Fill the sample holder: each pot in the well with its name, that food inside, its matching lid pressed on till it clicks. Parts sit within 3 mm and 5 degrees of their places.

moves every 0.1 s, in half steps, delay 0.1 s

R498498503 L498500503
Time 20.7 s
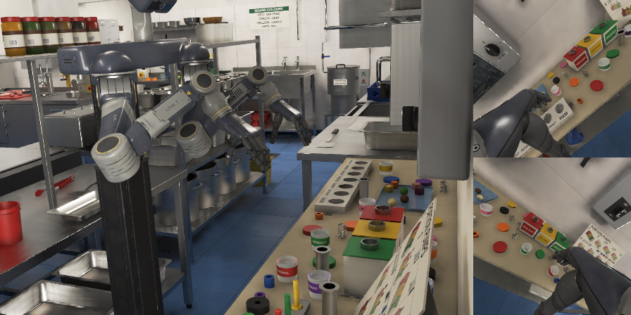C514 R503588577500600500588500453096t515488623i521606624m504606625r487607622l472604602e425571545 L538593658500600500412500547096t515512623i521394624m504394625r487393622l472396602e462583643

L501498503
L504494501499500497500
L509486497499502494500
L516478494497502491500e517504504
L522472493496502488500e523510509
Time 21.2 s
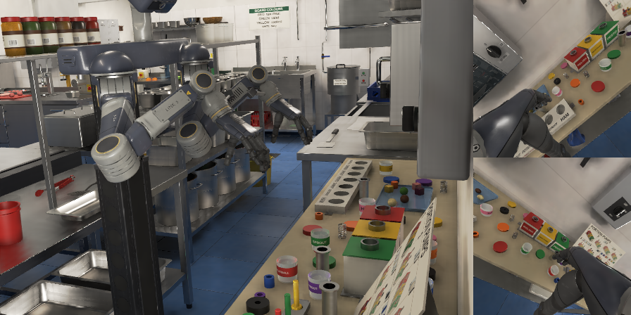C514 R503588577500600500588500453096t515488623i521606624m504606625r487607622l472604602e425571545 L540591658502600500412502548096t515512623i521394624m504394625r487393622l472396602e462583643

L528464490496504485500e529510508
L533456487495506482500e533508508
L535450485498506479500e536508511
L534442482497506476500e539510514
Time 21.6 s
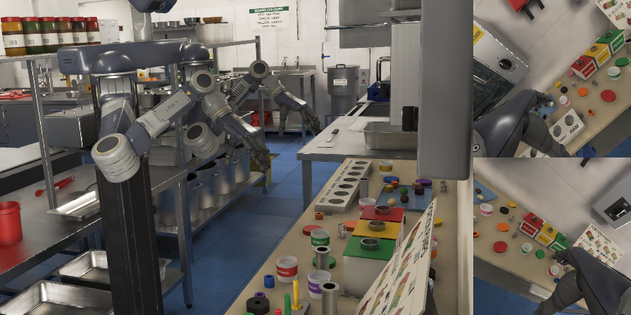C514 R503588577500600500588500453096t515488623i521606624m504606625r487607622l472604602e425571545 L546583655513599497414513550096t515512623i521394624m504394625r487393622l472396602e469585644

L535436478495508475500e545512519
L534432475495510475500e551510521
R501500503 L533430474495510475500e555510523
L531428473494510474500e557510530
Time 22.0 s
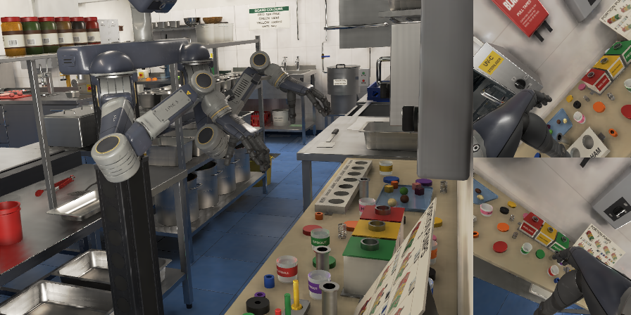C514 R503588577500600500588500453096t515488623i521606624m504606625r487607622l472604602e425571545 L555569649530595494421529555096t515512623i521394624m504394625r487393622l472396602e478587648

L525428471494510474500e561510535
L520432470494510477500e562510540
L514436469492512480500e565508547
L510446468493514483500e566506553
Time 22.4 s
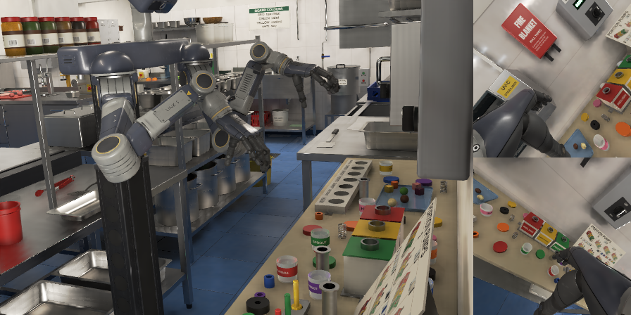C514 R503588577500600500588500453096t515488623i521606624m504606625r487607622l472604602e425571545 L562554642547588488433544559096t515512623i521394624m504394625r487393622l472396602e492588655

L504460469496514488500e562506558
L500474468498514492500e559504562
L499490470501516496500e554504569
L497510473504514501500e549504573
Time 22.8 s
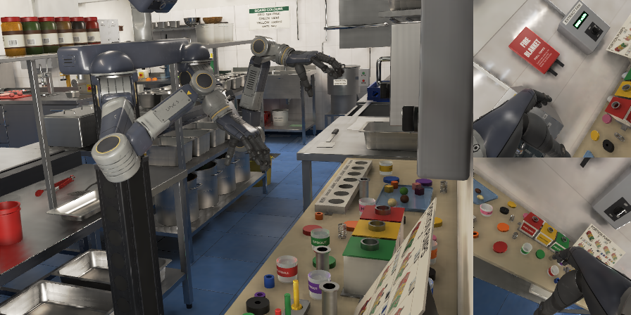C514 R503588577500600500588500453096t515488623i521606624m504606625r487607622l472604602e425571545 L563544634554582481444552564096t515512623i521394624m504394625r487393622l472396602e506589667

L496528478507512507500e544502574
L494544484508512513500e535500575
L494554491510510517500e530500576
L494564498511506520500e524498575
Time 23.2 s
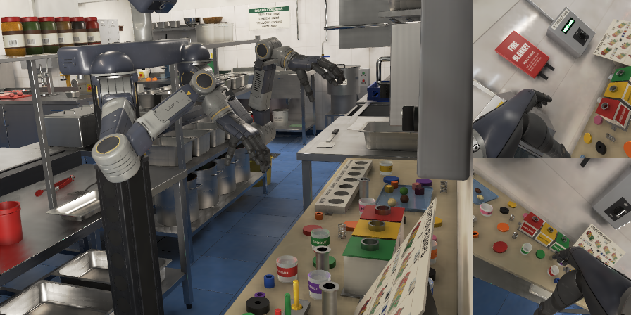C514 R503588577500600500588500453096t515488623i521606624m504606625r487607622l472604602e425571545 L563550628548586481448545572096t515512623i521394624m504394625r487393622l472396602e515589683

L494572505511504522500e519498571
L494576513512502525500e513498570
L493576517511500527500e509498564
L491574523509498526500e505498559
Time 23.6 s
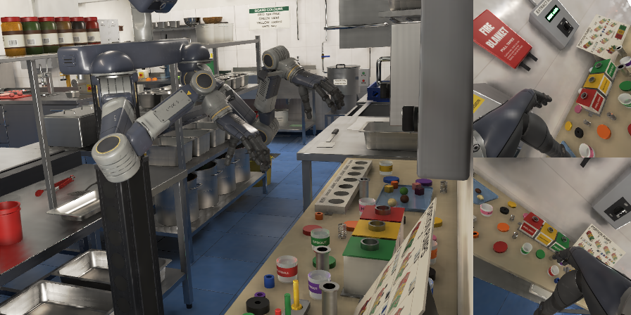C514 R503588577500600500588500453096t515488623i521606624m504606625r487607622l472604602e425571545 L561566629532594488444529577096t515512623i521394624m504394625r487393622l472396602e520589699

L489570526510496524500e503496556
L489564526509494523500e500494549
L490556525507494522500e499496540
L489548524506496519500e499496533
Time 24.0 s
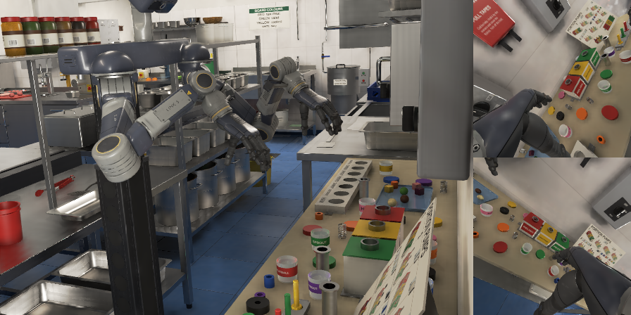C514 R503588577500600500588500453096t515488623i521606624m504606625r487607622l472604602e425571545 L559583634514599495438513577096t515512623i521394624m504394625r487393622l472396602e520588712

L490538522506496516500e498496528
L491528516504496512500e498496520
L493518510502496508500e499498512
L495508507502498504500e499498504
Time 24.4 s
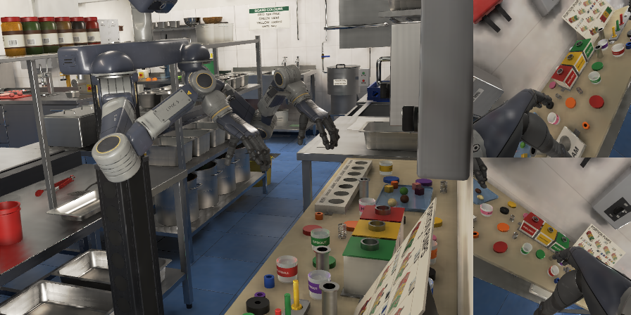C514 R503588577500600500588500453096t515488623i521606624m504606625r487607622l472604602e425571545 L556592639502600499434502575096t515512623i521394624m504394625r487393622l472396602e519588718

Le500498500
hold
hold
hold
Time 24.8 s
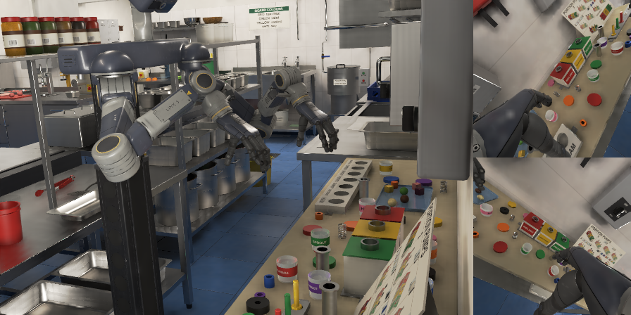C514 R503588577500600500588500453096t515488623i521606624m504606625r487607622l472604602e425571545 L556593640500600500433500575096t515512623i521394624m504394625r487393622l472396602e519588719

hold
hold
L496498502
hold
hold
L499498502
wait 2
Li501500500r500505501
Lm501500500r500528499l501515506
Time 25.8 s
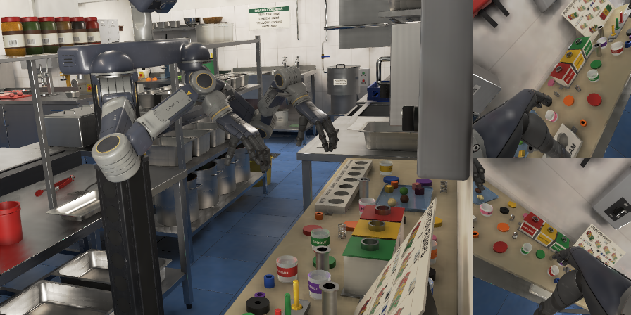C514 R503588577500600500588500453096t515488623i521606624m504606625r487607622l472604602e425571545 L556593640500600500433500575096t515512623i521394624m504394625r487393622l472396602e519588719

Li502500500m502500500r501559478l505546502
Lr502557452l507562477
Lr503531449l505544453
Ll502515461
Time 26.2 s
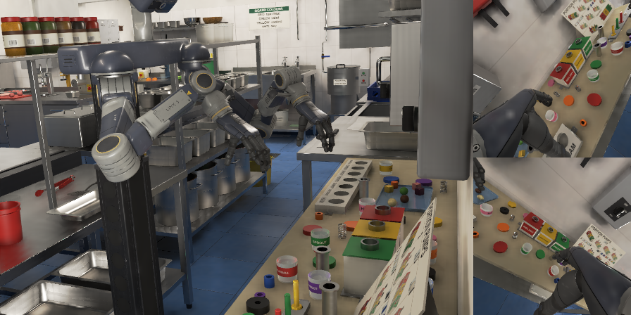C514 R503588577500600500588500453096t515488623i521606624m504606625r487607622l472604602e425571545 L556593640500600500433500575096t515512623i523395624m506394625r490459586l478456591e519588719

Ll500500480
hold
R492502497 L496502495t500494501i500510501m500507500r500500499l501500497
R482510488500496500500 L495510479t500488501i500515501m500512500
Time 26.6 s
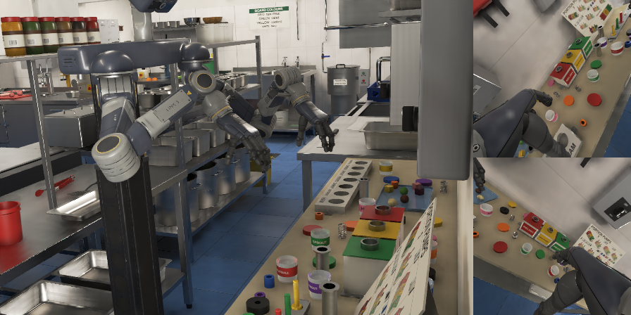C514 R503588577500600500588500453096t515488623i521606624m504606625r487607622l472604602e425571545 L556593640500600500433500575096t515512623i523395624m506394625r490460567l478461561e519588719

R468522476500492500500 L494520459t500488501i501513500m500512500
R453532465500490500500 L494528442t500489500i501504500m500511500
R441540455500488500500 L491536428500498500500t500495500i500503500m500505500
R433548446500484500500e376536536 L490544416t500497500m500501500
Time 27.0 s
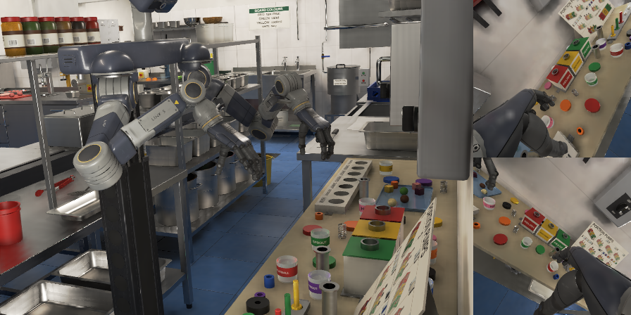C514 R495594571500600500591500458096t515488623i521606624m504606625r487607622l472604602e413576546 L555598629500600501433499575073t515497624i524410625m506410625r490460566l479461560e520588714

R428552443500482500500e371532550 L490548406t500487500i499508500m500505499r500500498l500500498
R426554442500482500500e382528562 L491548404498498499500t500496500i500502500m500502500r501500500l501500500
R431550445500484500500e399520562 L493548405t500502500i500498500
R440542454498486499500 L491548407r500500501l500500501
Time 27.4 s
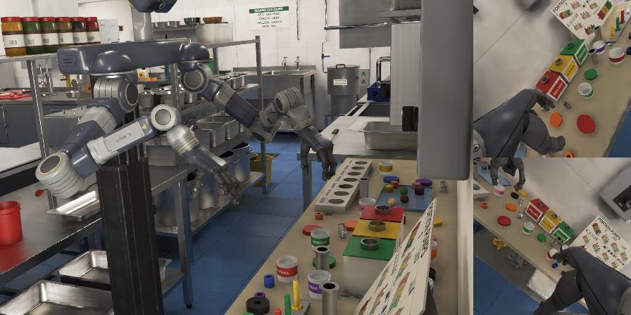C514 R480605558500600500596500471096t515488623i521606624m504606625r487607622l472604602e386583557 L553609609499600501432499574061t515490624i523415625m506413625r490460566l479461559e521587701

R453534463498490499500 L491548407
R467524475500492500500 L493550405498498499500e495480426
R477514484 L492546409e492476427
R487506494499498502500 L495538423
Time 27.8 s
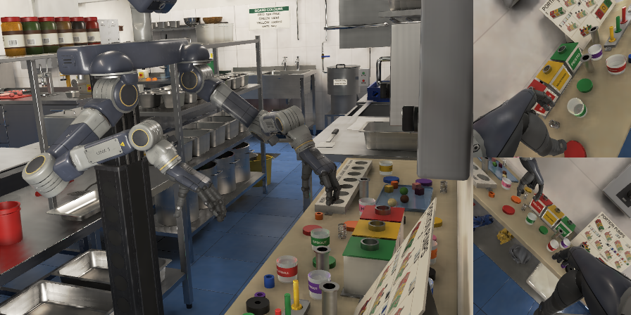C514 R471612550501600500598500478096t515488623i521606624m504606625r487607622l472604602e373585567 L551620587499600501432499573068t515495624i523412625m506412625r490460566l478461560e520584685

L495528441
L497520459497498498500
L497512476
L498504492
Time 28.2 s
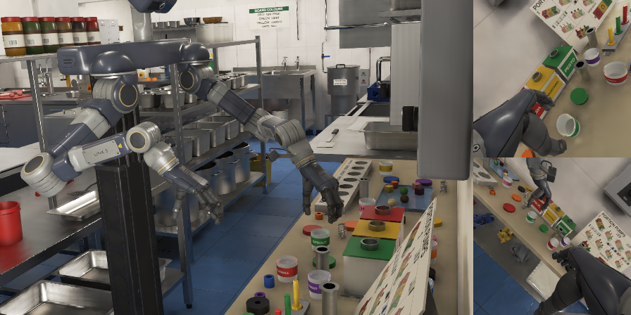C514 R470613549500600500598500479096t515488623i521606624m504606625r487607622l472604602e372585568 L550626575500600501431500573068t515495624i523412625m506412625r490460566l478461560e517580672

hold
L501498503
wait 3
R499498504 L499498504
hold
hold
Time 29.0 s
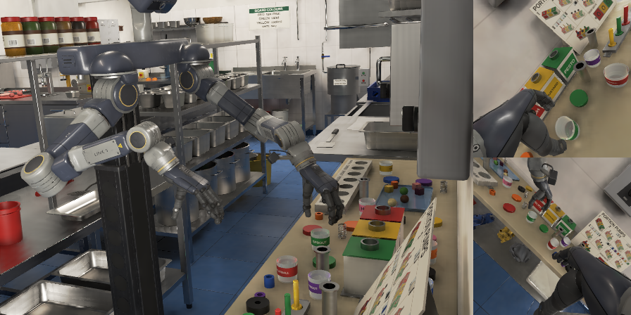C514 R470613550500600500598500478096t515488623i521606624m504606625r487607622l472604602e372585568 L550627574500600500431500573068t515495624i523412625m506412625r490460566l478461560e516580671

R499498504
hold
hold
L501510503
L499528504
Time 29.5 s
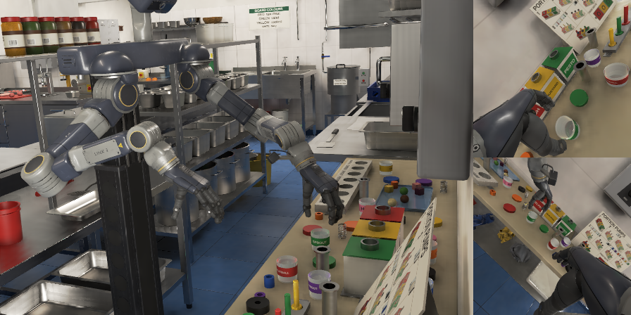C514 R470613550500600500598500478096t515488623i521606624m504606625r487607622l472604602e372585568 L550627574500600500431500573068t515495624i523412625m506412625r490460566l478461560e517580671

L498542503
L498550503
L498544503
L499530502
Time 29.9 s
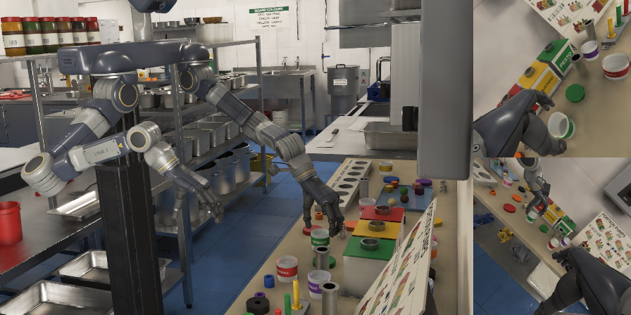C514 R470613550500600500598500478096t515488623i521606624m504606625r487607622l472604602e372585568 L550637574500600500431500573068t515495624i523412625m506412625r490460566l478461560e514583671

L501514503
L499504504
hold
hold
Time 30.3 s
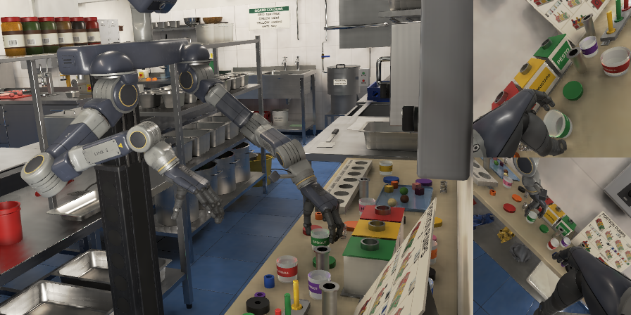C514 R470613550500600500598500478096t515488623i521606624m504606625r487607622l472604602e372585568 L550640574500600500431500573068t515495624i523412625m506412625r490460566l478461560e513584671

Lt500498500i500502500m500502500
Lt500489500i500511500m500511500
Lt500488500i500512500m500512500
Lt500489500i500512500m500512500
Lt500490500m500505500
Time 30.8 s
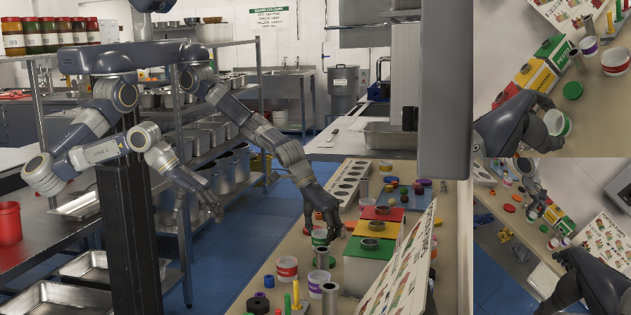C514 R470613550500600500598500478096t515488623i521606624m504606625r487607622l472604602e372585568 L550640574500600500431500573048t515485625i523422625m506423625r490460566l478461560e513584671

Lt500499500i500501500m501500500
Lt501493498i500503499m500503498r500499498l500500498
Lt501486498i499506499m500507498r500500497l501500497
Lt501484497i499508499m500508498r500500497
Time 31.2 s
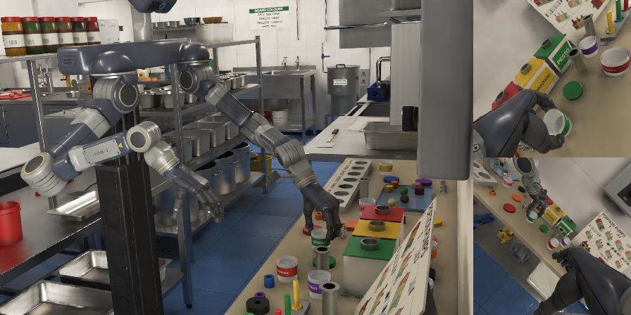C514 R470613550500600500598500478096t515488623i521606624m504606625r487607622l472604602e372585568 L550640574500600500431500573045t515484624i524424625m506424625r490460565l478461559e513584671

Lt501482497i499510499m500510498r500500497l501499497
Lr500500497
Li499510498r500500497l500500498
Lr500500497l500500498
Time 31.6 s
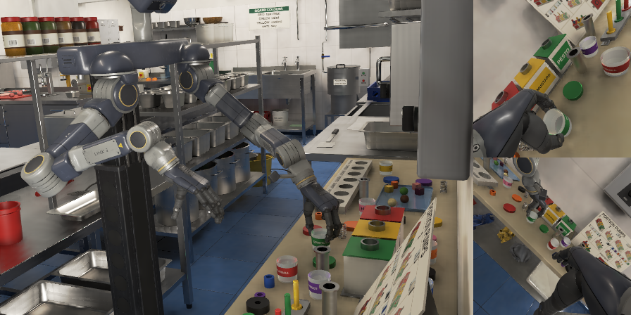C514 R470613550500600500598500478096t515488623i521606624m504606625r487607622l472604602e372585568 L550640574500600500431500573044t515483624i524425626m506425625r490460561l479460555e513584671

hold
L499484502r500499497l500499498
L499464504
L503446517e519488515
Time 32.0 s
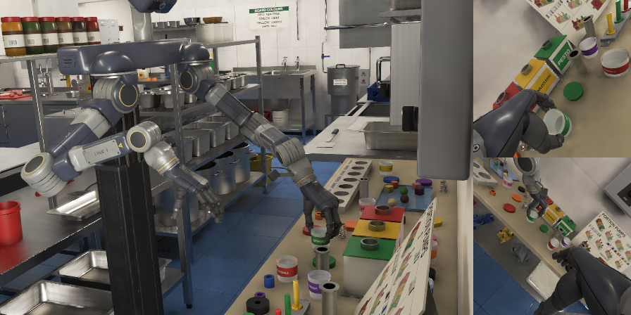C514 R470613550500600500598500478096t515488623i521606624m504606625r487607622l472604602e372585568 L550638574500600500431500573044t515483624i524425625m506425625r490459558l478460553e514584671

R498498503 L503440534r500499499l500499499
L507454563500498500500
L512476591501496503500
L517490606501494503500r499499499
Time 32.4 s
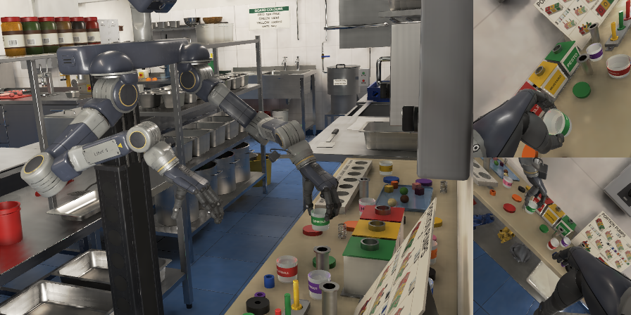C514 R470613550500600500598500478096t515488623i521606624m504606625r487607622l472604602e372585568 L552627584500600500430501572044t515483624i524425625m506425625r490458557l478458551e517584678

L517496609500494500500e496534587
L516500608e490530585
L516500608502496501500e482530580
L516500608502494501500e475530575
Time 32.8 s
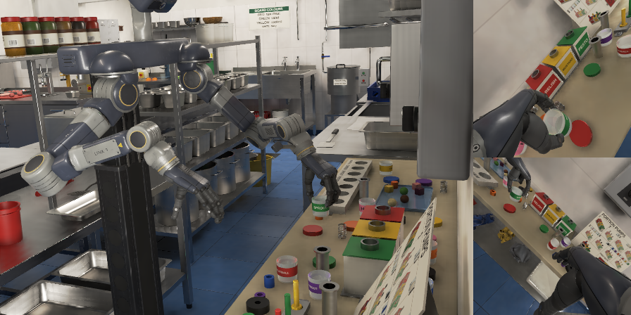C514 R470613550500600500598500478096t515488623i521606624m504606625r487607622l472604602e371585568 L556626607500600499428501569044t515483624i524425625m506425625r490458556l478458551e516592698

L516500608e470528572
L516500608502496501500e463524567
L516500608502494501500e460522562
L517498606e459520557
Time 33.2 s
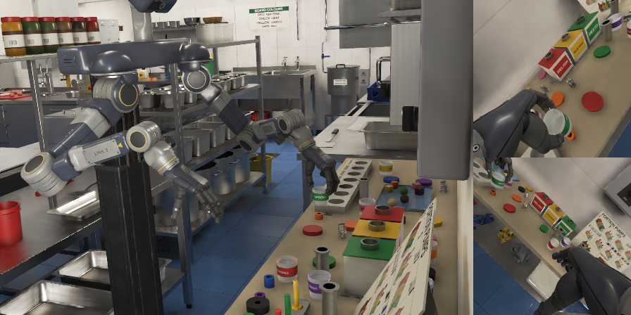C514 R470613550500600500598500478096t515488623i521606624m504606625r487607622l472604602e372585568 L559626630500600499425501566044t515483624i524425625m506425625r490458556l478458551e509599714

L517498606502496501500e456518553
L517498606500494500500e455514547
L515500605500494500500
L517498606502496501500
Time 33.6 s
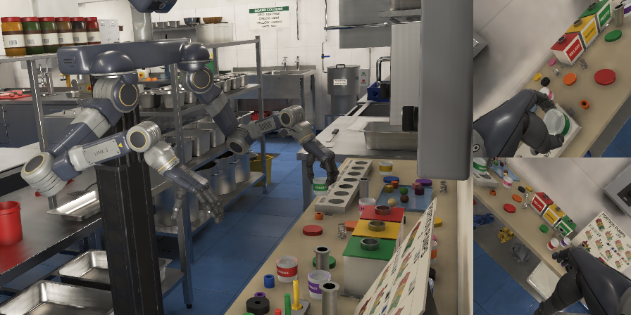C514 R470613550500600500598500478096t515488623i521606624m504606625r487607622l472604602e372585568 L563626653500600499423501563044t515483624i524425625m506425625r490458556l478458551e499603726

L517498606502496501500
L517498606500496500500
L515498605500496500500e470500530
L515498605502494501500e476496532
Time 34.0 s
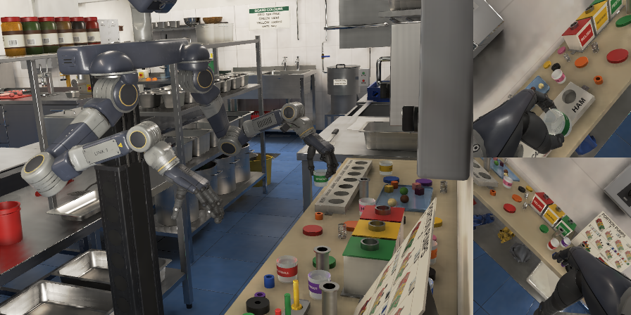C514 R470613550500600500598500478096t515488623i521606624m504606625r487607622l472604602e372585568 L567625677500600499421501561044t515483624i524425625m506425625r490458556l478458551e489605733

L516498608502494501500e481494528
L515498605500496500500e482492526
L515498605500496500500
L517498606500494500500
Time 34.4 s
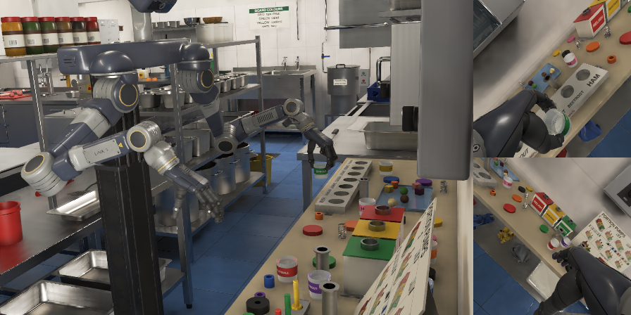C514 R470613550500600500598500478096t515488623i521606624m504606625r487607622l472604602e372585568 L571625700500600500419500558044t515483624i524425625m506425625r490458556l478458551e484604739

L515498605502494501500
L515496605502496501500
L515496605500496500500e502478533
L515498605500494500500e503476534
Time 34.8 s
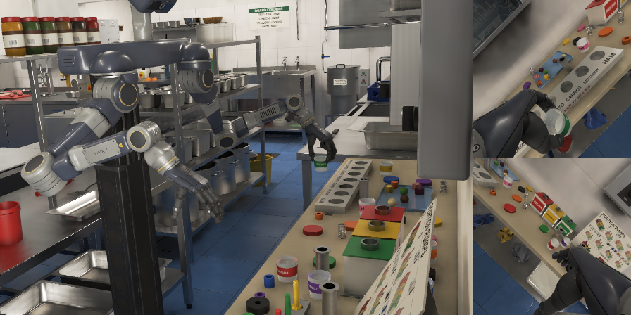C514 R470613550500600500598500478096t515488623i521606624m504606625r487607622l472604602e372585568 L574625723500600500416500555044t515483624i524425625m506425625r490458556l478458551e483601744

L515498605500494500500e507474532
L515498605500496500500e511472530
L515498605501496498500e514468529
L516496603501494498500
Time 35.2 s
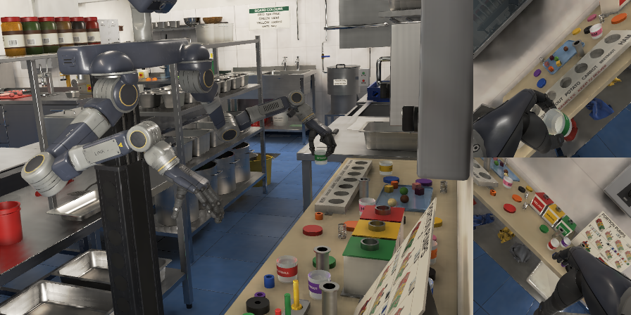C514 R470613550500600500598500478096t515488623i521606624m504606625r487607622l472604602e372585568 L578625746499600499414500552044t515483624i524425625m506425625r490458556l478458551e484595752

L516496603
L512498591500496500500
L511498576500496500500
L507498556501496498500
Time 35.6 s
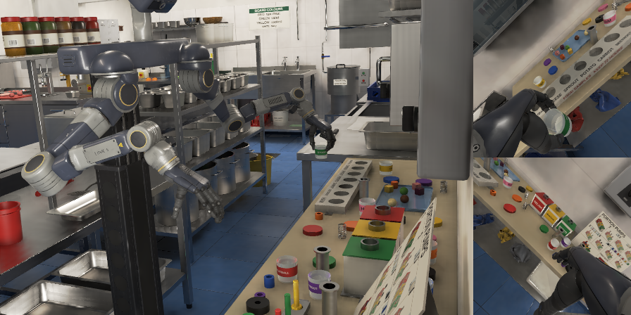C514 R470613550500600500598500478096t515488623i521606624m504606625r487607622l472604602e372585568 L581625767499600499413500549044t515483624i524425625m506425625r490458556l478458551e489587757

L504496539
L500496522
hold
hold
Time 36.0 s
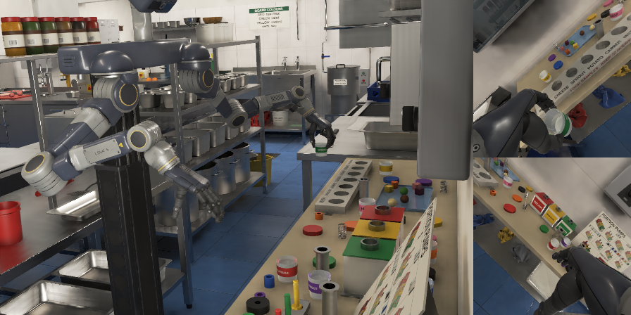C514 R470613550500600500598500478096t515488623i521606624m504606625r487607622l472604602e372585568 L583624775500600499412500548044t515483624i524425625m506425625r490458556l478458551e492583759

hold
hold
hold
L497500498
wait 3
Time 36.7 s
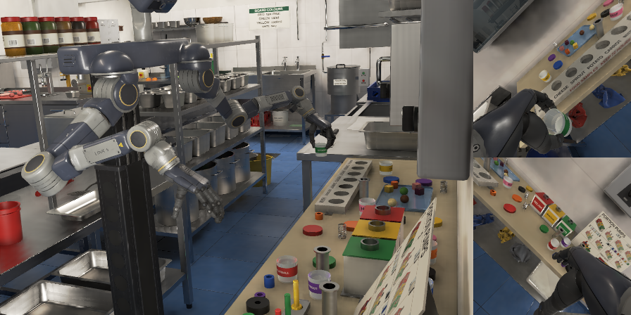C514 R470613550500600500598500478096t515488623i521606624m504606625r487607622l472604602e372585568 L583624774500600500412500548044t515483624i524425625m506425625r490458556l478458551e492583759

B502499500
B508495502
B517489504
B527482506
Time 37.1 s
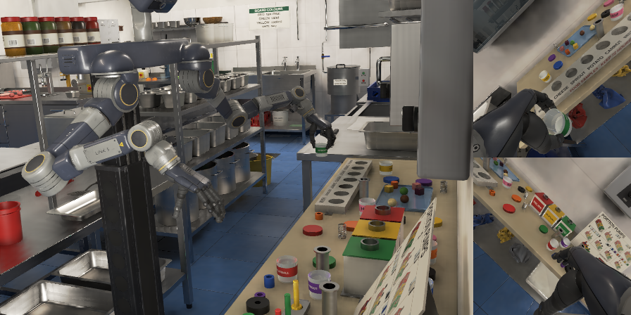C514 R471612549500600499598500479096t515488623i521606624m504606625r487607622l472604602e373585566 L583625774500600499412501547044t515483624i524425625m506425625r490458556l478458551e493583758

L502498489502500501500 B537476508
B544471510
B549468511
B552467512
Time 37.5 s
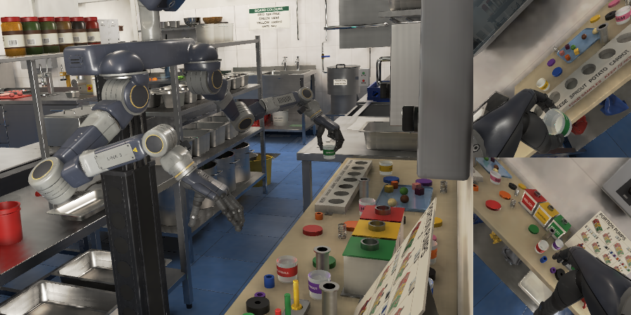C514 R484613532500600500598500481096t515488623i521606624m504606625r487607622l472604602e384585550 L590624759500600500411500545044t515483624i524425625m506425625r490458556l478458551e499584744

B554466513
B552467512
B549469511
B544472510
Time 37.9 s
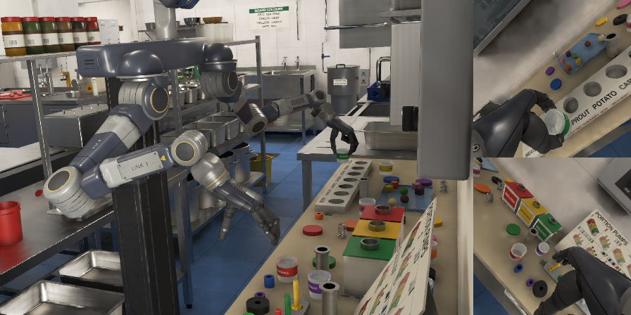C514 R504613510500600500599500485096t515488623i521606624m504606625r487607622l472604602e402585524 L601625741500600500409500542044t515483624i524425625m506425625r490458556l478458551e510583723

B537476509
L495498504 B528481507
B519487504
hold
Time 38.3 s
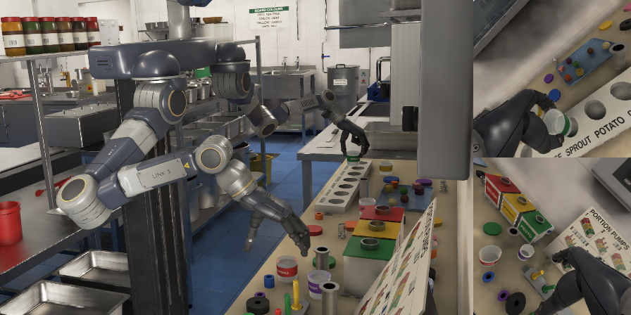C514 R516613496500600500599500488096t515488623i521606624m504606625r487607622l472604602e415585507 L608624730500600500408500539044t515483624i524425625m506425625r490458556l478458551e518583708

hold
hold
hold
hold
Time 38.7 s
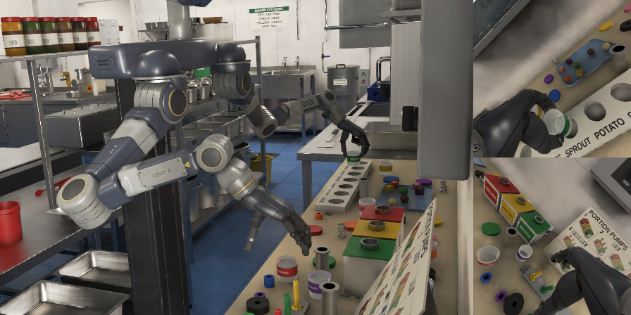C514 R516612497500600499599500488096t515488623i521606624m504606625r487607622l472604602e417585505 L607624730500600500408500539044t515483624i524425625m506425625r490458556l478458551e519583706

hold
hold
hold
hold
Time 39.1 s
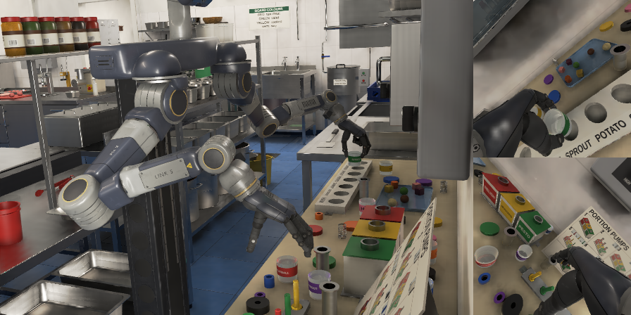C514 R517613496500600500599500488096t515488623i521606624m504606625r487607622l472604602e417585504 L608624729500600500408500539044t515483624i524425625m506425625r490458556l478458551e519583706

hold
L513500499
L529502500500498500500
L532502500t502482497r500499500
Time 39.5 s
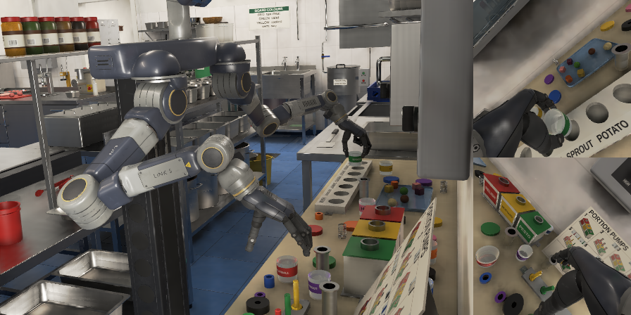C514 R516612496500600500599500488096t515488623i521606624m504606625r487607622l472604602e417585505 L610625730500600500408500539044t515483624i524425625m506425625r490458556l478458551e520583706

L523500501
L512498501
L502498501501500498500
hold
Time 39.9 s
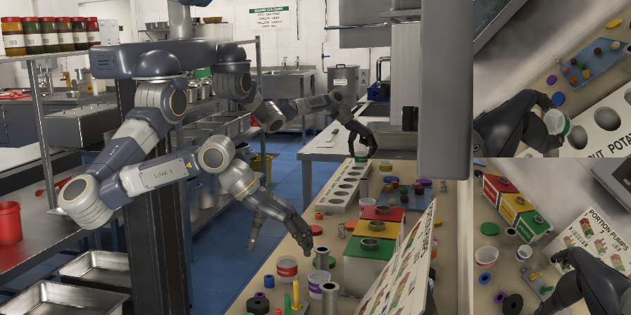C514 R517613496500600500599500488096t515488623i521606624m504606625r487607622l472604602e417585505 L615625730500600500408500539044t516484624i524425625m506425625r490457556l478458551e526580706

hold
L488502499
L478506500
L468512500
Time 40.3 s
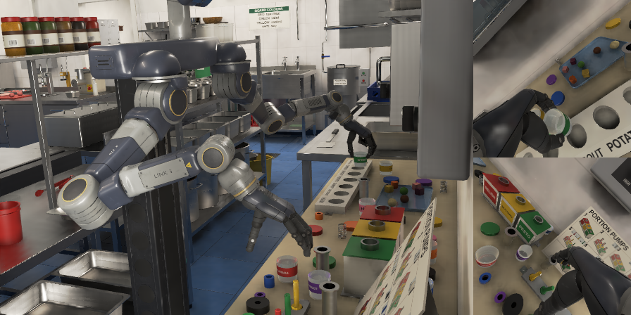C514 R517613496500600500599500488096t515488623i521606624m504606625r487607622l472604602e417585505 L613626730500600500408500538044t516484624i524425625m506425625r490457556l478458551e525580706

L467514499
L477514499
L487514501
L494514501
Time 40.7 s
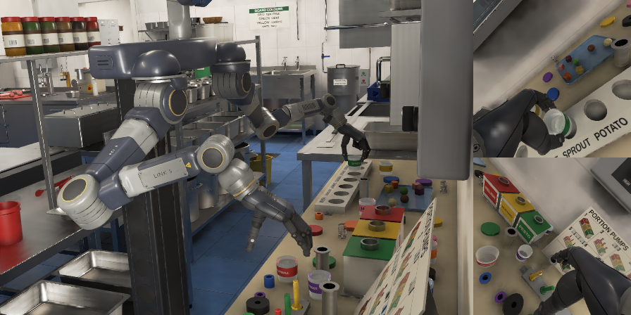C514 R516612496500600500599500488096t515488623i521606624m504606625r487607622l472604602e417585505 L608629730500600500408500539044t516484624i524425625m506425625r490457556l478458551e519585705

L496514499
L498514499
L498514499
L498516499
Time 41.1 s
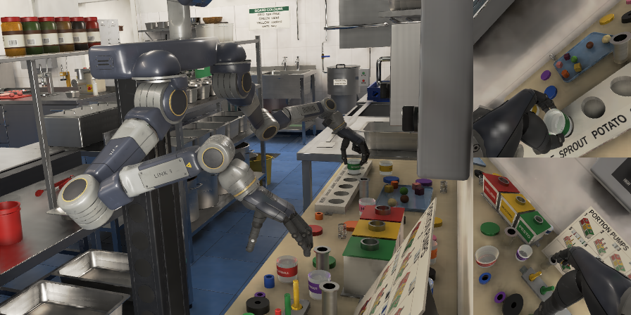C514 R517613496500600500599500488096t515488623i521606624m504606625r487607622l472604602e417585505 L608633730500600500408500538044t516484624i524425625m506425625r490457556l478458551e519586704

L498518499
L498518499
L497516501
L497510501
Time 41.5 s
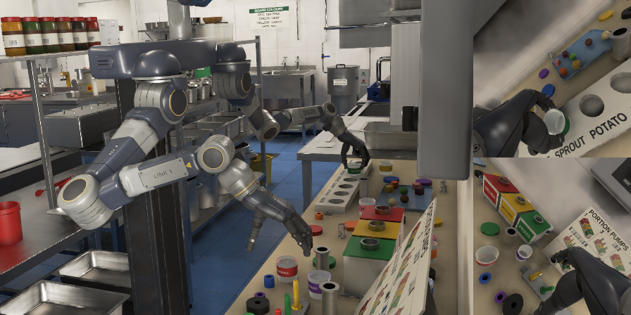C514 R517613496500600500599500488096t515488623i521606624m504606625r487607622l472604602e417585505 L608637730500600500408500539044t516484624i524425625m506425625r490457556l478458551e520587703

Lt500482497
hold
hold
Lt500491499i499505499m500504499
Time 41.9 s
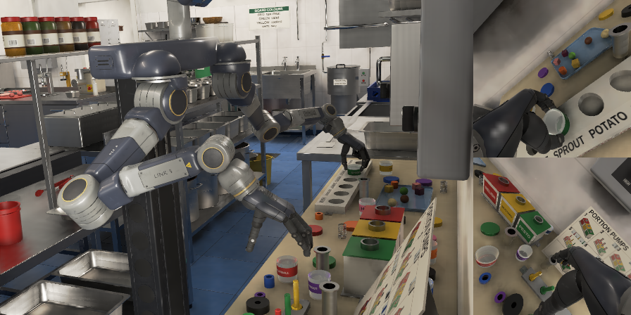C514 R517613496500600500599500488096t515488623i521606624m504606625r487607622l472604602e417585505 L608638730500600500408500539044t515484624i524425625m506425625r490457556l478458551e520587703

L497500501t501500500i500500501m500501500
L497502501t501501500i500498500m500499500
Lt500502500i500497500m500497500
L498498499t500503500i500496500m500496500
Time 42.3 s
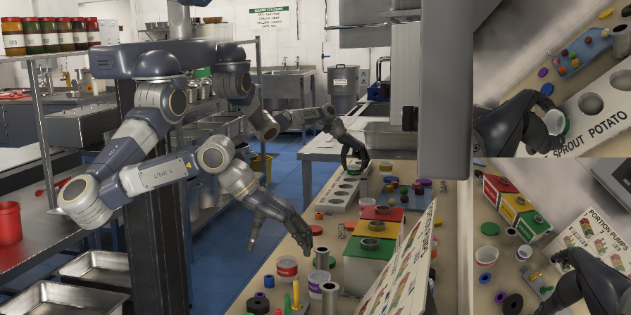C514 R517613496500600500599500488096t515488623i521606624m504606625r487607622l472604602e417585505 L608638730500600500408500539047t516486625i524423626m506424625r490457556l478458551e520587703

Lt500507500i500493500m500492500r500501502l500501501
Lt499505500r500500504l500500503
Lt499502500r500502505l500501504
Lr500501503
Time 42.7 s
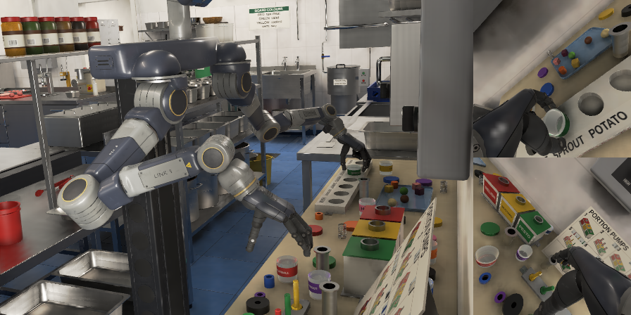C514 R517613496500600500599500488096t515488623i521606624m504606625r487607622l472604602e417585505 L608638730500600500408500539060t515491625i524416626m506416625r490458559l478459553e520587703

Lr500500502l501502504
Ri501500500r500492501l500499501 Lr500500502
Ri502500500m501500500r500462496l502480507 Lr500500502l501501503
Rm502500500r502438471l505448498 Lr500500502
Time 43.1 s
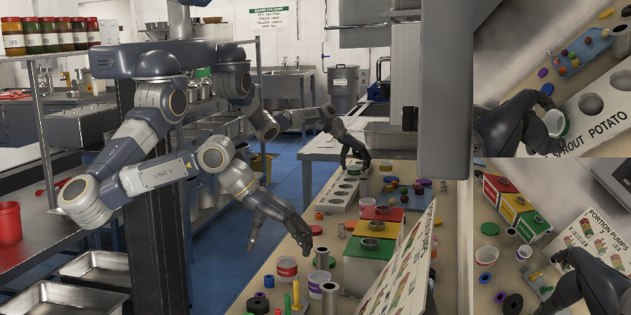C514 R517613496500600500599500488096t515488623i522605624m504606625r487600622l472603603e417585505 L608638730500600500408500539060t515491625i524416626m506416625r490459563l478461558e520587703

Ri502500500m502500500r502449450l507439471 Lr500500502
Rr503477453l505462452
Rl502489465 Lr500501501
Rl500501484 Lr500501501
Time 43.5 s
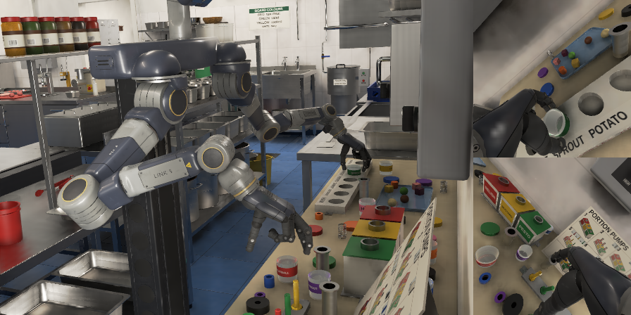C514 R517613496500600500599500488096t515488623i524605624m506606625r490540571l479538568e417585505 L608638730500600500408500539060t515491625i524416626m506416625r490459565l479461559e520587703

Rr500500498
R502498501500504500500t500508501i500489501m500492500r500500499l500500497 L497488498
R507494507500510500500t500512501i500485501m500488500 L497470498
R514490512500516500500t500513501i500487500m500488500 L493458483
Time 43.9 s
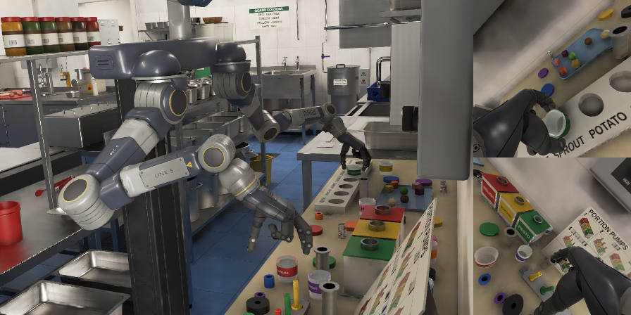C514 R517612496500600500599500485092t515493624i524598626m506601625r490540567l478539560e417585504 L608637730500600500408500539060t515491625i524416626m506416625r490460566l479461559e520587703

R519486515500524500500t500505500i500496500m500490500 L485456458500504500500e472512502
R525484520500530500500t500506500i500498500m500495500 L474462431500508500500
R530482523501534498500i500497500m500499500 L468470410500508500500
R532480524499536497500t501519500i499489500m500493499r500500498l501501498 L466478398499510502500
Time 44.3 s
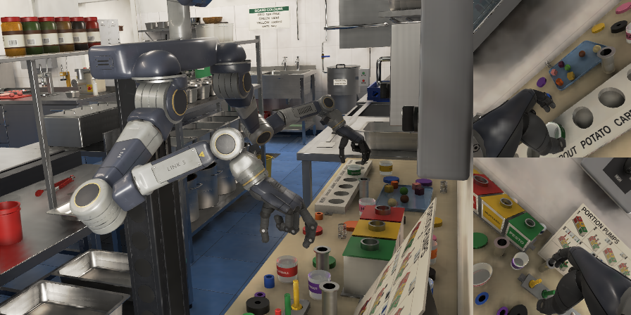C514 R522609501500600500594500467072t515503624i524589625m506590625r490540567l478539560e424587502 L604628719500600501409500542060t515491625i524416626m506416625r490460566l479461559e514590703

R533480525498536499500t500507500i500497500m500496500r500500499l501500500 L464478397497510501500
R533480525500536500500t500497500i500503500m501500500l500500501 L464478397497510501500e469532471
R533480525500538500500m500503501r500500501 L465478396500510500500e478534461
R537484523500538500500m500502500 L464478397500510500500e488538450
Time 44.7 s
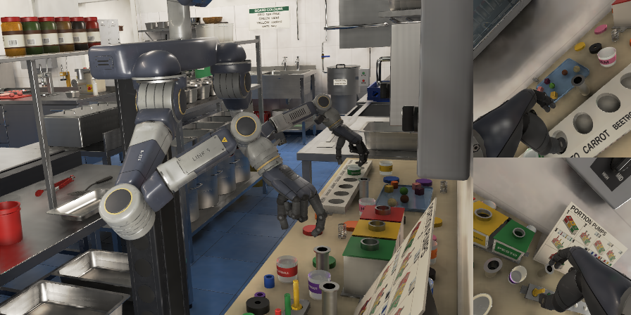C514 R530605506500600500581500442063t515509625i524586626m507587625r490540566l479539560e440589497 L597623696500600500412500548060t515491625i524416626m506416625r490460566l479461559e506599696

R544488518500536500500 L464480397499510502500
R551492511500536500500t500499500 L464480397499510502500
R564496505500534500500e599480498 L464478397499510502500
R578502500500530500500e595474503 L464478397499510502500
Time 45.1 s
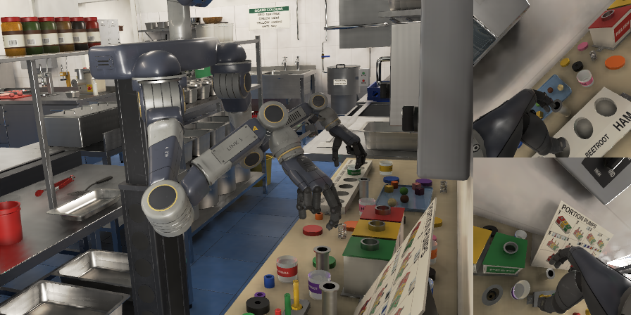C514 R541603509500600500562500422068t515506625i524588625m506588625r490540566l478539560e461588494 L589619673500600500416500555060t515491625i524416626m506416625r490460566l479461559e503606685

R592508493500524500500e590474511 L464478397500510500500
R601514484498518499500e584476516 L467480407498510499500
R601518480499516497500e577476519 L472484420497508501500
R601522477499514497500e573474524 L477488438499506502500
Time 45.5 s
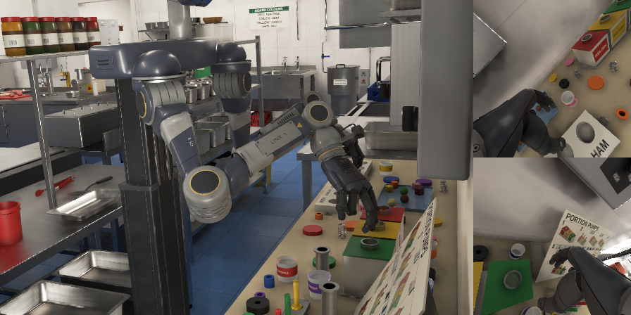C514 R562605507499600500547500412068t515505625i524588625m506588625r490540566l478539560e482582497 L582614652501600500420500560060t515491625i524416626m506416625r490460566l479461559e502609678

R600524474498514499500e573470528 L482490456500506500500
R595532475498516499500e570472536 L488494475
R586546477499514497500e565478543
R570558480499510497500 L498498499
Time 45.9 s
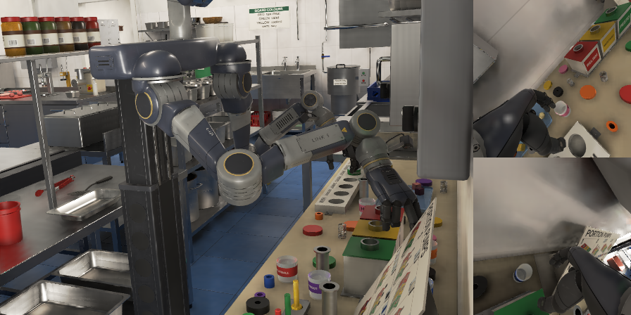C514 R584612502499600500536500407068t515505625i524588625m506588625r490540566l478539560e498576503 L579613644500600500422500563060t515491625i524416626m506416625r490460566l479461559e503610676

R543562486
R520556492
R505546493499500497500
R498528496
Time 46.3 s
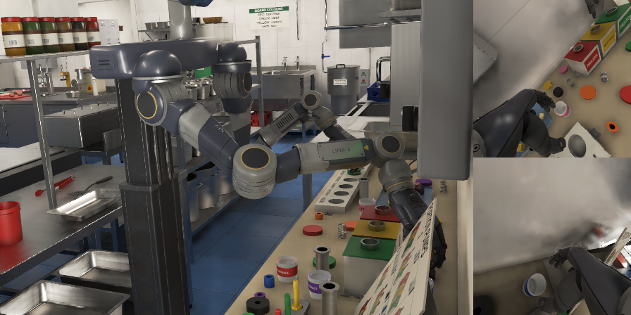C514 R593624500499600500533500406068t515505625i524588625m506588625r490540566l478539560e506575511 L579613644500600500422500563060t515491625i524416626m506416625r490460566l479461559e503610676

R497510498
hold
hold
hold
hold
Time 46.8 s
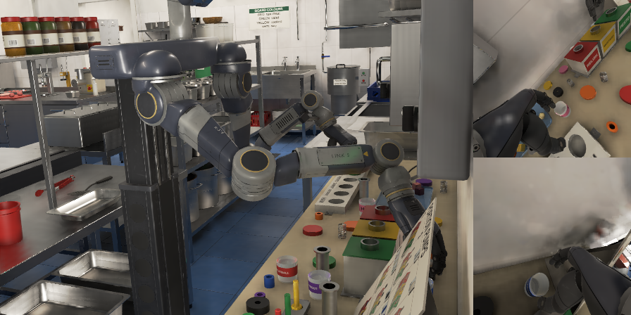C514 R593627499500600500533500406068t515505625i524588625m506588625r490540566l478539560e505576511 L579613644500600500422500563060t515491625i524416626m506416625r490460566l479461559e503610676

hold
R497500498
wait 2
R496498499
hold
R497500501
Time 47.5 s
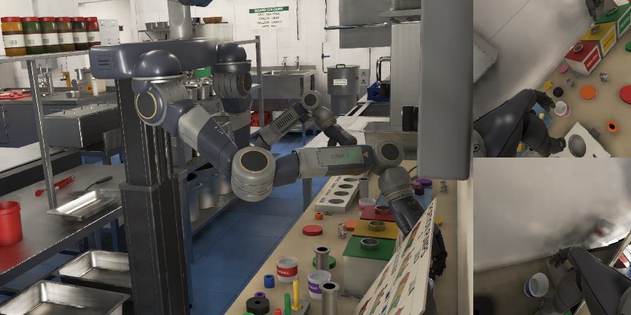C514 R593627499500600500533500406068t515505625i524588625m506588625r490540566l478539560e505577511 L579613644500600500422500563060t515491625i524416626m506416625r490460566l479461559e503610676

R497514501
R497530501
R499544502
R499548502
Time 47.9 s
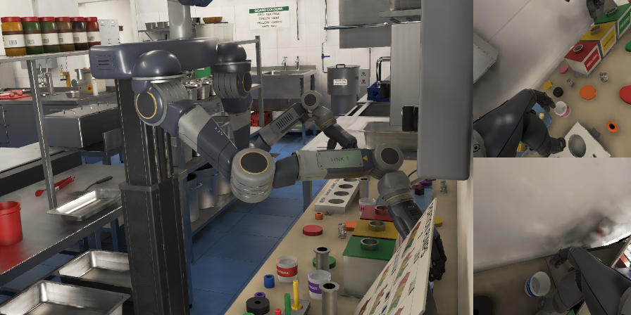C514 R592631499500600500533500406068t515505625i524588625m506588625r490540566l478539560e505578512 L579613644500600500422500563060t515491625i524416626m506416625r490460566l479461559e503610676

R497542501
R497528501
R497512501
R497502501
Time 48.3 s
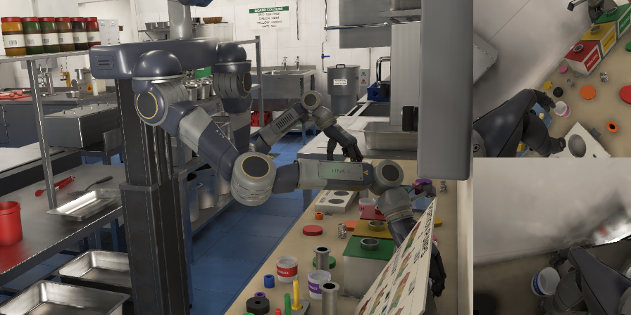C514 R593640499500600500533500406068t515505625i524588625m506588625r490540566l478539560e505580515 L579613644500600500422500563060t515491625i524416626m506416625r490460566l479461559e503610676

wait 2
Rt500507500i500492500m500492500
Rt500511500i500488500m500488500
Rt500511500i500489500m500488500
Rt500510500i500489500m500488500
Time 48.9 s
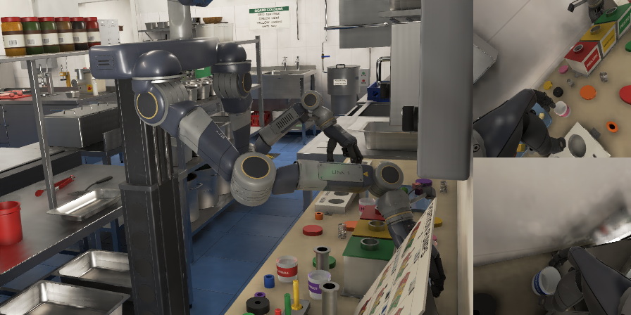C514 R593640499500600500533500406055t515511625i524581626m506581625r490540566l478539560e505580515 L579613644500600500422500563060t515491625i524416626m506416625r490460566l479461559e503610676

Rt500501500i500499500m500495500
Rt500503499i500499499m500500499l500500499
Rt501511498i499497499m500498498r500500497l500500498
Rt501517497i499493499m500494498l501500497
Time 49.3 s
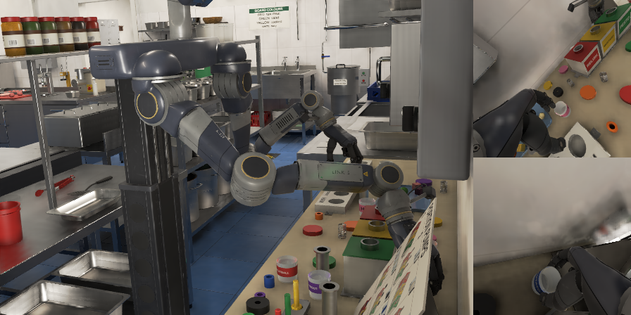C514 R593640499500600500533500406046t515514625i524576625m506575626r490540566l478539560e505580515 L579613644500600500422500563060t515491625i524416626m506416625r490460566l479461559e503610676

Ri499492499m500493498r500500497
Rt501517497i499489498m500490498r500500497l501501497
Rr500500497
Rr500500497l500500498
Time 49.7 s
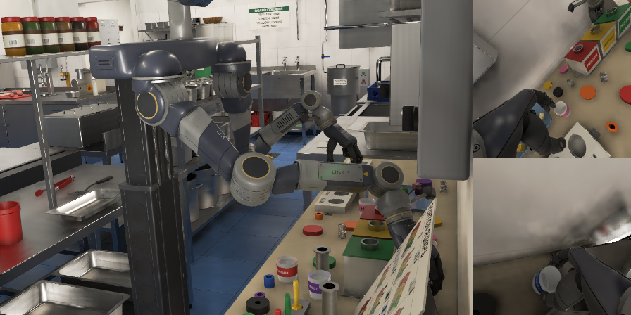C514 R593640499500600500533500406044t515517624i524575625m506575625r490540562l479539556e505580515 L579613644500600500422500563060t515491625i524416626m506416625r490460566l479461559e503610676

Ri499490499r500500497l500500498
R497488501e503490495 L491500492t500504500i500496500m500496500
R497472501r500501498l500501498 L485500475
R498450499 L476500457500502500500
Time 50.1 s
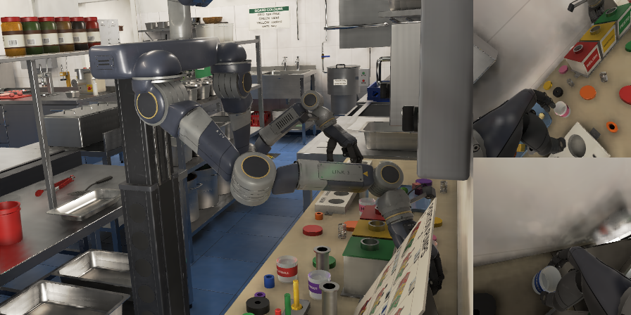C514 R593639500500600500533500406043t515516624i524575626m506575625r491540559l479540553e505580514 L579613643500600500422500563062t515492625i524415626m506415625r490460566l479461559e503610676

R497434498 L468502441
R496418499r499501498l500501499 L461504427500502500500
R494404501 L454504415500504500500e484512463
R478404504502498501500e498470472 L451504408e486510464
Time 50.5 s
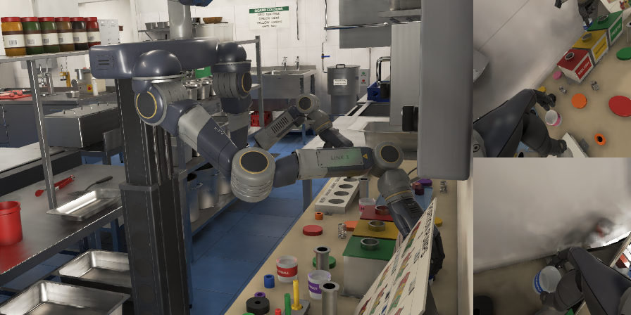C514 R593626499500600500533500406043t515516624i524575626m506574625r490541557l478541552e505576511 L573614631500600500423500564068t515495625i524412626m506412625r490460566l479461559e500613668

R456414511502494501500r500502499l500500499e477484462 L451504408500504500500
R431438516500490500500e457506460 L450504407
R409468522500486500500e438526462 L450506407500502500500
R400488526499484502500e428536467 L450504407500504500500
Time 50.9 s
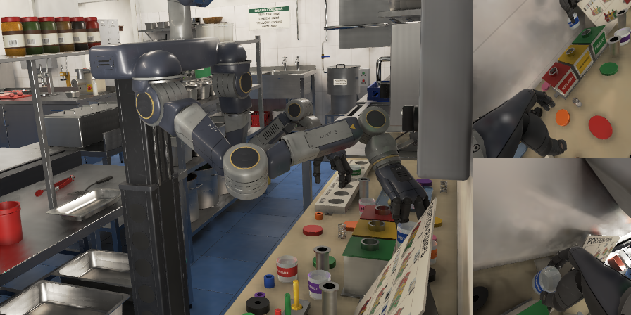C514 R584608501501600500537500407043t515516624i524575626m506574625r490543556l478542551e500574503 L563615611500600500425500566068t515495625i524412626m506412625r490460566l479461559e497615661

R399498527501484503500e425540475 L450506410
R399502527502484501500e423538481 L453506409498504499500
R398502524502484501500e418536485 L455506411
R398502517501482503500e415532490 L453504409497504501500
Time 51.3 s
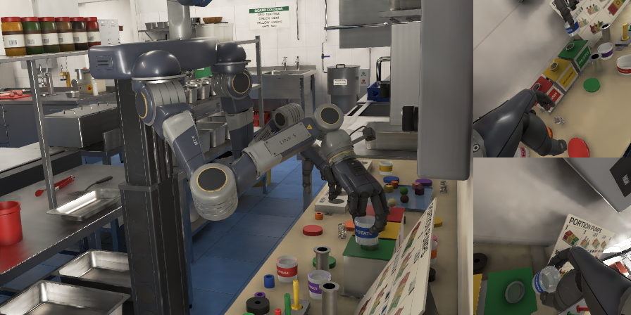C514 R562606507501600500548499412043t515516624i524575626m506574625r490543556l478542551e483582497 L552616590500600501426500568068t515495625i524412626m506412625r490460566l479461559e506614662

R400502511501480503500e408530492 L450504407
R411502506502476501500e406524496 L450504407500504500500
R430502500502468501500e406514499 L450504407500504500500
R446502494501464503500 L450504407497504501500
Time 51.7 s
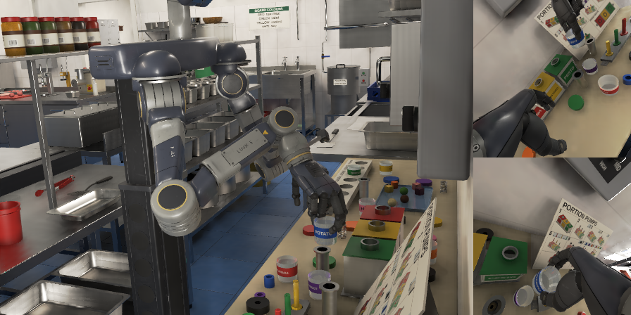C514 R541606509501600500561499421043t515516624i524575626m506574625r490543556l478542551e463588495 L542617570500600501428500569068t515495625i524412626m506412625r490460566l479461559e525609653

R454500490500464500500 L451506408497504501500
R459500486500466500500 L452508411
R462498481500466500500 L452510411500504500500e521468417
R466498479500464500500 L455516421500506500500
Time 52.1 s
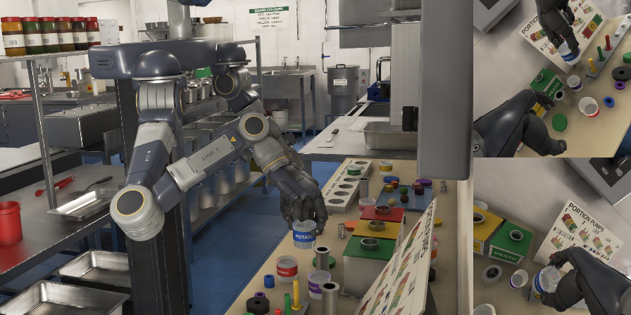C514 R531607506500600500580500440043t515516624i524575626m506574625r490543556l478542551e443589497 L532619549500600501429500571068t515495625i524412626m506412625r490460566l479461559e533603635

R467500477500464500500 L465524437497504501500
R466500479500464500500 L477530460
R466498479500464500500e441478508 L488532482
R469498481500468500500e451478508 L495524497
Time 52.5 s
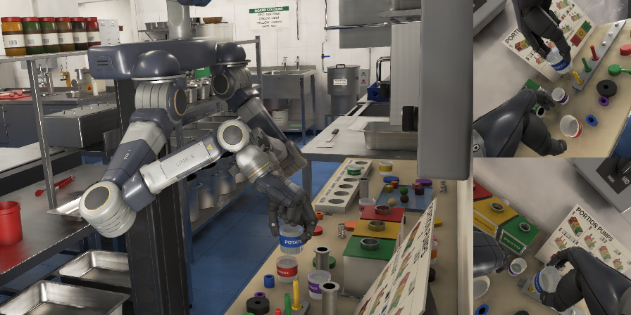C514 R523607501500600500593500464043t515516624i524575626m506574625r490543556l478542551e428587500 L524624534500600501431500572068t515495625i524412626m506412625r490460566l479461559e533599623

R474498485500474500500
R480498486500478500500
R485498490500484500500
R491498496500492500500
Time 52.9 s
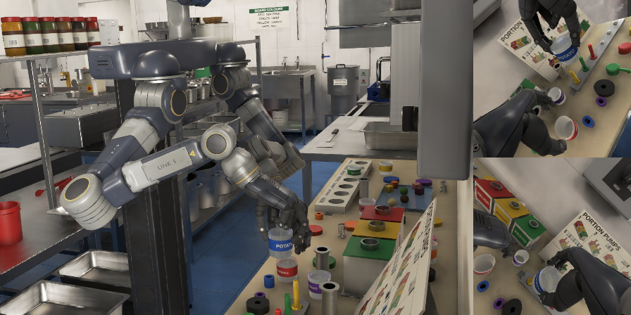C514 R518607497500600500599500484043t515516624i524575626m506574625r490543556l478542551e419583501 L524627533500600500431500573068t515495625i524412626m506412625r490460566l479461559e533600623

hold
hold
hold
hold
hold
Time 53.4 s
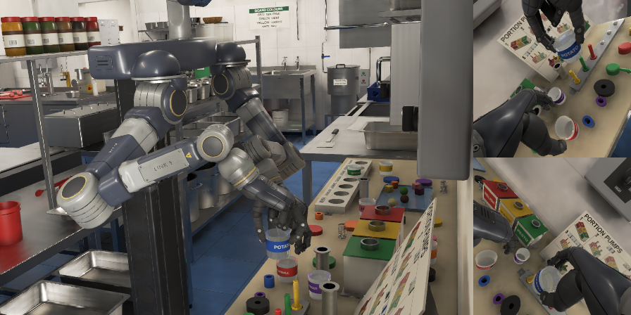C514 R517607496500600500599500488043t515516624i524575626m506574625r490543556l478542551e418583502 L524627533500600500431500573068t515495625i524412626m506412625r490460566l479461559e533600623

R499500504 L501500506
hold
hold
R499498504500498500500
hold
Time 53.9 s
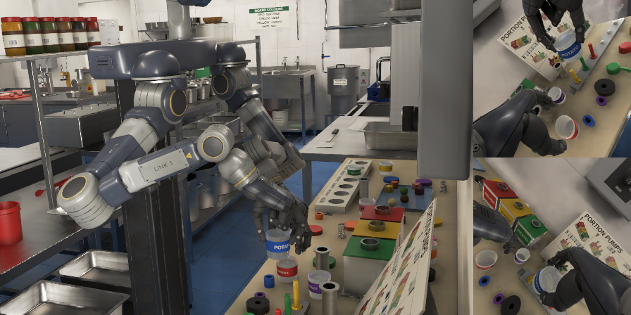C514 R517607496500600500599500488043t515516624i524575626m506574625r490543556l478542551e418583502 L524627534500600500431500573068t515495625i524412626m506412625r490460566l479461559e533600624

hold
L499512502
L499528502
L501544503
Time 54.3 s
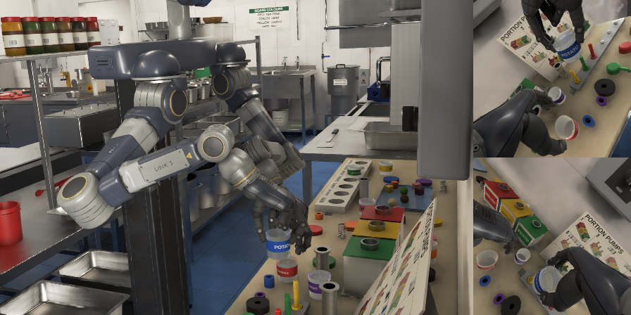C514 R517607496500600500599500489043t515516624i524575626m506574625r490543556l478542551e418583502 L524628534500600500431500573068t515495625i524412626m506412625r490460566l479461559e532600624

Rt502518497i498490498 L499550504
L498542503
L499528502
L499514502e504498501
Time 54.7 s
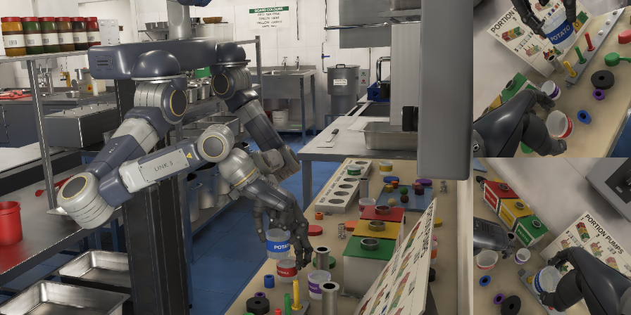C514 R517607496500600500599500489043t516516624i524575626m506574625r490543556l478542551e418583502 L524638534500600500431500573068t515495625i524412626m506412625r490460566l479461559e530603627

Le506496499
hold
hold
Lt500497500i500503500m500503500
Lt500489500i500511500m500512500
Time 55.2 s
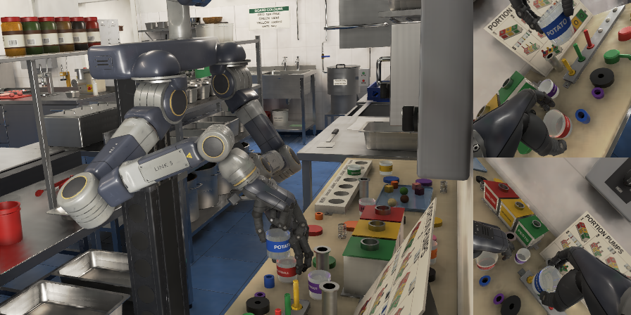C514 R517607496500600500599500488043t516516624i523575626m506574625r490543556l478542551e418583502 L524640534500600500431500573068t515495625i524412626m506412625r490460566l479461559e530603628

Lt500489500i500512500m500512500
Lt500490500i500512500m500512500
Lt500490500i500506500m500505500
Lt500500499i500501500m500501500
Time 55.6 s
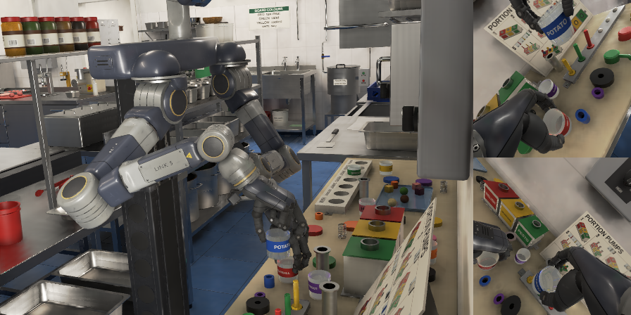C514 R517607496500600500599500488043t516516624i523575626m506574625r490543556l478542551e418583502 L524640534500600500431500573046t515485625i524424626m506424626r490460566l479461559e530603628

Lt501493499i499504499m500503499r500500499l500500499
Lt501486498i499507499m500507498r500500497l501500497
Lt501483497i499509498m500508497
Rt501517497i499490498 Lt501481497i499511498m500509498r500500497l501499497
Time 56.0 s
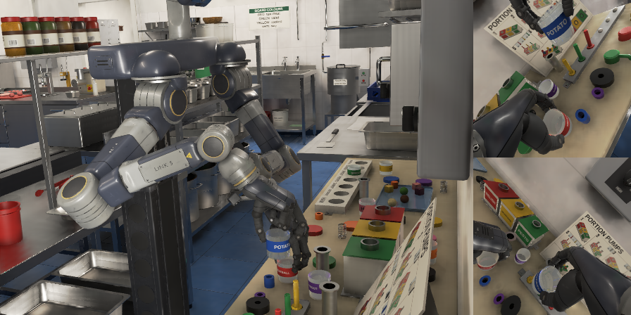C514 R517607496500600500599500489043t516516624i523575626m506574625r490543556l478542551e418583502 L524640534500600500431500573045t515485624i524425626m506425625r490460564l479461558e530603628

Lm500509498r500500497
Ll500500498
Lr500500497l500500498
hold
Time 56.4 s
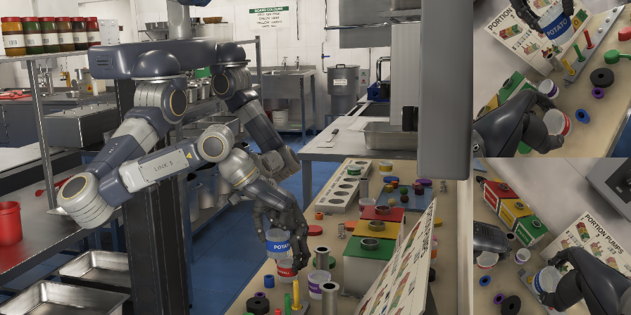C514 R517607496500600500599500489043t516516624i524574625m506574625r490543556l478542551e418583502 L524640534500600500431500573044t515484624i524426625m506426625r490460560l479461554e530603628

L499482504t502481497r500499497l500499498
L502464508
L512456525
L522456549500498500500r500499499l500499499
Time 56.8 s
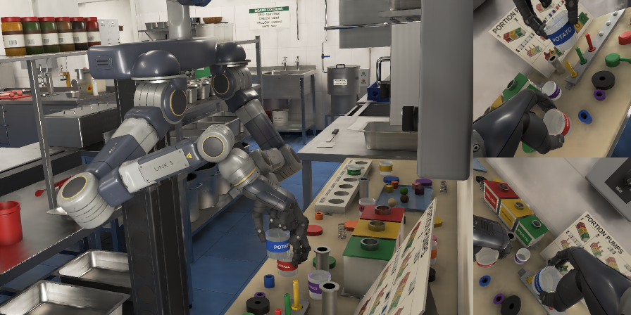C514 R517607496500600500599500488043t516516624i524574625m506574625r490543556l478542551e418583502 L525635535500600500431500573044t515484624i524426625m506426625r490459557l479460552e531602627

L534464574500496500500
L542474590e489524575
L545478597500498500500r499499499e478524582
L545478597503496499500
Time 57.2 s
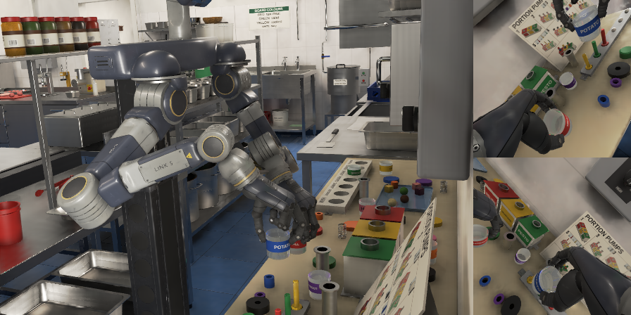C514 R517607496500600500599500489043t516516624i524574625m506574625r490543556l478542551e418583502 L533628551500600499430501571044t515484624i524426625m506426625r490458557l478459551e529606640

L545478597503496499500
Rt500518497m500492498 L545478597
L545478597500498500500e426518554
L546480599500496500500e422514539
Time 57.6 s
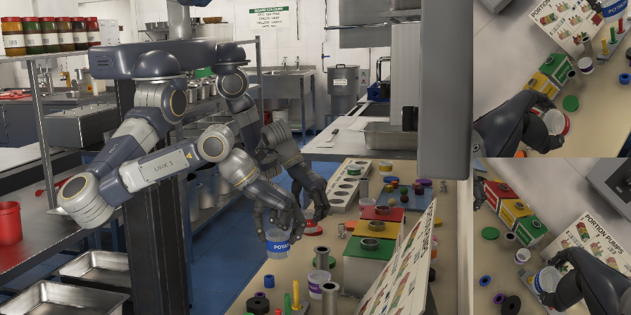C514 R517607496500600500599500489043t515516624i524574625m506574625r490543556l478542551e418583502 L543623572500600499428500570044t515484624i524426625m506426625r490458556l478459551e518612656

L546480599e423512520
L545480597503496499500e435508506
L545478597
L547478598502496501500
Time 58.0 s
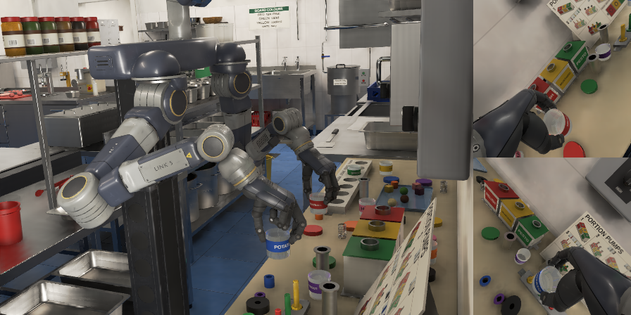C514 R517607496500600500599500489043t515516624i524574625m506574625r490543556l478542551e418583502 L553618592500600500426501567044t515484624i524426625m506426625r490458556l478459551e501615661

L546480599
L547480598500496500500e512490540
L547478598e519486550
L545478597500496500500e524484553
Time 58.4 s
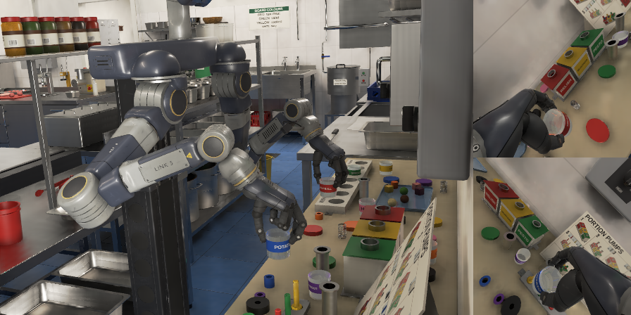C514 R517607496500600500599500489043t515516624i524574625m506574625r490543556l478542551e418583502 L564614614500600500424500565044t515484624i524426625m506426625r490458556l478459551e499613666

L545478597e525480556
L543478596500496500500e523478555
L540480583e519478547
L533484569500498500500e516480537
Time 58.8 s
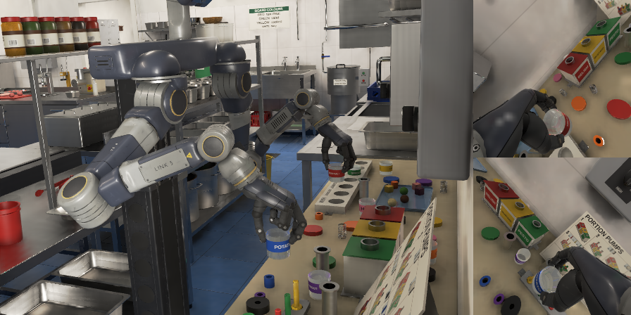C514 R517607497500600500599500488043t515516624i524574625m506574625r490543556l478542551e418583502 L574609634500600499423500564044t515484624i524426625m506426625r490458556l478459551e504609678

L524488550e511484527
L515492535501498498500e507490517
L506496519
L500498507
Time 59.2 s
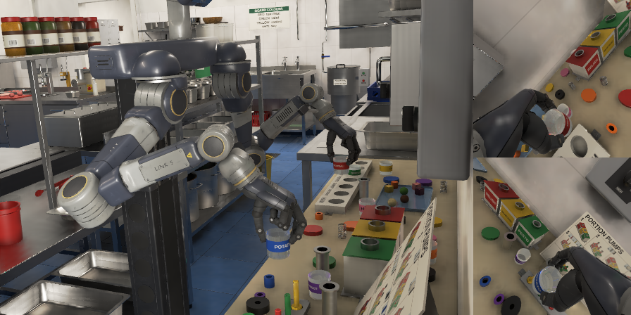C514 R517607497500600500599500488043t515516624i524574625m506574625r490543556l478542551e418583502 L579607644500600500422500563044t515484624i524426625m506426625r490458556l478459551e507606684

hold
hold
Rt502517497
hold
L498500499
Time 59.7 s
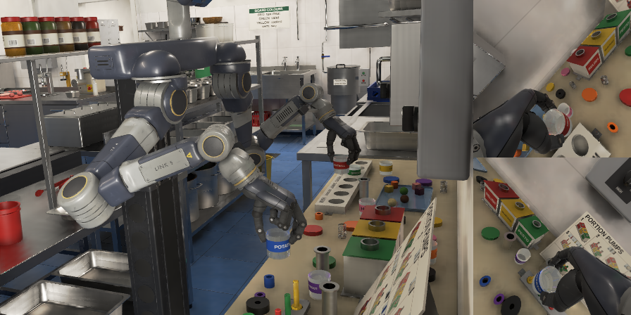C514 R517607497500600500599500489044t515516624i524574625m506574625r490543556l478542551e418583502 L579607644500600500422500563044t515484624i524426625m506426625r490458556l478459551e507606685

hold
hold
L497500501
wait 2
B500504500
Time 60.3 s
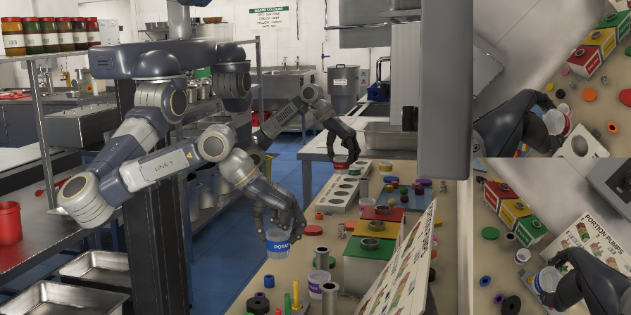C514 R517607497500600500599500489044t515516624i524574625m506574625r490543556l478542551e418583502 L579607644500600500422500563044t515484624i524426625m506426625r490458556l478459551e507606684

B500510500
B501519500
L502500508499500502500 B501527500
L503502509 B501534501
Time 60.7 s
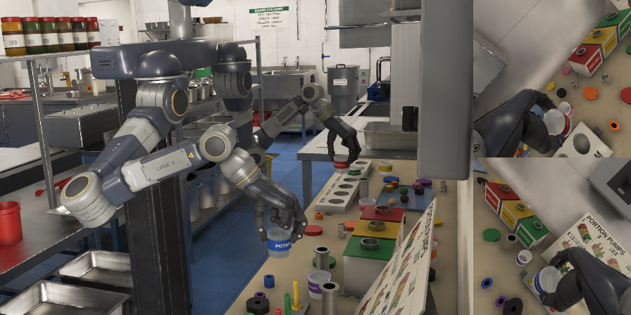C514 R518607499500600501599500488044t515516624i524574625m506574625r490543556l478542551e420583505 L580606647501600500422500563044t515484624i524426625m506426625r490458556l478459551e508606688

B501541501
B501548501
B501553501
B501558501
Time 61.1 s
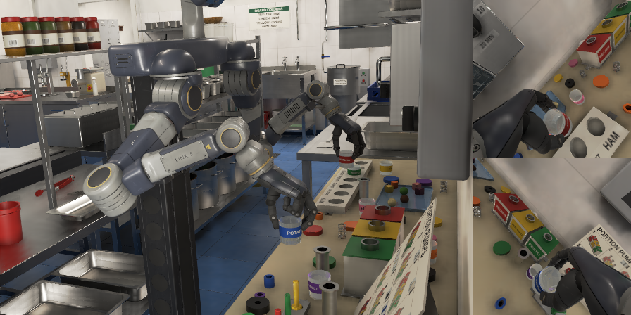C514 R526607516500600500599500489044t515516624i524574625m506574625r490543556l478542551e428583521 L588607664500600500422500563044t515484624i524426625m506426625r490458556l478459551e516606705

B501562501
B501565501
B502567501
B502569501
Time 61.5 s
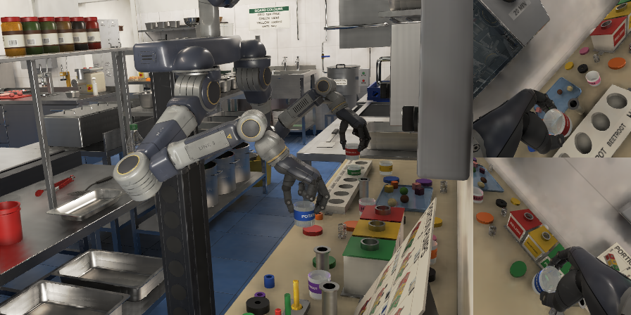C514 R537607541500600500599500489044t515516624i524574625m506574625r490543556l478542551e439583546 L598607689500600500422500562044t515484624i524426625m506426625r490458556l478459551e526606729

B501570501
B501569501
B502567501
B502564501
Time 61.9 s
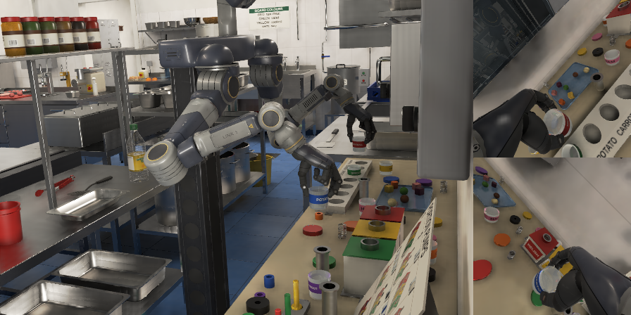C514 R550607570500600500599500489044t515516624i524574625m506574625r490543556l478542551e451583574 L611607718500600500422500562044t515484624i524426625m506426625r490458556l478459551e538606758

B501561501
B501557501
B501552500
B501546500
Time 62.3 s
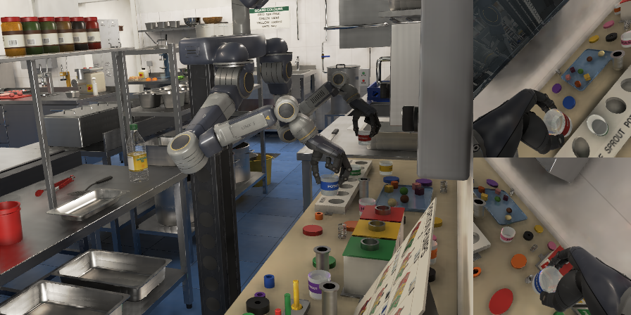C514 R562607595500600500599500490044t515516624i524574625m506574625r490543556l478542551e463583598 L622607743500600500421500562044t515484624i524426625m506426625r490458556l478459551e549606783

B501540501
B501532501
B500525500
B500517500
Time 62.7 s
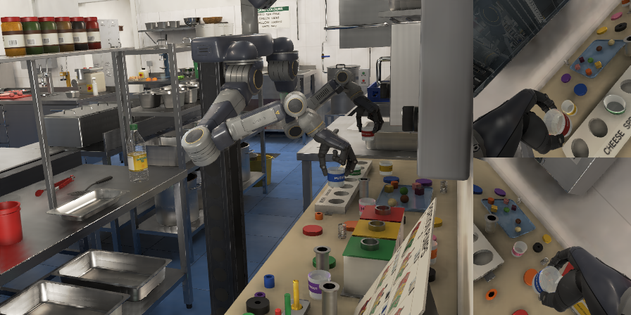C514 R569606612500600500599500490044t515516624i524574625m506574625r490543556l478542551e470583615 L629607760500600499421500562044t515484624i524426625m506426625r490458556l478459551e556606799

B500509500
hold
hold
hold
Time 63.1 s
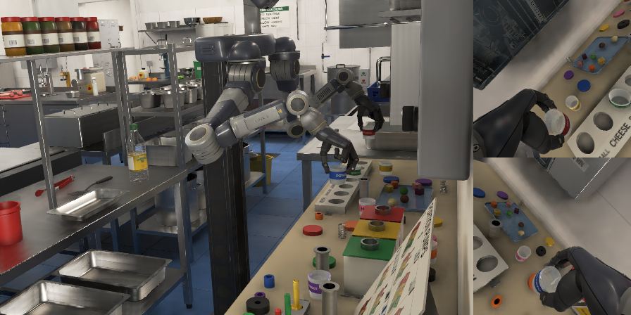C514 R571607616500600500599500490044t515516624i524574625m506574625r490543556l478542551e472583619 L631607764500600500421500562044t515484624i524426625m506426625r490458556l478459551e558606804

hold
hold
R505498521
R512498540500498500500
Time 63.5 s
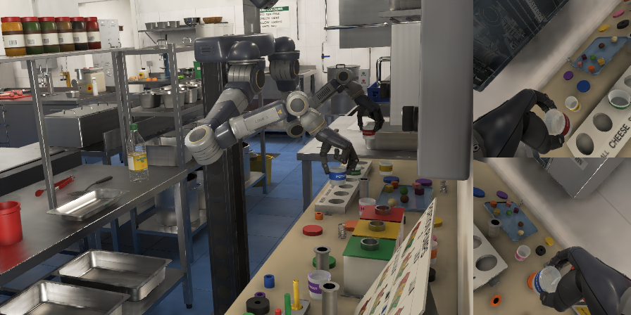C514 R570607615500600500599500490044t515516624i524574625m506574625r490543556l478542551e472583619 L630607764500600500421500562044t515484624i524426625m506426625r490458556l478459551e558606803

R517496556
R522496571500498500500
R529496585500496500500
R532498598500496500500e566510478
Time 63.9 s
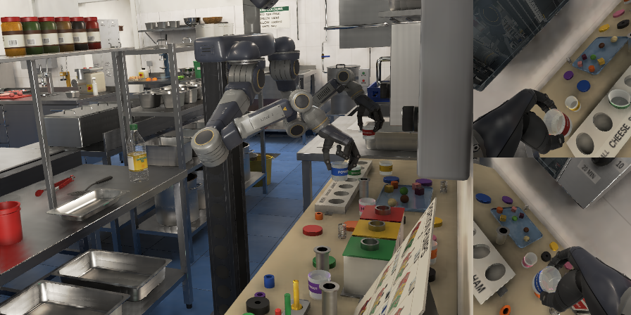C514 R574606627500600500600500491044t515516624i524574625m506574625r490543556l478542551e477585618 L630607764500600500421500562044t515484624i524426625m506426625r490458556l478459551e558606803

R533502600500496500500
R534504599500496500500
R533510600500494500500
R531516599
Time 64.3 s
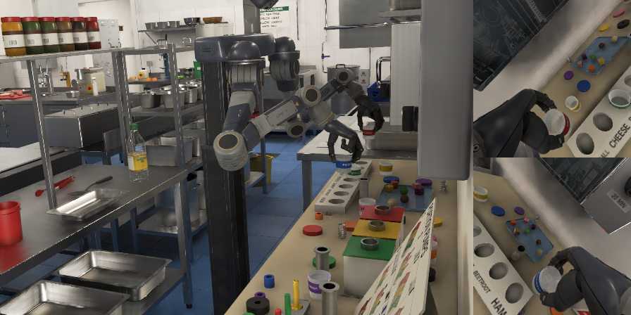C514 R582607648500600500600500494044t515516624i524574625m506574625r490543556l478542551e494588614 L630607764500600500421500562044t515484624i524426625m506426625r490458556l478459551e558606803

R532522598499496497500
R531526596501496498500e591518524
R530532594500496500500e586516530
R531536592500496500500e579518540
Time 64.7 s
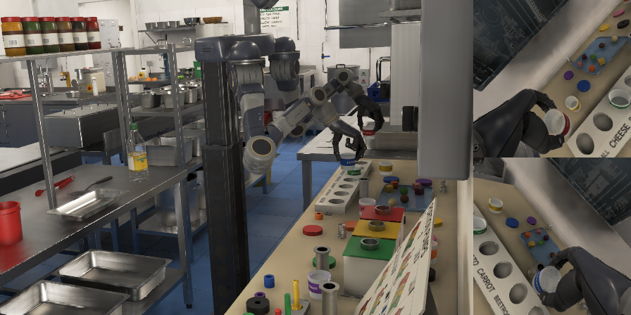C514 R590611670500600500600500497044t515516624i524574625m506574625r490543556l478542551e515593617 L630607764500600500421500562044t515484624i524426625m506426625r490458556l478459551e558606804

R530540594501494498500e570518546
R528540590e562516548
R524536577501496498500
R520528562
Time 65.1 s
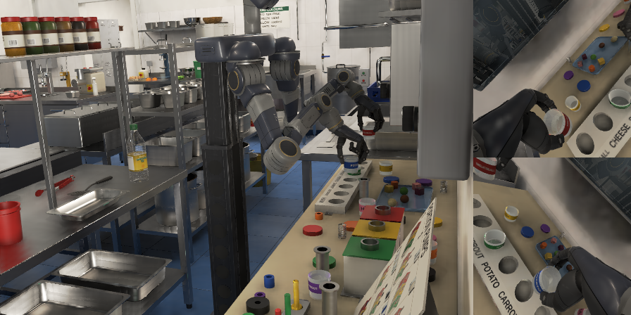C514 R597620690500600500600500501044t515516624i524574625m506574625r490543556l478542551e531596627 L631607764500600500421500562044t515484624i524426625m506426625r490458556l478459551e558606804

R514520543
R508514530501498498500
R504506515
hold
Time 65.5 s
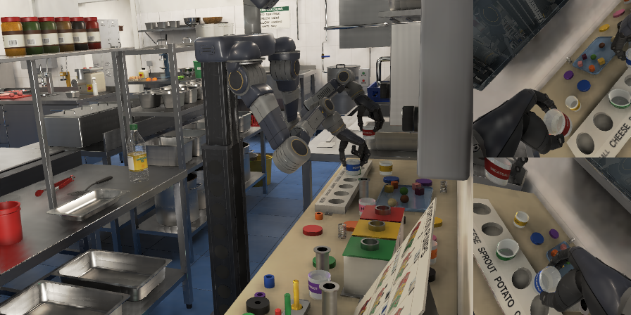C514 R600625701500600500600500502044t515516624i524574625m506574625r490543556l478542551e538598634 L631607764500600500421500562044t515484624i524426625m506426625r490458556l478459551e558606803

hold
hold
hold
R497500498
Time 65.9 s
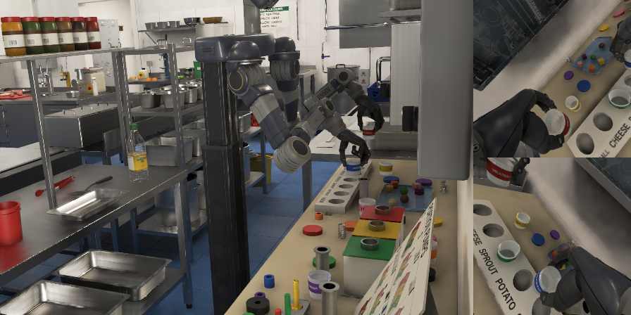C514 R601626701501600500600499503044t515516624i524574625m506574625r490543556l478542551e538598634 L630607764500600500421500562044t515484624i524426625m506426625r490458556l478459551e558606803

R495500497
R495498497
R497498498
hold
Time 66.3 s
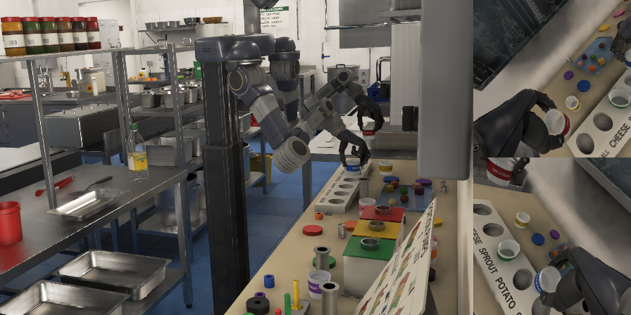C514 R600626701501600500600499503044t515516624i524574625m506574625r490543556l478542551e537598634 L631607764500600500421500562044t515484624i524426625m506426625r490458556l478459551e558606803

hold
R498502511
R496508524
R494512537
R493514542e525500524
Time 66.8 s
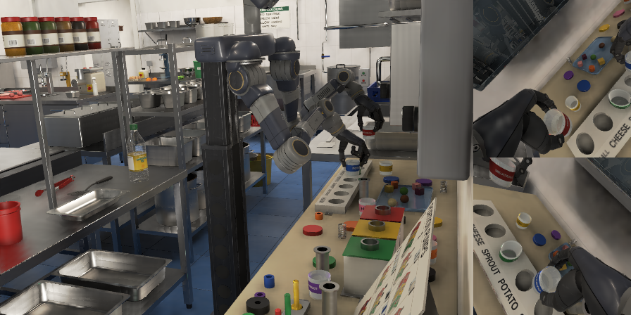C514 R600627703500600500600500503044t515516624i524574625m506574625r490543556l478542551e538599636 L631607764500600500421500562044t515484624i524426625m506426625r490458556l478459551e558606803

R496514531e517500517
R497514515
R497516505
R497516501
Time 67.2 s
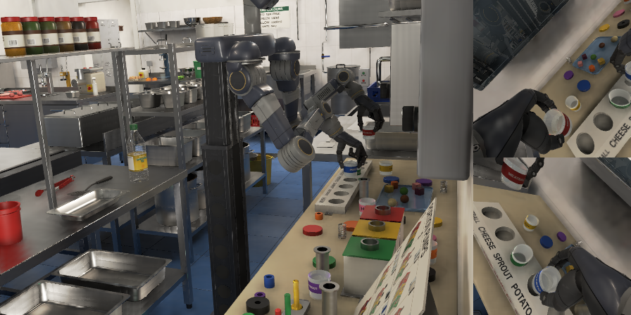C514 R600630710500600500600500503044t515516624i524574625m506574625r490543556l478542551e541599640 L631607764500600500421500562044t515484624i524426625m506426625r490458556l478459551e558606804

R498514499
R498514499
R498516499
R497518501 Lt500481496
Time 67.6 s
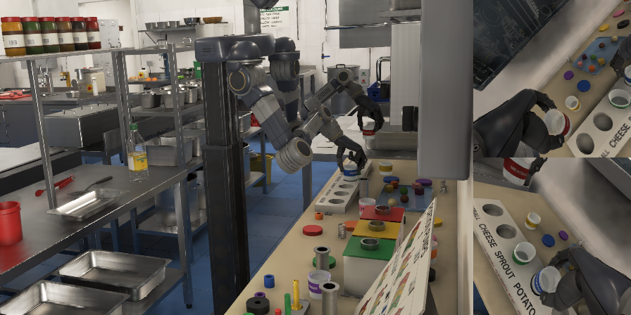C514 R600633710500600500600500503044t515516624i524574625m506574625r490543556l478542551e540600640 L631607764500600500421500562044t515484624i524426625m506426625r490458556l478459551e558606804

R496520499
R497518498
R498510499 Lt501482497m500509497
hold
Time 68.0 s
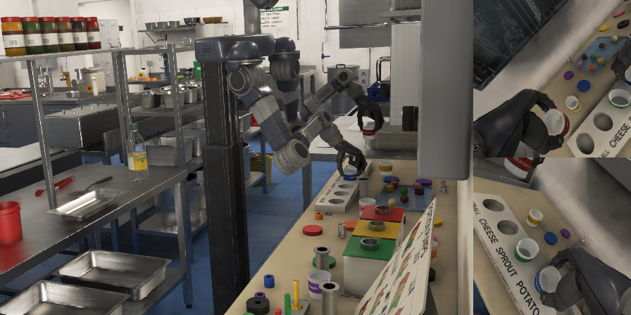C514 R600638710500600500600500503044t515516624i524574625m506574625r490543556l478542551e538602640 L631607764500600500421500562044t514484624i524426625m506426625r490458556l478459551e558606804

hold
hold
R497500498t500509499i500495499m500496499
R497502498t499500500i500499500m500499500
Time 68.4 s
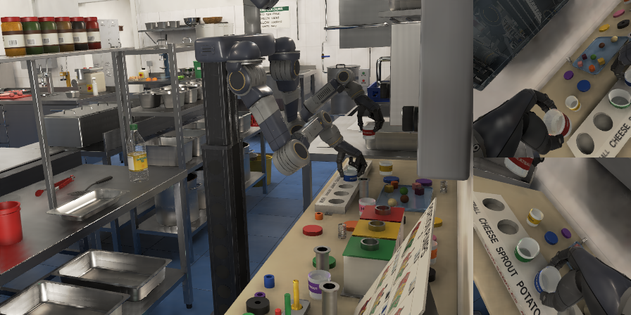C514 R600638711500600500600500503044t515516624i524574625m506574625r490543556l478542551e538602640 L631607764500600500421500562044t514484624i524426625m506426625r490458556l478459551e558606804

R498502499t500499500i500502500m500502500
Rt500498500i500503500m500503500
Rt501497500i500504500m500504500 Lt503482497
Rt500494500i500508500m500508500r500499502l500499501
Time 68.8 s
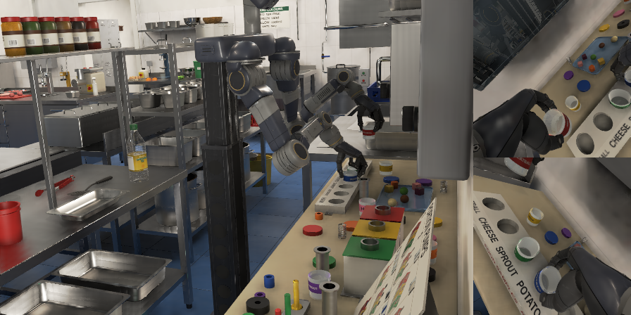C514 R600639710500600500600500503049t515513624i524577625m506577625r490543556l478542551e537602640 L631607764500600500421500562044t514484624i524426625m506426625r490458556l478459551e558606804

Rt500496500r500496504l501498505
Rr500499505l500499504
R496496499r500499503l501498504 L497502498
R496480499r500501504l501499504 L497516501500498500500
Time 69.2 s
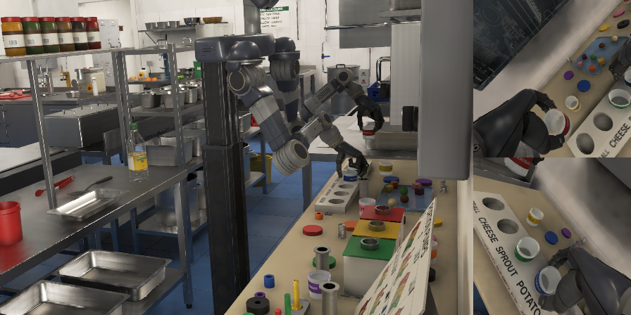C514 R600639710500600500600500503060t515509624i524584625m506584625r490541560l478540555e537602640 L631607764500600500421500562044t516485624i524426625m506427625r490458556l478459551e558606804

R498460496t500501500l501500504e518486495 L497532505500496500500
R493444483r500501503e516482487 L495548507500494500500
R486438464r500500502 L495556507500492500500e458530437
R478450434500502500500l500500501 L495546504501494498500e468528430
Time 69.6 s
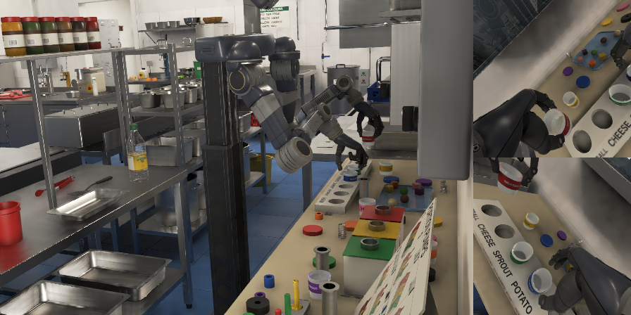C514 R599629708501600500600499503060t515509624i524584625m506584625r490542564l479539559e540600639 L630616765499600499419500559044t516485624i524426625m506427625r490458556l478459551e552609798

R469468408500504500500r500499501 L496532502501496498500t500482497e480518440
R464480397499506502500 L497516501e491508467
R465484396r500499501 L496504499
R465486396499504502500e408474439
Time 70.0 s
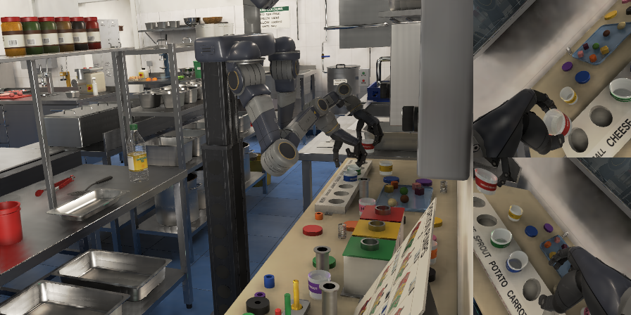C514 R593623688501600500600499499060t515509624i524584625m506584625r490541565l479539560e528598627 L630622766500600500418500557044t515484624i524426625m506427625r490458556l478459551e547614785

R465486396e404466441
R465486396500504500500e401460454
R465486396500506500500e399454460
R464484397e401448471
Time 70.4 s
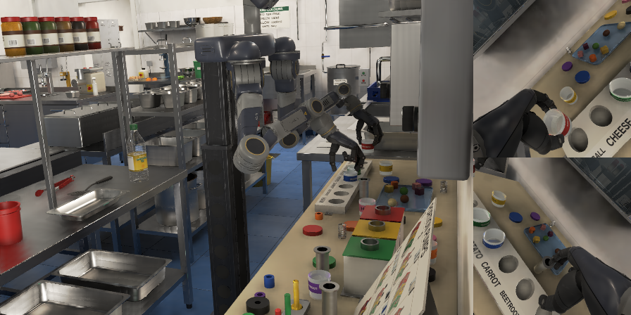C514 R586620665501600500600499497060t515509624i524584625m506584625r490540566l479539560e506591615 L630622766500600500418500557044t515484624i524426625m506427625r490458556l478459551e547614785

R465484396499504502500e403446482
R467484397499504502500e410446489
R467486397500504500500e415446497
R467486397500506500500e423448503
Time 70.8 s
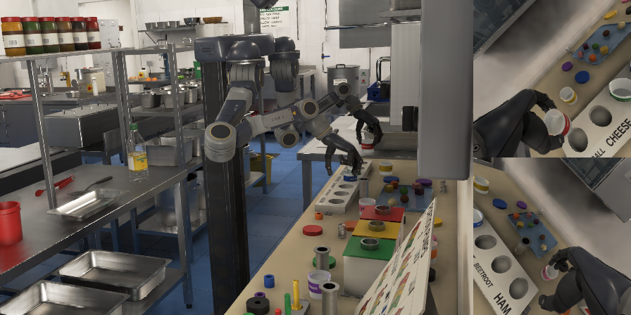C514 R578616642500600500600500494060t515509624i524584625m506584625r490540566l479539560e484579611 L630622766500600500418500557044t515484624i524426625m506427625r490458556l478459551e547614785

R467486400
R470488414500504500500
R476488430
R482492449
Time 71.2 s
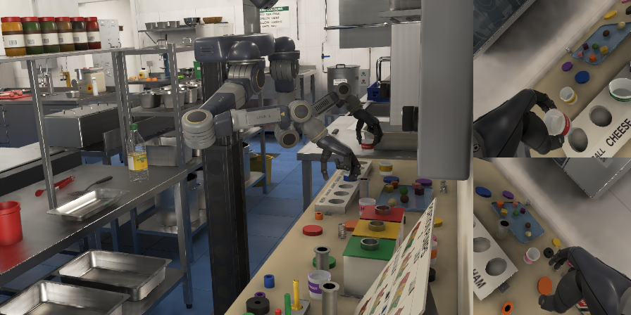C514 R572614622500600500600500490060t515509624i524584625m506584625r490540566l479539560e469569612 L630622766500600500418500557044t515484624i524426625m506427625r490458556l478459551e547614785

R488494465499502502500
R493496483
hold
hold
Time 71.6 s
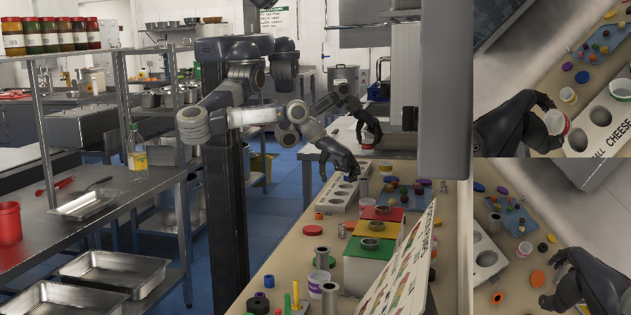C514 R570613615500600500599500489060t515509624i524584625m506584625r490540566l479539560e466566613 L630622766500600500418500557044t515484624i524426625m506427625r490458556l478459551e547614785

hold
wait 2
R501500506
hold
hold
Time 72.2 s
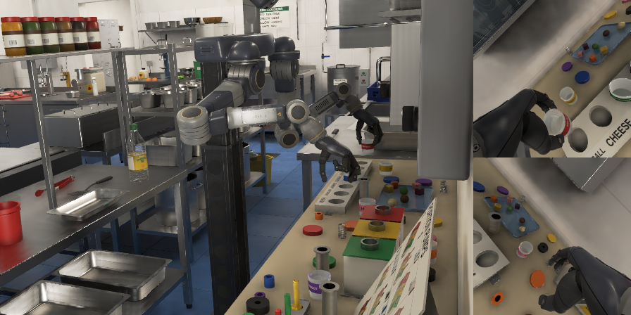C514 R570613615500600500599500489060t515509624i524584625m506584625r490540566l479539560e466567613 L630622766500600500418500557044t515484624i524426625m506427625r490458556l478459551e547614785

hold
L491508506e493506475
L482518512e483510447
L475528515e475510427
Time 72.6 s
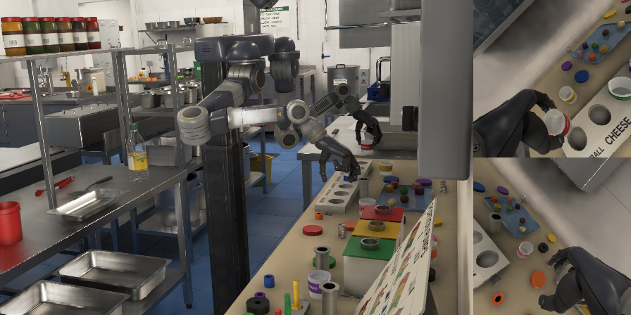C514 R570613616500600500599500489060t515509624i524584625m506584625r490540566l479539560e466567613 L629623766500600500418500557044t515484624i524426625m506427625r490458556l478459551e547614783

L473532515e475506424
L478528511
L487522508
L495518504
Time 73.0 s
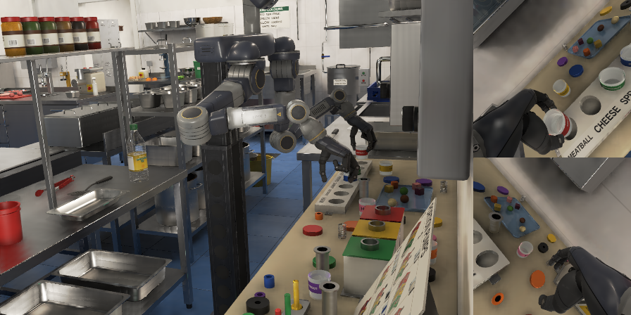C514 R570613615500600500599500489060t515509624i524584625m506584625r490540566l479539560e466567613 L624629769500600500418501557044t515484624i524426625m506427625r490458556l478459551e542616768

L499516502
L499516502
L499516502
L499516502
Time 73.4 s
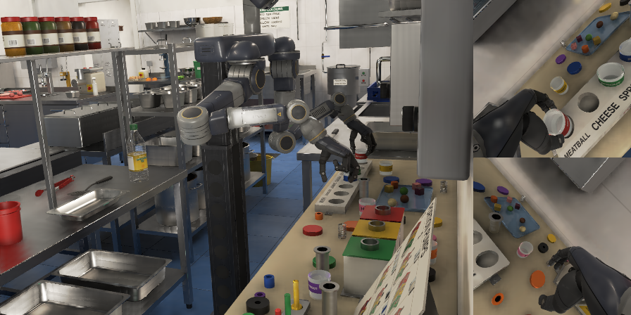C514 R570613615500600500599500489060t515509624i524584625m506584625r490540566l479539560e466567613 L624633769500600500418500557044t515484624i524426625m506427625r490458556l478459551e540615764

L498518503
L498520503e492498494
L499518502e492498497
L500510500
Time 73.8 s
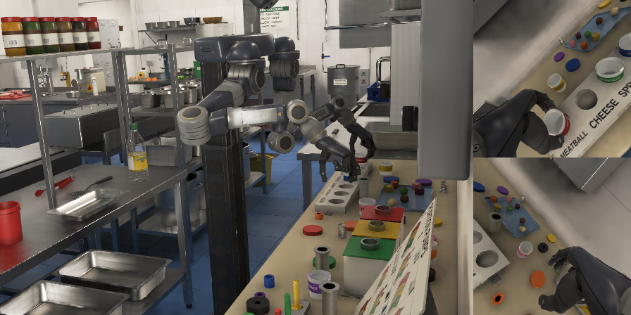C514 R570613615500600500599500489060t515509624i524584625m506584625r490540566l479539560e466567613 L624637769500600500418500557044t515484624i524426625m506427625r490458556l478459551e539615761

hold
hold
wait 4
L499498504
hold
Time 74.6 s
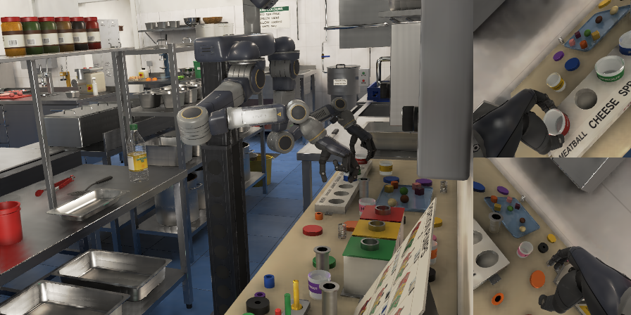C514 R570613615500600500599500489060t515509624i524584625m506584625r490540566l479539560e466567613 L624638769500600500418500557044t515484624i524426625m506427625r490458556l478459551e539615761

L499500502
hold
Lt500486498i499508499m500506499
L499502502t500495500i500503500m500502500
Lt500501500i500499500m500499500
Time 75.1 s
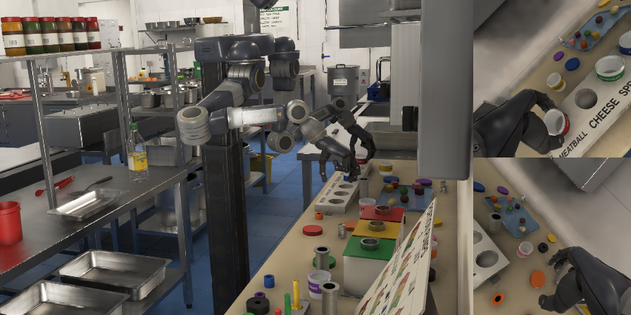C514 R570613615500600500599500489060t515509624i524584625m506584625r490540566l479539560e466567613 L624638769500600500418500557044t515485624i524425626m506426625r490458556l478459551e539615761

L498502503t500502500i500498500m500498500
Lt500503500i500497500m500497500
L499500502t500504500i500496500m500496500
Lt500505500i500492500m500492500r500500503l500501502
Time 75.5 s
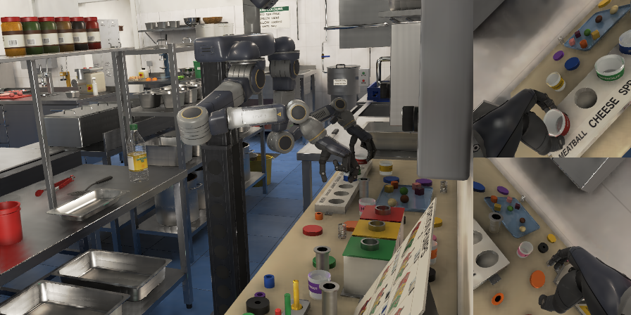C514 R570613615500600500599500489060t515509624i524584625m506584625r490540566l479539560e466567613 L624639769500600500418500557050t515488624i525423626m506423626r490458556l478459551e538615761

Lt500503500i499494500r500501504l501502505
Lt500501500r500502507l500501504
R498498499t500496500i500504500m500504500 L499496502
R494498484498506499500 L499486502r500499503l500500502
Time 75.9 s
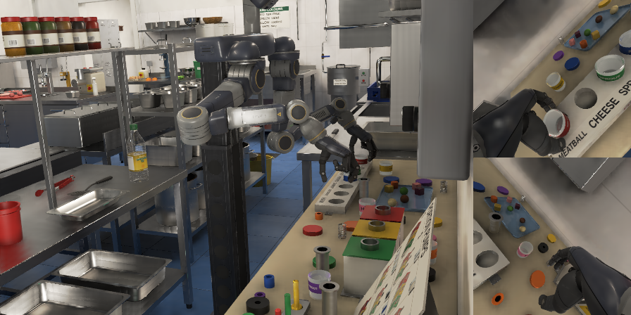C514 R570613615500600500599500489060t515509624i524585625m506584625r490540566l479539560e466567613 L624638769500600500418500557060t515491624i524416626m506416625r490459562l478460556e539615761

R488498465498512499500 L499472502r500500502
R480498445501518498500e484492509 L499454502r500500502l501500502
R475498427500524500500e483490507 L501442498
R472498410500528500500e488492506 L507432493500502500500l501500502
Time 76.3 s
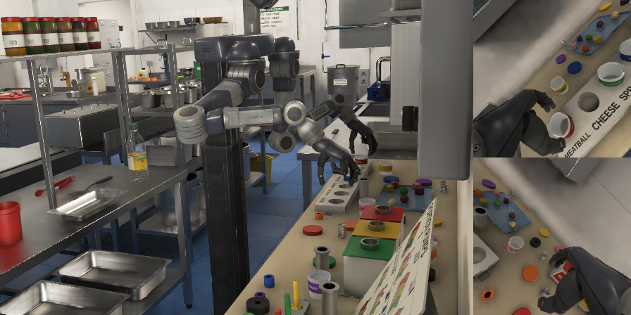C514 R567613605500600500598500479067t515506624i524588625m506588625r490540566l479539560e464566614 L624631769500600500418500557060t515491624i524416626m506416625r490459565l478460558e540615765

R470498402500532500500e489492505 L515428489500504500500
R468498398500534500500 L519438486499506502500
R468496395498534499500 L519452484499506502500l500501501
R467496397498532499500 L517468485498506499500
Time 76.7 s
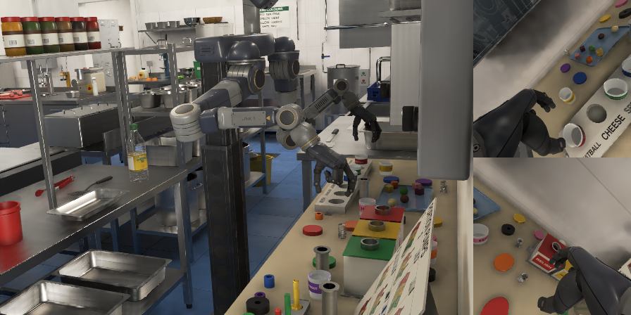C514 R561613583500600500590500456067t515506624i524588625m506588625r490540566l479539560e462564615 L628617766500600500420499559060t515491624i524416626m506416625r490459566l479460559e549615780

R467496397500532500500e508488488 L514478487498504499500
R467498397499534502500 L506490495
R469498396497534501500 L501496498500502500500
R468496398498532499500e524492480 L499500502
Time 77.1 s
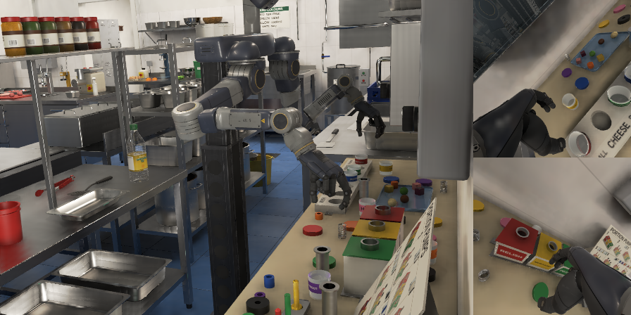C514 R554612560500600500576500435067t515506624i524588625m506588625r490540566l479539560e464563613 L630613763500600500421500561060t515491624i524416626m506416625r490459566l478461560e555613787

R468496398498532499500e529486476
R468496398497534501500e534488475
R469498401499534502500e540488474
R471500407500534500500e543488473
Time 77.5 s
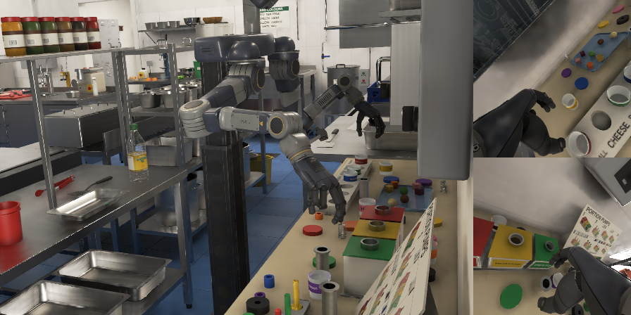C514 R547612537500600500557500418067t515506624i524588625m506588625r490540566l479539560e470561608 L630613763500600500421500562060t515491624i524416626m506416625r490459566l478461560e555613787

R475502417498534499500e543492476
R478514426497530501500e545498480
R481526436497522501500e547500481
R484544453497512501500e541514490
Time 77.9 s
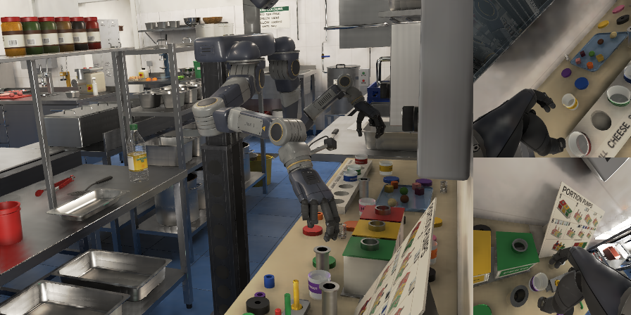C514 R542615519500600501536500407067t515506624i524588625m506588625r490540566l479539560e479559603 L630613763500600500421500562060t515491624i524416626m506416625r490459566l478461560e555613787

R490554469
R495550487
R499536497
R501518503
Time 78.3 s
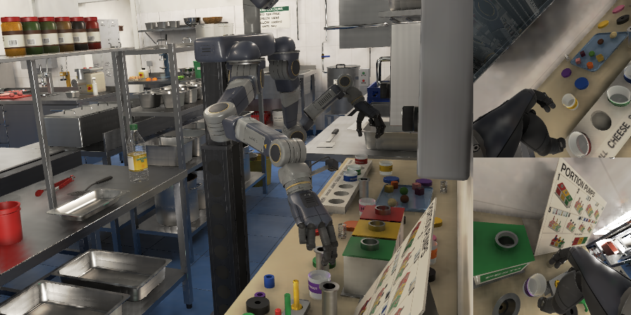C514 R540625512500600500533500406067t515506624i524588625m506588625r490540566l479539560e487563602 L630613763500600500421500562060t515491624i524416626m506416625r490459566l478461560e555613787

hold
R498498503
hold
R498502503
R501514503
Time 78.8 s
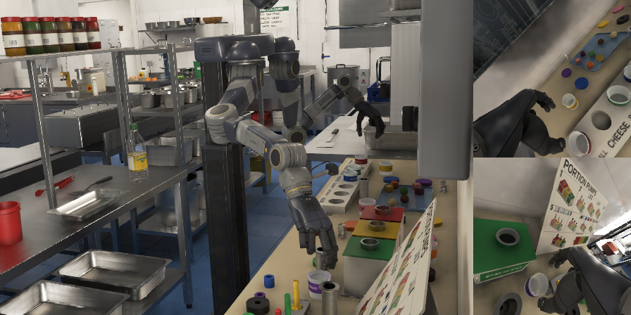C514 R540627512500600500533500406067t515506624i524588625m506588625r490540566l479539560e488564602 L630613764500600500421500562060t515491624i524416626m506416625r490459566l478461560e555613787

R501530503
R501542503
R499548504
R499540504
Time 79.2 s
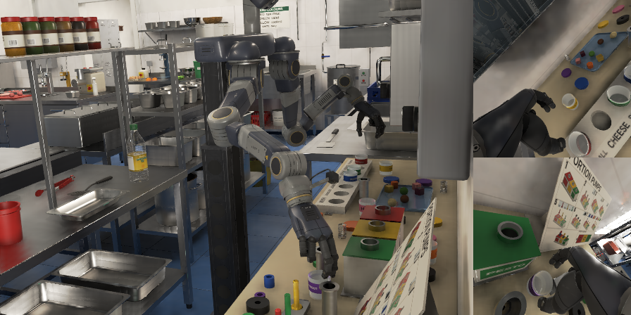C514 R540633512500600500533500406067t515506624i524588625m506588625r490540566l479539560e490567602 L630613763500600500421500562060t515491624i524416626m506416625r490459566l478461560e555613787

R499526502
R501512503
hold
hold
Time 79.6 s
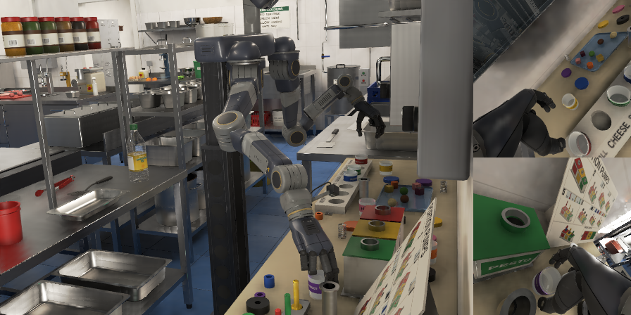C514 R540640512500600500534500406067t515506624i524588625m506588625r490540566l479539560e493570603 L630613763500600500421500562060t515491624i524416626m506416625r490459566l478461560e555613787

hold
hold
R499496502
hold
hold
R498496503
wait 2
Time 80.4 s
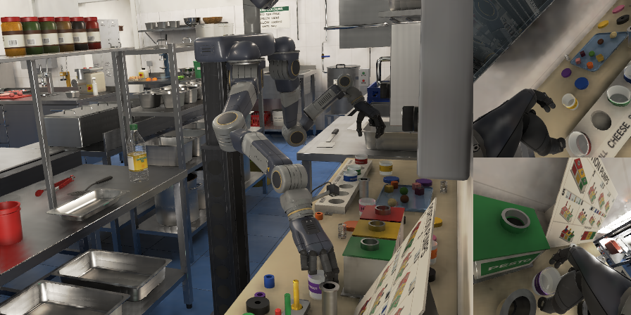C514 R540640512500600500533500406067t515506624i524588625m506588625r490540566l479539560e493570603 L630613763500600500421500562060t515491624i524416626m506416625r490459566l478461560e555613787

Rt500509500i500492500m500492500
Rt500513500i500488500m500488500
Rt500512500i500488500m500488500
Rt500510500i500488500m500489500
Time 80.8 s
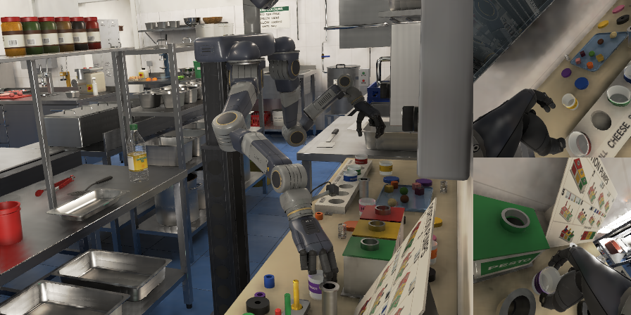C514 R540640512500600500533500406049t515515624i524579626m506579625r490540566l479539560e493570603 L630613763500600500421500562060t515491624i524416626m506416625r490459566l478461560e555613787

Rt500501500i499500500m500499500
Rt501509498i499499499m500498498r500500498l500500498
Rt501517497i499496499m500495498r500500497
Ri499493499m500493498r500500497l501500497
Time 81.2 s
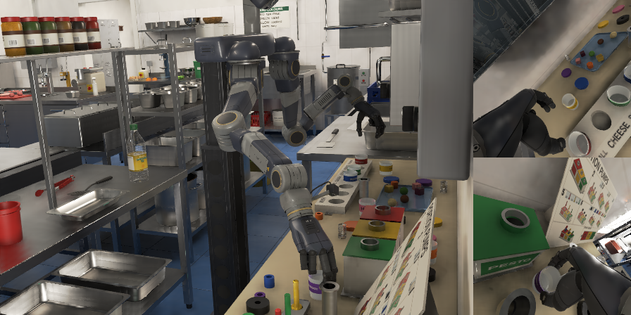C514 R540640512500600500533500406045t515517624i524577625m506577625r490540565l479539559e493570603 L630613763500600500421500562060t515491624i524416626m506416625r490459566l478461560e555613787

Rt501517497i499490499m500490498r500500497
Rr500500497l501501497
Rm499490498r500500497
Rr500500497l500500498
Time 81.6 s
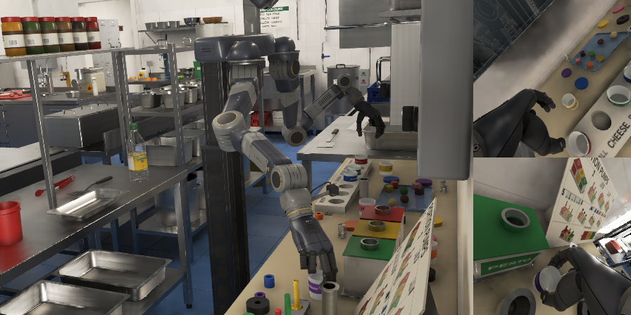C514 R540640512500600500533500406044t515517624i524576626m507577625r490540561l479540555e493570603 L630613763500600500421500562060t515491624i524416626m506416625r490459566l478461560e555613787

Rr500501497l500500498
R499486502 L502504497t500503500i500496500m500496500
R499468502t501517497r499501498l500501498e490480493 L508510488500498500500
R499448502 L514518476
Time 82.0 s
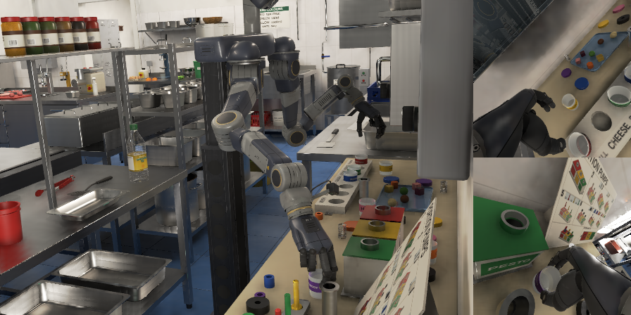C514 R540638512500600499533499406044t515517624i524576626m506576625r491541558l479540553e492570603 L631614763500600500421500562064t515493624i524414626m506414625r490459566l478461560e555613787

R499430504 L521526466498496499500
R503416514r500501499l500501499 L528532456498496499500
R507408532 L531536448500496500500
R512420550502492501500e453468504 L530536450500494500500e513498502
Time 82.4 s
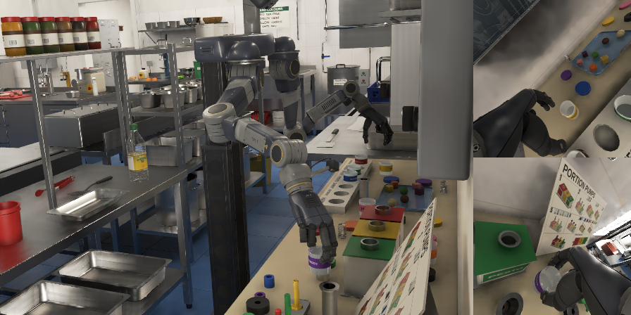C514 R541622514500600499533499406044t515517624i524576626m506576625r490542556l478541551e487564602 L636620754499600500420500560067t515494624i524412626m506412625r490459566l478461560e556613785

R516446562502478501500e456482511 L527532458
R520472577501470498500e454496517 L522524469499496497500
R526486593501466498500 L513516477
R529490603503466499500 L506508487
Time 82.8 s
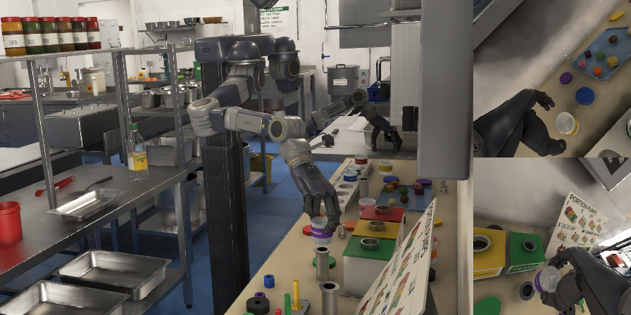C514 R545612528500600499548499412044t515517624i524576626m506576625r490542556l478542551e476559605 L642626745500600500418500557067t515494624i524412626m506412625r490459566l478461560e559613785

R530492608503466499500e464510524
R530494608500466500500e468506522 L501500503
R530494608500466500500e471506521
R530492608503466499500e478508519 L499500502
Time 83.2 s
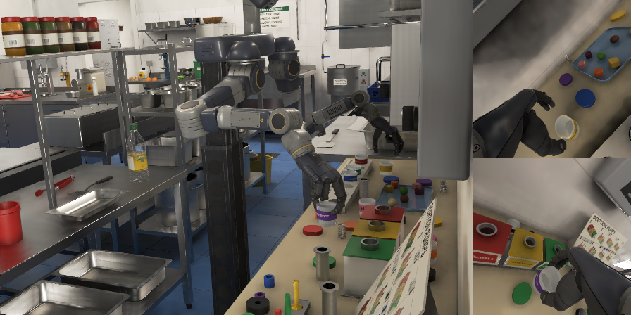C514 R551611551500600499569499427044t515517624i524576626m506576625r490542556l478542551e467561610 L642627743500600500418500557067t515494624i524412626m506412625r490459566l478461560e559612785

R531492606503466499500t500517497r500501500e483506515
R531494606501466498500e488504511
R529494605501468498500e492504509
R529490605500468500500e497504505
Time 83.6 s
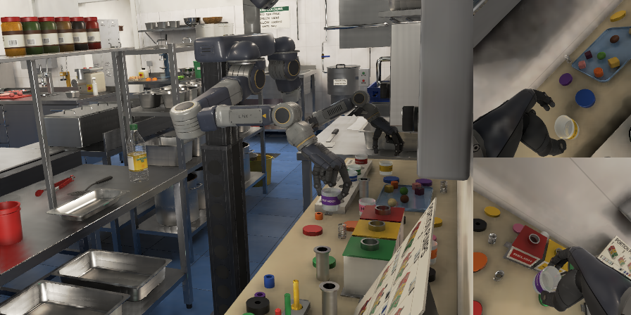C514 R558609574501600499585499447044t514517624i524576626m506576625r490543556l478542551e462562614 L642627743500600500418500557067t515494624i524412626m506412625r490459566l478461560e559613785

R529490605502466501500e500502500
R529492605503466499500e506500495
R529492605501468498500e510500492
R526492596500470500500
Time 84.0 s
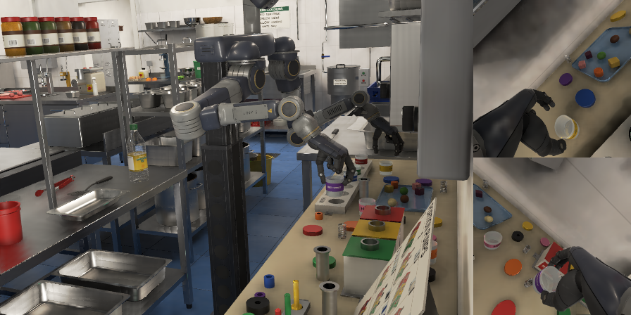C514 R565607597501600500595499470044t514517624i524576626m506576625r490543556l478542551e462563615 L642627743500600500418500557067t515494624i524412626m506412625r490459566l478461560e559612785

R521494582500474500500
R516496565500480500500
R513496545503486499500
R507496529503492499500
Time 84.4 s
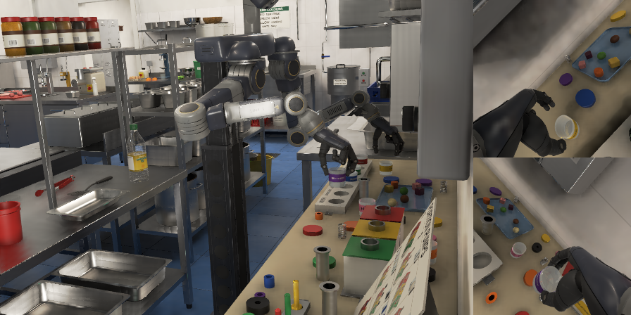C514 R569606613501600499599499487044t514517624i524576626m506576625r490543556l478542551e465564612 L642627743500600500418500557067t515494624i524412626m506412625r490459566l478461560e559612785

hold
hold
hold
hold
R499500502
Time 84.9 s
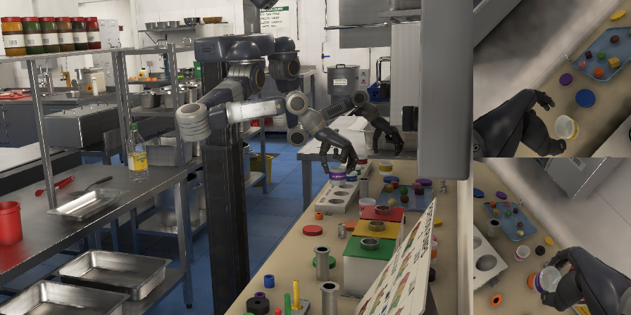C514 R570606615501600500599499489044t514517624i524576626m506576625r490543556l478542551e466564612 L642627743500600500418500557067t515494624i524412626m506412625r490459566l478461560e559612785

hold
R499500502
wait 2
L499516502
L501532503
L501544503
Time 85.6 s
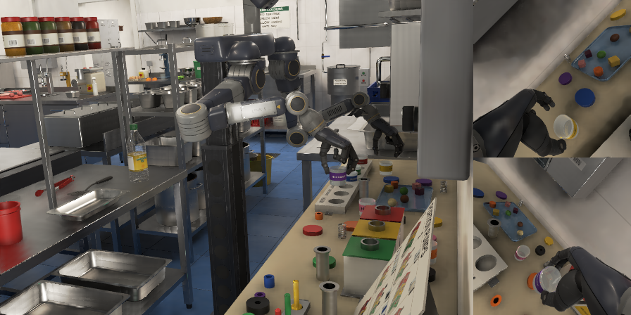C514 R570606615501600500599499489044t514517624i524576626m506576625r490543556l478542551e466564612 L642630743500600500418500557067t515494624i524412626m506412625r490459566l478461560e559613784

L499550502
L497542501
L499528502
L501514503
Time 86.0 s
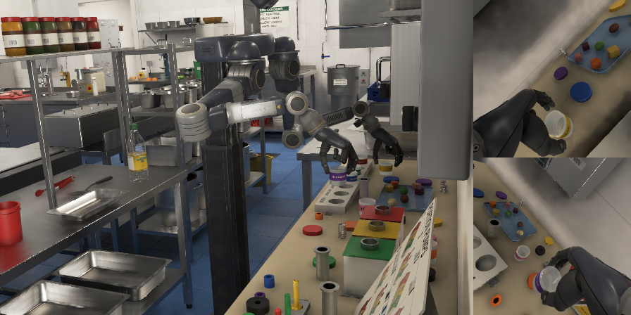C514 R570606615501600500599499489044t514517624i524576626m506576625r490543556l478542551e466564612 L643639743500600500418500557067t515494624i524412626m506412625r490459566l478461560e554614781

hold
hold
hold
Lt500491500i500507500m500508500
Lt500488500i500511500m500512500
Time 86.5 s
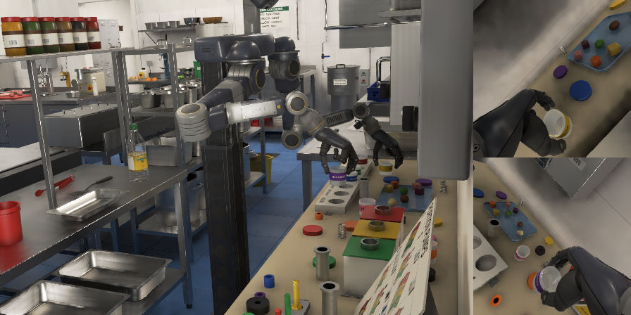C514 R570606615501600500599499489044t514517624i524576626m506576625r490543556l478542551e466564612 L643640743500600500418500557066t515494624i524413626m506412625r490459566l478461560e553614780

Lt500488500i500511500m500512500
Lt500490500i500512500m500511500
Lt500501500i500501500m500501500
Lt501494499i500502499m500502499l501500499
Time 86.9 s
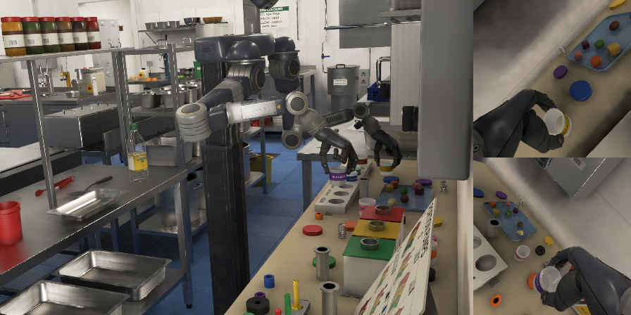C514 R570606615501600500599499489044t514517624i524576626m506576625r490543556l478542551e466564612 L643640743500600500418500557045t514485625i524424626m506425626r490459566l478461560e553614780

Lt502486498i499504499m500504498r500500497l501500497
Lt502482497i499508499m500507498
Lt501484497i499508499r500500497l501500497
Lt501482496i499511498m500510497r500500497l501499497
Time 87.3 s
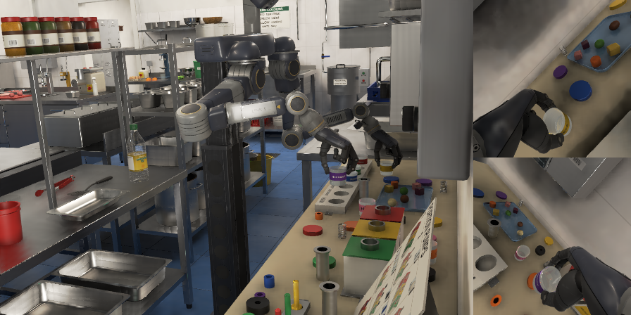C514 R570606615501600500599499489044t514517624i524576626m506576625r490543556l478542551e466564612 L643640743500600500418500557044t515483624i524423626m506424625r490459563l479461557e553614780

hold
Lt501483497r500500497l500500498
Lm500509498l500500498
L499492502r500499497l500500498
L496478502
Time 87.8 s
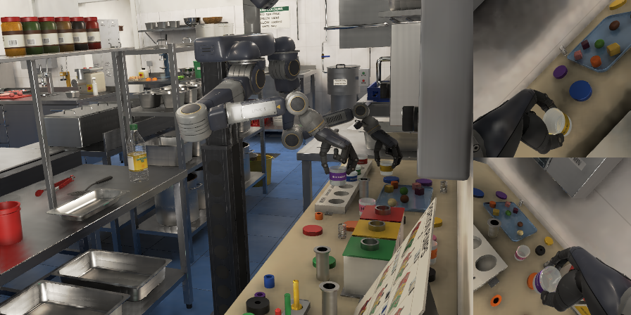C514 R570606615501600500599499489044t514517624i524576626m506576625r490543556l478542551e466564612 L643640743500600500418500557044t515483624i524424625m506425625r490460559l479461554e553614780

L489464502t501482497r500499498l500499498
L475456505
L455456508
L436464512r500499499l500499499
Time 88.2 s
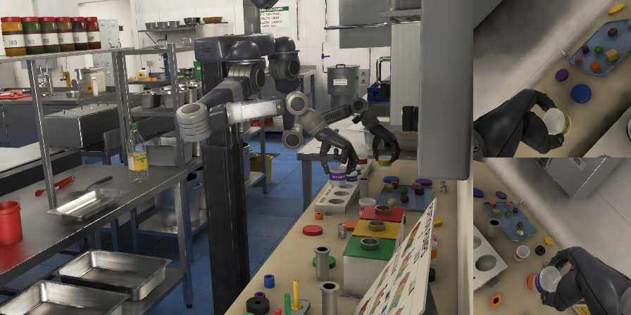C514 R570606615501600500599499489044t514517624i524576626m506576625r490543556l478542551e466564612 L640633744500600500418500557044t515483624i524424625m506425625r490459557l478460551e553614780

L430474510
L436480509
L450486509
L465492508
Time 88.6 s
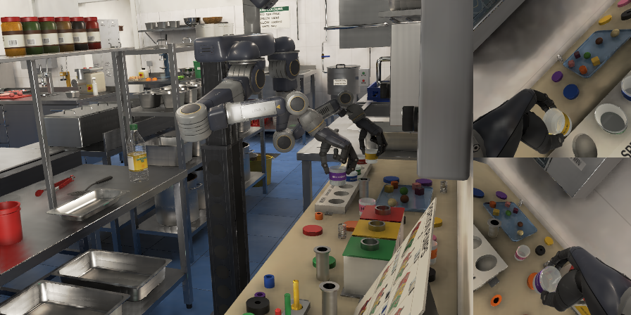C514 R570606615501600500599499489044t514517624i524576626m506576625r490543556l478542551e466564612 L627627745501600499418501557044t515483624i524424625m506425625r490458556l478459551e541615769

L479494505
hold
L496500502
R499498502
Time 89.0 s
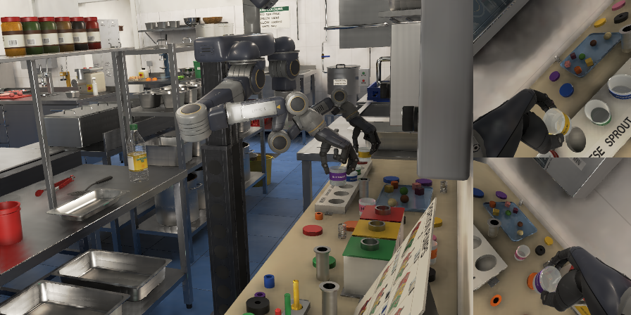C514 R570606615501600500599499489044t514517624i524576626m506576625r490543556l478542551e466564612 L622625746500600500418500557044t515483624i524424625m506425625r490458556l478459551e537615764

hold
L495502504
L486506510
L478510514
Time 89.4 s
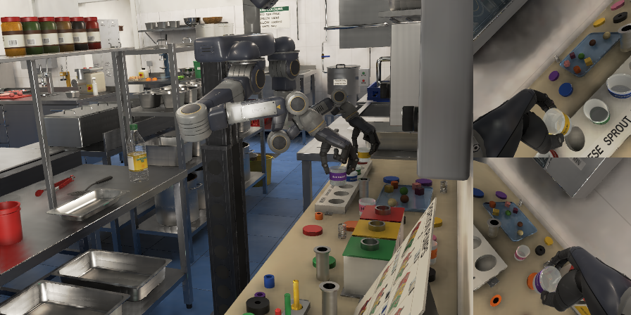C514 R570606615501600500599499489044t514517624i524576626m506576625r490543556l478542551e466564612 L621626747500600500418500557044t515483624i524424625m506425625r490458556l478459551e537615764

L471514517e467488446
L474516516
L484514509
L494514505
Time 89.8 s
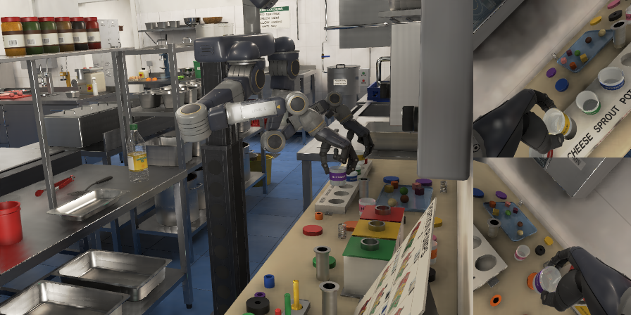C514 R570606615501600500599499489044t514517624i524576626m506576625r490543556l478542551e466564612 L616629749500600500418500557044t515483624i524424625m506425625r490458556l478459551e530613753

L498516503
L499516504
L498514503
L497516501
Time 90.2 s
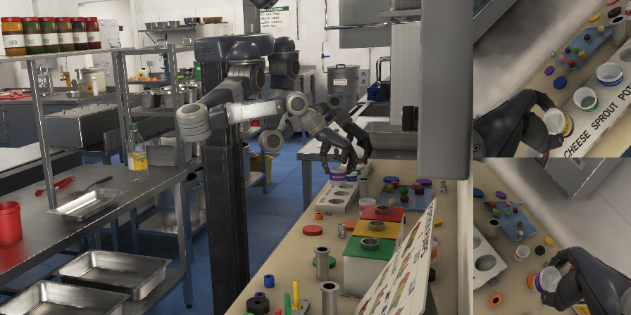C514 R570606615501600500599499489044t514517624i524576626m506576625r490543556l478542551e466564612 L616633750500600500418500557044t515483624i524424625m506425625r490458556l478459551e528612751

L499518502
L499520502
L499520502
L498514503
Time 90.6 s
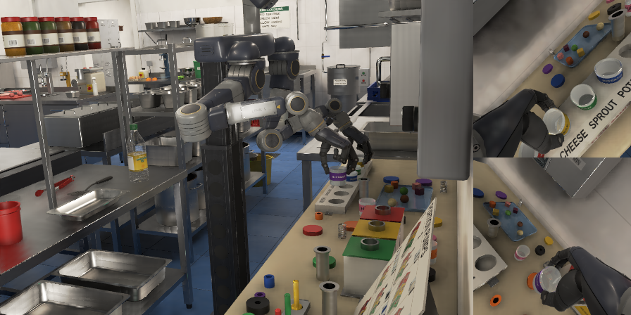C514 R570606615501600500599499489044t514517624i524576626m506576625r490543556l478542551e466564612 L615637749500600500418500557044t515483624i524424625m506425625r490458556l478459551e527611749

L499506504
hold
Lt500482497r499499500
hold
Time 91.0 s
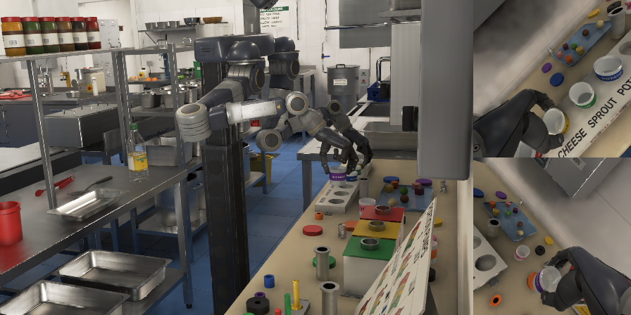C514 R570606615501600500599499489044t514517624i524576626m506576625r490543556l478542551e466564612 L615638750500600500418500557044t515483624i524424625m506425625r490458556l478459551e526610748

L499500502t500491499i499505499m500504499
L499502502t501500500i500499500m500501500r501501500
Lt501501500i500498500m500499500
L499502502t501502500i500497500m500497500
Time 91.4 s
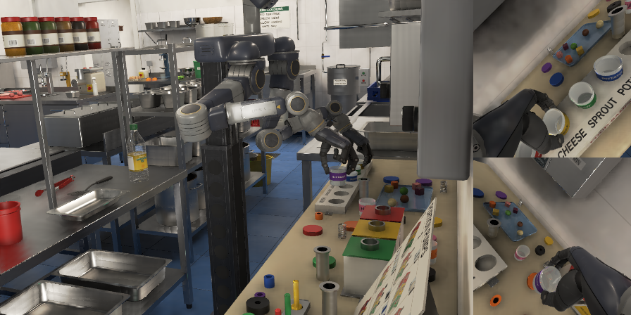C514 R570606615501600500599499489044t514517624i524576626m506576625r490543556l478542551e466564612 L616638750500600500418500557046t515485624i524423625m506425625r490458556l478459551e526610748

Lt500503500i500496500m500496500
Lt500507500i500493500m500492500r500501502l500501501
Lt500505500i500495500m500494500r500501506l500501503
Ll501502506
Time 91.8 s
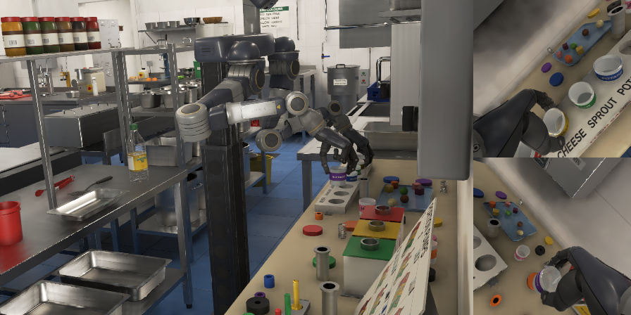C514 R570606615501600500599499489044t514517624i524576626m506576625r490543556l478542551e466564612 L616639750500600500418500557058t515490624i524417625m507418625r491459557l478459551e526610748

Lr499501503l500500504
R500502510500496500500 L498488503r499500502l500500502
R504506522500490500500 L498472503r500500502l500500502
R509510536498486499500e512500494 L504452505r500500502
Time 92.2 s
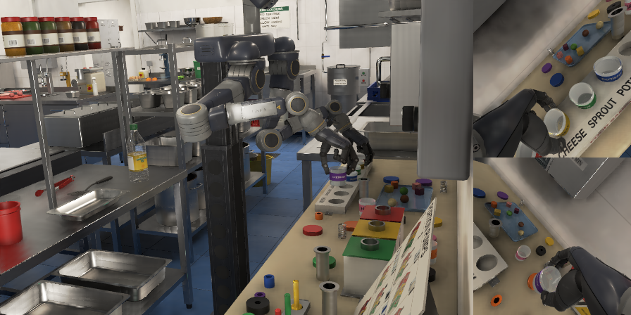C514 R570607616501600501600499491044t514517624i524576626m506576625r490543556l478542551e466564612 L615637750500600500418500557061t515491624i524416625m507416625r490459562l478460556e526610748

R511516547498480499500 L508434510r500500502
R516520557500474500500 L520424521r500500502l501500502
R518524569500470500500 L535424537499504502500r500500502
R521524572500468500500 L546436549499508502500
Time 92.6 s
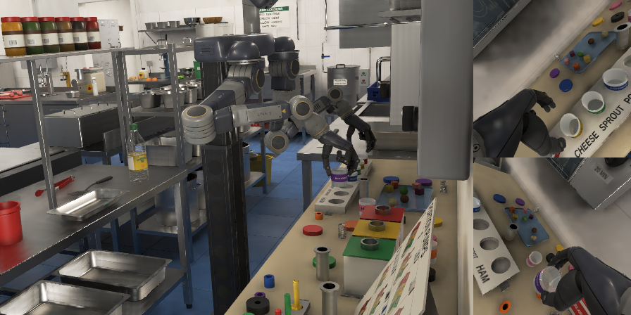C514 R573611626501600500600499508044t514517624i524576626m506576625r490543556l478542551e470565610 L619622752500600500418500557061t515491624i524416625m507416625r490459565l479461559e535614759

R521524572500468500500 L547458552500508500500e581492612
R518526573500468500500 L541474543
R517526570500468500500e550512484 L530484530498502499500
R517526570500468500500e557510484 L517490517498502499500
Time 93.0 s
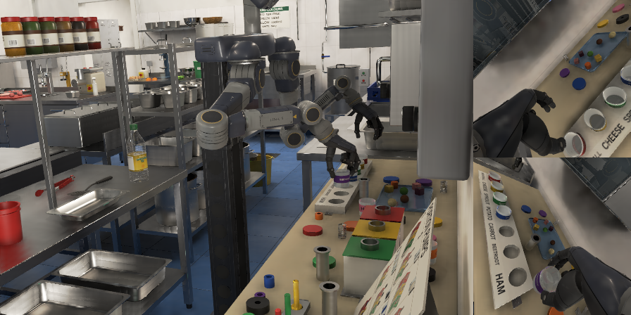C514 R578617642500600500595500532044t514517624i524576626m506576625r490543556l478542551e479569607 L629614762500600500421500561061t515491624i524416625m507416625r490459566l479461559e552614784

R519526571500468500500
R518524566501470498500 L501498503
R515520556501476498500
R509514543500482500500
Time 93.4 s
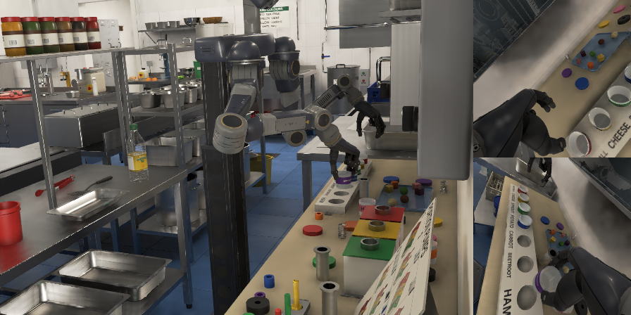C514 R582623657500600500585500553044t514517624i524576626m506576625r490543556l478542551e492572604 L630613764500600500421500561061t515491624i524416625m507416625r490459566l479461559e555613787

R506510531500486500500
R505506518501492498500
R500502507
hold
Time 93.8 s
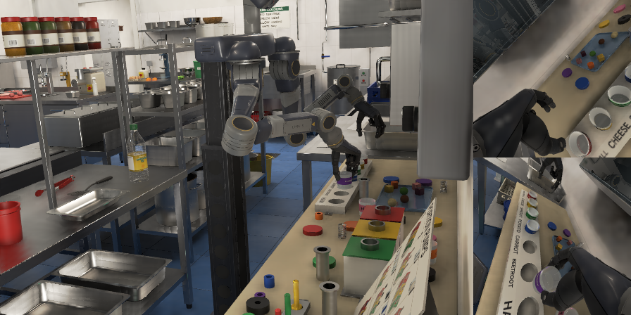C514 R584625663501600501580499560044t514517624i524576626m506576625r490543556l478542551e498574604 L630613764500600500421500561061t515491624i524416625m507416625r490459566l479461559e555613787

hold
hold
Rt502517497i498490498m501490497
R499500502
R498502513
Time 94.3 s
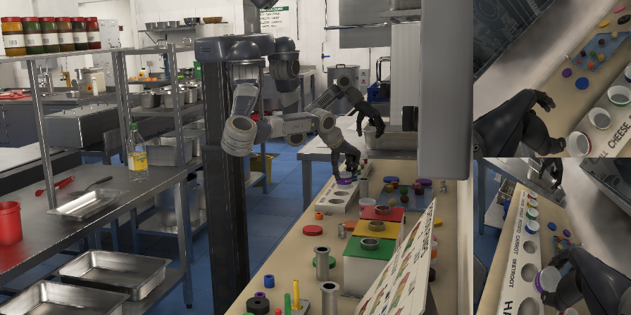C514 R584625663501600501580499560044t514517624i524576626m506576625r490543556l478542551e498574604 L630613764500600500421500561061t515491624i524416625m507416625r490459566l479461559e555613787

R496506527
R496510538
R496514541
R497516532
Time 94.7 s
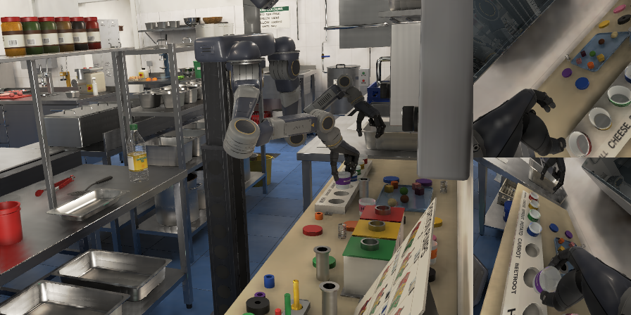C514 R584627667501600501580499560044t515517624i523575625m507576625r490543556l478542551e500577605 L630613764500600500421500561061t515491624i524416625m507416625r490459566l479461559e555613787

R498516518
R498514506
R497514501
R497516501
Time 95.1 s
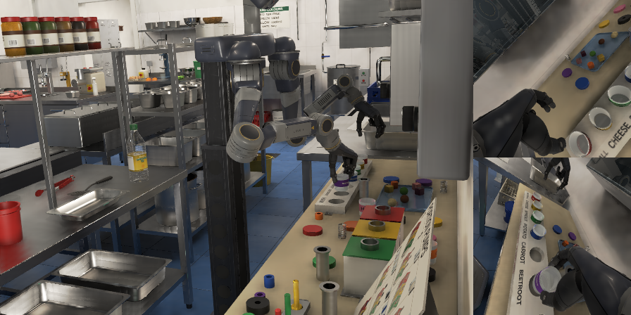C514 R584630672501600501580499560044t515517624i523575625m507576625r490543556l478542551e502580607 L630613764500600500421500561061t515491624i524416625m507416625r490459566l479461559e555613787

R497516501
R497516501
R499518502
R499520502
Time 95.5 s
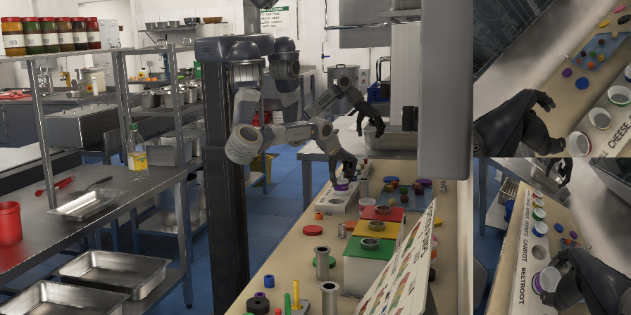C514 R583634672501600501580499560044t515517624i523575625m507576625r490543556l478542551e501582608 L630613764500600500421500561061t515491624i524416625m507416625r490459566l479461559e555613787

R497518501t500517497i500491498m500492498
R497510501
hold
hold
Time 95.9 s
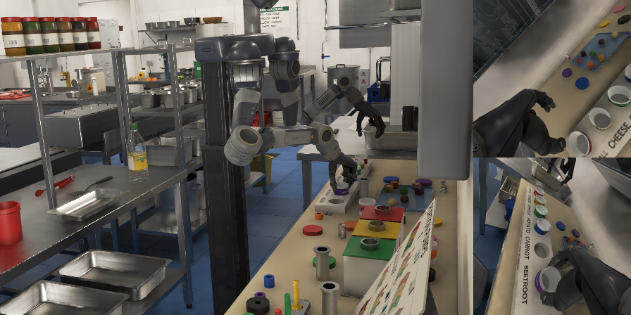C514 R583638672501600501580499560044t514517624i524575625m507576625r490543556l478542551e500583609 L630613764500600500421500561061t515491624i524416625m507416625r490459566l479461559e555613787

hold
R500500500t501509499i499496499m500496499
R500502500t501500500i499500500m500499500
Rt500499500i500501500m500501500
R497500501t500498500i500503500m500503500
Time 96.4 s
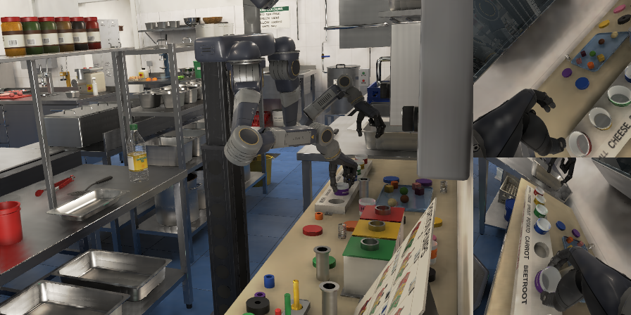C514 R584638672501600501580499560046t514516624i524576625m507577625r490543556l478542551e501583609 L630613764500600500421500561061t515491624i524416625m507416625r490459566l479461559e555613787

Rt500497500i500504500m500504500
Rt500494500i500506500m500506500r500499502l500499501
Rt500495500i500505500r500499504l500500503
Rl500499503
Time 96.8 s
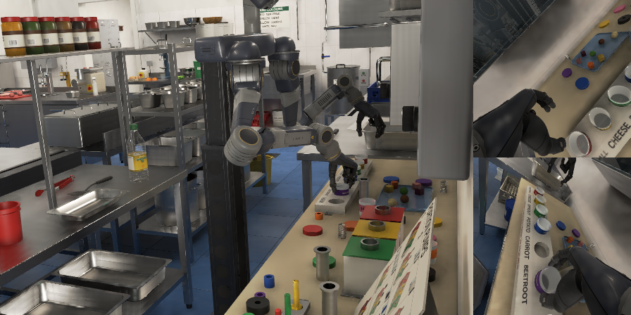C514 R583638672501600501580499560054t514512624i524580625m507581625r490542557l478541551e500583609 L630613764500600500421500561061t515491624i524416625m507416625r490459566l479461559e555613787

R499496502t501498500i500504500m499503500r500499506l501498506
R499482502t501496500i500505500m499505500r500499505
R497464501m500504500r500499505l500500503e509482487
R499446494r500500502l500500502
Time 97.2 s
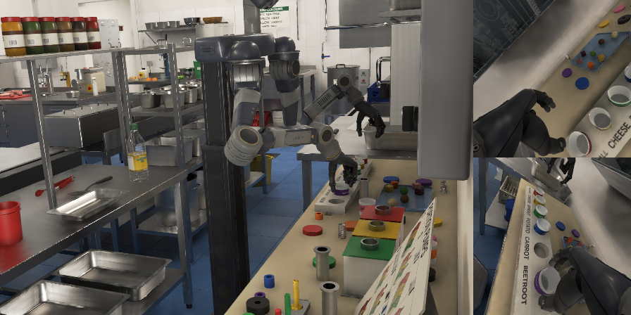C514 R584636672501600501580499560064t515508624i524586625m506586625r490541563l479539558e501583609 L630613764500600500421500561061t515491624i524416625m507416625r490459566l479461559e555613787

R503434485r500500501
R511442464500508500500
R519460445500518500500
R524484427499526502500
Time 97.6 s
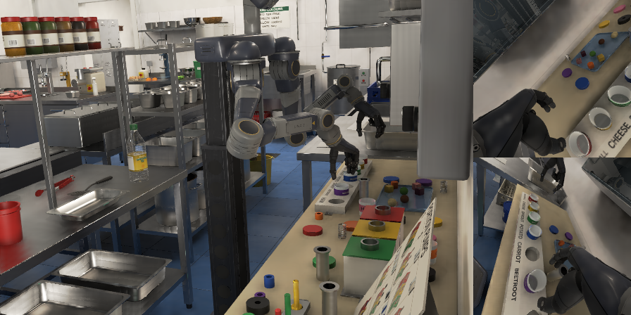C514 R585624668501600501581499558068t515505624i524588625m507588625r490540566l478539559e502576605 L630613764500600500421500561061t515491624i524416625m507416625r490459566l479461559e555613787

R527504414499530502500
R532514408500530500500
R531516409500528500500
R526516423500524500500
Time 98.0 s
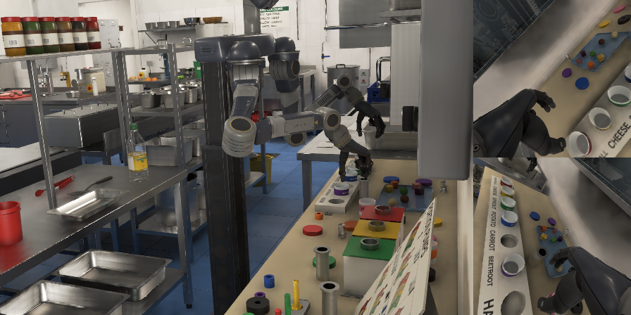C514 R591624650500600500592500540068t515505624i524588625m507588625r490540566l478539559e498575605 L630613764500600500421500561061t515491624i524416625m507416625r490459566l479461559e555613787

R522512437498520499500
R515508454498516499500e504496498
R509504470498510499500e504494498
R503502485
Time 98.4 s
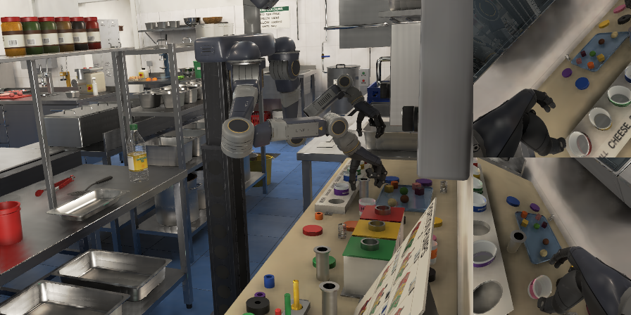C514 R596627635500600501597500525068t515505624i524588625m507588625r490540566l478539559e497575605 L630613764500600500421500561061t515491624i524416625m507416625r490459566l479461559e555613787

R501500496500502500500
hold
hold
R499514502
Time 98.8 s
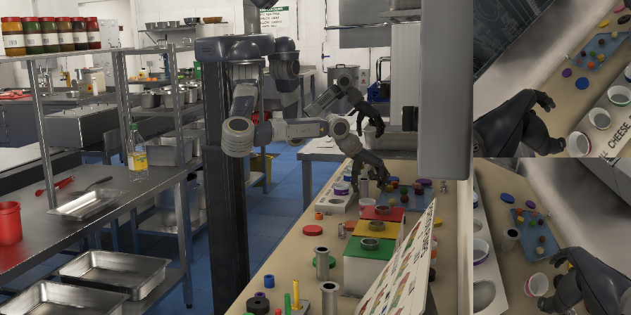C514 R597627633500600500597500523068t515505624i524588625m507588625r490540566l478539559e497575605 L630613764500600500421500561061t515491624i524416625m507416625r490459566l479461559e555613787

R498532503
R498546503
R497550501
R499540502
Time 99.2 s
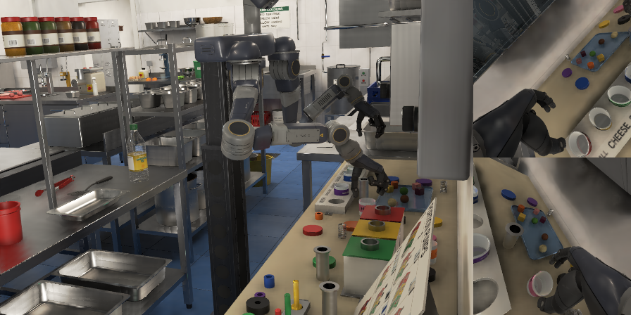C514 R597633633500600500597500523068t515505624i524588625m507588625r490540566l478539559e497578607 L630613764500600500421500561061t515491624i524416625m507416625r490459566l479461559e555613787

R499528502498500499500
R498514503
hold
hold
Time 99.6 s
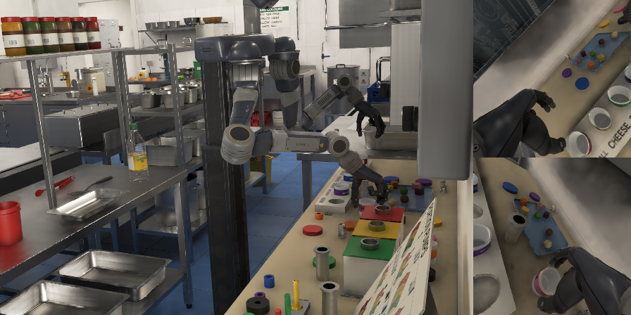C514 R597640633500600500597500523068t515505624i524588625m507588625r490540566l478539559e497581609 L630613764500600500421500561061t515491624i524416625m507416625r490459566l479461559e555613787

Rt500505500i500494500m500496500
Rt500512500i500486500m500488500
Rt500512500i500487500m500488500
Rt500511500i500488500m500488500
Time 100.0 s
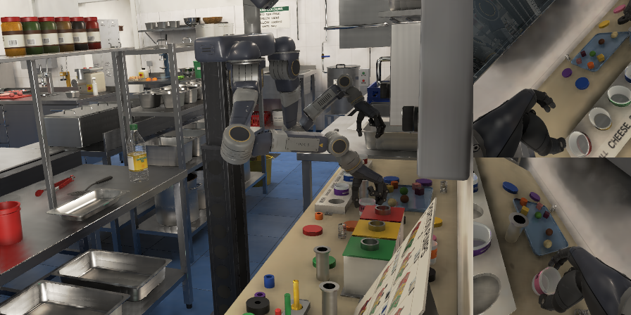C514 R597640633500600500597500523051t515513624i524578625m507580625r490540566l478539559e497581609 L630613764500600500421500561061t515491624i524416625m507416625r490459566l479461559e555613787

Rt500498500i500501500m500495500
Rt500501500i499499500m500499500
Rt501509499i499497500m500498499r500500499l500500499
Rt501517497i499493499m500495498r500500497l501500497
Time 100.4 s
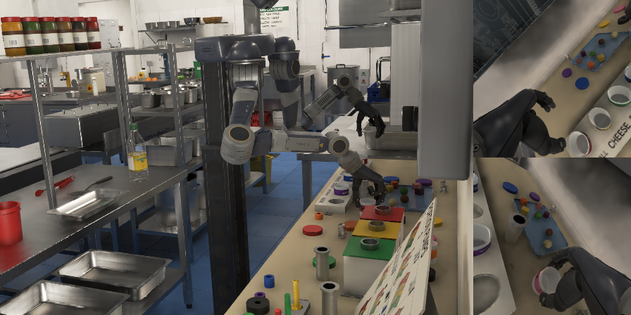C514 R597640633500600500597500523047t515514625i524576625m507575626r490540566l478539559e497581609 L630613764500600500421500561061t515491624i524416625m507416625r490459566l479461559e555613787

Rt501518497i499492499m499493498
Rt501518497i499489498m499491498r500500497l501501497
Rm500490498r500500497
Rl500500498
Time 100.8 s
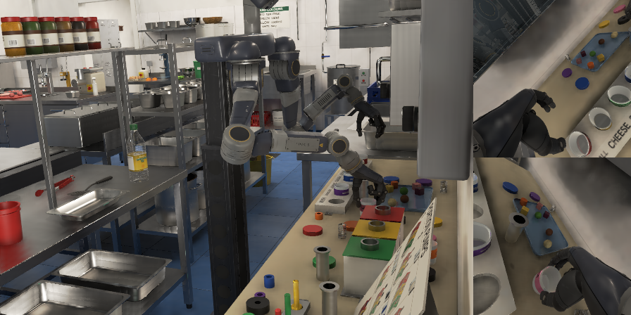C514 R597640633500600500597500523044t515516624i524575625m506575625r490540562l479540556e497581609 L630613764500600500421500561061t515491624i524416625m507416625r490459566l479461559e555613787

Rr500500497l500500498
R497496501
R497484501t500518497r500501497l500501498
R496470502
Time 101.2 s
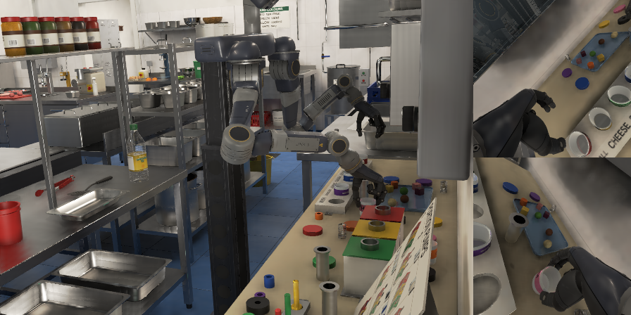C514 R597639633500600500597500523044t515516624i524575625m506574625r490540559l479540553e496581609 L630613764500600500421500561061t515491624i524416625m507416625r490459566l479461559e555613787

R486458513e495482489
R475454526r499501499l500501499e487482491
R458460544
R448470554
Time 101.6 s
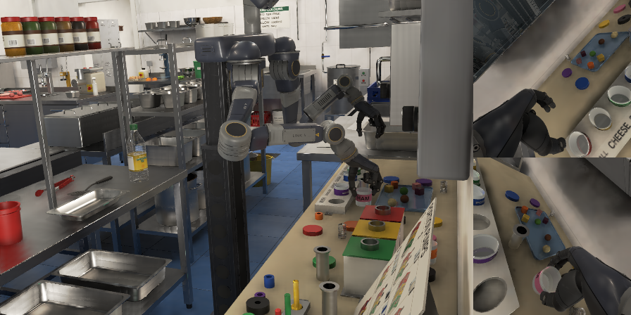C514 R593631637500600500597500523044t515516624i524575625m506574625r490542557l478541552e494578607 L630613764500600500421500561061t515491624i524416625m507416625r490459566l479461559e555613787

R451478554t501518497r500501499l500500499
R459482545
R471486531
R479492520
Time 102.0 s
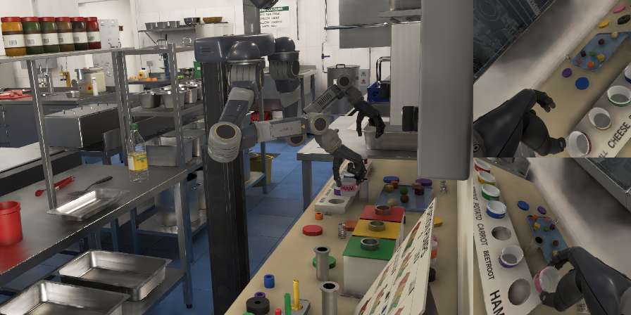C514 R584626648501600500597499523044t515516624i524575625m506574625r490543556l478542551e487580609 L630613764500600500421500561061t515491624i524416625m507416625r490459566l479461559e555613787

R488496511
hold
hold
hold
R489504505
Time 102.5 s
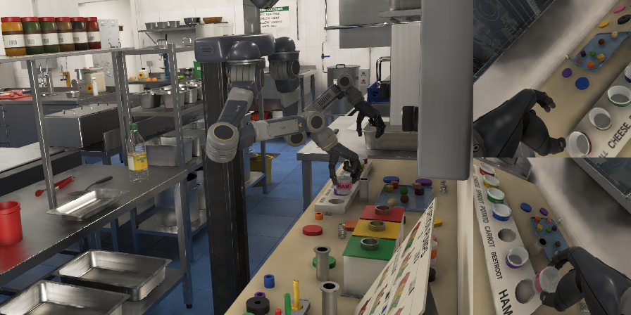C514 R582625649500600500597500523044t515516624i524575625m506574625r490543556l478542551e486580610 L630613764500600500421500561061t515491624i524416625m507416625r490459566l479461559e555613787

R480508511
R474510513
R473514515
R479516510
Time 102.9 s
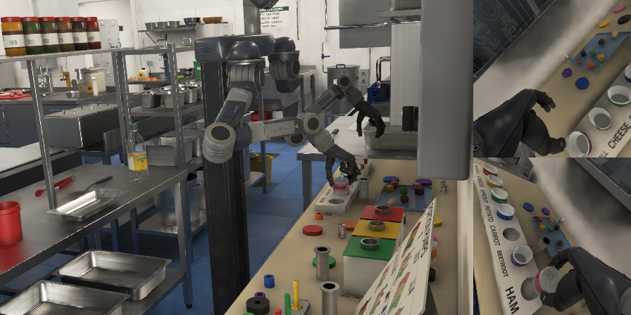C514 R578627651500600500597500523044t515516624i524575625m506574625r490543556l478542551e482580612 L630613764500600500421500561061t515491624i524416625m507416625r490459566l479461559e555613787

R488514506
R495514504
R499514502
R498516499
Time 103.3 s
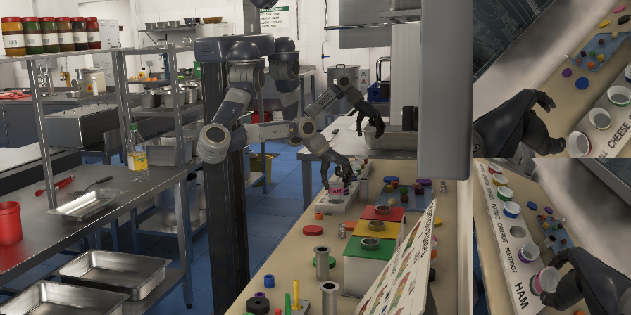C514 R576631653500600500597500523044t515516624i524575625m506574625r490543556l478542551e479581614 L630613764500600500421500561061t515491624i524416625m507416625r490459566l479461559e555613787

R497516501
R497516501
R499518502
R499520502
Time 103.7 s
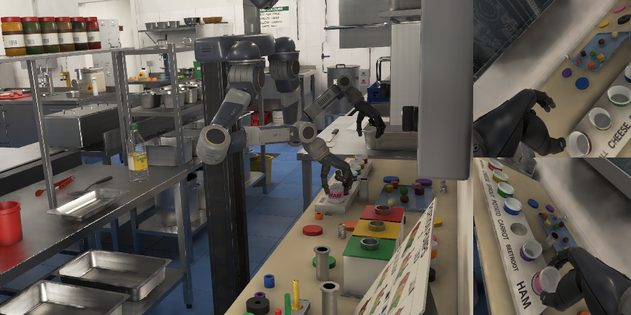C514 R576634653500600500597500523044t515516624i524575625m506574625r490543556l478542551e479582615 L630613764500600500421500561061t515491624i524416625m507416625r490459566l479461559e555613787

R499518502
R499510502
hold
hold
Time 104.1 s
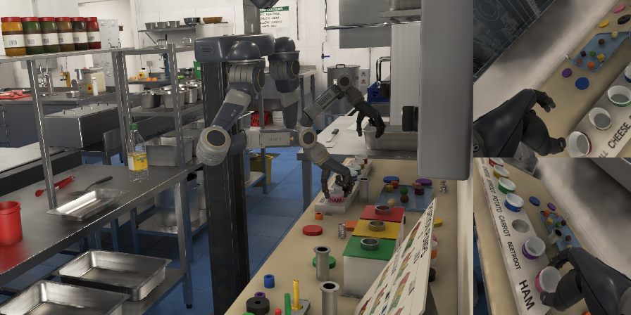C514 R576638653500600500597500523044t515516624i524575625m506574625r490543556l478542551e478583616 L630613764500600500421500561061t515491624i524416625m507416625r490459566l479461559e555613787

R498500499t501513498i499492499m500493498
R498502499t500505500i500497500m500498500
Rt500499500i500501500m500501500
Rt500498500i500502500m500502500
Rt500498500i500504500m500503500
Rt500497500i500504500m500504500
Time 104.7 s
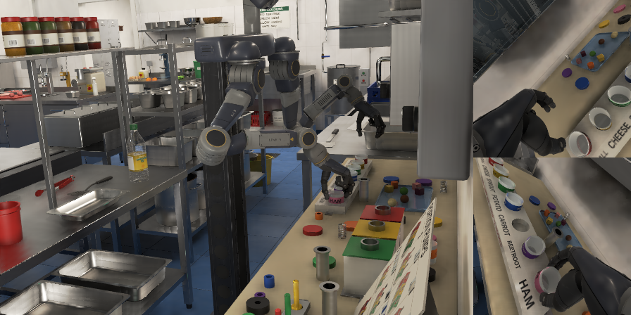C514 R576638652500600500597500523048t515514624i524576626m506576626r490543556l478542551e478583616 L630613764500600500421500561061t515491624i524416625m507416625r490459566l479461559e555613787

Rt500494500i500507500m500508500r500500503l500499504
Rt500496500r500499504l500499503
Rt500498500r500498507l501498506
R497496501t500498500i500504500m500504500r500499504l501499503
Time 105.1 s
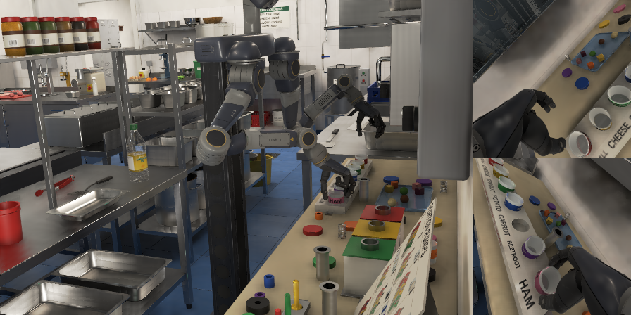C514 R576638652500600500597500523060t515509625i524583626m506584626r490542559l478541554e478583616 L630613764500600500421500561061t515491624i524416625m507416625r490459566l479461559e555613787

R497480501t500497500i500504500m500504500r500501503l500500503
R499464497r500500502l500500502
R501458484500506500500r500499503
R504458466498512499500
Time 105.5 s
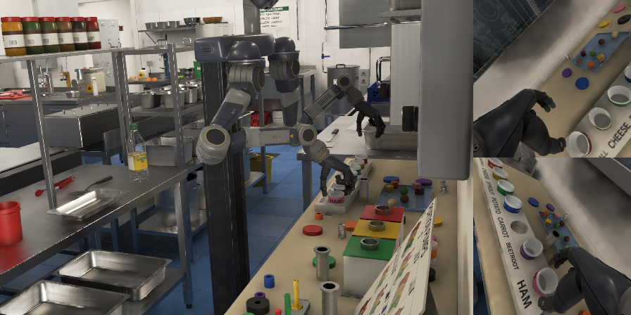C514 R576634652500600500597500523067t515506625i524587626m506588626r490541564l478540558e479582615 L630613764500600500421500561061t515491624i524416625m507416625r490459566l479461559e555613787

R508460442498522496500l501500501
R512464419499532494500
R511466406498536496500
R511466403498538496500
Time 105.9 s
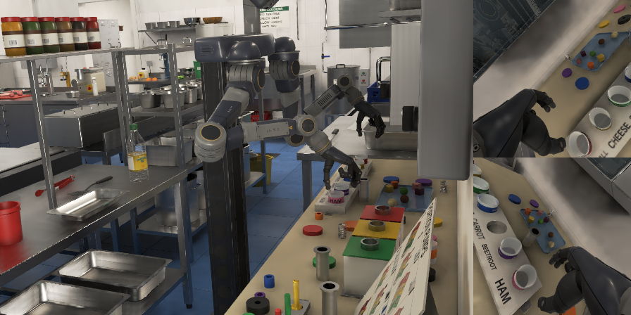C514 R578626640503600499600498507067t515506625i524588626m506588626r490540566l479539559e476580614 L630613764500600500421500561061t515491624i524416625m507416625r490459566l479461559e555613787

R514466405499538494500
R515464404498536496500e508494491
R514464403496536495500e514490487
R514466405496538495500e516494487
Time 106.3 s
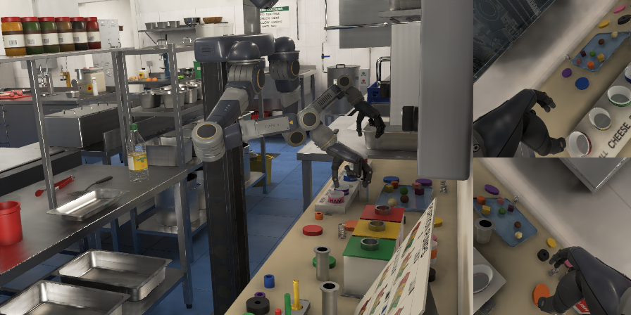C514 R581618618505600497598495479067t515506625i524588626m506588626r490540566l479539559e476579614 L630613764500600500421500561061t515491624i524416625m507416625r490459566l479461559e555613787

R515468408496538495500e525496485
R517470412496536495500e529494483
R518476418498536496500
R520480422498536496500
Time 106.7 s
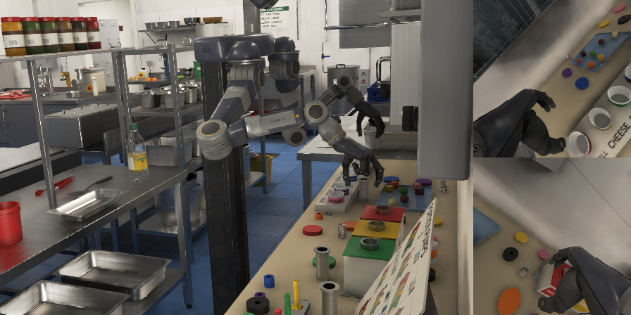C514 R585611597507600493588491453067t515506625i524588626m506588626r490540566l479539559e481577610 L630613764500600500421500561061t515491624i524416625m507416625r490459566l479461559e555613787

R528484420496532495500
R535488415496526495500
R544494411498522496500e558480476
R550500410498522496500e566476475
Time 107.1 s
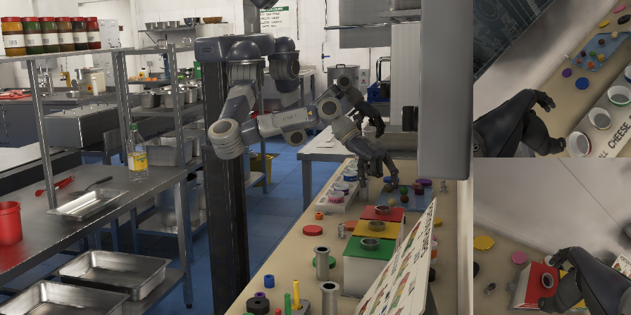C514 R591608579508599491573488433067t515506625i524588626m506588626r490540566l479539559e491576607 L630613764500600500421500561061t515491624i524416625m507416625r490459566l479461559e555613787

R557508413497524498500e576480482
R561516418497524498500e583486489
R558530426496522495500e583492496
R550546435496522495500e579500506
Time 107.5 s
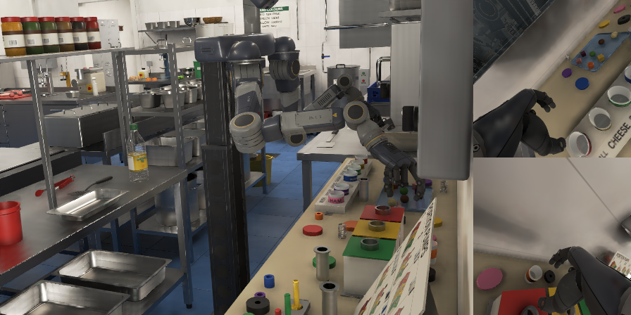C514 R604610559508599489560487421067t515506625i524588626m506588626r490540566l479539559e507572602 L630613763500600500421500561061t515491624i524416625m507416625r490459566l479461559e555613787

R535556453e561506510
R520560475498504499500e540512513
R507550490e522514510
R501536498
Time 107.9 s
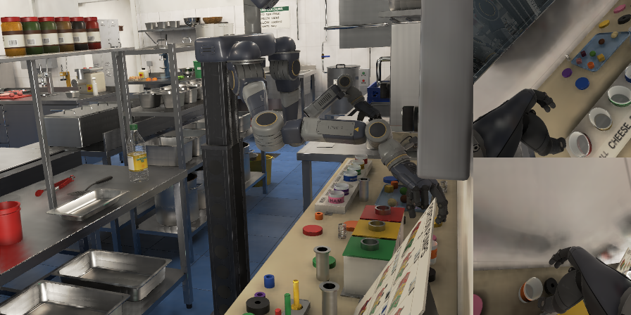C514 R612622548508599487551485415067t515506625i524588626m506588626r490540566l479539559e520572604 L630613763500600500421500561061t515491624i524416625m507416625r490459566l479461559e555613787

R499518502
hold
hold
hold
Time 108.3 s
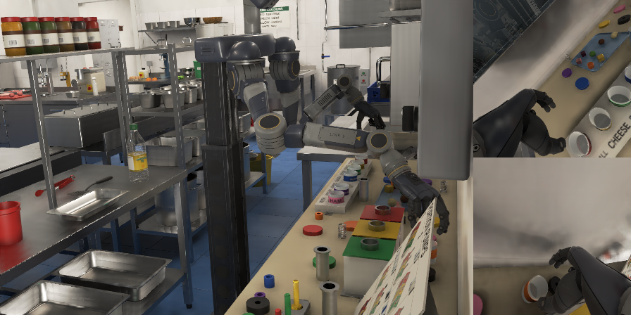C514 R613627548508599487551485416067t515506625i524588626m506588626r490540566l479539559e521574605 L630613764500600500421500561061t515491624i524416625m507416625r490459566l479461559e555613787

R499514502
R499532502
R498544503
R498548503
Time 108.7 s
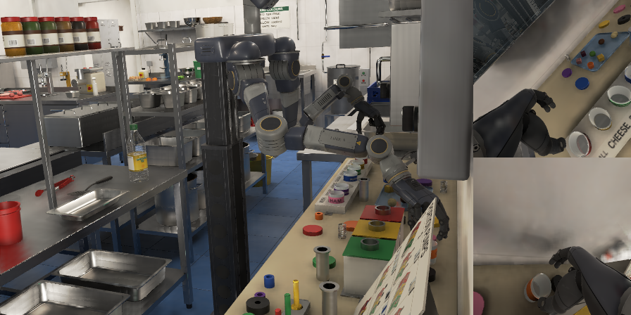C514 R613632548508599487551485416067t515506625i524588626m506588626r490540566l479539559e522576606 L630613764500600500421500561061t515491624i524416625m507416625r490459566l479461559e555613787

R496542502
R499526502
R499512502
hold
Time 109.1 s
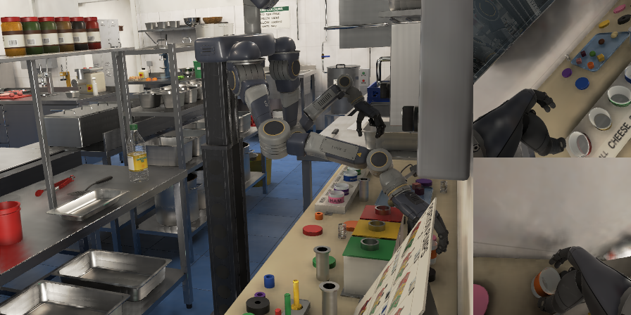C514 R613640548508599487551485416067t515506625i524588626m506588626r490540566l479539559e524579608 L630613764500600500421500561061t515491624i524416625m507416625r490459566l479461559e555613787

hold
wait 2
Rt500504500i500497500m500496500
Rt500511500i500489500m500488500
Rt500511500i500489500m500488500
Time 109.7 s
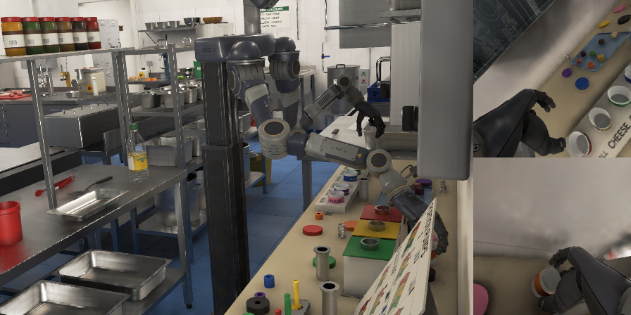C514 R613640548508599487551485416063t515508625i524586626m506586626r490540566l479539559e524579609 L630613764500600500421500561061t515491624i524416625m507416625r490459566l479461559e555613787

Rt500511500i500489500m500488500
Rt500510500m500494500
Rt500501500i499499500m500498499
Rt501508499i499496499m500496498r500500498l500500499
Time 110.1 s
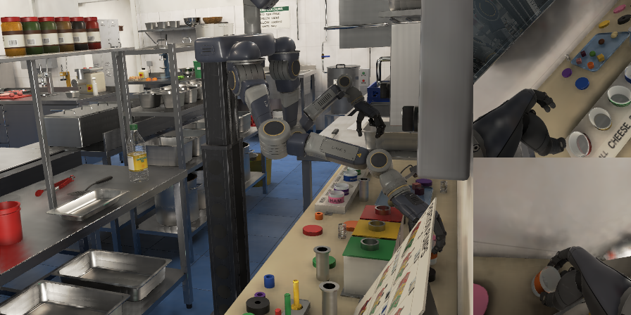C514 R613640548508599487551484416046t515515625i524576626m506576626r490540566l479539559e524579609 L630613764500600500421500561061t515491624i524416625m507416625r490459566l479461559e555613787

Rt502515497i499493498m500492497r500500497l500500497
Rt502517497i499492499r500500497
Rt501519497i499490499m500490498r500500497l501500498
Rr500500497l501501498
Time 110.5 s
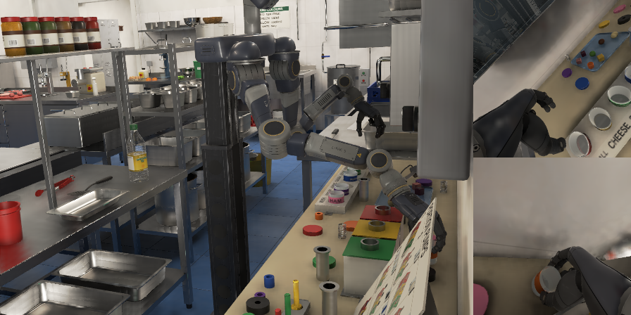C514 R613640548508599487551485416044t515516625i524575626m506575625r490540563l479540557e524579609 L630613764500600500421500561061t515491624i524416625m507416625r490459566l479461559e555613787

Ri499490498r500500497l501501498
Rr500500497l500500498
R499494502i499491498r500501497l500500498
R499480504
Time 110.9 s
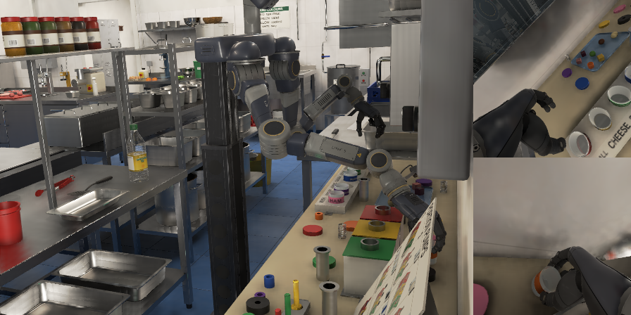C514 R613640548508599487551485416044t515516625i524574625m507575625r490540559l479540554e524579609 L630613764500600500421500561061t515491624i524416625m507416625r490459566l479461559e555613787

R502462508r500501498l500501498e492484490
R510454528500494500500
R520458555500488500500
R528468580500482500500r499501499l500501499
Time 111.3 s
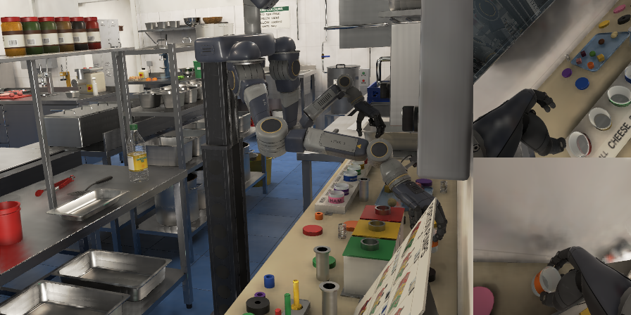C514 R615632552509599487554484417044t515516625i524574625m507575625r490541557l479541552e522577607 L630613763500600500421500561061t515491624i524416625m507416625r490459566l479461559e555613787

R533476596499480502500e496504502
R525480605499482502500e495506504
R514480610500484500500e489512505
R500482609501482498500e481516506
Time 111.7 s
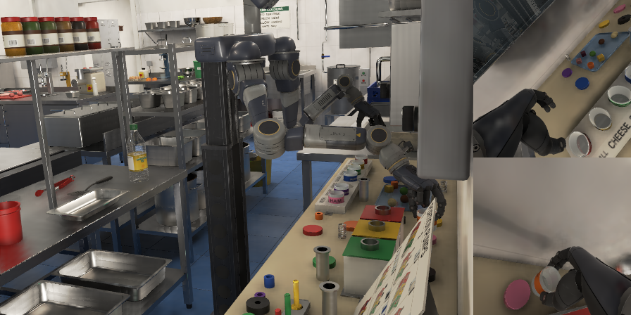C514 R621627573510599487565484426044t515516625i524574625m507575625r490542556l478542551e520578607 L630613764500600500421500561061t515491624i524416625m507416625r490459566l479461559e555613787

R490482610502478501500e477516506
R482482607502478501500e477514506
R477484608502478501500e477514506
R473486606502480501500e480514508
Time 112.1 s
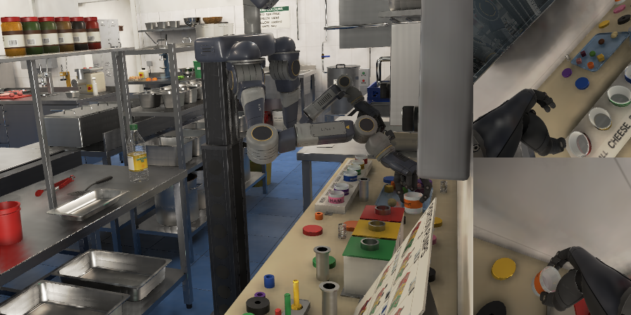C514 R619623597512599489575484436044t515516625i524574625m507575625r490542556l478542551e514582609 L630613764500600500421500561061t515491624i524416625m507416625r490459566l479461559e555613787

R471486606500482500500e483514510
R469486608500482500500e489514509
R471484606502482501500e496514509
R471484606502482501500e503512509
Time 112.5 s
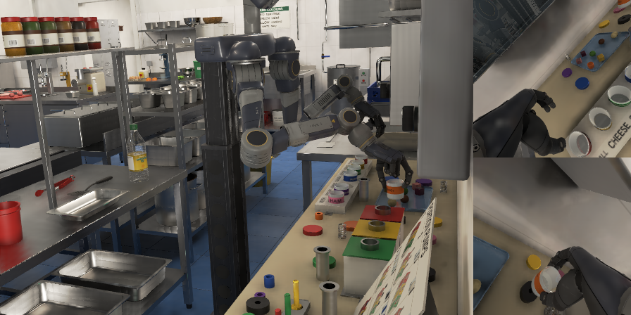C514 R613620620514599491584484448044t515516625i524574625m507574625r490542556l478542551e510585611 L630613764500600500421500561061t515491624i524416625m507416625r490459566l479461559e555613787

R471484606501482503500e510510510
R471486606501484503500e518512510
R471486606500484500500e524512511 L497500501
R471484606500482500500e530512513
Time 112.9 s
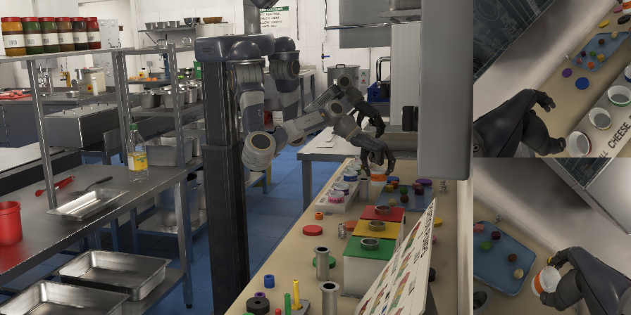C514 R607617643514599493590484459044t515516625i524574625m507574625r490542556l478542551e512588613 L630613764500600500421500561061t515491624i524416625m507416625r490459566l479461559e555613787

R470484603500482500500e537512516
R471486606502482501500e545512519
R471488606502482501500e551512525
R471500602500480500500e547514530
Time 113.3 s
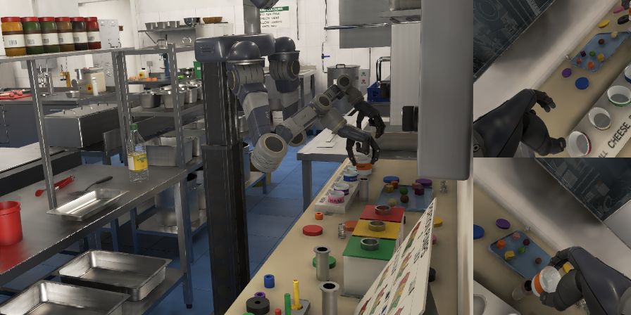C514 R600614667515599495595484471044t515516625i524574625m507574625r490542556l478542551e519591617 L630613764500600500421500561061t515491624i524416625m507416625r490459566l479461559e555613787

R473516596500480500500e537518531
R480536568e518518527
R486552541502496501500e498516518
R492550519
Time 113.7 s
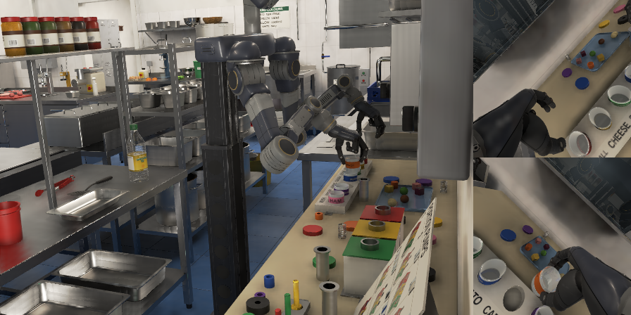C514 R596619684515599497597484482044t515516625i524574625m507574625r490542556l478542551e527595623 L630613764500600500421500561061t515491624i524416625m507416625r490459566l479461559e555613787

R497536505
R498518499
hold
hold
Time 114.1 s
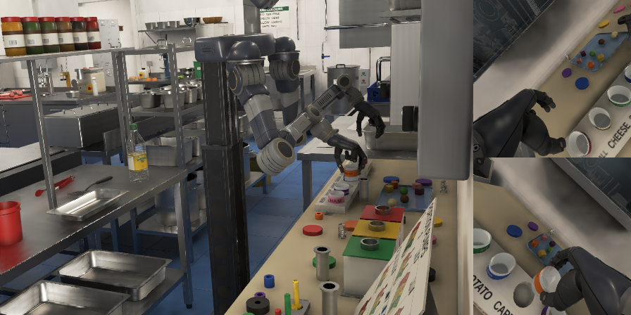C514 R595626686515599497597485482044t515516625i524574625m507574625r490542556l478542551e525596624 L630613764500600500421500561061t515491624i524416625m507416625r490459566l479461559e555613787

hold
R493502507
R486508517
R481512524
R480514525
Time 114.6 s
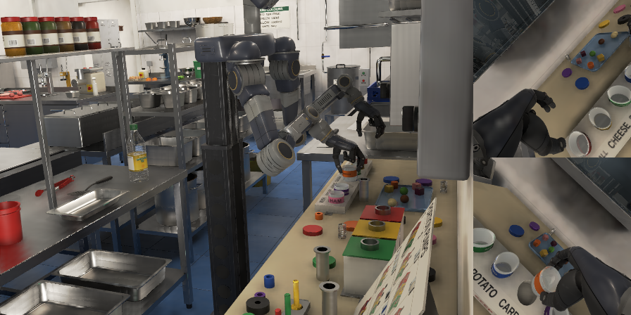C514 R594627688515599497597485482044t515516625i524574625m507574625r490542556l478542551e525597625 L630613764500600500421500561061t515491624i524416625m507416625r490459566l479461559e555613787

R488514518
R492514509
R496516502
R497516501
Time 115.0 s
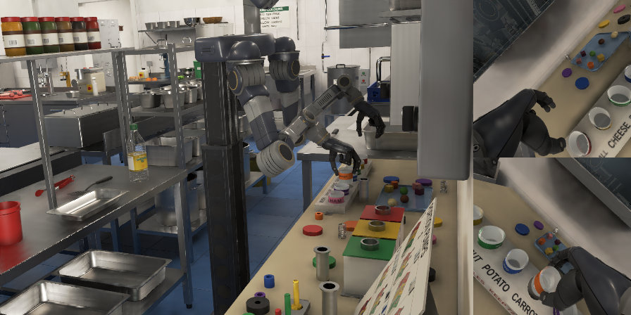C514 R591630691515599497597485482044t515516625i524574625m507574625r490542556l478542551e525599627 L630613764500600500421500561061t515491624i524416625m507416625r490459566l479461559e555613787

R497514501
R498514499
R498518499
R498518499
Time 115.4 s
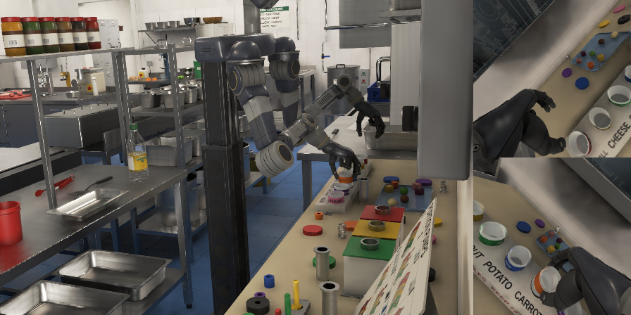C514 R591634691515599497597485482044t515516625i524574625m507574625r490542556l478542551e524599627 L630613764500600500421500561061t515491624i524416625m507416625r490459566l479461559e555613787

R497518501
R497518501
hold
R497502501
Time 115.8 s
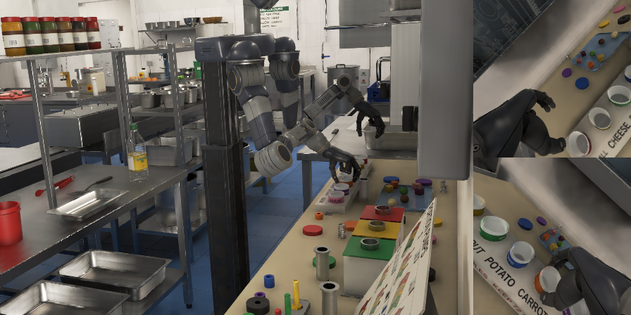C514 R591638691515599497597485482044t515516625i524574625m507574625r490542556l478542551e523599627 L630613764500600500421500561061t515491624i524416625m507416625r490459566l479461559e555613787

R497500501e507496497
hold
hold
R498500499t501514497i499494499m499493498r500501499
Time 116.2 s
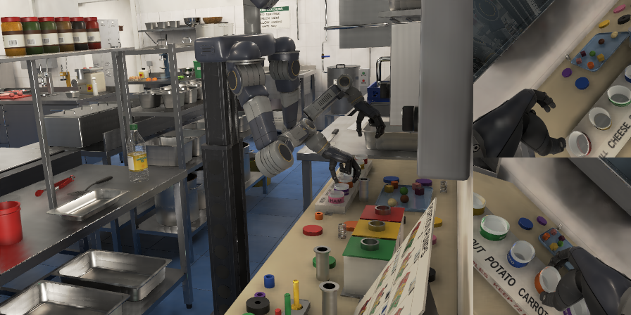C514 R591638691515599497597485482044t515516625i524574625m507574625r490542556l478542551e524599626 L630613764500600500421500561061t515491624i524416625m507416625r490459566l479461559e555613787

R498502499t500505500i500498500m500498500r500501500
Rt500499500i500501500m500501500r500499500
Rt500498500i500502500m501502500r500499500
Rt500497500i500503500m500503500
Rt500496500i500504500m500504500
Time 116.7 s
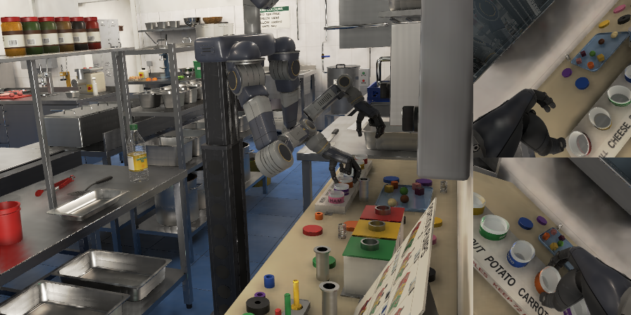C514 R591639691515599497597485482048t515514625i524576625m507576626r490542556l478542551e524599626 L630613764500600500421500561061t515491624i524416625m507416625r490459566l479461559e555613787

R497500501t500495500i500507500m500508500r500499502l500498504
Rt500497500r500499506l500499503
Rm500504500r500499504l501498505
Rr500500503l500500503
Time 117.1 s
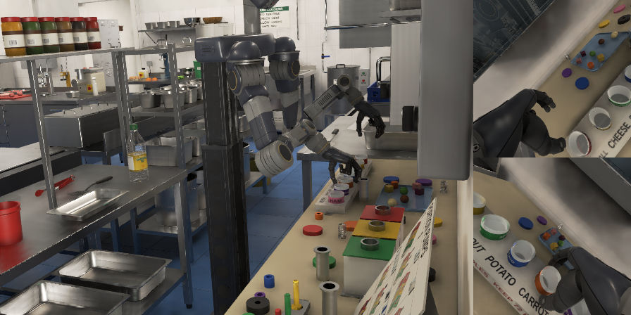C514 R591639691515599497597485482060t515509625i524583626m507584626r490541559l478541554e523599626 L630613764500600500421500561061t515491624i524416625m507416625r490459566l479461559e555613787

Rr500501504l500500503 Lt500502501i499496501m499505498
Rt500501500l500500502 Lt500508501i496489501m498519489
Ri499500500r500500502 Lt500515500i494484500m499537469
Rr500500502l501500501 Lt500517498i494484498m501532461
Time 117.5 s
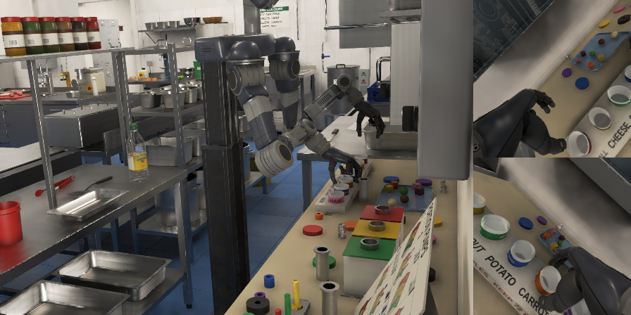C514 R591639691515599497597485482061t515509625i524584625m507585626r490541564l478540558e523599626 L630613764500600500421500561063t515495625i523410626m505425621r490459566l479461559e555613787

Li495491497m501517465
Rr500499501l500500501 Lt500506498m501504481
Rl500499501 Lm500501492
Lm500500497
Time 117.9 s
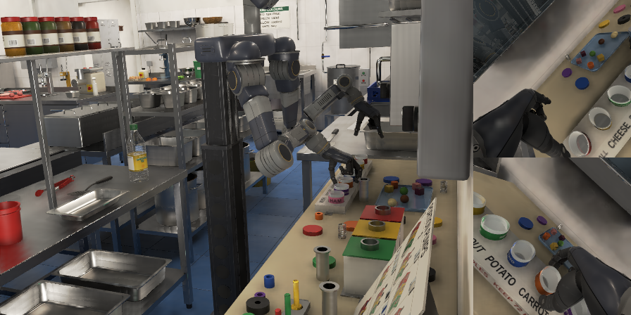C514 R591639691515599497597485482060t515509625i523584625m507585626r490541566l479540559e523599626 L630613764500600500421500561069t515511623i516398625m506456577r490459566l479461559e555613787

hold
hold
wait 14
R497482501 L500498483498504499500t500490501i500503500
R497462498 L504498462498506499500t500482501i500511500
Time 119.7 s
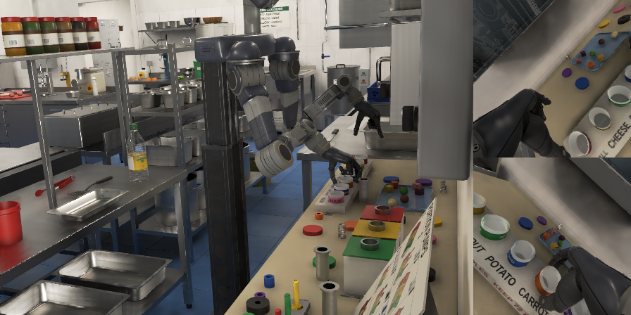C514 R591638691515599497597485482060t515509625i523584625m507585626r490540566l478539559e523599626 L630613763500600500421500561070t515512623i515399625m506456574r490459566l479461559e555613787

R495446487 L508500442497506498500t500484501
R490440472 L510500429496508495500t500486501i500506499
R484448443499498502500 L511500413496512495500t500487500i500509499
R476462418499498504500 L512500401496512495500t500489500i500512500
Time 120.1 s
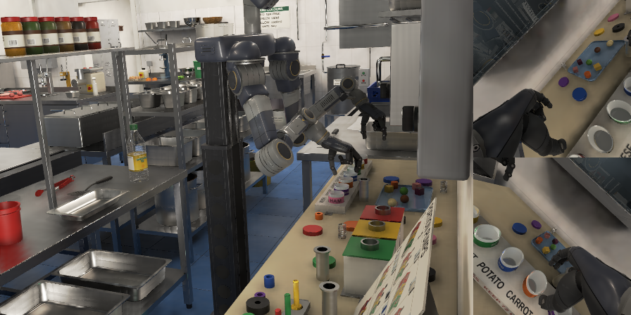C514 R590627687515599497597485482060t515509625i523584625m507585626r490540566l478539559e523597624 L633613750502600497425503566043t515491625i515411626m506456574r490459566l479461559e557613786

R471476407500498507500 L513506397493512495500t500497500i500512500
R471482405500496507500e421424431 L514510398493514495500t500498500i500505500
R471484405501496506500e412416441 L515516401495514494500t500498500i500503500
R471482407501498506500e408412451 L515520404493512493500
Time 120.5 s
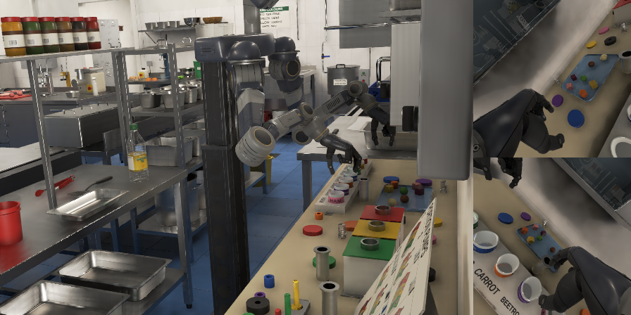C514 R584622666510599497598489485060t515509625i523584625m507585626r490540566l478539559e509584609 L636615727504600494433508574030t515484624i516423625m506456574r490459566l479461559e565611786

R471482407501498506500 L514526405492512494500i500504500
R473482406501498506500 L514530405493512495500t500493499i500510499m500500498r500500498l500500499
R473484406501498506500 L514536405495512494500t500499500i499500500m501500500r500501500l500500501e537488484
R473484406501498506500 L515542408493512493500m500500501r500500501e537488482
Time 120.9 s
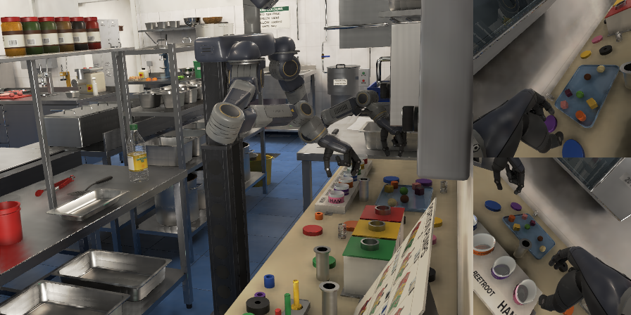C514 R578618646506600499599494486060t515509625i523584625m507585626r490540566l478539559e489564602 L640621705507599489440513579021t515479624i516430625m506457573r490459565l479461559e573609783

R473484406501496506500 L515546411492510494500m500500501r500500501
R473484409501496506500 L513544414493510495500i500498500
R477484421501498506500 L512538426493510495500
R481486436 L511532442495508497500
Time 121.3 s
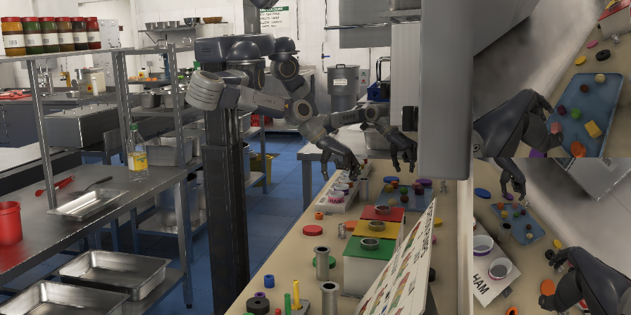C514 R572615625502600499599498489060t515509625i523584625m507585626r490540566l478539559e476540602 L643631685509598485448518583026t515481624i515425625m506457574r490460566l479461560e582606778

R486490454e502436508 L508524460497506498500
R489492470501500503500e507452505 L507516473497504498500
R493494485e506478502 L504508488
R497498498500500500500e503496499
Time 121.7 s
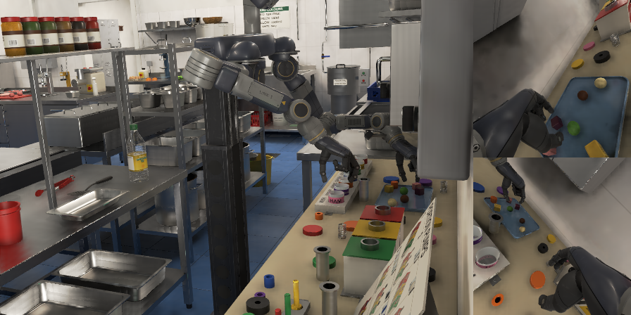C514 R570613615500600500599500489060t515509625i523584625m507585626r490540566l478539559e476526604 L645636676509598482452520585026t515481624i515425625m506457574r490460566l479461560e586604773

hold
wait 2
L499498502
R499498504
R498500506
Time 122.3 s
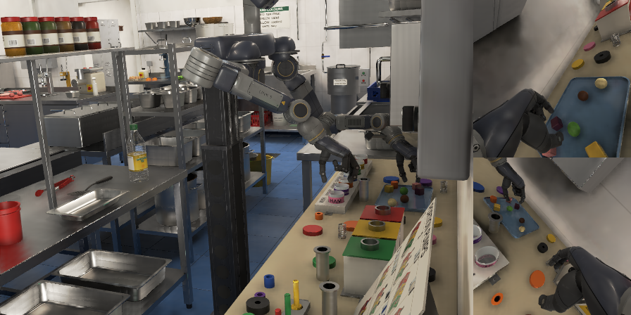C514 R570613615500600500599500489060t515509625i523584625m507585626r490540566l478539559e475525604 L645636676510598482451521585026t515481624i515425625m506457574r490460566l479461560e586603772

hold
hold
hold
L511506498
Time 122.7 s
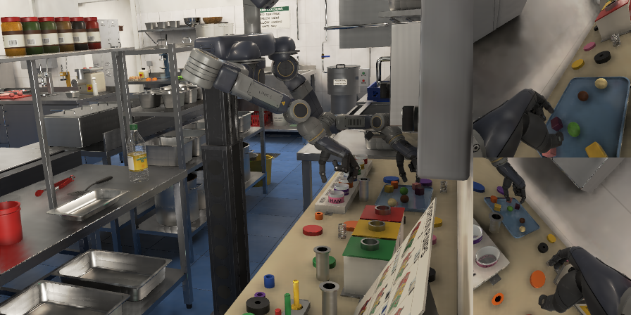C514 R570613615500600500599500489060t515509625i523584625m507585626r490540566l478539559e475526604 L645636676510598482451521585026t515481624i515425625m506457574r490460566l479461560e586603772

L525514493
L528524490499500497500
L526532491
L513530495
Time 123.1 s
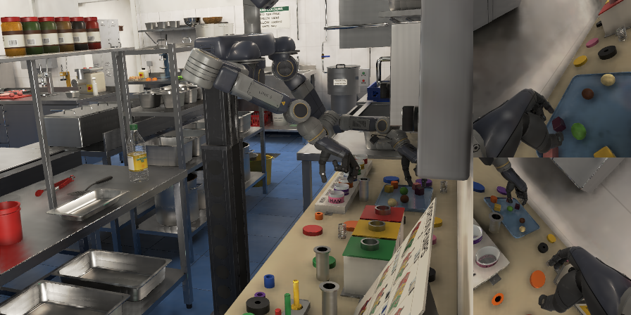C514 R570613615500600500599500489060t515509625i523584625m507585626r490540566l478539559e475526604 L650640674510598482452521585026t515481624i515425625m506457574r490460566l479461560e589602771

L503522499
L498512503
hold
hold
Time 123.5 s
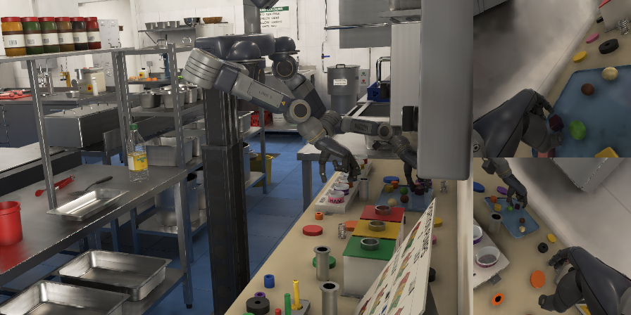C514 R570613615500600500599500489060t515509625i523584625m507585626r490540566l478539559e475526604 L651644674511598482452521585026t515481624i515425625m506457574r490460566l479461560e590601769

hold
Lt500491500i500509500
Lt500488500i500512500
Lt500488500i501513500
Lt500495500i500504500
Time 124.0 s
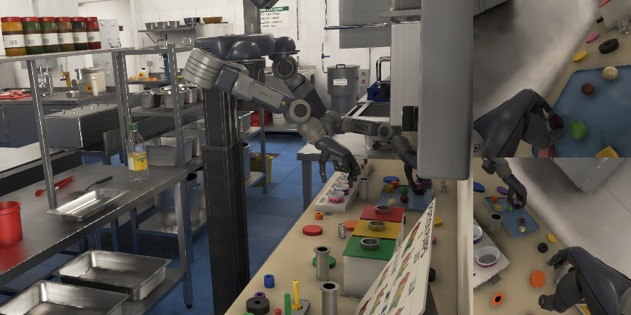C514 R570613615500600500599500489060t515509625i523584625m507585626r490540566l478539559e475526604 L651644674511598482452521585012t515472624i515434626m506457574r490460566l479461560e589602769

Lt500497498i500505498m500500499r500500499l500500499
Lt501493497i501509497m500500497r500500497l500500497
Lt501490497i502511497l501500497
Lm500500497r500500497
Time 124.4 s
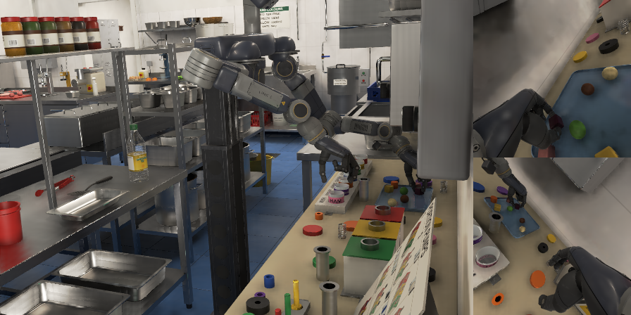C514 R570613615500600500599500489060t515509625i523584625m507585626r490540566l478539559e475526604 L651644674511598482452521585010t515471624i515437625m506456572r490460564l479460558e589602769

Lt501489497m500500497r500500497l501499498
Lm500500497r500500497l500500498
Lm500500497r500500497l500500498
Li501510497m500500497r500500497l500500498
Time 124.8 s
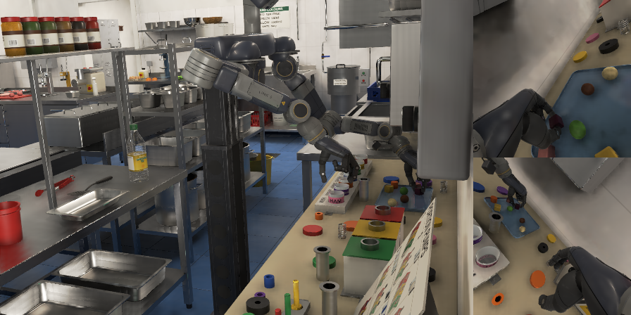C514 R570613615500600500599500489060t515509625i523584625m507585626r490540566l478539559e475526604 L651644674511598482452521585009t515471624i516437625m507456569r490460561l479460555e589602769

hold
L499490502m500500497r500499498l500499498
L496472502
L489456502500498500500
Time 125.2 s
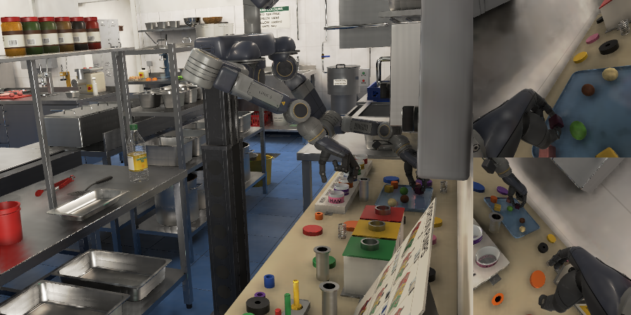C514 R570613615500600500599500489060t515509625i523584625m507585626r490540566l478539559e475526604 L651643673511598482452521585009t515471624i515437625m507456565r490459558l479459553e590601769

L474450502500494500500m500499498r499499499l500499498
L453448501500488500500e484512506
L430448500500482500500
L415450500500478500500r500499499
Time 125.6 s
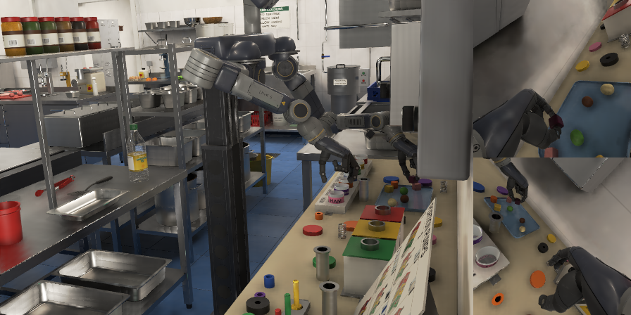C514 R570613615500600500599500489060t515509625i523584625m507585626r490540566l478539559e475526604 L644632673512598483446521581010t515471624i515437625m507455563r490458557l478458551e587603770

L411450499500476500500
L411454499502474501500
L408462500502474501500
L405470500500476500500
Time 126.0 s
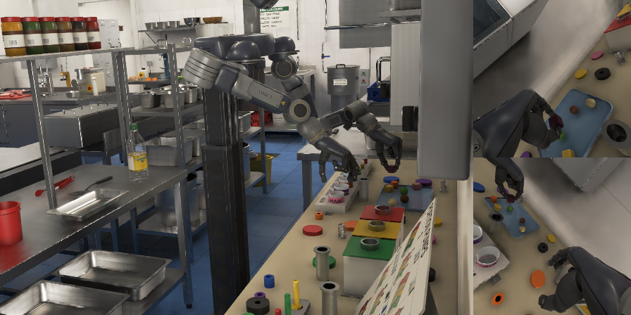C514 R570613615500600500599500489060t515509625i523584625m507585626r490540566l478539559e475526604 L625622673515598485432521570010t515471624i515437625m507455563r490458556l478458551e578608768

R501498503 L402478498500474500500
L399488498502474501500e487504474
L397500497502474501500e493502471
L402510498502472501500
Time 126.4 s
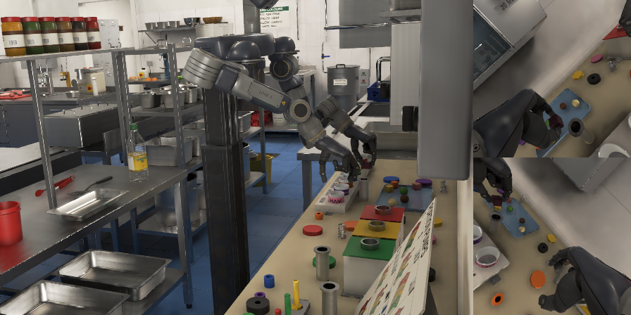C514 R570613615500600500599500489060t515509625i523584625m507585626r490540566l478539559e476526604 L604618672518598488419521555010t515471624i515437625m507455563r490458556l478458551e572611764

L409522498502470501500
L426534498500476500500
L447544500
L467544502
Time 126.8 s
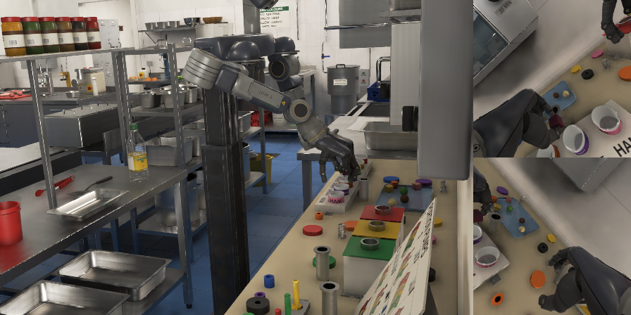C514 R570613615500600500599500489060t515509625i523584625m507585626r490540566l478539559e476526604 L586624672520598491410521539010t515471624i515437625m507455563r490458556l478458551e569611757

L485538504
L495524504502500501500
L499510502
hold
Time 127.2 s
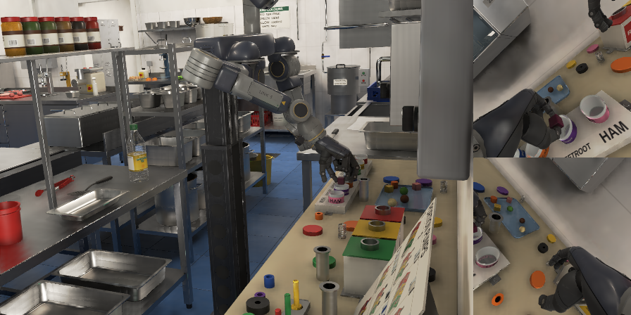C514 R570613616500600500599500489060t515509625i523584625m507585626r490540566l478539559e476526604 L583631672519598492410521539010t515471624i515437625m507455563r490458556l478458551e565613759

hold
hold
L498500503t501495499i501505499
L499502504t500499500i500501500
Lt500501500i500499500
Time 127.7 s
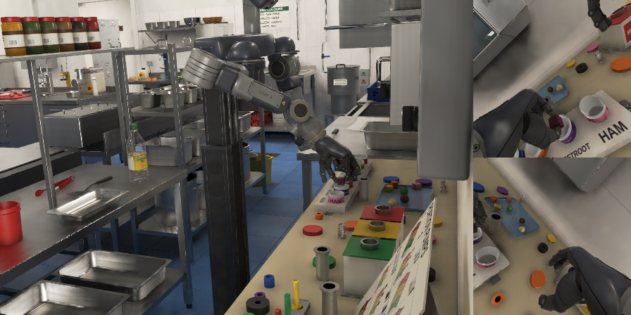C514 R570613615500600500599500489060t515509625i523584625m507585626r490540566l478539559e476526604 L583631672519598492410521539010t515471624i515437625m507455563r490458556l478458551e565613759

L499500502t500503500i500497500
L499500502t500504500i500496500
hold
Li500497500m500501504r500500503l500501503
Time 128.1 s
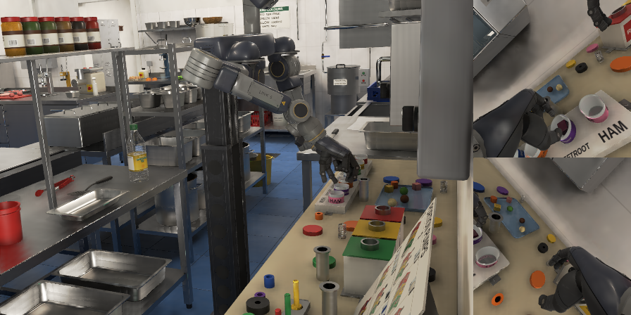C514 R570613615500600500599500489060t515509625i523584625m507585626r490540566l478539559e476526604 L583631672519598492410521539016t515475624i515433626m507455563r490458556l478458551e565613759

Li500498500m500502507r500501504
Lm500502507r500503504l501502506
L499496502t500504500i500496500m500500506r500501505
L501480503t500507500i500493500r500500504l500500503
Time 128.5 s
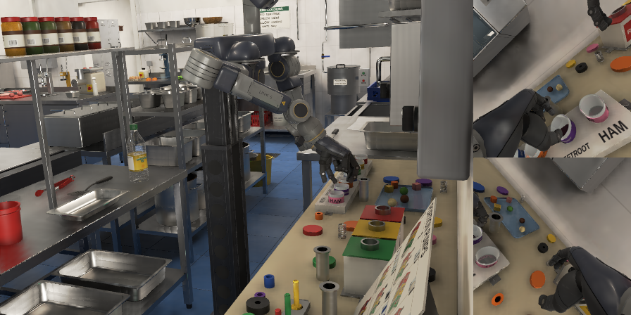C514 R570613615500600500599500489060t515509625i523584625m507585626r490540566l478539559e476526604 L583631672519598492410520539017t515476624i515430626m507458570r490460561l478460556e565613759

L507464500m500500502r500499503l500500502
L530458492501500503500m500499502r500500502l500500502
L556464483503500507500r500500502
L580474475503500509500e553472469
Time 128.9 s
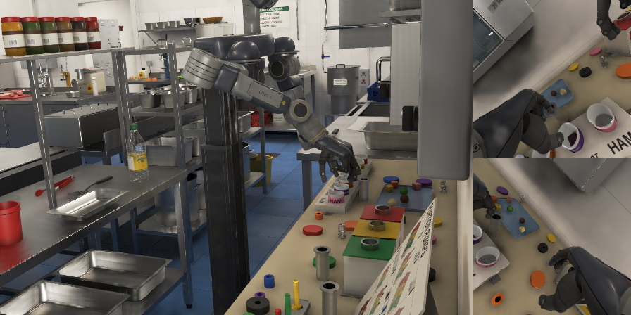C514 R570613615500600500599500489060t515509625i523584625m507585626r490540566l478539559e476526604 L588624670518598493410519539028t515483624i515424626m507457573r490459565l478460559e569611756

L598486470505500511500l501501501
L606494469504498512500
L604502469504498512500
L599516469504500512500
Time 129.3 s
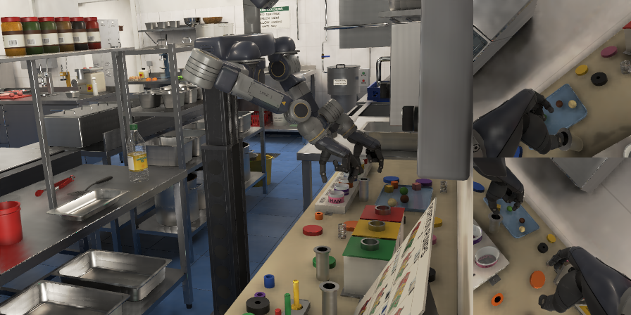C514 R570613615500600500599500489060t515509625i523584625m507585626r490540566l478539559e476526604 L609622663509600496408509539028t515483624i515423626m507456574r490459566l479461560e580605749

L594530470503500509500
L576538477503500507500
L557540484
L540536488499500502500
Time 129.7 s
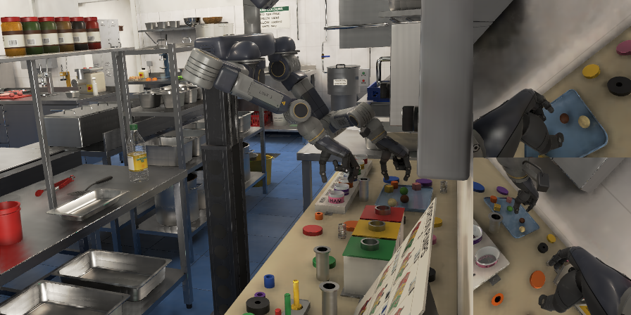C514 R570613615500600500599500489060t515509625i523584625m507585626r490540566l478539559e475526604 L628629657501600500408501539028t515483624i515423626m507456574r490459566l479461560e587598744

L525528495499500502500
L510514500
L502504501500500500500
hold
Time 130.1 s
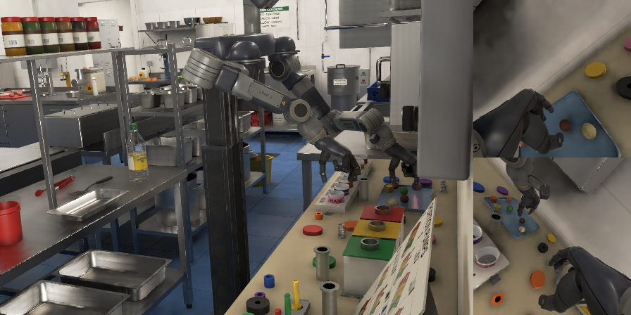C514 R570613615500600500599500489060t515509625i523584625m507585626r490540566l478539559e475526604 L633634655500600500408500539028t515483624i515423626m507456574r490459566l479461560e589596742

hold
L499512502e503498502
L499528502
L501538503
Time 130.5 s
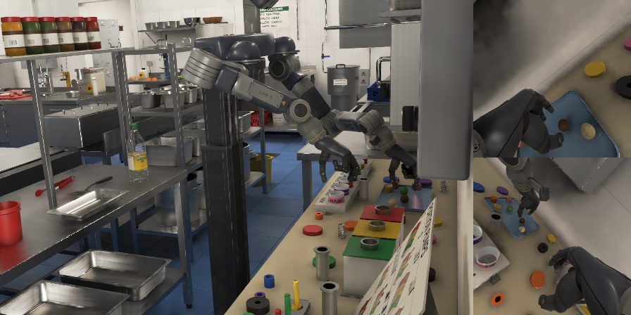C514 R570613615500600500599500489060t515509625i523584625m507585626r490540566l478539559e475526604 L633636655500600500408500539028t515483624i515423626m507456574r490459566l479461560e589596742

L499542502
L499534502
L499522502
L499510502
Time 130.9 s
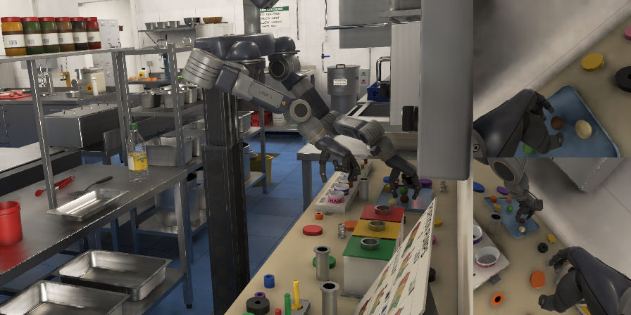C514 R570613615500600500599500489060t515509625i523584625m507585626r490540566l478539559e475526604 L633644655500600500408500539028t515483624i515423626m507456574r490459566l479461560e588597742

hold
hold
hold
Lt500492500i500509500
Lt500488500i500512500
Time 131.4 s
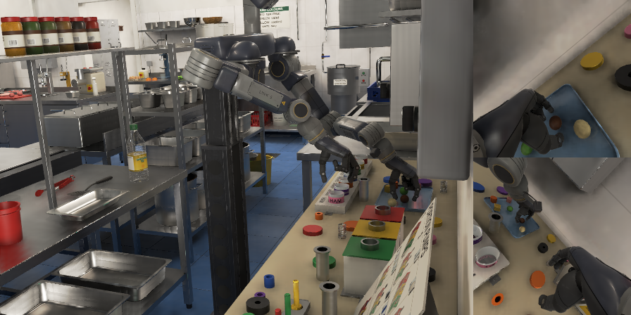C514 R570613615500600500599500489060t515509625i523584625m507585626r490540566l478539559e475526604 L633645655500600500408500539028t515483624i515424626m507456574r490459566l479461560e587598742

Lt500489500i500513500
Lt500490500i500509500
Lt500501500i500503499
Lt500497499i501507498m500500499r500500499l500499499
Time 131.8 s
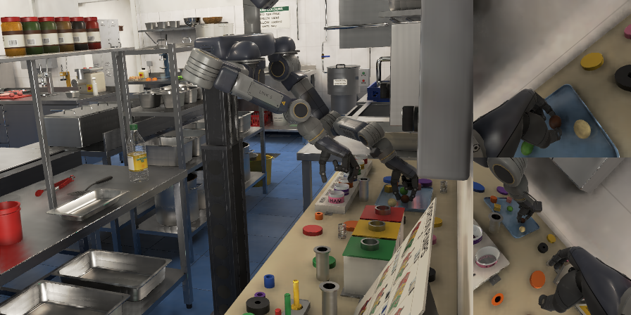C514 R570613615500600500599500489060t515509625i523584625m507585626r490540566l478539559e475526604 L633645655500600500408500539013t515473625i515435627m507456574r490459566l479461560e587598742

L498500503t501492497i502510496m500500497r500500497l500500497
Lt501488497i501510497l501500497
Lt501487497i501511497m500500497r500500497l501500497
Lm500500497r500500497l501500497
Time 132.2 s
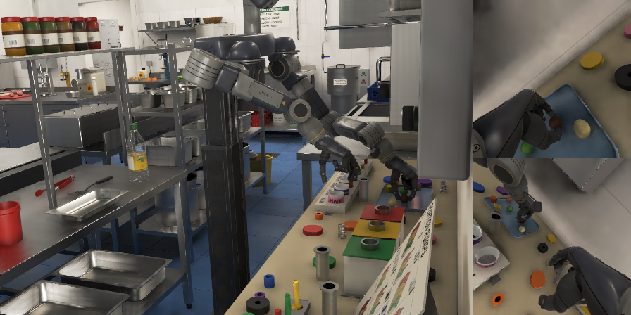C514 R570613615500600500599500489060t515509625i523584625m507585626r490540566l478539559e475526604 L633645655500600500408500539012t515473624i515437625m507456571r490459563l479461557e587598742

Li502511497m500500497
Lm500500497r500500497l500500498
hold
L499488502t501489497m500500497r500499497l500499498
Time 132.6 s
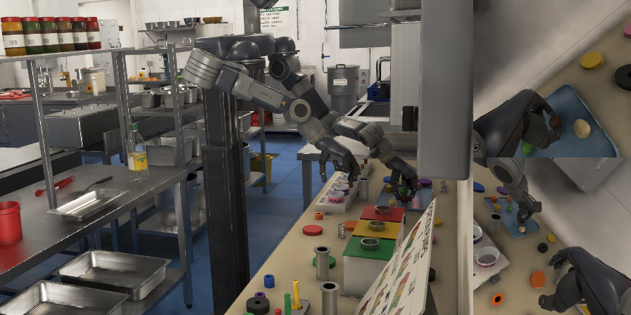C514 R570613615500600500599500489060t515509625i523584625m507585626r490540566l478539559e475526604 L633645655500600500408500539012t515472624i516436625m507456568r490460560l479461554e587598742

L499470504
L499456519m500500497l500499498
L498452542500502500500m500500497r499499498
L498458569500504500500
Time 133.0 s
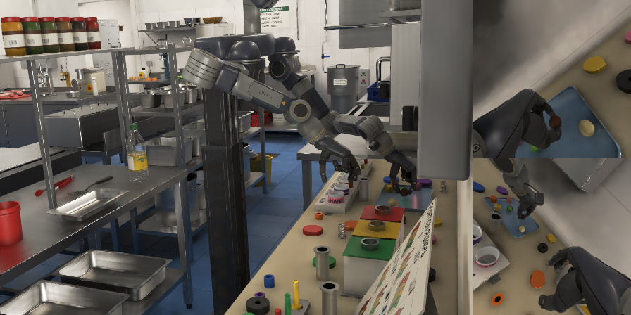C514 R570613615500600500599500489060t515509625i523584625m507585626r490540566l478539559e475526604 L633638657500600500408500539011t515472624i516436625m507456564r490459557l479460552e588598743

L498464591500506500500
L496470604500508500500m499499500r500498499l500499499e478532575
L495472606500508500500
L496472604502508501500
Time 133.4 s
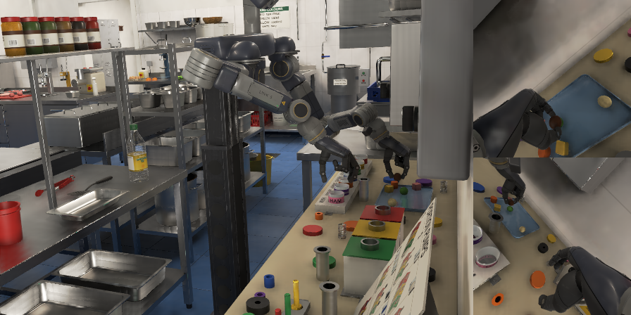C514 R570613616500600500599500489060t515509625i523584625m507585626r490540566l478539559e475526604 L632630677501600499410501543012t515472624i516436625m506455563r490457556l478459551e584604758

L496472604502508501500
L495472606502508501500
L495472606502508501500
L497472607502508501500
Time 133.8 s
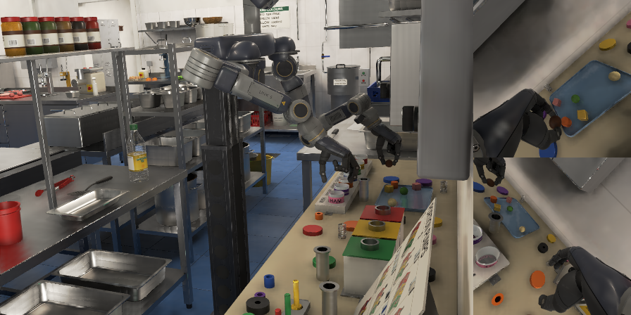C514 R570613615500600500599500489060t515509625i523584625m507585626r490540566l478539559e476526604 L632624700500600499413501548012t515472624i516436625m506455563r490457555l478458550e573611770

L498472605500508500500
L498472605500508500500
L495472606502508501500
L495472606502506501500
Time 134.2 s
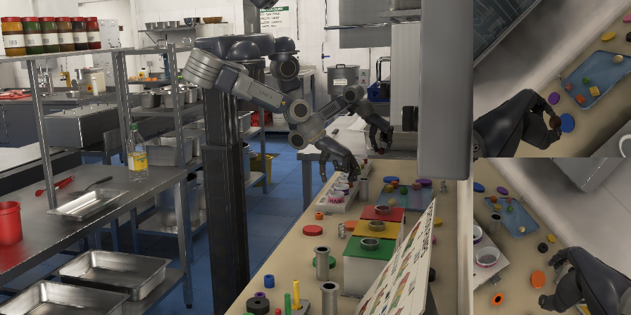C514 R570613615500600500599500489060t515509625i523584625m507585626r490540566l478539559e476526604 L631618722501600499415501553012t515472624i516436625m506455563r490457555l478458550e561614775

L498472605502506501500
L498472605500508500500
L498472605500508500500
L496474597502508501500e515494527
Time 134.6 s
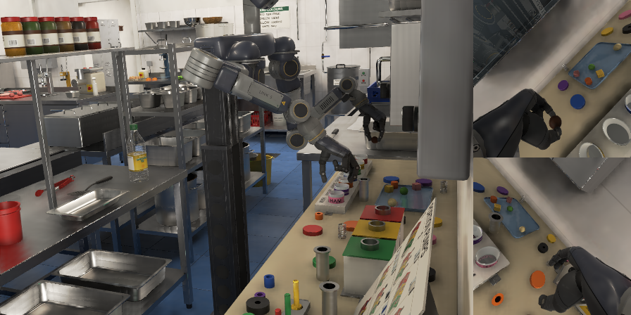C514 R570613615500600500599500489060t515509625i523584625m507585626r490540566l478539559e476526604 L630612745501600499418501558012t515472624i516436625m506455563r490457555l478458550e557614776

L497478583502506501500
L497482564
L498488545499502502500
L498492528
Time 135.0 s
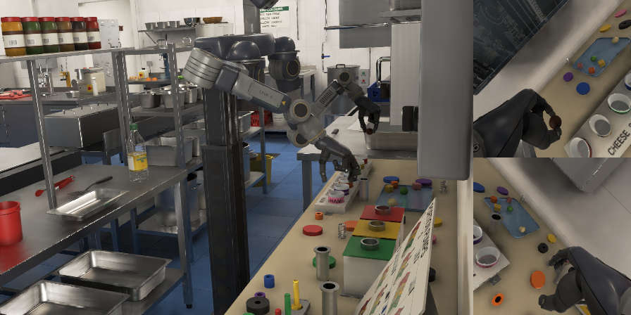C514 R570613616500600500599500489060t515509625i523584625m507585626r490540566l478539559e476526604 L630607761501600500421501561012t515472624i516436625m506455563r490457555l478458550e560613781

L499496512502502501500
hold
hold
hold
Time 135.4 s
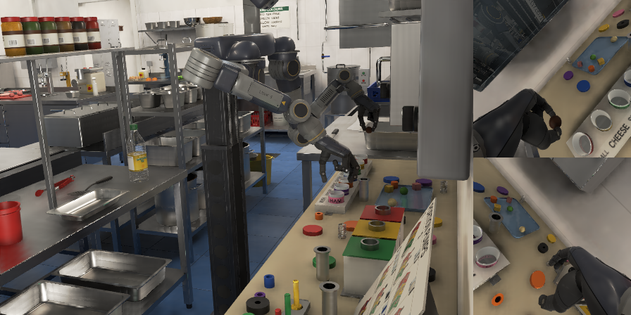C514 R570613615500600500599500489060t515509625i523584625m507585626r490540566l478539559e476526604 L630607764500600500421500562012t515472624i516436625m506455563r490457555l478458550e561613783

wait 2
Rt500498500i499504500m499495498
Rt500491501i497511501m498481489
Rt500484500i494517500m499463468
Rt500482498i493516498m500467461
Rm501483465
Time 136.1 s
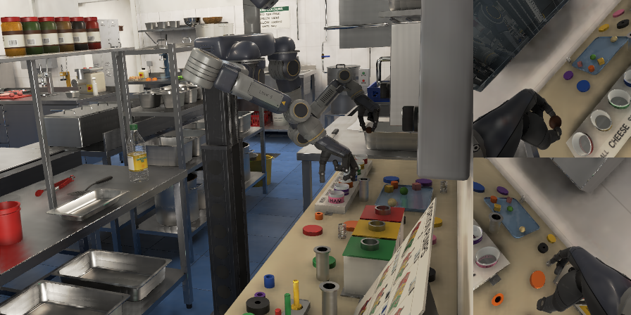C514 R570613616500600500599500489064t515500626i520597626m505561611r490540566l478539559e476526604 L630607764500600500421500562012t515472624i516436625m506455563r490457555l478458550e561613783

hold
Rm501499492
Rm501500497 Lt502489498
hold
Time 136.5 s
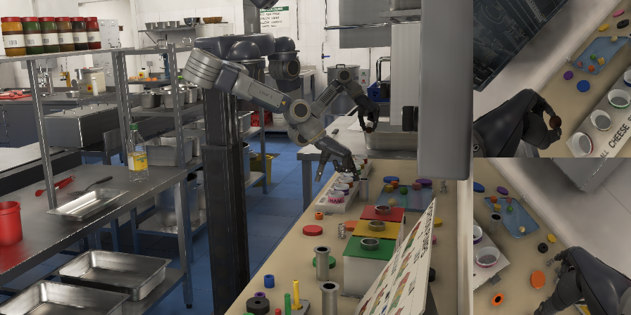C514 R570613616500600500599500489071t515488623i515605624m506544576r490540566l478539559e476526604 L630607764500600500421500562012t515472624i516436625m506455563r490457555l478458550e561613783

Rm500500499 B498507500
B494519499
L497500508498500499500 B489533499
L499502516 B485544499
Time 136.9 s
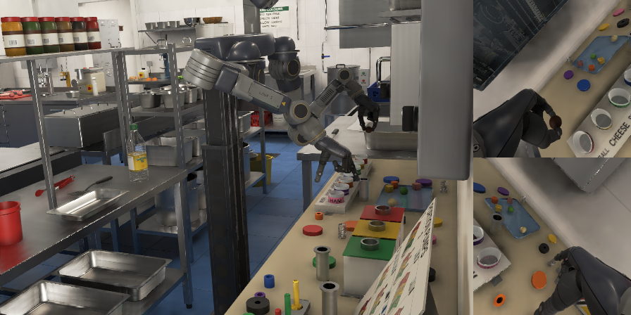C514 R570614618500600500599500489072t515488623i515605624m506544574r490540566l478539559e476526608 L630607765500600501421499562012t516472624i516436625m506455563r490457555l478458550e562613786

B483552499
B482556499
B482556499
B483553499
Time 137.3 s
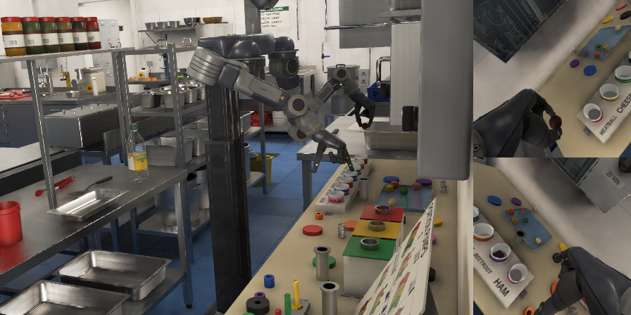C514 R571613643500600500599500489072t515488623i515605624m506544574r490540566l478539559e477526631 L632607790500600499421501562012t516472624i516436625m506455563r490457555l478458550e563613809

B485547499
B487538499
B491526499
B496512499
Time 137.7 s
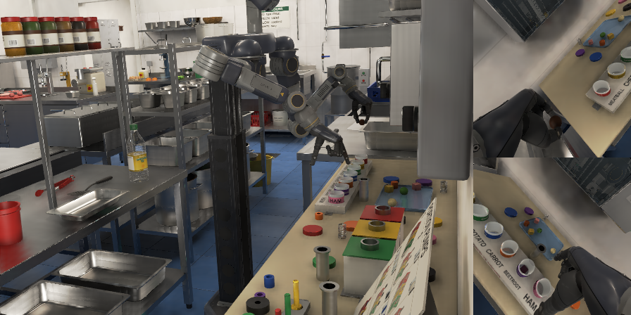C514 R573613664500600499599500488072t515488623i515605624m506544574r490540566l478539559e478526652 L634607812500600499422501562012t516472624i516436625m506455563r490457555l478458550e565613830

hold
hold
hold
hold
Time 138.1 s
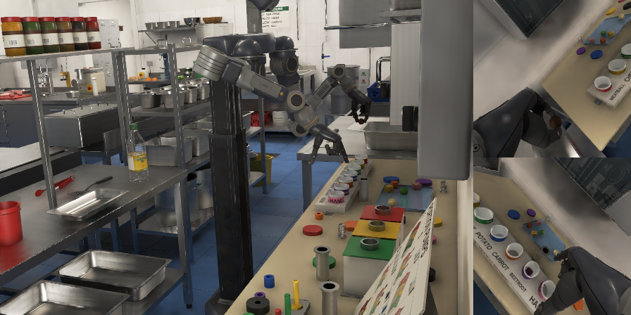C514 R573613666500600500599500488072t515488623i515605624m506544574r490540566l478539559e478526656 L634607813500600500422500563012t516472624i516436625m506455563r490457555l478458550e565613833

hold
hold
hold
hold
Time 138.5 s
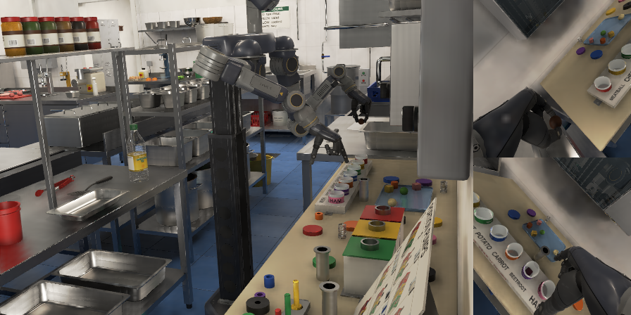C514 R573613667500600500599500488072t515488623i515605624m506544574r490540566l478539559e478526656 L634607814500600500422501562012t516472624i516436625m506455563r490457555l478458550e565613833

R515502503501498498500t501501500i500495501
R532502510501494496500t501509501i500486501
R550502515500492493500t500513501i500484501
R565502518500490490500t500515501i500487500
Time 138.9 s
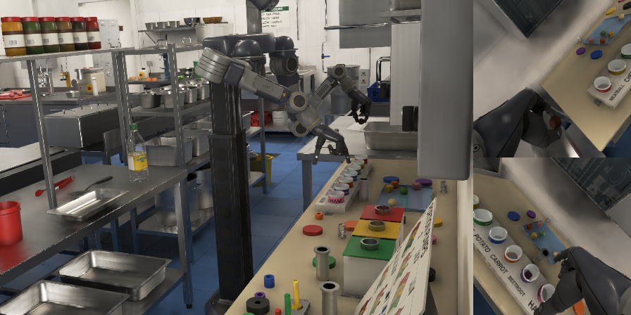C514 R576613667502600500600498490065t515491624i515598625m506544574r490540566l478539559e481527654 L634607814500600500422500562012t516472624i516436625m506455563r490457555l478458550e565613833

R580504521500488490500t500513500i500487500
R588504524501488488500t500513500i500487500e576534477
R591506524501486488500t500513500i500495500e579528481
R591506524502486487500t499500500e577530487
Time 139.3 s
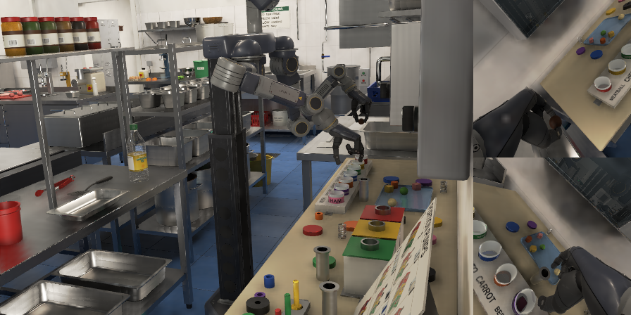C514 R594615672509600501600491499037t515509624i515579625m506544574r490540566l478539559e494535649 L634607814500600500422500562012t516472624i516436625m506455563r490457555l478458550e565613833

R591506524502486487500t500503500i500495500m500500499
R591508524500484486500t500501500i500497500m499500500
R588512524500482483500t500504500m500500501
R586518523501482484500t500503500i500497500m500500501e579528508
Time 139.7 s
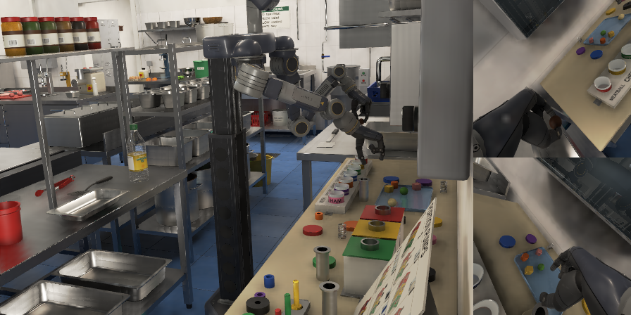C514 R614616677518598504598482510030t515515624i515575625m506544574r490540566l478539559e512540647 L634607814500600500422500562012t516472624i516436625m506455563r490457555l478458550e565613833

R587524521502486487500t501509499i501491499m500500498r500501498l501500499e573550514
R586530520501490488500t500503500i500498500m500500499r500501500l501500500 Lt500489497
R584538519500490490500t500499500i500504500r500500501
R580542518500492490500m500500501l500500501
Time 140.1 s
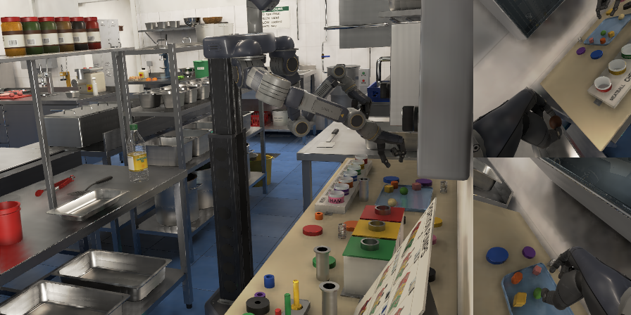C514 R635622682526596507594473521020t516521624i516569625m506543573r490541565l479539559e528550650 L634607814500600500422500562012t516472624i516436625m506455563r490457555l478458550e565613833

R566540517501492491500i499503500
R550536512500494493500
R533530508499496494500
R523520506499496494500
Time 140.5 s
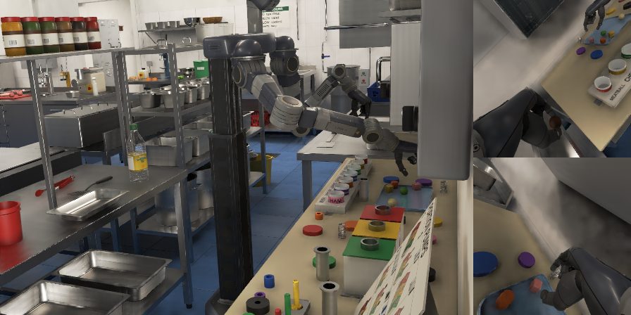C514 R650631685531595510591468526026t515518624i515575625m506543574r490540566l479539560e537570659 L634607814500600500422500562012t515472624i516436625m506455563r490457555l478458550e565613833

R511508502
hold
R497498501
hold
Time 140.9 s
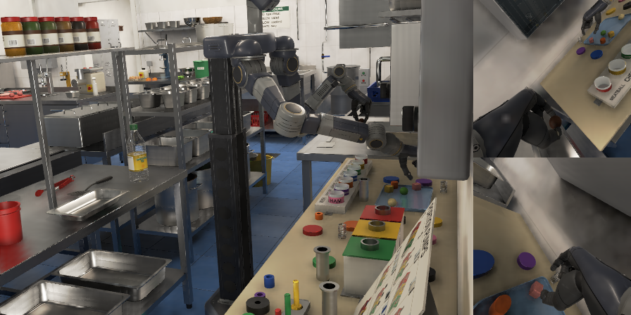C514 R653634686533594510590466528026t515518624i515575625m506543574r490540566l479539560e539575663 L634607814500600500422500562012t515472624i516436625m506455563r490457555l478458550e565613833

hold
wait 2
R498496499
hold
hold
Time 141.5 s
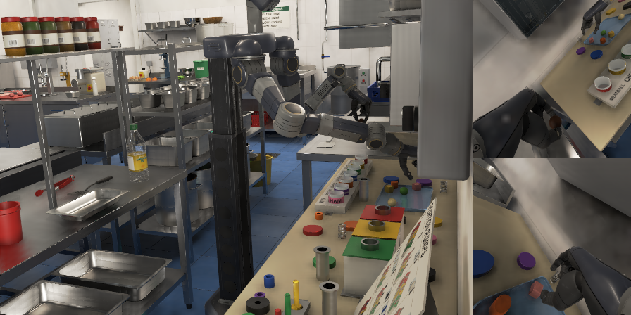C514 R653634686533594510590466528026t515518624i515575625m506543574r490540566l479539560e539575663 L634607814500600500422500562012t515472624i516436625m506455563r490457555l478458550e565613833

hold
R497512501
R496526502
R497536505
R498538503e506524519
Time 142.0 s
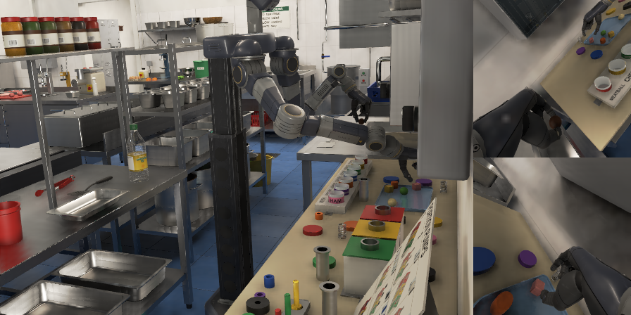C514 R653636686533594510590466528026t515518624i515575625m506543574r490540566l479539560e539577664 L634607814500600500422500562012t515472624i516436625m506455563r490457555l478458550e565613833

R497532501
R497522501 Lt502488497i501511497
R496512502
hold
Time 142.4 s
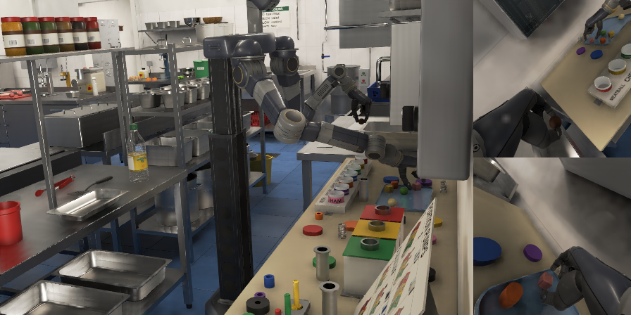C514 R653644686533594510590466528026t515518624i515575625m506543574r490540566l479539560e540582667 L634607814500600500422500562012t515472624i515436625m506455563r490457555l478458550e565613833

hold
hold
Rt500508500i500492500
Rt500512500i500489500
Rt500511500i501488500
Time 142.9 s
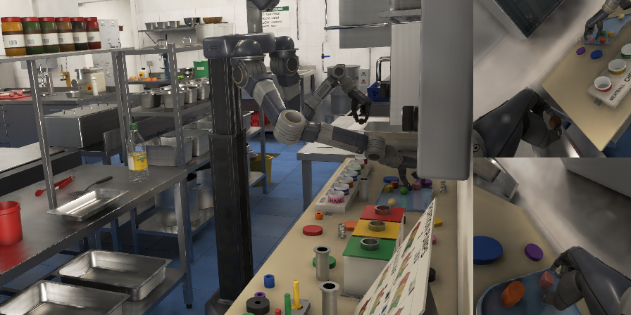C514 R653644686533594510590466528023t515521624i515573625m506543574r490540566l479539560e540582668 L634607814500600500422500562012t516472624i515436626m506455563r490457555l478458550e565613833

Rt500510500i501490500
Rt500501499i500497499r500500499l500500499
Rt501505497i501494497m500500497r500500497l500500498
Rt501509496i501490496l501500497
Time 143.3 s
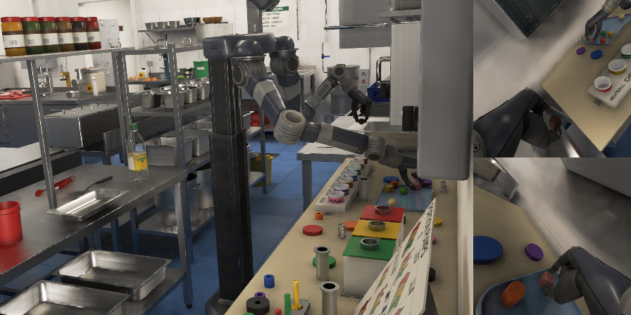C514 R653644686533594510590466528011t515529625i515565626m506543574r490540566l479539560e540582668 L634607814500600500422500562012t516472624i515436626m506455563r490457555l478458550e565613833

Ri501492497m500500497r500500497
Rt501511498i501492498m500500497r500500497l501501497
Rm500500497r500500497 Lt500489497
Rm500500497r500500497l500500498
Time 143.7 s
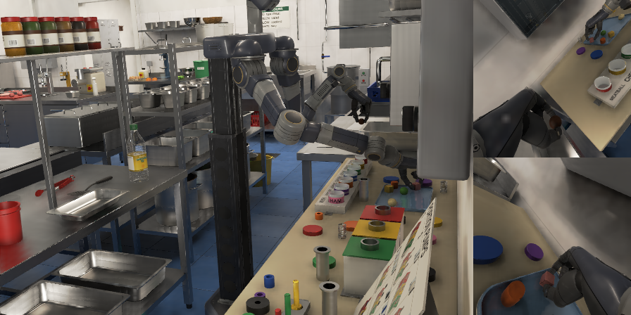C514 R653644686533594510590466528010t515529624i515564624m506544570r490540562l479539556e540583668 L634607814500600500422500562012t516472624i515436626m506455563r490457555l478458550e565613833

Ri501491498m500500497r500500497l500500498
hold
R499498502m500500497r500501498l500501498e501506506
Re498518513
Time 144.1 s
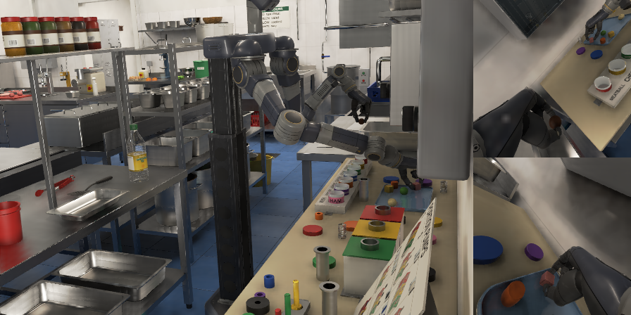C514 R653644686533594510590466528010t515529624i515564625m506544566r490540559l479540553e540583668 L634607814500600500422500562012t515472624i515436626m506455563r490457555l478458550e565613833

R499498502e495528521
Rm500501498r499501499l500501499e495532525
R497498501e496532527
Re498530528
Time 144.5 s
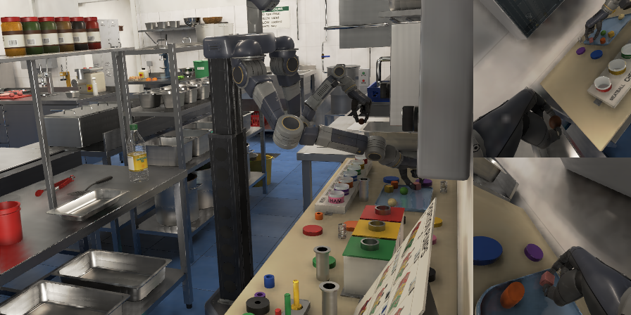C514 R653644686533594510590466528010t515529624i515564625m506544564r490541557l479541552e538588671 L634607814500600500422500562012t515472624i515436626m506455563r490457555l478458550e565613833

Rr500501499e500528532
Re502526533
Re503524531
Re504524532
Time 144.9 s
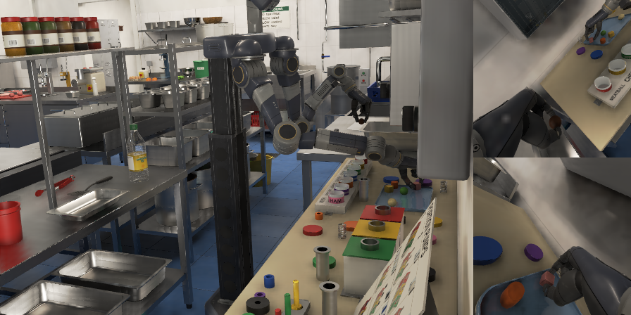C514 R653644686533594510590466528010t515529624i515564625m506545563r490542556l478542551e537594678 L634607814500600500422500562012t515472624i515436626m506455563r490457555l478458550e565613833

Re506522533
R497494501e507516529 L497500498
R497480501e503508514 L493504483
R491462499500502500500 L489510466500498500500
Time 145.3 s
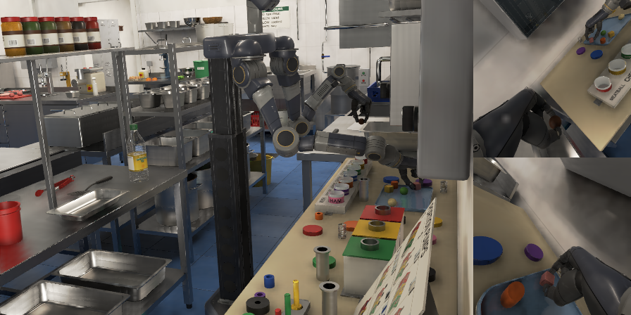C514 R653644686533594510590466528010t515529624i515564625m506545563r490542556l478542551e538599685 L634607814500600500422500562012t515472624i515436626m506455563r490457555l478458550e565613833

R475450495500504500500 L486514447
R456446489500506500500 L482518431500498500500
R434450486500508500500 L476522418500496500500
R416454484502512501500 L474526411500494500500
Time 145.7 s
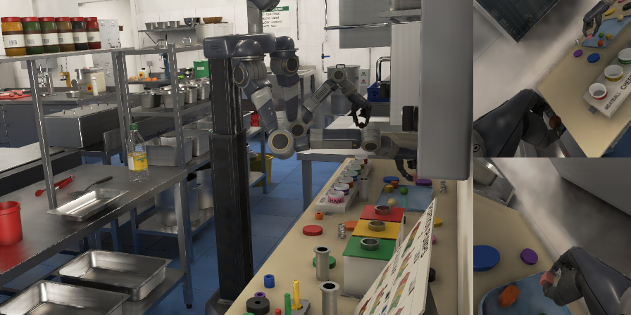C514 R648634685533594509590466526010t515529624i515564625m506545563r490542556l478542551e532601684 L632610803500600500421500561012t515472624i515436626m506455563r490457555l478458550e561614829

R410456482502512501500 L475528410
R410456482500512500500 L476532411499496497500
R412456483500512500500 L478540412499494497500
R412456483501512503500 L480546420500496500500
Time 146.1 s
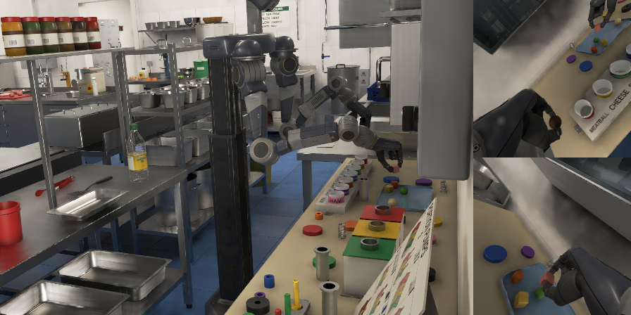C514 R630624681534594506592465517010t515529624i515564625m506545563r490542556l478542551e518608691 L627617783500600500419500558012t515472624i515436626m506455563r490457555l478458550e554615824

R410456482501512503500 L485550444
R410456482500512500500 L489552466
R411456485500512500500e470512540 L493544485
R411456485501512503500 L495530497
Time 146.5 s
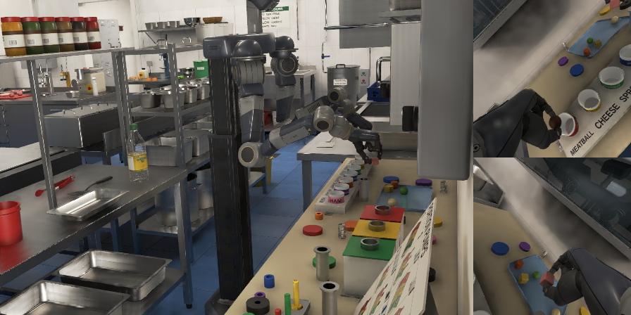C514 R611615676535594503593465508010t515529624i515564625m506545563r490542556l478542551e509613702 L624628770500600501418500557012t515472624i515436626m506455563r490457555l478458550e548616822

R412456483501512503500 L499514502
R412458483502510501500
R412458483502510501500
R415458483499510502500
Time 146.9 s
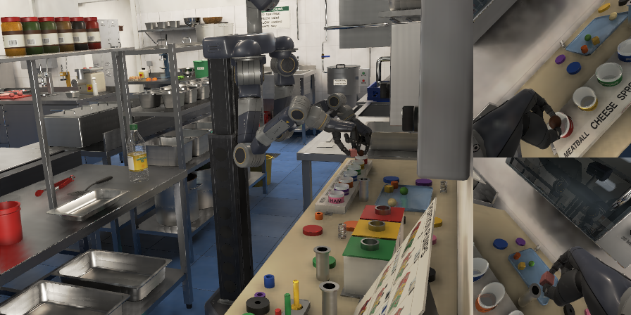C514 R591605672535594499594465498010t515529624i515564625m506545563r490542556l478542551e505615710 L623632769500600500418500557012t515472624i515436626m506455563r490457555l478458550e544616821

R424462487499510502500
R439470490502508501500
R457478492502504501500 L499500502
R470484494500502500500
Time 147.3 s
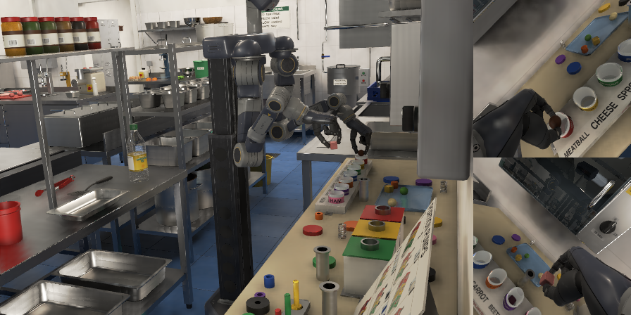C514 R575597668534594496593466490010t515529624i515564625m506545563r490542556l478542551e504615712 L623632769500600500418500557012t515472624i515436626m506455563r490457555l478458550e544616821

R484492499
hold
hold
hold
hold
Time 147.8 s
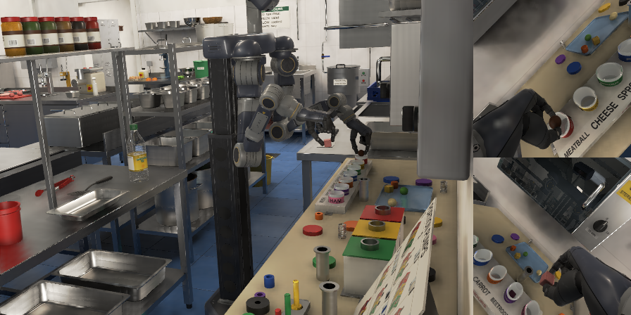C514 R571595667534594496593466489010t515529624i515564625m506545563r490542556l478542551e504615711 L623632769500600500418500557012t515472624i515436626m506455563r490457555l478458550e544616821

L499500502t500492498i501508498
L499502502t500498500i500502500
Lt500501500i500499500
Lt500502500i500498500
Lt500503500i500497500
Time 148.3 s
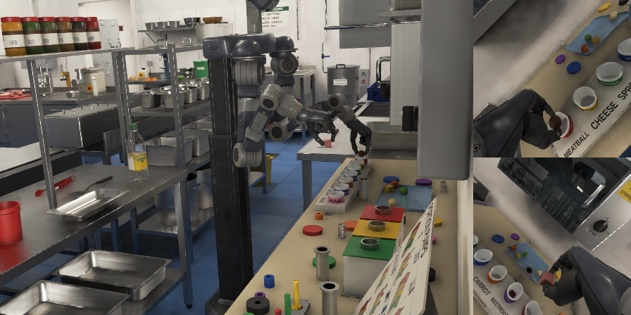C514 R571595667534594496593466490010t515529624i515564625m506545563r490542556l478542551e504615711 L623632769500600500418500557014t515473624i515434626m506455563r490457555l478458550e544615821

Lt500504500i500495500
Lm500499503r500501502l500501503
Lt500501500m500501507r500502506l501503504
Lm500500506r500502504l501502506
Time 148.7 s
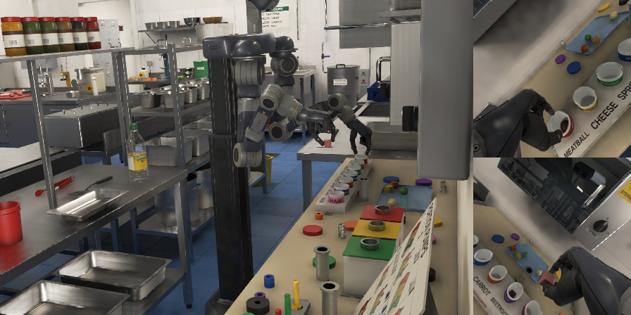C514 R571595667534594496593466490010t515529624i515564625m506545563r490542556l478542551e504615711 L623632769500600500418500557021t515477624i515429626m506454565r490457557l478459552e544615821

Lm500502507r500502506l500501503
Lm500501504r500501505l500500502
Lm500501504l500500502
R500500500 L499498502r500500502l501500502
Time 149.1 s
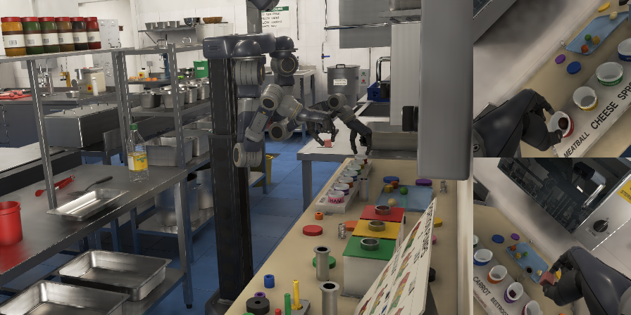C514 R571595667534594496593466490010t515529624i515564625m506545563r490542556l478542551e504615711 L623632769500600500418500557020t515477624i515428626m506457572r490460564l478461557e544615821

R513504492500502500500 L499484502l501500502
R530510482500504500500 L498466506r500500501
R545520470500508500500 L504456522l500500501
R549532461500512500500 L511456544
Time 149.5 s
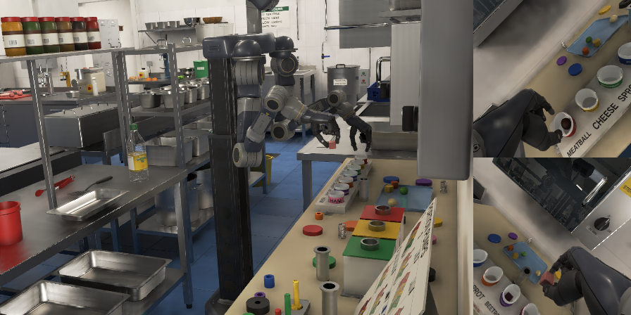C514 R576597664534594496593466487010t515529624i515564625m506545563r490542556l478542551e504614709 L623628770500600500418500557019t515477624i515428626m506457574r490460566l479461559e546616822

R532550457498520499500 L516462569500502500500
R510568458498528499500 L519472586500504500500
R480580469498532499500 L520476594500504500500
R459582482497532501500 L520476594500504500500
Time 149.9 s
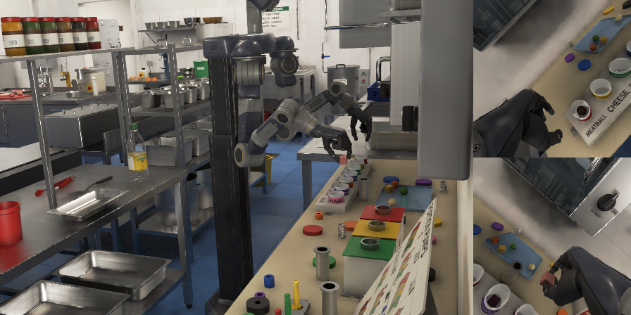C514 R581610655533594491590466472010t515529624i515564625m506545563r490542556l478542551e505615713 L627620785501600500419500558019t515477624i515428626m506457574r490460566l478461559e549616822

R462578491497522501500 L521476592500504500500
R476570493 L522478591499504502500
R488554496 L519482579e537494531
R494538498 L515484563502502501500e530494530
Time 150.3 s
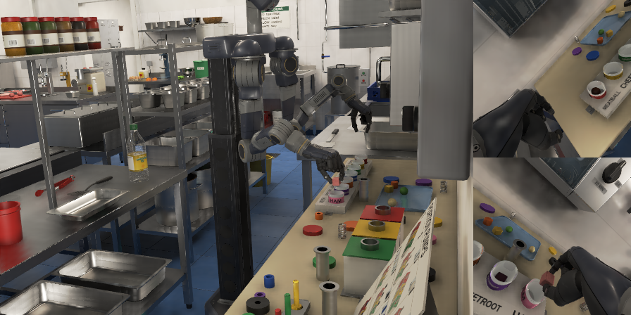C514 R575626652531594485586466461010t515529624i515564625m506545563r490542556l478542551e509615732 L632615805500600499421501561019t515477624i515428626m506457574r490460566l478461559e556615825

R496518499 L510488546
R497504501 L506490531500502500500
L500494517
hold
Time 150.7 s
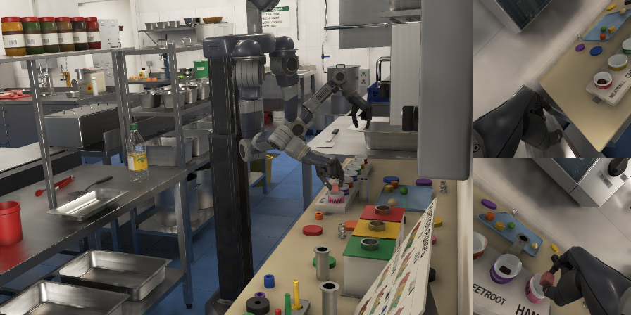C514 R575630652531594485586466462010t515529624i515564625m506545563r490542556l478542551e509615735 L635613814500600500422500562019t515477624i515428626m506457574r490460566l478461559e561614830

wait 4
L498500499
hold
hold
L497498501
hold
Rt500508498i501493499
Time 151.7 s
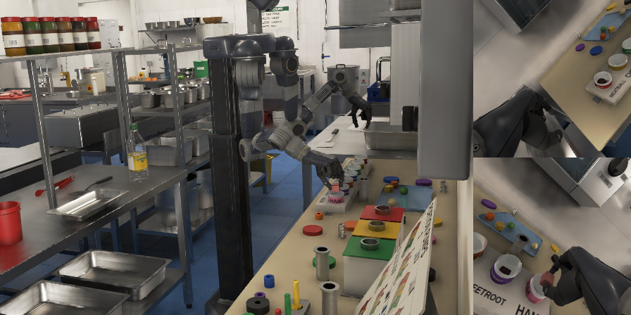C514 R575630652531594485586466462010t515529624i515564625m506545563r490542556l478542551e509615735 L634613814500600500422500562019t515477624i515428626m506457574r490460566l478461559e561614830

R497502501t500503499i500498499
Rt500499500i500501500
R497502501t500498500i500502500
Rt500497500i500503500
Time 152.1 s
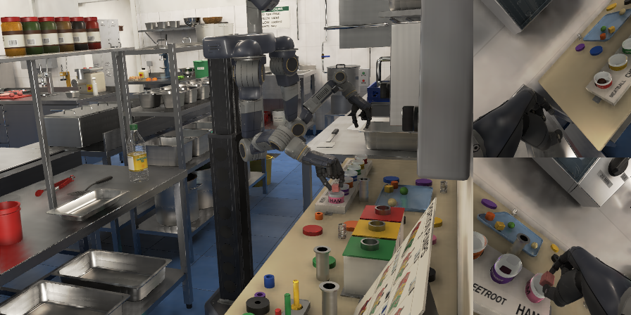C514 R575630652531594485586466462013t515528624i515566625m506545563r490542556l478542551e509615735 L634613814500600500422500562019t515477624i515428626m506457574r490460566l478461559e561614830

Rt500497500
Rt500497500i500502500m500499504r500499502l500499502
R500496500t500495500i500504500m500499506r500498506l500499503
R500482500t500492500i500507500m500500507
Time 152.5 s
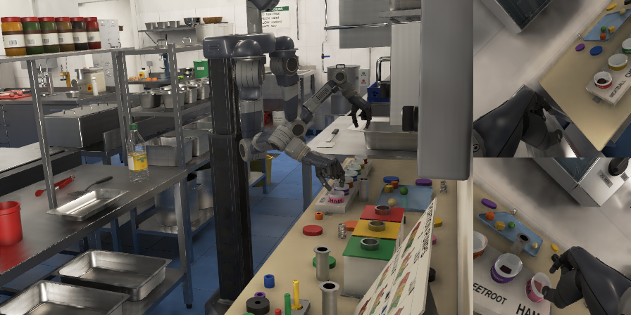C514 R575630652531594485586466461017t515524624i515569625m506544565r490541558l478541552e509615735 L634613814500600500422500562019t515477624i515428626m506457574r490460566l478461559e561614830

R504470501502500501500i500507500m500500506l501499505
R523468499502500504500m500500505r500500502
R544478496504498508500r500500502l501499504
R568496493507498515500m500500502r500500502l500500502
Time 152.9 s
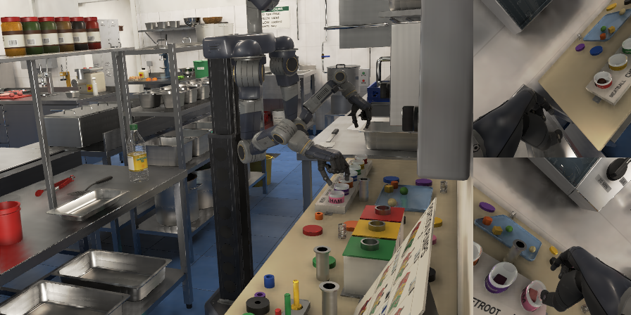C514 R578625652529595487587468461028t515517624i515576625m506544573r490540563l479540558e508615730 L634613814500600500422500562019t515477624i515428626m506457574r490460566l478461559e561614830

R583514492507498517500r500500502l500500501e485494385
R590520489507500517500r500500502e499484378
R590522489507500517500e520474380
R594520494507498517500
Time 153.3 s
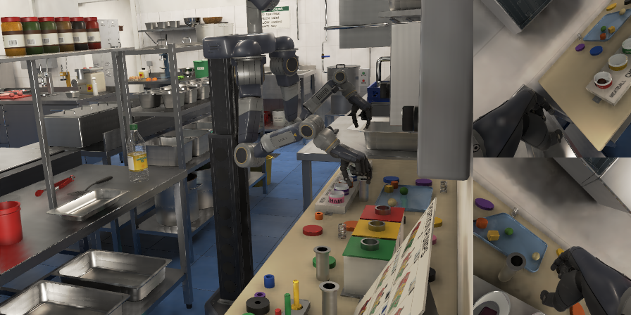C514 R596628650516598493590483461028t515517624i515576625m506544574r490540566l479540559e506614706 L635613814500600500422500562019t515477624i515428626m506457574r490460566l478461559e561614830

R589520494509498516500
R579516494507498515500
R564514495505500511500
R546510497503500507500
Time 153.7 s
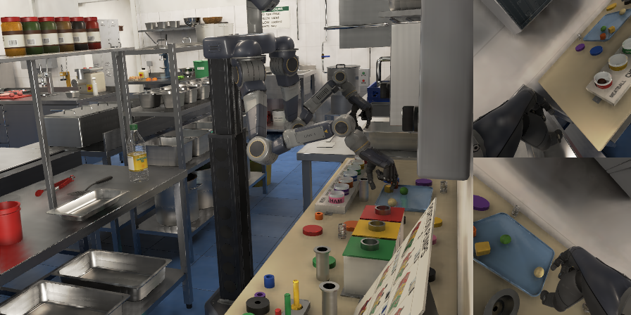C514 R615632648503600498592497461028t515517624i515576625m506544574r490540566l479540559e517605685 L635613814500600500422500562019t515477624i515428626m506457574r490460566l478461559e561614830

R528506498502500504500
R513502499
hold
R499498502
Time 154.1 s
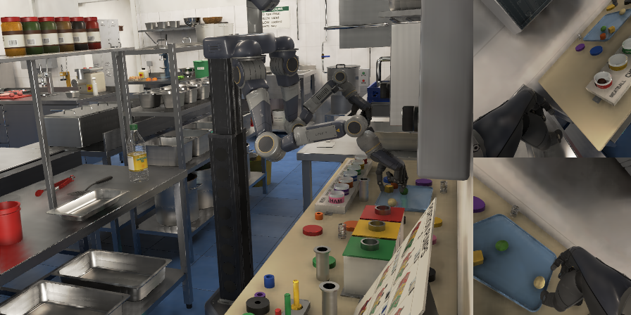C514 R620634648500600500592500461028t515517624i515576625m506544574r490540566l479540559e524601681 L634613814500600500422500562019t515477624i515428626m506457574r490460566l478461559e561614830

hold
R499500502
R499512502
R498526503
R498538503
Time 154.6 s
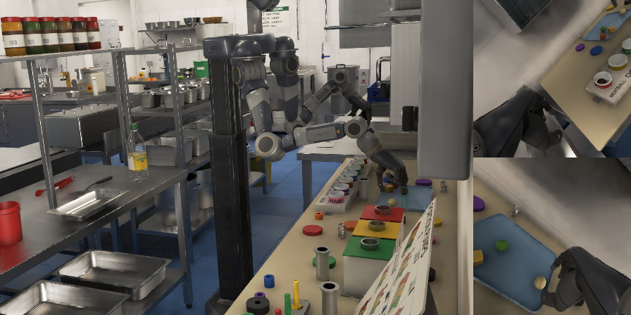C514 R620636648500600500592500461028t515517624i515576625m506544574r490540566l479540559e524602681 L634613814500600500421500562019t515477624i515428626m506457574r490460566l478461559e561614830

R498542503
R501534503500498500500
R501522503
R499512502
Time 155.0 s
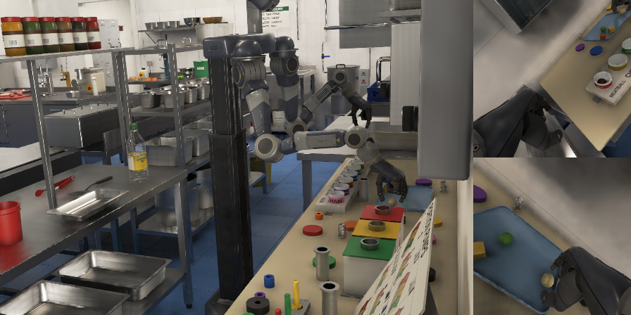C514 R621644648500600500593500462028t515517624i515576625m506544574r490540566l479540559e523603683 L634613814500600500422500562019t515477624i515428626m506457574r490460566l478461559e561614830

hold
R497498501
hold
Rt500504500i500496500
Rt500512500i500489500
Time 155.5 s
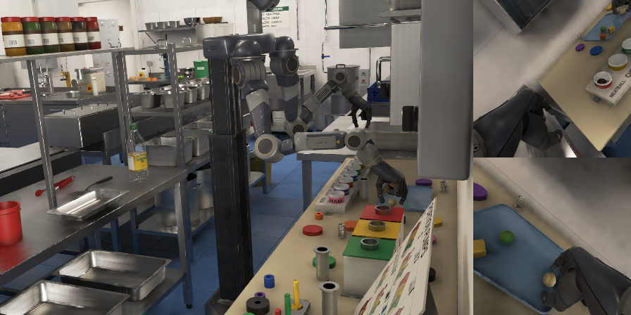C514 R621645648500600500592500462028t515517624i515576625m506544574r490540566l479540559e523604684 L634613814500600500422500562019t515477624i515428626m506457574r490460566l478461559e561614830

Ri500489500
Rt500510500i501489500
Rt500507500i500495500
Rt500501499i500497499
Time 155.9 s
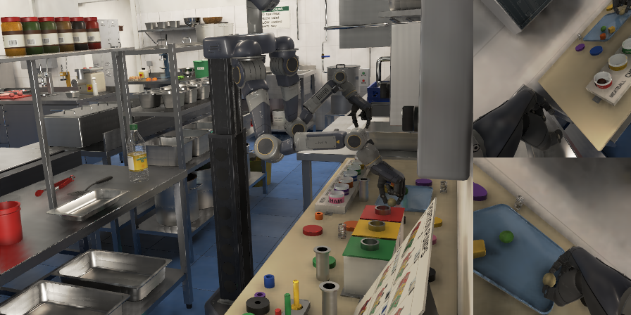C514 R621645648500600500592500462013t515527625i515566626m506544574r490540566l479540559e523604684 L634613814500600500422500562019t515477624i515428626m506457574r490460566l478461559e561614830

Rt501505498i501493497m500500497r500500497l500500498
Rt501509497i502490497
Rm500500497r500500497l501500497
Rt501511497i501491498m500500497r500500497
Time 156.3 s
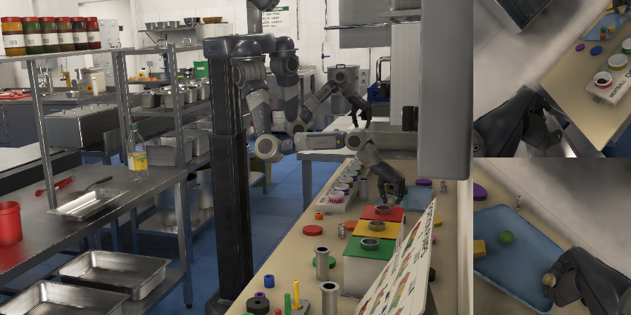C514 R621645648500600500592500462012t515527624i516565625m507544571r490540563l478540557e523604684 L634613814500600500422500562019t515477624i515428626m506457574r490460566l478461559e561614830

Rm500500497l501501498
Rm500500497r500500497l500500498
Rt501510498i501490497m500500497l500500498
R499496502m500500497r500501497l500500498
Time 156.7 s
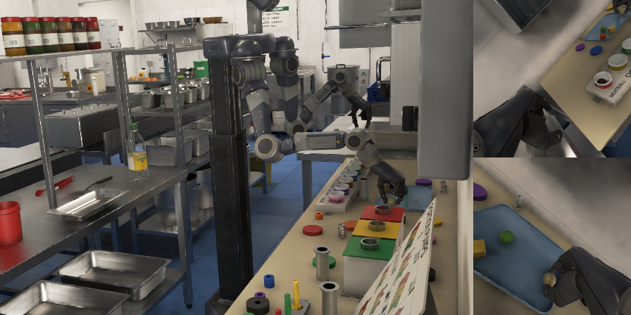C514 R621645648500600500592500462011t515528624i515565625m507544568r490540560l479540554e523604684 L634613814500600500422500562019t515477624i515428626m506457574r490460566l478461559e561614830

R499480502
R500462507m500500497r500501498l500501498e502490487
R503454527
R509452550
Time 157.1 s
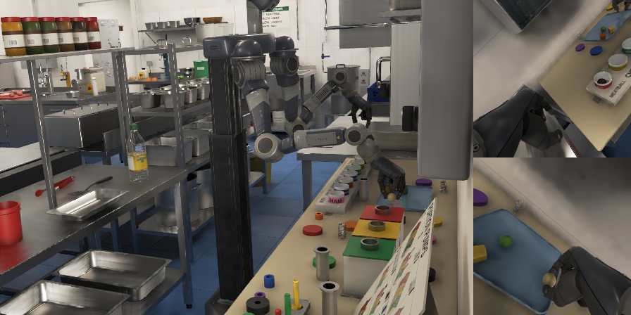C514 R621640650500600500592500462012t515528624i515565625m507544564r490541557l478541552e523603682 L634613814500600500422500562019t515477624i515428626m506457574r490460566l478461559e561614830

R514456575m500501499r500501499l500501499
R512462591
R498468601
R482472600r499502499
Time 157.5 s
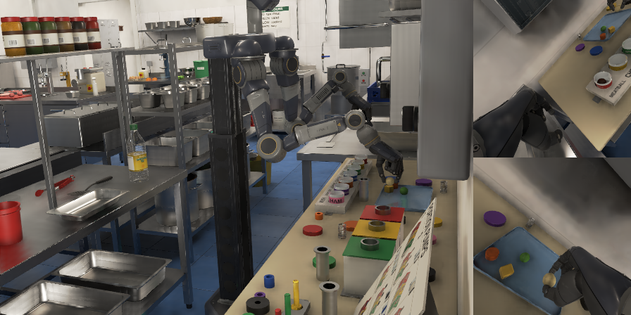C514 R623631667500600500592500462012t515528624i515565625m507545563r490542556l478542551e525604685 L635613814500600500421500562019t515477624i515428626m506457574r490460566l478461559e561614830

R466474595
R453476594e479520534
R446480589e475520536
R443482587
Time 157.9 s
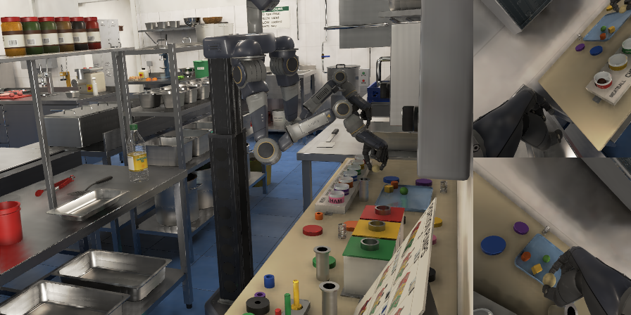C514 R616625688501600500592499462012t515528624i515565625m507545563r490543556l478542551e522609693 L634613814500600500422500562019t515477624i515428626m506457574r490460566l478461559e561614830

R438488586
R440498583
R452518566
R465536547
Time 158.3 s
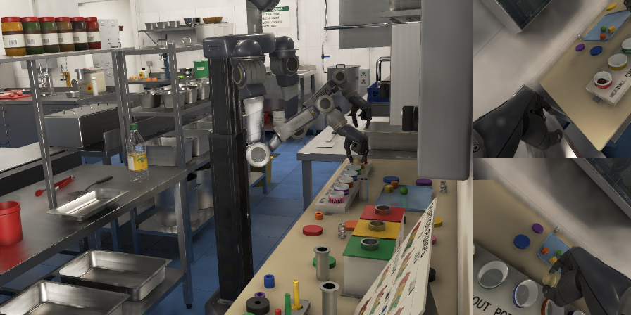C514 R603624706501600500592499462012t515528624i515565625m507545563r490543556l478542551e514614706 L634613814500600500422500562019t515477624i515428626m506457574r490460566l478461559e561614830

R481540524
R492532509
R497518501
R498506499
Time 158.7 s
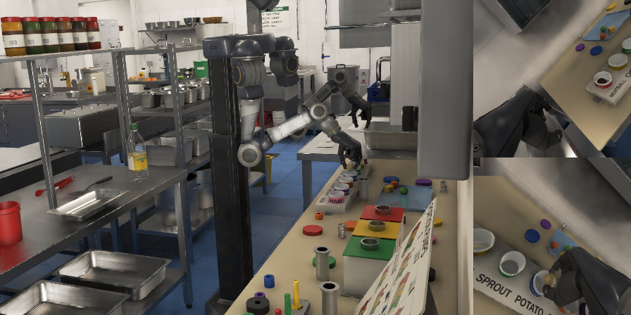C514 R600631711500600500592500462012t515528624i515565625m507545563r490543556l478542551e506616719 L635613814500600500422500562019t515477624i515428626m506457574r490460566l478461559e561614830

hold
hold
R497500501t500508498i501493498
R497502501t500503500i500498500
Rt500499500i500501500
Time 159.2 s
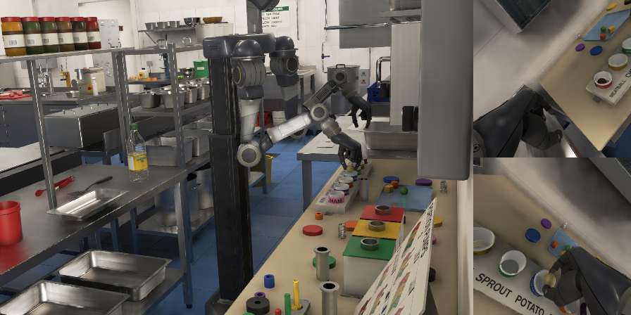C514 R600632711500600500592500462012t515528624i515565625m507545563r490543556l478542551e506616720 L635613814500600500422500562019t515477624i515428626m506457574r490460566l478461559e561614830

Rt500498500i500502500
R498500499t500497500i500503500
Ri500502500
Rt500498500m500499502r500499502l500499501
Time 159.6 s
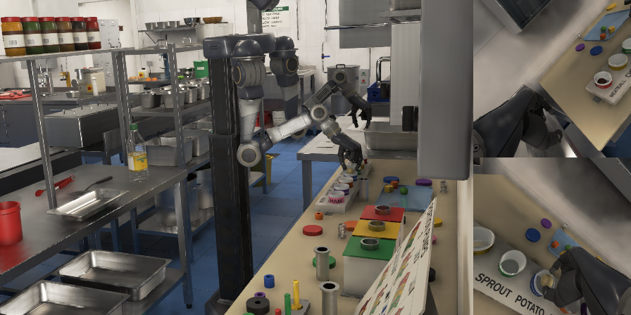C514 R600632710500600500592500462017t515525624i515568625m507545563r490543556l478542551e505616721 L635613814500600500422500562019t515477624i515428626m506457574r490460566l478461559e561614830

Ri500501500m500499506r500498504l500498504
Ri500502500r501497505l501497504
Rm500500506r500499506l501499505
Rm499500505
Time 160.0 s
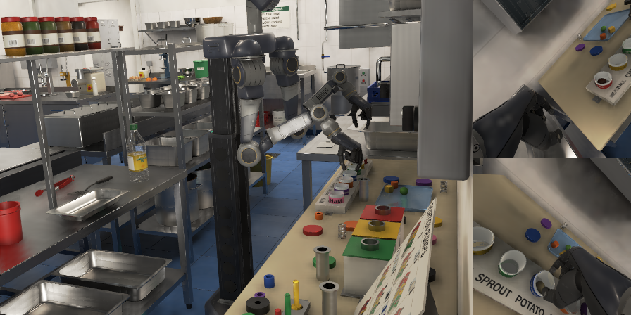C514 R600632710500600500592500462018t515523624i515570625m507544568r490540560l478539555e506616721 L635613814500600500422500562019t515477624i515428626m506457574r490460566l478461559e561614830

Rm499500505r500501503l500500503
Rm500500502r500500502
Rm500500502r500500502l500500502
Rl501500501
R497490501t500494500i500505500r500499501
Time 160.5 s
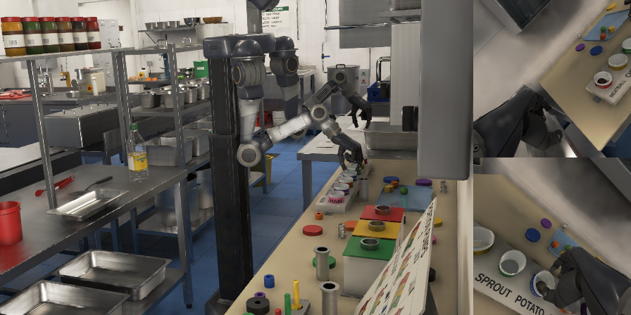C514 R600632710500600500592500462019t515523624i515571625m506543573r490541565l478539559e506616721 L635613814500600500422500562019t515477624i515428626m506457574r490460566l478461559e561614830

R498474499
R507468490500498500500
R520472478500494500500
R536488462500486500500
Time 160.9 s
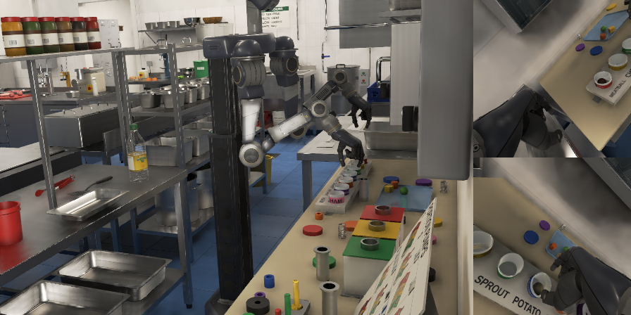C514 R601628710500600500593500463027t515518624i515576625m506543574r490540566l479539559e508615715 L634613815500600500422500562019t515477624i515428626m506457574r490460566l478461559e561614830

R552506446502480501500e535482425
R560518437500476500500e535476425
R563522434501476498500e533474431
R561522435501476498500
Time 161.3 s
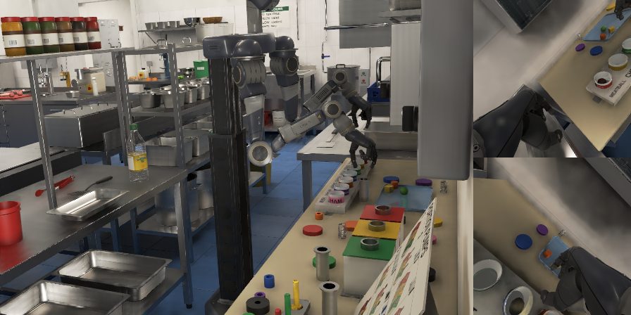C514 R612628699499600500597501476027t515518624i515576625m506543574r490540566l479539559e517611699 L635613814500600500422500562019t515477624i515428626m506457574r490460566l478461559e561614830

R563522437501476498500
R560520442499478497500
R550516449499480497500
R536512462499484497500
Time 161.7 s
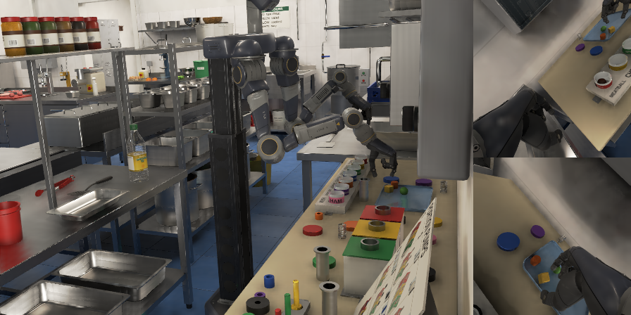C514 R626633685499600500600501493027t515518624i515576625m506543574r490540566l479539559e526604686 L635613814500600500421500562019t515477624i515428626m506457574r490460566l478461559e561614830

R525510474499490497500
R515506486499494497500
hold
R498500499500500500500
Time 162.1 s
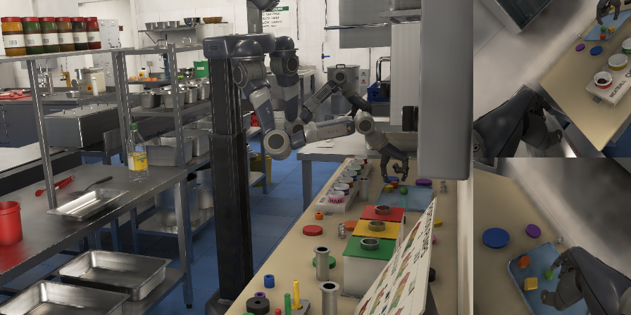C514 R632636679500600500600500502027t515518624i515576625m506543574r490540566l479539559e530600682 L635613814500600500422500562019t515477624i515428626m506457574r490460566l478461559e561614830

R497500501
hold
R506502499
R517508493
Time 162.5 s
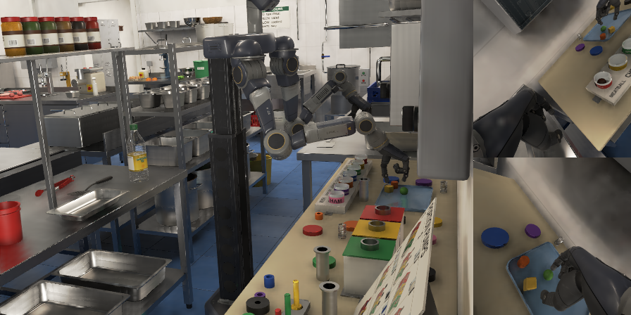C514 R632636679500600500600500502027t515518624i515576625m506543574r490540566l479539559e531600682 L634613814500600500422500562019t515477624i515428626m506457574r490460566l478461559e561614830

R525520488
R528532488
R520536492
R507528497
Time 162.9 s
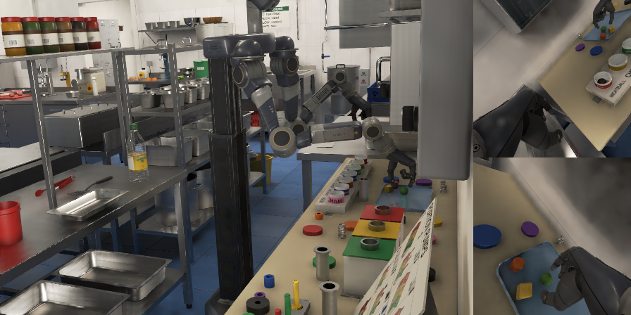C514 R638642676499600500600501502027t515518624i515576625m506543574r490540566l479539559e535598681 L635613814500600500422500562019t515477624i515428626m506457574r490460566l478461559e561614830

R499518502
hold
hold
hold
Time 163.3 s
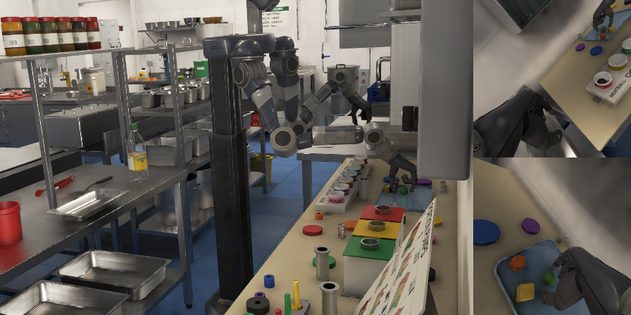C514 R639645676500600500600500502027t515518624i515576625m506543574r490540566l479539559e536598682 L634613814500600500422500562019t515477624i515428626m506457574r490460566l478461559e561614830

hold
Rt500509500i500492500
Rt500513500i500488500
Rt500512500i500488500
Rt500510500i501489500
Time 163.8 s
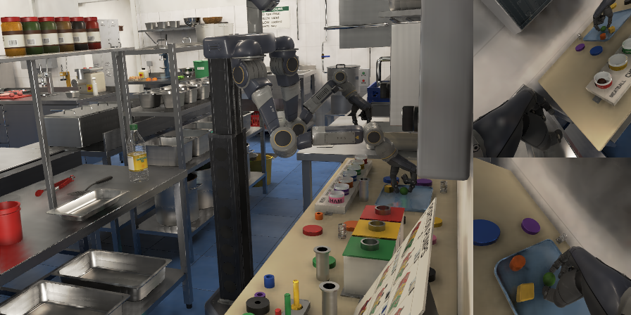C514 R639645676500600500600500502013t515527624i515567625m506543574r490540566l479539559e536598682 L634613814500600500422500562019t515477624i515428626m506457574r490460566l478461559e561614830

Rt501502499i501497499
Rt501506497i501493497m500500497r500501498l500500498
Rt501510496i501491496r500500497
Rm500500497r500500497l501500497
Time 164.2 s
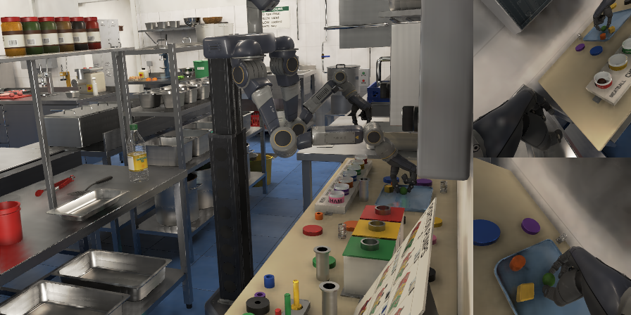C514 R639645676500600500600500502011t515528624i515565625m506543573r490540565l479539558e536598682 L634613814500600500422500562019t515477624i515428626m506457574r490460566l478461559e561614830

Rt501511498i501491498m500500497r500500497
Rm500500497r500500497l501501498
Ri501490498m500500497r500500497l500500498
Rm500500497r500500497l500500498
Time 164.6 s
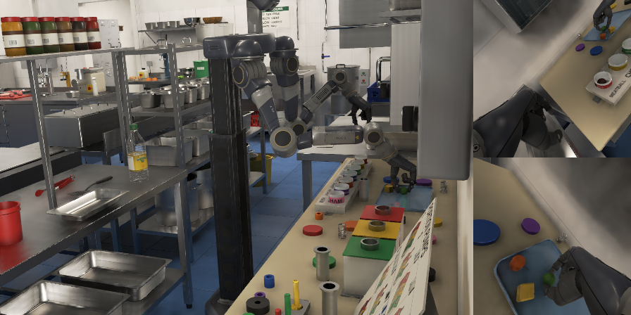C514 R639645676500600500600500502010t515529624i515565625m506543569r490540561l479540555e536598682 L634613814500600500422500562019t515477624i515428626m506457574r490460566l478461559e561614830

hold
R497490501m500500497r500501497l500501498
R497474501
R492458512e497494491
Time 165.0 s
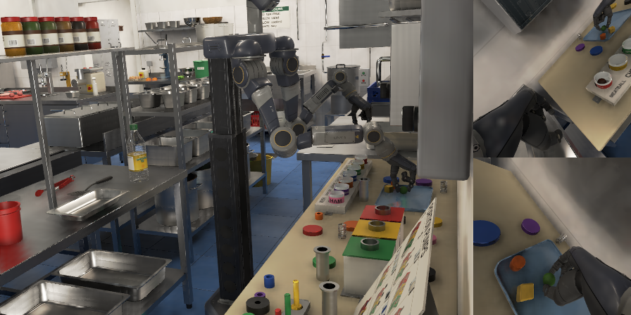C514 R639644676500600500600500502010t515529624i515565625m506544565r490541558l479540553e536598682 L635613814500600500422500562019t515477624i515428626m506457574r490460566l478461559e561614830

R481452528m500501498r499501499l500501499e487500494
R469458549
R460468569
R454474580t500510497r500502499l500501499
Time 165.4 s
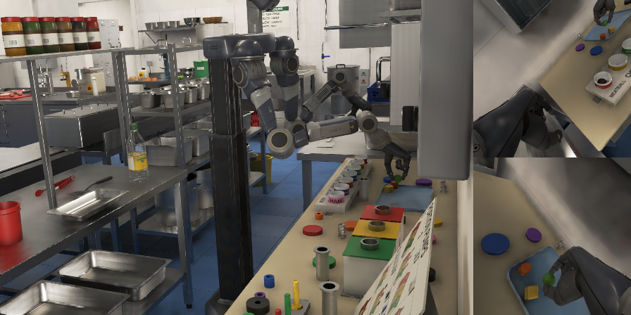C514 R634634684500600500600500502011t515529624i515565625m506544563r490542557l478541552e533599682 L634613814500600500422500562019t515477624i515428626m506457574r490460566l478461559e561614830

R452474581
R450476582
R450476582
R452476581e483516525
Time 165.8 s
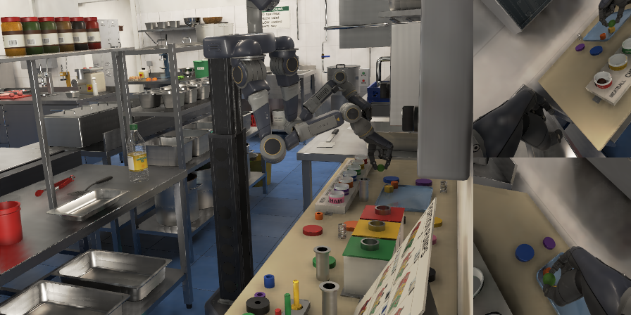C514 R624629702500600500600500502011t515529624i515565625m506545563r490543556l478542551e526605689 L634613814500600500422500562019t515477624i515428626m506457574r490460566l478461559e561614830

R452476581
R450480582
R452488584
R457504573
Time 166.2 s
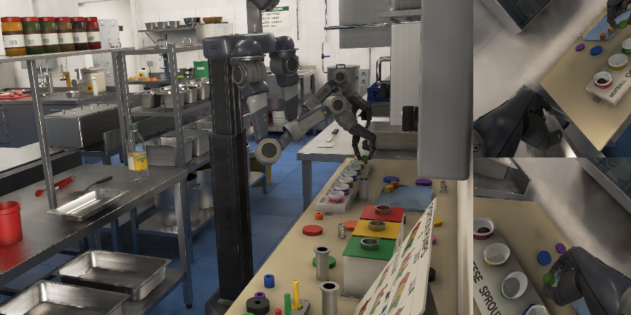C514 R613624720500600500600500502011t515529624i515565625m506545563r490543556l478542551e522609696 L635613814500600500422500562019t515477624i515428626m506457574r490460566l478461559e561614830

R465524554
R478534531
R491532513
R498524503
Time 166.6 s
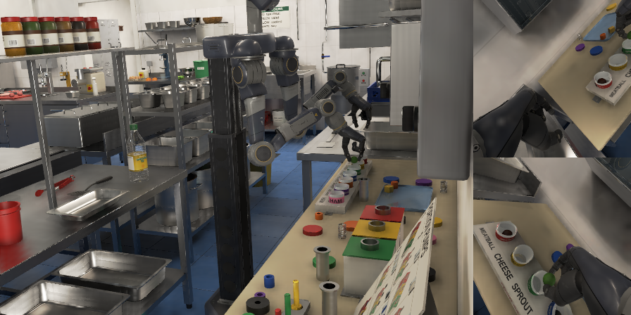C514 R607630730500600500600500502011t515529624i515565625m506545563r490543556l478542551e516613704 L634613815500600500422500562019t515477624i515428626m506457574r490460566l478461559e561614830

hold
hold
hold
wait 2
R497500498
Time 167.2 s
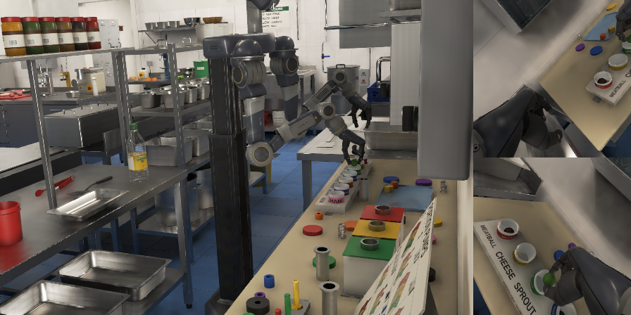C514 R607632730500600500600500502011t515529624i515565625m506545563r490543556l478542551e514614707 L635613814500600500422500562019t515477624i515428626m506457574r490460566l478461559e561614830

hold
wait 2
R497500501t500505499i501495499
R498502499t499500500i500499500
R498502499t500498500i500501500
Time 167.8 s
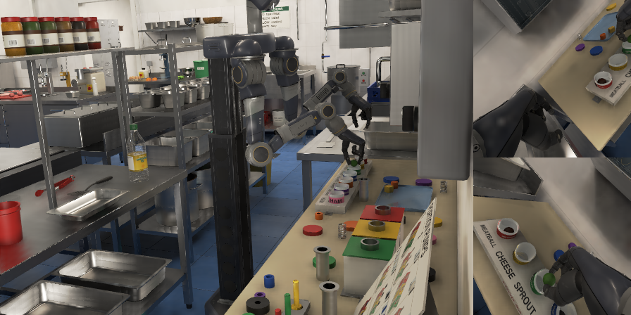C514 R607632730500600500600500502011t515529624i515565625m506545563r490543556l478542551e514614707 L635613814500600500422500562019t515477624i515428626m506457574r490460566l478461559e561614830

Rt500498500i500503500
Rt501497500i500504500
hold
Rt500497500m500499504r500499502l500499501
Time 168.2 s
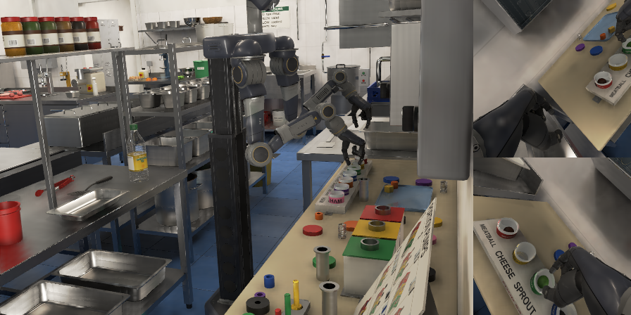C514 R607632730500600500600500502017t515525624i515569625m506545563r490543556l478542551e514614707 L635613814500600500422500562019t515477624i515428626m506457574r490460566l478461559e561614830

Rt500498500i500501500m500499507r500498506l501497503
Rm500499507r500499504l501497504
Rm500500506r500497504l501499506
Rm500500504r500498504
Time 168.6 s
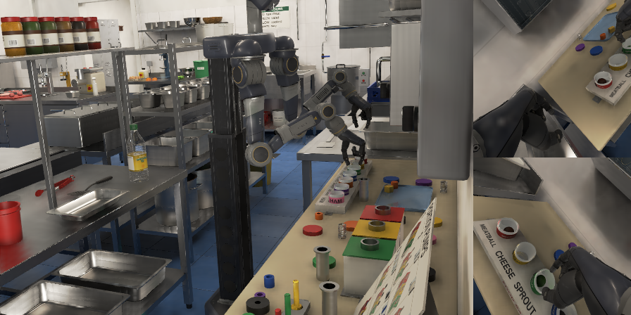C514 R607632730500600500600500502019t515523624i515571626m506543570r490541560l479539554e514614707 L635613814500600500422500562019t515477624i515428626m506457574r490460566l478461559e561614830

R497496501t500498500i500502500l500500503
R498484499m500501502r500500502l500500502
R501470496t500498500r500500502e524492468
R514468480500502500500m500500501
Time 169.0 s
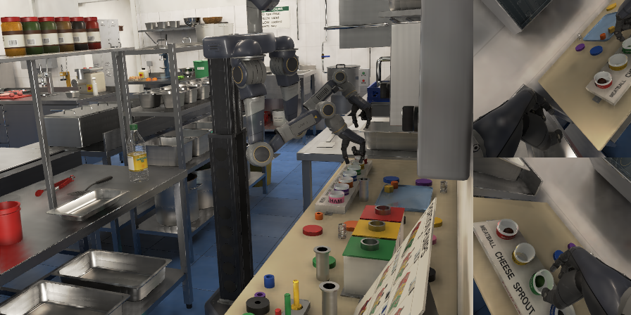C514 R607630730500600500600500502022t515522624i515573626m506544574r490539564l478539559e515614706 L634613814500600500422500562019t515477624i515428626m506457574r490460566l478461559e561614830

R529476462500506500500r500501501
R542494446500510500500
R551510436500512500500
R554516433501512498500
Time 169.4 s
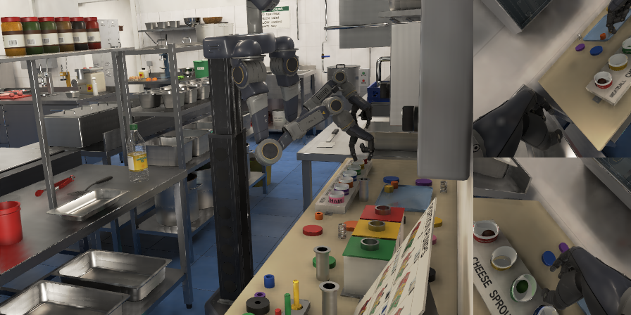C514 R615627721499600500600501497022t515521624i515573626m506543574r490540566l479539559e522610698 L635613814500600500422500562019t515477624i515428626m506457574r490460566l478461559e561614830

R555518431501512498500
R555518431498512499500
R554516433498512499500e532474468
R545514441501510498500
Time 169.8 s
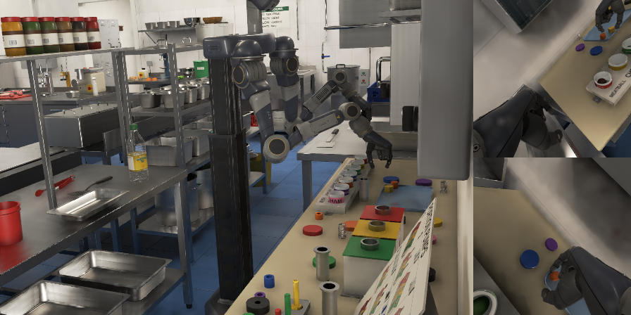C514 R628631706499600500599501488022t515521624i515573626m506543574r490540566l479539559e529606692 L635613814500600500422500562019t515477624i515428626m506457574r490460566l478461559e561614830

R536512452499508497500
R525508467498506499500
R516504477
R508502488501502498500
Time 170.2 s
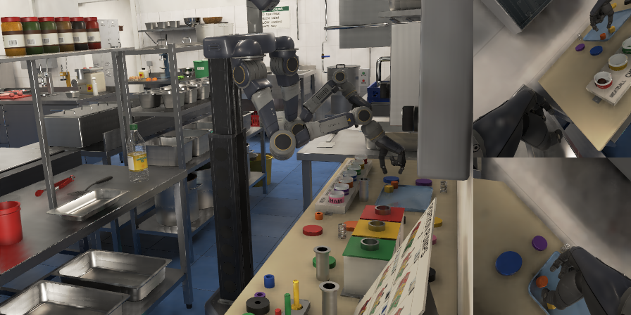C514 R636634696499600500598501482022t515521624i515573626m506543574r490540566l479539559e535602687 L635613814500600500422500562019t515477624i515428626m506457574r490460566l478461559e561614830

R501500496
hold
R497498501
hold
hold
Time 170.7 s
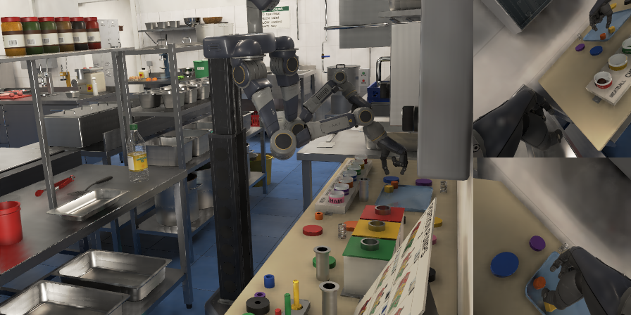C514 R636634695500600501598500482022t515521624i515573626m506543574r490540566l479539559e535602687 L634613814500600500422500562019t515477624i515428626m506457574r490460566l478461559e561614830

hold
R499500502
hold
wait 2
R497512501
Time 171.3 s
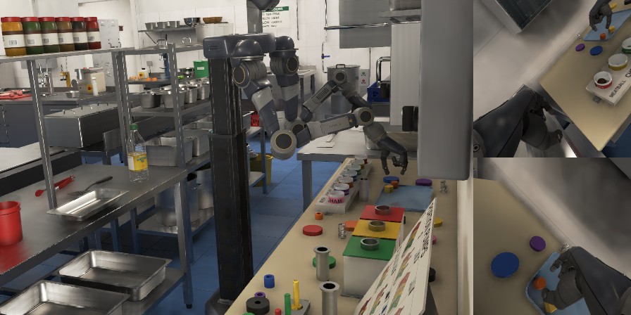C514 R637634695500600501598500482022t515521624i515573626m506543574r490540566l479539559e535602687 L635613814500600500422500562019t515477624i515428626m506457574r490460566l478461559e561614830

R497526501
R497536501
R497538501498500499500
R499532502
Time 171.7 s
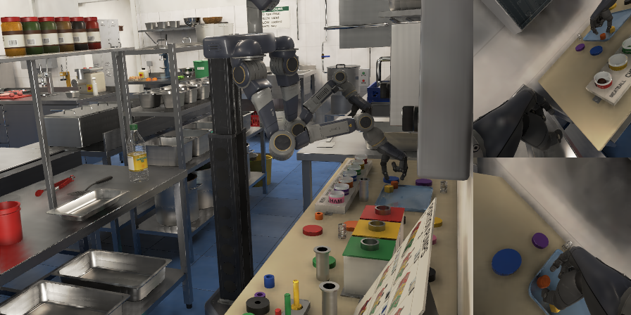C514 R636640695500600501598500482022t515521624i515573626m506543574r490540566l479539559e534603688 L635613814500600500422500562019t515477624i515428626m506457574r490460566l478461559e561614830

R499522502
R497510501
R497502501
hold
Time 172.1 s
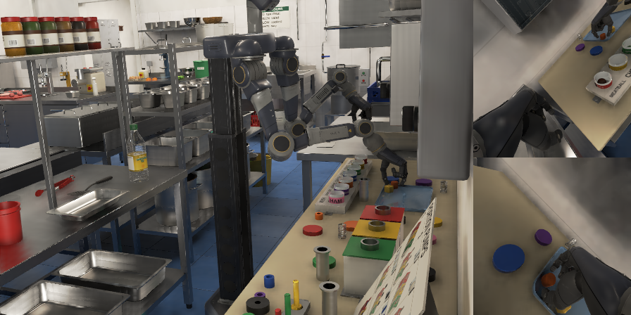C514 R636645695500600500598500482022t515521624i515573626m506543574r490540566l479539559e533604690 L635613814500600500422500562019t515477624i515428626m506457574r490460566l478461559e561614830

hold
Rt500508500i500491500
Rt500512500i500487500
Rt501511500i501487500
Rt500501500i500496500
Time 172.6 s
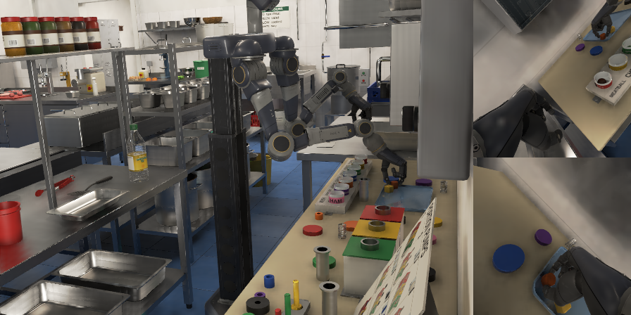C514 R636644695500600500598500482011t515528625i515565626m506543574r490540566l479539559e533604690 L635613814500600500422500562019t515477624i515428626m506457574r490460566l478461559e561614830

Rt501503499i501494498
Rt501508497i502490496m500500497r500500498l500500498
Rt501513496i502488496r500500497l501500497
Ri502490497m500500497r500500497
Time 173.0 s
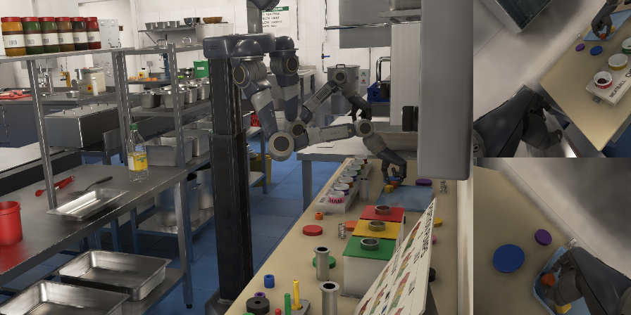C514 R636644695500600500598500482011t515527624i516562625m507543573r490540565l478539558e533604690 L635613814500600500422500562019t515477624i515428626m506457574r490460566l478461559e561614830

Rt501513497i501489497m500500497r500500497l501501498
Rt501512497m500500497r500500497l500500498
Rm500500497r500500497l500500498
hold
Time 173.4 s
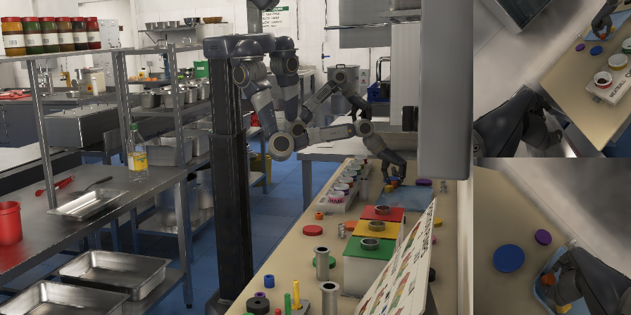C514 R636645695500600500598500482010t515528624i515563626m507544569r490540561l479540555e533604690 L635613814500600500422500562019t515477624i515428626m506457574r490460566l478461559e561614830

Ri502488496m500500497r500501497l500501498
R497490501
R496472499m500500497l500501498
R484456499m500500497r500501498l500501498
R463450497
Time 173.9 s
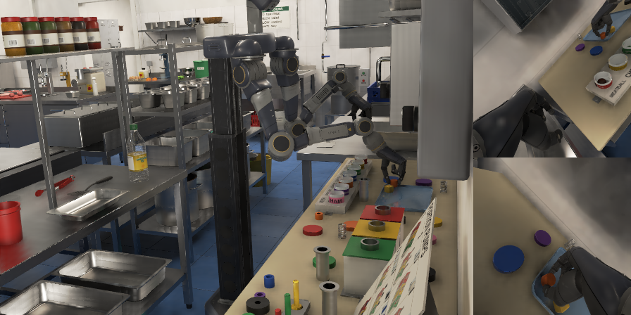C514 R636642695500600500598500482010t515528624i515563625m507544565r490541558l479541552e533604689 L635613814500600500422500562019t515477624i515428626m506457574r490460566l478461559e561614830

R437454496m500501499r499501499e460512499
R414460494
R402464491
R399466491
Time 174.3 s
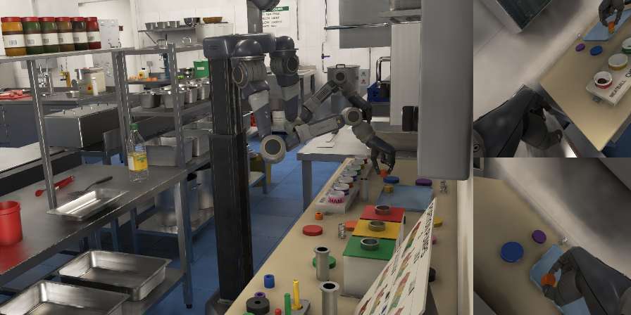C514 R624632694501600500598499482010t515528624i515563625m507544563r490542556l478542551e524607691 L635613814500600500422500562019t515477624i515428626m506457574r490460566l478461559e561614830

R401468492
R398474493
R408492492
R429518494
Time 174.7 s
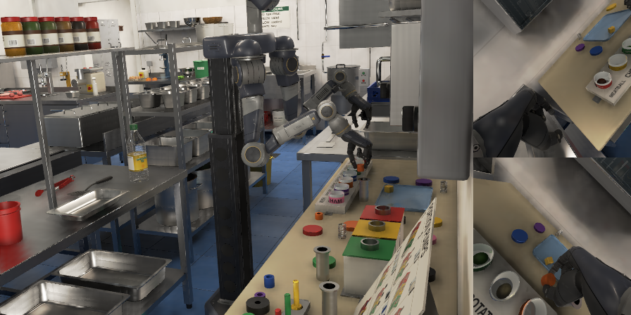C514 R602625692501600500598499482010t515528624i515563625m507545563r490542556l478542551e510614705 L634613814500600500422500562019t515477624i515428626m506457574r490460566l478461559e561614830

R455532498
R478534500
R491526499
R496512499
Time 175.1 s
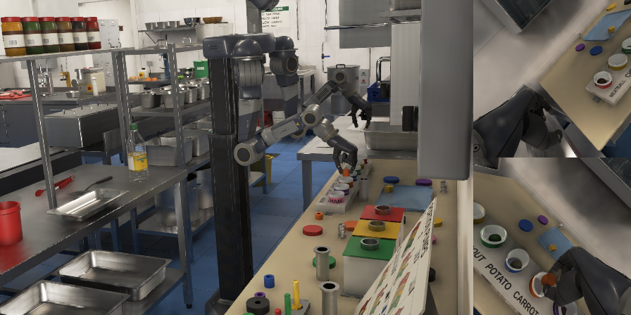C514 R592630692501600500598499482010t515528624i515563625m507545563r490542556l478542551e505615725 L634613814500600500422500562019t515477624i515428626m506457574r490460566l478461559e561614830

R497502501
hold
hold
R497502501t500506499i501494499
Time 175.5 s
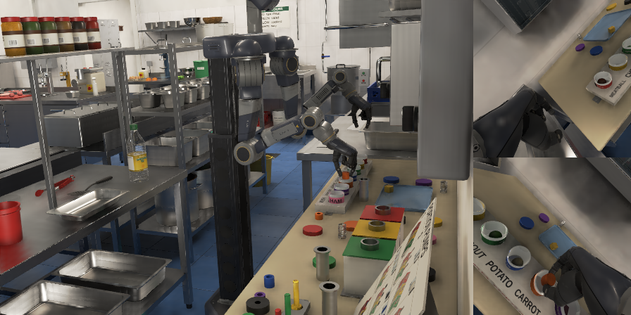C514 R592632692500600500598500482010t515528624i515563625m507545563r490542556l478542551e505615727 L635613814500600500422500562019t515477624i515428626m506457574r490460566l478461559e561614830

Rt500501500i500499500
R498502499t500499500i500501500
Rt500497500i500502500
Rt500496500i500503500
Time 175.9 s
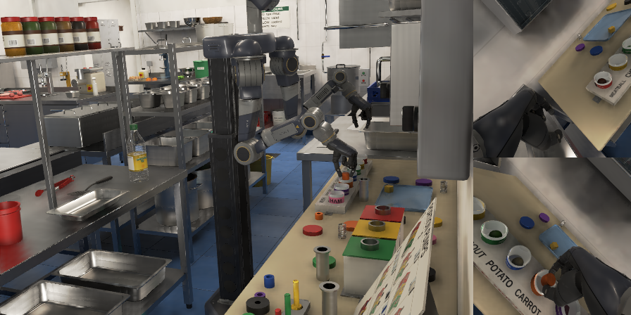C514 R592632691500600500598500482013t515527624i515565626m507545563r490542556l478542551e505615727 L635613814500600500422500562019t515477624i515428626m506457574r490460566l478461559e561614830

Rt500496500i500505500m500500502r500499502l500499501
Rt500498500m500499505r501497503l501497503
Rm500500506r500499506l501498505
Rm499500506r500500504l500499503
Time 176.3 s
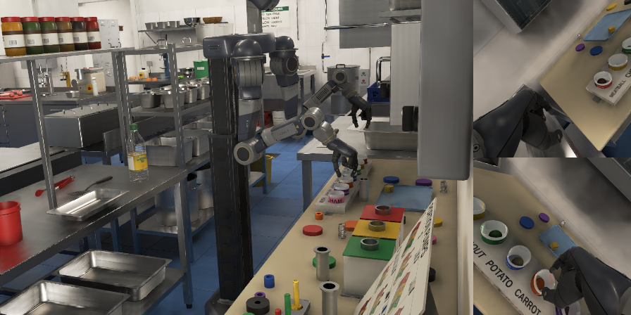C514 R592632691500600500598500482019t515523624i515570626m507544567r490540559l479539553e505615727 L634613814500600500422500562019t515477624i515428626m506457574r490460566l478461559e561614830

Rm499500506r500500503l500500502
R499496502t500497500i500503500m500500502r500500502l500500502
R499480502t501495500i500505500m500500502r500500502
R500464500m500500502r500500502l501500502
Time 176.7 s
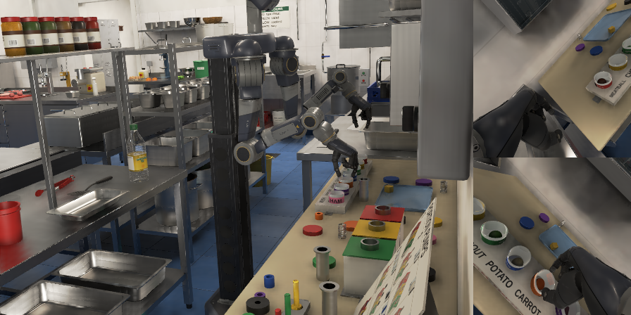C514 R592632692500600500598500482022t515521624i515572626m506544572r490540563l478539557e505615727 L635613814500600500422500562019t515477624i515428626m506457574r490460566l478461559e561614830

R508466498500492500500t500498500r500500502
R517478497500482500500r500500502l500500502
R528496495500472500500e509490414
R536508493500464500500l500500501e512486411
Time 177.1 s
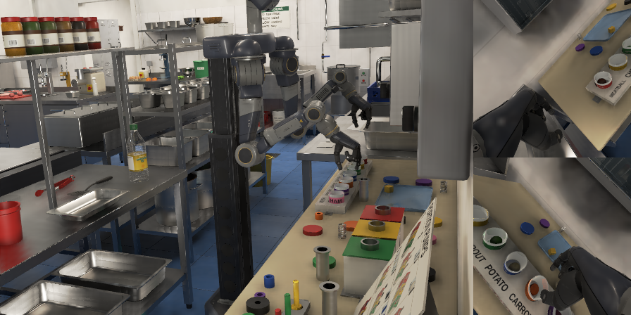C514 R595626691500600500600500491026t515518624i515575626m506544574r490540566l479539559e506615715 L634613814500600500422500562019t515477624i515428626m506457574r490460566l478461559e561614830

R539514493500462500500
R541514494501462498500
R541514494501462498500
R541516494500462500500
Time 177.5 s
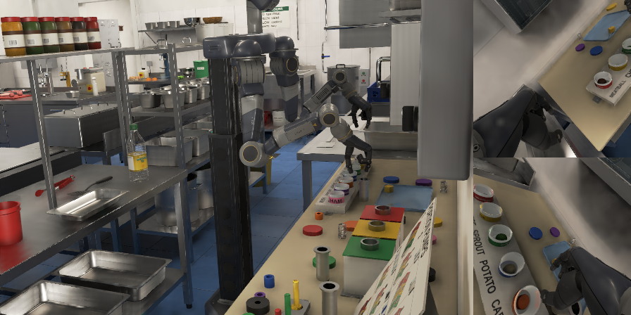C514 R604629690500600500598500520026t515518624i515575626m506544574r490540566l479539560e510611697 L635613814500600500422500562019t515477624i515428626m506457574r490460566l478461559e561614830

R541516494500462500500
R541514494501464498500
R538514494499464497500
R538514494499464497500
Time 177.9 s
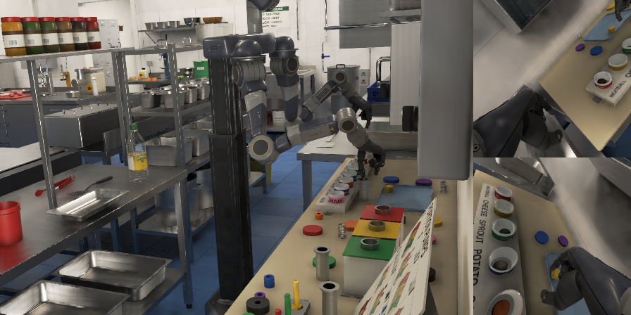C514 R613633688499600500588501547026t515518624i515575626m506544574r490540566l479539560e518605684 L635613814500600500422500562019t515477624i515428626m506457574r490460566l478461559e561614830

R534512497501468498500
R527510497500474500500
R518506498500480500500
R513504499501486498500
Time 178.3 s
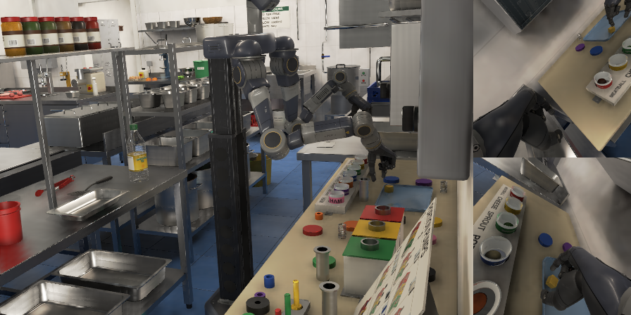C514 R621636687499600500575501566026t515518624i515575626m506544574r490540566l479539560e528599678 L635613814500600500422500562019t515477624i515428626m506457574r490460566l478461559e561614830

hold
hold
hold
R511504495
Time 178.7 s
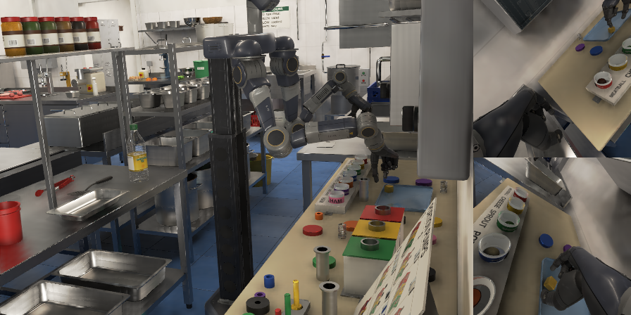C514 R622636687500600500572500569026t515518624i515575626m506544574r490540566l479539560e530597677 L634613814500600500422500562019t515477624i515428626m506457574r490460566l478461559e561614830

R524512490
R528524488
R526534491
R513532495498500499500
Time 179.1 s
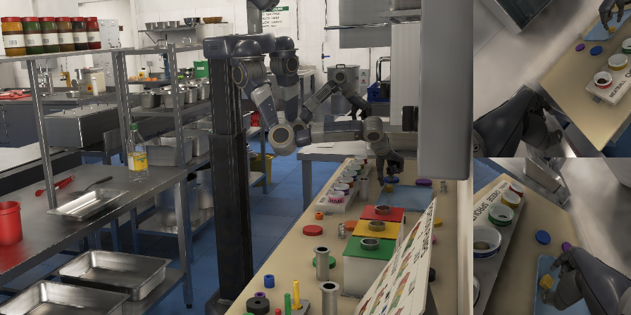C514 R627640685500600501572500569026t515518624i515575626m506544574r490540566l479539560e534595677 L635613814500600500421500562019t515477624i515428626m506457574r490460566l478461559e561614830

R504522498
R497512501
R497502501500500500500
hold
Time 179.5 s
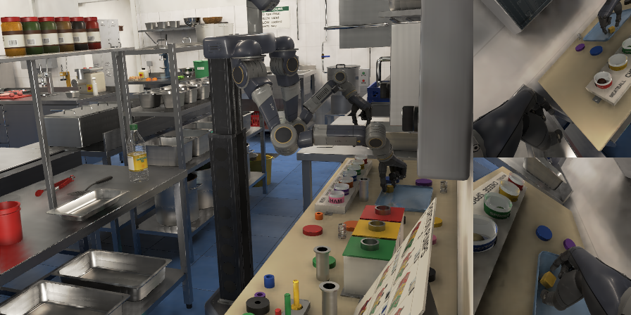C514 R628645685500600500572500569026t515518624i515575626m506544574r490540566l479539560e536595678 L634613814500600500422500562019t515477624i515428626m506457574r490460566l478461559e561614830

hold
Rt500504500i500494500
Rt500512500i500486500
Rt500512500i500486500
Rt500511500i500492499
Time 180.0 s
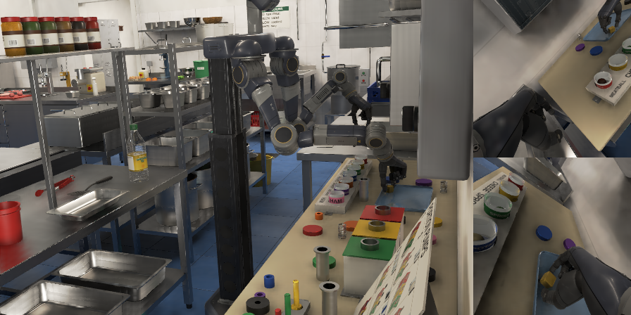C514 R628645685500600500572500569018t515523624i515569626m506544574r490540566l479539560e536595678 L635613814500600500422500562019t515477624i515428626m506457574r490460566l478461559e561614830

Rt500500499i500496498
Rt500504498i501491497m500500499r500500499l500500499
Rt501509497i502488497m500500497r500500497l501500497
Rt502512497i502489497
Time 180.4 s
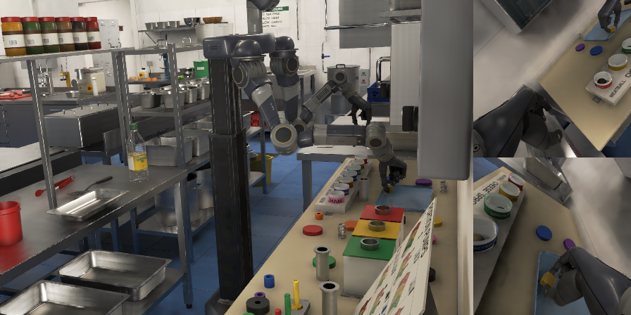C514 R628644685500600500572500569012t515526624i515562625m506544574r490540566l478539559e536595678 L634613814500600500422500562019t515477624i515428626m506457574r490460566l478461559e561614830

Rt502513497m500500497r500500497l501501497
Rm500500497r500500497
Ri501489497m500500497r500500497l500500498
Rm500500497r500500497l500500498
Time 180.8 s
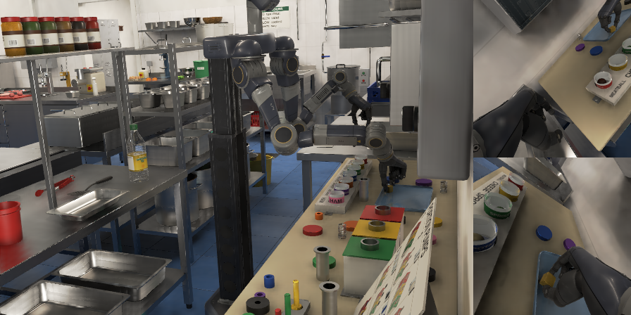C514 R628645685500600500572500569011t515527624i516561625m506544570r490540562l479540556e536595678 L634613814500600500422500562019t515477624i515428626m506457574r490460566l478461559e561614830

hold
R497496501m500500497r500501497l500501498
R498480503e500490490
R497464505m500500497l500501498
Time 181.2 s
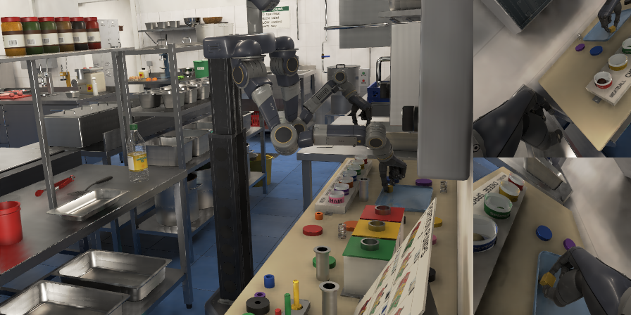C514 R628644685500600500572500569011t515527624i515562626m506544567r490540559l479540553e536595678 L635613814500600500422500562019t515477624i515428626m506457574r490460566l478461559e561614830

R495460514500506500500m500500497r500501499
R491462530500512500500
R486470551500522500500
R485476567500530500500m500501499r499501499l500501499
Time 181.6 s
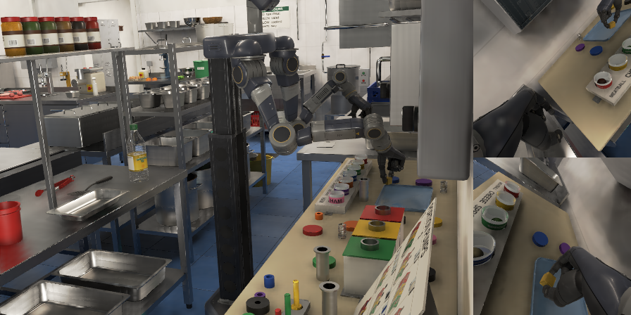C514 R628637688500600500575500566011t515527624i515562626m507544563r490541557l478541551e534595677 L635613814500600500422500562019t515477624i515428626m506457574r490460566l478461559e561614830

R483480578500534500500
R483480581500534500500
R482480582500534500500
R483480581500536500500
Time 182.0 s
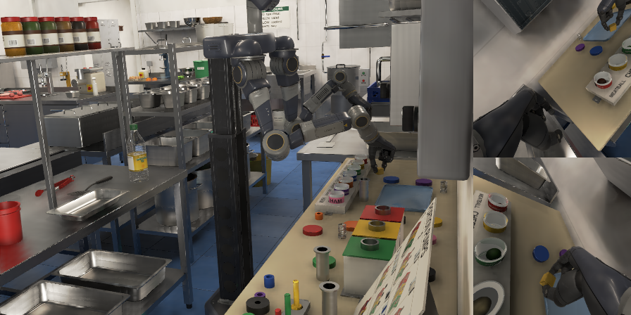C514 R624632704500600500589500546011t515527624i515562626m507545562r490542556l478542551e529602683 L634613814500600500422500562019t515477624i515428626m506457574r490460566l478461559e561614830

R483480581500536500500
R483478581500536500500e510512528
R482480580500536500500
R482480580502534501500
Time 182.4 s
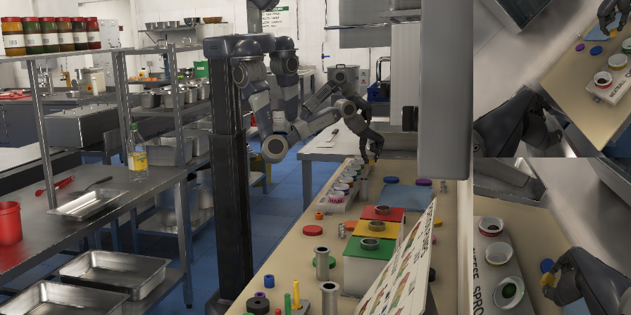C514 R621627722500600499598500520011t515527624i515562626m507545562r490542556l478542550e528606691 L634613814500600500422500562019t515477624i515428626m506457574r490460566l478461559e561614830

R482482575502534501500
R485486567500536500500
R486494559500536500500
R488500550500532500500
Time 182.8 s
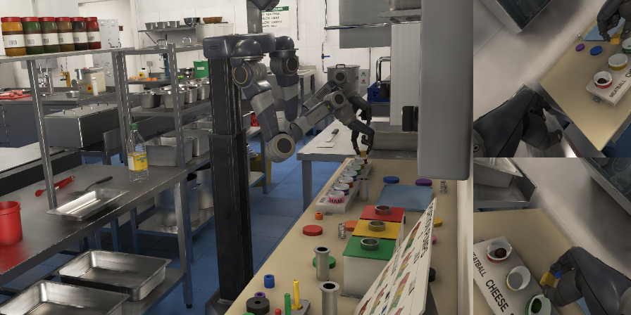C514 R618624738500600500600500493011t515527624i515562626m507545562r490542556l478542550e534607698 L635613814500600500422500562019t515477624i515428626m506457574r490460566l478461559e561614830

R489518544500518500500
R491534538500506500500
R493538524
R496532509
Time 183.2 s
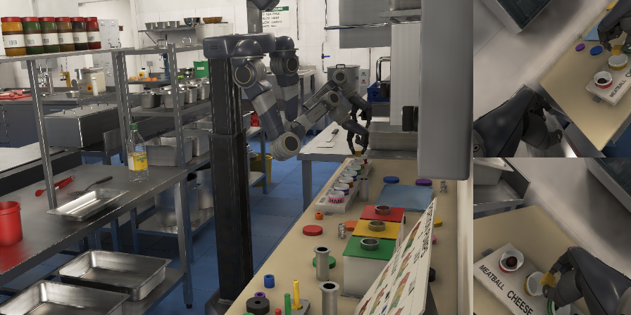C514 R616628748500600500598500478011t515527624i515562626m507545562r490542556l478542550e538607703 L635613815500600500422500562019t515477624i515428626m506457574r490460566l478461559e561614830

R497518501
hold
hold
hold
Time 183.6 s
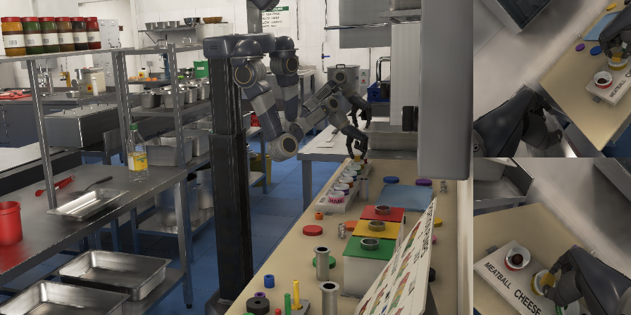C514 R616632749500600500598500478011t515527624i515562626m507545562r490542556l478542550e536608704 L635613814500600500422500562019t515477624i515428626m506457574r490460566l478461559e561614830

hold
hold
R497498498
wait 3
R497502501t501506499i501495499
Rt499500500i500499500
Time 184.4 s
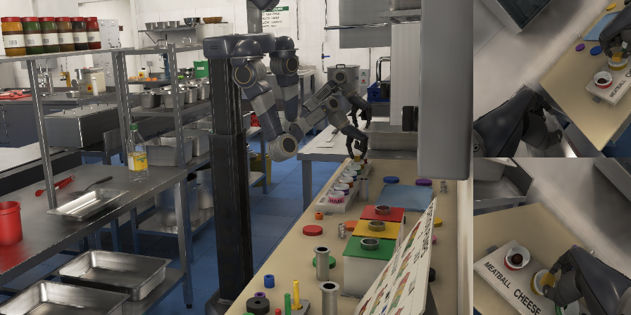C514 R615632749500600500598500478011t515527624i515562626m507545562r490542556l478542550e536608704 L635613814500600500422500562019t515477624i515428626m506457574r490460566l478461559e561614830

Rt500498500i500501500
R498500499t500497500i499502500
Rt501497500i500504500
Rt501496500i500507500m500500502r500499502l500499501
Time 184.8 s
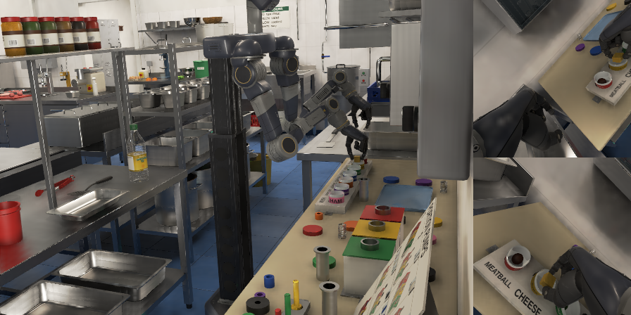C514 R615633749500600500598500478015t515524624i515564626m507545562r490542556l478542550e536609704 L635613814500600500422500562019t515477624i515428626m506457574r490460566l478461559e561614830

Rt500498500i500506499m500497504r500498506l501498505
Rt500501500m500499506r500500505l500499504
Rt500501500m500500506r500500503l501498504
R498496499t500501500m500500506r500500502l501499504e505496493
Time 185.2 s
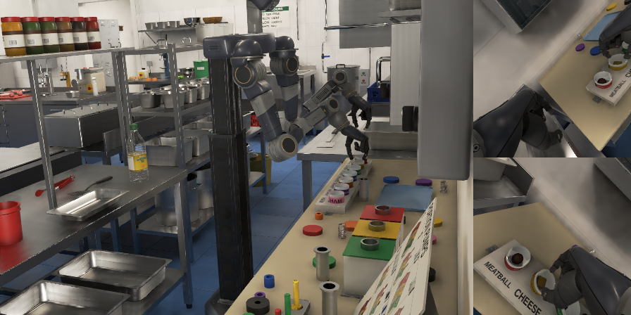C514 R615633749500600500598500478019t515523624i515570625m507544568r490541561l478540555e536609704 L635613814500600500422500562019t515477624i515428626m506457574r490460566l478461559e561614830

R498484499m500500502r500500502l501499504e513494492
R496472499m500500502r500500502e516492494
R496458499m500500502r500500502
R498452499r500500502l500500501
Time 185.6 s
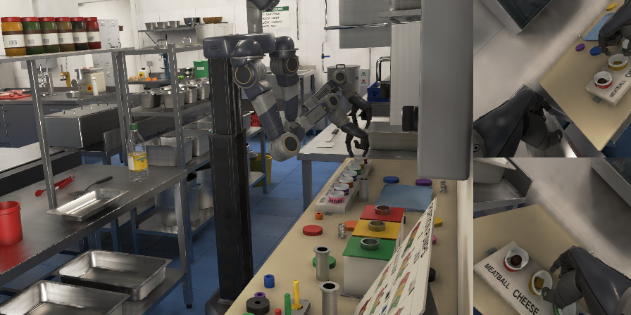C514 R615628749500600500598500478019t515523624i515571625m507544572r490541564l479539559e538608703 L635613814500600500422500562019t515477624i515428626m506457574r490460566l478461559e561614830

R497460501m500500502
R497472501r500499501
R498484499
hold
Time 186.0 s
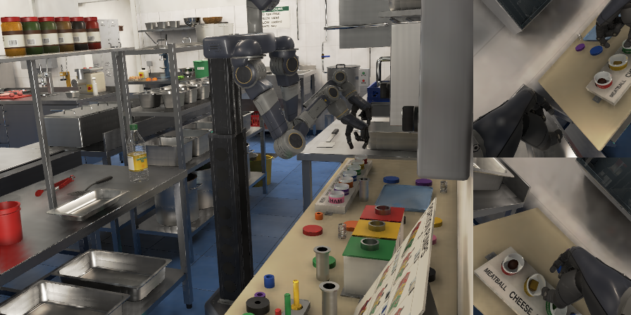C514 R615621749500600500598500478019t515523624i515571625m507543574r490540566l479539560e542605703 L635613814500600500422500562019t515477624i515428626m506457574r490460566l478461559e561614830

R497498501
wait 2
Rt500496500i500505501m499500504
Rt499486502i502515503m499504522
Rt500474501i505525501m498525542
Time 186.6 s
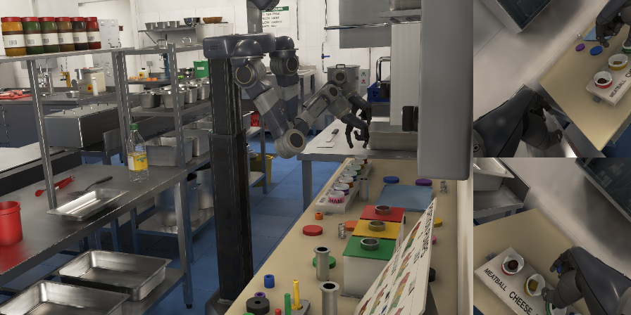C514 R615620749500600500598500478023t515521625i515575626m506543577r490540566l479539560e543605703 L635613814500600500422500562019t515477624i515428626m506457574r490460566l478461559e561614830

Rt500471498i505527497m498556543
Rt501480496i507518496m499552526
Rt500490497m503535506
Rt500496499m502515500
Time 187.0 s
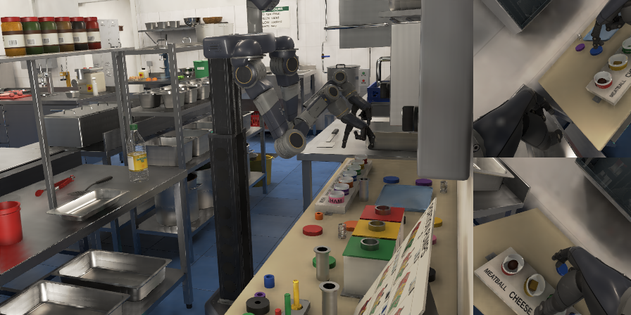C514 R615621749500600500598500478095t515490623i522604624m504597626r490540566l479539560e543605703 L635613814500600500422500562019t515477624i515428626m506457574r490460566l478461559e561614830

hold
hold
hold
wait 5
R507506486t500505501i500498501m500498499
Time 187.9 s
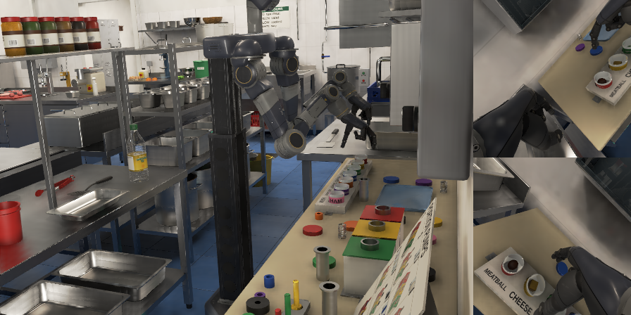C514 R615620749500600500598500478096t515488623i524605624m506607626r490540566l479539560e543605703 L635613814500600500422500562019t515477624i515428626m506457574r490460566l478461559e561614830

R518512474t500509501i500490501m500490499
R529520462t500508501m500488500
R538526451500498500500t500506500i500493500m500495500
R545530441t500505500i500496500m500495500
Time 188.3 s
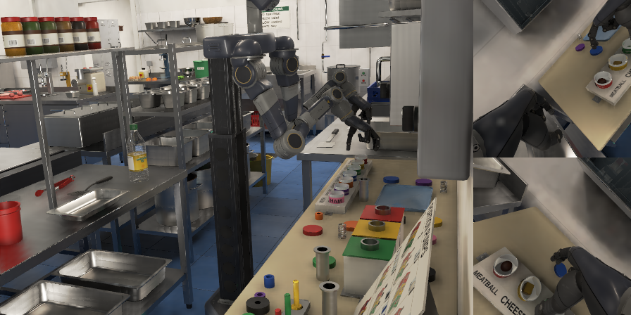C514 R620623744500600500598500478086t515496624i524596625m506598625r490540566l479539560e542605701 L635613815500600500422500562019t515477624i515428626m506457574r490460566l478461559e561614830

R550532435501498498500t500505501i500496501m500498500e497492476
R554534433t500502500i500498500m500497500
R553532434499498497500
R544528443
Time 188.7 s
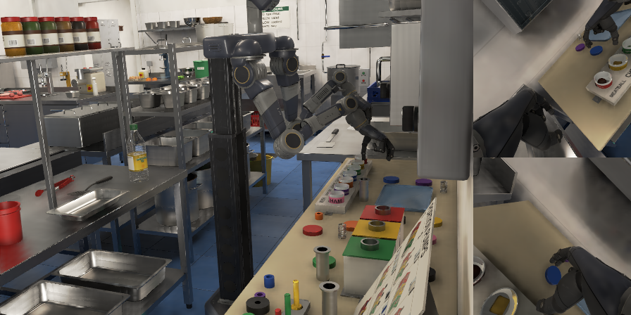C514 R631631731499600500598501480076t515501625i524592625m506594625r490540566l479539560e541604697 L635613814500600500422500562019t515477624i515428626m506457574r490460566l478461559e561614830

R537524453
R527518465500498500500
R517510475
R508504488
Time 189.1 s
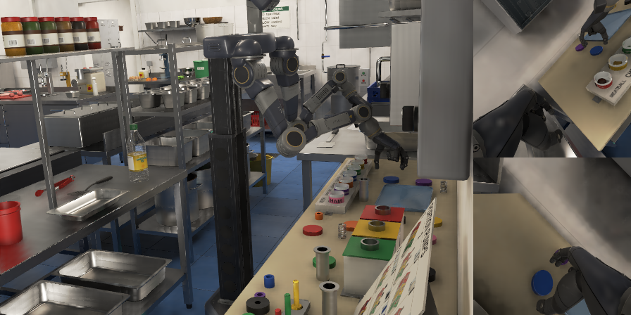C514 R640636720499600500598501482076t515501624i524592625m506593625r490540566l479539560e543601694 L635613814500600500422500562019t515477624i515428626m506457574r490460566l478461559e561614830

R499500497
hold
hold
R497512501
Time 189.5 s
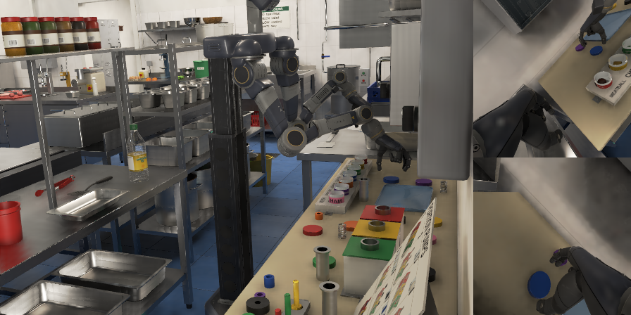C514 R641637719499600500598500482076t515501624i524592625m506593625r490540566l479539560e544601694 L635613814500600500422500562019t515477624i515428626m506457574r490460566l478461559e561614830

R498526499
R496536499
R496540499
R496532499501500498500
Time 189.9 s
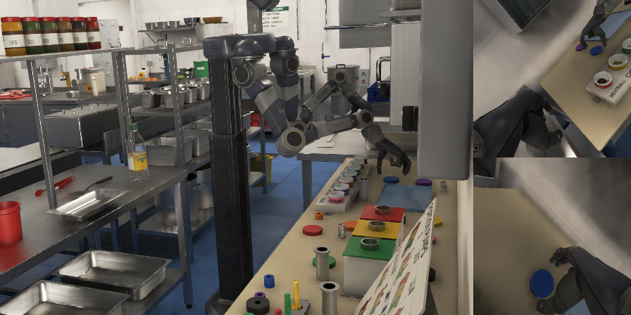C514 R641642719499600500598501482076t515501624i524592625m506593625r490540566l479539560e542602695 L635613814500600500422500562019t515477624i515428626m506457574r490460566l478461559e561614830

R497522501
R498510499
hold
hold
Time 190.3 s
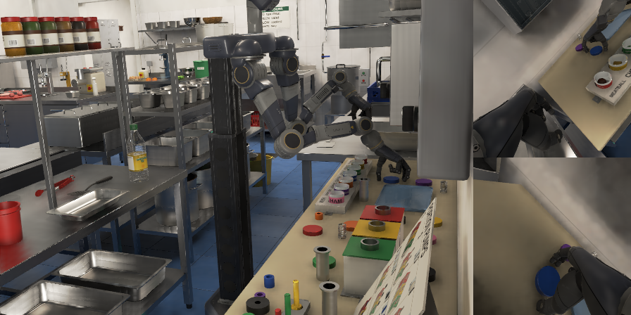C514 R641647719500600500598500482076t515501624i524592625m506593625r490540566l479539560e541603696 L635613814500600500422500562019t515477624i515428626m506457574r490460566l478461559e561614830

Rt500509500i500490500m500491500
Rt500512500i500486500m500488500
R497500501t500512500i500487500m500488500
Rt500511500i500487500m500488500
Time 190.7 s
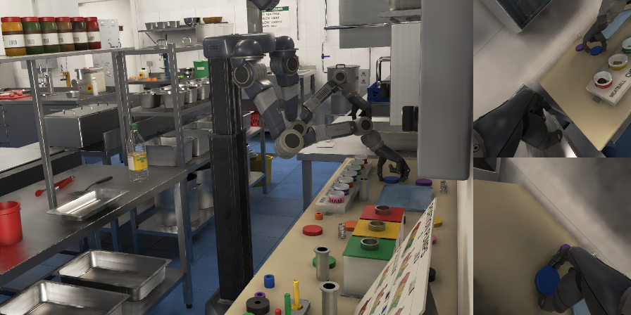C514 R641647719500600500598500482057t515510624i524581625m506583625r490540566l479539560e541603696 L635613814500600500422500562019t515477624i515428626m506457574r490460566l478461559e561614830

Rt500498500i500501500m500488500
Rt500506500i499497500m500498500
Rt502527496i498489498m500492497r500501498l500501498
Rt503545488i498480496m500485494r500500497l501500497
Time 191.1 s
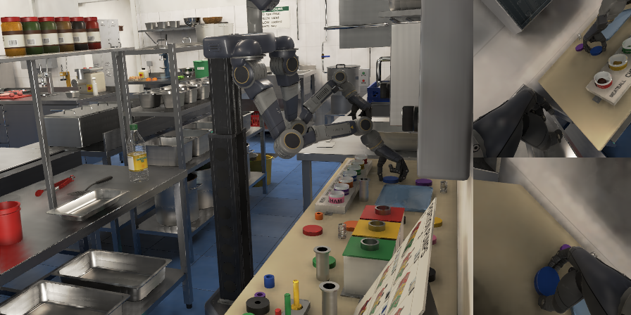C514 R641647719500600500598500482053t515510625i524578625m506577626r490540566l479539560e541603696 L635613814500600500422500562019t515477624i515428626m506457574r490460566l478461559e561614830

Rt504548485i498477495m500480493r500500497l501501497
Rt504548484i498474494m500477493r500500497l501501497
Rr500500497
Rr500500497l500500498
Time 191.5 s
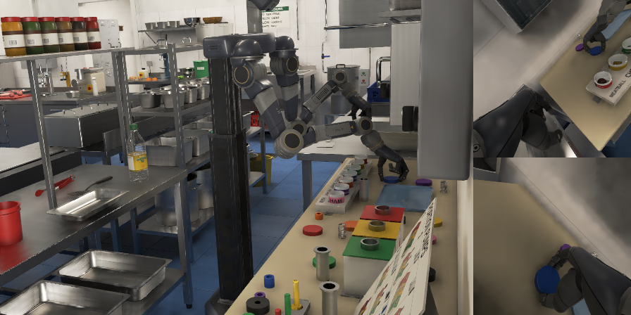C514 R641647719500600500598500482050t515513625i525578625m506578625r490540561l479540556e541603696 L635613814500600500422500562019t515477624i515428626m506457574r490460566l478461559e561614830

Rr500501497l500500498
R498490499
R498474499t505547483m499477492r500501498l500501498e508492488
R491452496
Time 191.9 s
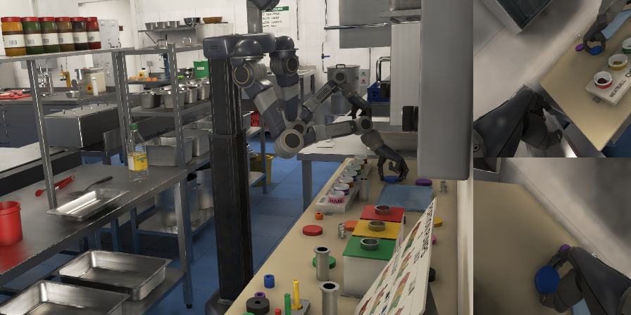C514 R641646719500600500598500482050t514513625i525578625m507578625r490541558l479540553e541603696 L635613814500600500422500562019t515477624i515428626m506457574r490460566l478461559e561614830

R480438494
R459438486t506547484r500501499l500501499
R431450474
R412462469
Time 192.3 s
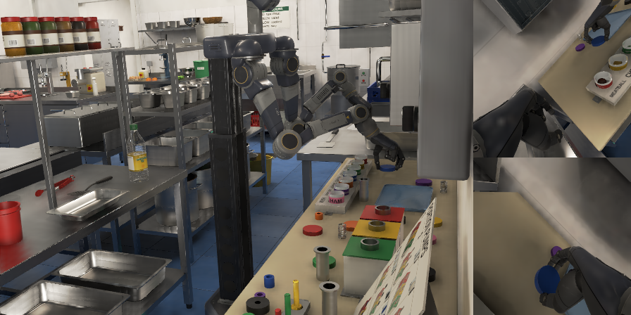C514 R634634716500600500598500482050t515513624i525578625m506578625r490542557l478542552e539603693 L635613814500600500422500562019t515477624i515428626m506457574r490460566l478461559e561614830

R407468465r499501499
R413474467
R424482472e440520524
R442486479
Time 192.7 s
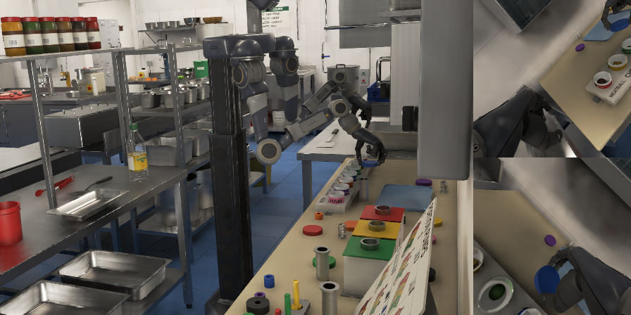C514 R616627709501600501598499482050t515513624i525578625m506578625r490543556l478542551e523610697 L634613814500600500422500562019t515477624i515428626m506457574r490460566l478461559e561614830

R457490485
R474494492
R488498496
hold
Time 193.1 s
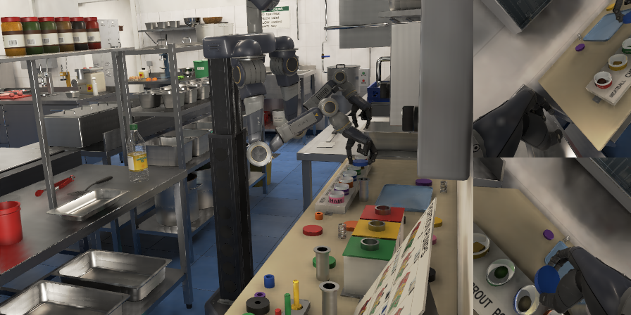C514 R608625706500600500598500482050t515513624i525578625m506578625r489543556l478542551e515613702 L634613814500600500422500562019t515477624i515428626m506457574r490460566l478461559e561614830

hold
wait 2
R487502505t507547483
R475508512
R464512517
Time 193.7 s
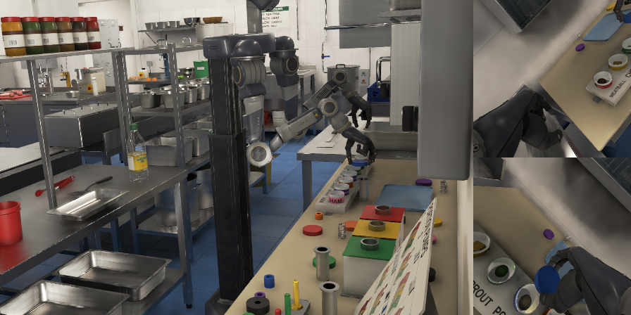C514 R607626707500600500598500482050t516513624i525578625m506577625r489543556l478542551e514613703 L635613814500600500422500562019t515477624i515428626m506457574r490460566l478461559e561614830

R460514519
R470516516t503547484i496473493
R483516507
R492516502
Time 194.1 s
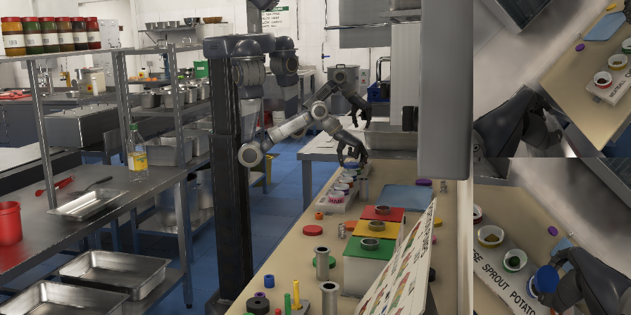C514 R600629710500600500598500482050t518513624i524579625m506577625r489543556l478542551e506615718 L634613814500600500422500562019t515477624i515428626m506457574r490460566l478461559e561614830

R496516499
R497516501
R498514499t501547484
R497512501
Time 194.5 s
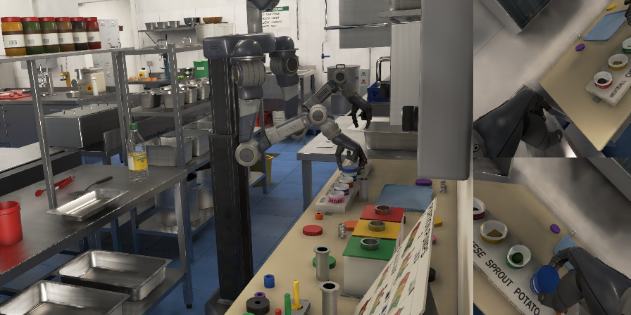C514 R599633710500600500598500482050t518513624i523579625m506577625r489543556l478542551e505615723 L635613814500600500422500562019t515477624i515428626m506457574r490460566l478461559e561614830

R497510501
R498506499
R498502499
hold
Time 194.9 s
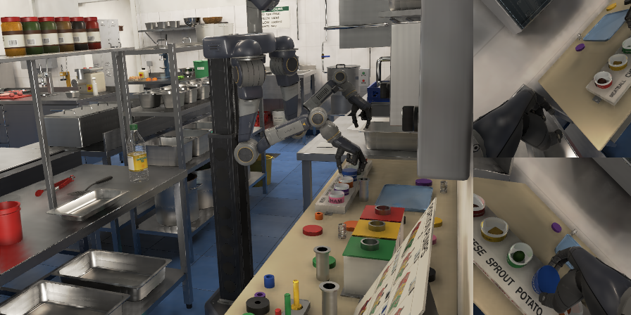C514 R599635711500600500598500482050t516513624i523579625m506577625r489543556l478542551e504615726 L635613814500600500422500562019t515477624i515428626m506457574r490460566l478461559e561614830

hold
R497502501
R497508501
R497512501
R497518501
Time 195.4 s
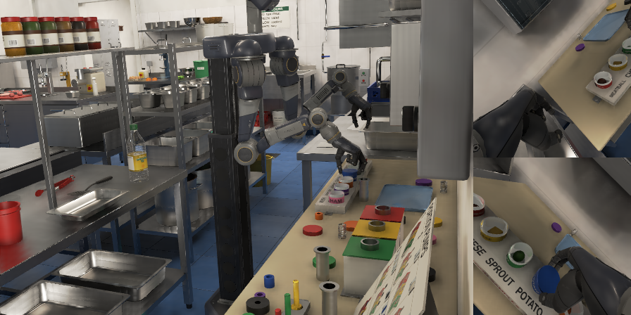C514 R599635710500600500598500482050t516513624i523579625m506577625r489543556l478542551e504615727 L634613814500600500422500562019t515477624i515428626m506457574r490460566l478461559e561614830

R498520499
R498522499i498474494
R497524501
hold
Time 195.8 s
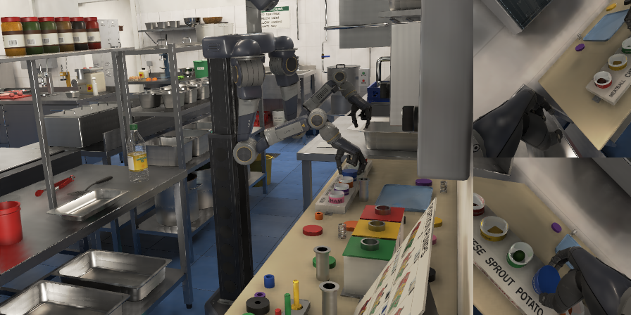C514 R599636711501600500598499482050t516513624i524578625m506577625r489543556l478542551e503615728 L634613815500600500422500562019t515477624i515428626m506457574r490460566l478461559e561614830

hold
R498500499502500501500t502537491i498481496m500483495
R497500501501500503500t501513499i499493500m500494499
Rt500499500i500501500m500501500
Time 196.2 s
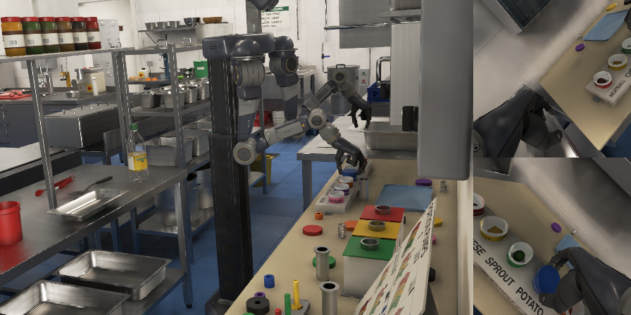C514 R599636710501600500598499482050t516513624i524578625m506577625r489543556l478542551e503615727 L634613815500600500422500562019t515477624i515428626m506457574r490460566l478461559e561614830

Rt500499500i500502500m500502500
Rt500498500i500503500m500503500
Rt500497499i500504500m500504500
Rt500491499i500512500m500512500r500500503l500498503
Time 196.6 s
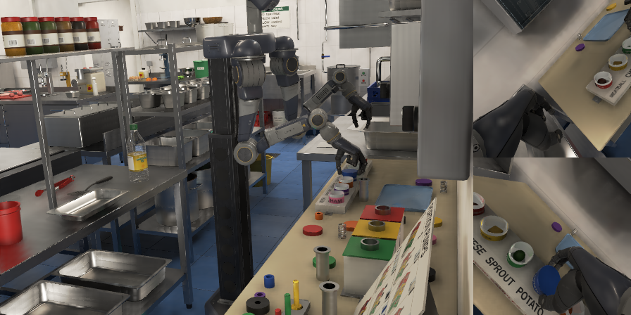C514 R599636711500600500598500482056t515509624i524581625m506580625r489543556l478542551e503615727 L635613814500600500422500562019t515477624i515428626m506457574r490460566l478461559e561614830

Rt500494500i500508500m500509500r500499504l500499503
Rt500498500i500502499m500504500r500498507l500499504
R498496499i500498500l500500503
R497480498t500502500r500501503l500500503
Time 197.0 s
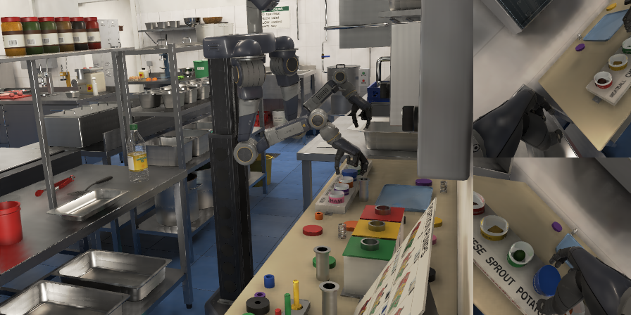C514 R599636711500600500598500482072t515503624i524589625m506589625r490541561l478541555e503615727 L635613814500600500422500562019t515477624i515428626m506457574r490460566l478461559e561614830

R493464495r500500502l501500502
R484456477
R472454456500498500500l501500501
R461458434500496500500r500499501l500499501
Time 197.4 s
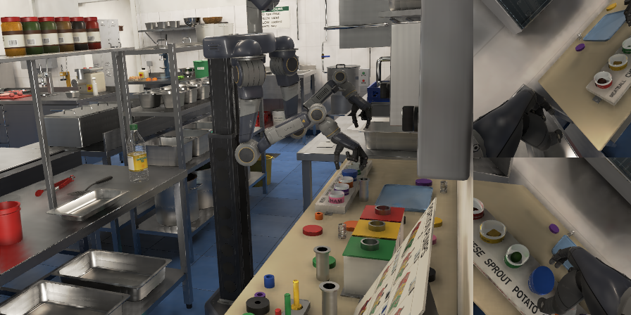C514 R598630708500600500598500482069t515504624i524588626m506589625r490541565l478540558e505615723 L635613814500600500422500562019t515477624i515428626m506457574r490460566l478461559e561614830

R452464418500496500500
R446470412500496500500r500500501
R446470412500496500500l501500501
R445470414500496500500
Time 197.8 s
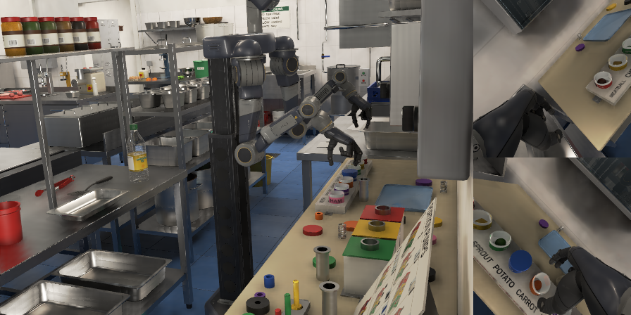C514 R588622692501600500599499485069t515505624i524588626m506589625r490540566l478539559e506616720 L634613814500600500422500562019t515477624i515428626m506457574r490460566l478461559e561614830

R447470415499496502500l501500501
R455474425501496503500e494490438
R463478441e491490445
R472484456500498500500e493492464
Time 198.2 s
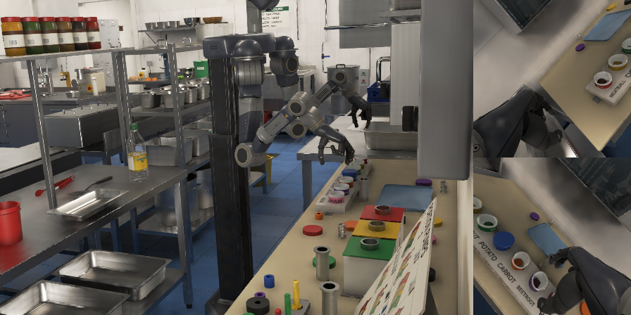C514 R578615674500600500599500488069t515505624i524588626m506589625r490540566l479539560e506614709 L634613814500600500422500562019t515477624i515428626m506457574r490460566l478461559e561614830

R482490470e495496475
R489494485
hold
hold
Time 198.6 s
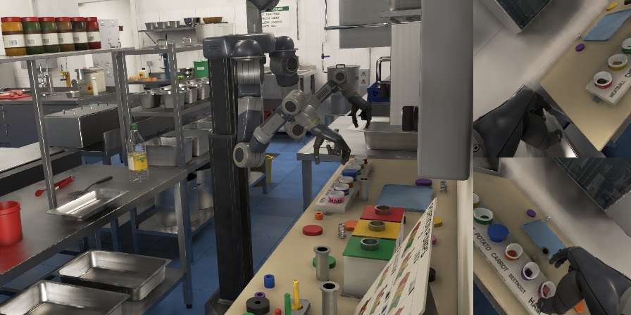C514 R574613666500600500599500489069t515505624i524588626m506589625r490540566l479539560e505613704 L634613814500600500421500562019t515477624i515428626m506457574r490460566l478461559e561614830

hold
hold
R499500502
hold
R499500502
R499500502
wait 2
Lt500501500i500499500m500500501
Lt500509501i501490501m499499511
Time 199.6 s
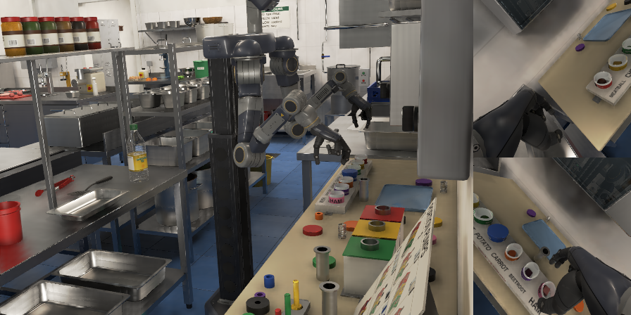C514 R574613667500600500599500489069t515505624i524588626m506589625r490540566l479539560e505613704 L634613814500600500422500562019t515477624i515428626m506457574r490460566l478461559e561614830

Lt500521502i502479501m499487534
Lt500529499i505475499m498458546
Lt501525497i507481498m500446536
Li505487497m501455515
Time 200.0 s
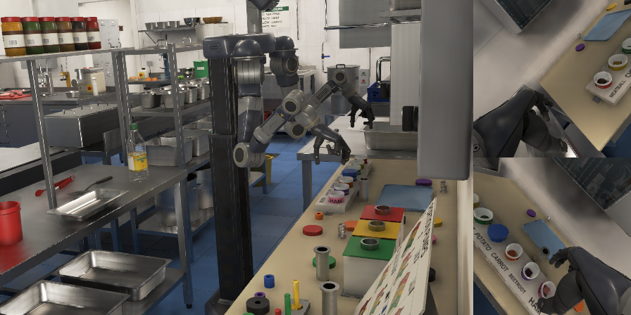C514 R574613667500600500599500489069t515505624i524588626m506589625r490540566l479539560e505613704 L634613814500600500422500562070t515502625i519404626m505430619r490460566l478461559e561614830

Li503493498m502475501
Lm501489499
Li501499500
hold
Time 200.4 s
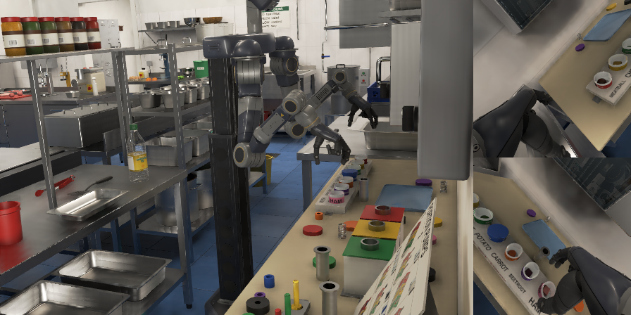C514 R574613667500600500599500489069t515505624i524588626m506589625r490540566l479539560e505613704 L634613814500600500422500562096t515512623i523394624m506394625r490460566l478461559e561614830

B500499500
B500495500
B501488500
B502481500
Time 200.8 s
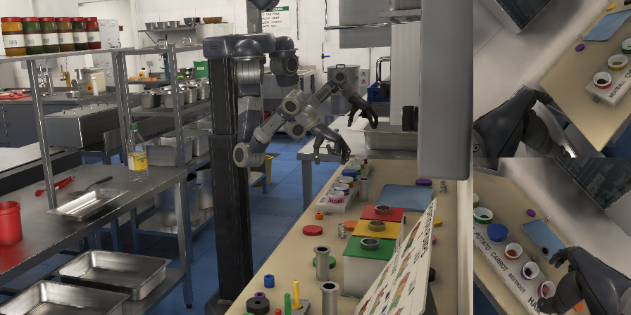C514 R573613666500600500599500489069t515505624i524588626m506589625r490540566l479539560e505613703 L634613814500600500422500562096t515512623i524394624m506394625r490460566l478461559e561614829

B503474500
B504467500
B505460500
B505454500
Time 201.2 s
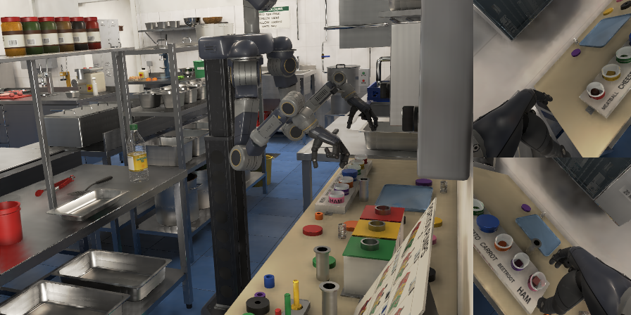C514 R570613653500600500599500489069t515505624i524588626m506589625r490540566l479539560e502613693 L631613801500600500422500562096t515512623i524394624m506394625r490460566l478461559e558614819

B505449500
B506444501
B507440501
B507437500
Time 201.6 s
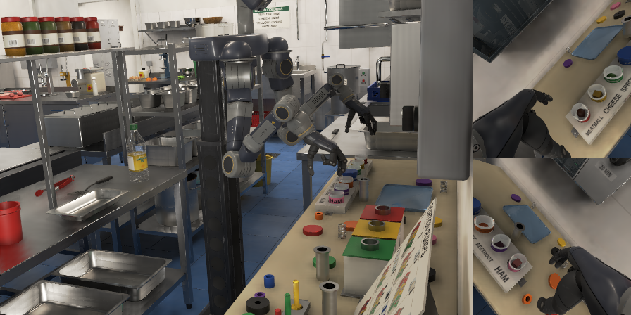C514 R563613631500600500599500489069t515505624i524588626m506589625r490540566l479539560e496613671 L624613779500600500421500562096t515512623i524394624m506394625r490460566l478461559e551614797

B507434500
B507432500
B507431500
B508430500
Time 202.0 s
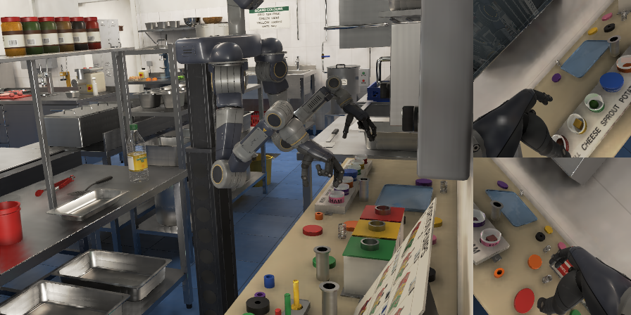C514 R555613603500600500599500489069t515505624i524588626m506589625r490540566l479539560e487613643 L616613750500600500421500562096t515512623i524394624m506394625r490460566l478461559e543614770

B508431500
B507432500
B507434501
B507437501
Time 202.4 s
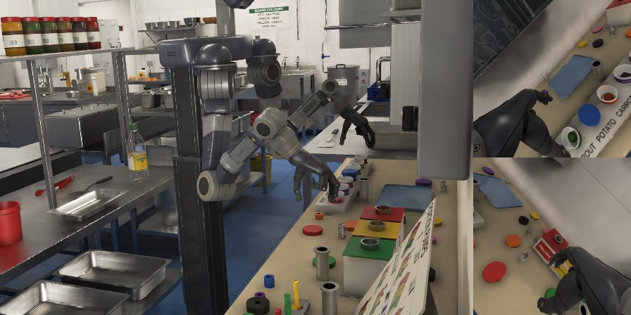C514 R546613573500600500599500489069t515505624i524588626m506589625r490540566l479539560e479613614 L607613721500600500421500562096t515512623i524394624m506394625r490460566l478461559e534614740

B507441500
B506445500
B505450500
B505455500
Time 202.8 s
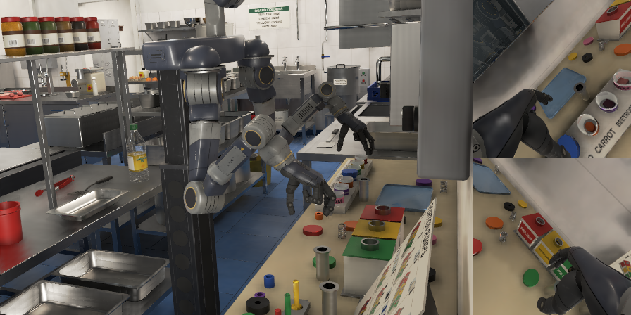C514 R539613548500600500599500489069t515505624i524588626m506589625r490540566l479539560e472613588 L600613696500600500421500562096t515512623i524394624m506394625r490460566l478461559e527614715

B504461500
B503468500
B503475500
B502482500
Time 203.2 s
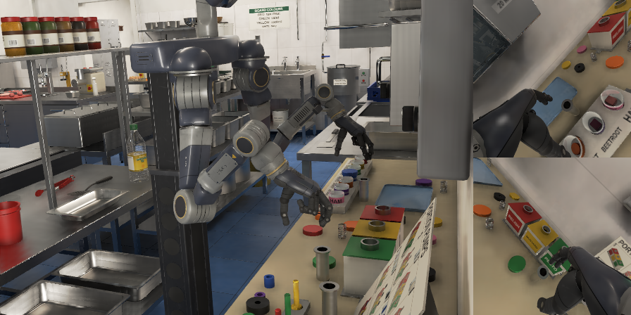C514 R535613533500600500599500489069t515505624i524588626m506589625r490540566l479539560e466613572 L595613680500600500421500562096t515512623i524394624m506394625r490460566l478461559e522614698

B501489500
hold
hold
L499500502t500498501i500501500m500501500
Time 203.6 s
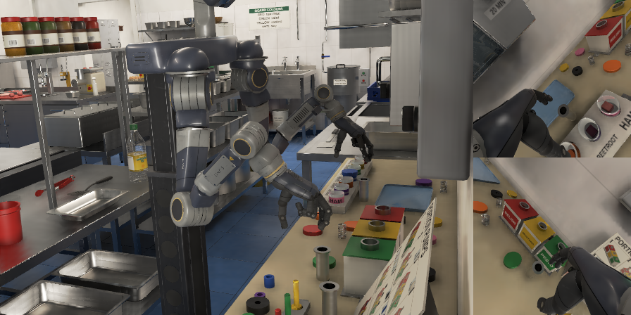C514 R534613529500600500599500489069t515505624i524588626m506589625r490540566l479539560e465613566 L594613677500600500421500562096t515512623i524394624m506394625r490460566l478461559e520614692

L499498484500502500500t500490501i500509501m500509500
L497498462500504500500t500491501i500513501m500512500
L499496441500508500500t500494500i500506500m500511500
L499494427500508500500t499495500i500504500m500505500
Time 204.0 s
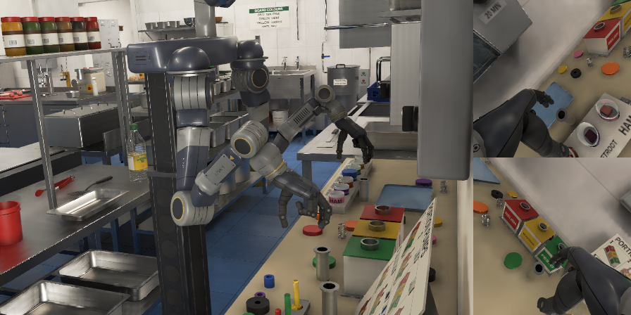C514 R534613530500600500599500489069t515505624i524588626m506589625r490540566l479539560e465613566 L594613672500600500423500563083t516503624i524406625m506404625r490460566l478461559e521614692

L500494412500510500500t500495501m500501500
L500494405498512499500t500490501i500506501m500503500r500500498l500499498
L499494400498512499500t500499500i500501500m500501500r499500500l501500500
L500494398500512500500r500500501
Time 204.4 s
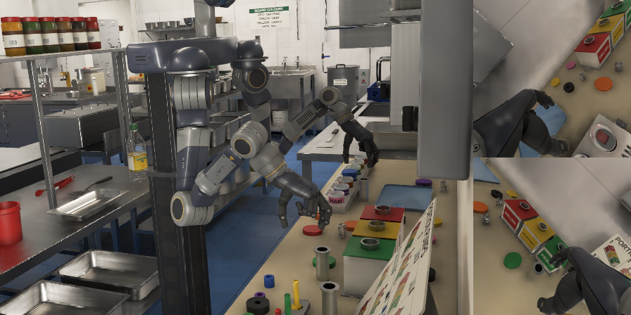C514 R534613529500600500599500489069t515505624i524588626m506589625r490540566l479539560e465613566 L594612652500600500428500570071t515495625i524410626m506408625r490460565l478461558e525613692

L500496398500512500500r500500501
L503498397498514499500l500500501
L506500400498514499500
L512502401498514499500e559476482
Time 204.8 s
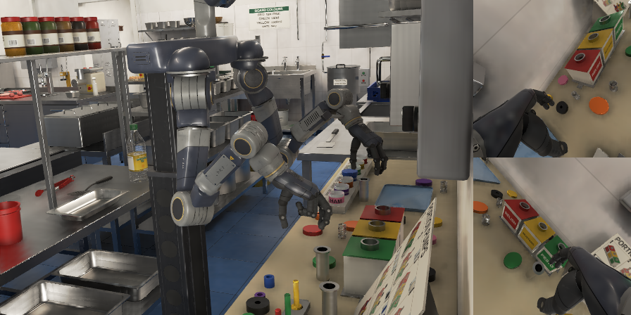C514 R534613529500600500599500489069t515505624i524588626m506589625r490540566l479539560e465613566 L595611629499600500436499577075t515498625i524408625m506408625r490460566l479461559e536610690

L519508402498512499500e558472476
L527512404498508499500e553472469
L534518409498508499500
L540524414498506499500
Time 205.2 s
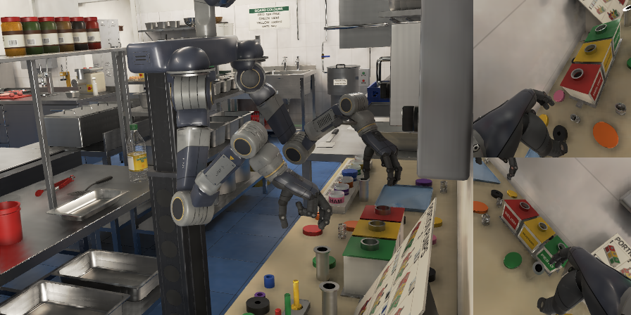C514 R534613529500600500599500489069t515505624i524588626m506589625r490540566l479539560e465613567 L600614607499600501442499582075t515498625i524408625m506408625r490460566l479461560e549604684

L548532419497506498500
L552538424497506498500
L549550432498506499500
L543562445498506499500
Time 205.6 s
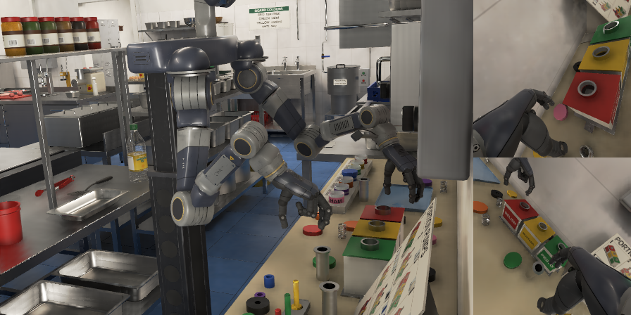C514 R534613529500600500599500489069t515505624i524588626m506589625r490540566l479539560e465613567 L611621589500600501446499584075t515498625i524408625m506408625r490460566l479461560e558597674

L529568464
L517564483
L507550493
L503534502
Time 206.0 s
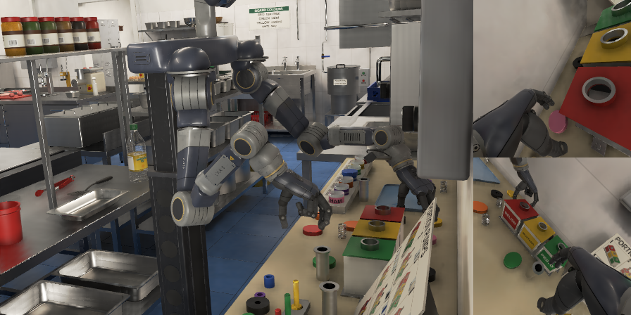C514 R534613529500600500599500489069t515505624i524588626m506589625r490540566l479539560e465613567 L616635581499600501448499586075t515498625i524408625m506408625r490460566l479461560e560594667

L499518504
hold
hold
hold
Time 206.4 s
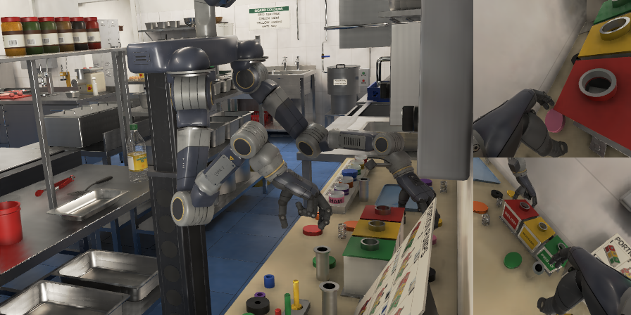C514 R534613529500600500599500489069t515505624i524588626m506589625r490540566l479539560e465613567 L617639581500600500448500585075t515498625i524408625m506408625r490460566l479461560e559595667

L512504496
L526512491
L530524489
L526532491
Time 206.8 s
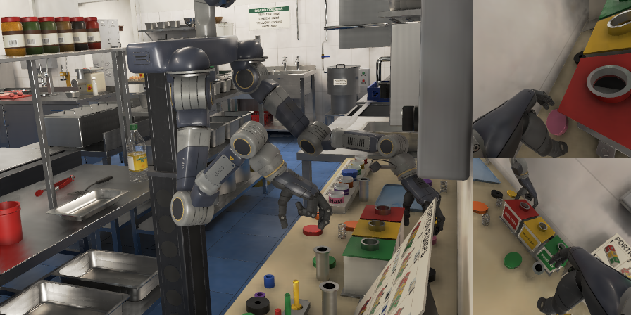C514 R534613529500600500599500489069t515505624i524588626m506589625r490540566l479539560e465613567 L621641580500600500448500585075t515498625i524408625m506408625r490460566l479461560e560593665

L515530496
L504522501
L501510503
L498502503
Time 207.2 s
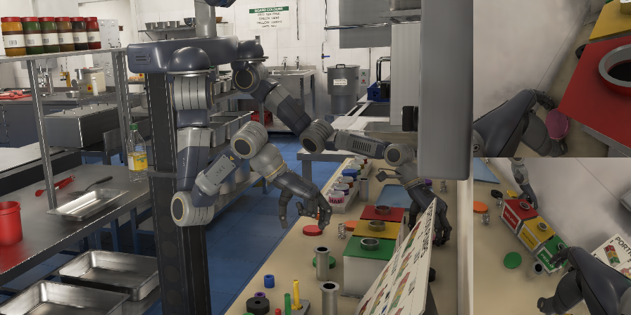C514 R534613529500600500599500489069t515505624i524588626m506589625r490540566l479539560e465613567 L624647578500600500448500585075t515498625i524408625m506408625r490460566l479461560e561590661

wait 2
Lt500496500i500504500m500504500
Lt500489500i500512500m500512500
Lt500489500i500512500m500512500
Lt500489500i500512500m500512500
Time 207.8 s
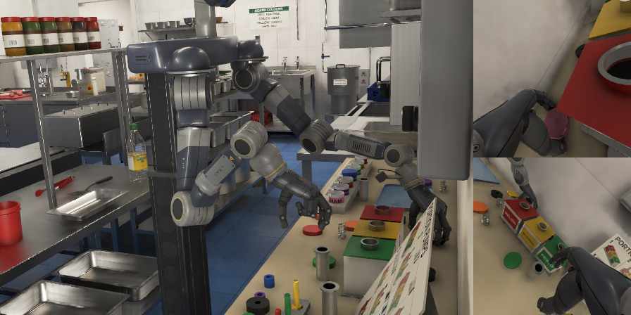C514 R534613529500600500599500489069t515505624i524588626m506589625r490540566l479539560e465613567 L624647578500600500448500585066t515494625i524413625m506413625r490460566l479461560e561591661

Lt500495500i500508500m500512500
Lt500501500i500500499m501500500
Lt501482498i499507499m500505498r500500498l500500499
Lt503462491i498514497m500512495r500500497l501500497
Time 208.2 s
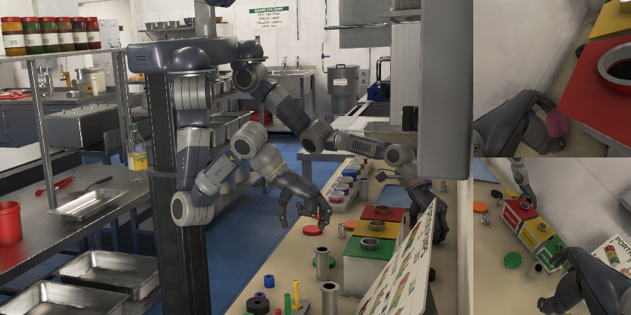C514 R534613529500600500599500489069t515505624i524588626m506589625r490540566l479539560e465613567 L624647578500600500448500585054t515491625i524421625m506423626r490460566l479461560e561591661

Lt504452485i498522496m499520493r500500497
Lt504455485i498523495m499521493r500500497l501499497
Lt505454484i498527494m499524492r500500497
Lr500500497l500500498
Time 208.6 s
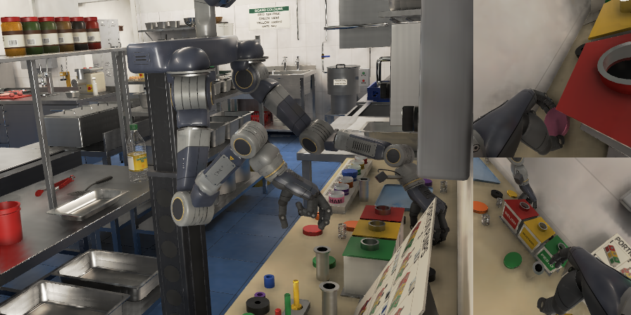C514 R534613529500600500599500489069t515505624i524588626m506589625r490540566l479539560e465613567 L624647578500600500448500585050t515486624i524420625m506422625r490460563l479461557e561591661

Lr500500497l500500498
L499496502
L498482503r500499497l500499498
L494464505
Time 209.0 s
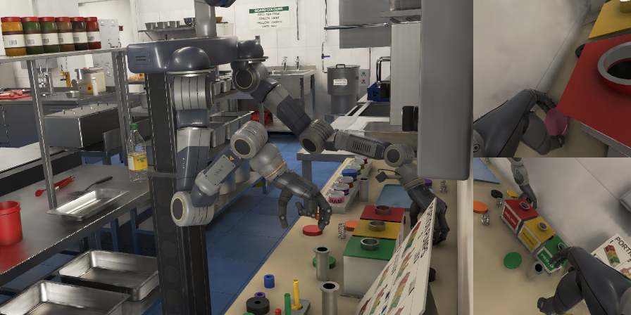C514 R534613529500600500599500489069t515505624i524588626m506589625r490540566l479539560e465613567 L624647578500600500448500585050t515486625i524421625m505422625r490460559l479460554e561591661

L480452518
L466448532r500499499l500499498e494522544
L449452550
L435458562
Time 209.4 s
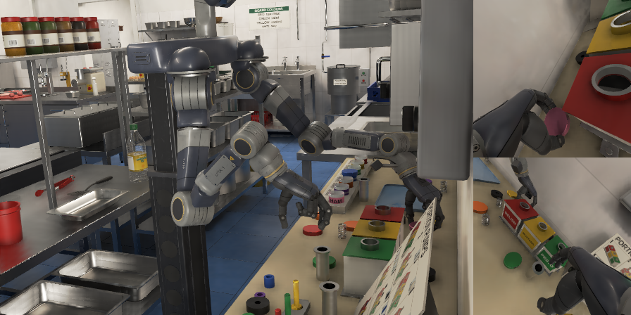C514 R534613529500600500599500489069t515505624i524588626m506589625r490540566l479539560e465613567 L620638582500600500448501585050t515486625i524421625m505422625r490459557l478459552e561594667

L432464570r499499499
L436466572
L439472577
L443478582
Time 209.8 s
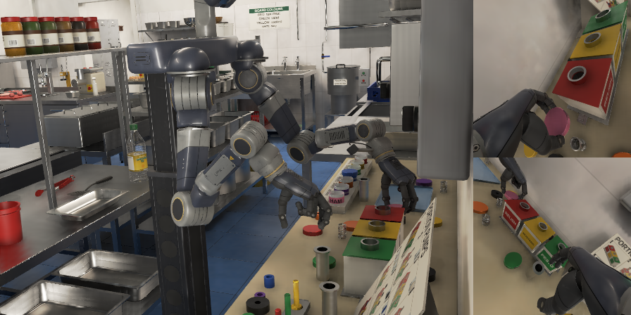C514 R534613529500600500599500489069t515505624i524588626m506589625r490540566l479539560e465613566 L606629596501600499448501585050t515486625i524421625m505422625r490458556l478459551e551603679

L449484589
L455488593
L460492596
L463496596
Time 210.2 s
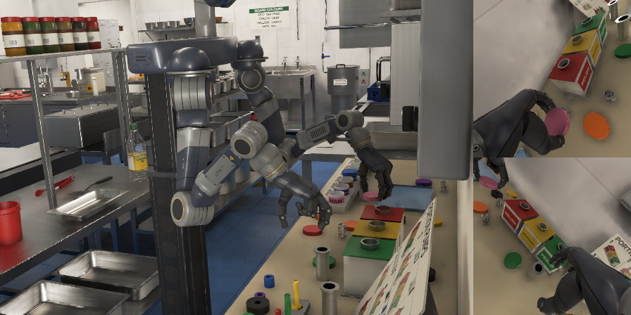C514 R534613529500600500599500489069t515505624i524588626m506589625r490540566l479539560e465613566 L595626615501600499448501585050t515486625i524421625m505422625r490458556l478459551e536611687

L467500597
L470502596
L474502584
L478502570
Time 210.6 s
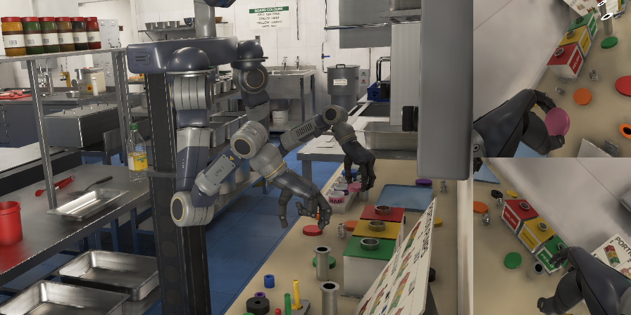C514 R534613529500600500599500489069t515505624i524588626m506589625r490540566l479539560e465613566 L588625635501600499448501585050t515486625i524421625m505422625r490458556l478459551e519615688

L485502553
L489502536
L495502518
hold
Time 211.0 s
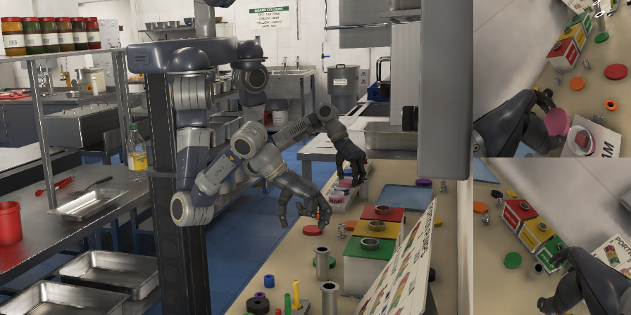C514 R534613529500600500599500489069t515505624i524588626m506589625r490540566l479539560e465613566 L585625647500600499448501585050t515486625i524421625m505422625r490458556l478459551e511616686

hold
L487502508
L475506515
L466512521
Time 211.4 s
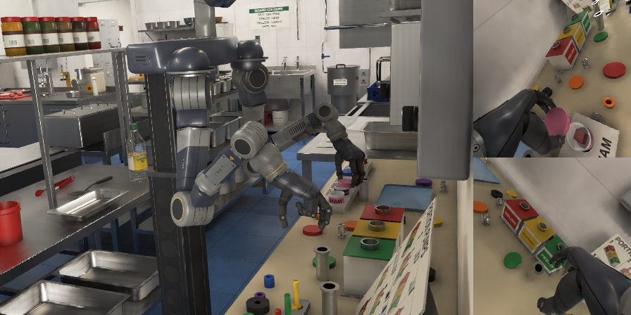C514 R534613529500600500599500489069t515505624i524588626m506589625r490540566l479539560e465613566 L584626648500600500448500585050t515486625i524421625m505422625r490458556l478459551e510616685

L464516521
L473516515
L484516509
L494516505
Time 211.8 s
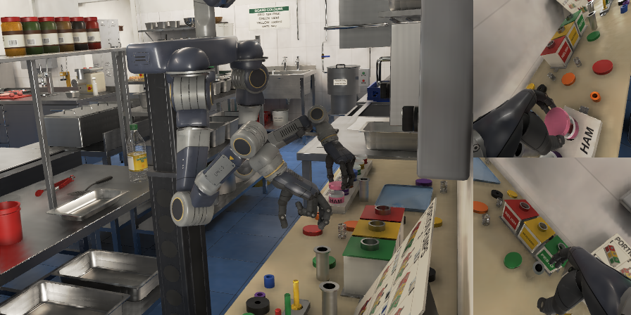C514 R533613529500600500599500489069t515505624i524588626m506589625r490540566l479539560e465613566 L577629652500600500448500585050t515486625i524421625m505422625r490458556l478459551e500615680

L498516503
L499514502
L499514502
L499514502
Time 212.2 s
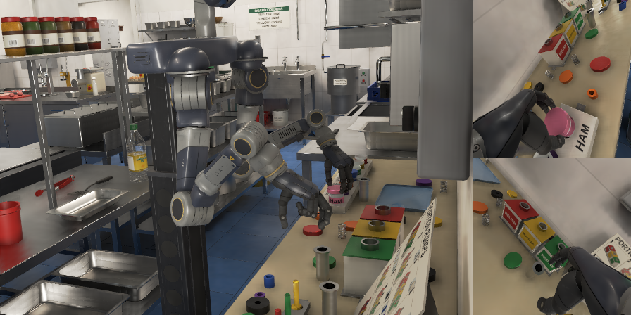C514 R534613529500600500599500489069t515505624i524588626m506589625r490540566l479539560e465613566 L576633652500600500448500585050t515486625i524421625m505422625r490458556l478459551e497615678

L497510501
L497508501
L499506502500500500500
L499504502
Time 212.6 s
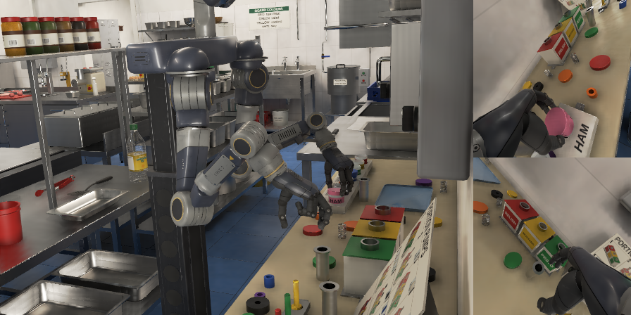C514 R534613529500600500599500489069t515505624i524588626m506589625r490540566l479539560e465613566 L576634652500600499448500585050t515486625i524421625m505422625r490458556l478459551e496614678

hold
hold
L497504501
L499510502
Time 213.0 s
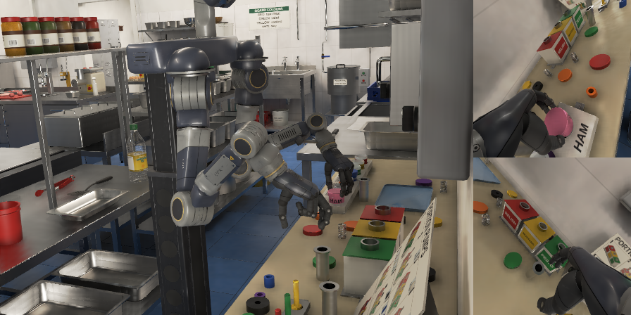C514 R534613529500600500599500489069t515505624i524588626m506589625r490540566l479539560e465613566 L576635652500600500448500585050t515486625i525421625m505423625r490458556l478459551e496614677

L499514502
L499518502
L499520502i496527493m501523493r500499500
L498520503i497525495m500523493
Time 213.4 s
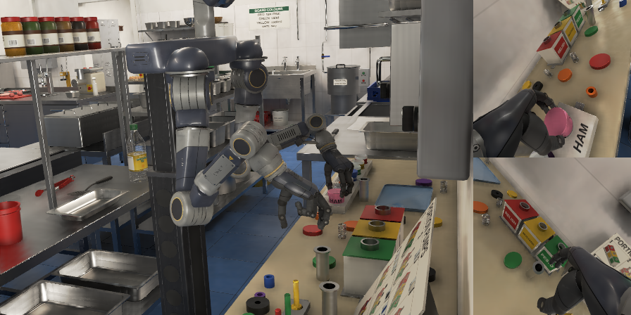C514 R533613529500600500599500489069t515505624i524588626m506589625r490540566l479539560e465613566 L576636652501600499448501585050t515487624i524421625m505423625r490458556l478459551e496614677

hold
hold
L499500502t502475495i499513498m500512497
Lt500501500i499500500m501500500
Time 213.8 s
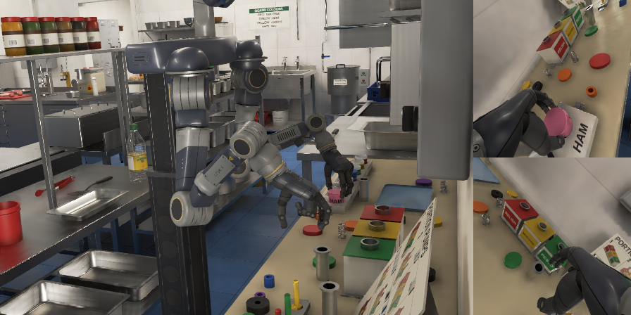C514 R533613529500600500599500489069t515505624i524588626m506589625r490540566l479539560e465613566 L576636652501600499448501585050t515487624i524421625m505423625r490457556l478459551e495614677

Lt500502500i499499500m501499500
Lt500502500i500497500m500497500
Lt500502500i500496500m500496500
Lt500507499i500493500m500492500r500501502l500501501
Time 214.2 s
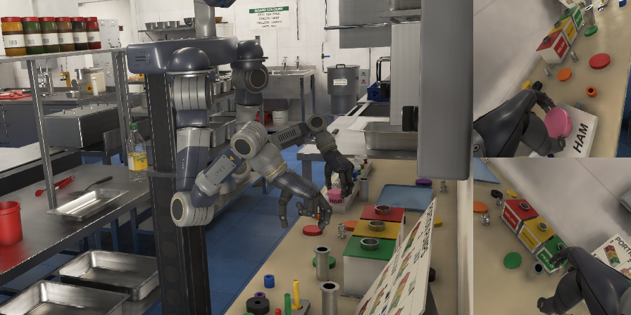C514 R534613529500600500599500489069t515505624i524588626m506589625r490540566l479539560e465613566 L576636652500600500448500585056t515491624i524418625m506420625r490457556l478459551e496614677

Lt500507500i500492500m500491500r500500504l501502505
Lt500504500i500496500m500495500r500501504l500501504
L499496502t500503500i500497500m500496500
L497480501t500502500i500497500m500496500r500503504l501501504
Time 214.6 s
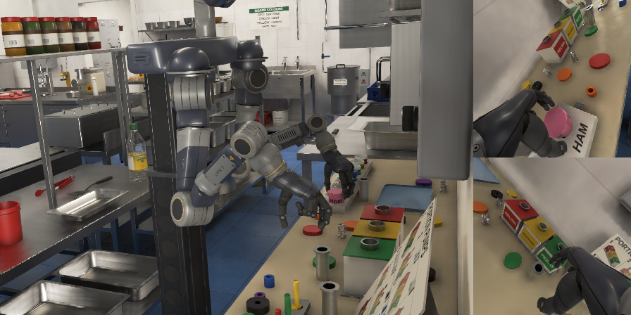C514 R534613529500600500599500489069t515505624i524588626m506589625r490540566l479539560e465613566 L576636652500600500448500585071t515497624i524411625m506412625r490458560l478460555e495614677

L500460500r500502505l501501504
L509446494500498500500r500501503l501500504
L519446486500494500500r500500502
L528468480500480500500l500500501
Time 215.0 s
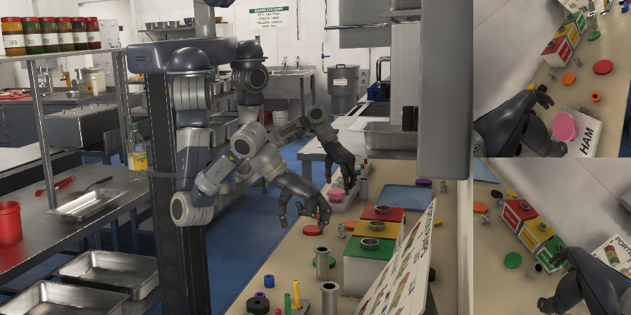C514 R534613529500600500599500489069t515505624i524588626m506589625r490540566l479539560e465613566 L578627651500600500447500585076t515499624i524408625m506408625r490460565l479461559e500615680

L533494477500468500500
L538506470498464499500
L543510466498462499500
L548514465500462500500
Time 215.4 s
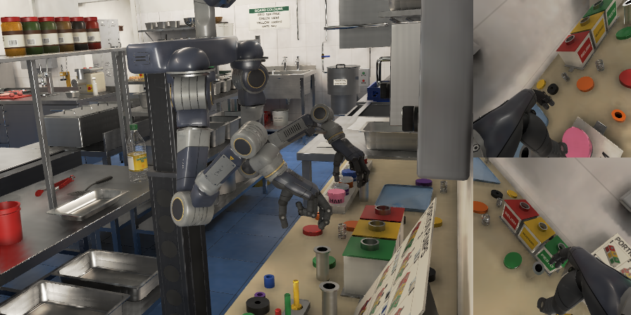C514 R534613529500600500599500489069t515505624i524588626m506589625r490540566l479539560e465613566 L586626645500600500429500570076t515499624i524408625m506408625r490460566l478461560e507616684

L551514465500462500500
L549514464498462499500
L548514465499462497500
L548512465501462498500
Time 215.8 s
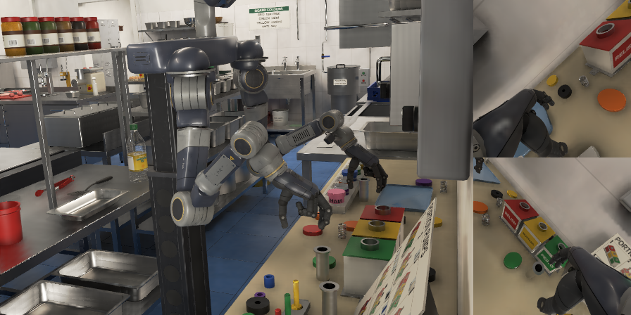C514 R534613529500600500599500489069t515505624i524588626m506589625r490540566l479539560e465613566 L597629637500600500412500547076t515499624i524408625m506408625r490460566l478461560e516615687

L548512462498462499500
L548512462498462499500
L548512465500462500500
L548512465500462500500e570476480
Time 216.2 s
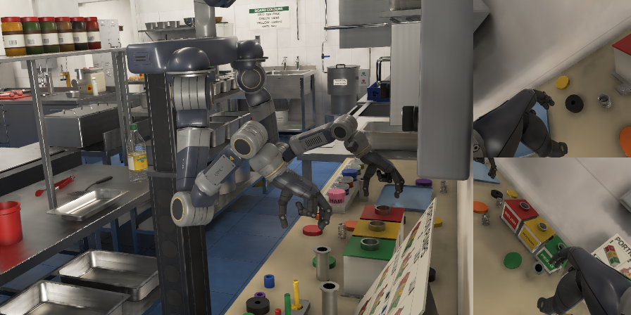C514 R534613529500600500599500489069t515505624i524588626m506589625r490540566l479539560e465613566 L608632629500600500402500520076t515499624i524408625m506408625r490460566l478461560e530613686

L549514464498462499500e567472473
L548514465498462499500
L548512465500462500500
L548512465500462500500
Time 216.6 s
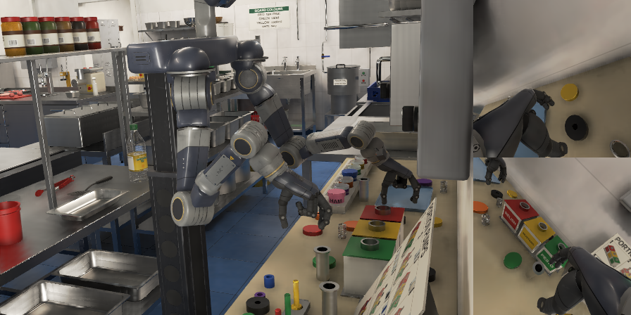C514 R534613529500600500599500489069t515505624i524588626m506589625r490540566l479539560e465613566 L619635621500600500400500491076t515499624i524408625m506408625r490460566l478461560e545607680

L548512465499462497500
L540510470499468497500
L531506476498474499500
L524504483500480500500
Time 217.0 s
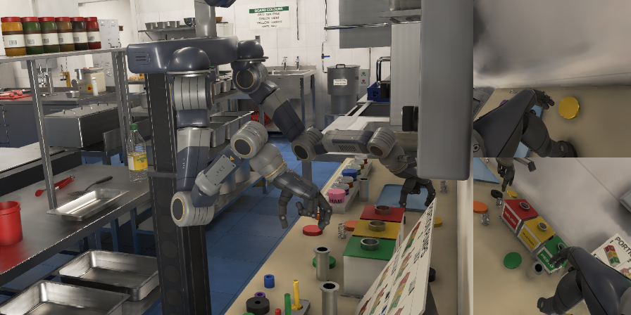C514 R534613529500600500599500489069t515505624i524588626m506589625r490540566l479539560e465613567 L630638613500600500406500465076t515499624i524408625m506408625r490460566l478461560e555598668

L515502489500486500500
L506500495
hold
hold
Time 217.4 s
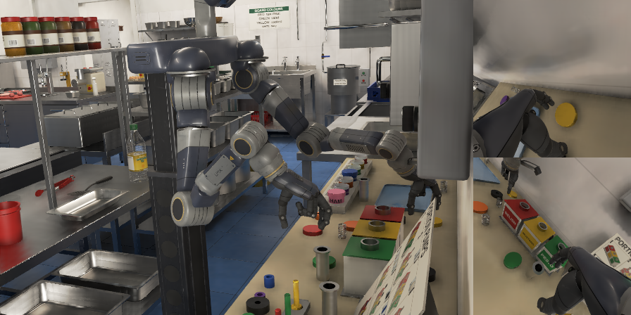C514 R534613529500600500599500489069t515505624i524588626m506589625r490540566l479539560e465613567 L633639611500600500410500457076t515499624i524408625m506408625r490460566l478461560e559593661

hold
hold
hold
L499500504
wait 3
L511504498
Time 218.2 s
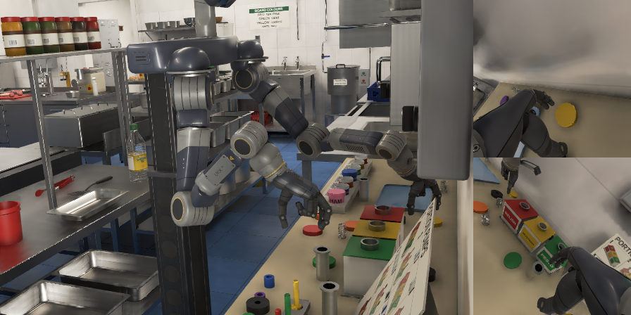C514 R534613529500600500599500489069t515505624i524588626m506589625r490540566l479539560e465613567 L633639611500600500409500457076t515499624i524408625m506408625r490460566l478461560e559594662

L523512491
L527524489
L526532491
L515530496
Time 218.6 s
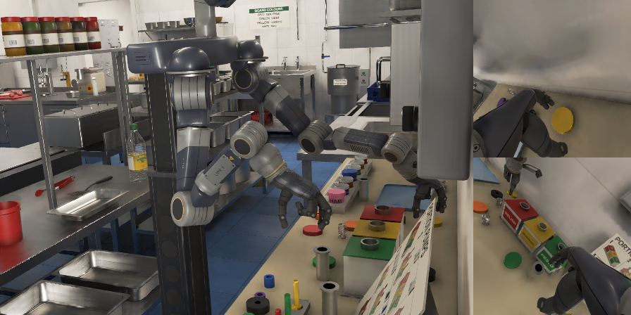C514 R534613529500600500599500489069t515505624i524588626m506589625r490540566l479539560e465613567 L637642609500600500410500457076t515499624i524408625m506408625r490460566l478461560e561590658

L504522501
L499510502
hold
hold
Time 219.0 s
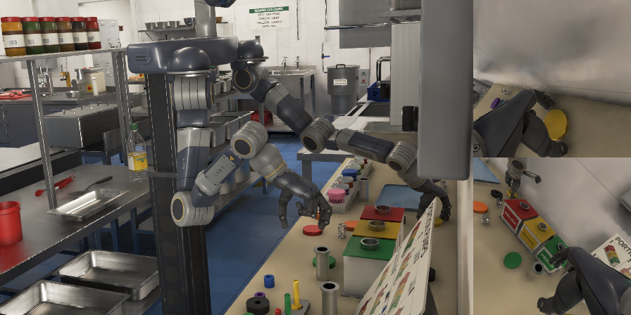C514 R534613529500600500599500489069t515505624i524588626m506589625r490540566l479539560e465613567 L639647608500600500410500457076t515499624i524408625m506408625r490460566l478461560e561588656

hold
Lt500490500i500508500m500509500
Lt500487500i500512500m500512500
Lt500487500i500512500m500512500
Lt500489500i500512500m500512500
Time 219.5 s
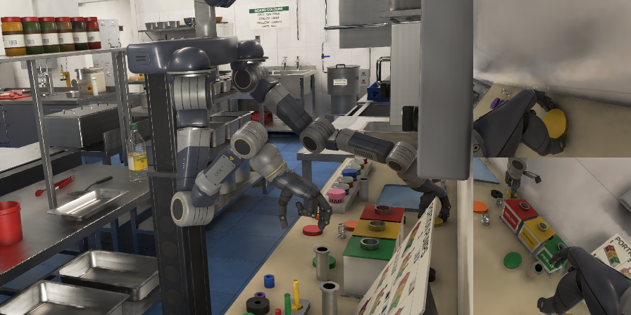C514 R534613529500600500599500489069t515505624i524588626m506589625r490540566l479539560e465613567 L639647608500600500409500457057t515489624i524418625m506418625r490460566l478461560e561588656

Lt501500500i500501500m501500500
Lt501482498i499506499m500506498r500499499l501500498
Lt503463492i498514498m500514496r500500497l501500497
Lt504453485i498522495m499521494r500500497
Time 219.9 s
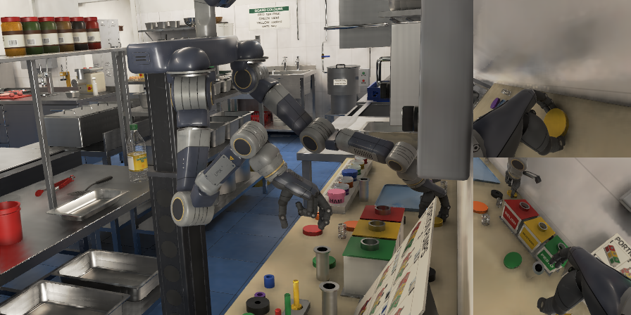C514 R534613529500600500599500489069t515505624i524588626m506589625r490540566l479539560e465613567 L639647608500600500410500457052t515487624i524420625m506420625r490460565l479461559e561588656

Lt504455485i498523495r500500497l501500497
Lt504454484i497526494m500525493r500500497
Ll501500498
Lr500500497l500500498
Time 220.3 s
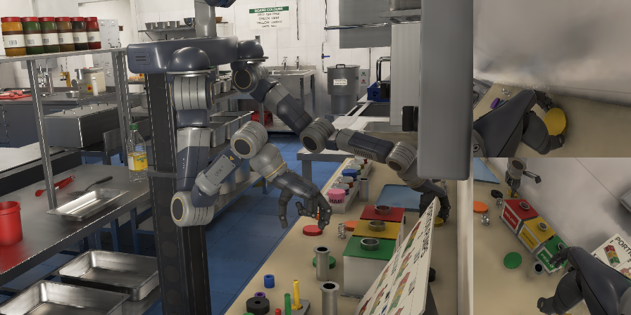C514 R534613529500600500599500489069t515505624i524588626m506589625r490540566l479539560e465613567 L639647608500600500409500457050t515485625i524420625m505420625r490460561l479461555e561588656

hold
L496490502t504454483m500524492r500499497l500499498
L495470504
L483458510
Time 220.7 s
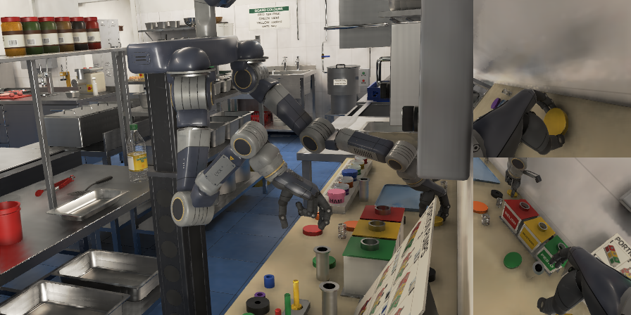C514 R534613529500600500599500489069t515505624i524588626m506589625r490540566l479539560e465613567 L639646608500600500409500457050t515485625i524420625m506420625r490460558l479460553e561588656

L459456520r500499499l500499499
L442460542
L437464566500504500500e464552570
L441466586500506500500r499499499l500499499e459550576
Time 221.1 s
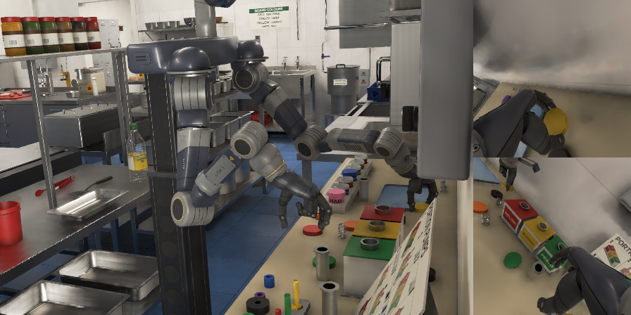C514 R534613529500600500599500489069t515505624i524588626m506589625r490540566l479539560e465613567 L630637615500600500409500458050t515485624i524420625m505420625r490459557l478459552e558595663

L451466595502506501500
L458466600502506501500
L462468600502506501500
L467470604502506501500
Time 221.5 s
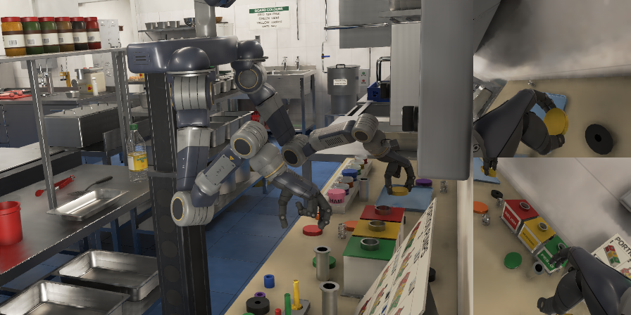C514 R534613529500600500599500489069t515505624i524588626m506589625r490540566l479539560e465613567 L620629635501600500407500462050t515485624i524420625m505420625r490458556l478458551e547606679

L475472607502506501500
L481478608500508500500
L488484609500510500500
L494488610502510501500
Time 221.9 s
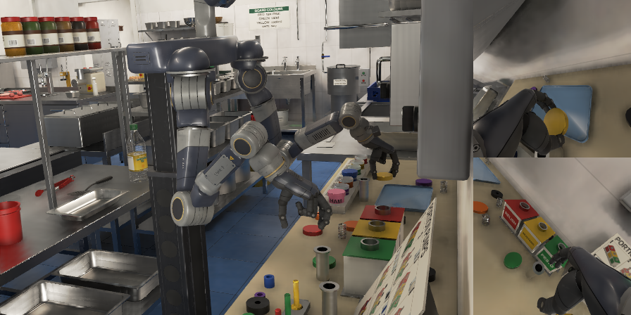C514 R534613529500600500599500489069t515505624i524588626m506589625r490540566l479539560e465613566 L615624658501600500405500468050t515485624i524420625m505420625r490458556l478458551e534611687

L502490610502512501500
L509494611500512500500
L512496610500510500500
L513498608502510501500e502496526
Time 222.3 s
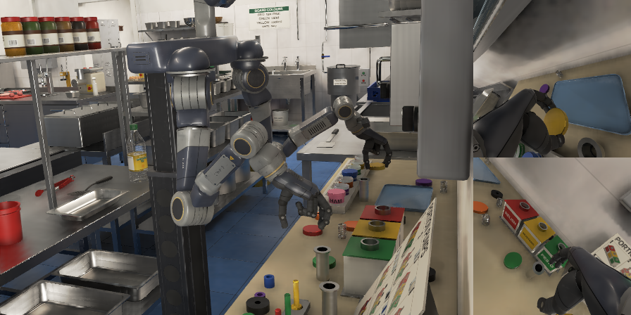C514 R534613529500600500599500489069t515505624i524588626m506589625r490540566l479539560e465613566 L616622682500600500403500476050t515485624i524420625m505420625r490458556l478458551e527613691

L514498610500510500500
L513498611500510500500
L514498610501510498500t503454483r500499500
L514498610501510498500
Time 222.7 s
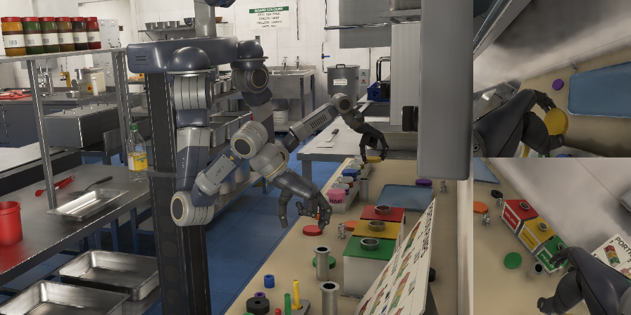C514 R534613529500600500599500489069t515505624i524588626m506589625r490540566l479539560e465613566 L619622706500600500401500484050t515485624i524420625m505420625r490458556l478458551e528612696

L513498608501510498500
L513496608500510500500
L513496608500510500500
L513498601501508498500e522472552
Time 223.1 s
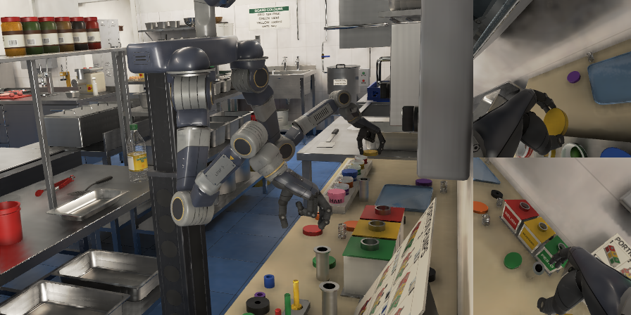C514 R534613529500600500599500489069t515505624i524588626m506589625r490540566l479539560e465613566 L623622730500600500400499492050t515485624i524420625m505420625r490457556l478458551e533608705

L510498584501506498500
L506498565501506498500
L504496544
L502498526500502500500
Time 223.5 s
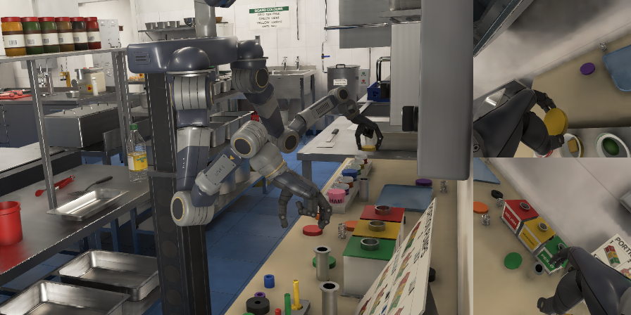C514 R534613530500600500599500489069t515505624i524588626m506589625r490540566l479539560e465613566 L625622747500600500400500497050t515485624i524420625m505420625r490457556l478458551e538602714

L500498510
hold
hold
hold
hold
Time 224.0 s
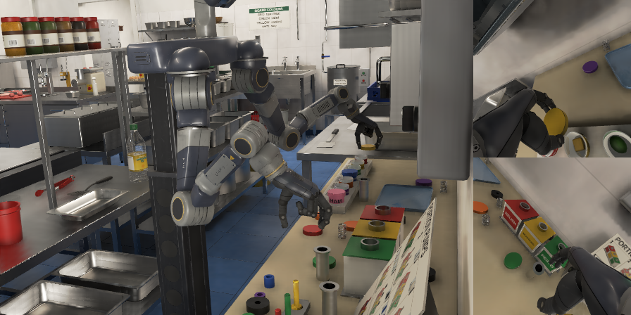C514 R534613530500600500599500489069t515505624i524588626m506589625r490540566l479539560e465613566 L626622750500600500400500497050t515485624i524420625m505420625r490457556l478458551e539601716

L497498498
L496498495
hold
hold
L497498501
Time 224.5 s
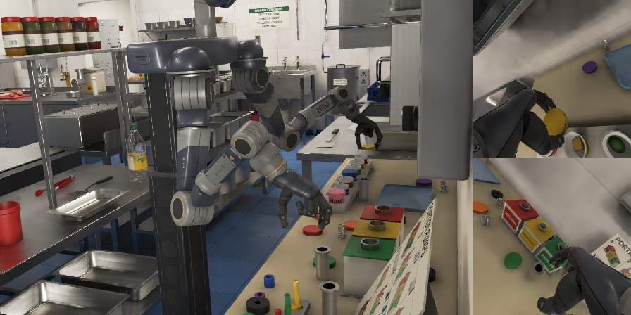C514 R534613530500600500599500489069t515505624i524588626m506589625r490540566l479539560e465613566 L625622749500600500400500497050t515485624i524420625m505420625r490457556l478458551e539601716

hold
L490502500
L477512499
L464522499
L454528500
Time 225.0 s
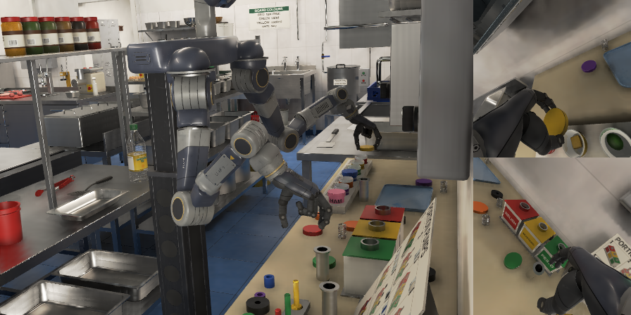C514 R534613530500600500599500489069t515505624i524588626m506589625r490540566l479539560e465613566 L623623749500600500400500497050t515485624i524420625m505420625r490457556l478458551e537602715

L457528499
L472526498
L486520500
L494518501
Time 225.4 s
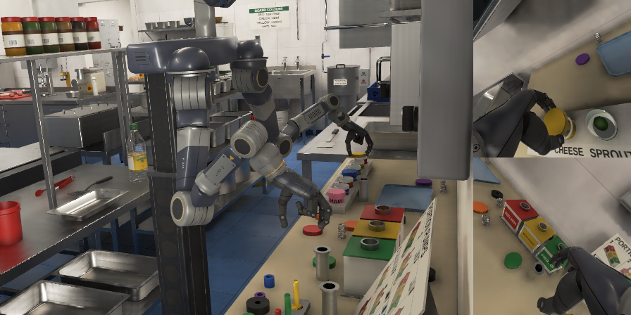C514 R534613530500600500599500489069t515505624i524588626m506589625r490540566l479539560e465613566 L616629749500600500400500497050t515485624i524420625m505420625r490457556l478458551e531607711

L497516501
L498514499
L498512499
L498510499
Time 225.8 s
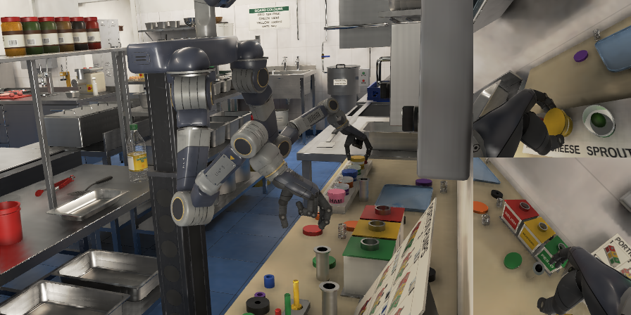C514 R534613530500600500599500489069t515505624i524588626m506589625r490540566l479539560e465613566 L615633749500600500400500497050t515485624i524420625m505420625r490457556l478458551e530607710

L498508499
hold
hold
hold
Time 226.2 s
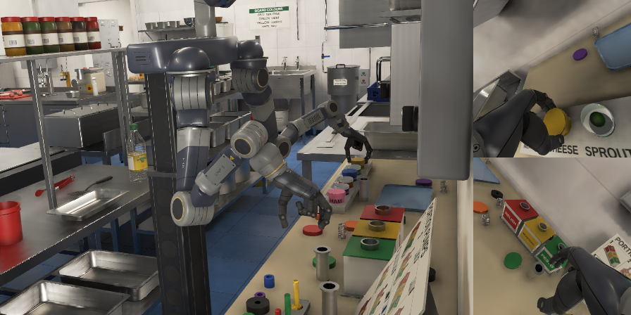C514 R534613530500600500599500489069t515505624i524588626m506589625r490540566l479539560e465613566 L615635749500600500400500498050t515485624i524420625m505420625r490457556l478458551e530608709

L497500501
L497506501
L497512501
L498516499
L498522499
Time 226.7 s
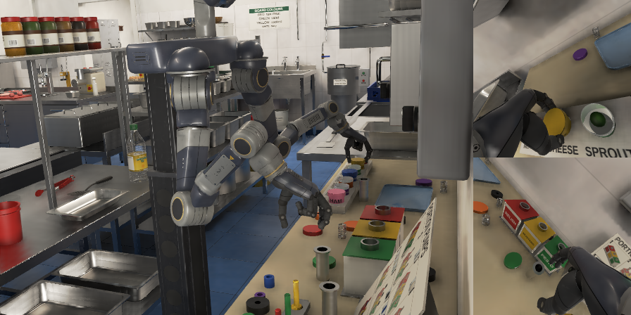C514 R534613529500600500599500489069t515505624i524588626m506589625r490540566l479539560e465613566 L615635749500600500400500497050t515485624i524421625m506420625r490457556l478458551e530608709

L497524501
L496526499
hold
hold
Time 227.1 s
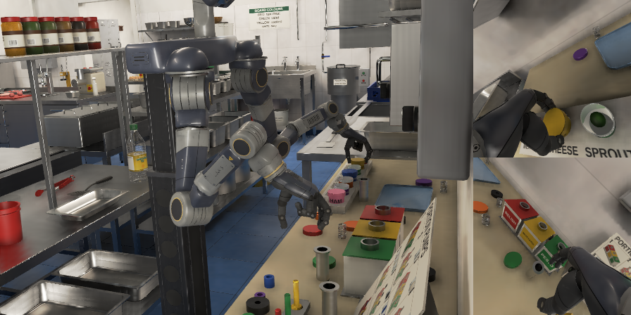C514 R533613529500600500599500489069t515505624i524588626m506589625r490540566l479539560e465613566 L615636749501600501400501497050t514486624i524421625m505421625r490457556l478458551e529608709

hold
L499504502499500502500t502475495i499513498m500512497
L497504501t500499500i500501500m500501500
Lt500501500i500499500m500499500
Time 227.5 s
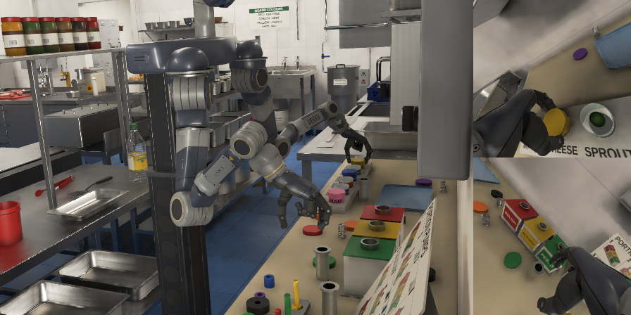C514 R534613529500600500599500489069t515505624i524588626m506589625r490540566l479539560e465613566 L615636749501600500400501497051t514487624i524421625m505420625r490457556l478458551e530608709

L496506499t500502500i500497500m500497500
Lt500502500i500496500m500496500
Lt500508499i500492500m500492500r500501502l500501501
Lt501508500i499492500m501491500r500501504l501503503
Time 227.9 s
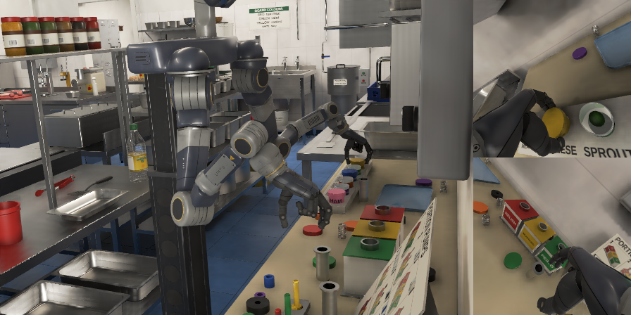C514 R534613530500600500599500489069t515505624i524588626m506589625r490540566l479539560e465613566 L615637749500600500400500497059t514490624i524417625m505416625r490457556l478458551e529608709

Lt501504500i499496500m501496500l500501504
L497496501t501503500i500497500m501497500r500501506l500501503
L497480501t500503500i500497500m500498500r500501505l500499504
L501462498t500502500r500501505
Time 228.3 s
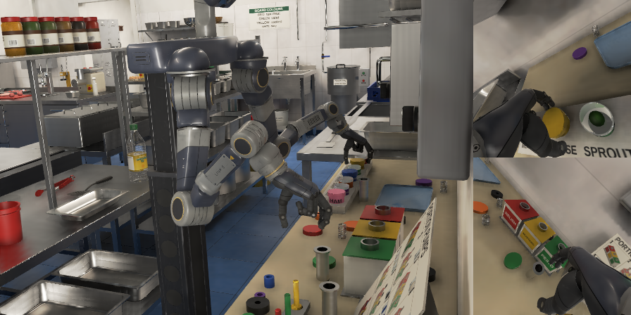C514 R534613530500600500599500489069t515505624i524588626m506589625r490540566l479539560e465613566 L615636749500600500400500497073t515497624i524410625m506409625r490459562l478460555e529608709

L511450488r500500502l501500502
L523448477r500500501l500500501
L544468460500500493500
L561494443500500486500l500500501
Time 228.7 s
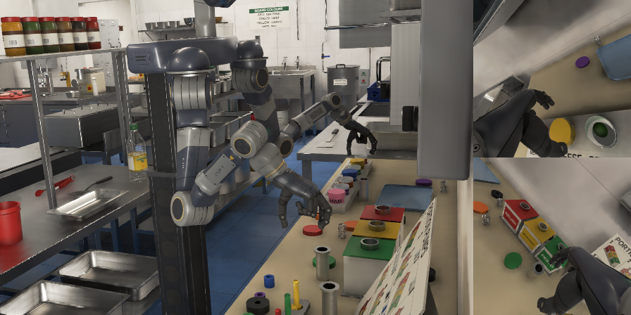C514 R534613530500600500599500489069t515505624i524588626m506589625r490540566l479539560e465613566 L619626746501600500400501497076t515499624i524408625m506408625r490460566l478460558e532606711

L570512434499500484500
L570518434500500486500
L570518437500500486500l501501501
L570518437500500486500
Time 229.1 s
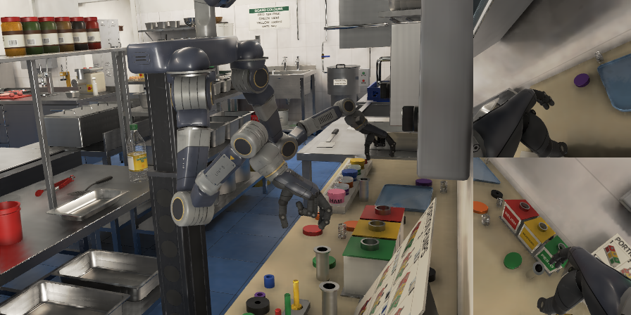C514 R534613529500600500599500489069t515505624i524588626m506589625r490540566l479539560e465613566 L635629732512599500401512497076t515499624i524408625m506408625r490460566l478460559e536607706

L570518437500500486500
L569518436500500486500
L569516436500500486500
L569516438502500487500e530486492
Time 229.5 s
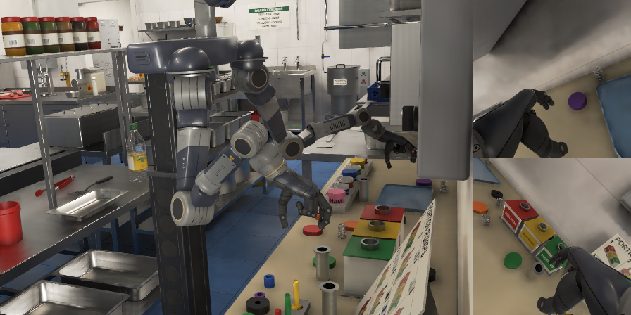C514 R534613530500600500599500489069t515505624i524588626m506589625r490540566l479539560e465613566 L652633718521598500402521497076t515499624i524408625m506408625r490460566l479461560e541606703

L561514447502500487500
L549510456501500488500
L534508468500500493500
L522504479500500493500
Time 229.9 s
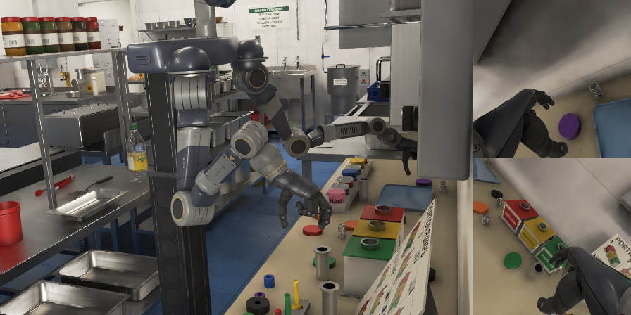C514 R534613529500600500599500489069t515505624i524588626m506589625r490540566l479539560e465613566 L665636707529596501404529498076t515499624i524408625m506408625r490460566l479461560e547603700

L510502490
hold
hold
L497498501
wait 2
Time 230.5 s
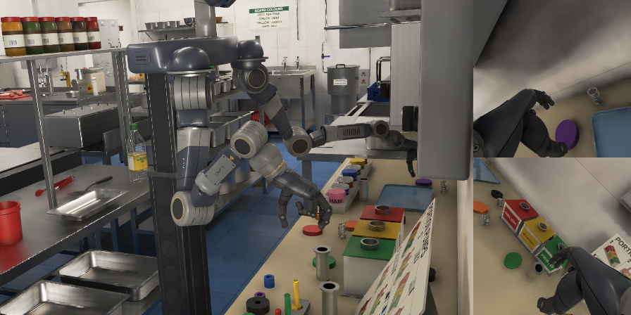C514 R534613529500600500599500489069t515505624i524588626m506589625r490540566l479539560e465613566 L667637705531595501405531498076t515499624i524408625m506408625r490460566l479461560e549602699

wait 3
L499508502500500507500
L501520503500500514500
L502526501500500522500
L501532498500500529500
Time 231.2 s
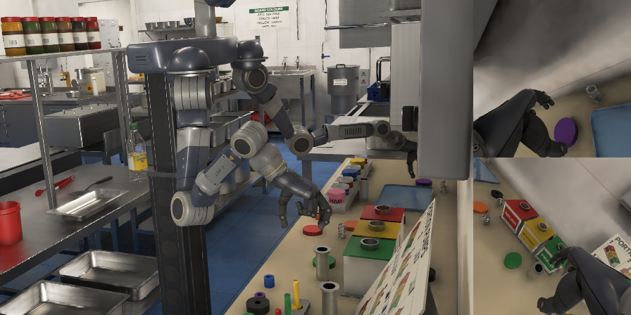C514 R534613529500600500599500489069t515505624i524588626m506589625r490540566l479539560e465613566 L667639705526596500404526498076t515499624i524408625m506408625r490460566l479461560e551601700

L503528499500500529500
L502522501500500524500
L500514500500500517500
L498508499499500512500
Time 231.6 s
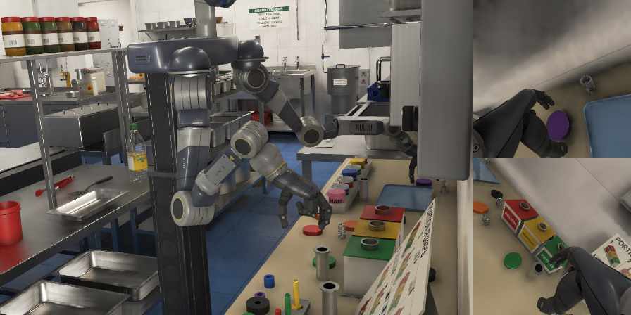C514 R534613529500600500599500489069t515505624i524588626m506589625r490540566l479539560e465613566 L667646705506600500400506498076t515499624i524408625m506408625r490460566l479461560e561593700

L497504501500500507500
L497500501
hold
hold
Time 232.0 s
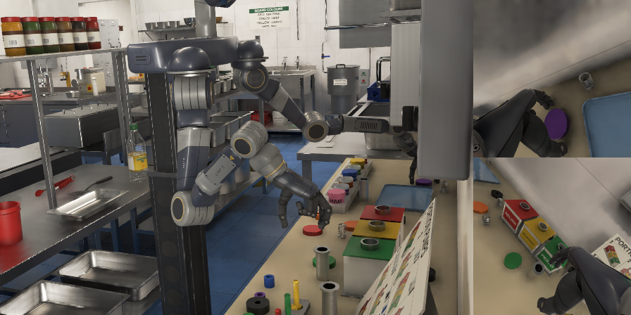C514 R534613529500600500599500489069t515505624i524588626m506589625r490540566l479539560e465613567 L667647705500600500400500498076t515499624i524408625m506408625r490460566l479461560e564589700

Lt500494500i500505500m500504500
Lt500486500i500512500m500512500
Lt500486500i500512500m500512500
Lt500488500i500512500m500512500
Lt500502500i500499500m500512500
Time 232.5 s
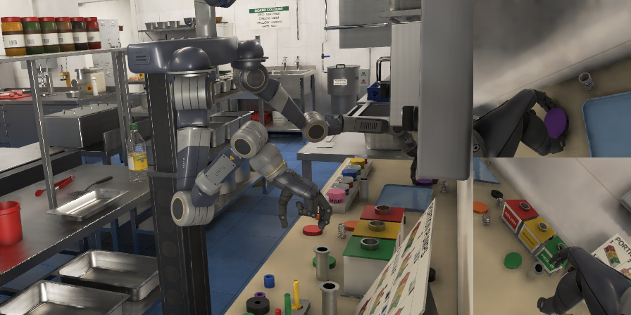C514 R534613529500600500599500489069t515505624i524588626m506589625r490540566l479539560e465613566 L667647705500600500400500498055t515488624i524418625m506418625r490460566l479461560e564589700

Lt501484498i499507499m500506499r500500499l500500499
Lt503465492i499515497m500511496r500500497l500500497
Lt504451484i498522496m500517494
Lt504454485m500519494r500500497l501499497
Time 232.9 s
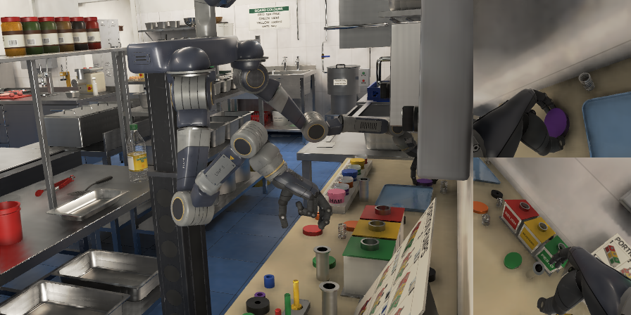C514 R534613529500600500599500489069t515505624i524588626m506589625r490540566l479539560e465613566 L667647705500600500400500498052t515487624i524420625m506421625r490460565l479461558e564589700

Lt505453484i498526495m499523493r500500497
Ll501499498
Lr500500497l500500498
hold
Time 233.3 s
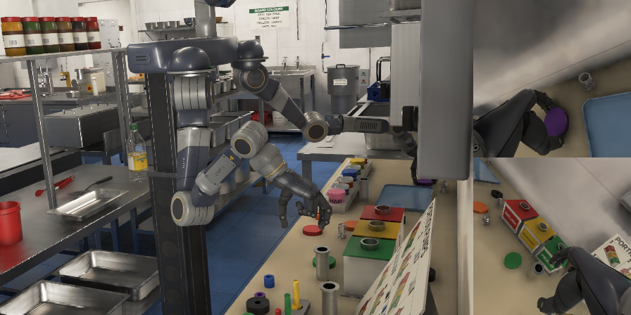C514 R534613529500600500599500489069t515505624i524588626m506589625r490540566l479539560e465613566 L667647705500600500400500498050t514486624i525420625m506421625r490460560l479460554e564589700

R499502502t500497500i500504500m500503500 L497498501t505453483r500499497l500500498
R503512514500496500500m500504500 L497492501500500493500
R508526527500490500500 L496486499500500486500
R513540541500484500500 L493480500501500481500r500499498l500499499
R516552550500478500500 L491472499500500476500
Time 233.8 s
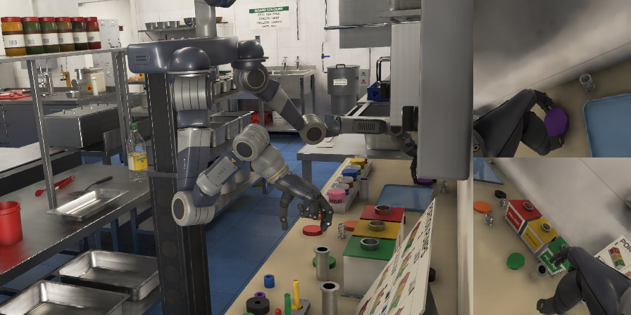C514 R535616532500600500600500492075t515502624i524592626m506592625r490540566l479539560e465614570 L667646705505600500400505498050t514486624i525420625m506421625r490459558l479460552e561592700

R521564561500474500500 L481466496501504474500
R524568567500474500500 L464460489500508478500t506453483i497526494r499498499l500499499
R521562561500476500500 L440458478501516491500
R516552550498480499500 L419458469503522502500
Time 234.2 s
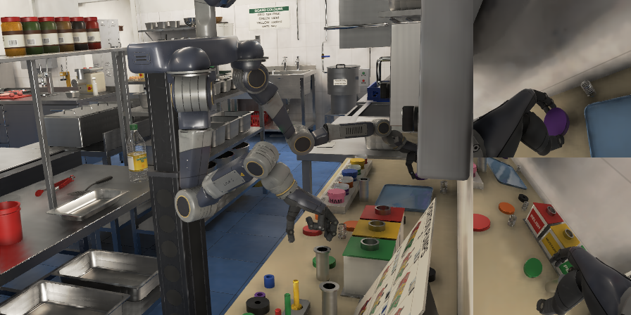C514 R540629545499600500599501511076t515502624i524592626m506593625r490540566l479539560e466616584 L664639704523597500403523501050t515486624i525420625m506421625r490458556l478458551e549602700

R511538537499486497500 L410458465503526509500
R506524523501490498500 L407458465502526511500
R502512511 L407458465502526511500
L408458464502526511500
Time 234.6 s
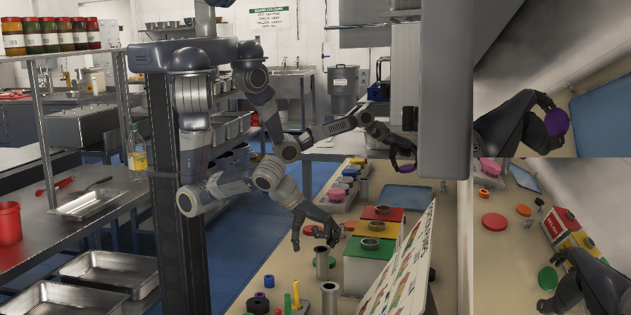C514 R543638554500600500597500523076t515502624i524592626m506593625r490540566l479539560e466615592 L645630697519598499404519518050t515486624i524420625m506421625r489457555l478458551e537608699

L410458465502526511500
L410458465502526511500
L408458464502526511500
L409458466504526512500
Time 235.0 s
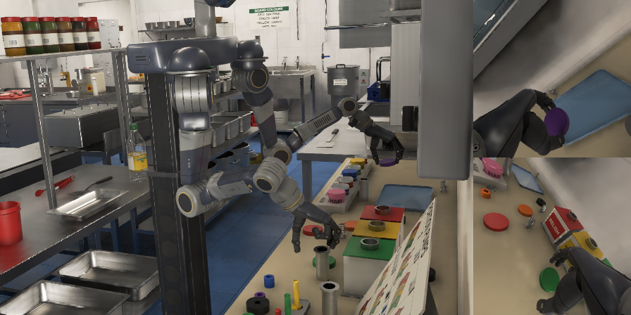C514 R543639554500600500597500523076t515502624i524592626m506593625r490540566l479539560e466615593 L626621689513599498408513536050t515486624i524420625m506421625r489457555l478458551e530611697

L409458466504526512500
L412460466504524512500e491502506
L421464470502522511500
L434472476500518510500
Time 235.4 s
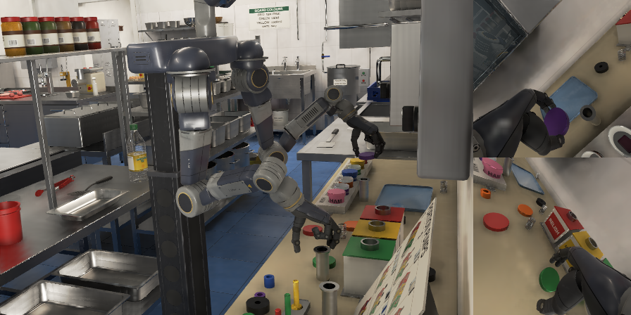C514 R543639554500600500597500523076t515502624i524592626m506593625r490540566l479539560e466615593 L606612682506600499415505553050t515486624i524420625m506421625r489457555l478458551e526613696

L452480482500514507500
L467486487501510506500
L483492493
L494496498
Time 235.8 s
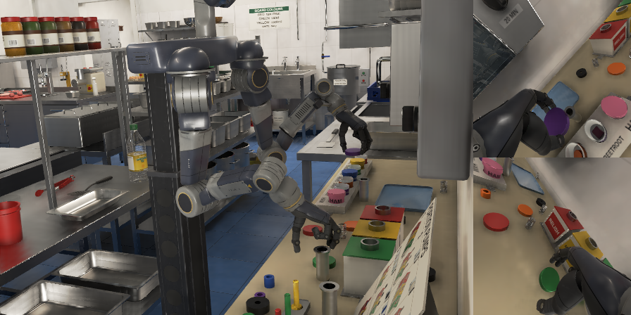C514 R543639554500600500597500523076t515502624i524592626m506593625r490540566l479539560e466615593 L595607678501600500421501562050t515486624i524420625m505421625r489457555l478458551e525613696

hold
hold
R511506495
R522514489
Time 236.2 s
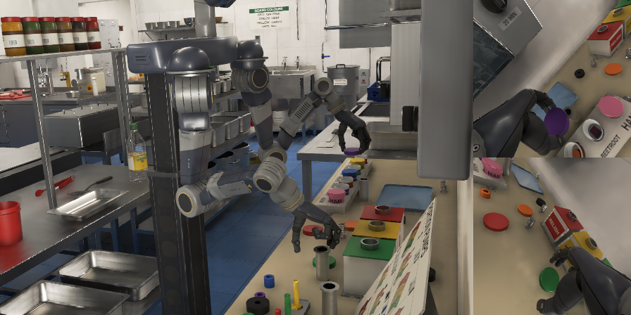C514 R543639554500600500597500523076t515502624i524592626m506593625r490540566l479539560e466615593 L595607677500600500422500562050t515486624i524420625m505421625r489457555l478458551e526613696

R526524487
R524532487
R513532492
R504524498
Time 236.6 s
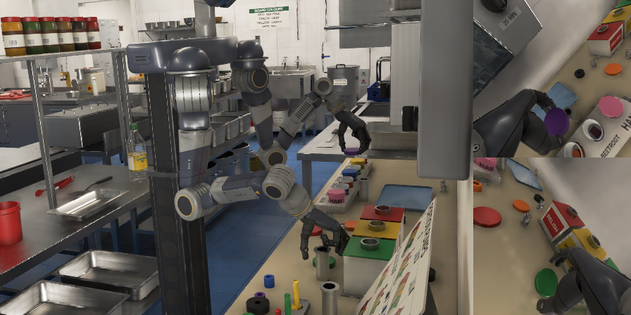C514 R549644552500600500597500523076t515502624i524592626m506593625r490540566l479539560e466616586 L595607677500600500422500562050t515486624i524420625m505421625r489457555l478458551e526613696

R499512502
hold
hold
hold
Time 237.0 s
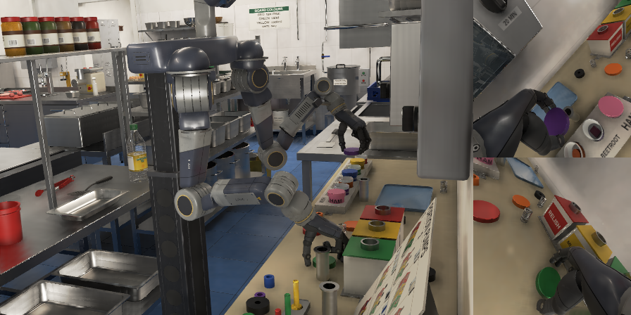C514 R549647552500600500597500523076t515502624i524592626m506593625r490540566l479539560e466616587 L595607678500600500422500562050t515486624i524420625m505421625r489457555l478458551e526613696

hold
hold
R497498498
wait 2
R500500500
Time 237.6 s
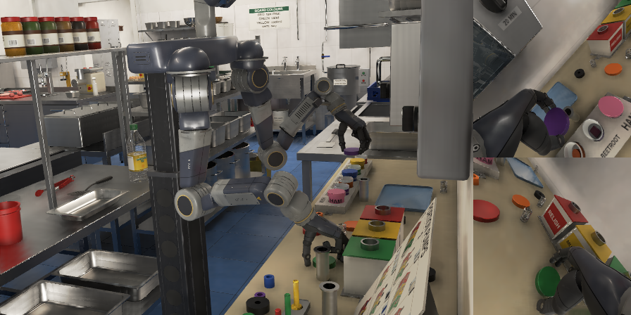C514 R549647551500600500597500523076t515502624i524592626m506593625r490540566l479539560e466616587 L595607678500600500422500562050t515486624i524420625m505421625r489457555l478458551e526613696

hold
Rt500506500i500496500m500496500
Rt500514500i500489500m500488500
Rt500514500i500489500m500488500
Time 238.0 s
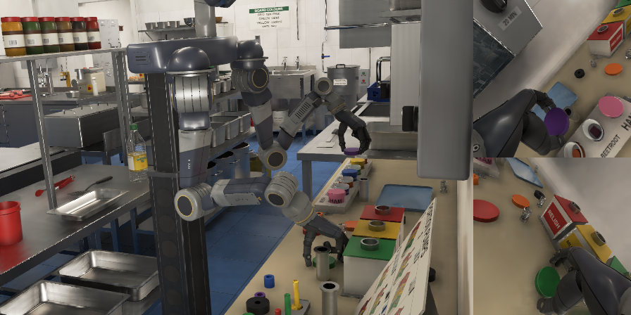C514 R550647551500600500597500523070t515505624i524589626m506590625r490540566l479539560e466616586 L595607677500600500422500562050t515486624i524420625m505421625r489457555l478458551e526613696

Rt500512500i500489500m500488500
Rt500498500i500492500m500499500
Rt501516498i499493499m500493498r500500499l500500499
Rt502535492i498487498m500486496r500500497l500500497
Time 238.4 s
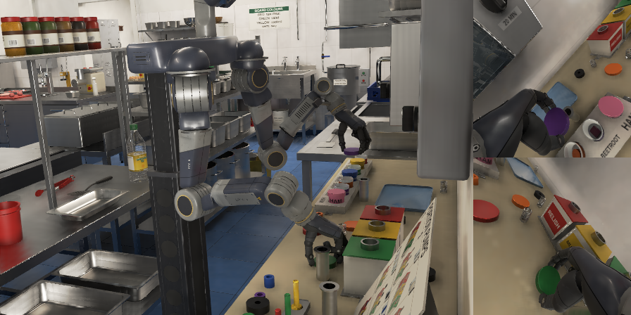C514 R550647551500600500597500523054t515511624i524579626m506581625r490540566l479539560e466616586 L595607678500600500422500562050t515486624i524420625m505421625r489457555l478458551e526613696

Rt504548484i498480496m500480494
Rm500479494r500500497l501500497
Rt505547483i498476495m500476493r500500497
Rl501501498
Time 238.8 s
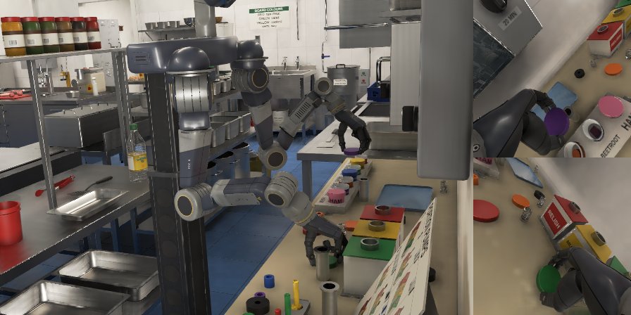C514 R550647551500600500597500523050t515515624i525580625m506581625r490540563l479540556e466616586 L595607678500600500422500562050t515486624i524420625m505421625r489457555l478458551e526613696

Rr500500497l500501498
hold
R497496501r500501497l500500498 L497500501
R497482501 L495506497500506500500
R498464499r500501498l500501498 L495514494500510500500
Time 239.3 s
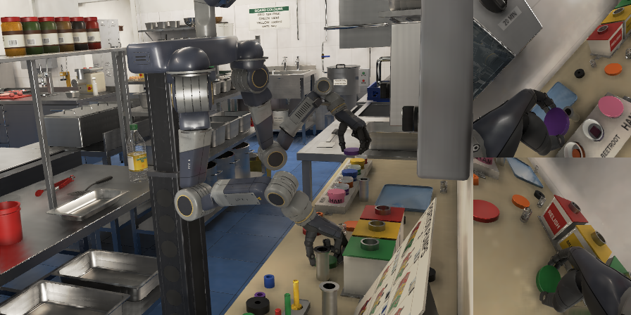C514 R549647551500600500597500523050t515515624i525580625m506581625r490540559l478541553e466616586 L595607678500600500422500562050t515486624i524420625m505421625r489457555l478458551e526613696

R498446499 L491522492500516500500
R496430499 L488528489500522500500
R492418494r500501499e502494438 L487534486500526500500
R487412484500502500500 L487538484500526500500t504453483i496527494m501522494
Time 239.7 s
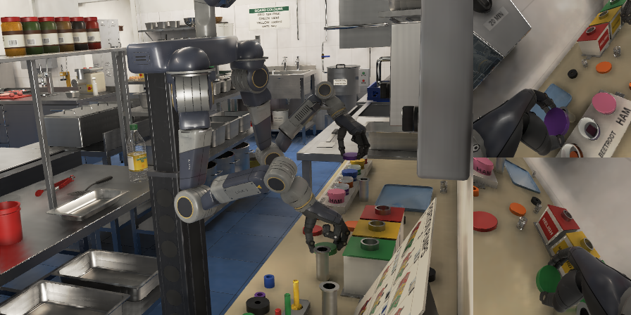C514 R549636551500600500597500523050t515515624i525580625m506581625r490541557l478541552e466616580 L593612676500600500430500571050t515486624i524420625m505421625r489457555l478458551e523613695

R477418470500512500500 L489536485500524500500
R467428460502522501500 L489530488500520500500
R459438447502528501500 L492520494498516499500
R453448441500530500500 L492512497498510499500
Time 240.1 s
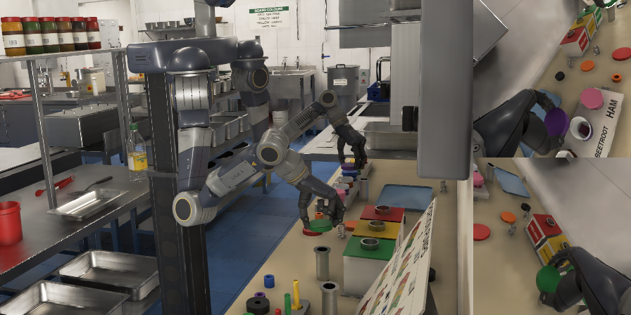C514 R545618545500600500599500514050t515515624i525580625m506581625r490542557l478542551e467614568 L591620672500600500444500583051t514486624i523420625m507421625r489457555l478458551e519614692

R455458445500526500500 L496506499500504500500
R462466452500522500500
R472476464500516500500
R480484476500512500500
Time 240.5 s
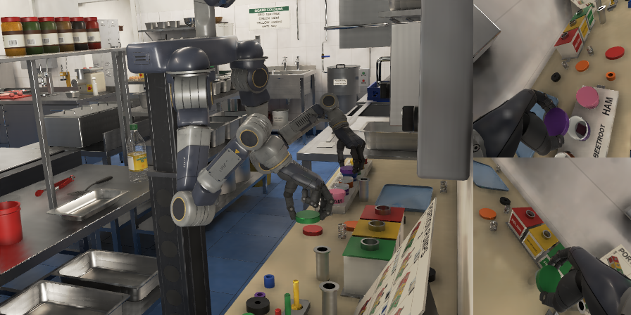C514 R536609533500600500600500494050t515515624i525580625m506581625r490542557l478542551e466612562 L590621672500600500448500585051t514486624i523420625m507421625r489457555l478458551e519614692

R491492489
R497496498
hold
hold
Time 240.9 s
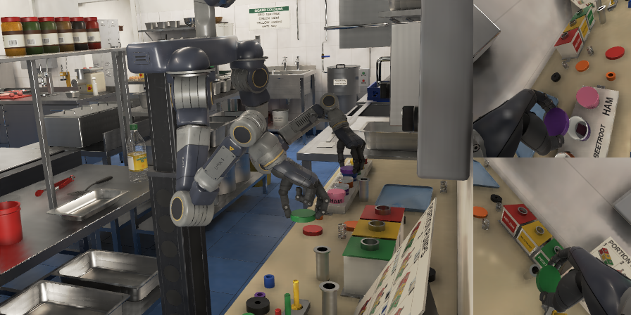C514 R534607530500600500599500489050t515515624i525580625m506581625r490542557l478542551e466611560 L590621672500600500448500585051t514486624i523420625m507421625r489457555l478458551e519614692

hold
hold
hold
R498500503t506547482i496476494r500501499l500500499
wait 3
L490508500
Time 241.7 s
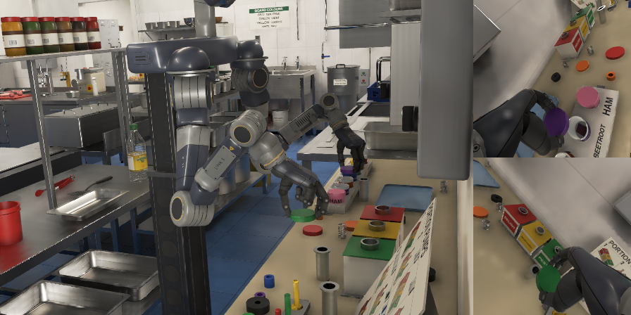C514 R534607530500600500599500489050t517515624i524580625m506581625r490543556l478542551e466611560 L590621672500600500448500585051t514486624i523420625m507421625r489457555l478458551e519614692

L478520500
L471528500t506453483i498526494m499523493
L470532501
Rt503546483i498475495 L477528501
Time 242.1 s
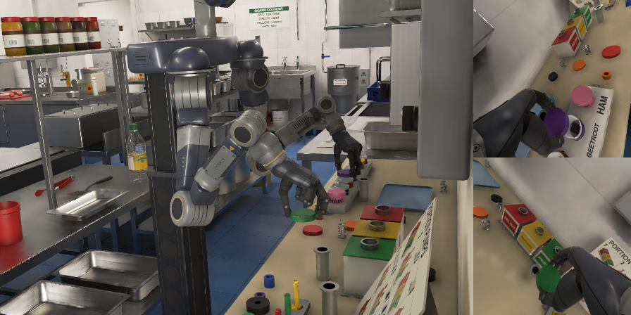C514 R534607530500600500599500489050t518515624i524580625m506581625r490543556l478542551e466611560 L587625672500600500448500585051t514486624i523420625m507421625r489457555l478458551e513615688

L487522501
L494518501
L496516502
L499516502
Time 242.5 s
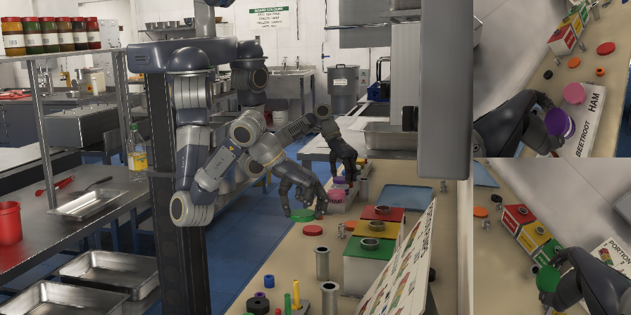C514 R533607530500600500599500489050t517515624i524580625m506581625r490543556l478542551e466611560 L584631672500600500448500585050t515486624i523420625m506421625r489457555l478458551e508616683

L499514502
L497512501
Rt502546483 L497510501
L499506502
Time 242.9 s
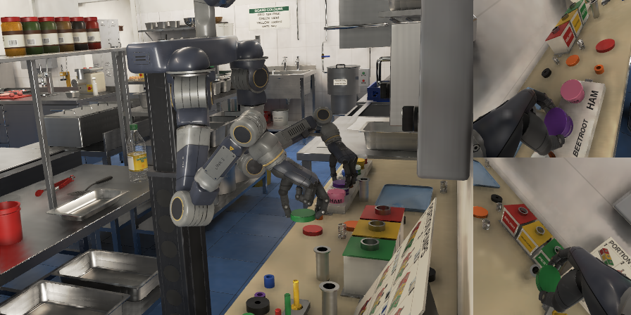C514 R534607530500600500599500489050t517515624i524580625m506581625r490543556l478542551e466611560 L584634672500600500448500585050t515486624i523420625m506421625r489457555l478458551e506616682

hold
hold
hold
L498502499
L498508499
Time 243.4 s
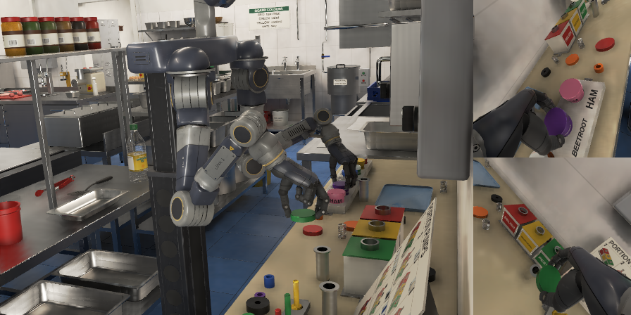C514 R534607530500600500599500489050t516515624i524580625m506581625r490543556l478542551e466611560 L584635672500600500448500585050t515486624i523420625m506421625r489457555l478458551e506616682

L497512501
L499516502
L499518502
L499518502t504453483
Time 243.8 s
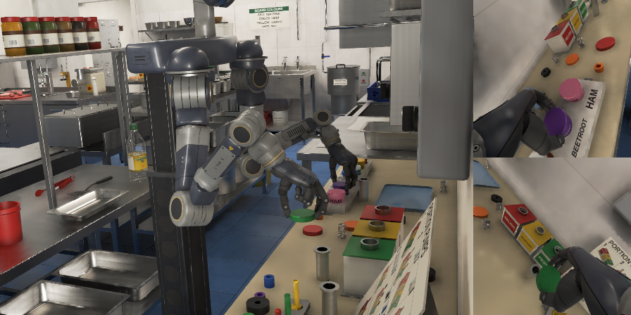C514 R533607530500600500599500489050t516515624i524580625m506581625r490543556l478542551e466611560 L584636672501600500448501585050t515486624i523420625m506421625r489457555l478458551e506615682

L499520502
hold
hold
hold
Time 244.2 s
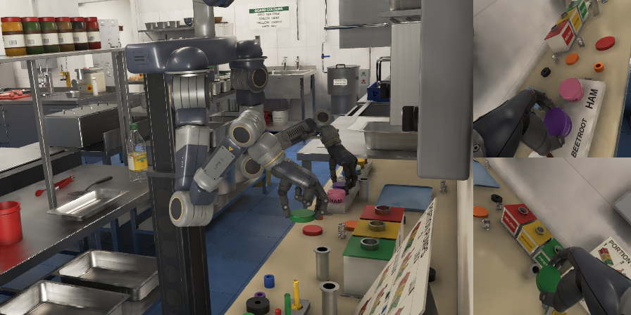C514 R533607530500600500599500489050t516515624i524580625m506581625r490543556l478542551e466611560 L584636672501600500448501585050t515486624i523421625m506422625r489457555l478458551e506615681

L501500503t502474495i500513498m500512497
L499498502t501500500i500501500m500501500
Lt500501500i499499500m500499500
Lt500502500i499497500m500497500
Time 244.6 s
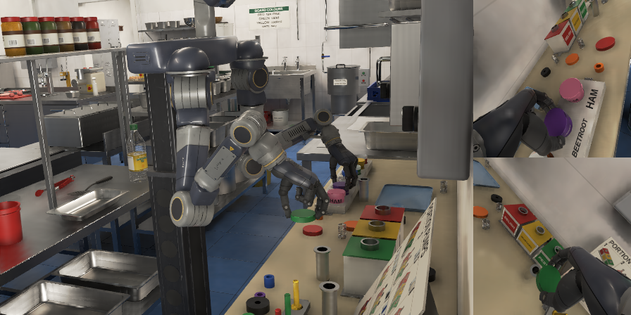C514 R534607530500600500599500489050t516515624i524580625m506581625r490543556l478542551e466612560 L584636672500600500448500585054t515489624i523420625m506421625r489457555l478458551e506616682

Lt500502500i499496500m500496500
Lt500508499i500492500m500492500r500501502l500501501
Lt500508500i501492500m500492500r501504504l501502505
L499500502t500504500i501497500m500496500r500501505l500501503
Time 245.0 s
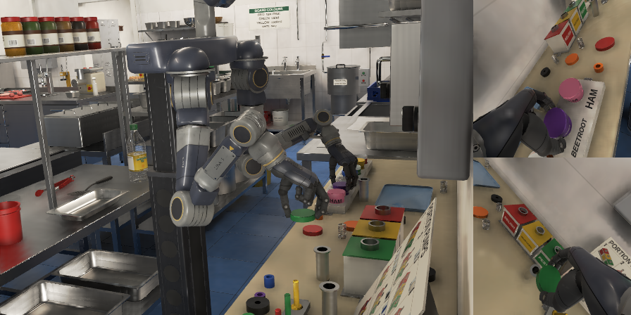C514 R533607530500600500599500489050t516515624i524580625m506581625r490543556l478542551e466611560 L584636672500600500448500585066t515494624i523413625m506414625r490458557l478459552e506616682

Lr500501503l501501505
Lt500498500r500499504l500500503
hold
L499500502r500499503l500500502
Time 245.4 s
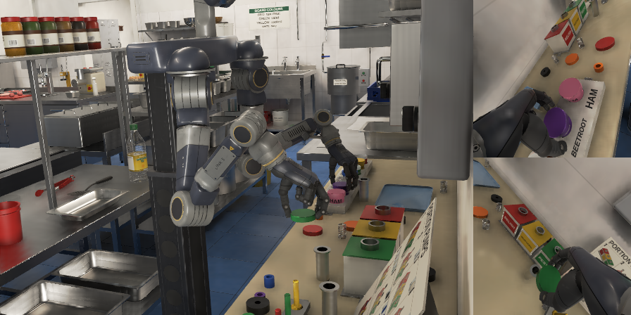C514 R534607530500600500599500489050t516515624i524580625m506581625r490543556l478542551e466611560 L584636672500600500448500585070t515496624i523411625m506412625r490459562l478460557e506616682

Lr500500502
hold
Lr500501501l501501501
Lr500501501
L497490501t500503500i500496500m500496500
L496472499
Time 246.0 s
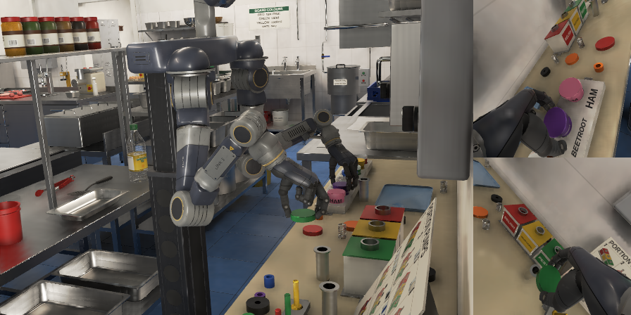C514 R534607530500600500599500489050t516515624i524580625m506581625r490543556l478542551e466611560 L584636672500600500448500585069t515495624i523411625m506412625r490459565l479461559e506616682

L492454487t500503500
L481446468
L470452445
L458464423
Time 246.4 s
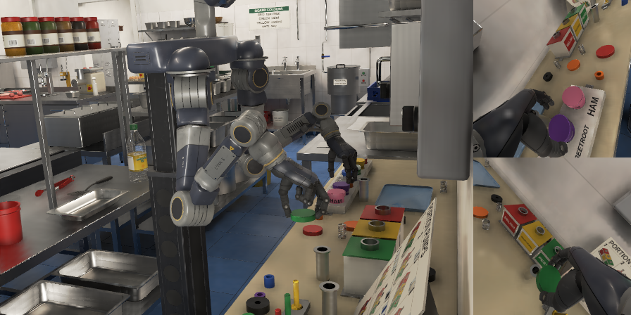C514 R534607530500600500599500489050t516515624i524580625m506581625r490543556l478542551e466611560 L582627668500600500448500585076t515498624i523408625m506408625r490460566l479461559e507616683

L450480410
L448496406
L449512404
L449522404
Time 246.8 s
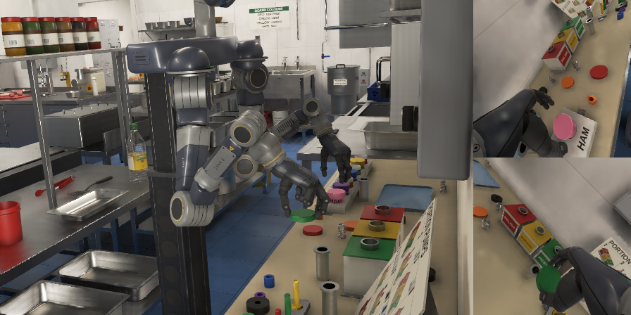C514 R533607530500600500599500489050t516515624i524580625m506581625r490543556l478542551e466611560 L572623649500600500448500585076t515499624i523408625m506408625r490460566l479461559e500615680

Rt502546483m500476494 L450526407e444486490
L450530410
L450532410
L451532408
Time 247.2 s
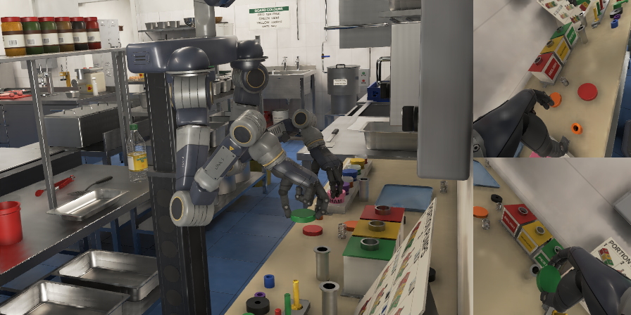C514 R533607530500600500599500489050t513516624i525580625m507582626r490543556l478542551e466611560 L562628629500600500448500585076t515499624i523408625m506408625r490460566l479461559e488612678

Rt506546483m499474492 L456530416
L463526431e505502506
L471520446498502499500e509504501
R499498502t508546483 L479512464
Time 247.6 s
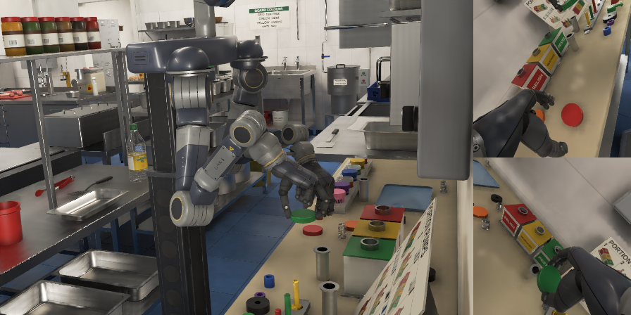C514 R533607530500600500599500489050t512516624i525580625m507582626r490543556l478542551e466611560 L552635610500600500448499585076t515499624i523408625m506408625r490460566l479461559e487612681

L486506478
hold
L499500502
hold
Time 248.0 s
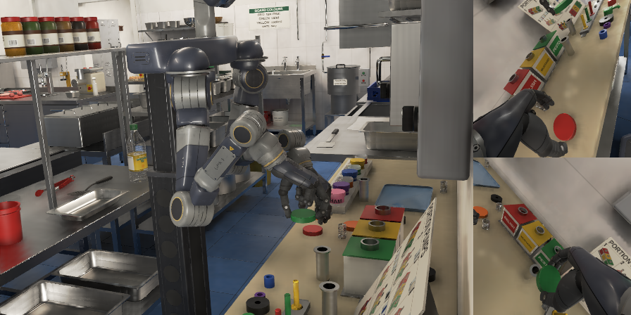C514 R533607530500600500599500489050t515516624i525580625m507581626r490543556l478542551e466611560 L549637604500600500448500586076t515499624i523408625m506408625r490460566l479461559e490613682

hold
L499512502
L499526502
L498536503
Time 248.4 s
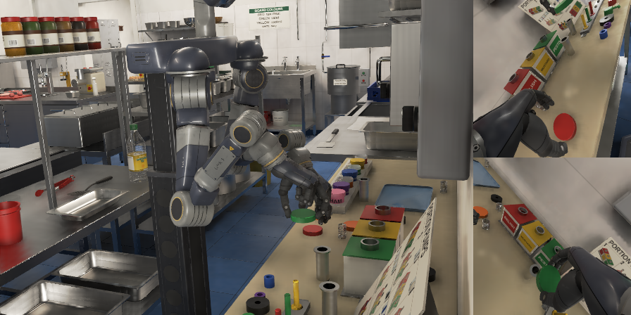C514 R533607530500600500599500489050t515516624i525580625m507581626r490543556l478542551e466611560 L549638604500600500448500586076t515499624i523408625m506408625r490460566l479461559e489613681

L498540503
L499534502
L499522502
L499510502
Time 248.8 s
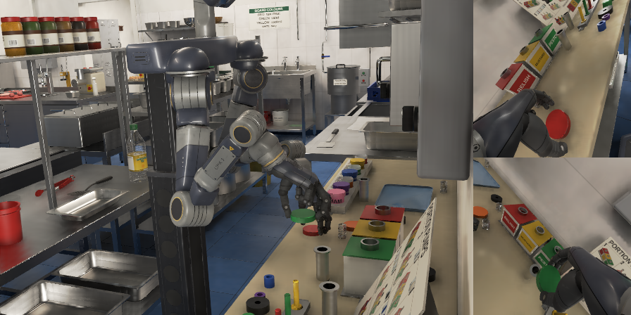C514 R533607530500600500599500489050t515516624i525580625m507581626r490543556l478542551e466611560 L549646604500600500448500586076t515499624i523408625m506408625r490460566l479461559e484611681

hold
hold
Lt500495500i500504500m500504500
Lt500487500i500512500m500512500
Lt500487500i500512500m500512500
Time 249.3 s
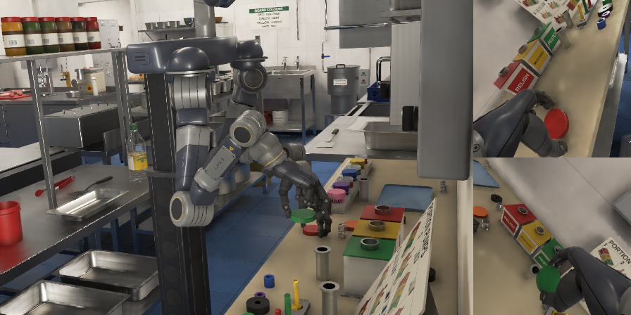C514 R533607530500600500599500489050t515516624i525580625m507581626r490543556l478542551e466611560 L549647604500600500448500586071t515496624i523410625m506410625r490460566l479461559e484611681

Lt500488500i500512500m500512500
Lt500499500i500508500m500508500
Lt501484498m500507498r500500499l500500499
Lt503465492i499513498m500513496r500500497l500500497
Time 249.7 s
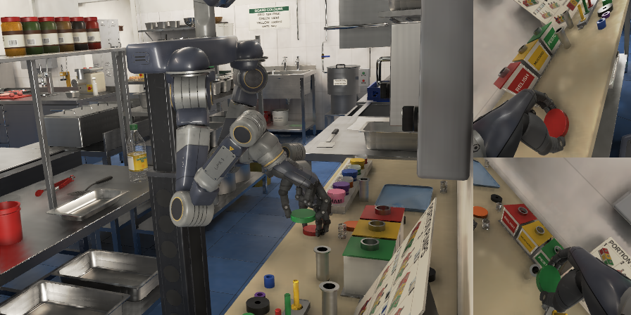C514 R533607530500600500599500489050t515516624i525580625m507581626r490543556l478542551e466611560 L549647604500600500448500586054t515490624i524422626m506421625r490460565l479461559e484611681

Lt504451484i498519496m499519494l501500497
Lt504454485i498521495m499520494r500500497
Lt504453483i498525494m499524492r500500497l501499498
Rt506546482m499475492 Ll500500498
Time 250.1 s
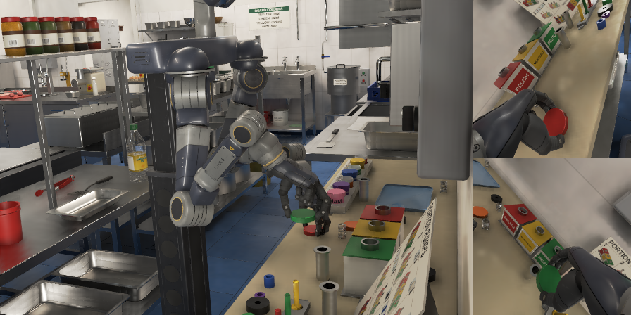C514 R533607530500600500599500489050t515516624i525580625m507581626r490543556l478542551e466611560 L549647604500600500448500586051t515486624i524421625m506420625r490460562l479461556e484611681

Lr500500497l500500498
Ll500500498
L498498503t505453483r500499497l500499498
L499482504
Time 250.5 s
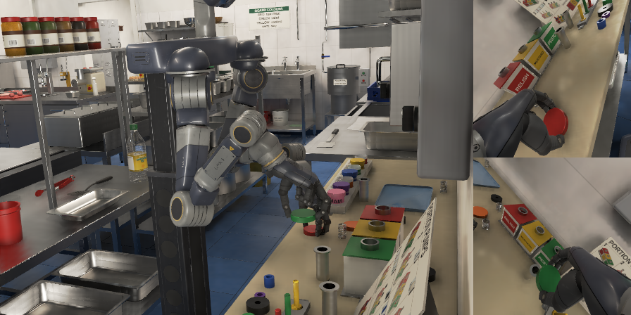C514 R533607530500600500599500489050t517516624i524580625m506581625r490543556l478542551e466611560 L549647604500600500448500586050t515486624i524421625m505420625r490460559l479460553e484611681

L504462508500498500500
L515450525500496500500m500524493r499499499l500499499
L526450547500494500500
L540454569500490500500e497498491
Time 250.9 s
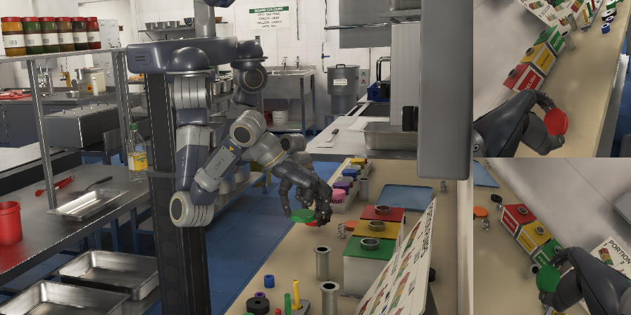C514 R534607529500600500599500489050t518516624i524580625m506581625r490543556l478542551e466611560 L551639608500600500447500585050t515486624i525421625m506420625r490458557l478459552e486612681

L550458583500488500500i497525494r500499499l500499499e500498486
L552460590500488500500e514504487
Rt502546483 L554460591500488500500e527508492
L554460591500488500500e541512497
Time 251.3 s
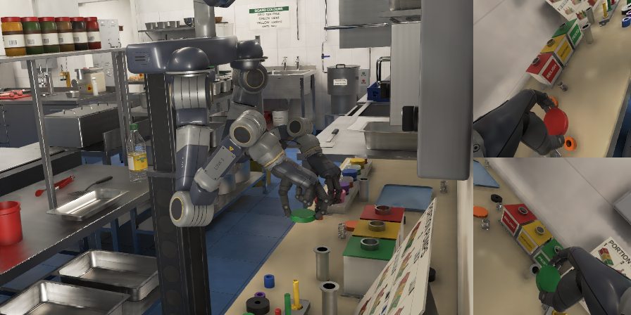C514 R533607530500600500599500489050t518516624i524580625m506581625r490543556l478542551e466611560 L562630625500600499439501580050t515486624i524421625m506420625r490458556l478458551e486612679

L554460591502488501500e554514503
L552460590502488501500
L554460588500488500500
L554462588500488500500
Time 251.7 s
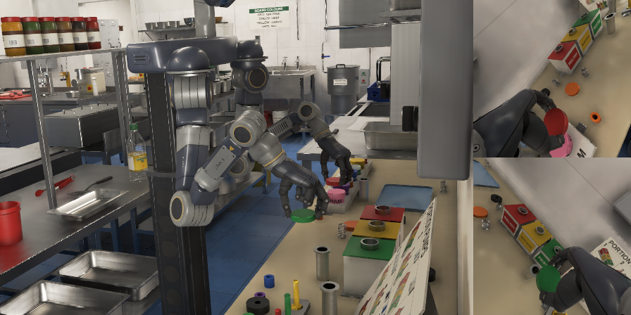C514 R534607530500600500599500489050t516516624i524580625m506581625r490543556l478542551e466611560 L574621645500600500432500574050t515486624i524421625m506420625r490457556l478458551e496614679

L554462591500488500500
L554460591500488500500
L552460587500488500500
L544466577500488500500
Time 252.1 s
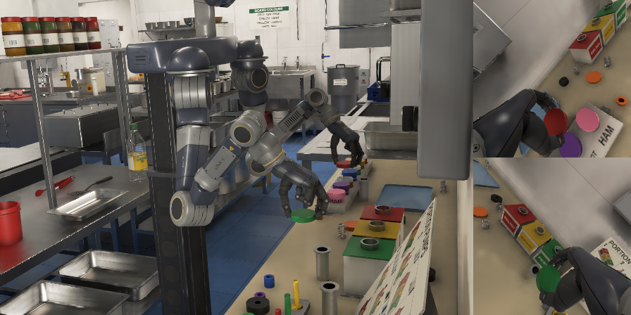C514 R534607530500600500599500489050t516516624i524580625m506581625r490543556l478542551e466611560 L586613664500600499426501567050t515486624i524421625m506420625r490457556l478458551e513615687

L536474561501490498500
L525480544503494499500
L516486530502496501500
L509492516
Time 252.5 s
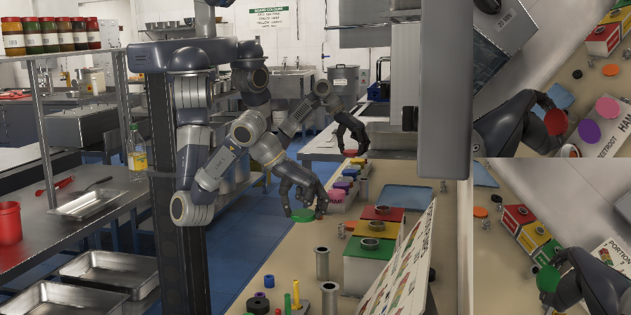C514 R534607530500600500599500489050t516516624i524580625m506581625r490543556l478542551e466611560 L594607676500600500422500563050t515486624i524421625m506420625r490457556l478458551e524613695

L501496506
hold
hold
hold
B499504500
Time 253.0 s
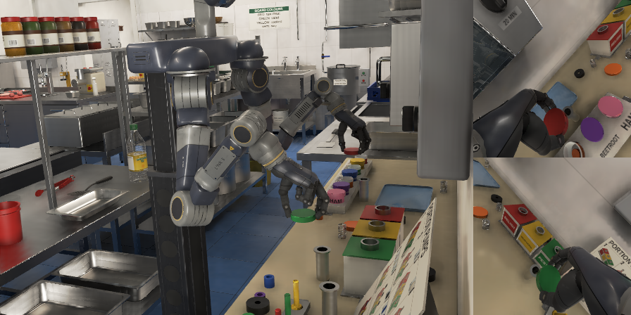C514 R534607530500600500599500489050t516516624i524580625m506581625r490543556l478542551e466611560 L594607678500600500422500562050t515486624i524421625m506420625r490457556l478458551e526612697

B499511500
B498520500
B497528501
B495536501
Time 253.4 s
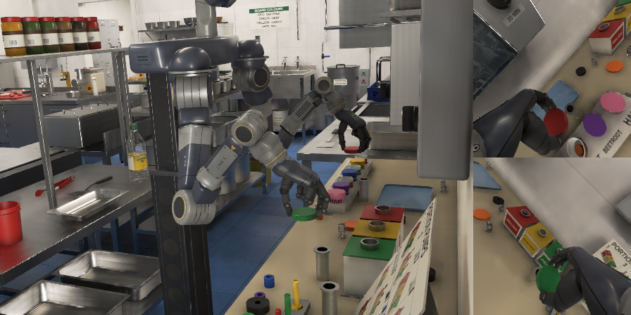C514 R535607535500600500599500489050t516516624i524580625m506581625r490543556l478542551e467611565 L596606682500600500422500562050t515486624i524421625m506420625r490457556l478458551e527612701

B495542501
B494548500
B493553500
B493558501
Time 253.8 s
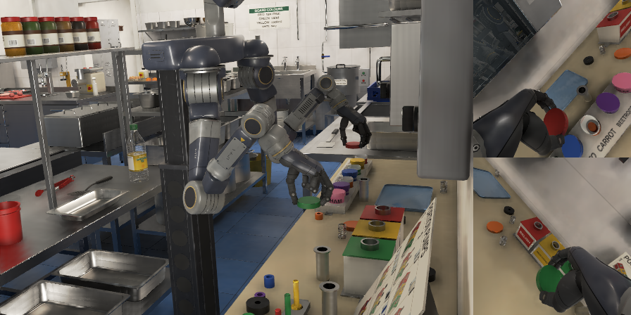C514 R541607554500600500599500489050t516516624i524580625m506581625r490543556l478542551e472611582 L601607702500600500421500562050t515486624i524421625m506420625r490457556l478458551e531612719

Rt502546483 B493562501
B492566501
B491568501
B491568501
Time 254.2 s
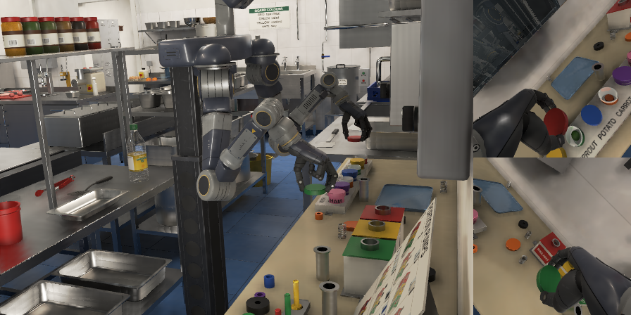C514 R548607582500600500599500489050t515516624i524580625m506581625r490543556l478542551e479611609 L609607730500600500421500562050t515486624i524421625m506420625r490457556l478458551e539612745

B492568501
B492567501
B492565501
B492563501
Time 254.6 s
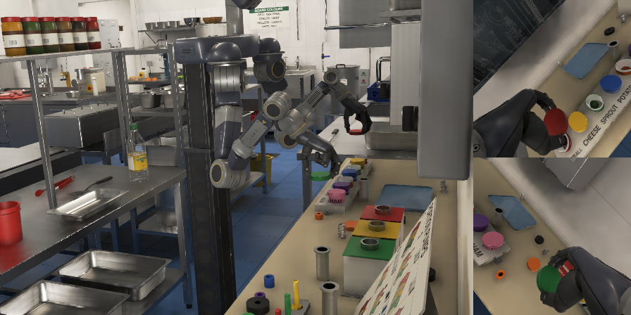C514 R557607611500600500599500490050t514516624i524580625m506581625r490543556l478542551e487611638 L616607759500600500421500561050t515486624i524421625m506420625r490457556l478458551e546612774

Lt506453483i496525494r500499500 B493559501
B493554501
B494548501
B495542500
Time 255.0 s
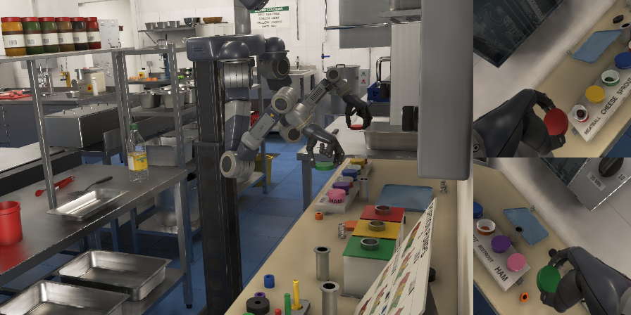C514 R564606637500600500600500490050t514516624i524580625m506581625r490543556l478542551e494611663 L623607785500600500421500561050t517486624i522421625m505421625r490457556l478458551e553612800

B496535500
Rt505546483 B496528501
B497521501
Lt502453483m501523493 B499513500
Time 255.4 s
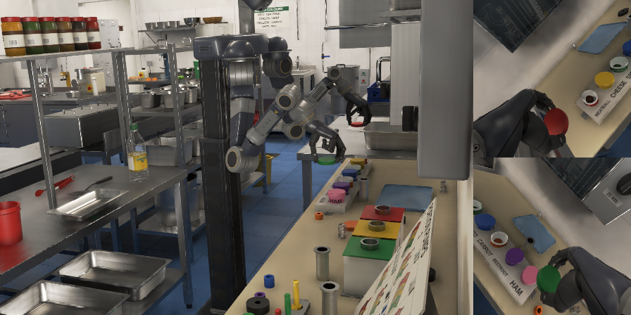C514 R567607651500600500600500490050t514516624i524580625m506581625r490543556l478542551e498611679 L626607799500600500421500561050t518486624i522421625m505421625r490457556l478458551e557612816

L497498498
hold
hold
hold
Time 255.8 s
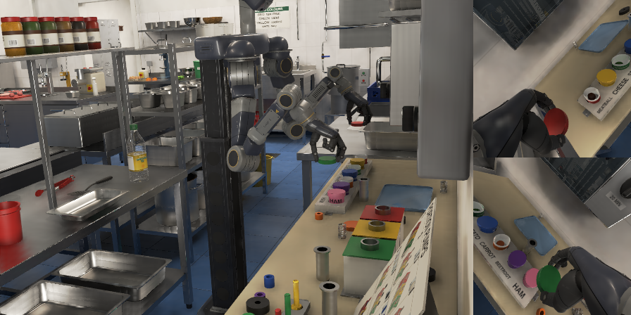C514 R568607652500600500600500490050t515516624i524580625m506581625r490543556l478542551e499611682 L627607801500600500421500561051t517486624i522421625m507421625r490457556l478458551e558612819

hold
hold
Lt502453483i499525494
hold
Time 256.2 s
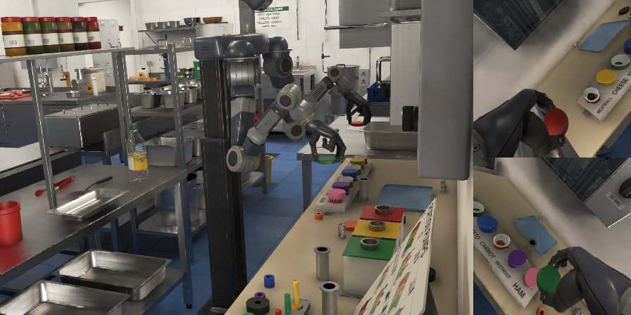C514 R568607652500600500600500490050t515516624i524580625m506581625r490543556l478542551e499611682 L627607801500600500421500561051t516486624i523421625m507421625r490457556l478458551e558612819

hold
R507504515t506546483
R516508533500498500500
R527512553
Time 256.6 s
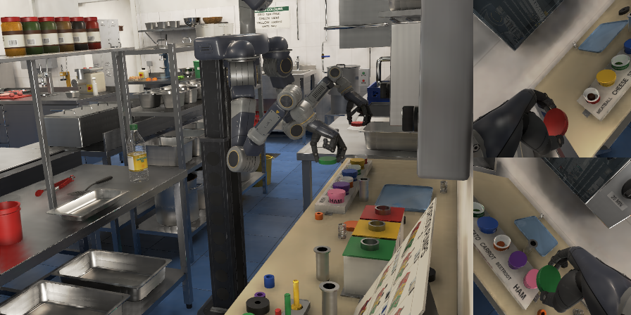C514 R569607654500600500600500490050t516516624i524580625m506581625r490543556l478542551e500612683 L627607800500600500421500561050t514486624i524421625m507420625r490457556l478458551e558612819

R535514565500496500500
R542518577
R545522582500496500500
R547522586498494499500
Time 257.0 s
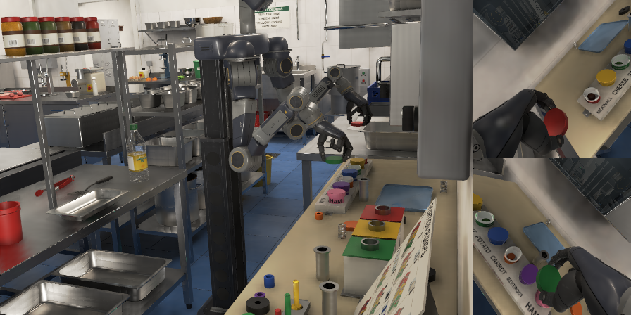C514 R578611669500600500600500493050t516516624i524580625m506581625r490543556l478542551e501613689 L627607801500600500421500561050t514486624i524421625m507420625r490457556l478458551e558612819

R549522587 Lt506453483
R549522587501496498500
R549522587501496498500e514498490
R549524587501496498500e519496479
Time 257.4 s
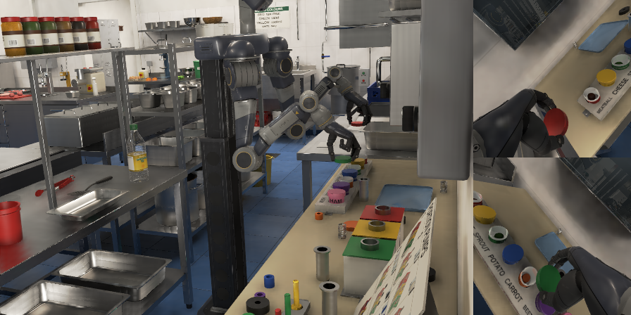C514 R589616688500600500600500497050t516516624i524580625m506581625r490543556l478542551e504614693 L627607801500600500421500561050t514486624i524421625m507420625r490457556l478458551e558612819

R547524586501494498500
R547522586
R547520586501496498500
R541518574501496498500
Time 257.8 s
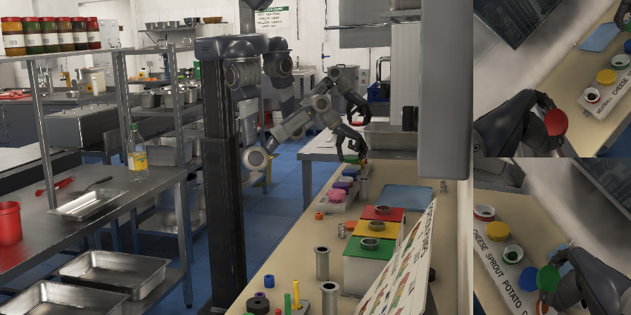C514 R600622708500600500600500500050t516516624i524580625m506581625r490543556l478542551e510613687 L627607801500600500421500561050t514486624i524421625m507420625r490457556l478458551e558612819

R532516559501496498500 Lt507453483
R524510543
R514506529
R505502513
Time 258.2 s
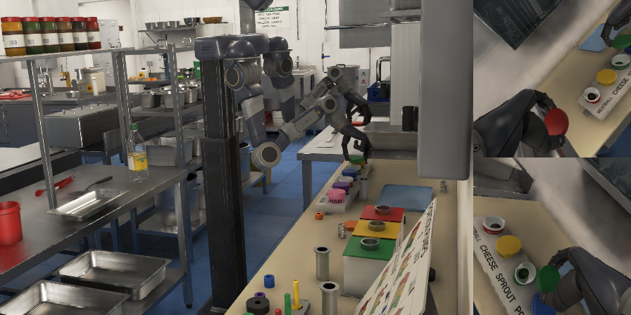C514 R607625720500600500600500502050t516516624i524580625m506581625r490543556l478542551e520610685 L627607801500600500421500561050t517486624i524421625m507420625r490457556l478458551e558612819

R501500503
hold
Rt503546483
hold
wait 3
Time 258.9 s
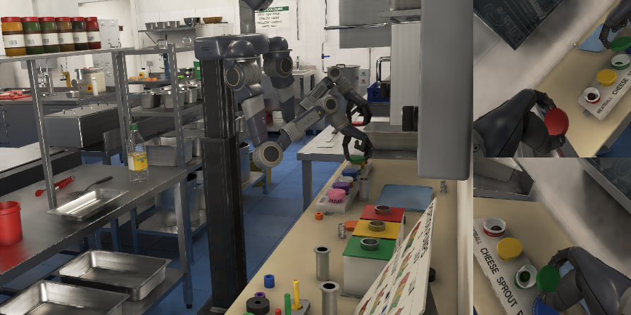C514 R608625721500600500600500502050t516516624i524580625m506581625r490543556l478542551e521610685 L627607801500600500421500561050t517486624i524421625m507420625r490457556l478458551e558612819

hold
R495504511
R495508525
R494512537
R494514540
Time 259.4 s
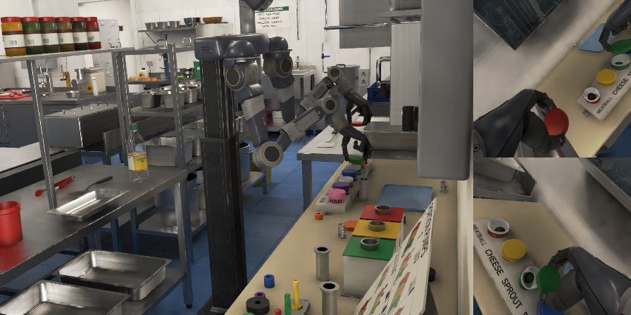C514 R607627724500600500600500502050t516516624i524580625m506581625r490543556l478542551e521610685 L627607801500600500421500561050t517486624i524421625m507420625r490457556l478458551e558612819

R496516531
R496516517
R497516505
R498514499
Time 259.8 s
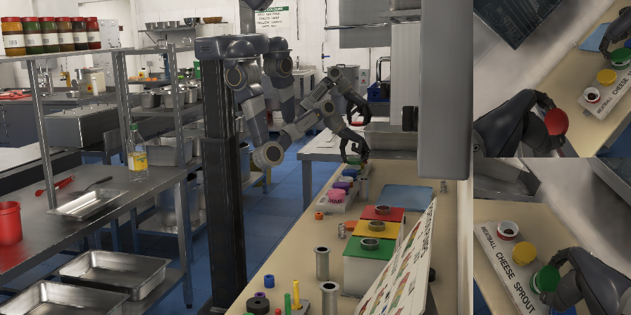C514 R607630730500600500600500502050t516516624i524580625m506581625r490543556l478542551e522611687 L627607801500600500421500561050t517486624i524421625m507420625r490457556l478458551e558612819

R498514499e495500497
R497514501
R498512499 Lt503453483
R498510499
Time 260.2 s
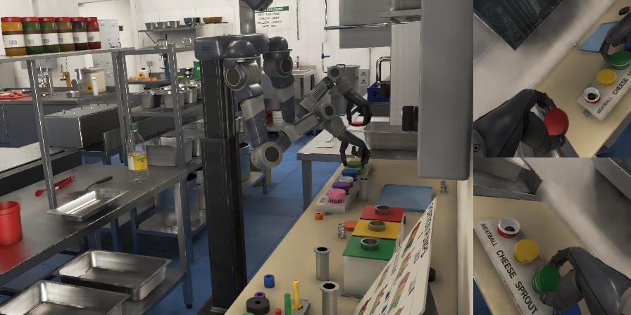C514 R607634730500600500600500502050t516516624i524580625m506581625r490543556l478542551e520611687 L627607801500600500421500561050t517486624i524421625m507420625r490457556l478458551e558612819

R497506501
hold
hold
hold
R498502499
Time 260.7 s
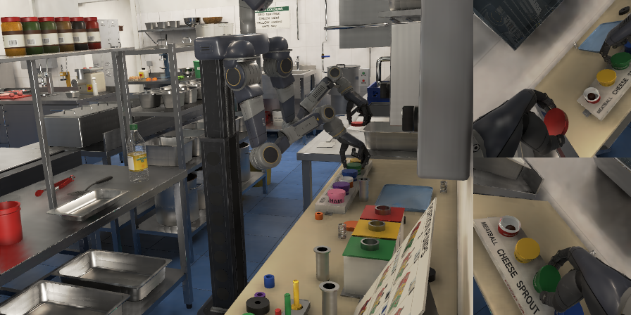C514 R607635730500600500600500502050t516516624i524580625m506581625r490543556l478542551e519611688 L627607801500600500421500561050t516486624i524421625m507420625r490457556l478458551e558612819

R498508499
R498512499
R497516498
R497520498
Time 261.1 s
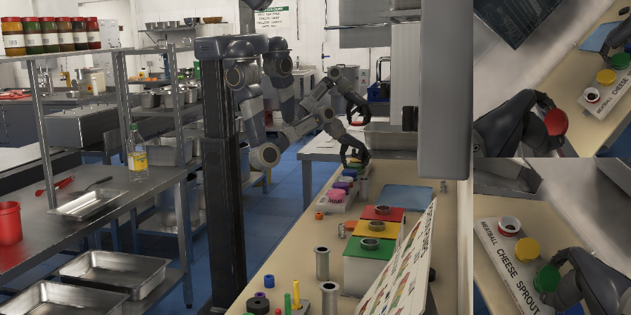C514 R607635730501600501600499502050t516516624i524580625m506581625r490543556l478542551e519612688 L627607801500600500421500561050t516486624i524421625m507420625r490457556l478458551e558612819

R498524499
hold
hold
R496520499
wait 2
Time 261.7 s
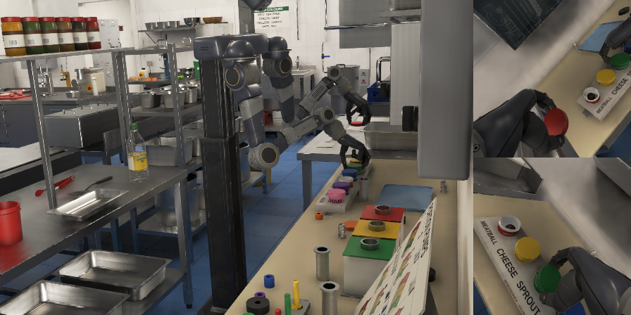C514 R607636730502600501600498502050t516515624i524580625m506580625r490543556l478542551e518612688 L627607801500600500421500561050t516486624i524421625m507420625r490457556l478458551e558612819

R498500499499500502500t501525495i499488499m500488498
R496500499t501500500i500499500m500499500
Rt500498500i500501500m500501500
Rt500498500i500503500m500502500
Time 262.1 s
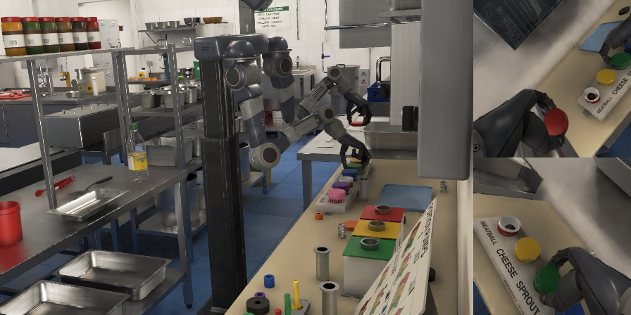C514 R607636730501600500600499502052t516514624i524580626m506581625r490543556l478542551e519612688 L627607801500600500421500561050t516486624i524421625m507420625r490457556l478458551e558612819

Rt500498500i500504500m500503500
Rt500491499i500507500m500508500r500499502l500499501
Rt499491500i499508500m500510500r500497503l501498505
Rt499495500i499503500m500506500r500498506l501499504
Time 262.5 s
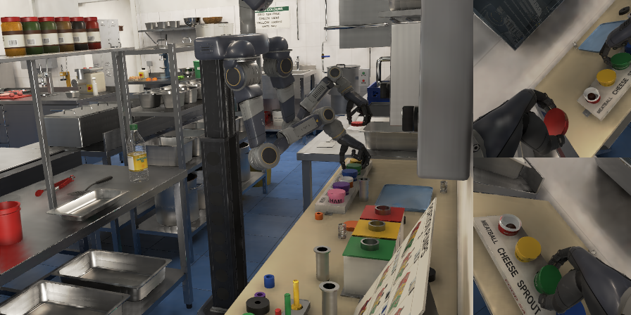C514 R607636730501600500600499502062t516509624i525585626m506586625r490543556l478541551e518612689 L627607801500600500421500561050t516486624i524421625m507420625r490457556l478458551e558612819

R498496499m500499500r500499504l501498504 L497500498
R498480499t500501500l500499504 L496508488
R495460497t500501500m500497500r500500502l500500504 L498518474500498500500t505453483m498524492
R490444483t500501500 L498528460
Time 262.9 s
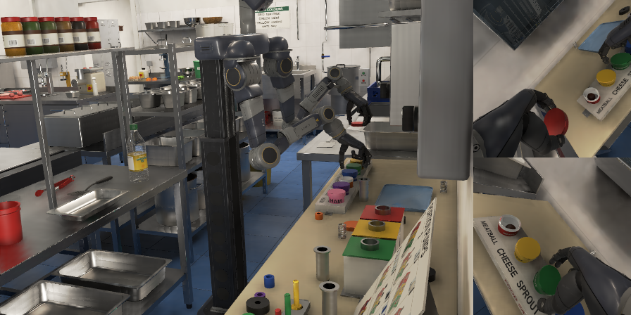C514 R607635730501600500600499502070t515504624i524589626m506590625r490540561l479539557e519612688 L627608800500600500421500561050t516486624i524421625m507420625r490457556l478458551e557613818

R482438466r500500502 L499536448501496498500
R467452438502502501500r500500502 L499544438
R454470415501504503500r500500502 L499548434498496499500
R447482405499504502500r500500502e433516519 L498544440498496499500
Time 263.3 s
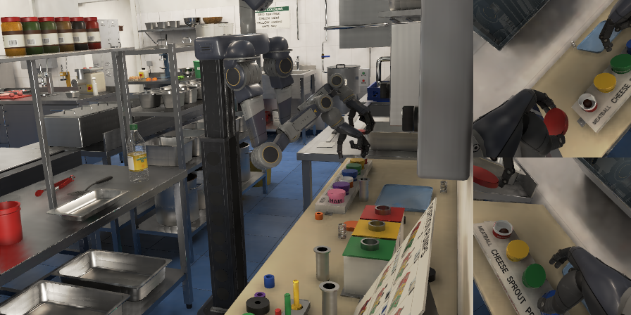C514 R603623723501600501600499501069t515505624i524589626m506588625r490540564l478539559e518611687 L627616789500600500419500559050t516486624i524421625m506421625r490457556l478458551e551615813

R448486403500504500500e436514533 L497536452
R449486404500504500500 L498528464501498498500
R449488404499504502500 L500518476
R449488404499504502500 L499508487
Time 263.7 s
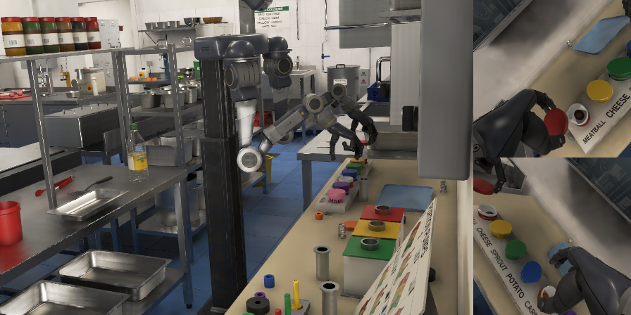C514 R592619701501600501600499498069t515505624i524589626m506588625r490540566l478539559e504615694 L627624778500600500418500557050t516486624i524421625m506421625r490457556l478458551e545615809

R449488404499504502500
R448488403499504502500
R448486403499506502500
R450486403
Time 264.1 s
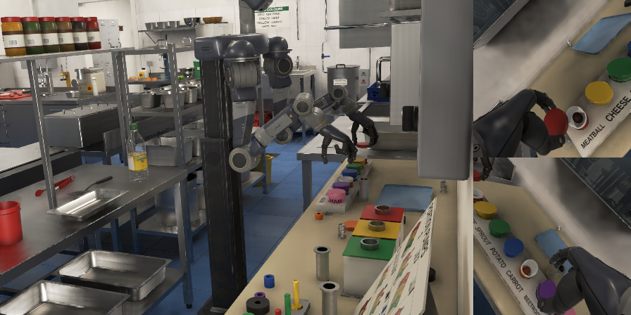C514 R581617680500600501600500495069t515505624i524589626m506588625r490540566l478539559e501615700 L628625777500600500418500557050t516486624i524421625m506421625r490457556l478458551e545615809

R451488405499504502500
R456490419500504500500
R463490433500504500500e491492464
R472492452
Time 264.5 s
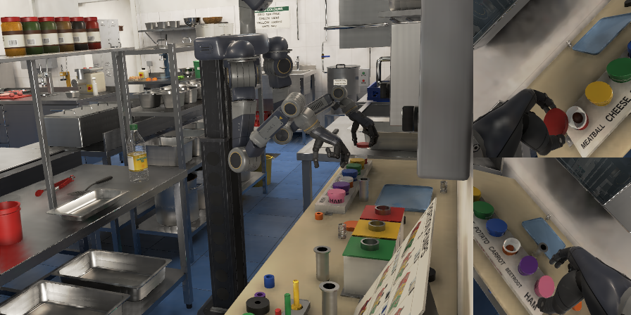C514 R571614660500600501600500492069t515505624i524589626m506588625r490540566l478539559e501615694 L628625777501600500418500557050t516486624i524421625m506421625r490457556l478458551e545615809

R481496468
R491496484 Lt503453483i497525494m500524492
L499500502
hold
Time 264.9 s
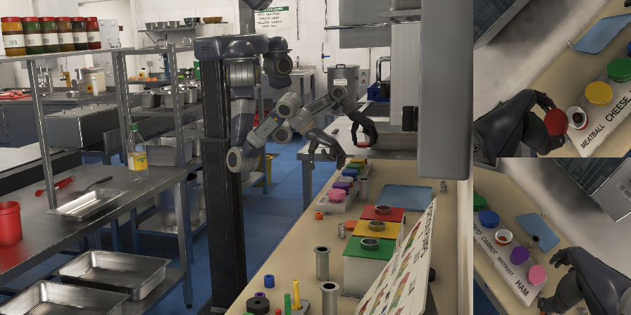C514 R567613652500600501600500491069t515505624i524589626m506588625r490540566l478539559e499613689 L627625777501600500418500557050t516486624i523421625m506421625r490457556l478458551e545615809

hold
hold
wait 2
R498500503
hold
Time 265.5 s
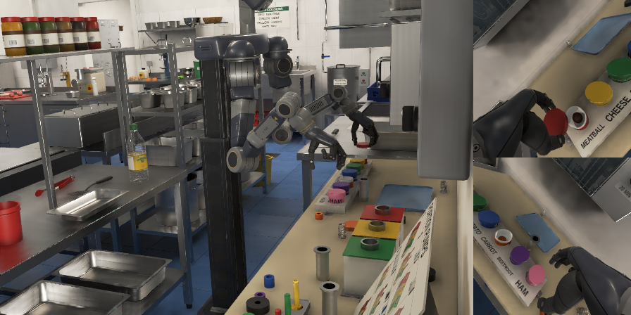C514 R567613652500600500600500491069t515505624i524589626m506588625r490540566l478539559e499613689 L628625777501600500418500557050t516486624i523421625m506421625r490457556l478458551e544615808

hold
hold
L492502490
L486508478
L478512468
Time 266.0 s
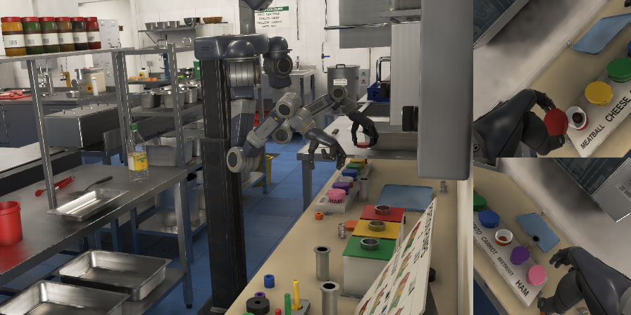C514 R567613652500600500600500491069t515505624i524589626m506588625r490540566l478539559e499613689 L627626776500600500418500557050t516486624i523421625m506421625r490457556l478458551e544615808

L475514466
L483516476t502453483
L490516486
L496516495
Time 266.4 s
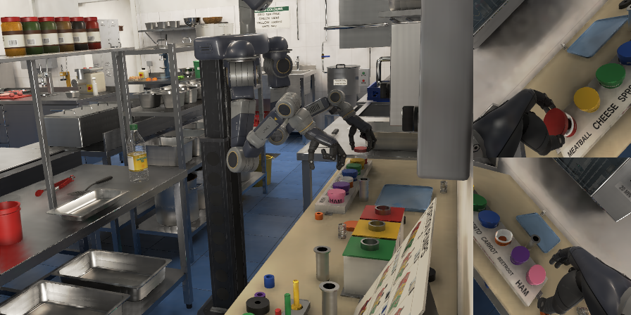C514 R567613652500600500600500491069t515505624i524589626m506588625r490540566l478539559e499613689 L623629769501600500418500557050t515486624i523421625m506420625r490457556l478458551e539615806

L497516501
L498516503
L499514502
L499512502
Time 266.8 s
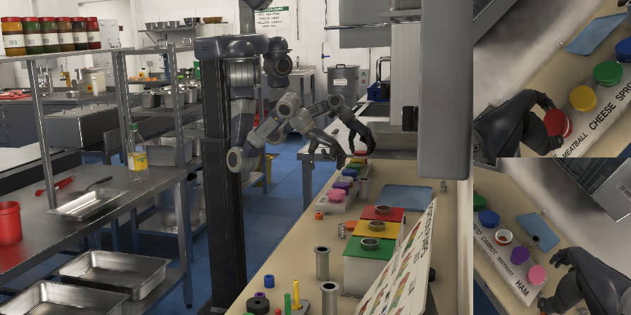C514 R567613652500600500600500491069t515505624i524589626m506588625r490540566l478539559e499613689 L623633768500600500418500557050t513486624i523421625m506420625r490457556l478458551e536615805

L499510502
L499506502
hold
Lt506453483
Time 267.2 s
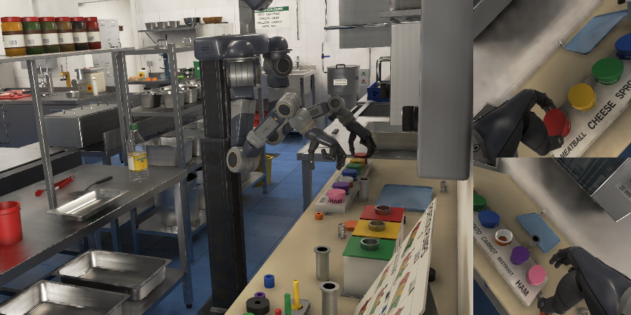C514 R567613652500600500600500491069t515505624i524589626m506588625r490540566l478539559e499613689 L623635768501600500418500557050t513486624i523421625m506420625r490457556l478458551e535615804

hold
hold
L499504502
L499510502
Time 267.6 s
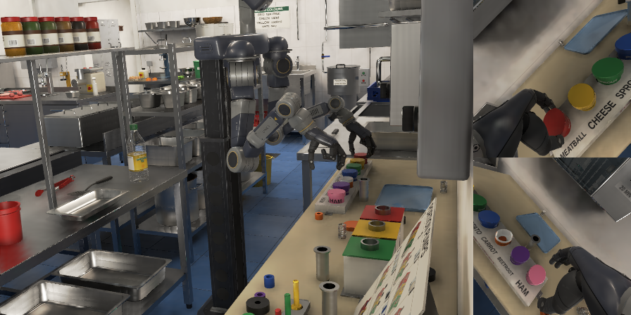C514 R567613652500600500600500491069t515505624i524589626m506588625r490540566l478539559e499613689 L623635768501600500418500557050t514486624i523421625m506420625r490457556l478458551e535615804

L499514502
L499518502
R502500501 L498520503
L498522503
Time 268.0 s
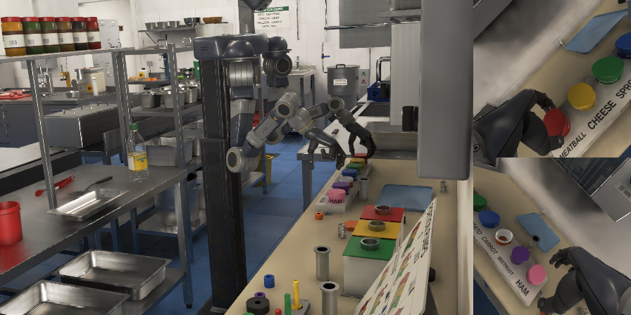C514 R567613652500600500600500491069t515505624i524589626m506588625r490540566l478539559e499613689 L623636768502600500418501557050t514486624i523422625m506421625r490457556l478458551e534615804

hold
hold
L499500502t504463490i499518496m500518495
Lt501487499i500506500m500506499
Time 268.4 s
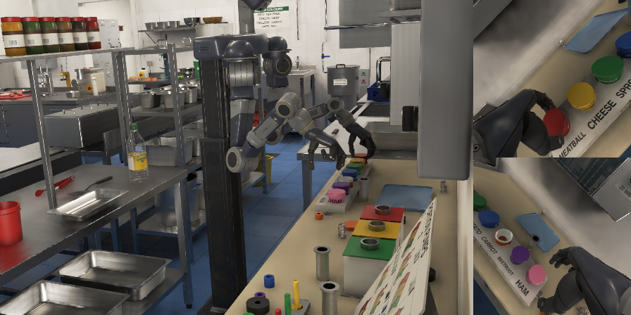C514 R567613652500600500600500491069t515505624i524589626m506588625r490540566l478539559e499613689 L623636768502600500418501557050t514486624i523422625m506421625r490457556l478458551e534615804

L499504502t500501500i500499500m500499500
Lt500502500i499498500m500498500
Lt500502500i499497500m500497500
Lt500503499i500496500m500496500
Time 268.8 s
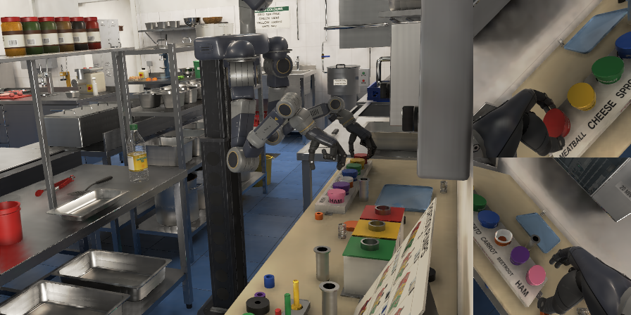C514 R567613652500600500600500491069t515505624i524589626m506588625r490540566l478539559e499613689 L623636768501600500418500557055t514489624i523420625m506419625r490457556l478458551e535615804

Lt500510499i500489500m500489500r500502503l501502502
Lt501507500i501492500m500492500r500501503l500501503
Lt501503500i501498500m500498500r500502506l501502505
R498500499t500497500i500504500m500504500 L499496502t501498500r500501504l500501503
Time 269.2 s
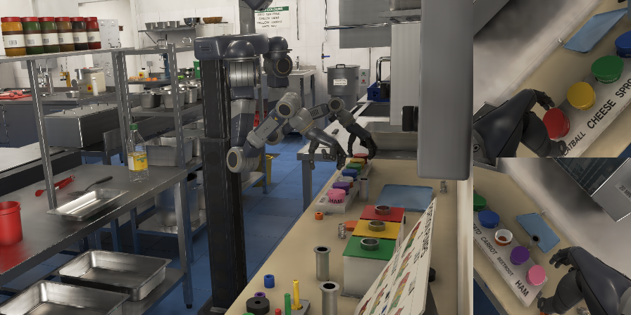C514 R567613652500600500600500491069t515505624i524589626m506588625r490540566l478539559e499613689 L623636768500600500418500557072t514497624i523410625m506410625r490458558l478459553e534615804

R501506488500498500500 L498482503t500498500l501502503
R505514475498494499500t500497500 L498466506r500500502l501501503
R511522459498490499500 L501454520r500500502
R515528447500488500500 L503450538500502500500r500500502
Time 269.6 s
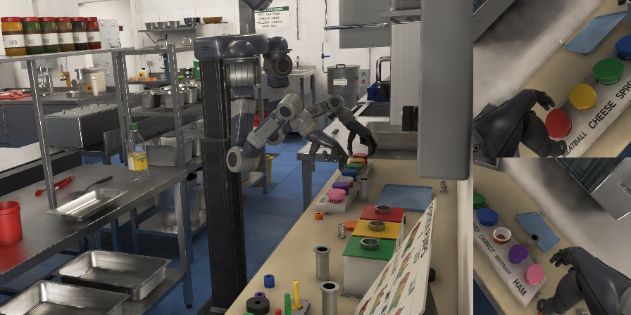C514 R568615649500600500600500493075t515502624i524592626m506592625r490540566l478539559e499613687 L623633769501600500418500557069t515495624i524412625m506411625r490459563l479461557e536615805

R517536436500486500500 L504452561r500500502l500500501
R520540429500484500500 L506456579499504502500
R521540424498484499500 L507460585
R522540425498484499500 L507462585500504500500
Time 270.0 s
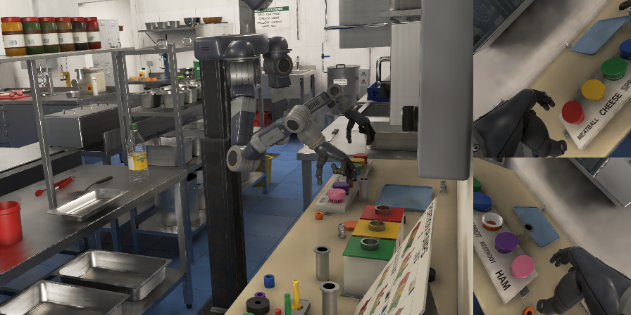C514 R572623635499600501600500504076t515501624i524592626m506592625r490540566l478539559e500610677 L624622781501600500419501559069t515495624i524412625m506411625r490459565l479461559e542615807

R522540425498484499500 L507466575
R521538427498484499500 L504472561502502501500
R515534435498486499500 L503480546
R514528449498488499500 L500486532499502502500
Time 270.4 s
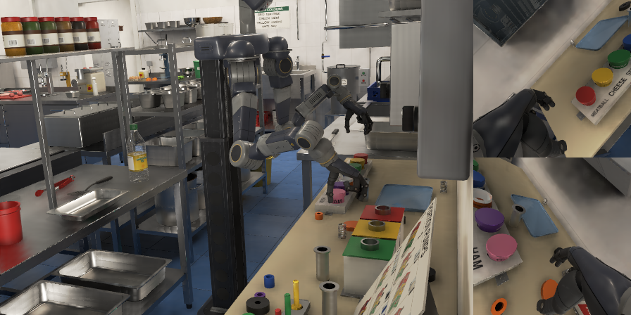C514 R577632619499600501599500516076t515501624i524592626m506592625r490540566l478539559e503603665 L625615797501600500420500560069t515495624i524412625m506411625r490459565l479461559e550615812

R511520464498492499500 L499492516
R505512475498496499500 L500496507
R501504488
hold
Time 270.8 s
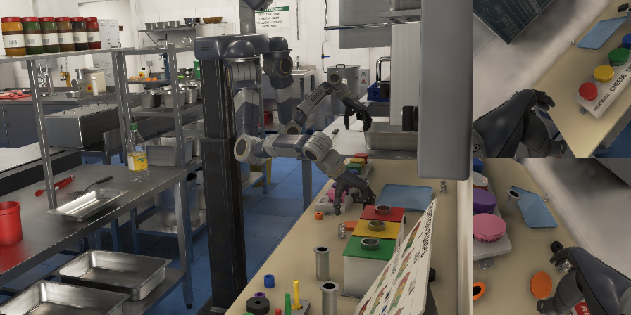C514 R580637609500600500597500523076t515501624i524592626m506592625r490540566l478539559e507598658 L626613801500600500421500561069t515495624i524412625m506411625r490459565l479461559e552614814

hold
R499512502
R502526501
R502536501500498500500
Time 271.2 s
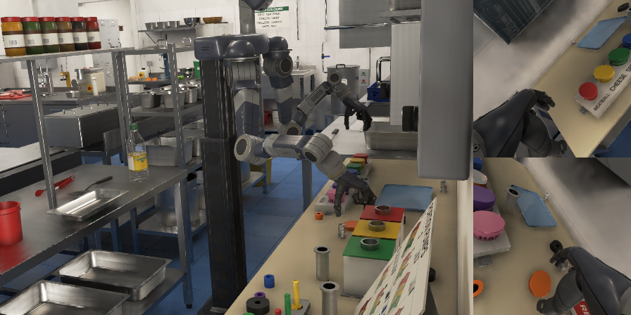C514 R580638609500600500597500523076t515501624i524592626m506592625r490540566l478539559e507598658 L626613801500600500421500561069t515495624i524412625m506411625r490459565l479461559e553614814

R502540501
R500534500
R499522502
R499510502
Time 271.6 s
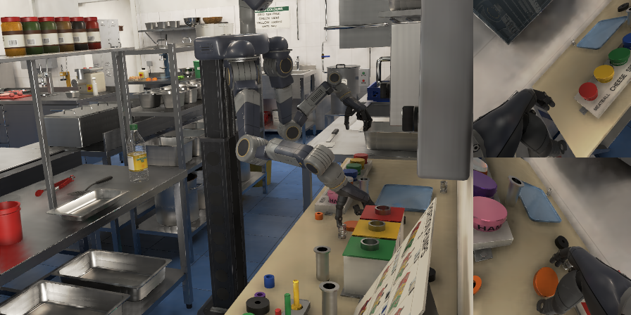C514 R581646608500600500597500523076t515501624i524592626m506592625r490540566l478539559e509598659 L626613801500600500421500561069t515495624i524412625m506411625r490459565l479461559e553614814

hold
hold
hold
Rt500509500i500493500m500491500
Rt500513500i500489500m500488500
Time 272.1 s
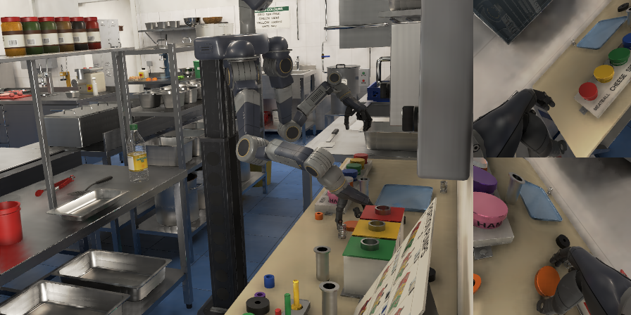C514 R581648608500600500597500523075t515502624i524592626m506592625r490540566l478539559e509598659 L626613801500600500421500561069t515495624i524412625m506411625r490459565l479461559e553614814

Rt500512500i500489500m500488500
Rt500511500i500489500m500488500
Rt500499500i500499500m500500501
Rt501517498i499494499m500494499r500500499l501500499
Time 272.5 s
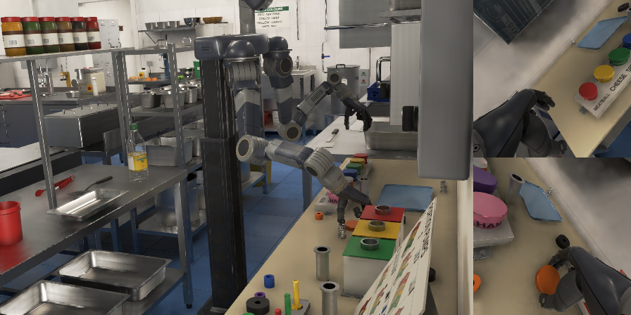C514 R581647608500600500597500523054t515512625i524581626m506580626r490540566l478539559e509598659 L626613801500600500421500561069t515495624i524412625m506411625r490459565l479461559e553614814

Rt503535492i499486498m500486496r500500497l501500497
Rt504547485i498478496m499479493
Rt504544485m499478493r500500497l500500497
Rt504546483i497474494m500475492r500500497
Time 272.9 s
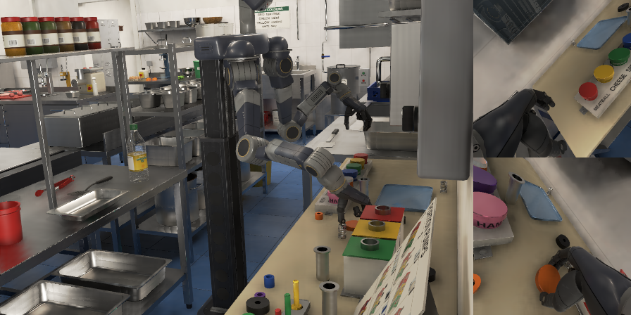C514 R581647608500600500597500523051t515515624i524581625m505580625r490540563l479539556e509598659 L626613801500600500421500561069t515495624i524412625m506411625r490459565l479461559e553614814

Rl500500498
Rr500500497l501501498
hold
R498490503r500501497l500501498e493496495
R499472504
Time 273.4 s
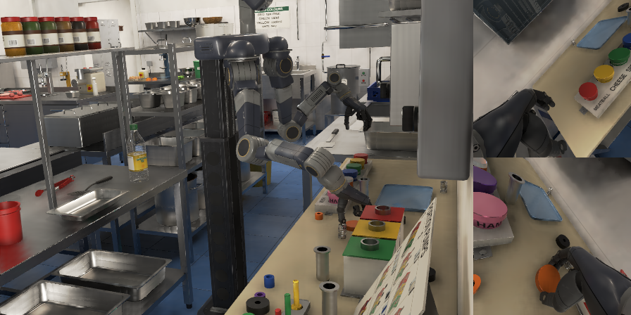C514 R581647608500600500597500523051t515515624i524581625m506580625r491540559l479540553e509598659 L626613801500600500421500561069t515495624i524412625m506411625r490459565l479461559e553614814

R501454516
R504448539r499501499l500501499
R509450564
R513454587
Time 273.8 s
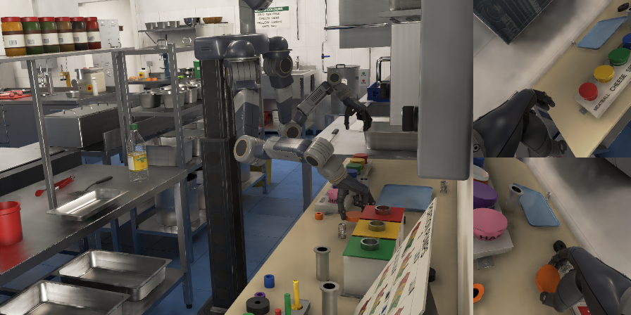C514 R581640612500600500597500523051t515515624i524581625m506580625r490541557l479541552e507599660 L626613801500600500421500561069t515495624i524412625m506411625r490459565l479461559e552614814

R515458598r500501499l500500499
R516460601
R516462601
R516464601
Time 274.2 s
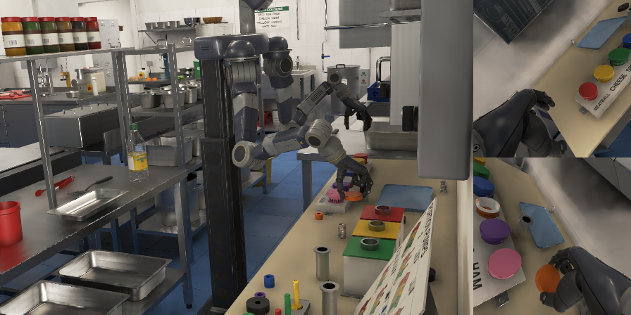C514 R585630632500600499597500523050t515515624i524581625m506580625r490542556l478542551e505606669 L626613801500600500421500561069t515495624i524412625m506411625r490459565l479461559e552614814

R515468602e497516532
R513474604e498514530
R515482605
R517492606 L497500501
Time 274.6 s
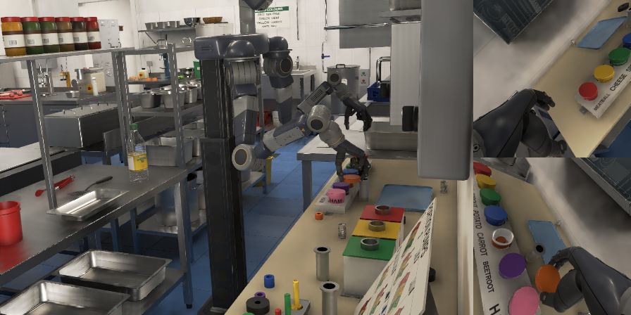C514 R588623655500600499597500523050t515515624i524581625m506580625r490542556l478542551e505610677 L626613801500600500421500561069t515495624i524412625m506411625r490459565l479461559e552614814

R515502598
R512510581
R508514562
R504514544
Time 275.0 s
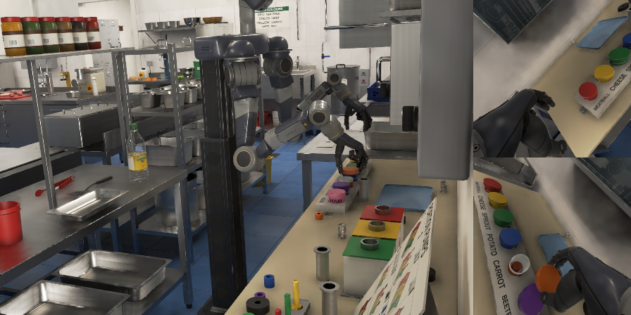C514 R592623676500600500597500523050t515515624i524581625m506580625r490542556l478542551e505613686 L626613801500600500421500561069t515495624i524412625m506411625r490459565l479461559e552614814

R502510526
hold
hold
hold
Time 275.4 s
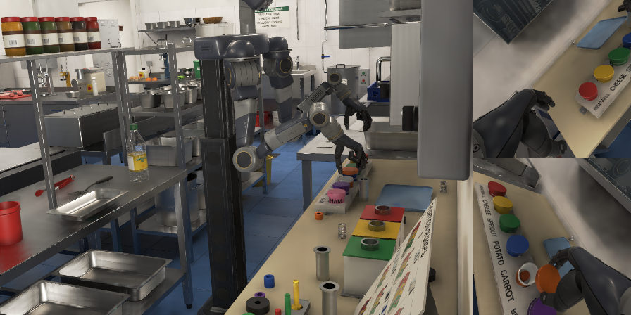C514 R593626682500600500597500523050t515515624i524581625m506580625r490542556l478542551e504614690 L626613801500600500421500561069t515495624i524412625m506411625r490459565l479461559e552614814

hold
hold
R497498498
hold
hold
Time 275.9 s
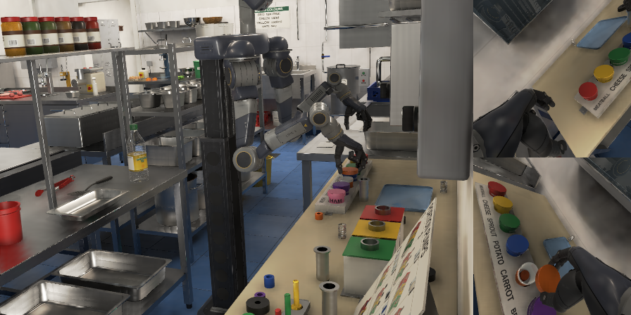C514 R592626682500600500597500523050t515515624i524581625m506580625r490542556l478542551e504614690 L626613801500600500421500561069t515495624i524412625m506411625r490459565l479461559e552614814

hold
R496504512
R495508528
R494512540
R493514542
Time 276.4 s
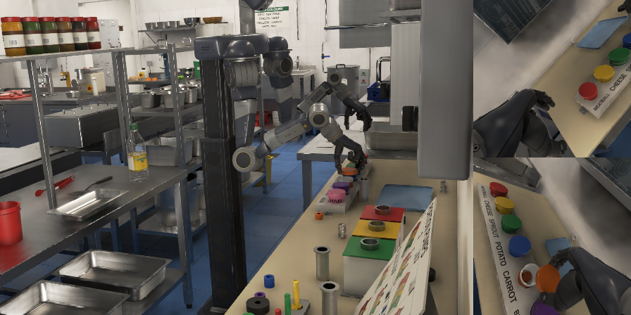C514 R592627685500600500597500523050t515515624i524581625m506580625r490542556l478542551e504614693 L626613801500600500421500561069t515495624i524412625m506411625r490459565l479461559e552614814

R494516530
R496516517
R497516505
R497516501
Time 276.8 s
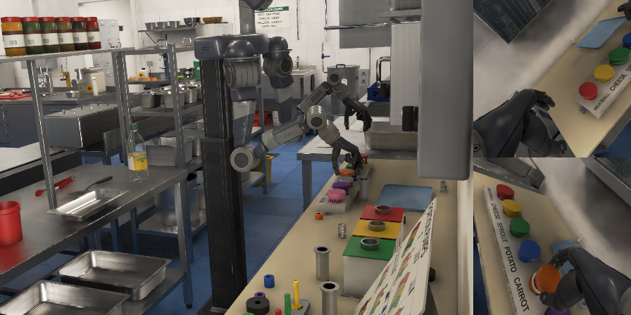C514 R591630691500600500597500523050t515515624i524581625m506580625r490542556l478542551e501615699 L626613801500600500421500561069t515495624i524412625m506411625r490459565l479461559e552614814

R498514499
R498514499
R497512501
R497510501
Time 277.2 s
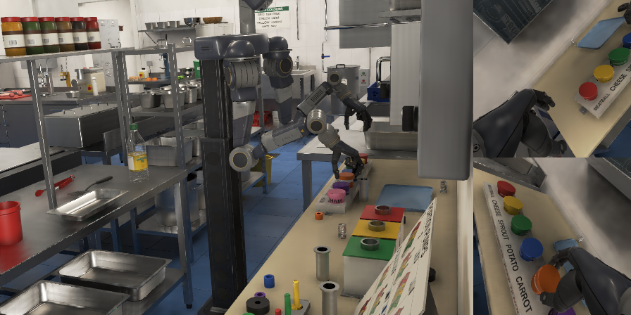C514 R591634691500600500597500523050t515515624i524581625m506580625r490542556l478542551e500615702 L626613801500600500421500561069t515495624i524412625m506411625r490459565l479461559e552614814

R498506499
hold
hold
hold
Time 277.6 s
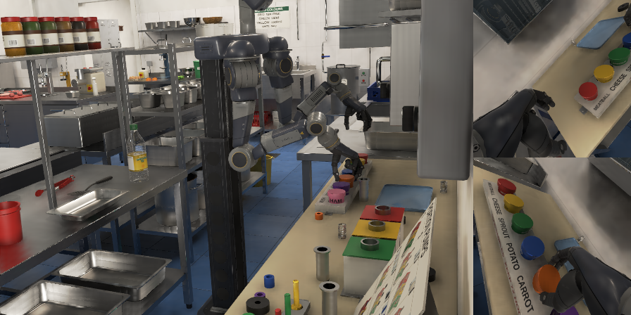C514 R591635691500600500597500523050t515515624i524581625m506580625r490542556l478542551e500615703 L626613801500600500421500561069t515495624i524412625m506411625r490459565l479461559e552614814

R497502501
R497508501
R497512501
R497516501
R497520501
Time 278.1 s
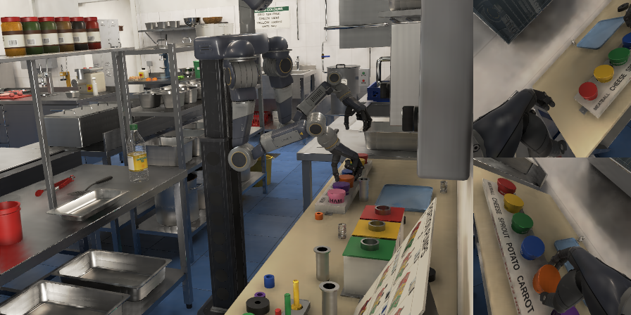C514 R591636691501600500597499523050t515515624i524580625m506580625r490542556l478542551e500615704 L626613801500600500421500561069t515495624i524412625m506411625r490459565l479461559e552614814

R497522501
hold
hold
R498500499t503536490i498481497m500482496r500501500
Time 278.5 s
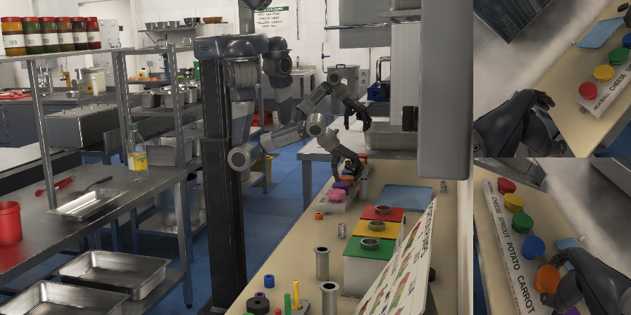C514 R591636691501600500597499523050t514514624i524580625m506580624r490542556l478542551e499615705 L626613801500600499421500561069t515495624i524412625m506411625r490459565l479461559e552614814

Rt501513498i499494499m500494499r500501500
Rt500499500i500501500m500501500r500499500
R496502499t500498500i500502500m500502500r500499500
Rt500498500i500503500m500503500
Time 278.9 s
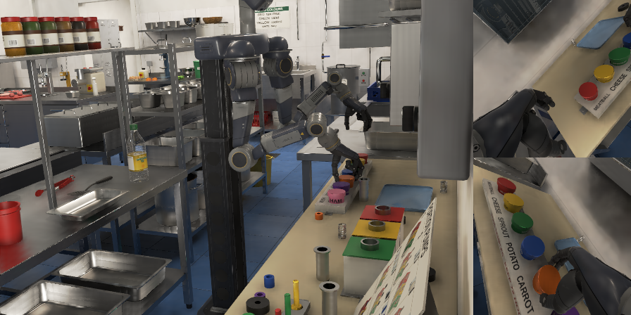C514 R592636691500600500597500523055t514512624i524581625m506581625r490542556l478542551e500615704 L626613801500600500421500561069t515495624i524412625m506411625r490459565l479461559e552614814

Rt500497500i500504500m500504500
R497500501t501490500i500510500m500510500r500499504l500499503
Rt501493500i500507500m501507500
Rt500497500i499501500m501502500r500499507l501498506
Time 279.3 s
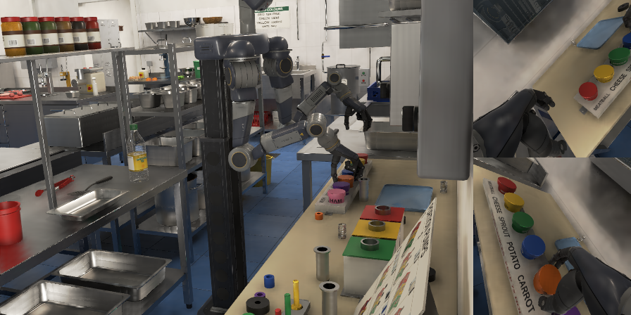C514 R591636691500600500597500523069t515505624i524589625m506589625r490541558l478541552e500615704 L626613801500600500421500561069t515495624i524412625m506411625r490459565l479461559e552614814

R497496501t500501500l500499503
R497480501i500498500r500500504
R497460501l500500502
R493442503r500500502
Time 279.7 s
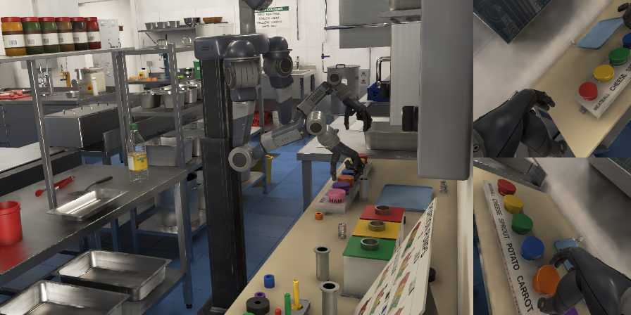C514 R591633691500600500597500523069t515505624i524588625m507589625r490541564l478540556e500615703 L626613801500600500421500561069t515495624i524412625m506411625r490459565l479461559e552614814

R487428505
R469418513l501500502
R450418519
R442434524
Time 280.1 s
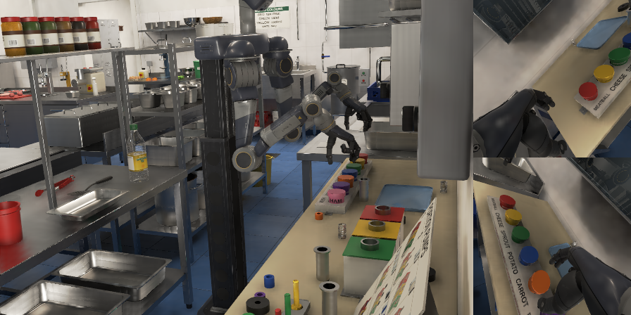C514 R587617693500600500597500523069t515505624i524588625m507589625r490541566l479539559e503615695 L626613801500600500421500561069t515495624i524412625m506411625r490459565l479461559e552614814

R445456523
R456472518
R469482513
R484492506
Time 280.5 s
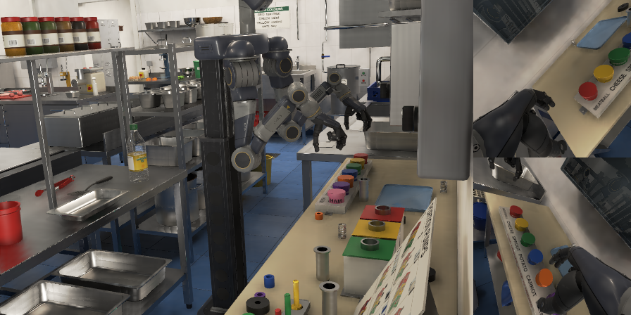C514 R576608698501600500597500523069t515505624i524588625m507589625r490541566l479539560e503615697 L626613801500600500421500561069t515495624i524412625m506411625r490459565l479461559e552614814

hold
R497500501
hold
hold
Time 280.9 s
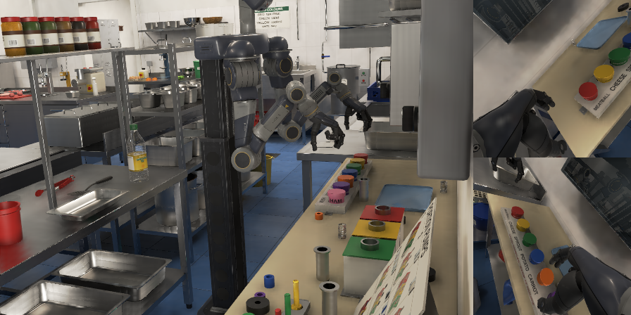C514 R575608698500600500597500523069t515505624i524588625m507589625r490541566l479539560e502615697 L626613801500600500421500561069t515495624i524412625m506411625r490459565l479461559e552614814

hold
hold
hold
hold
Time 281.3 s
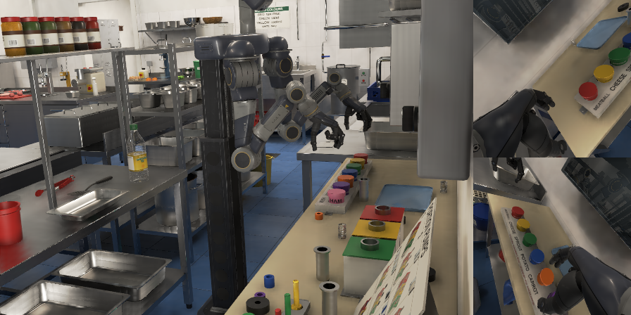C514 R575608698500600500597500523069t515505624i524588625m507589625r490541566l479539560e502615697 L626613801500600500421500561069t515495624i524412625m506411625r490459565l479461559e552614814

done
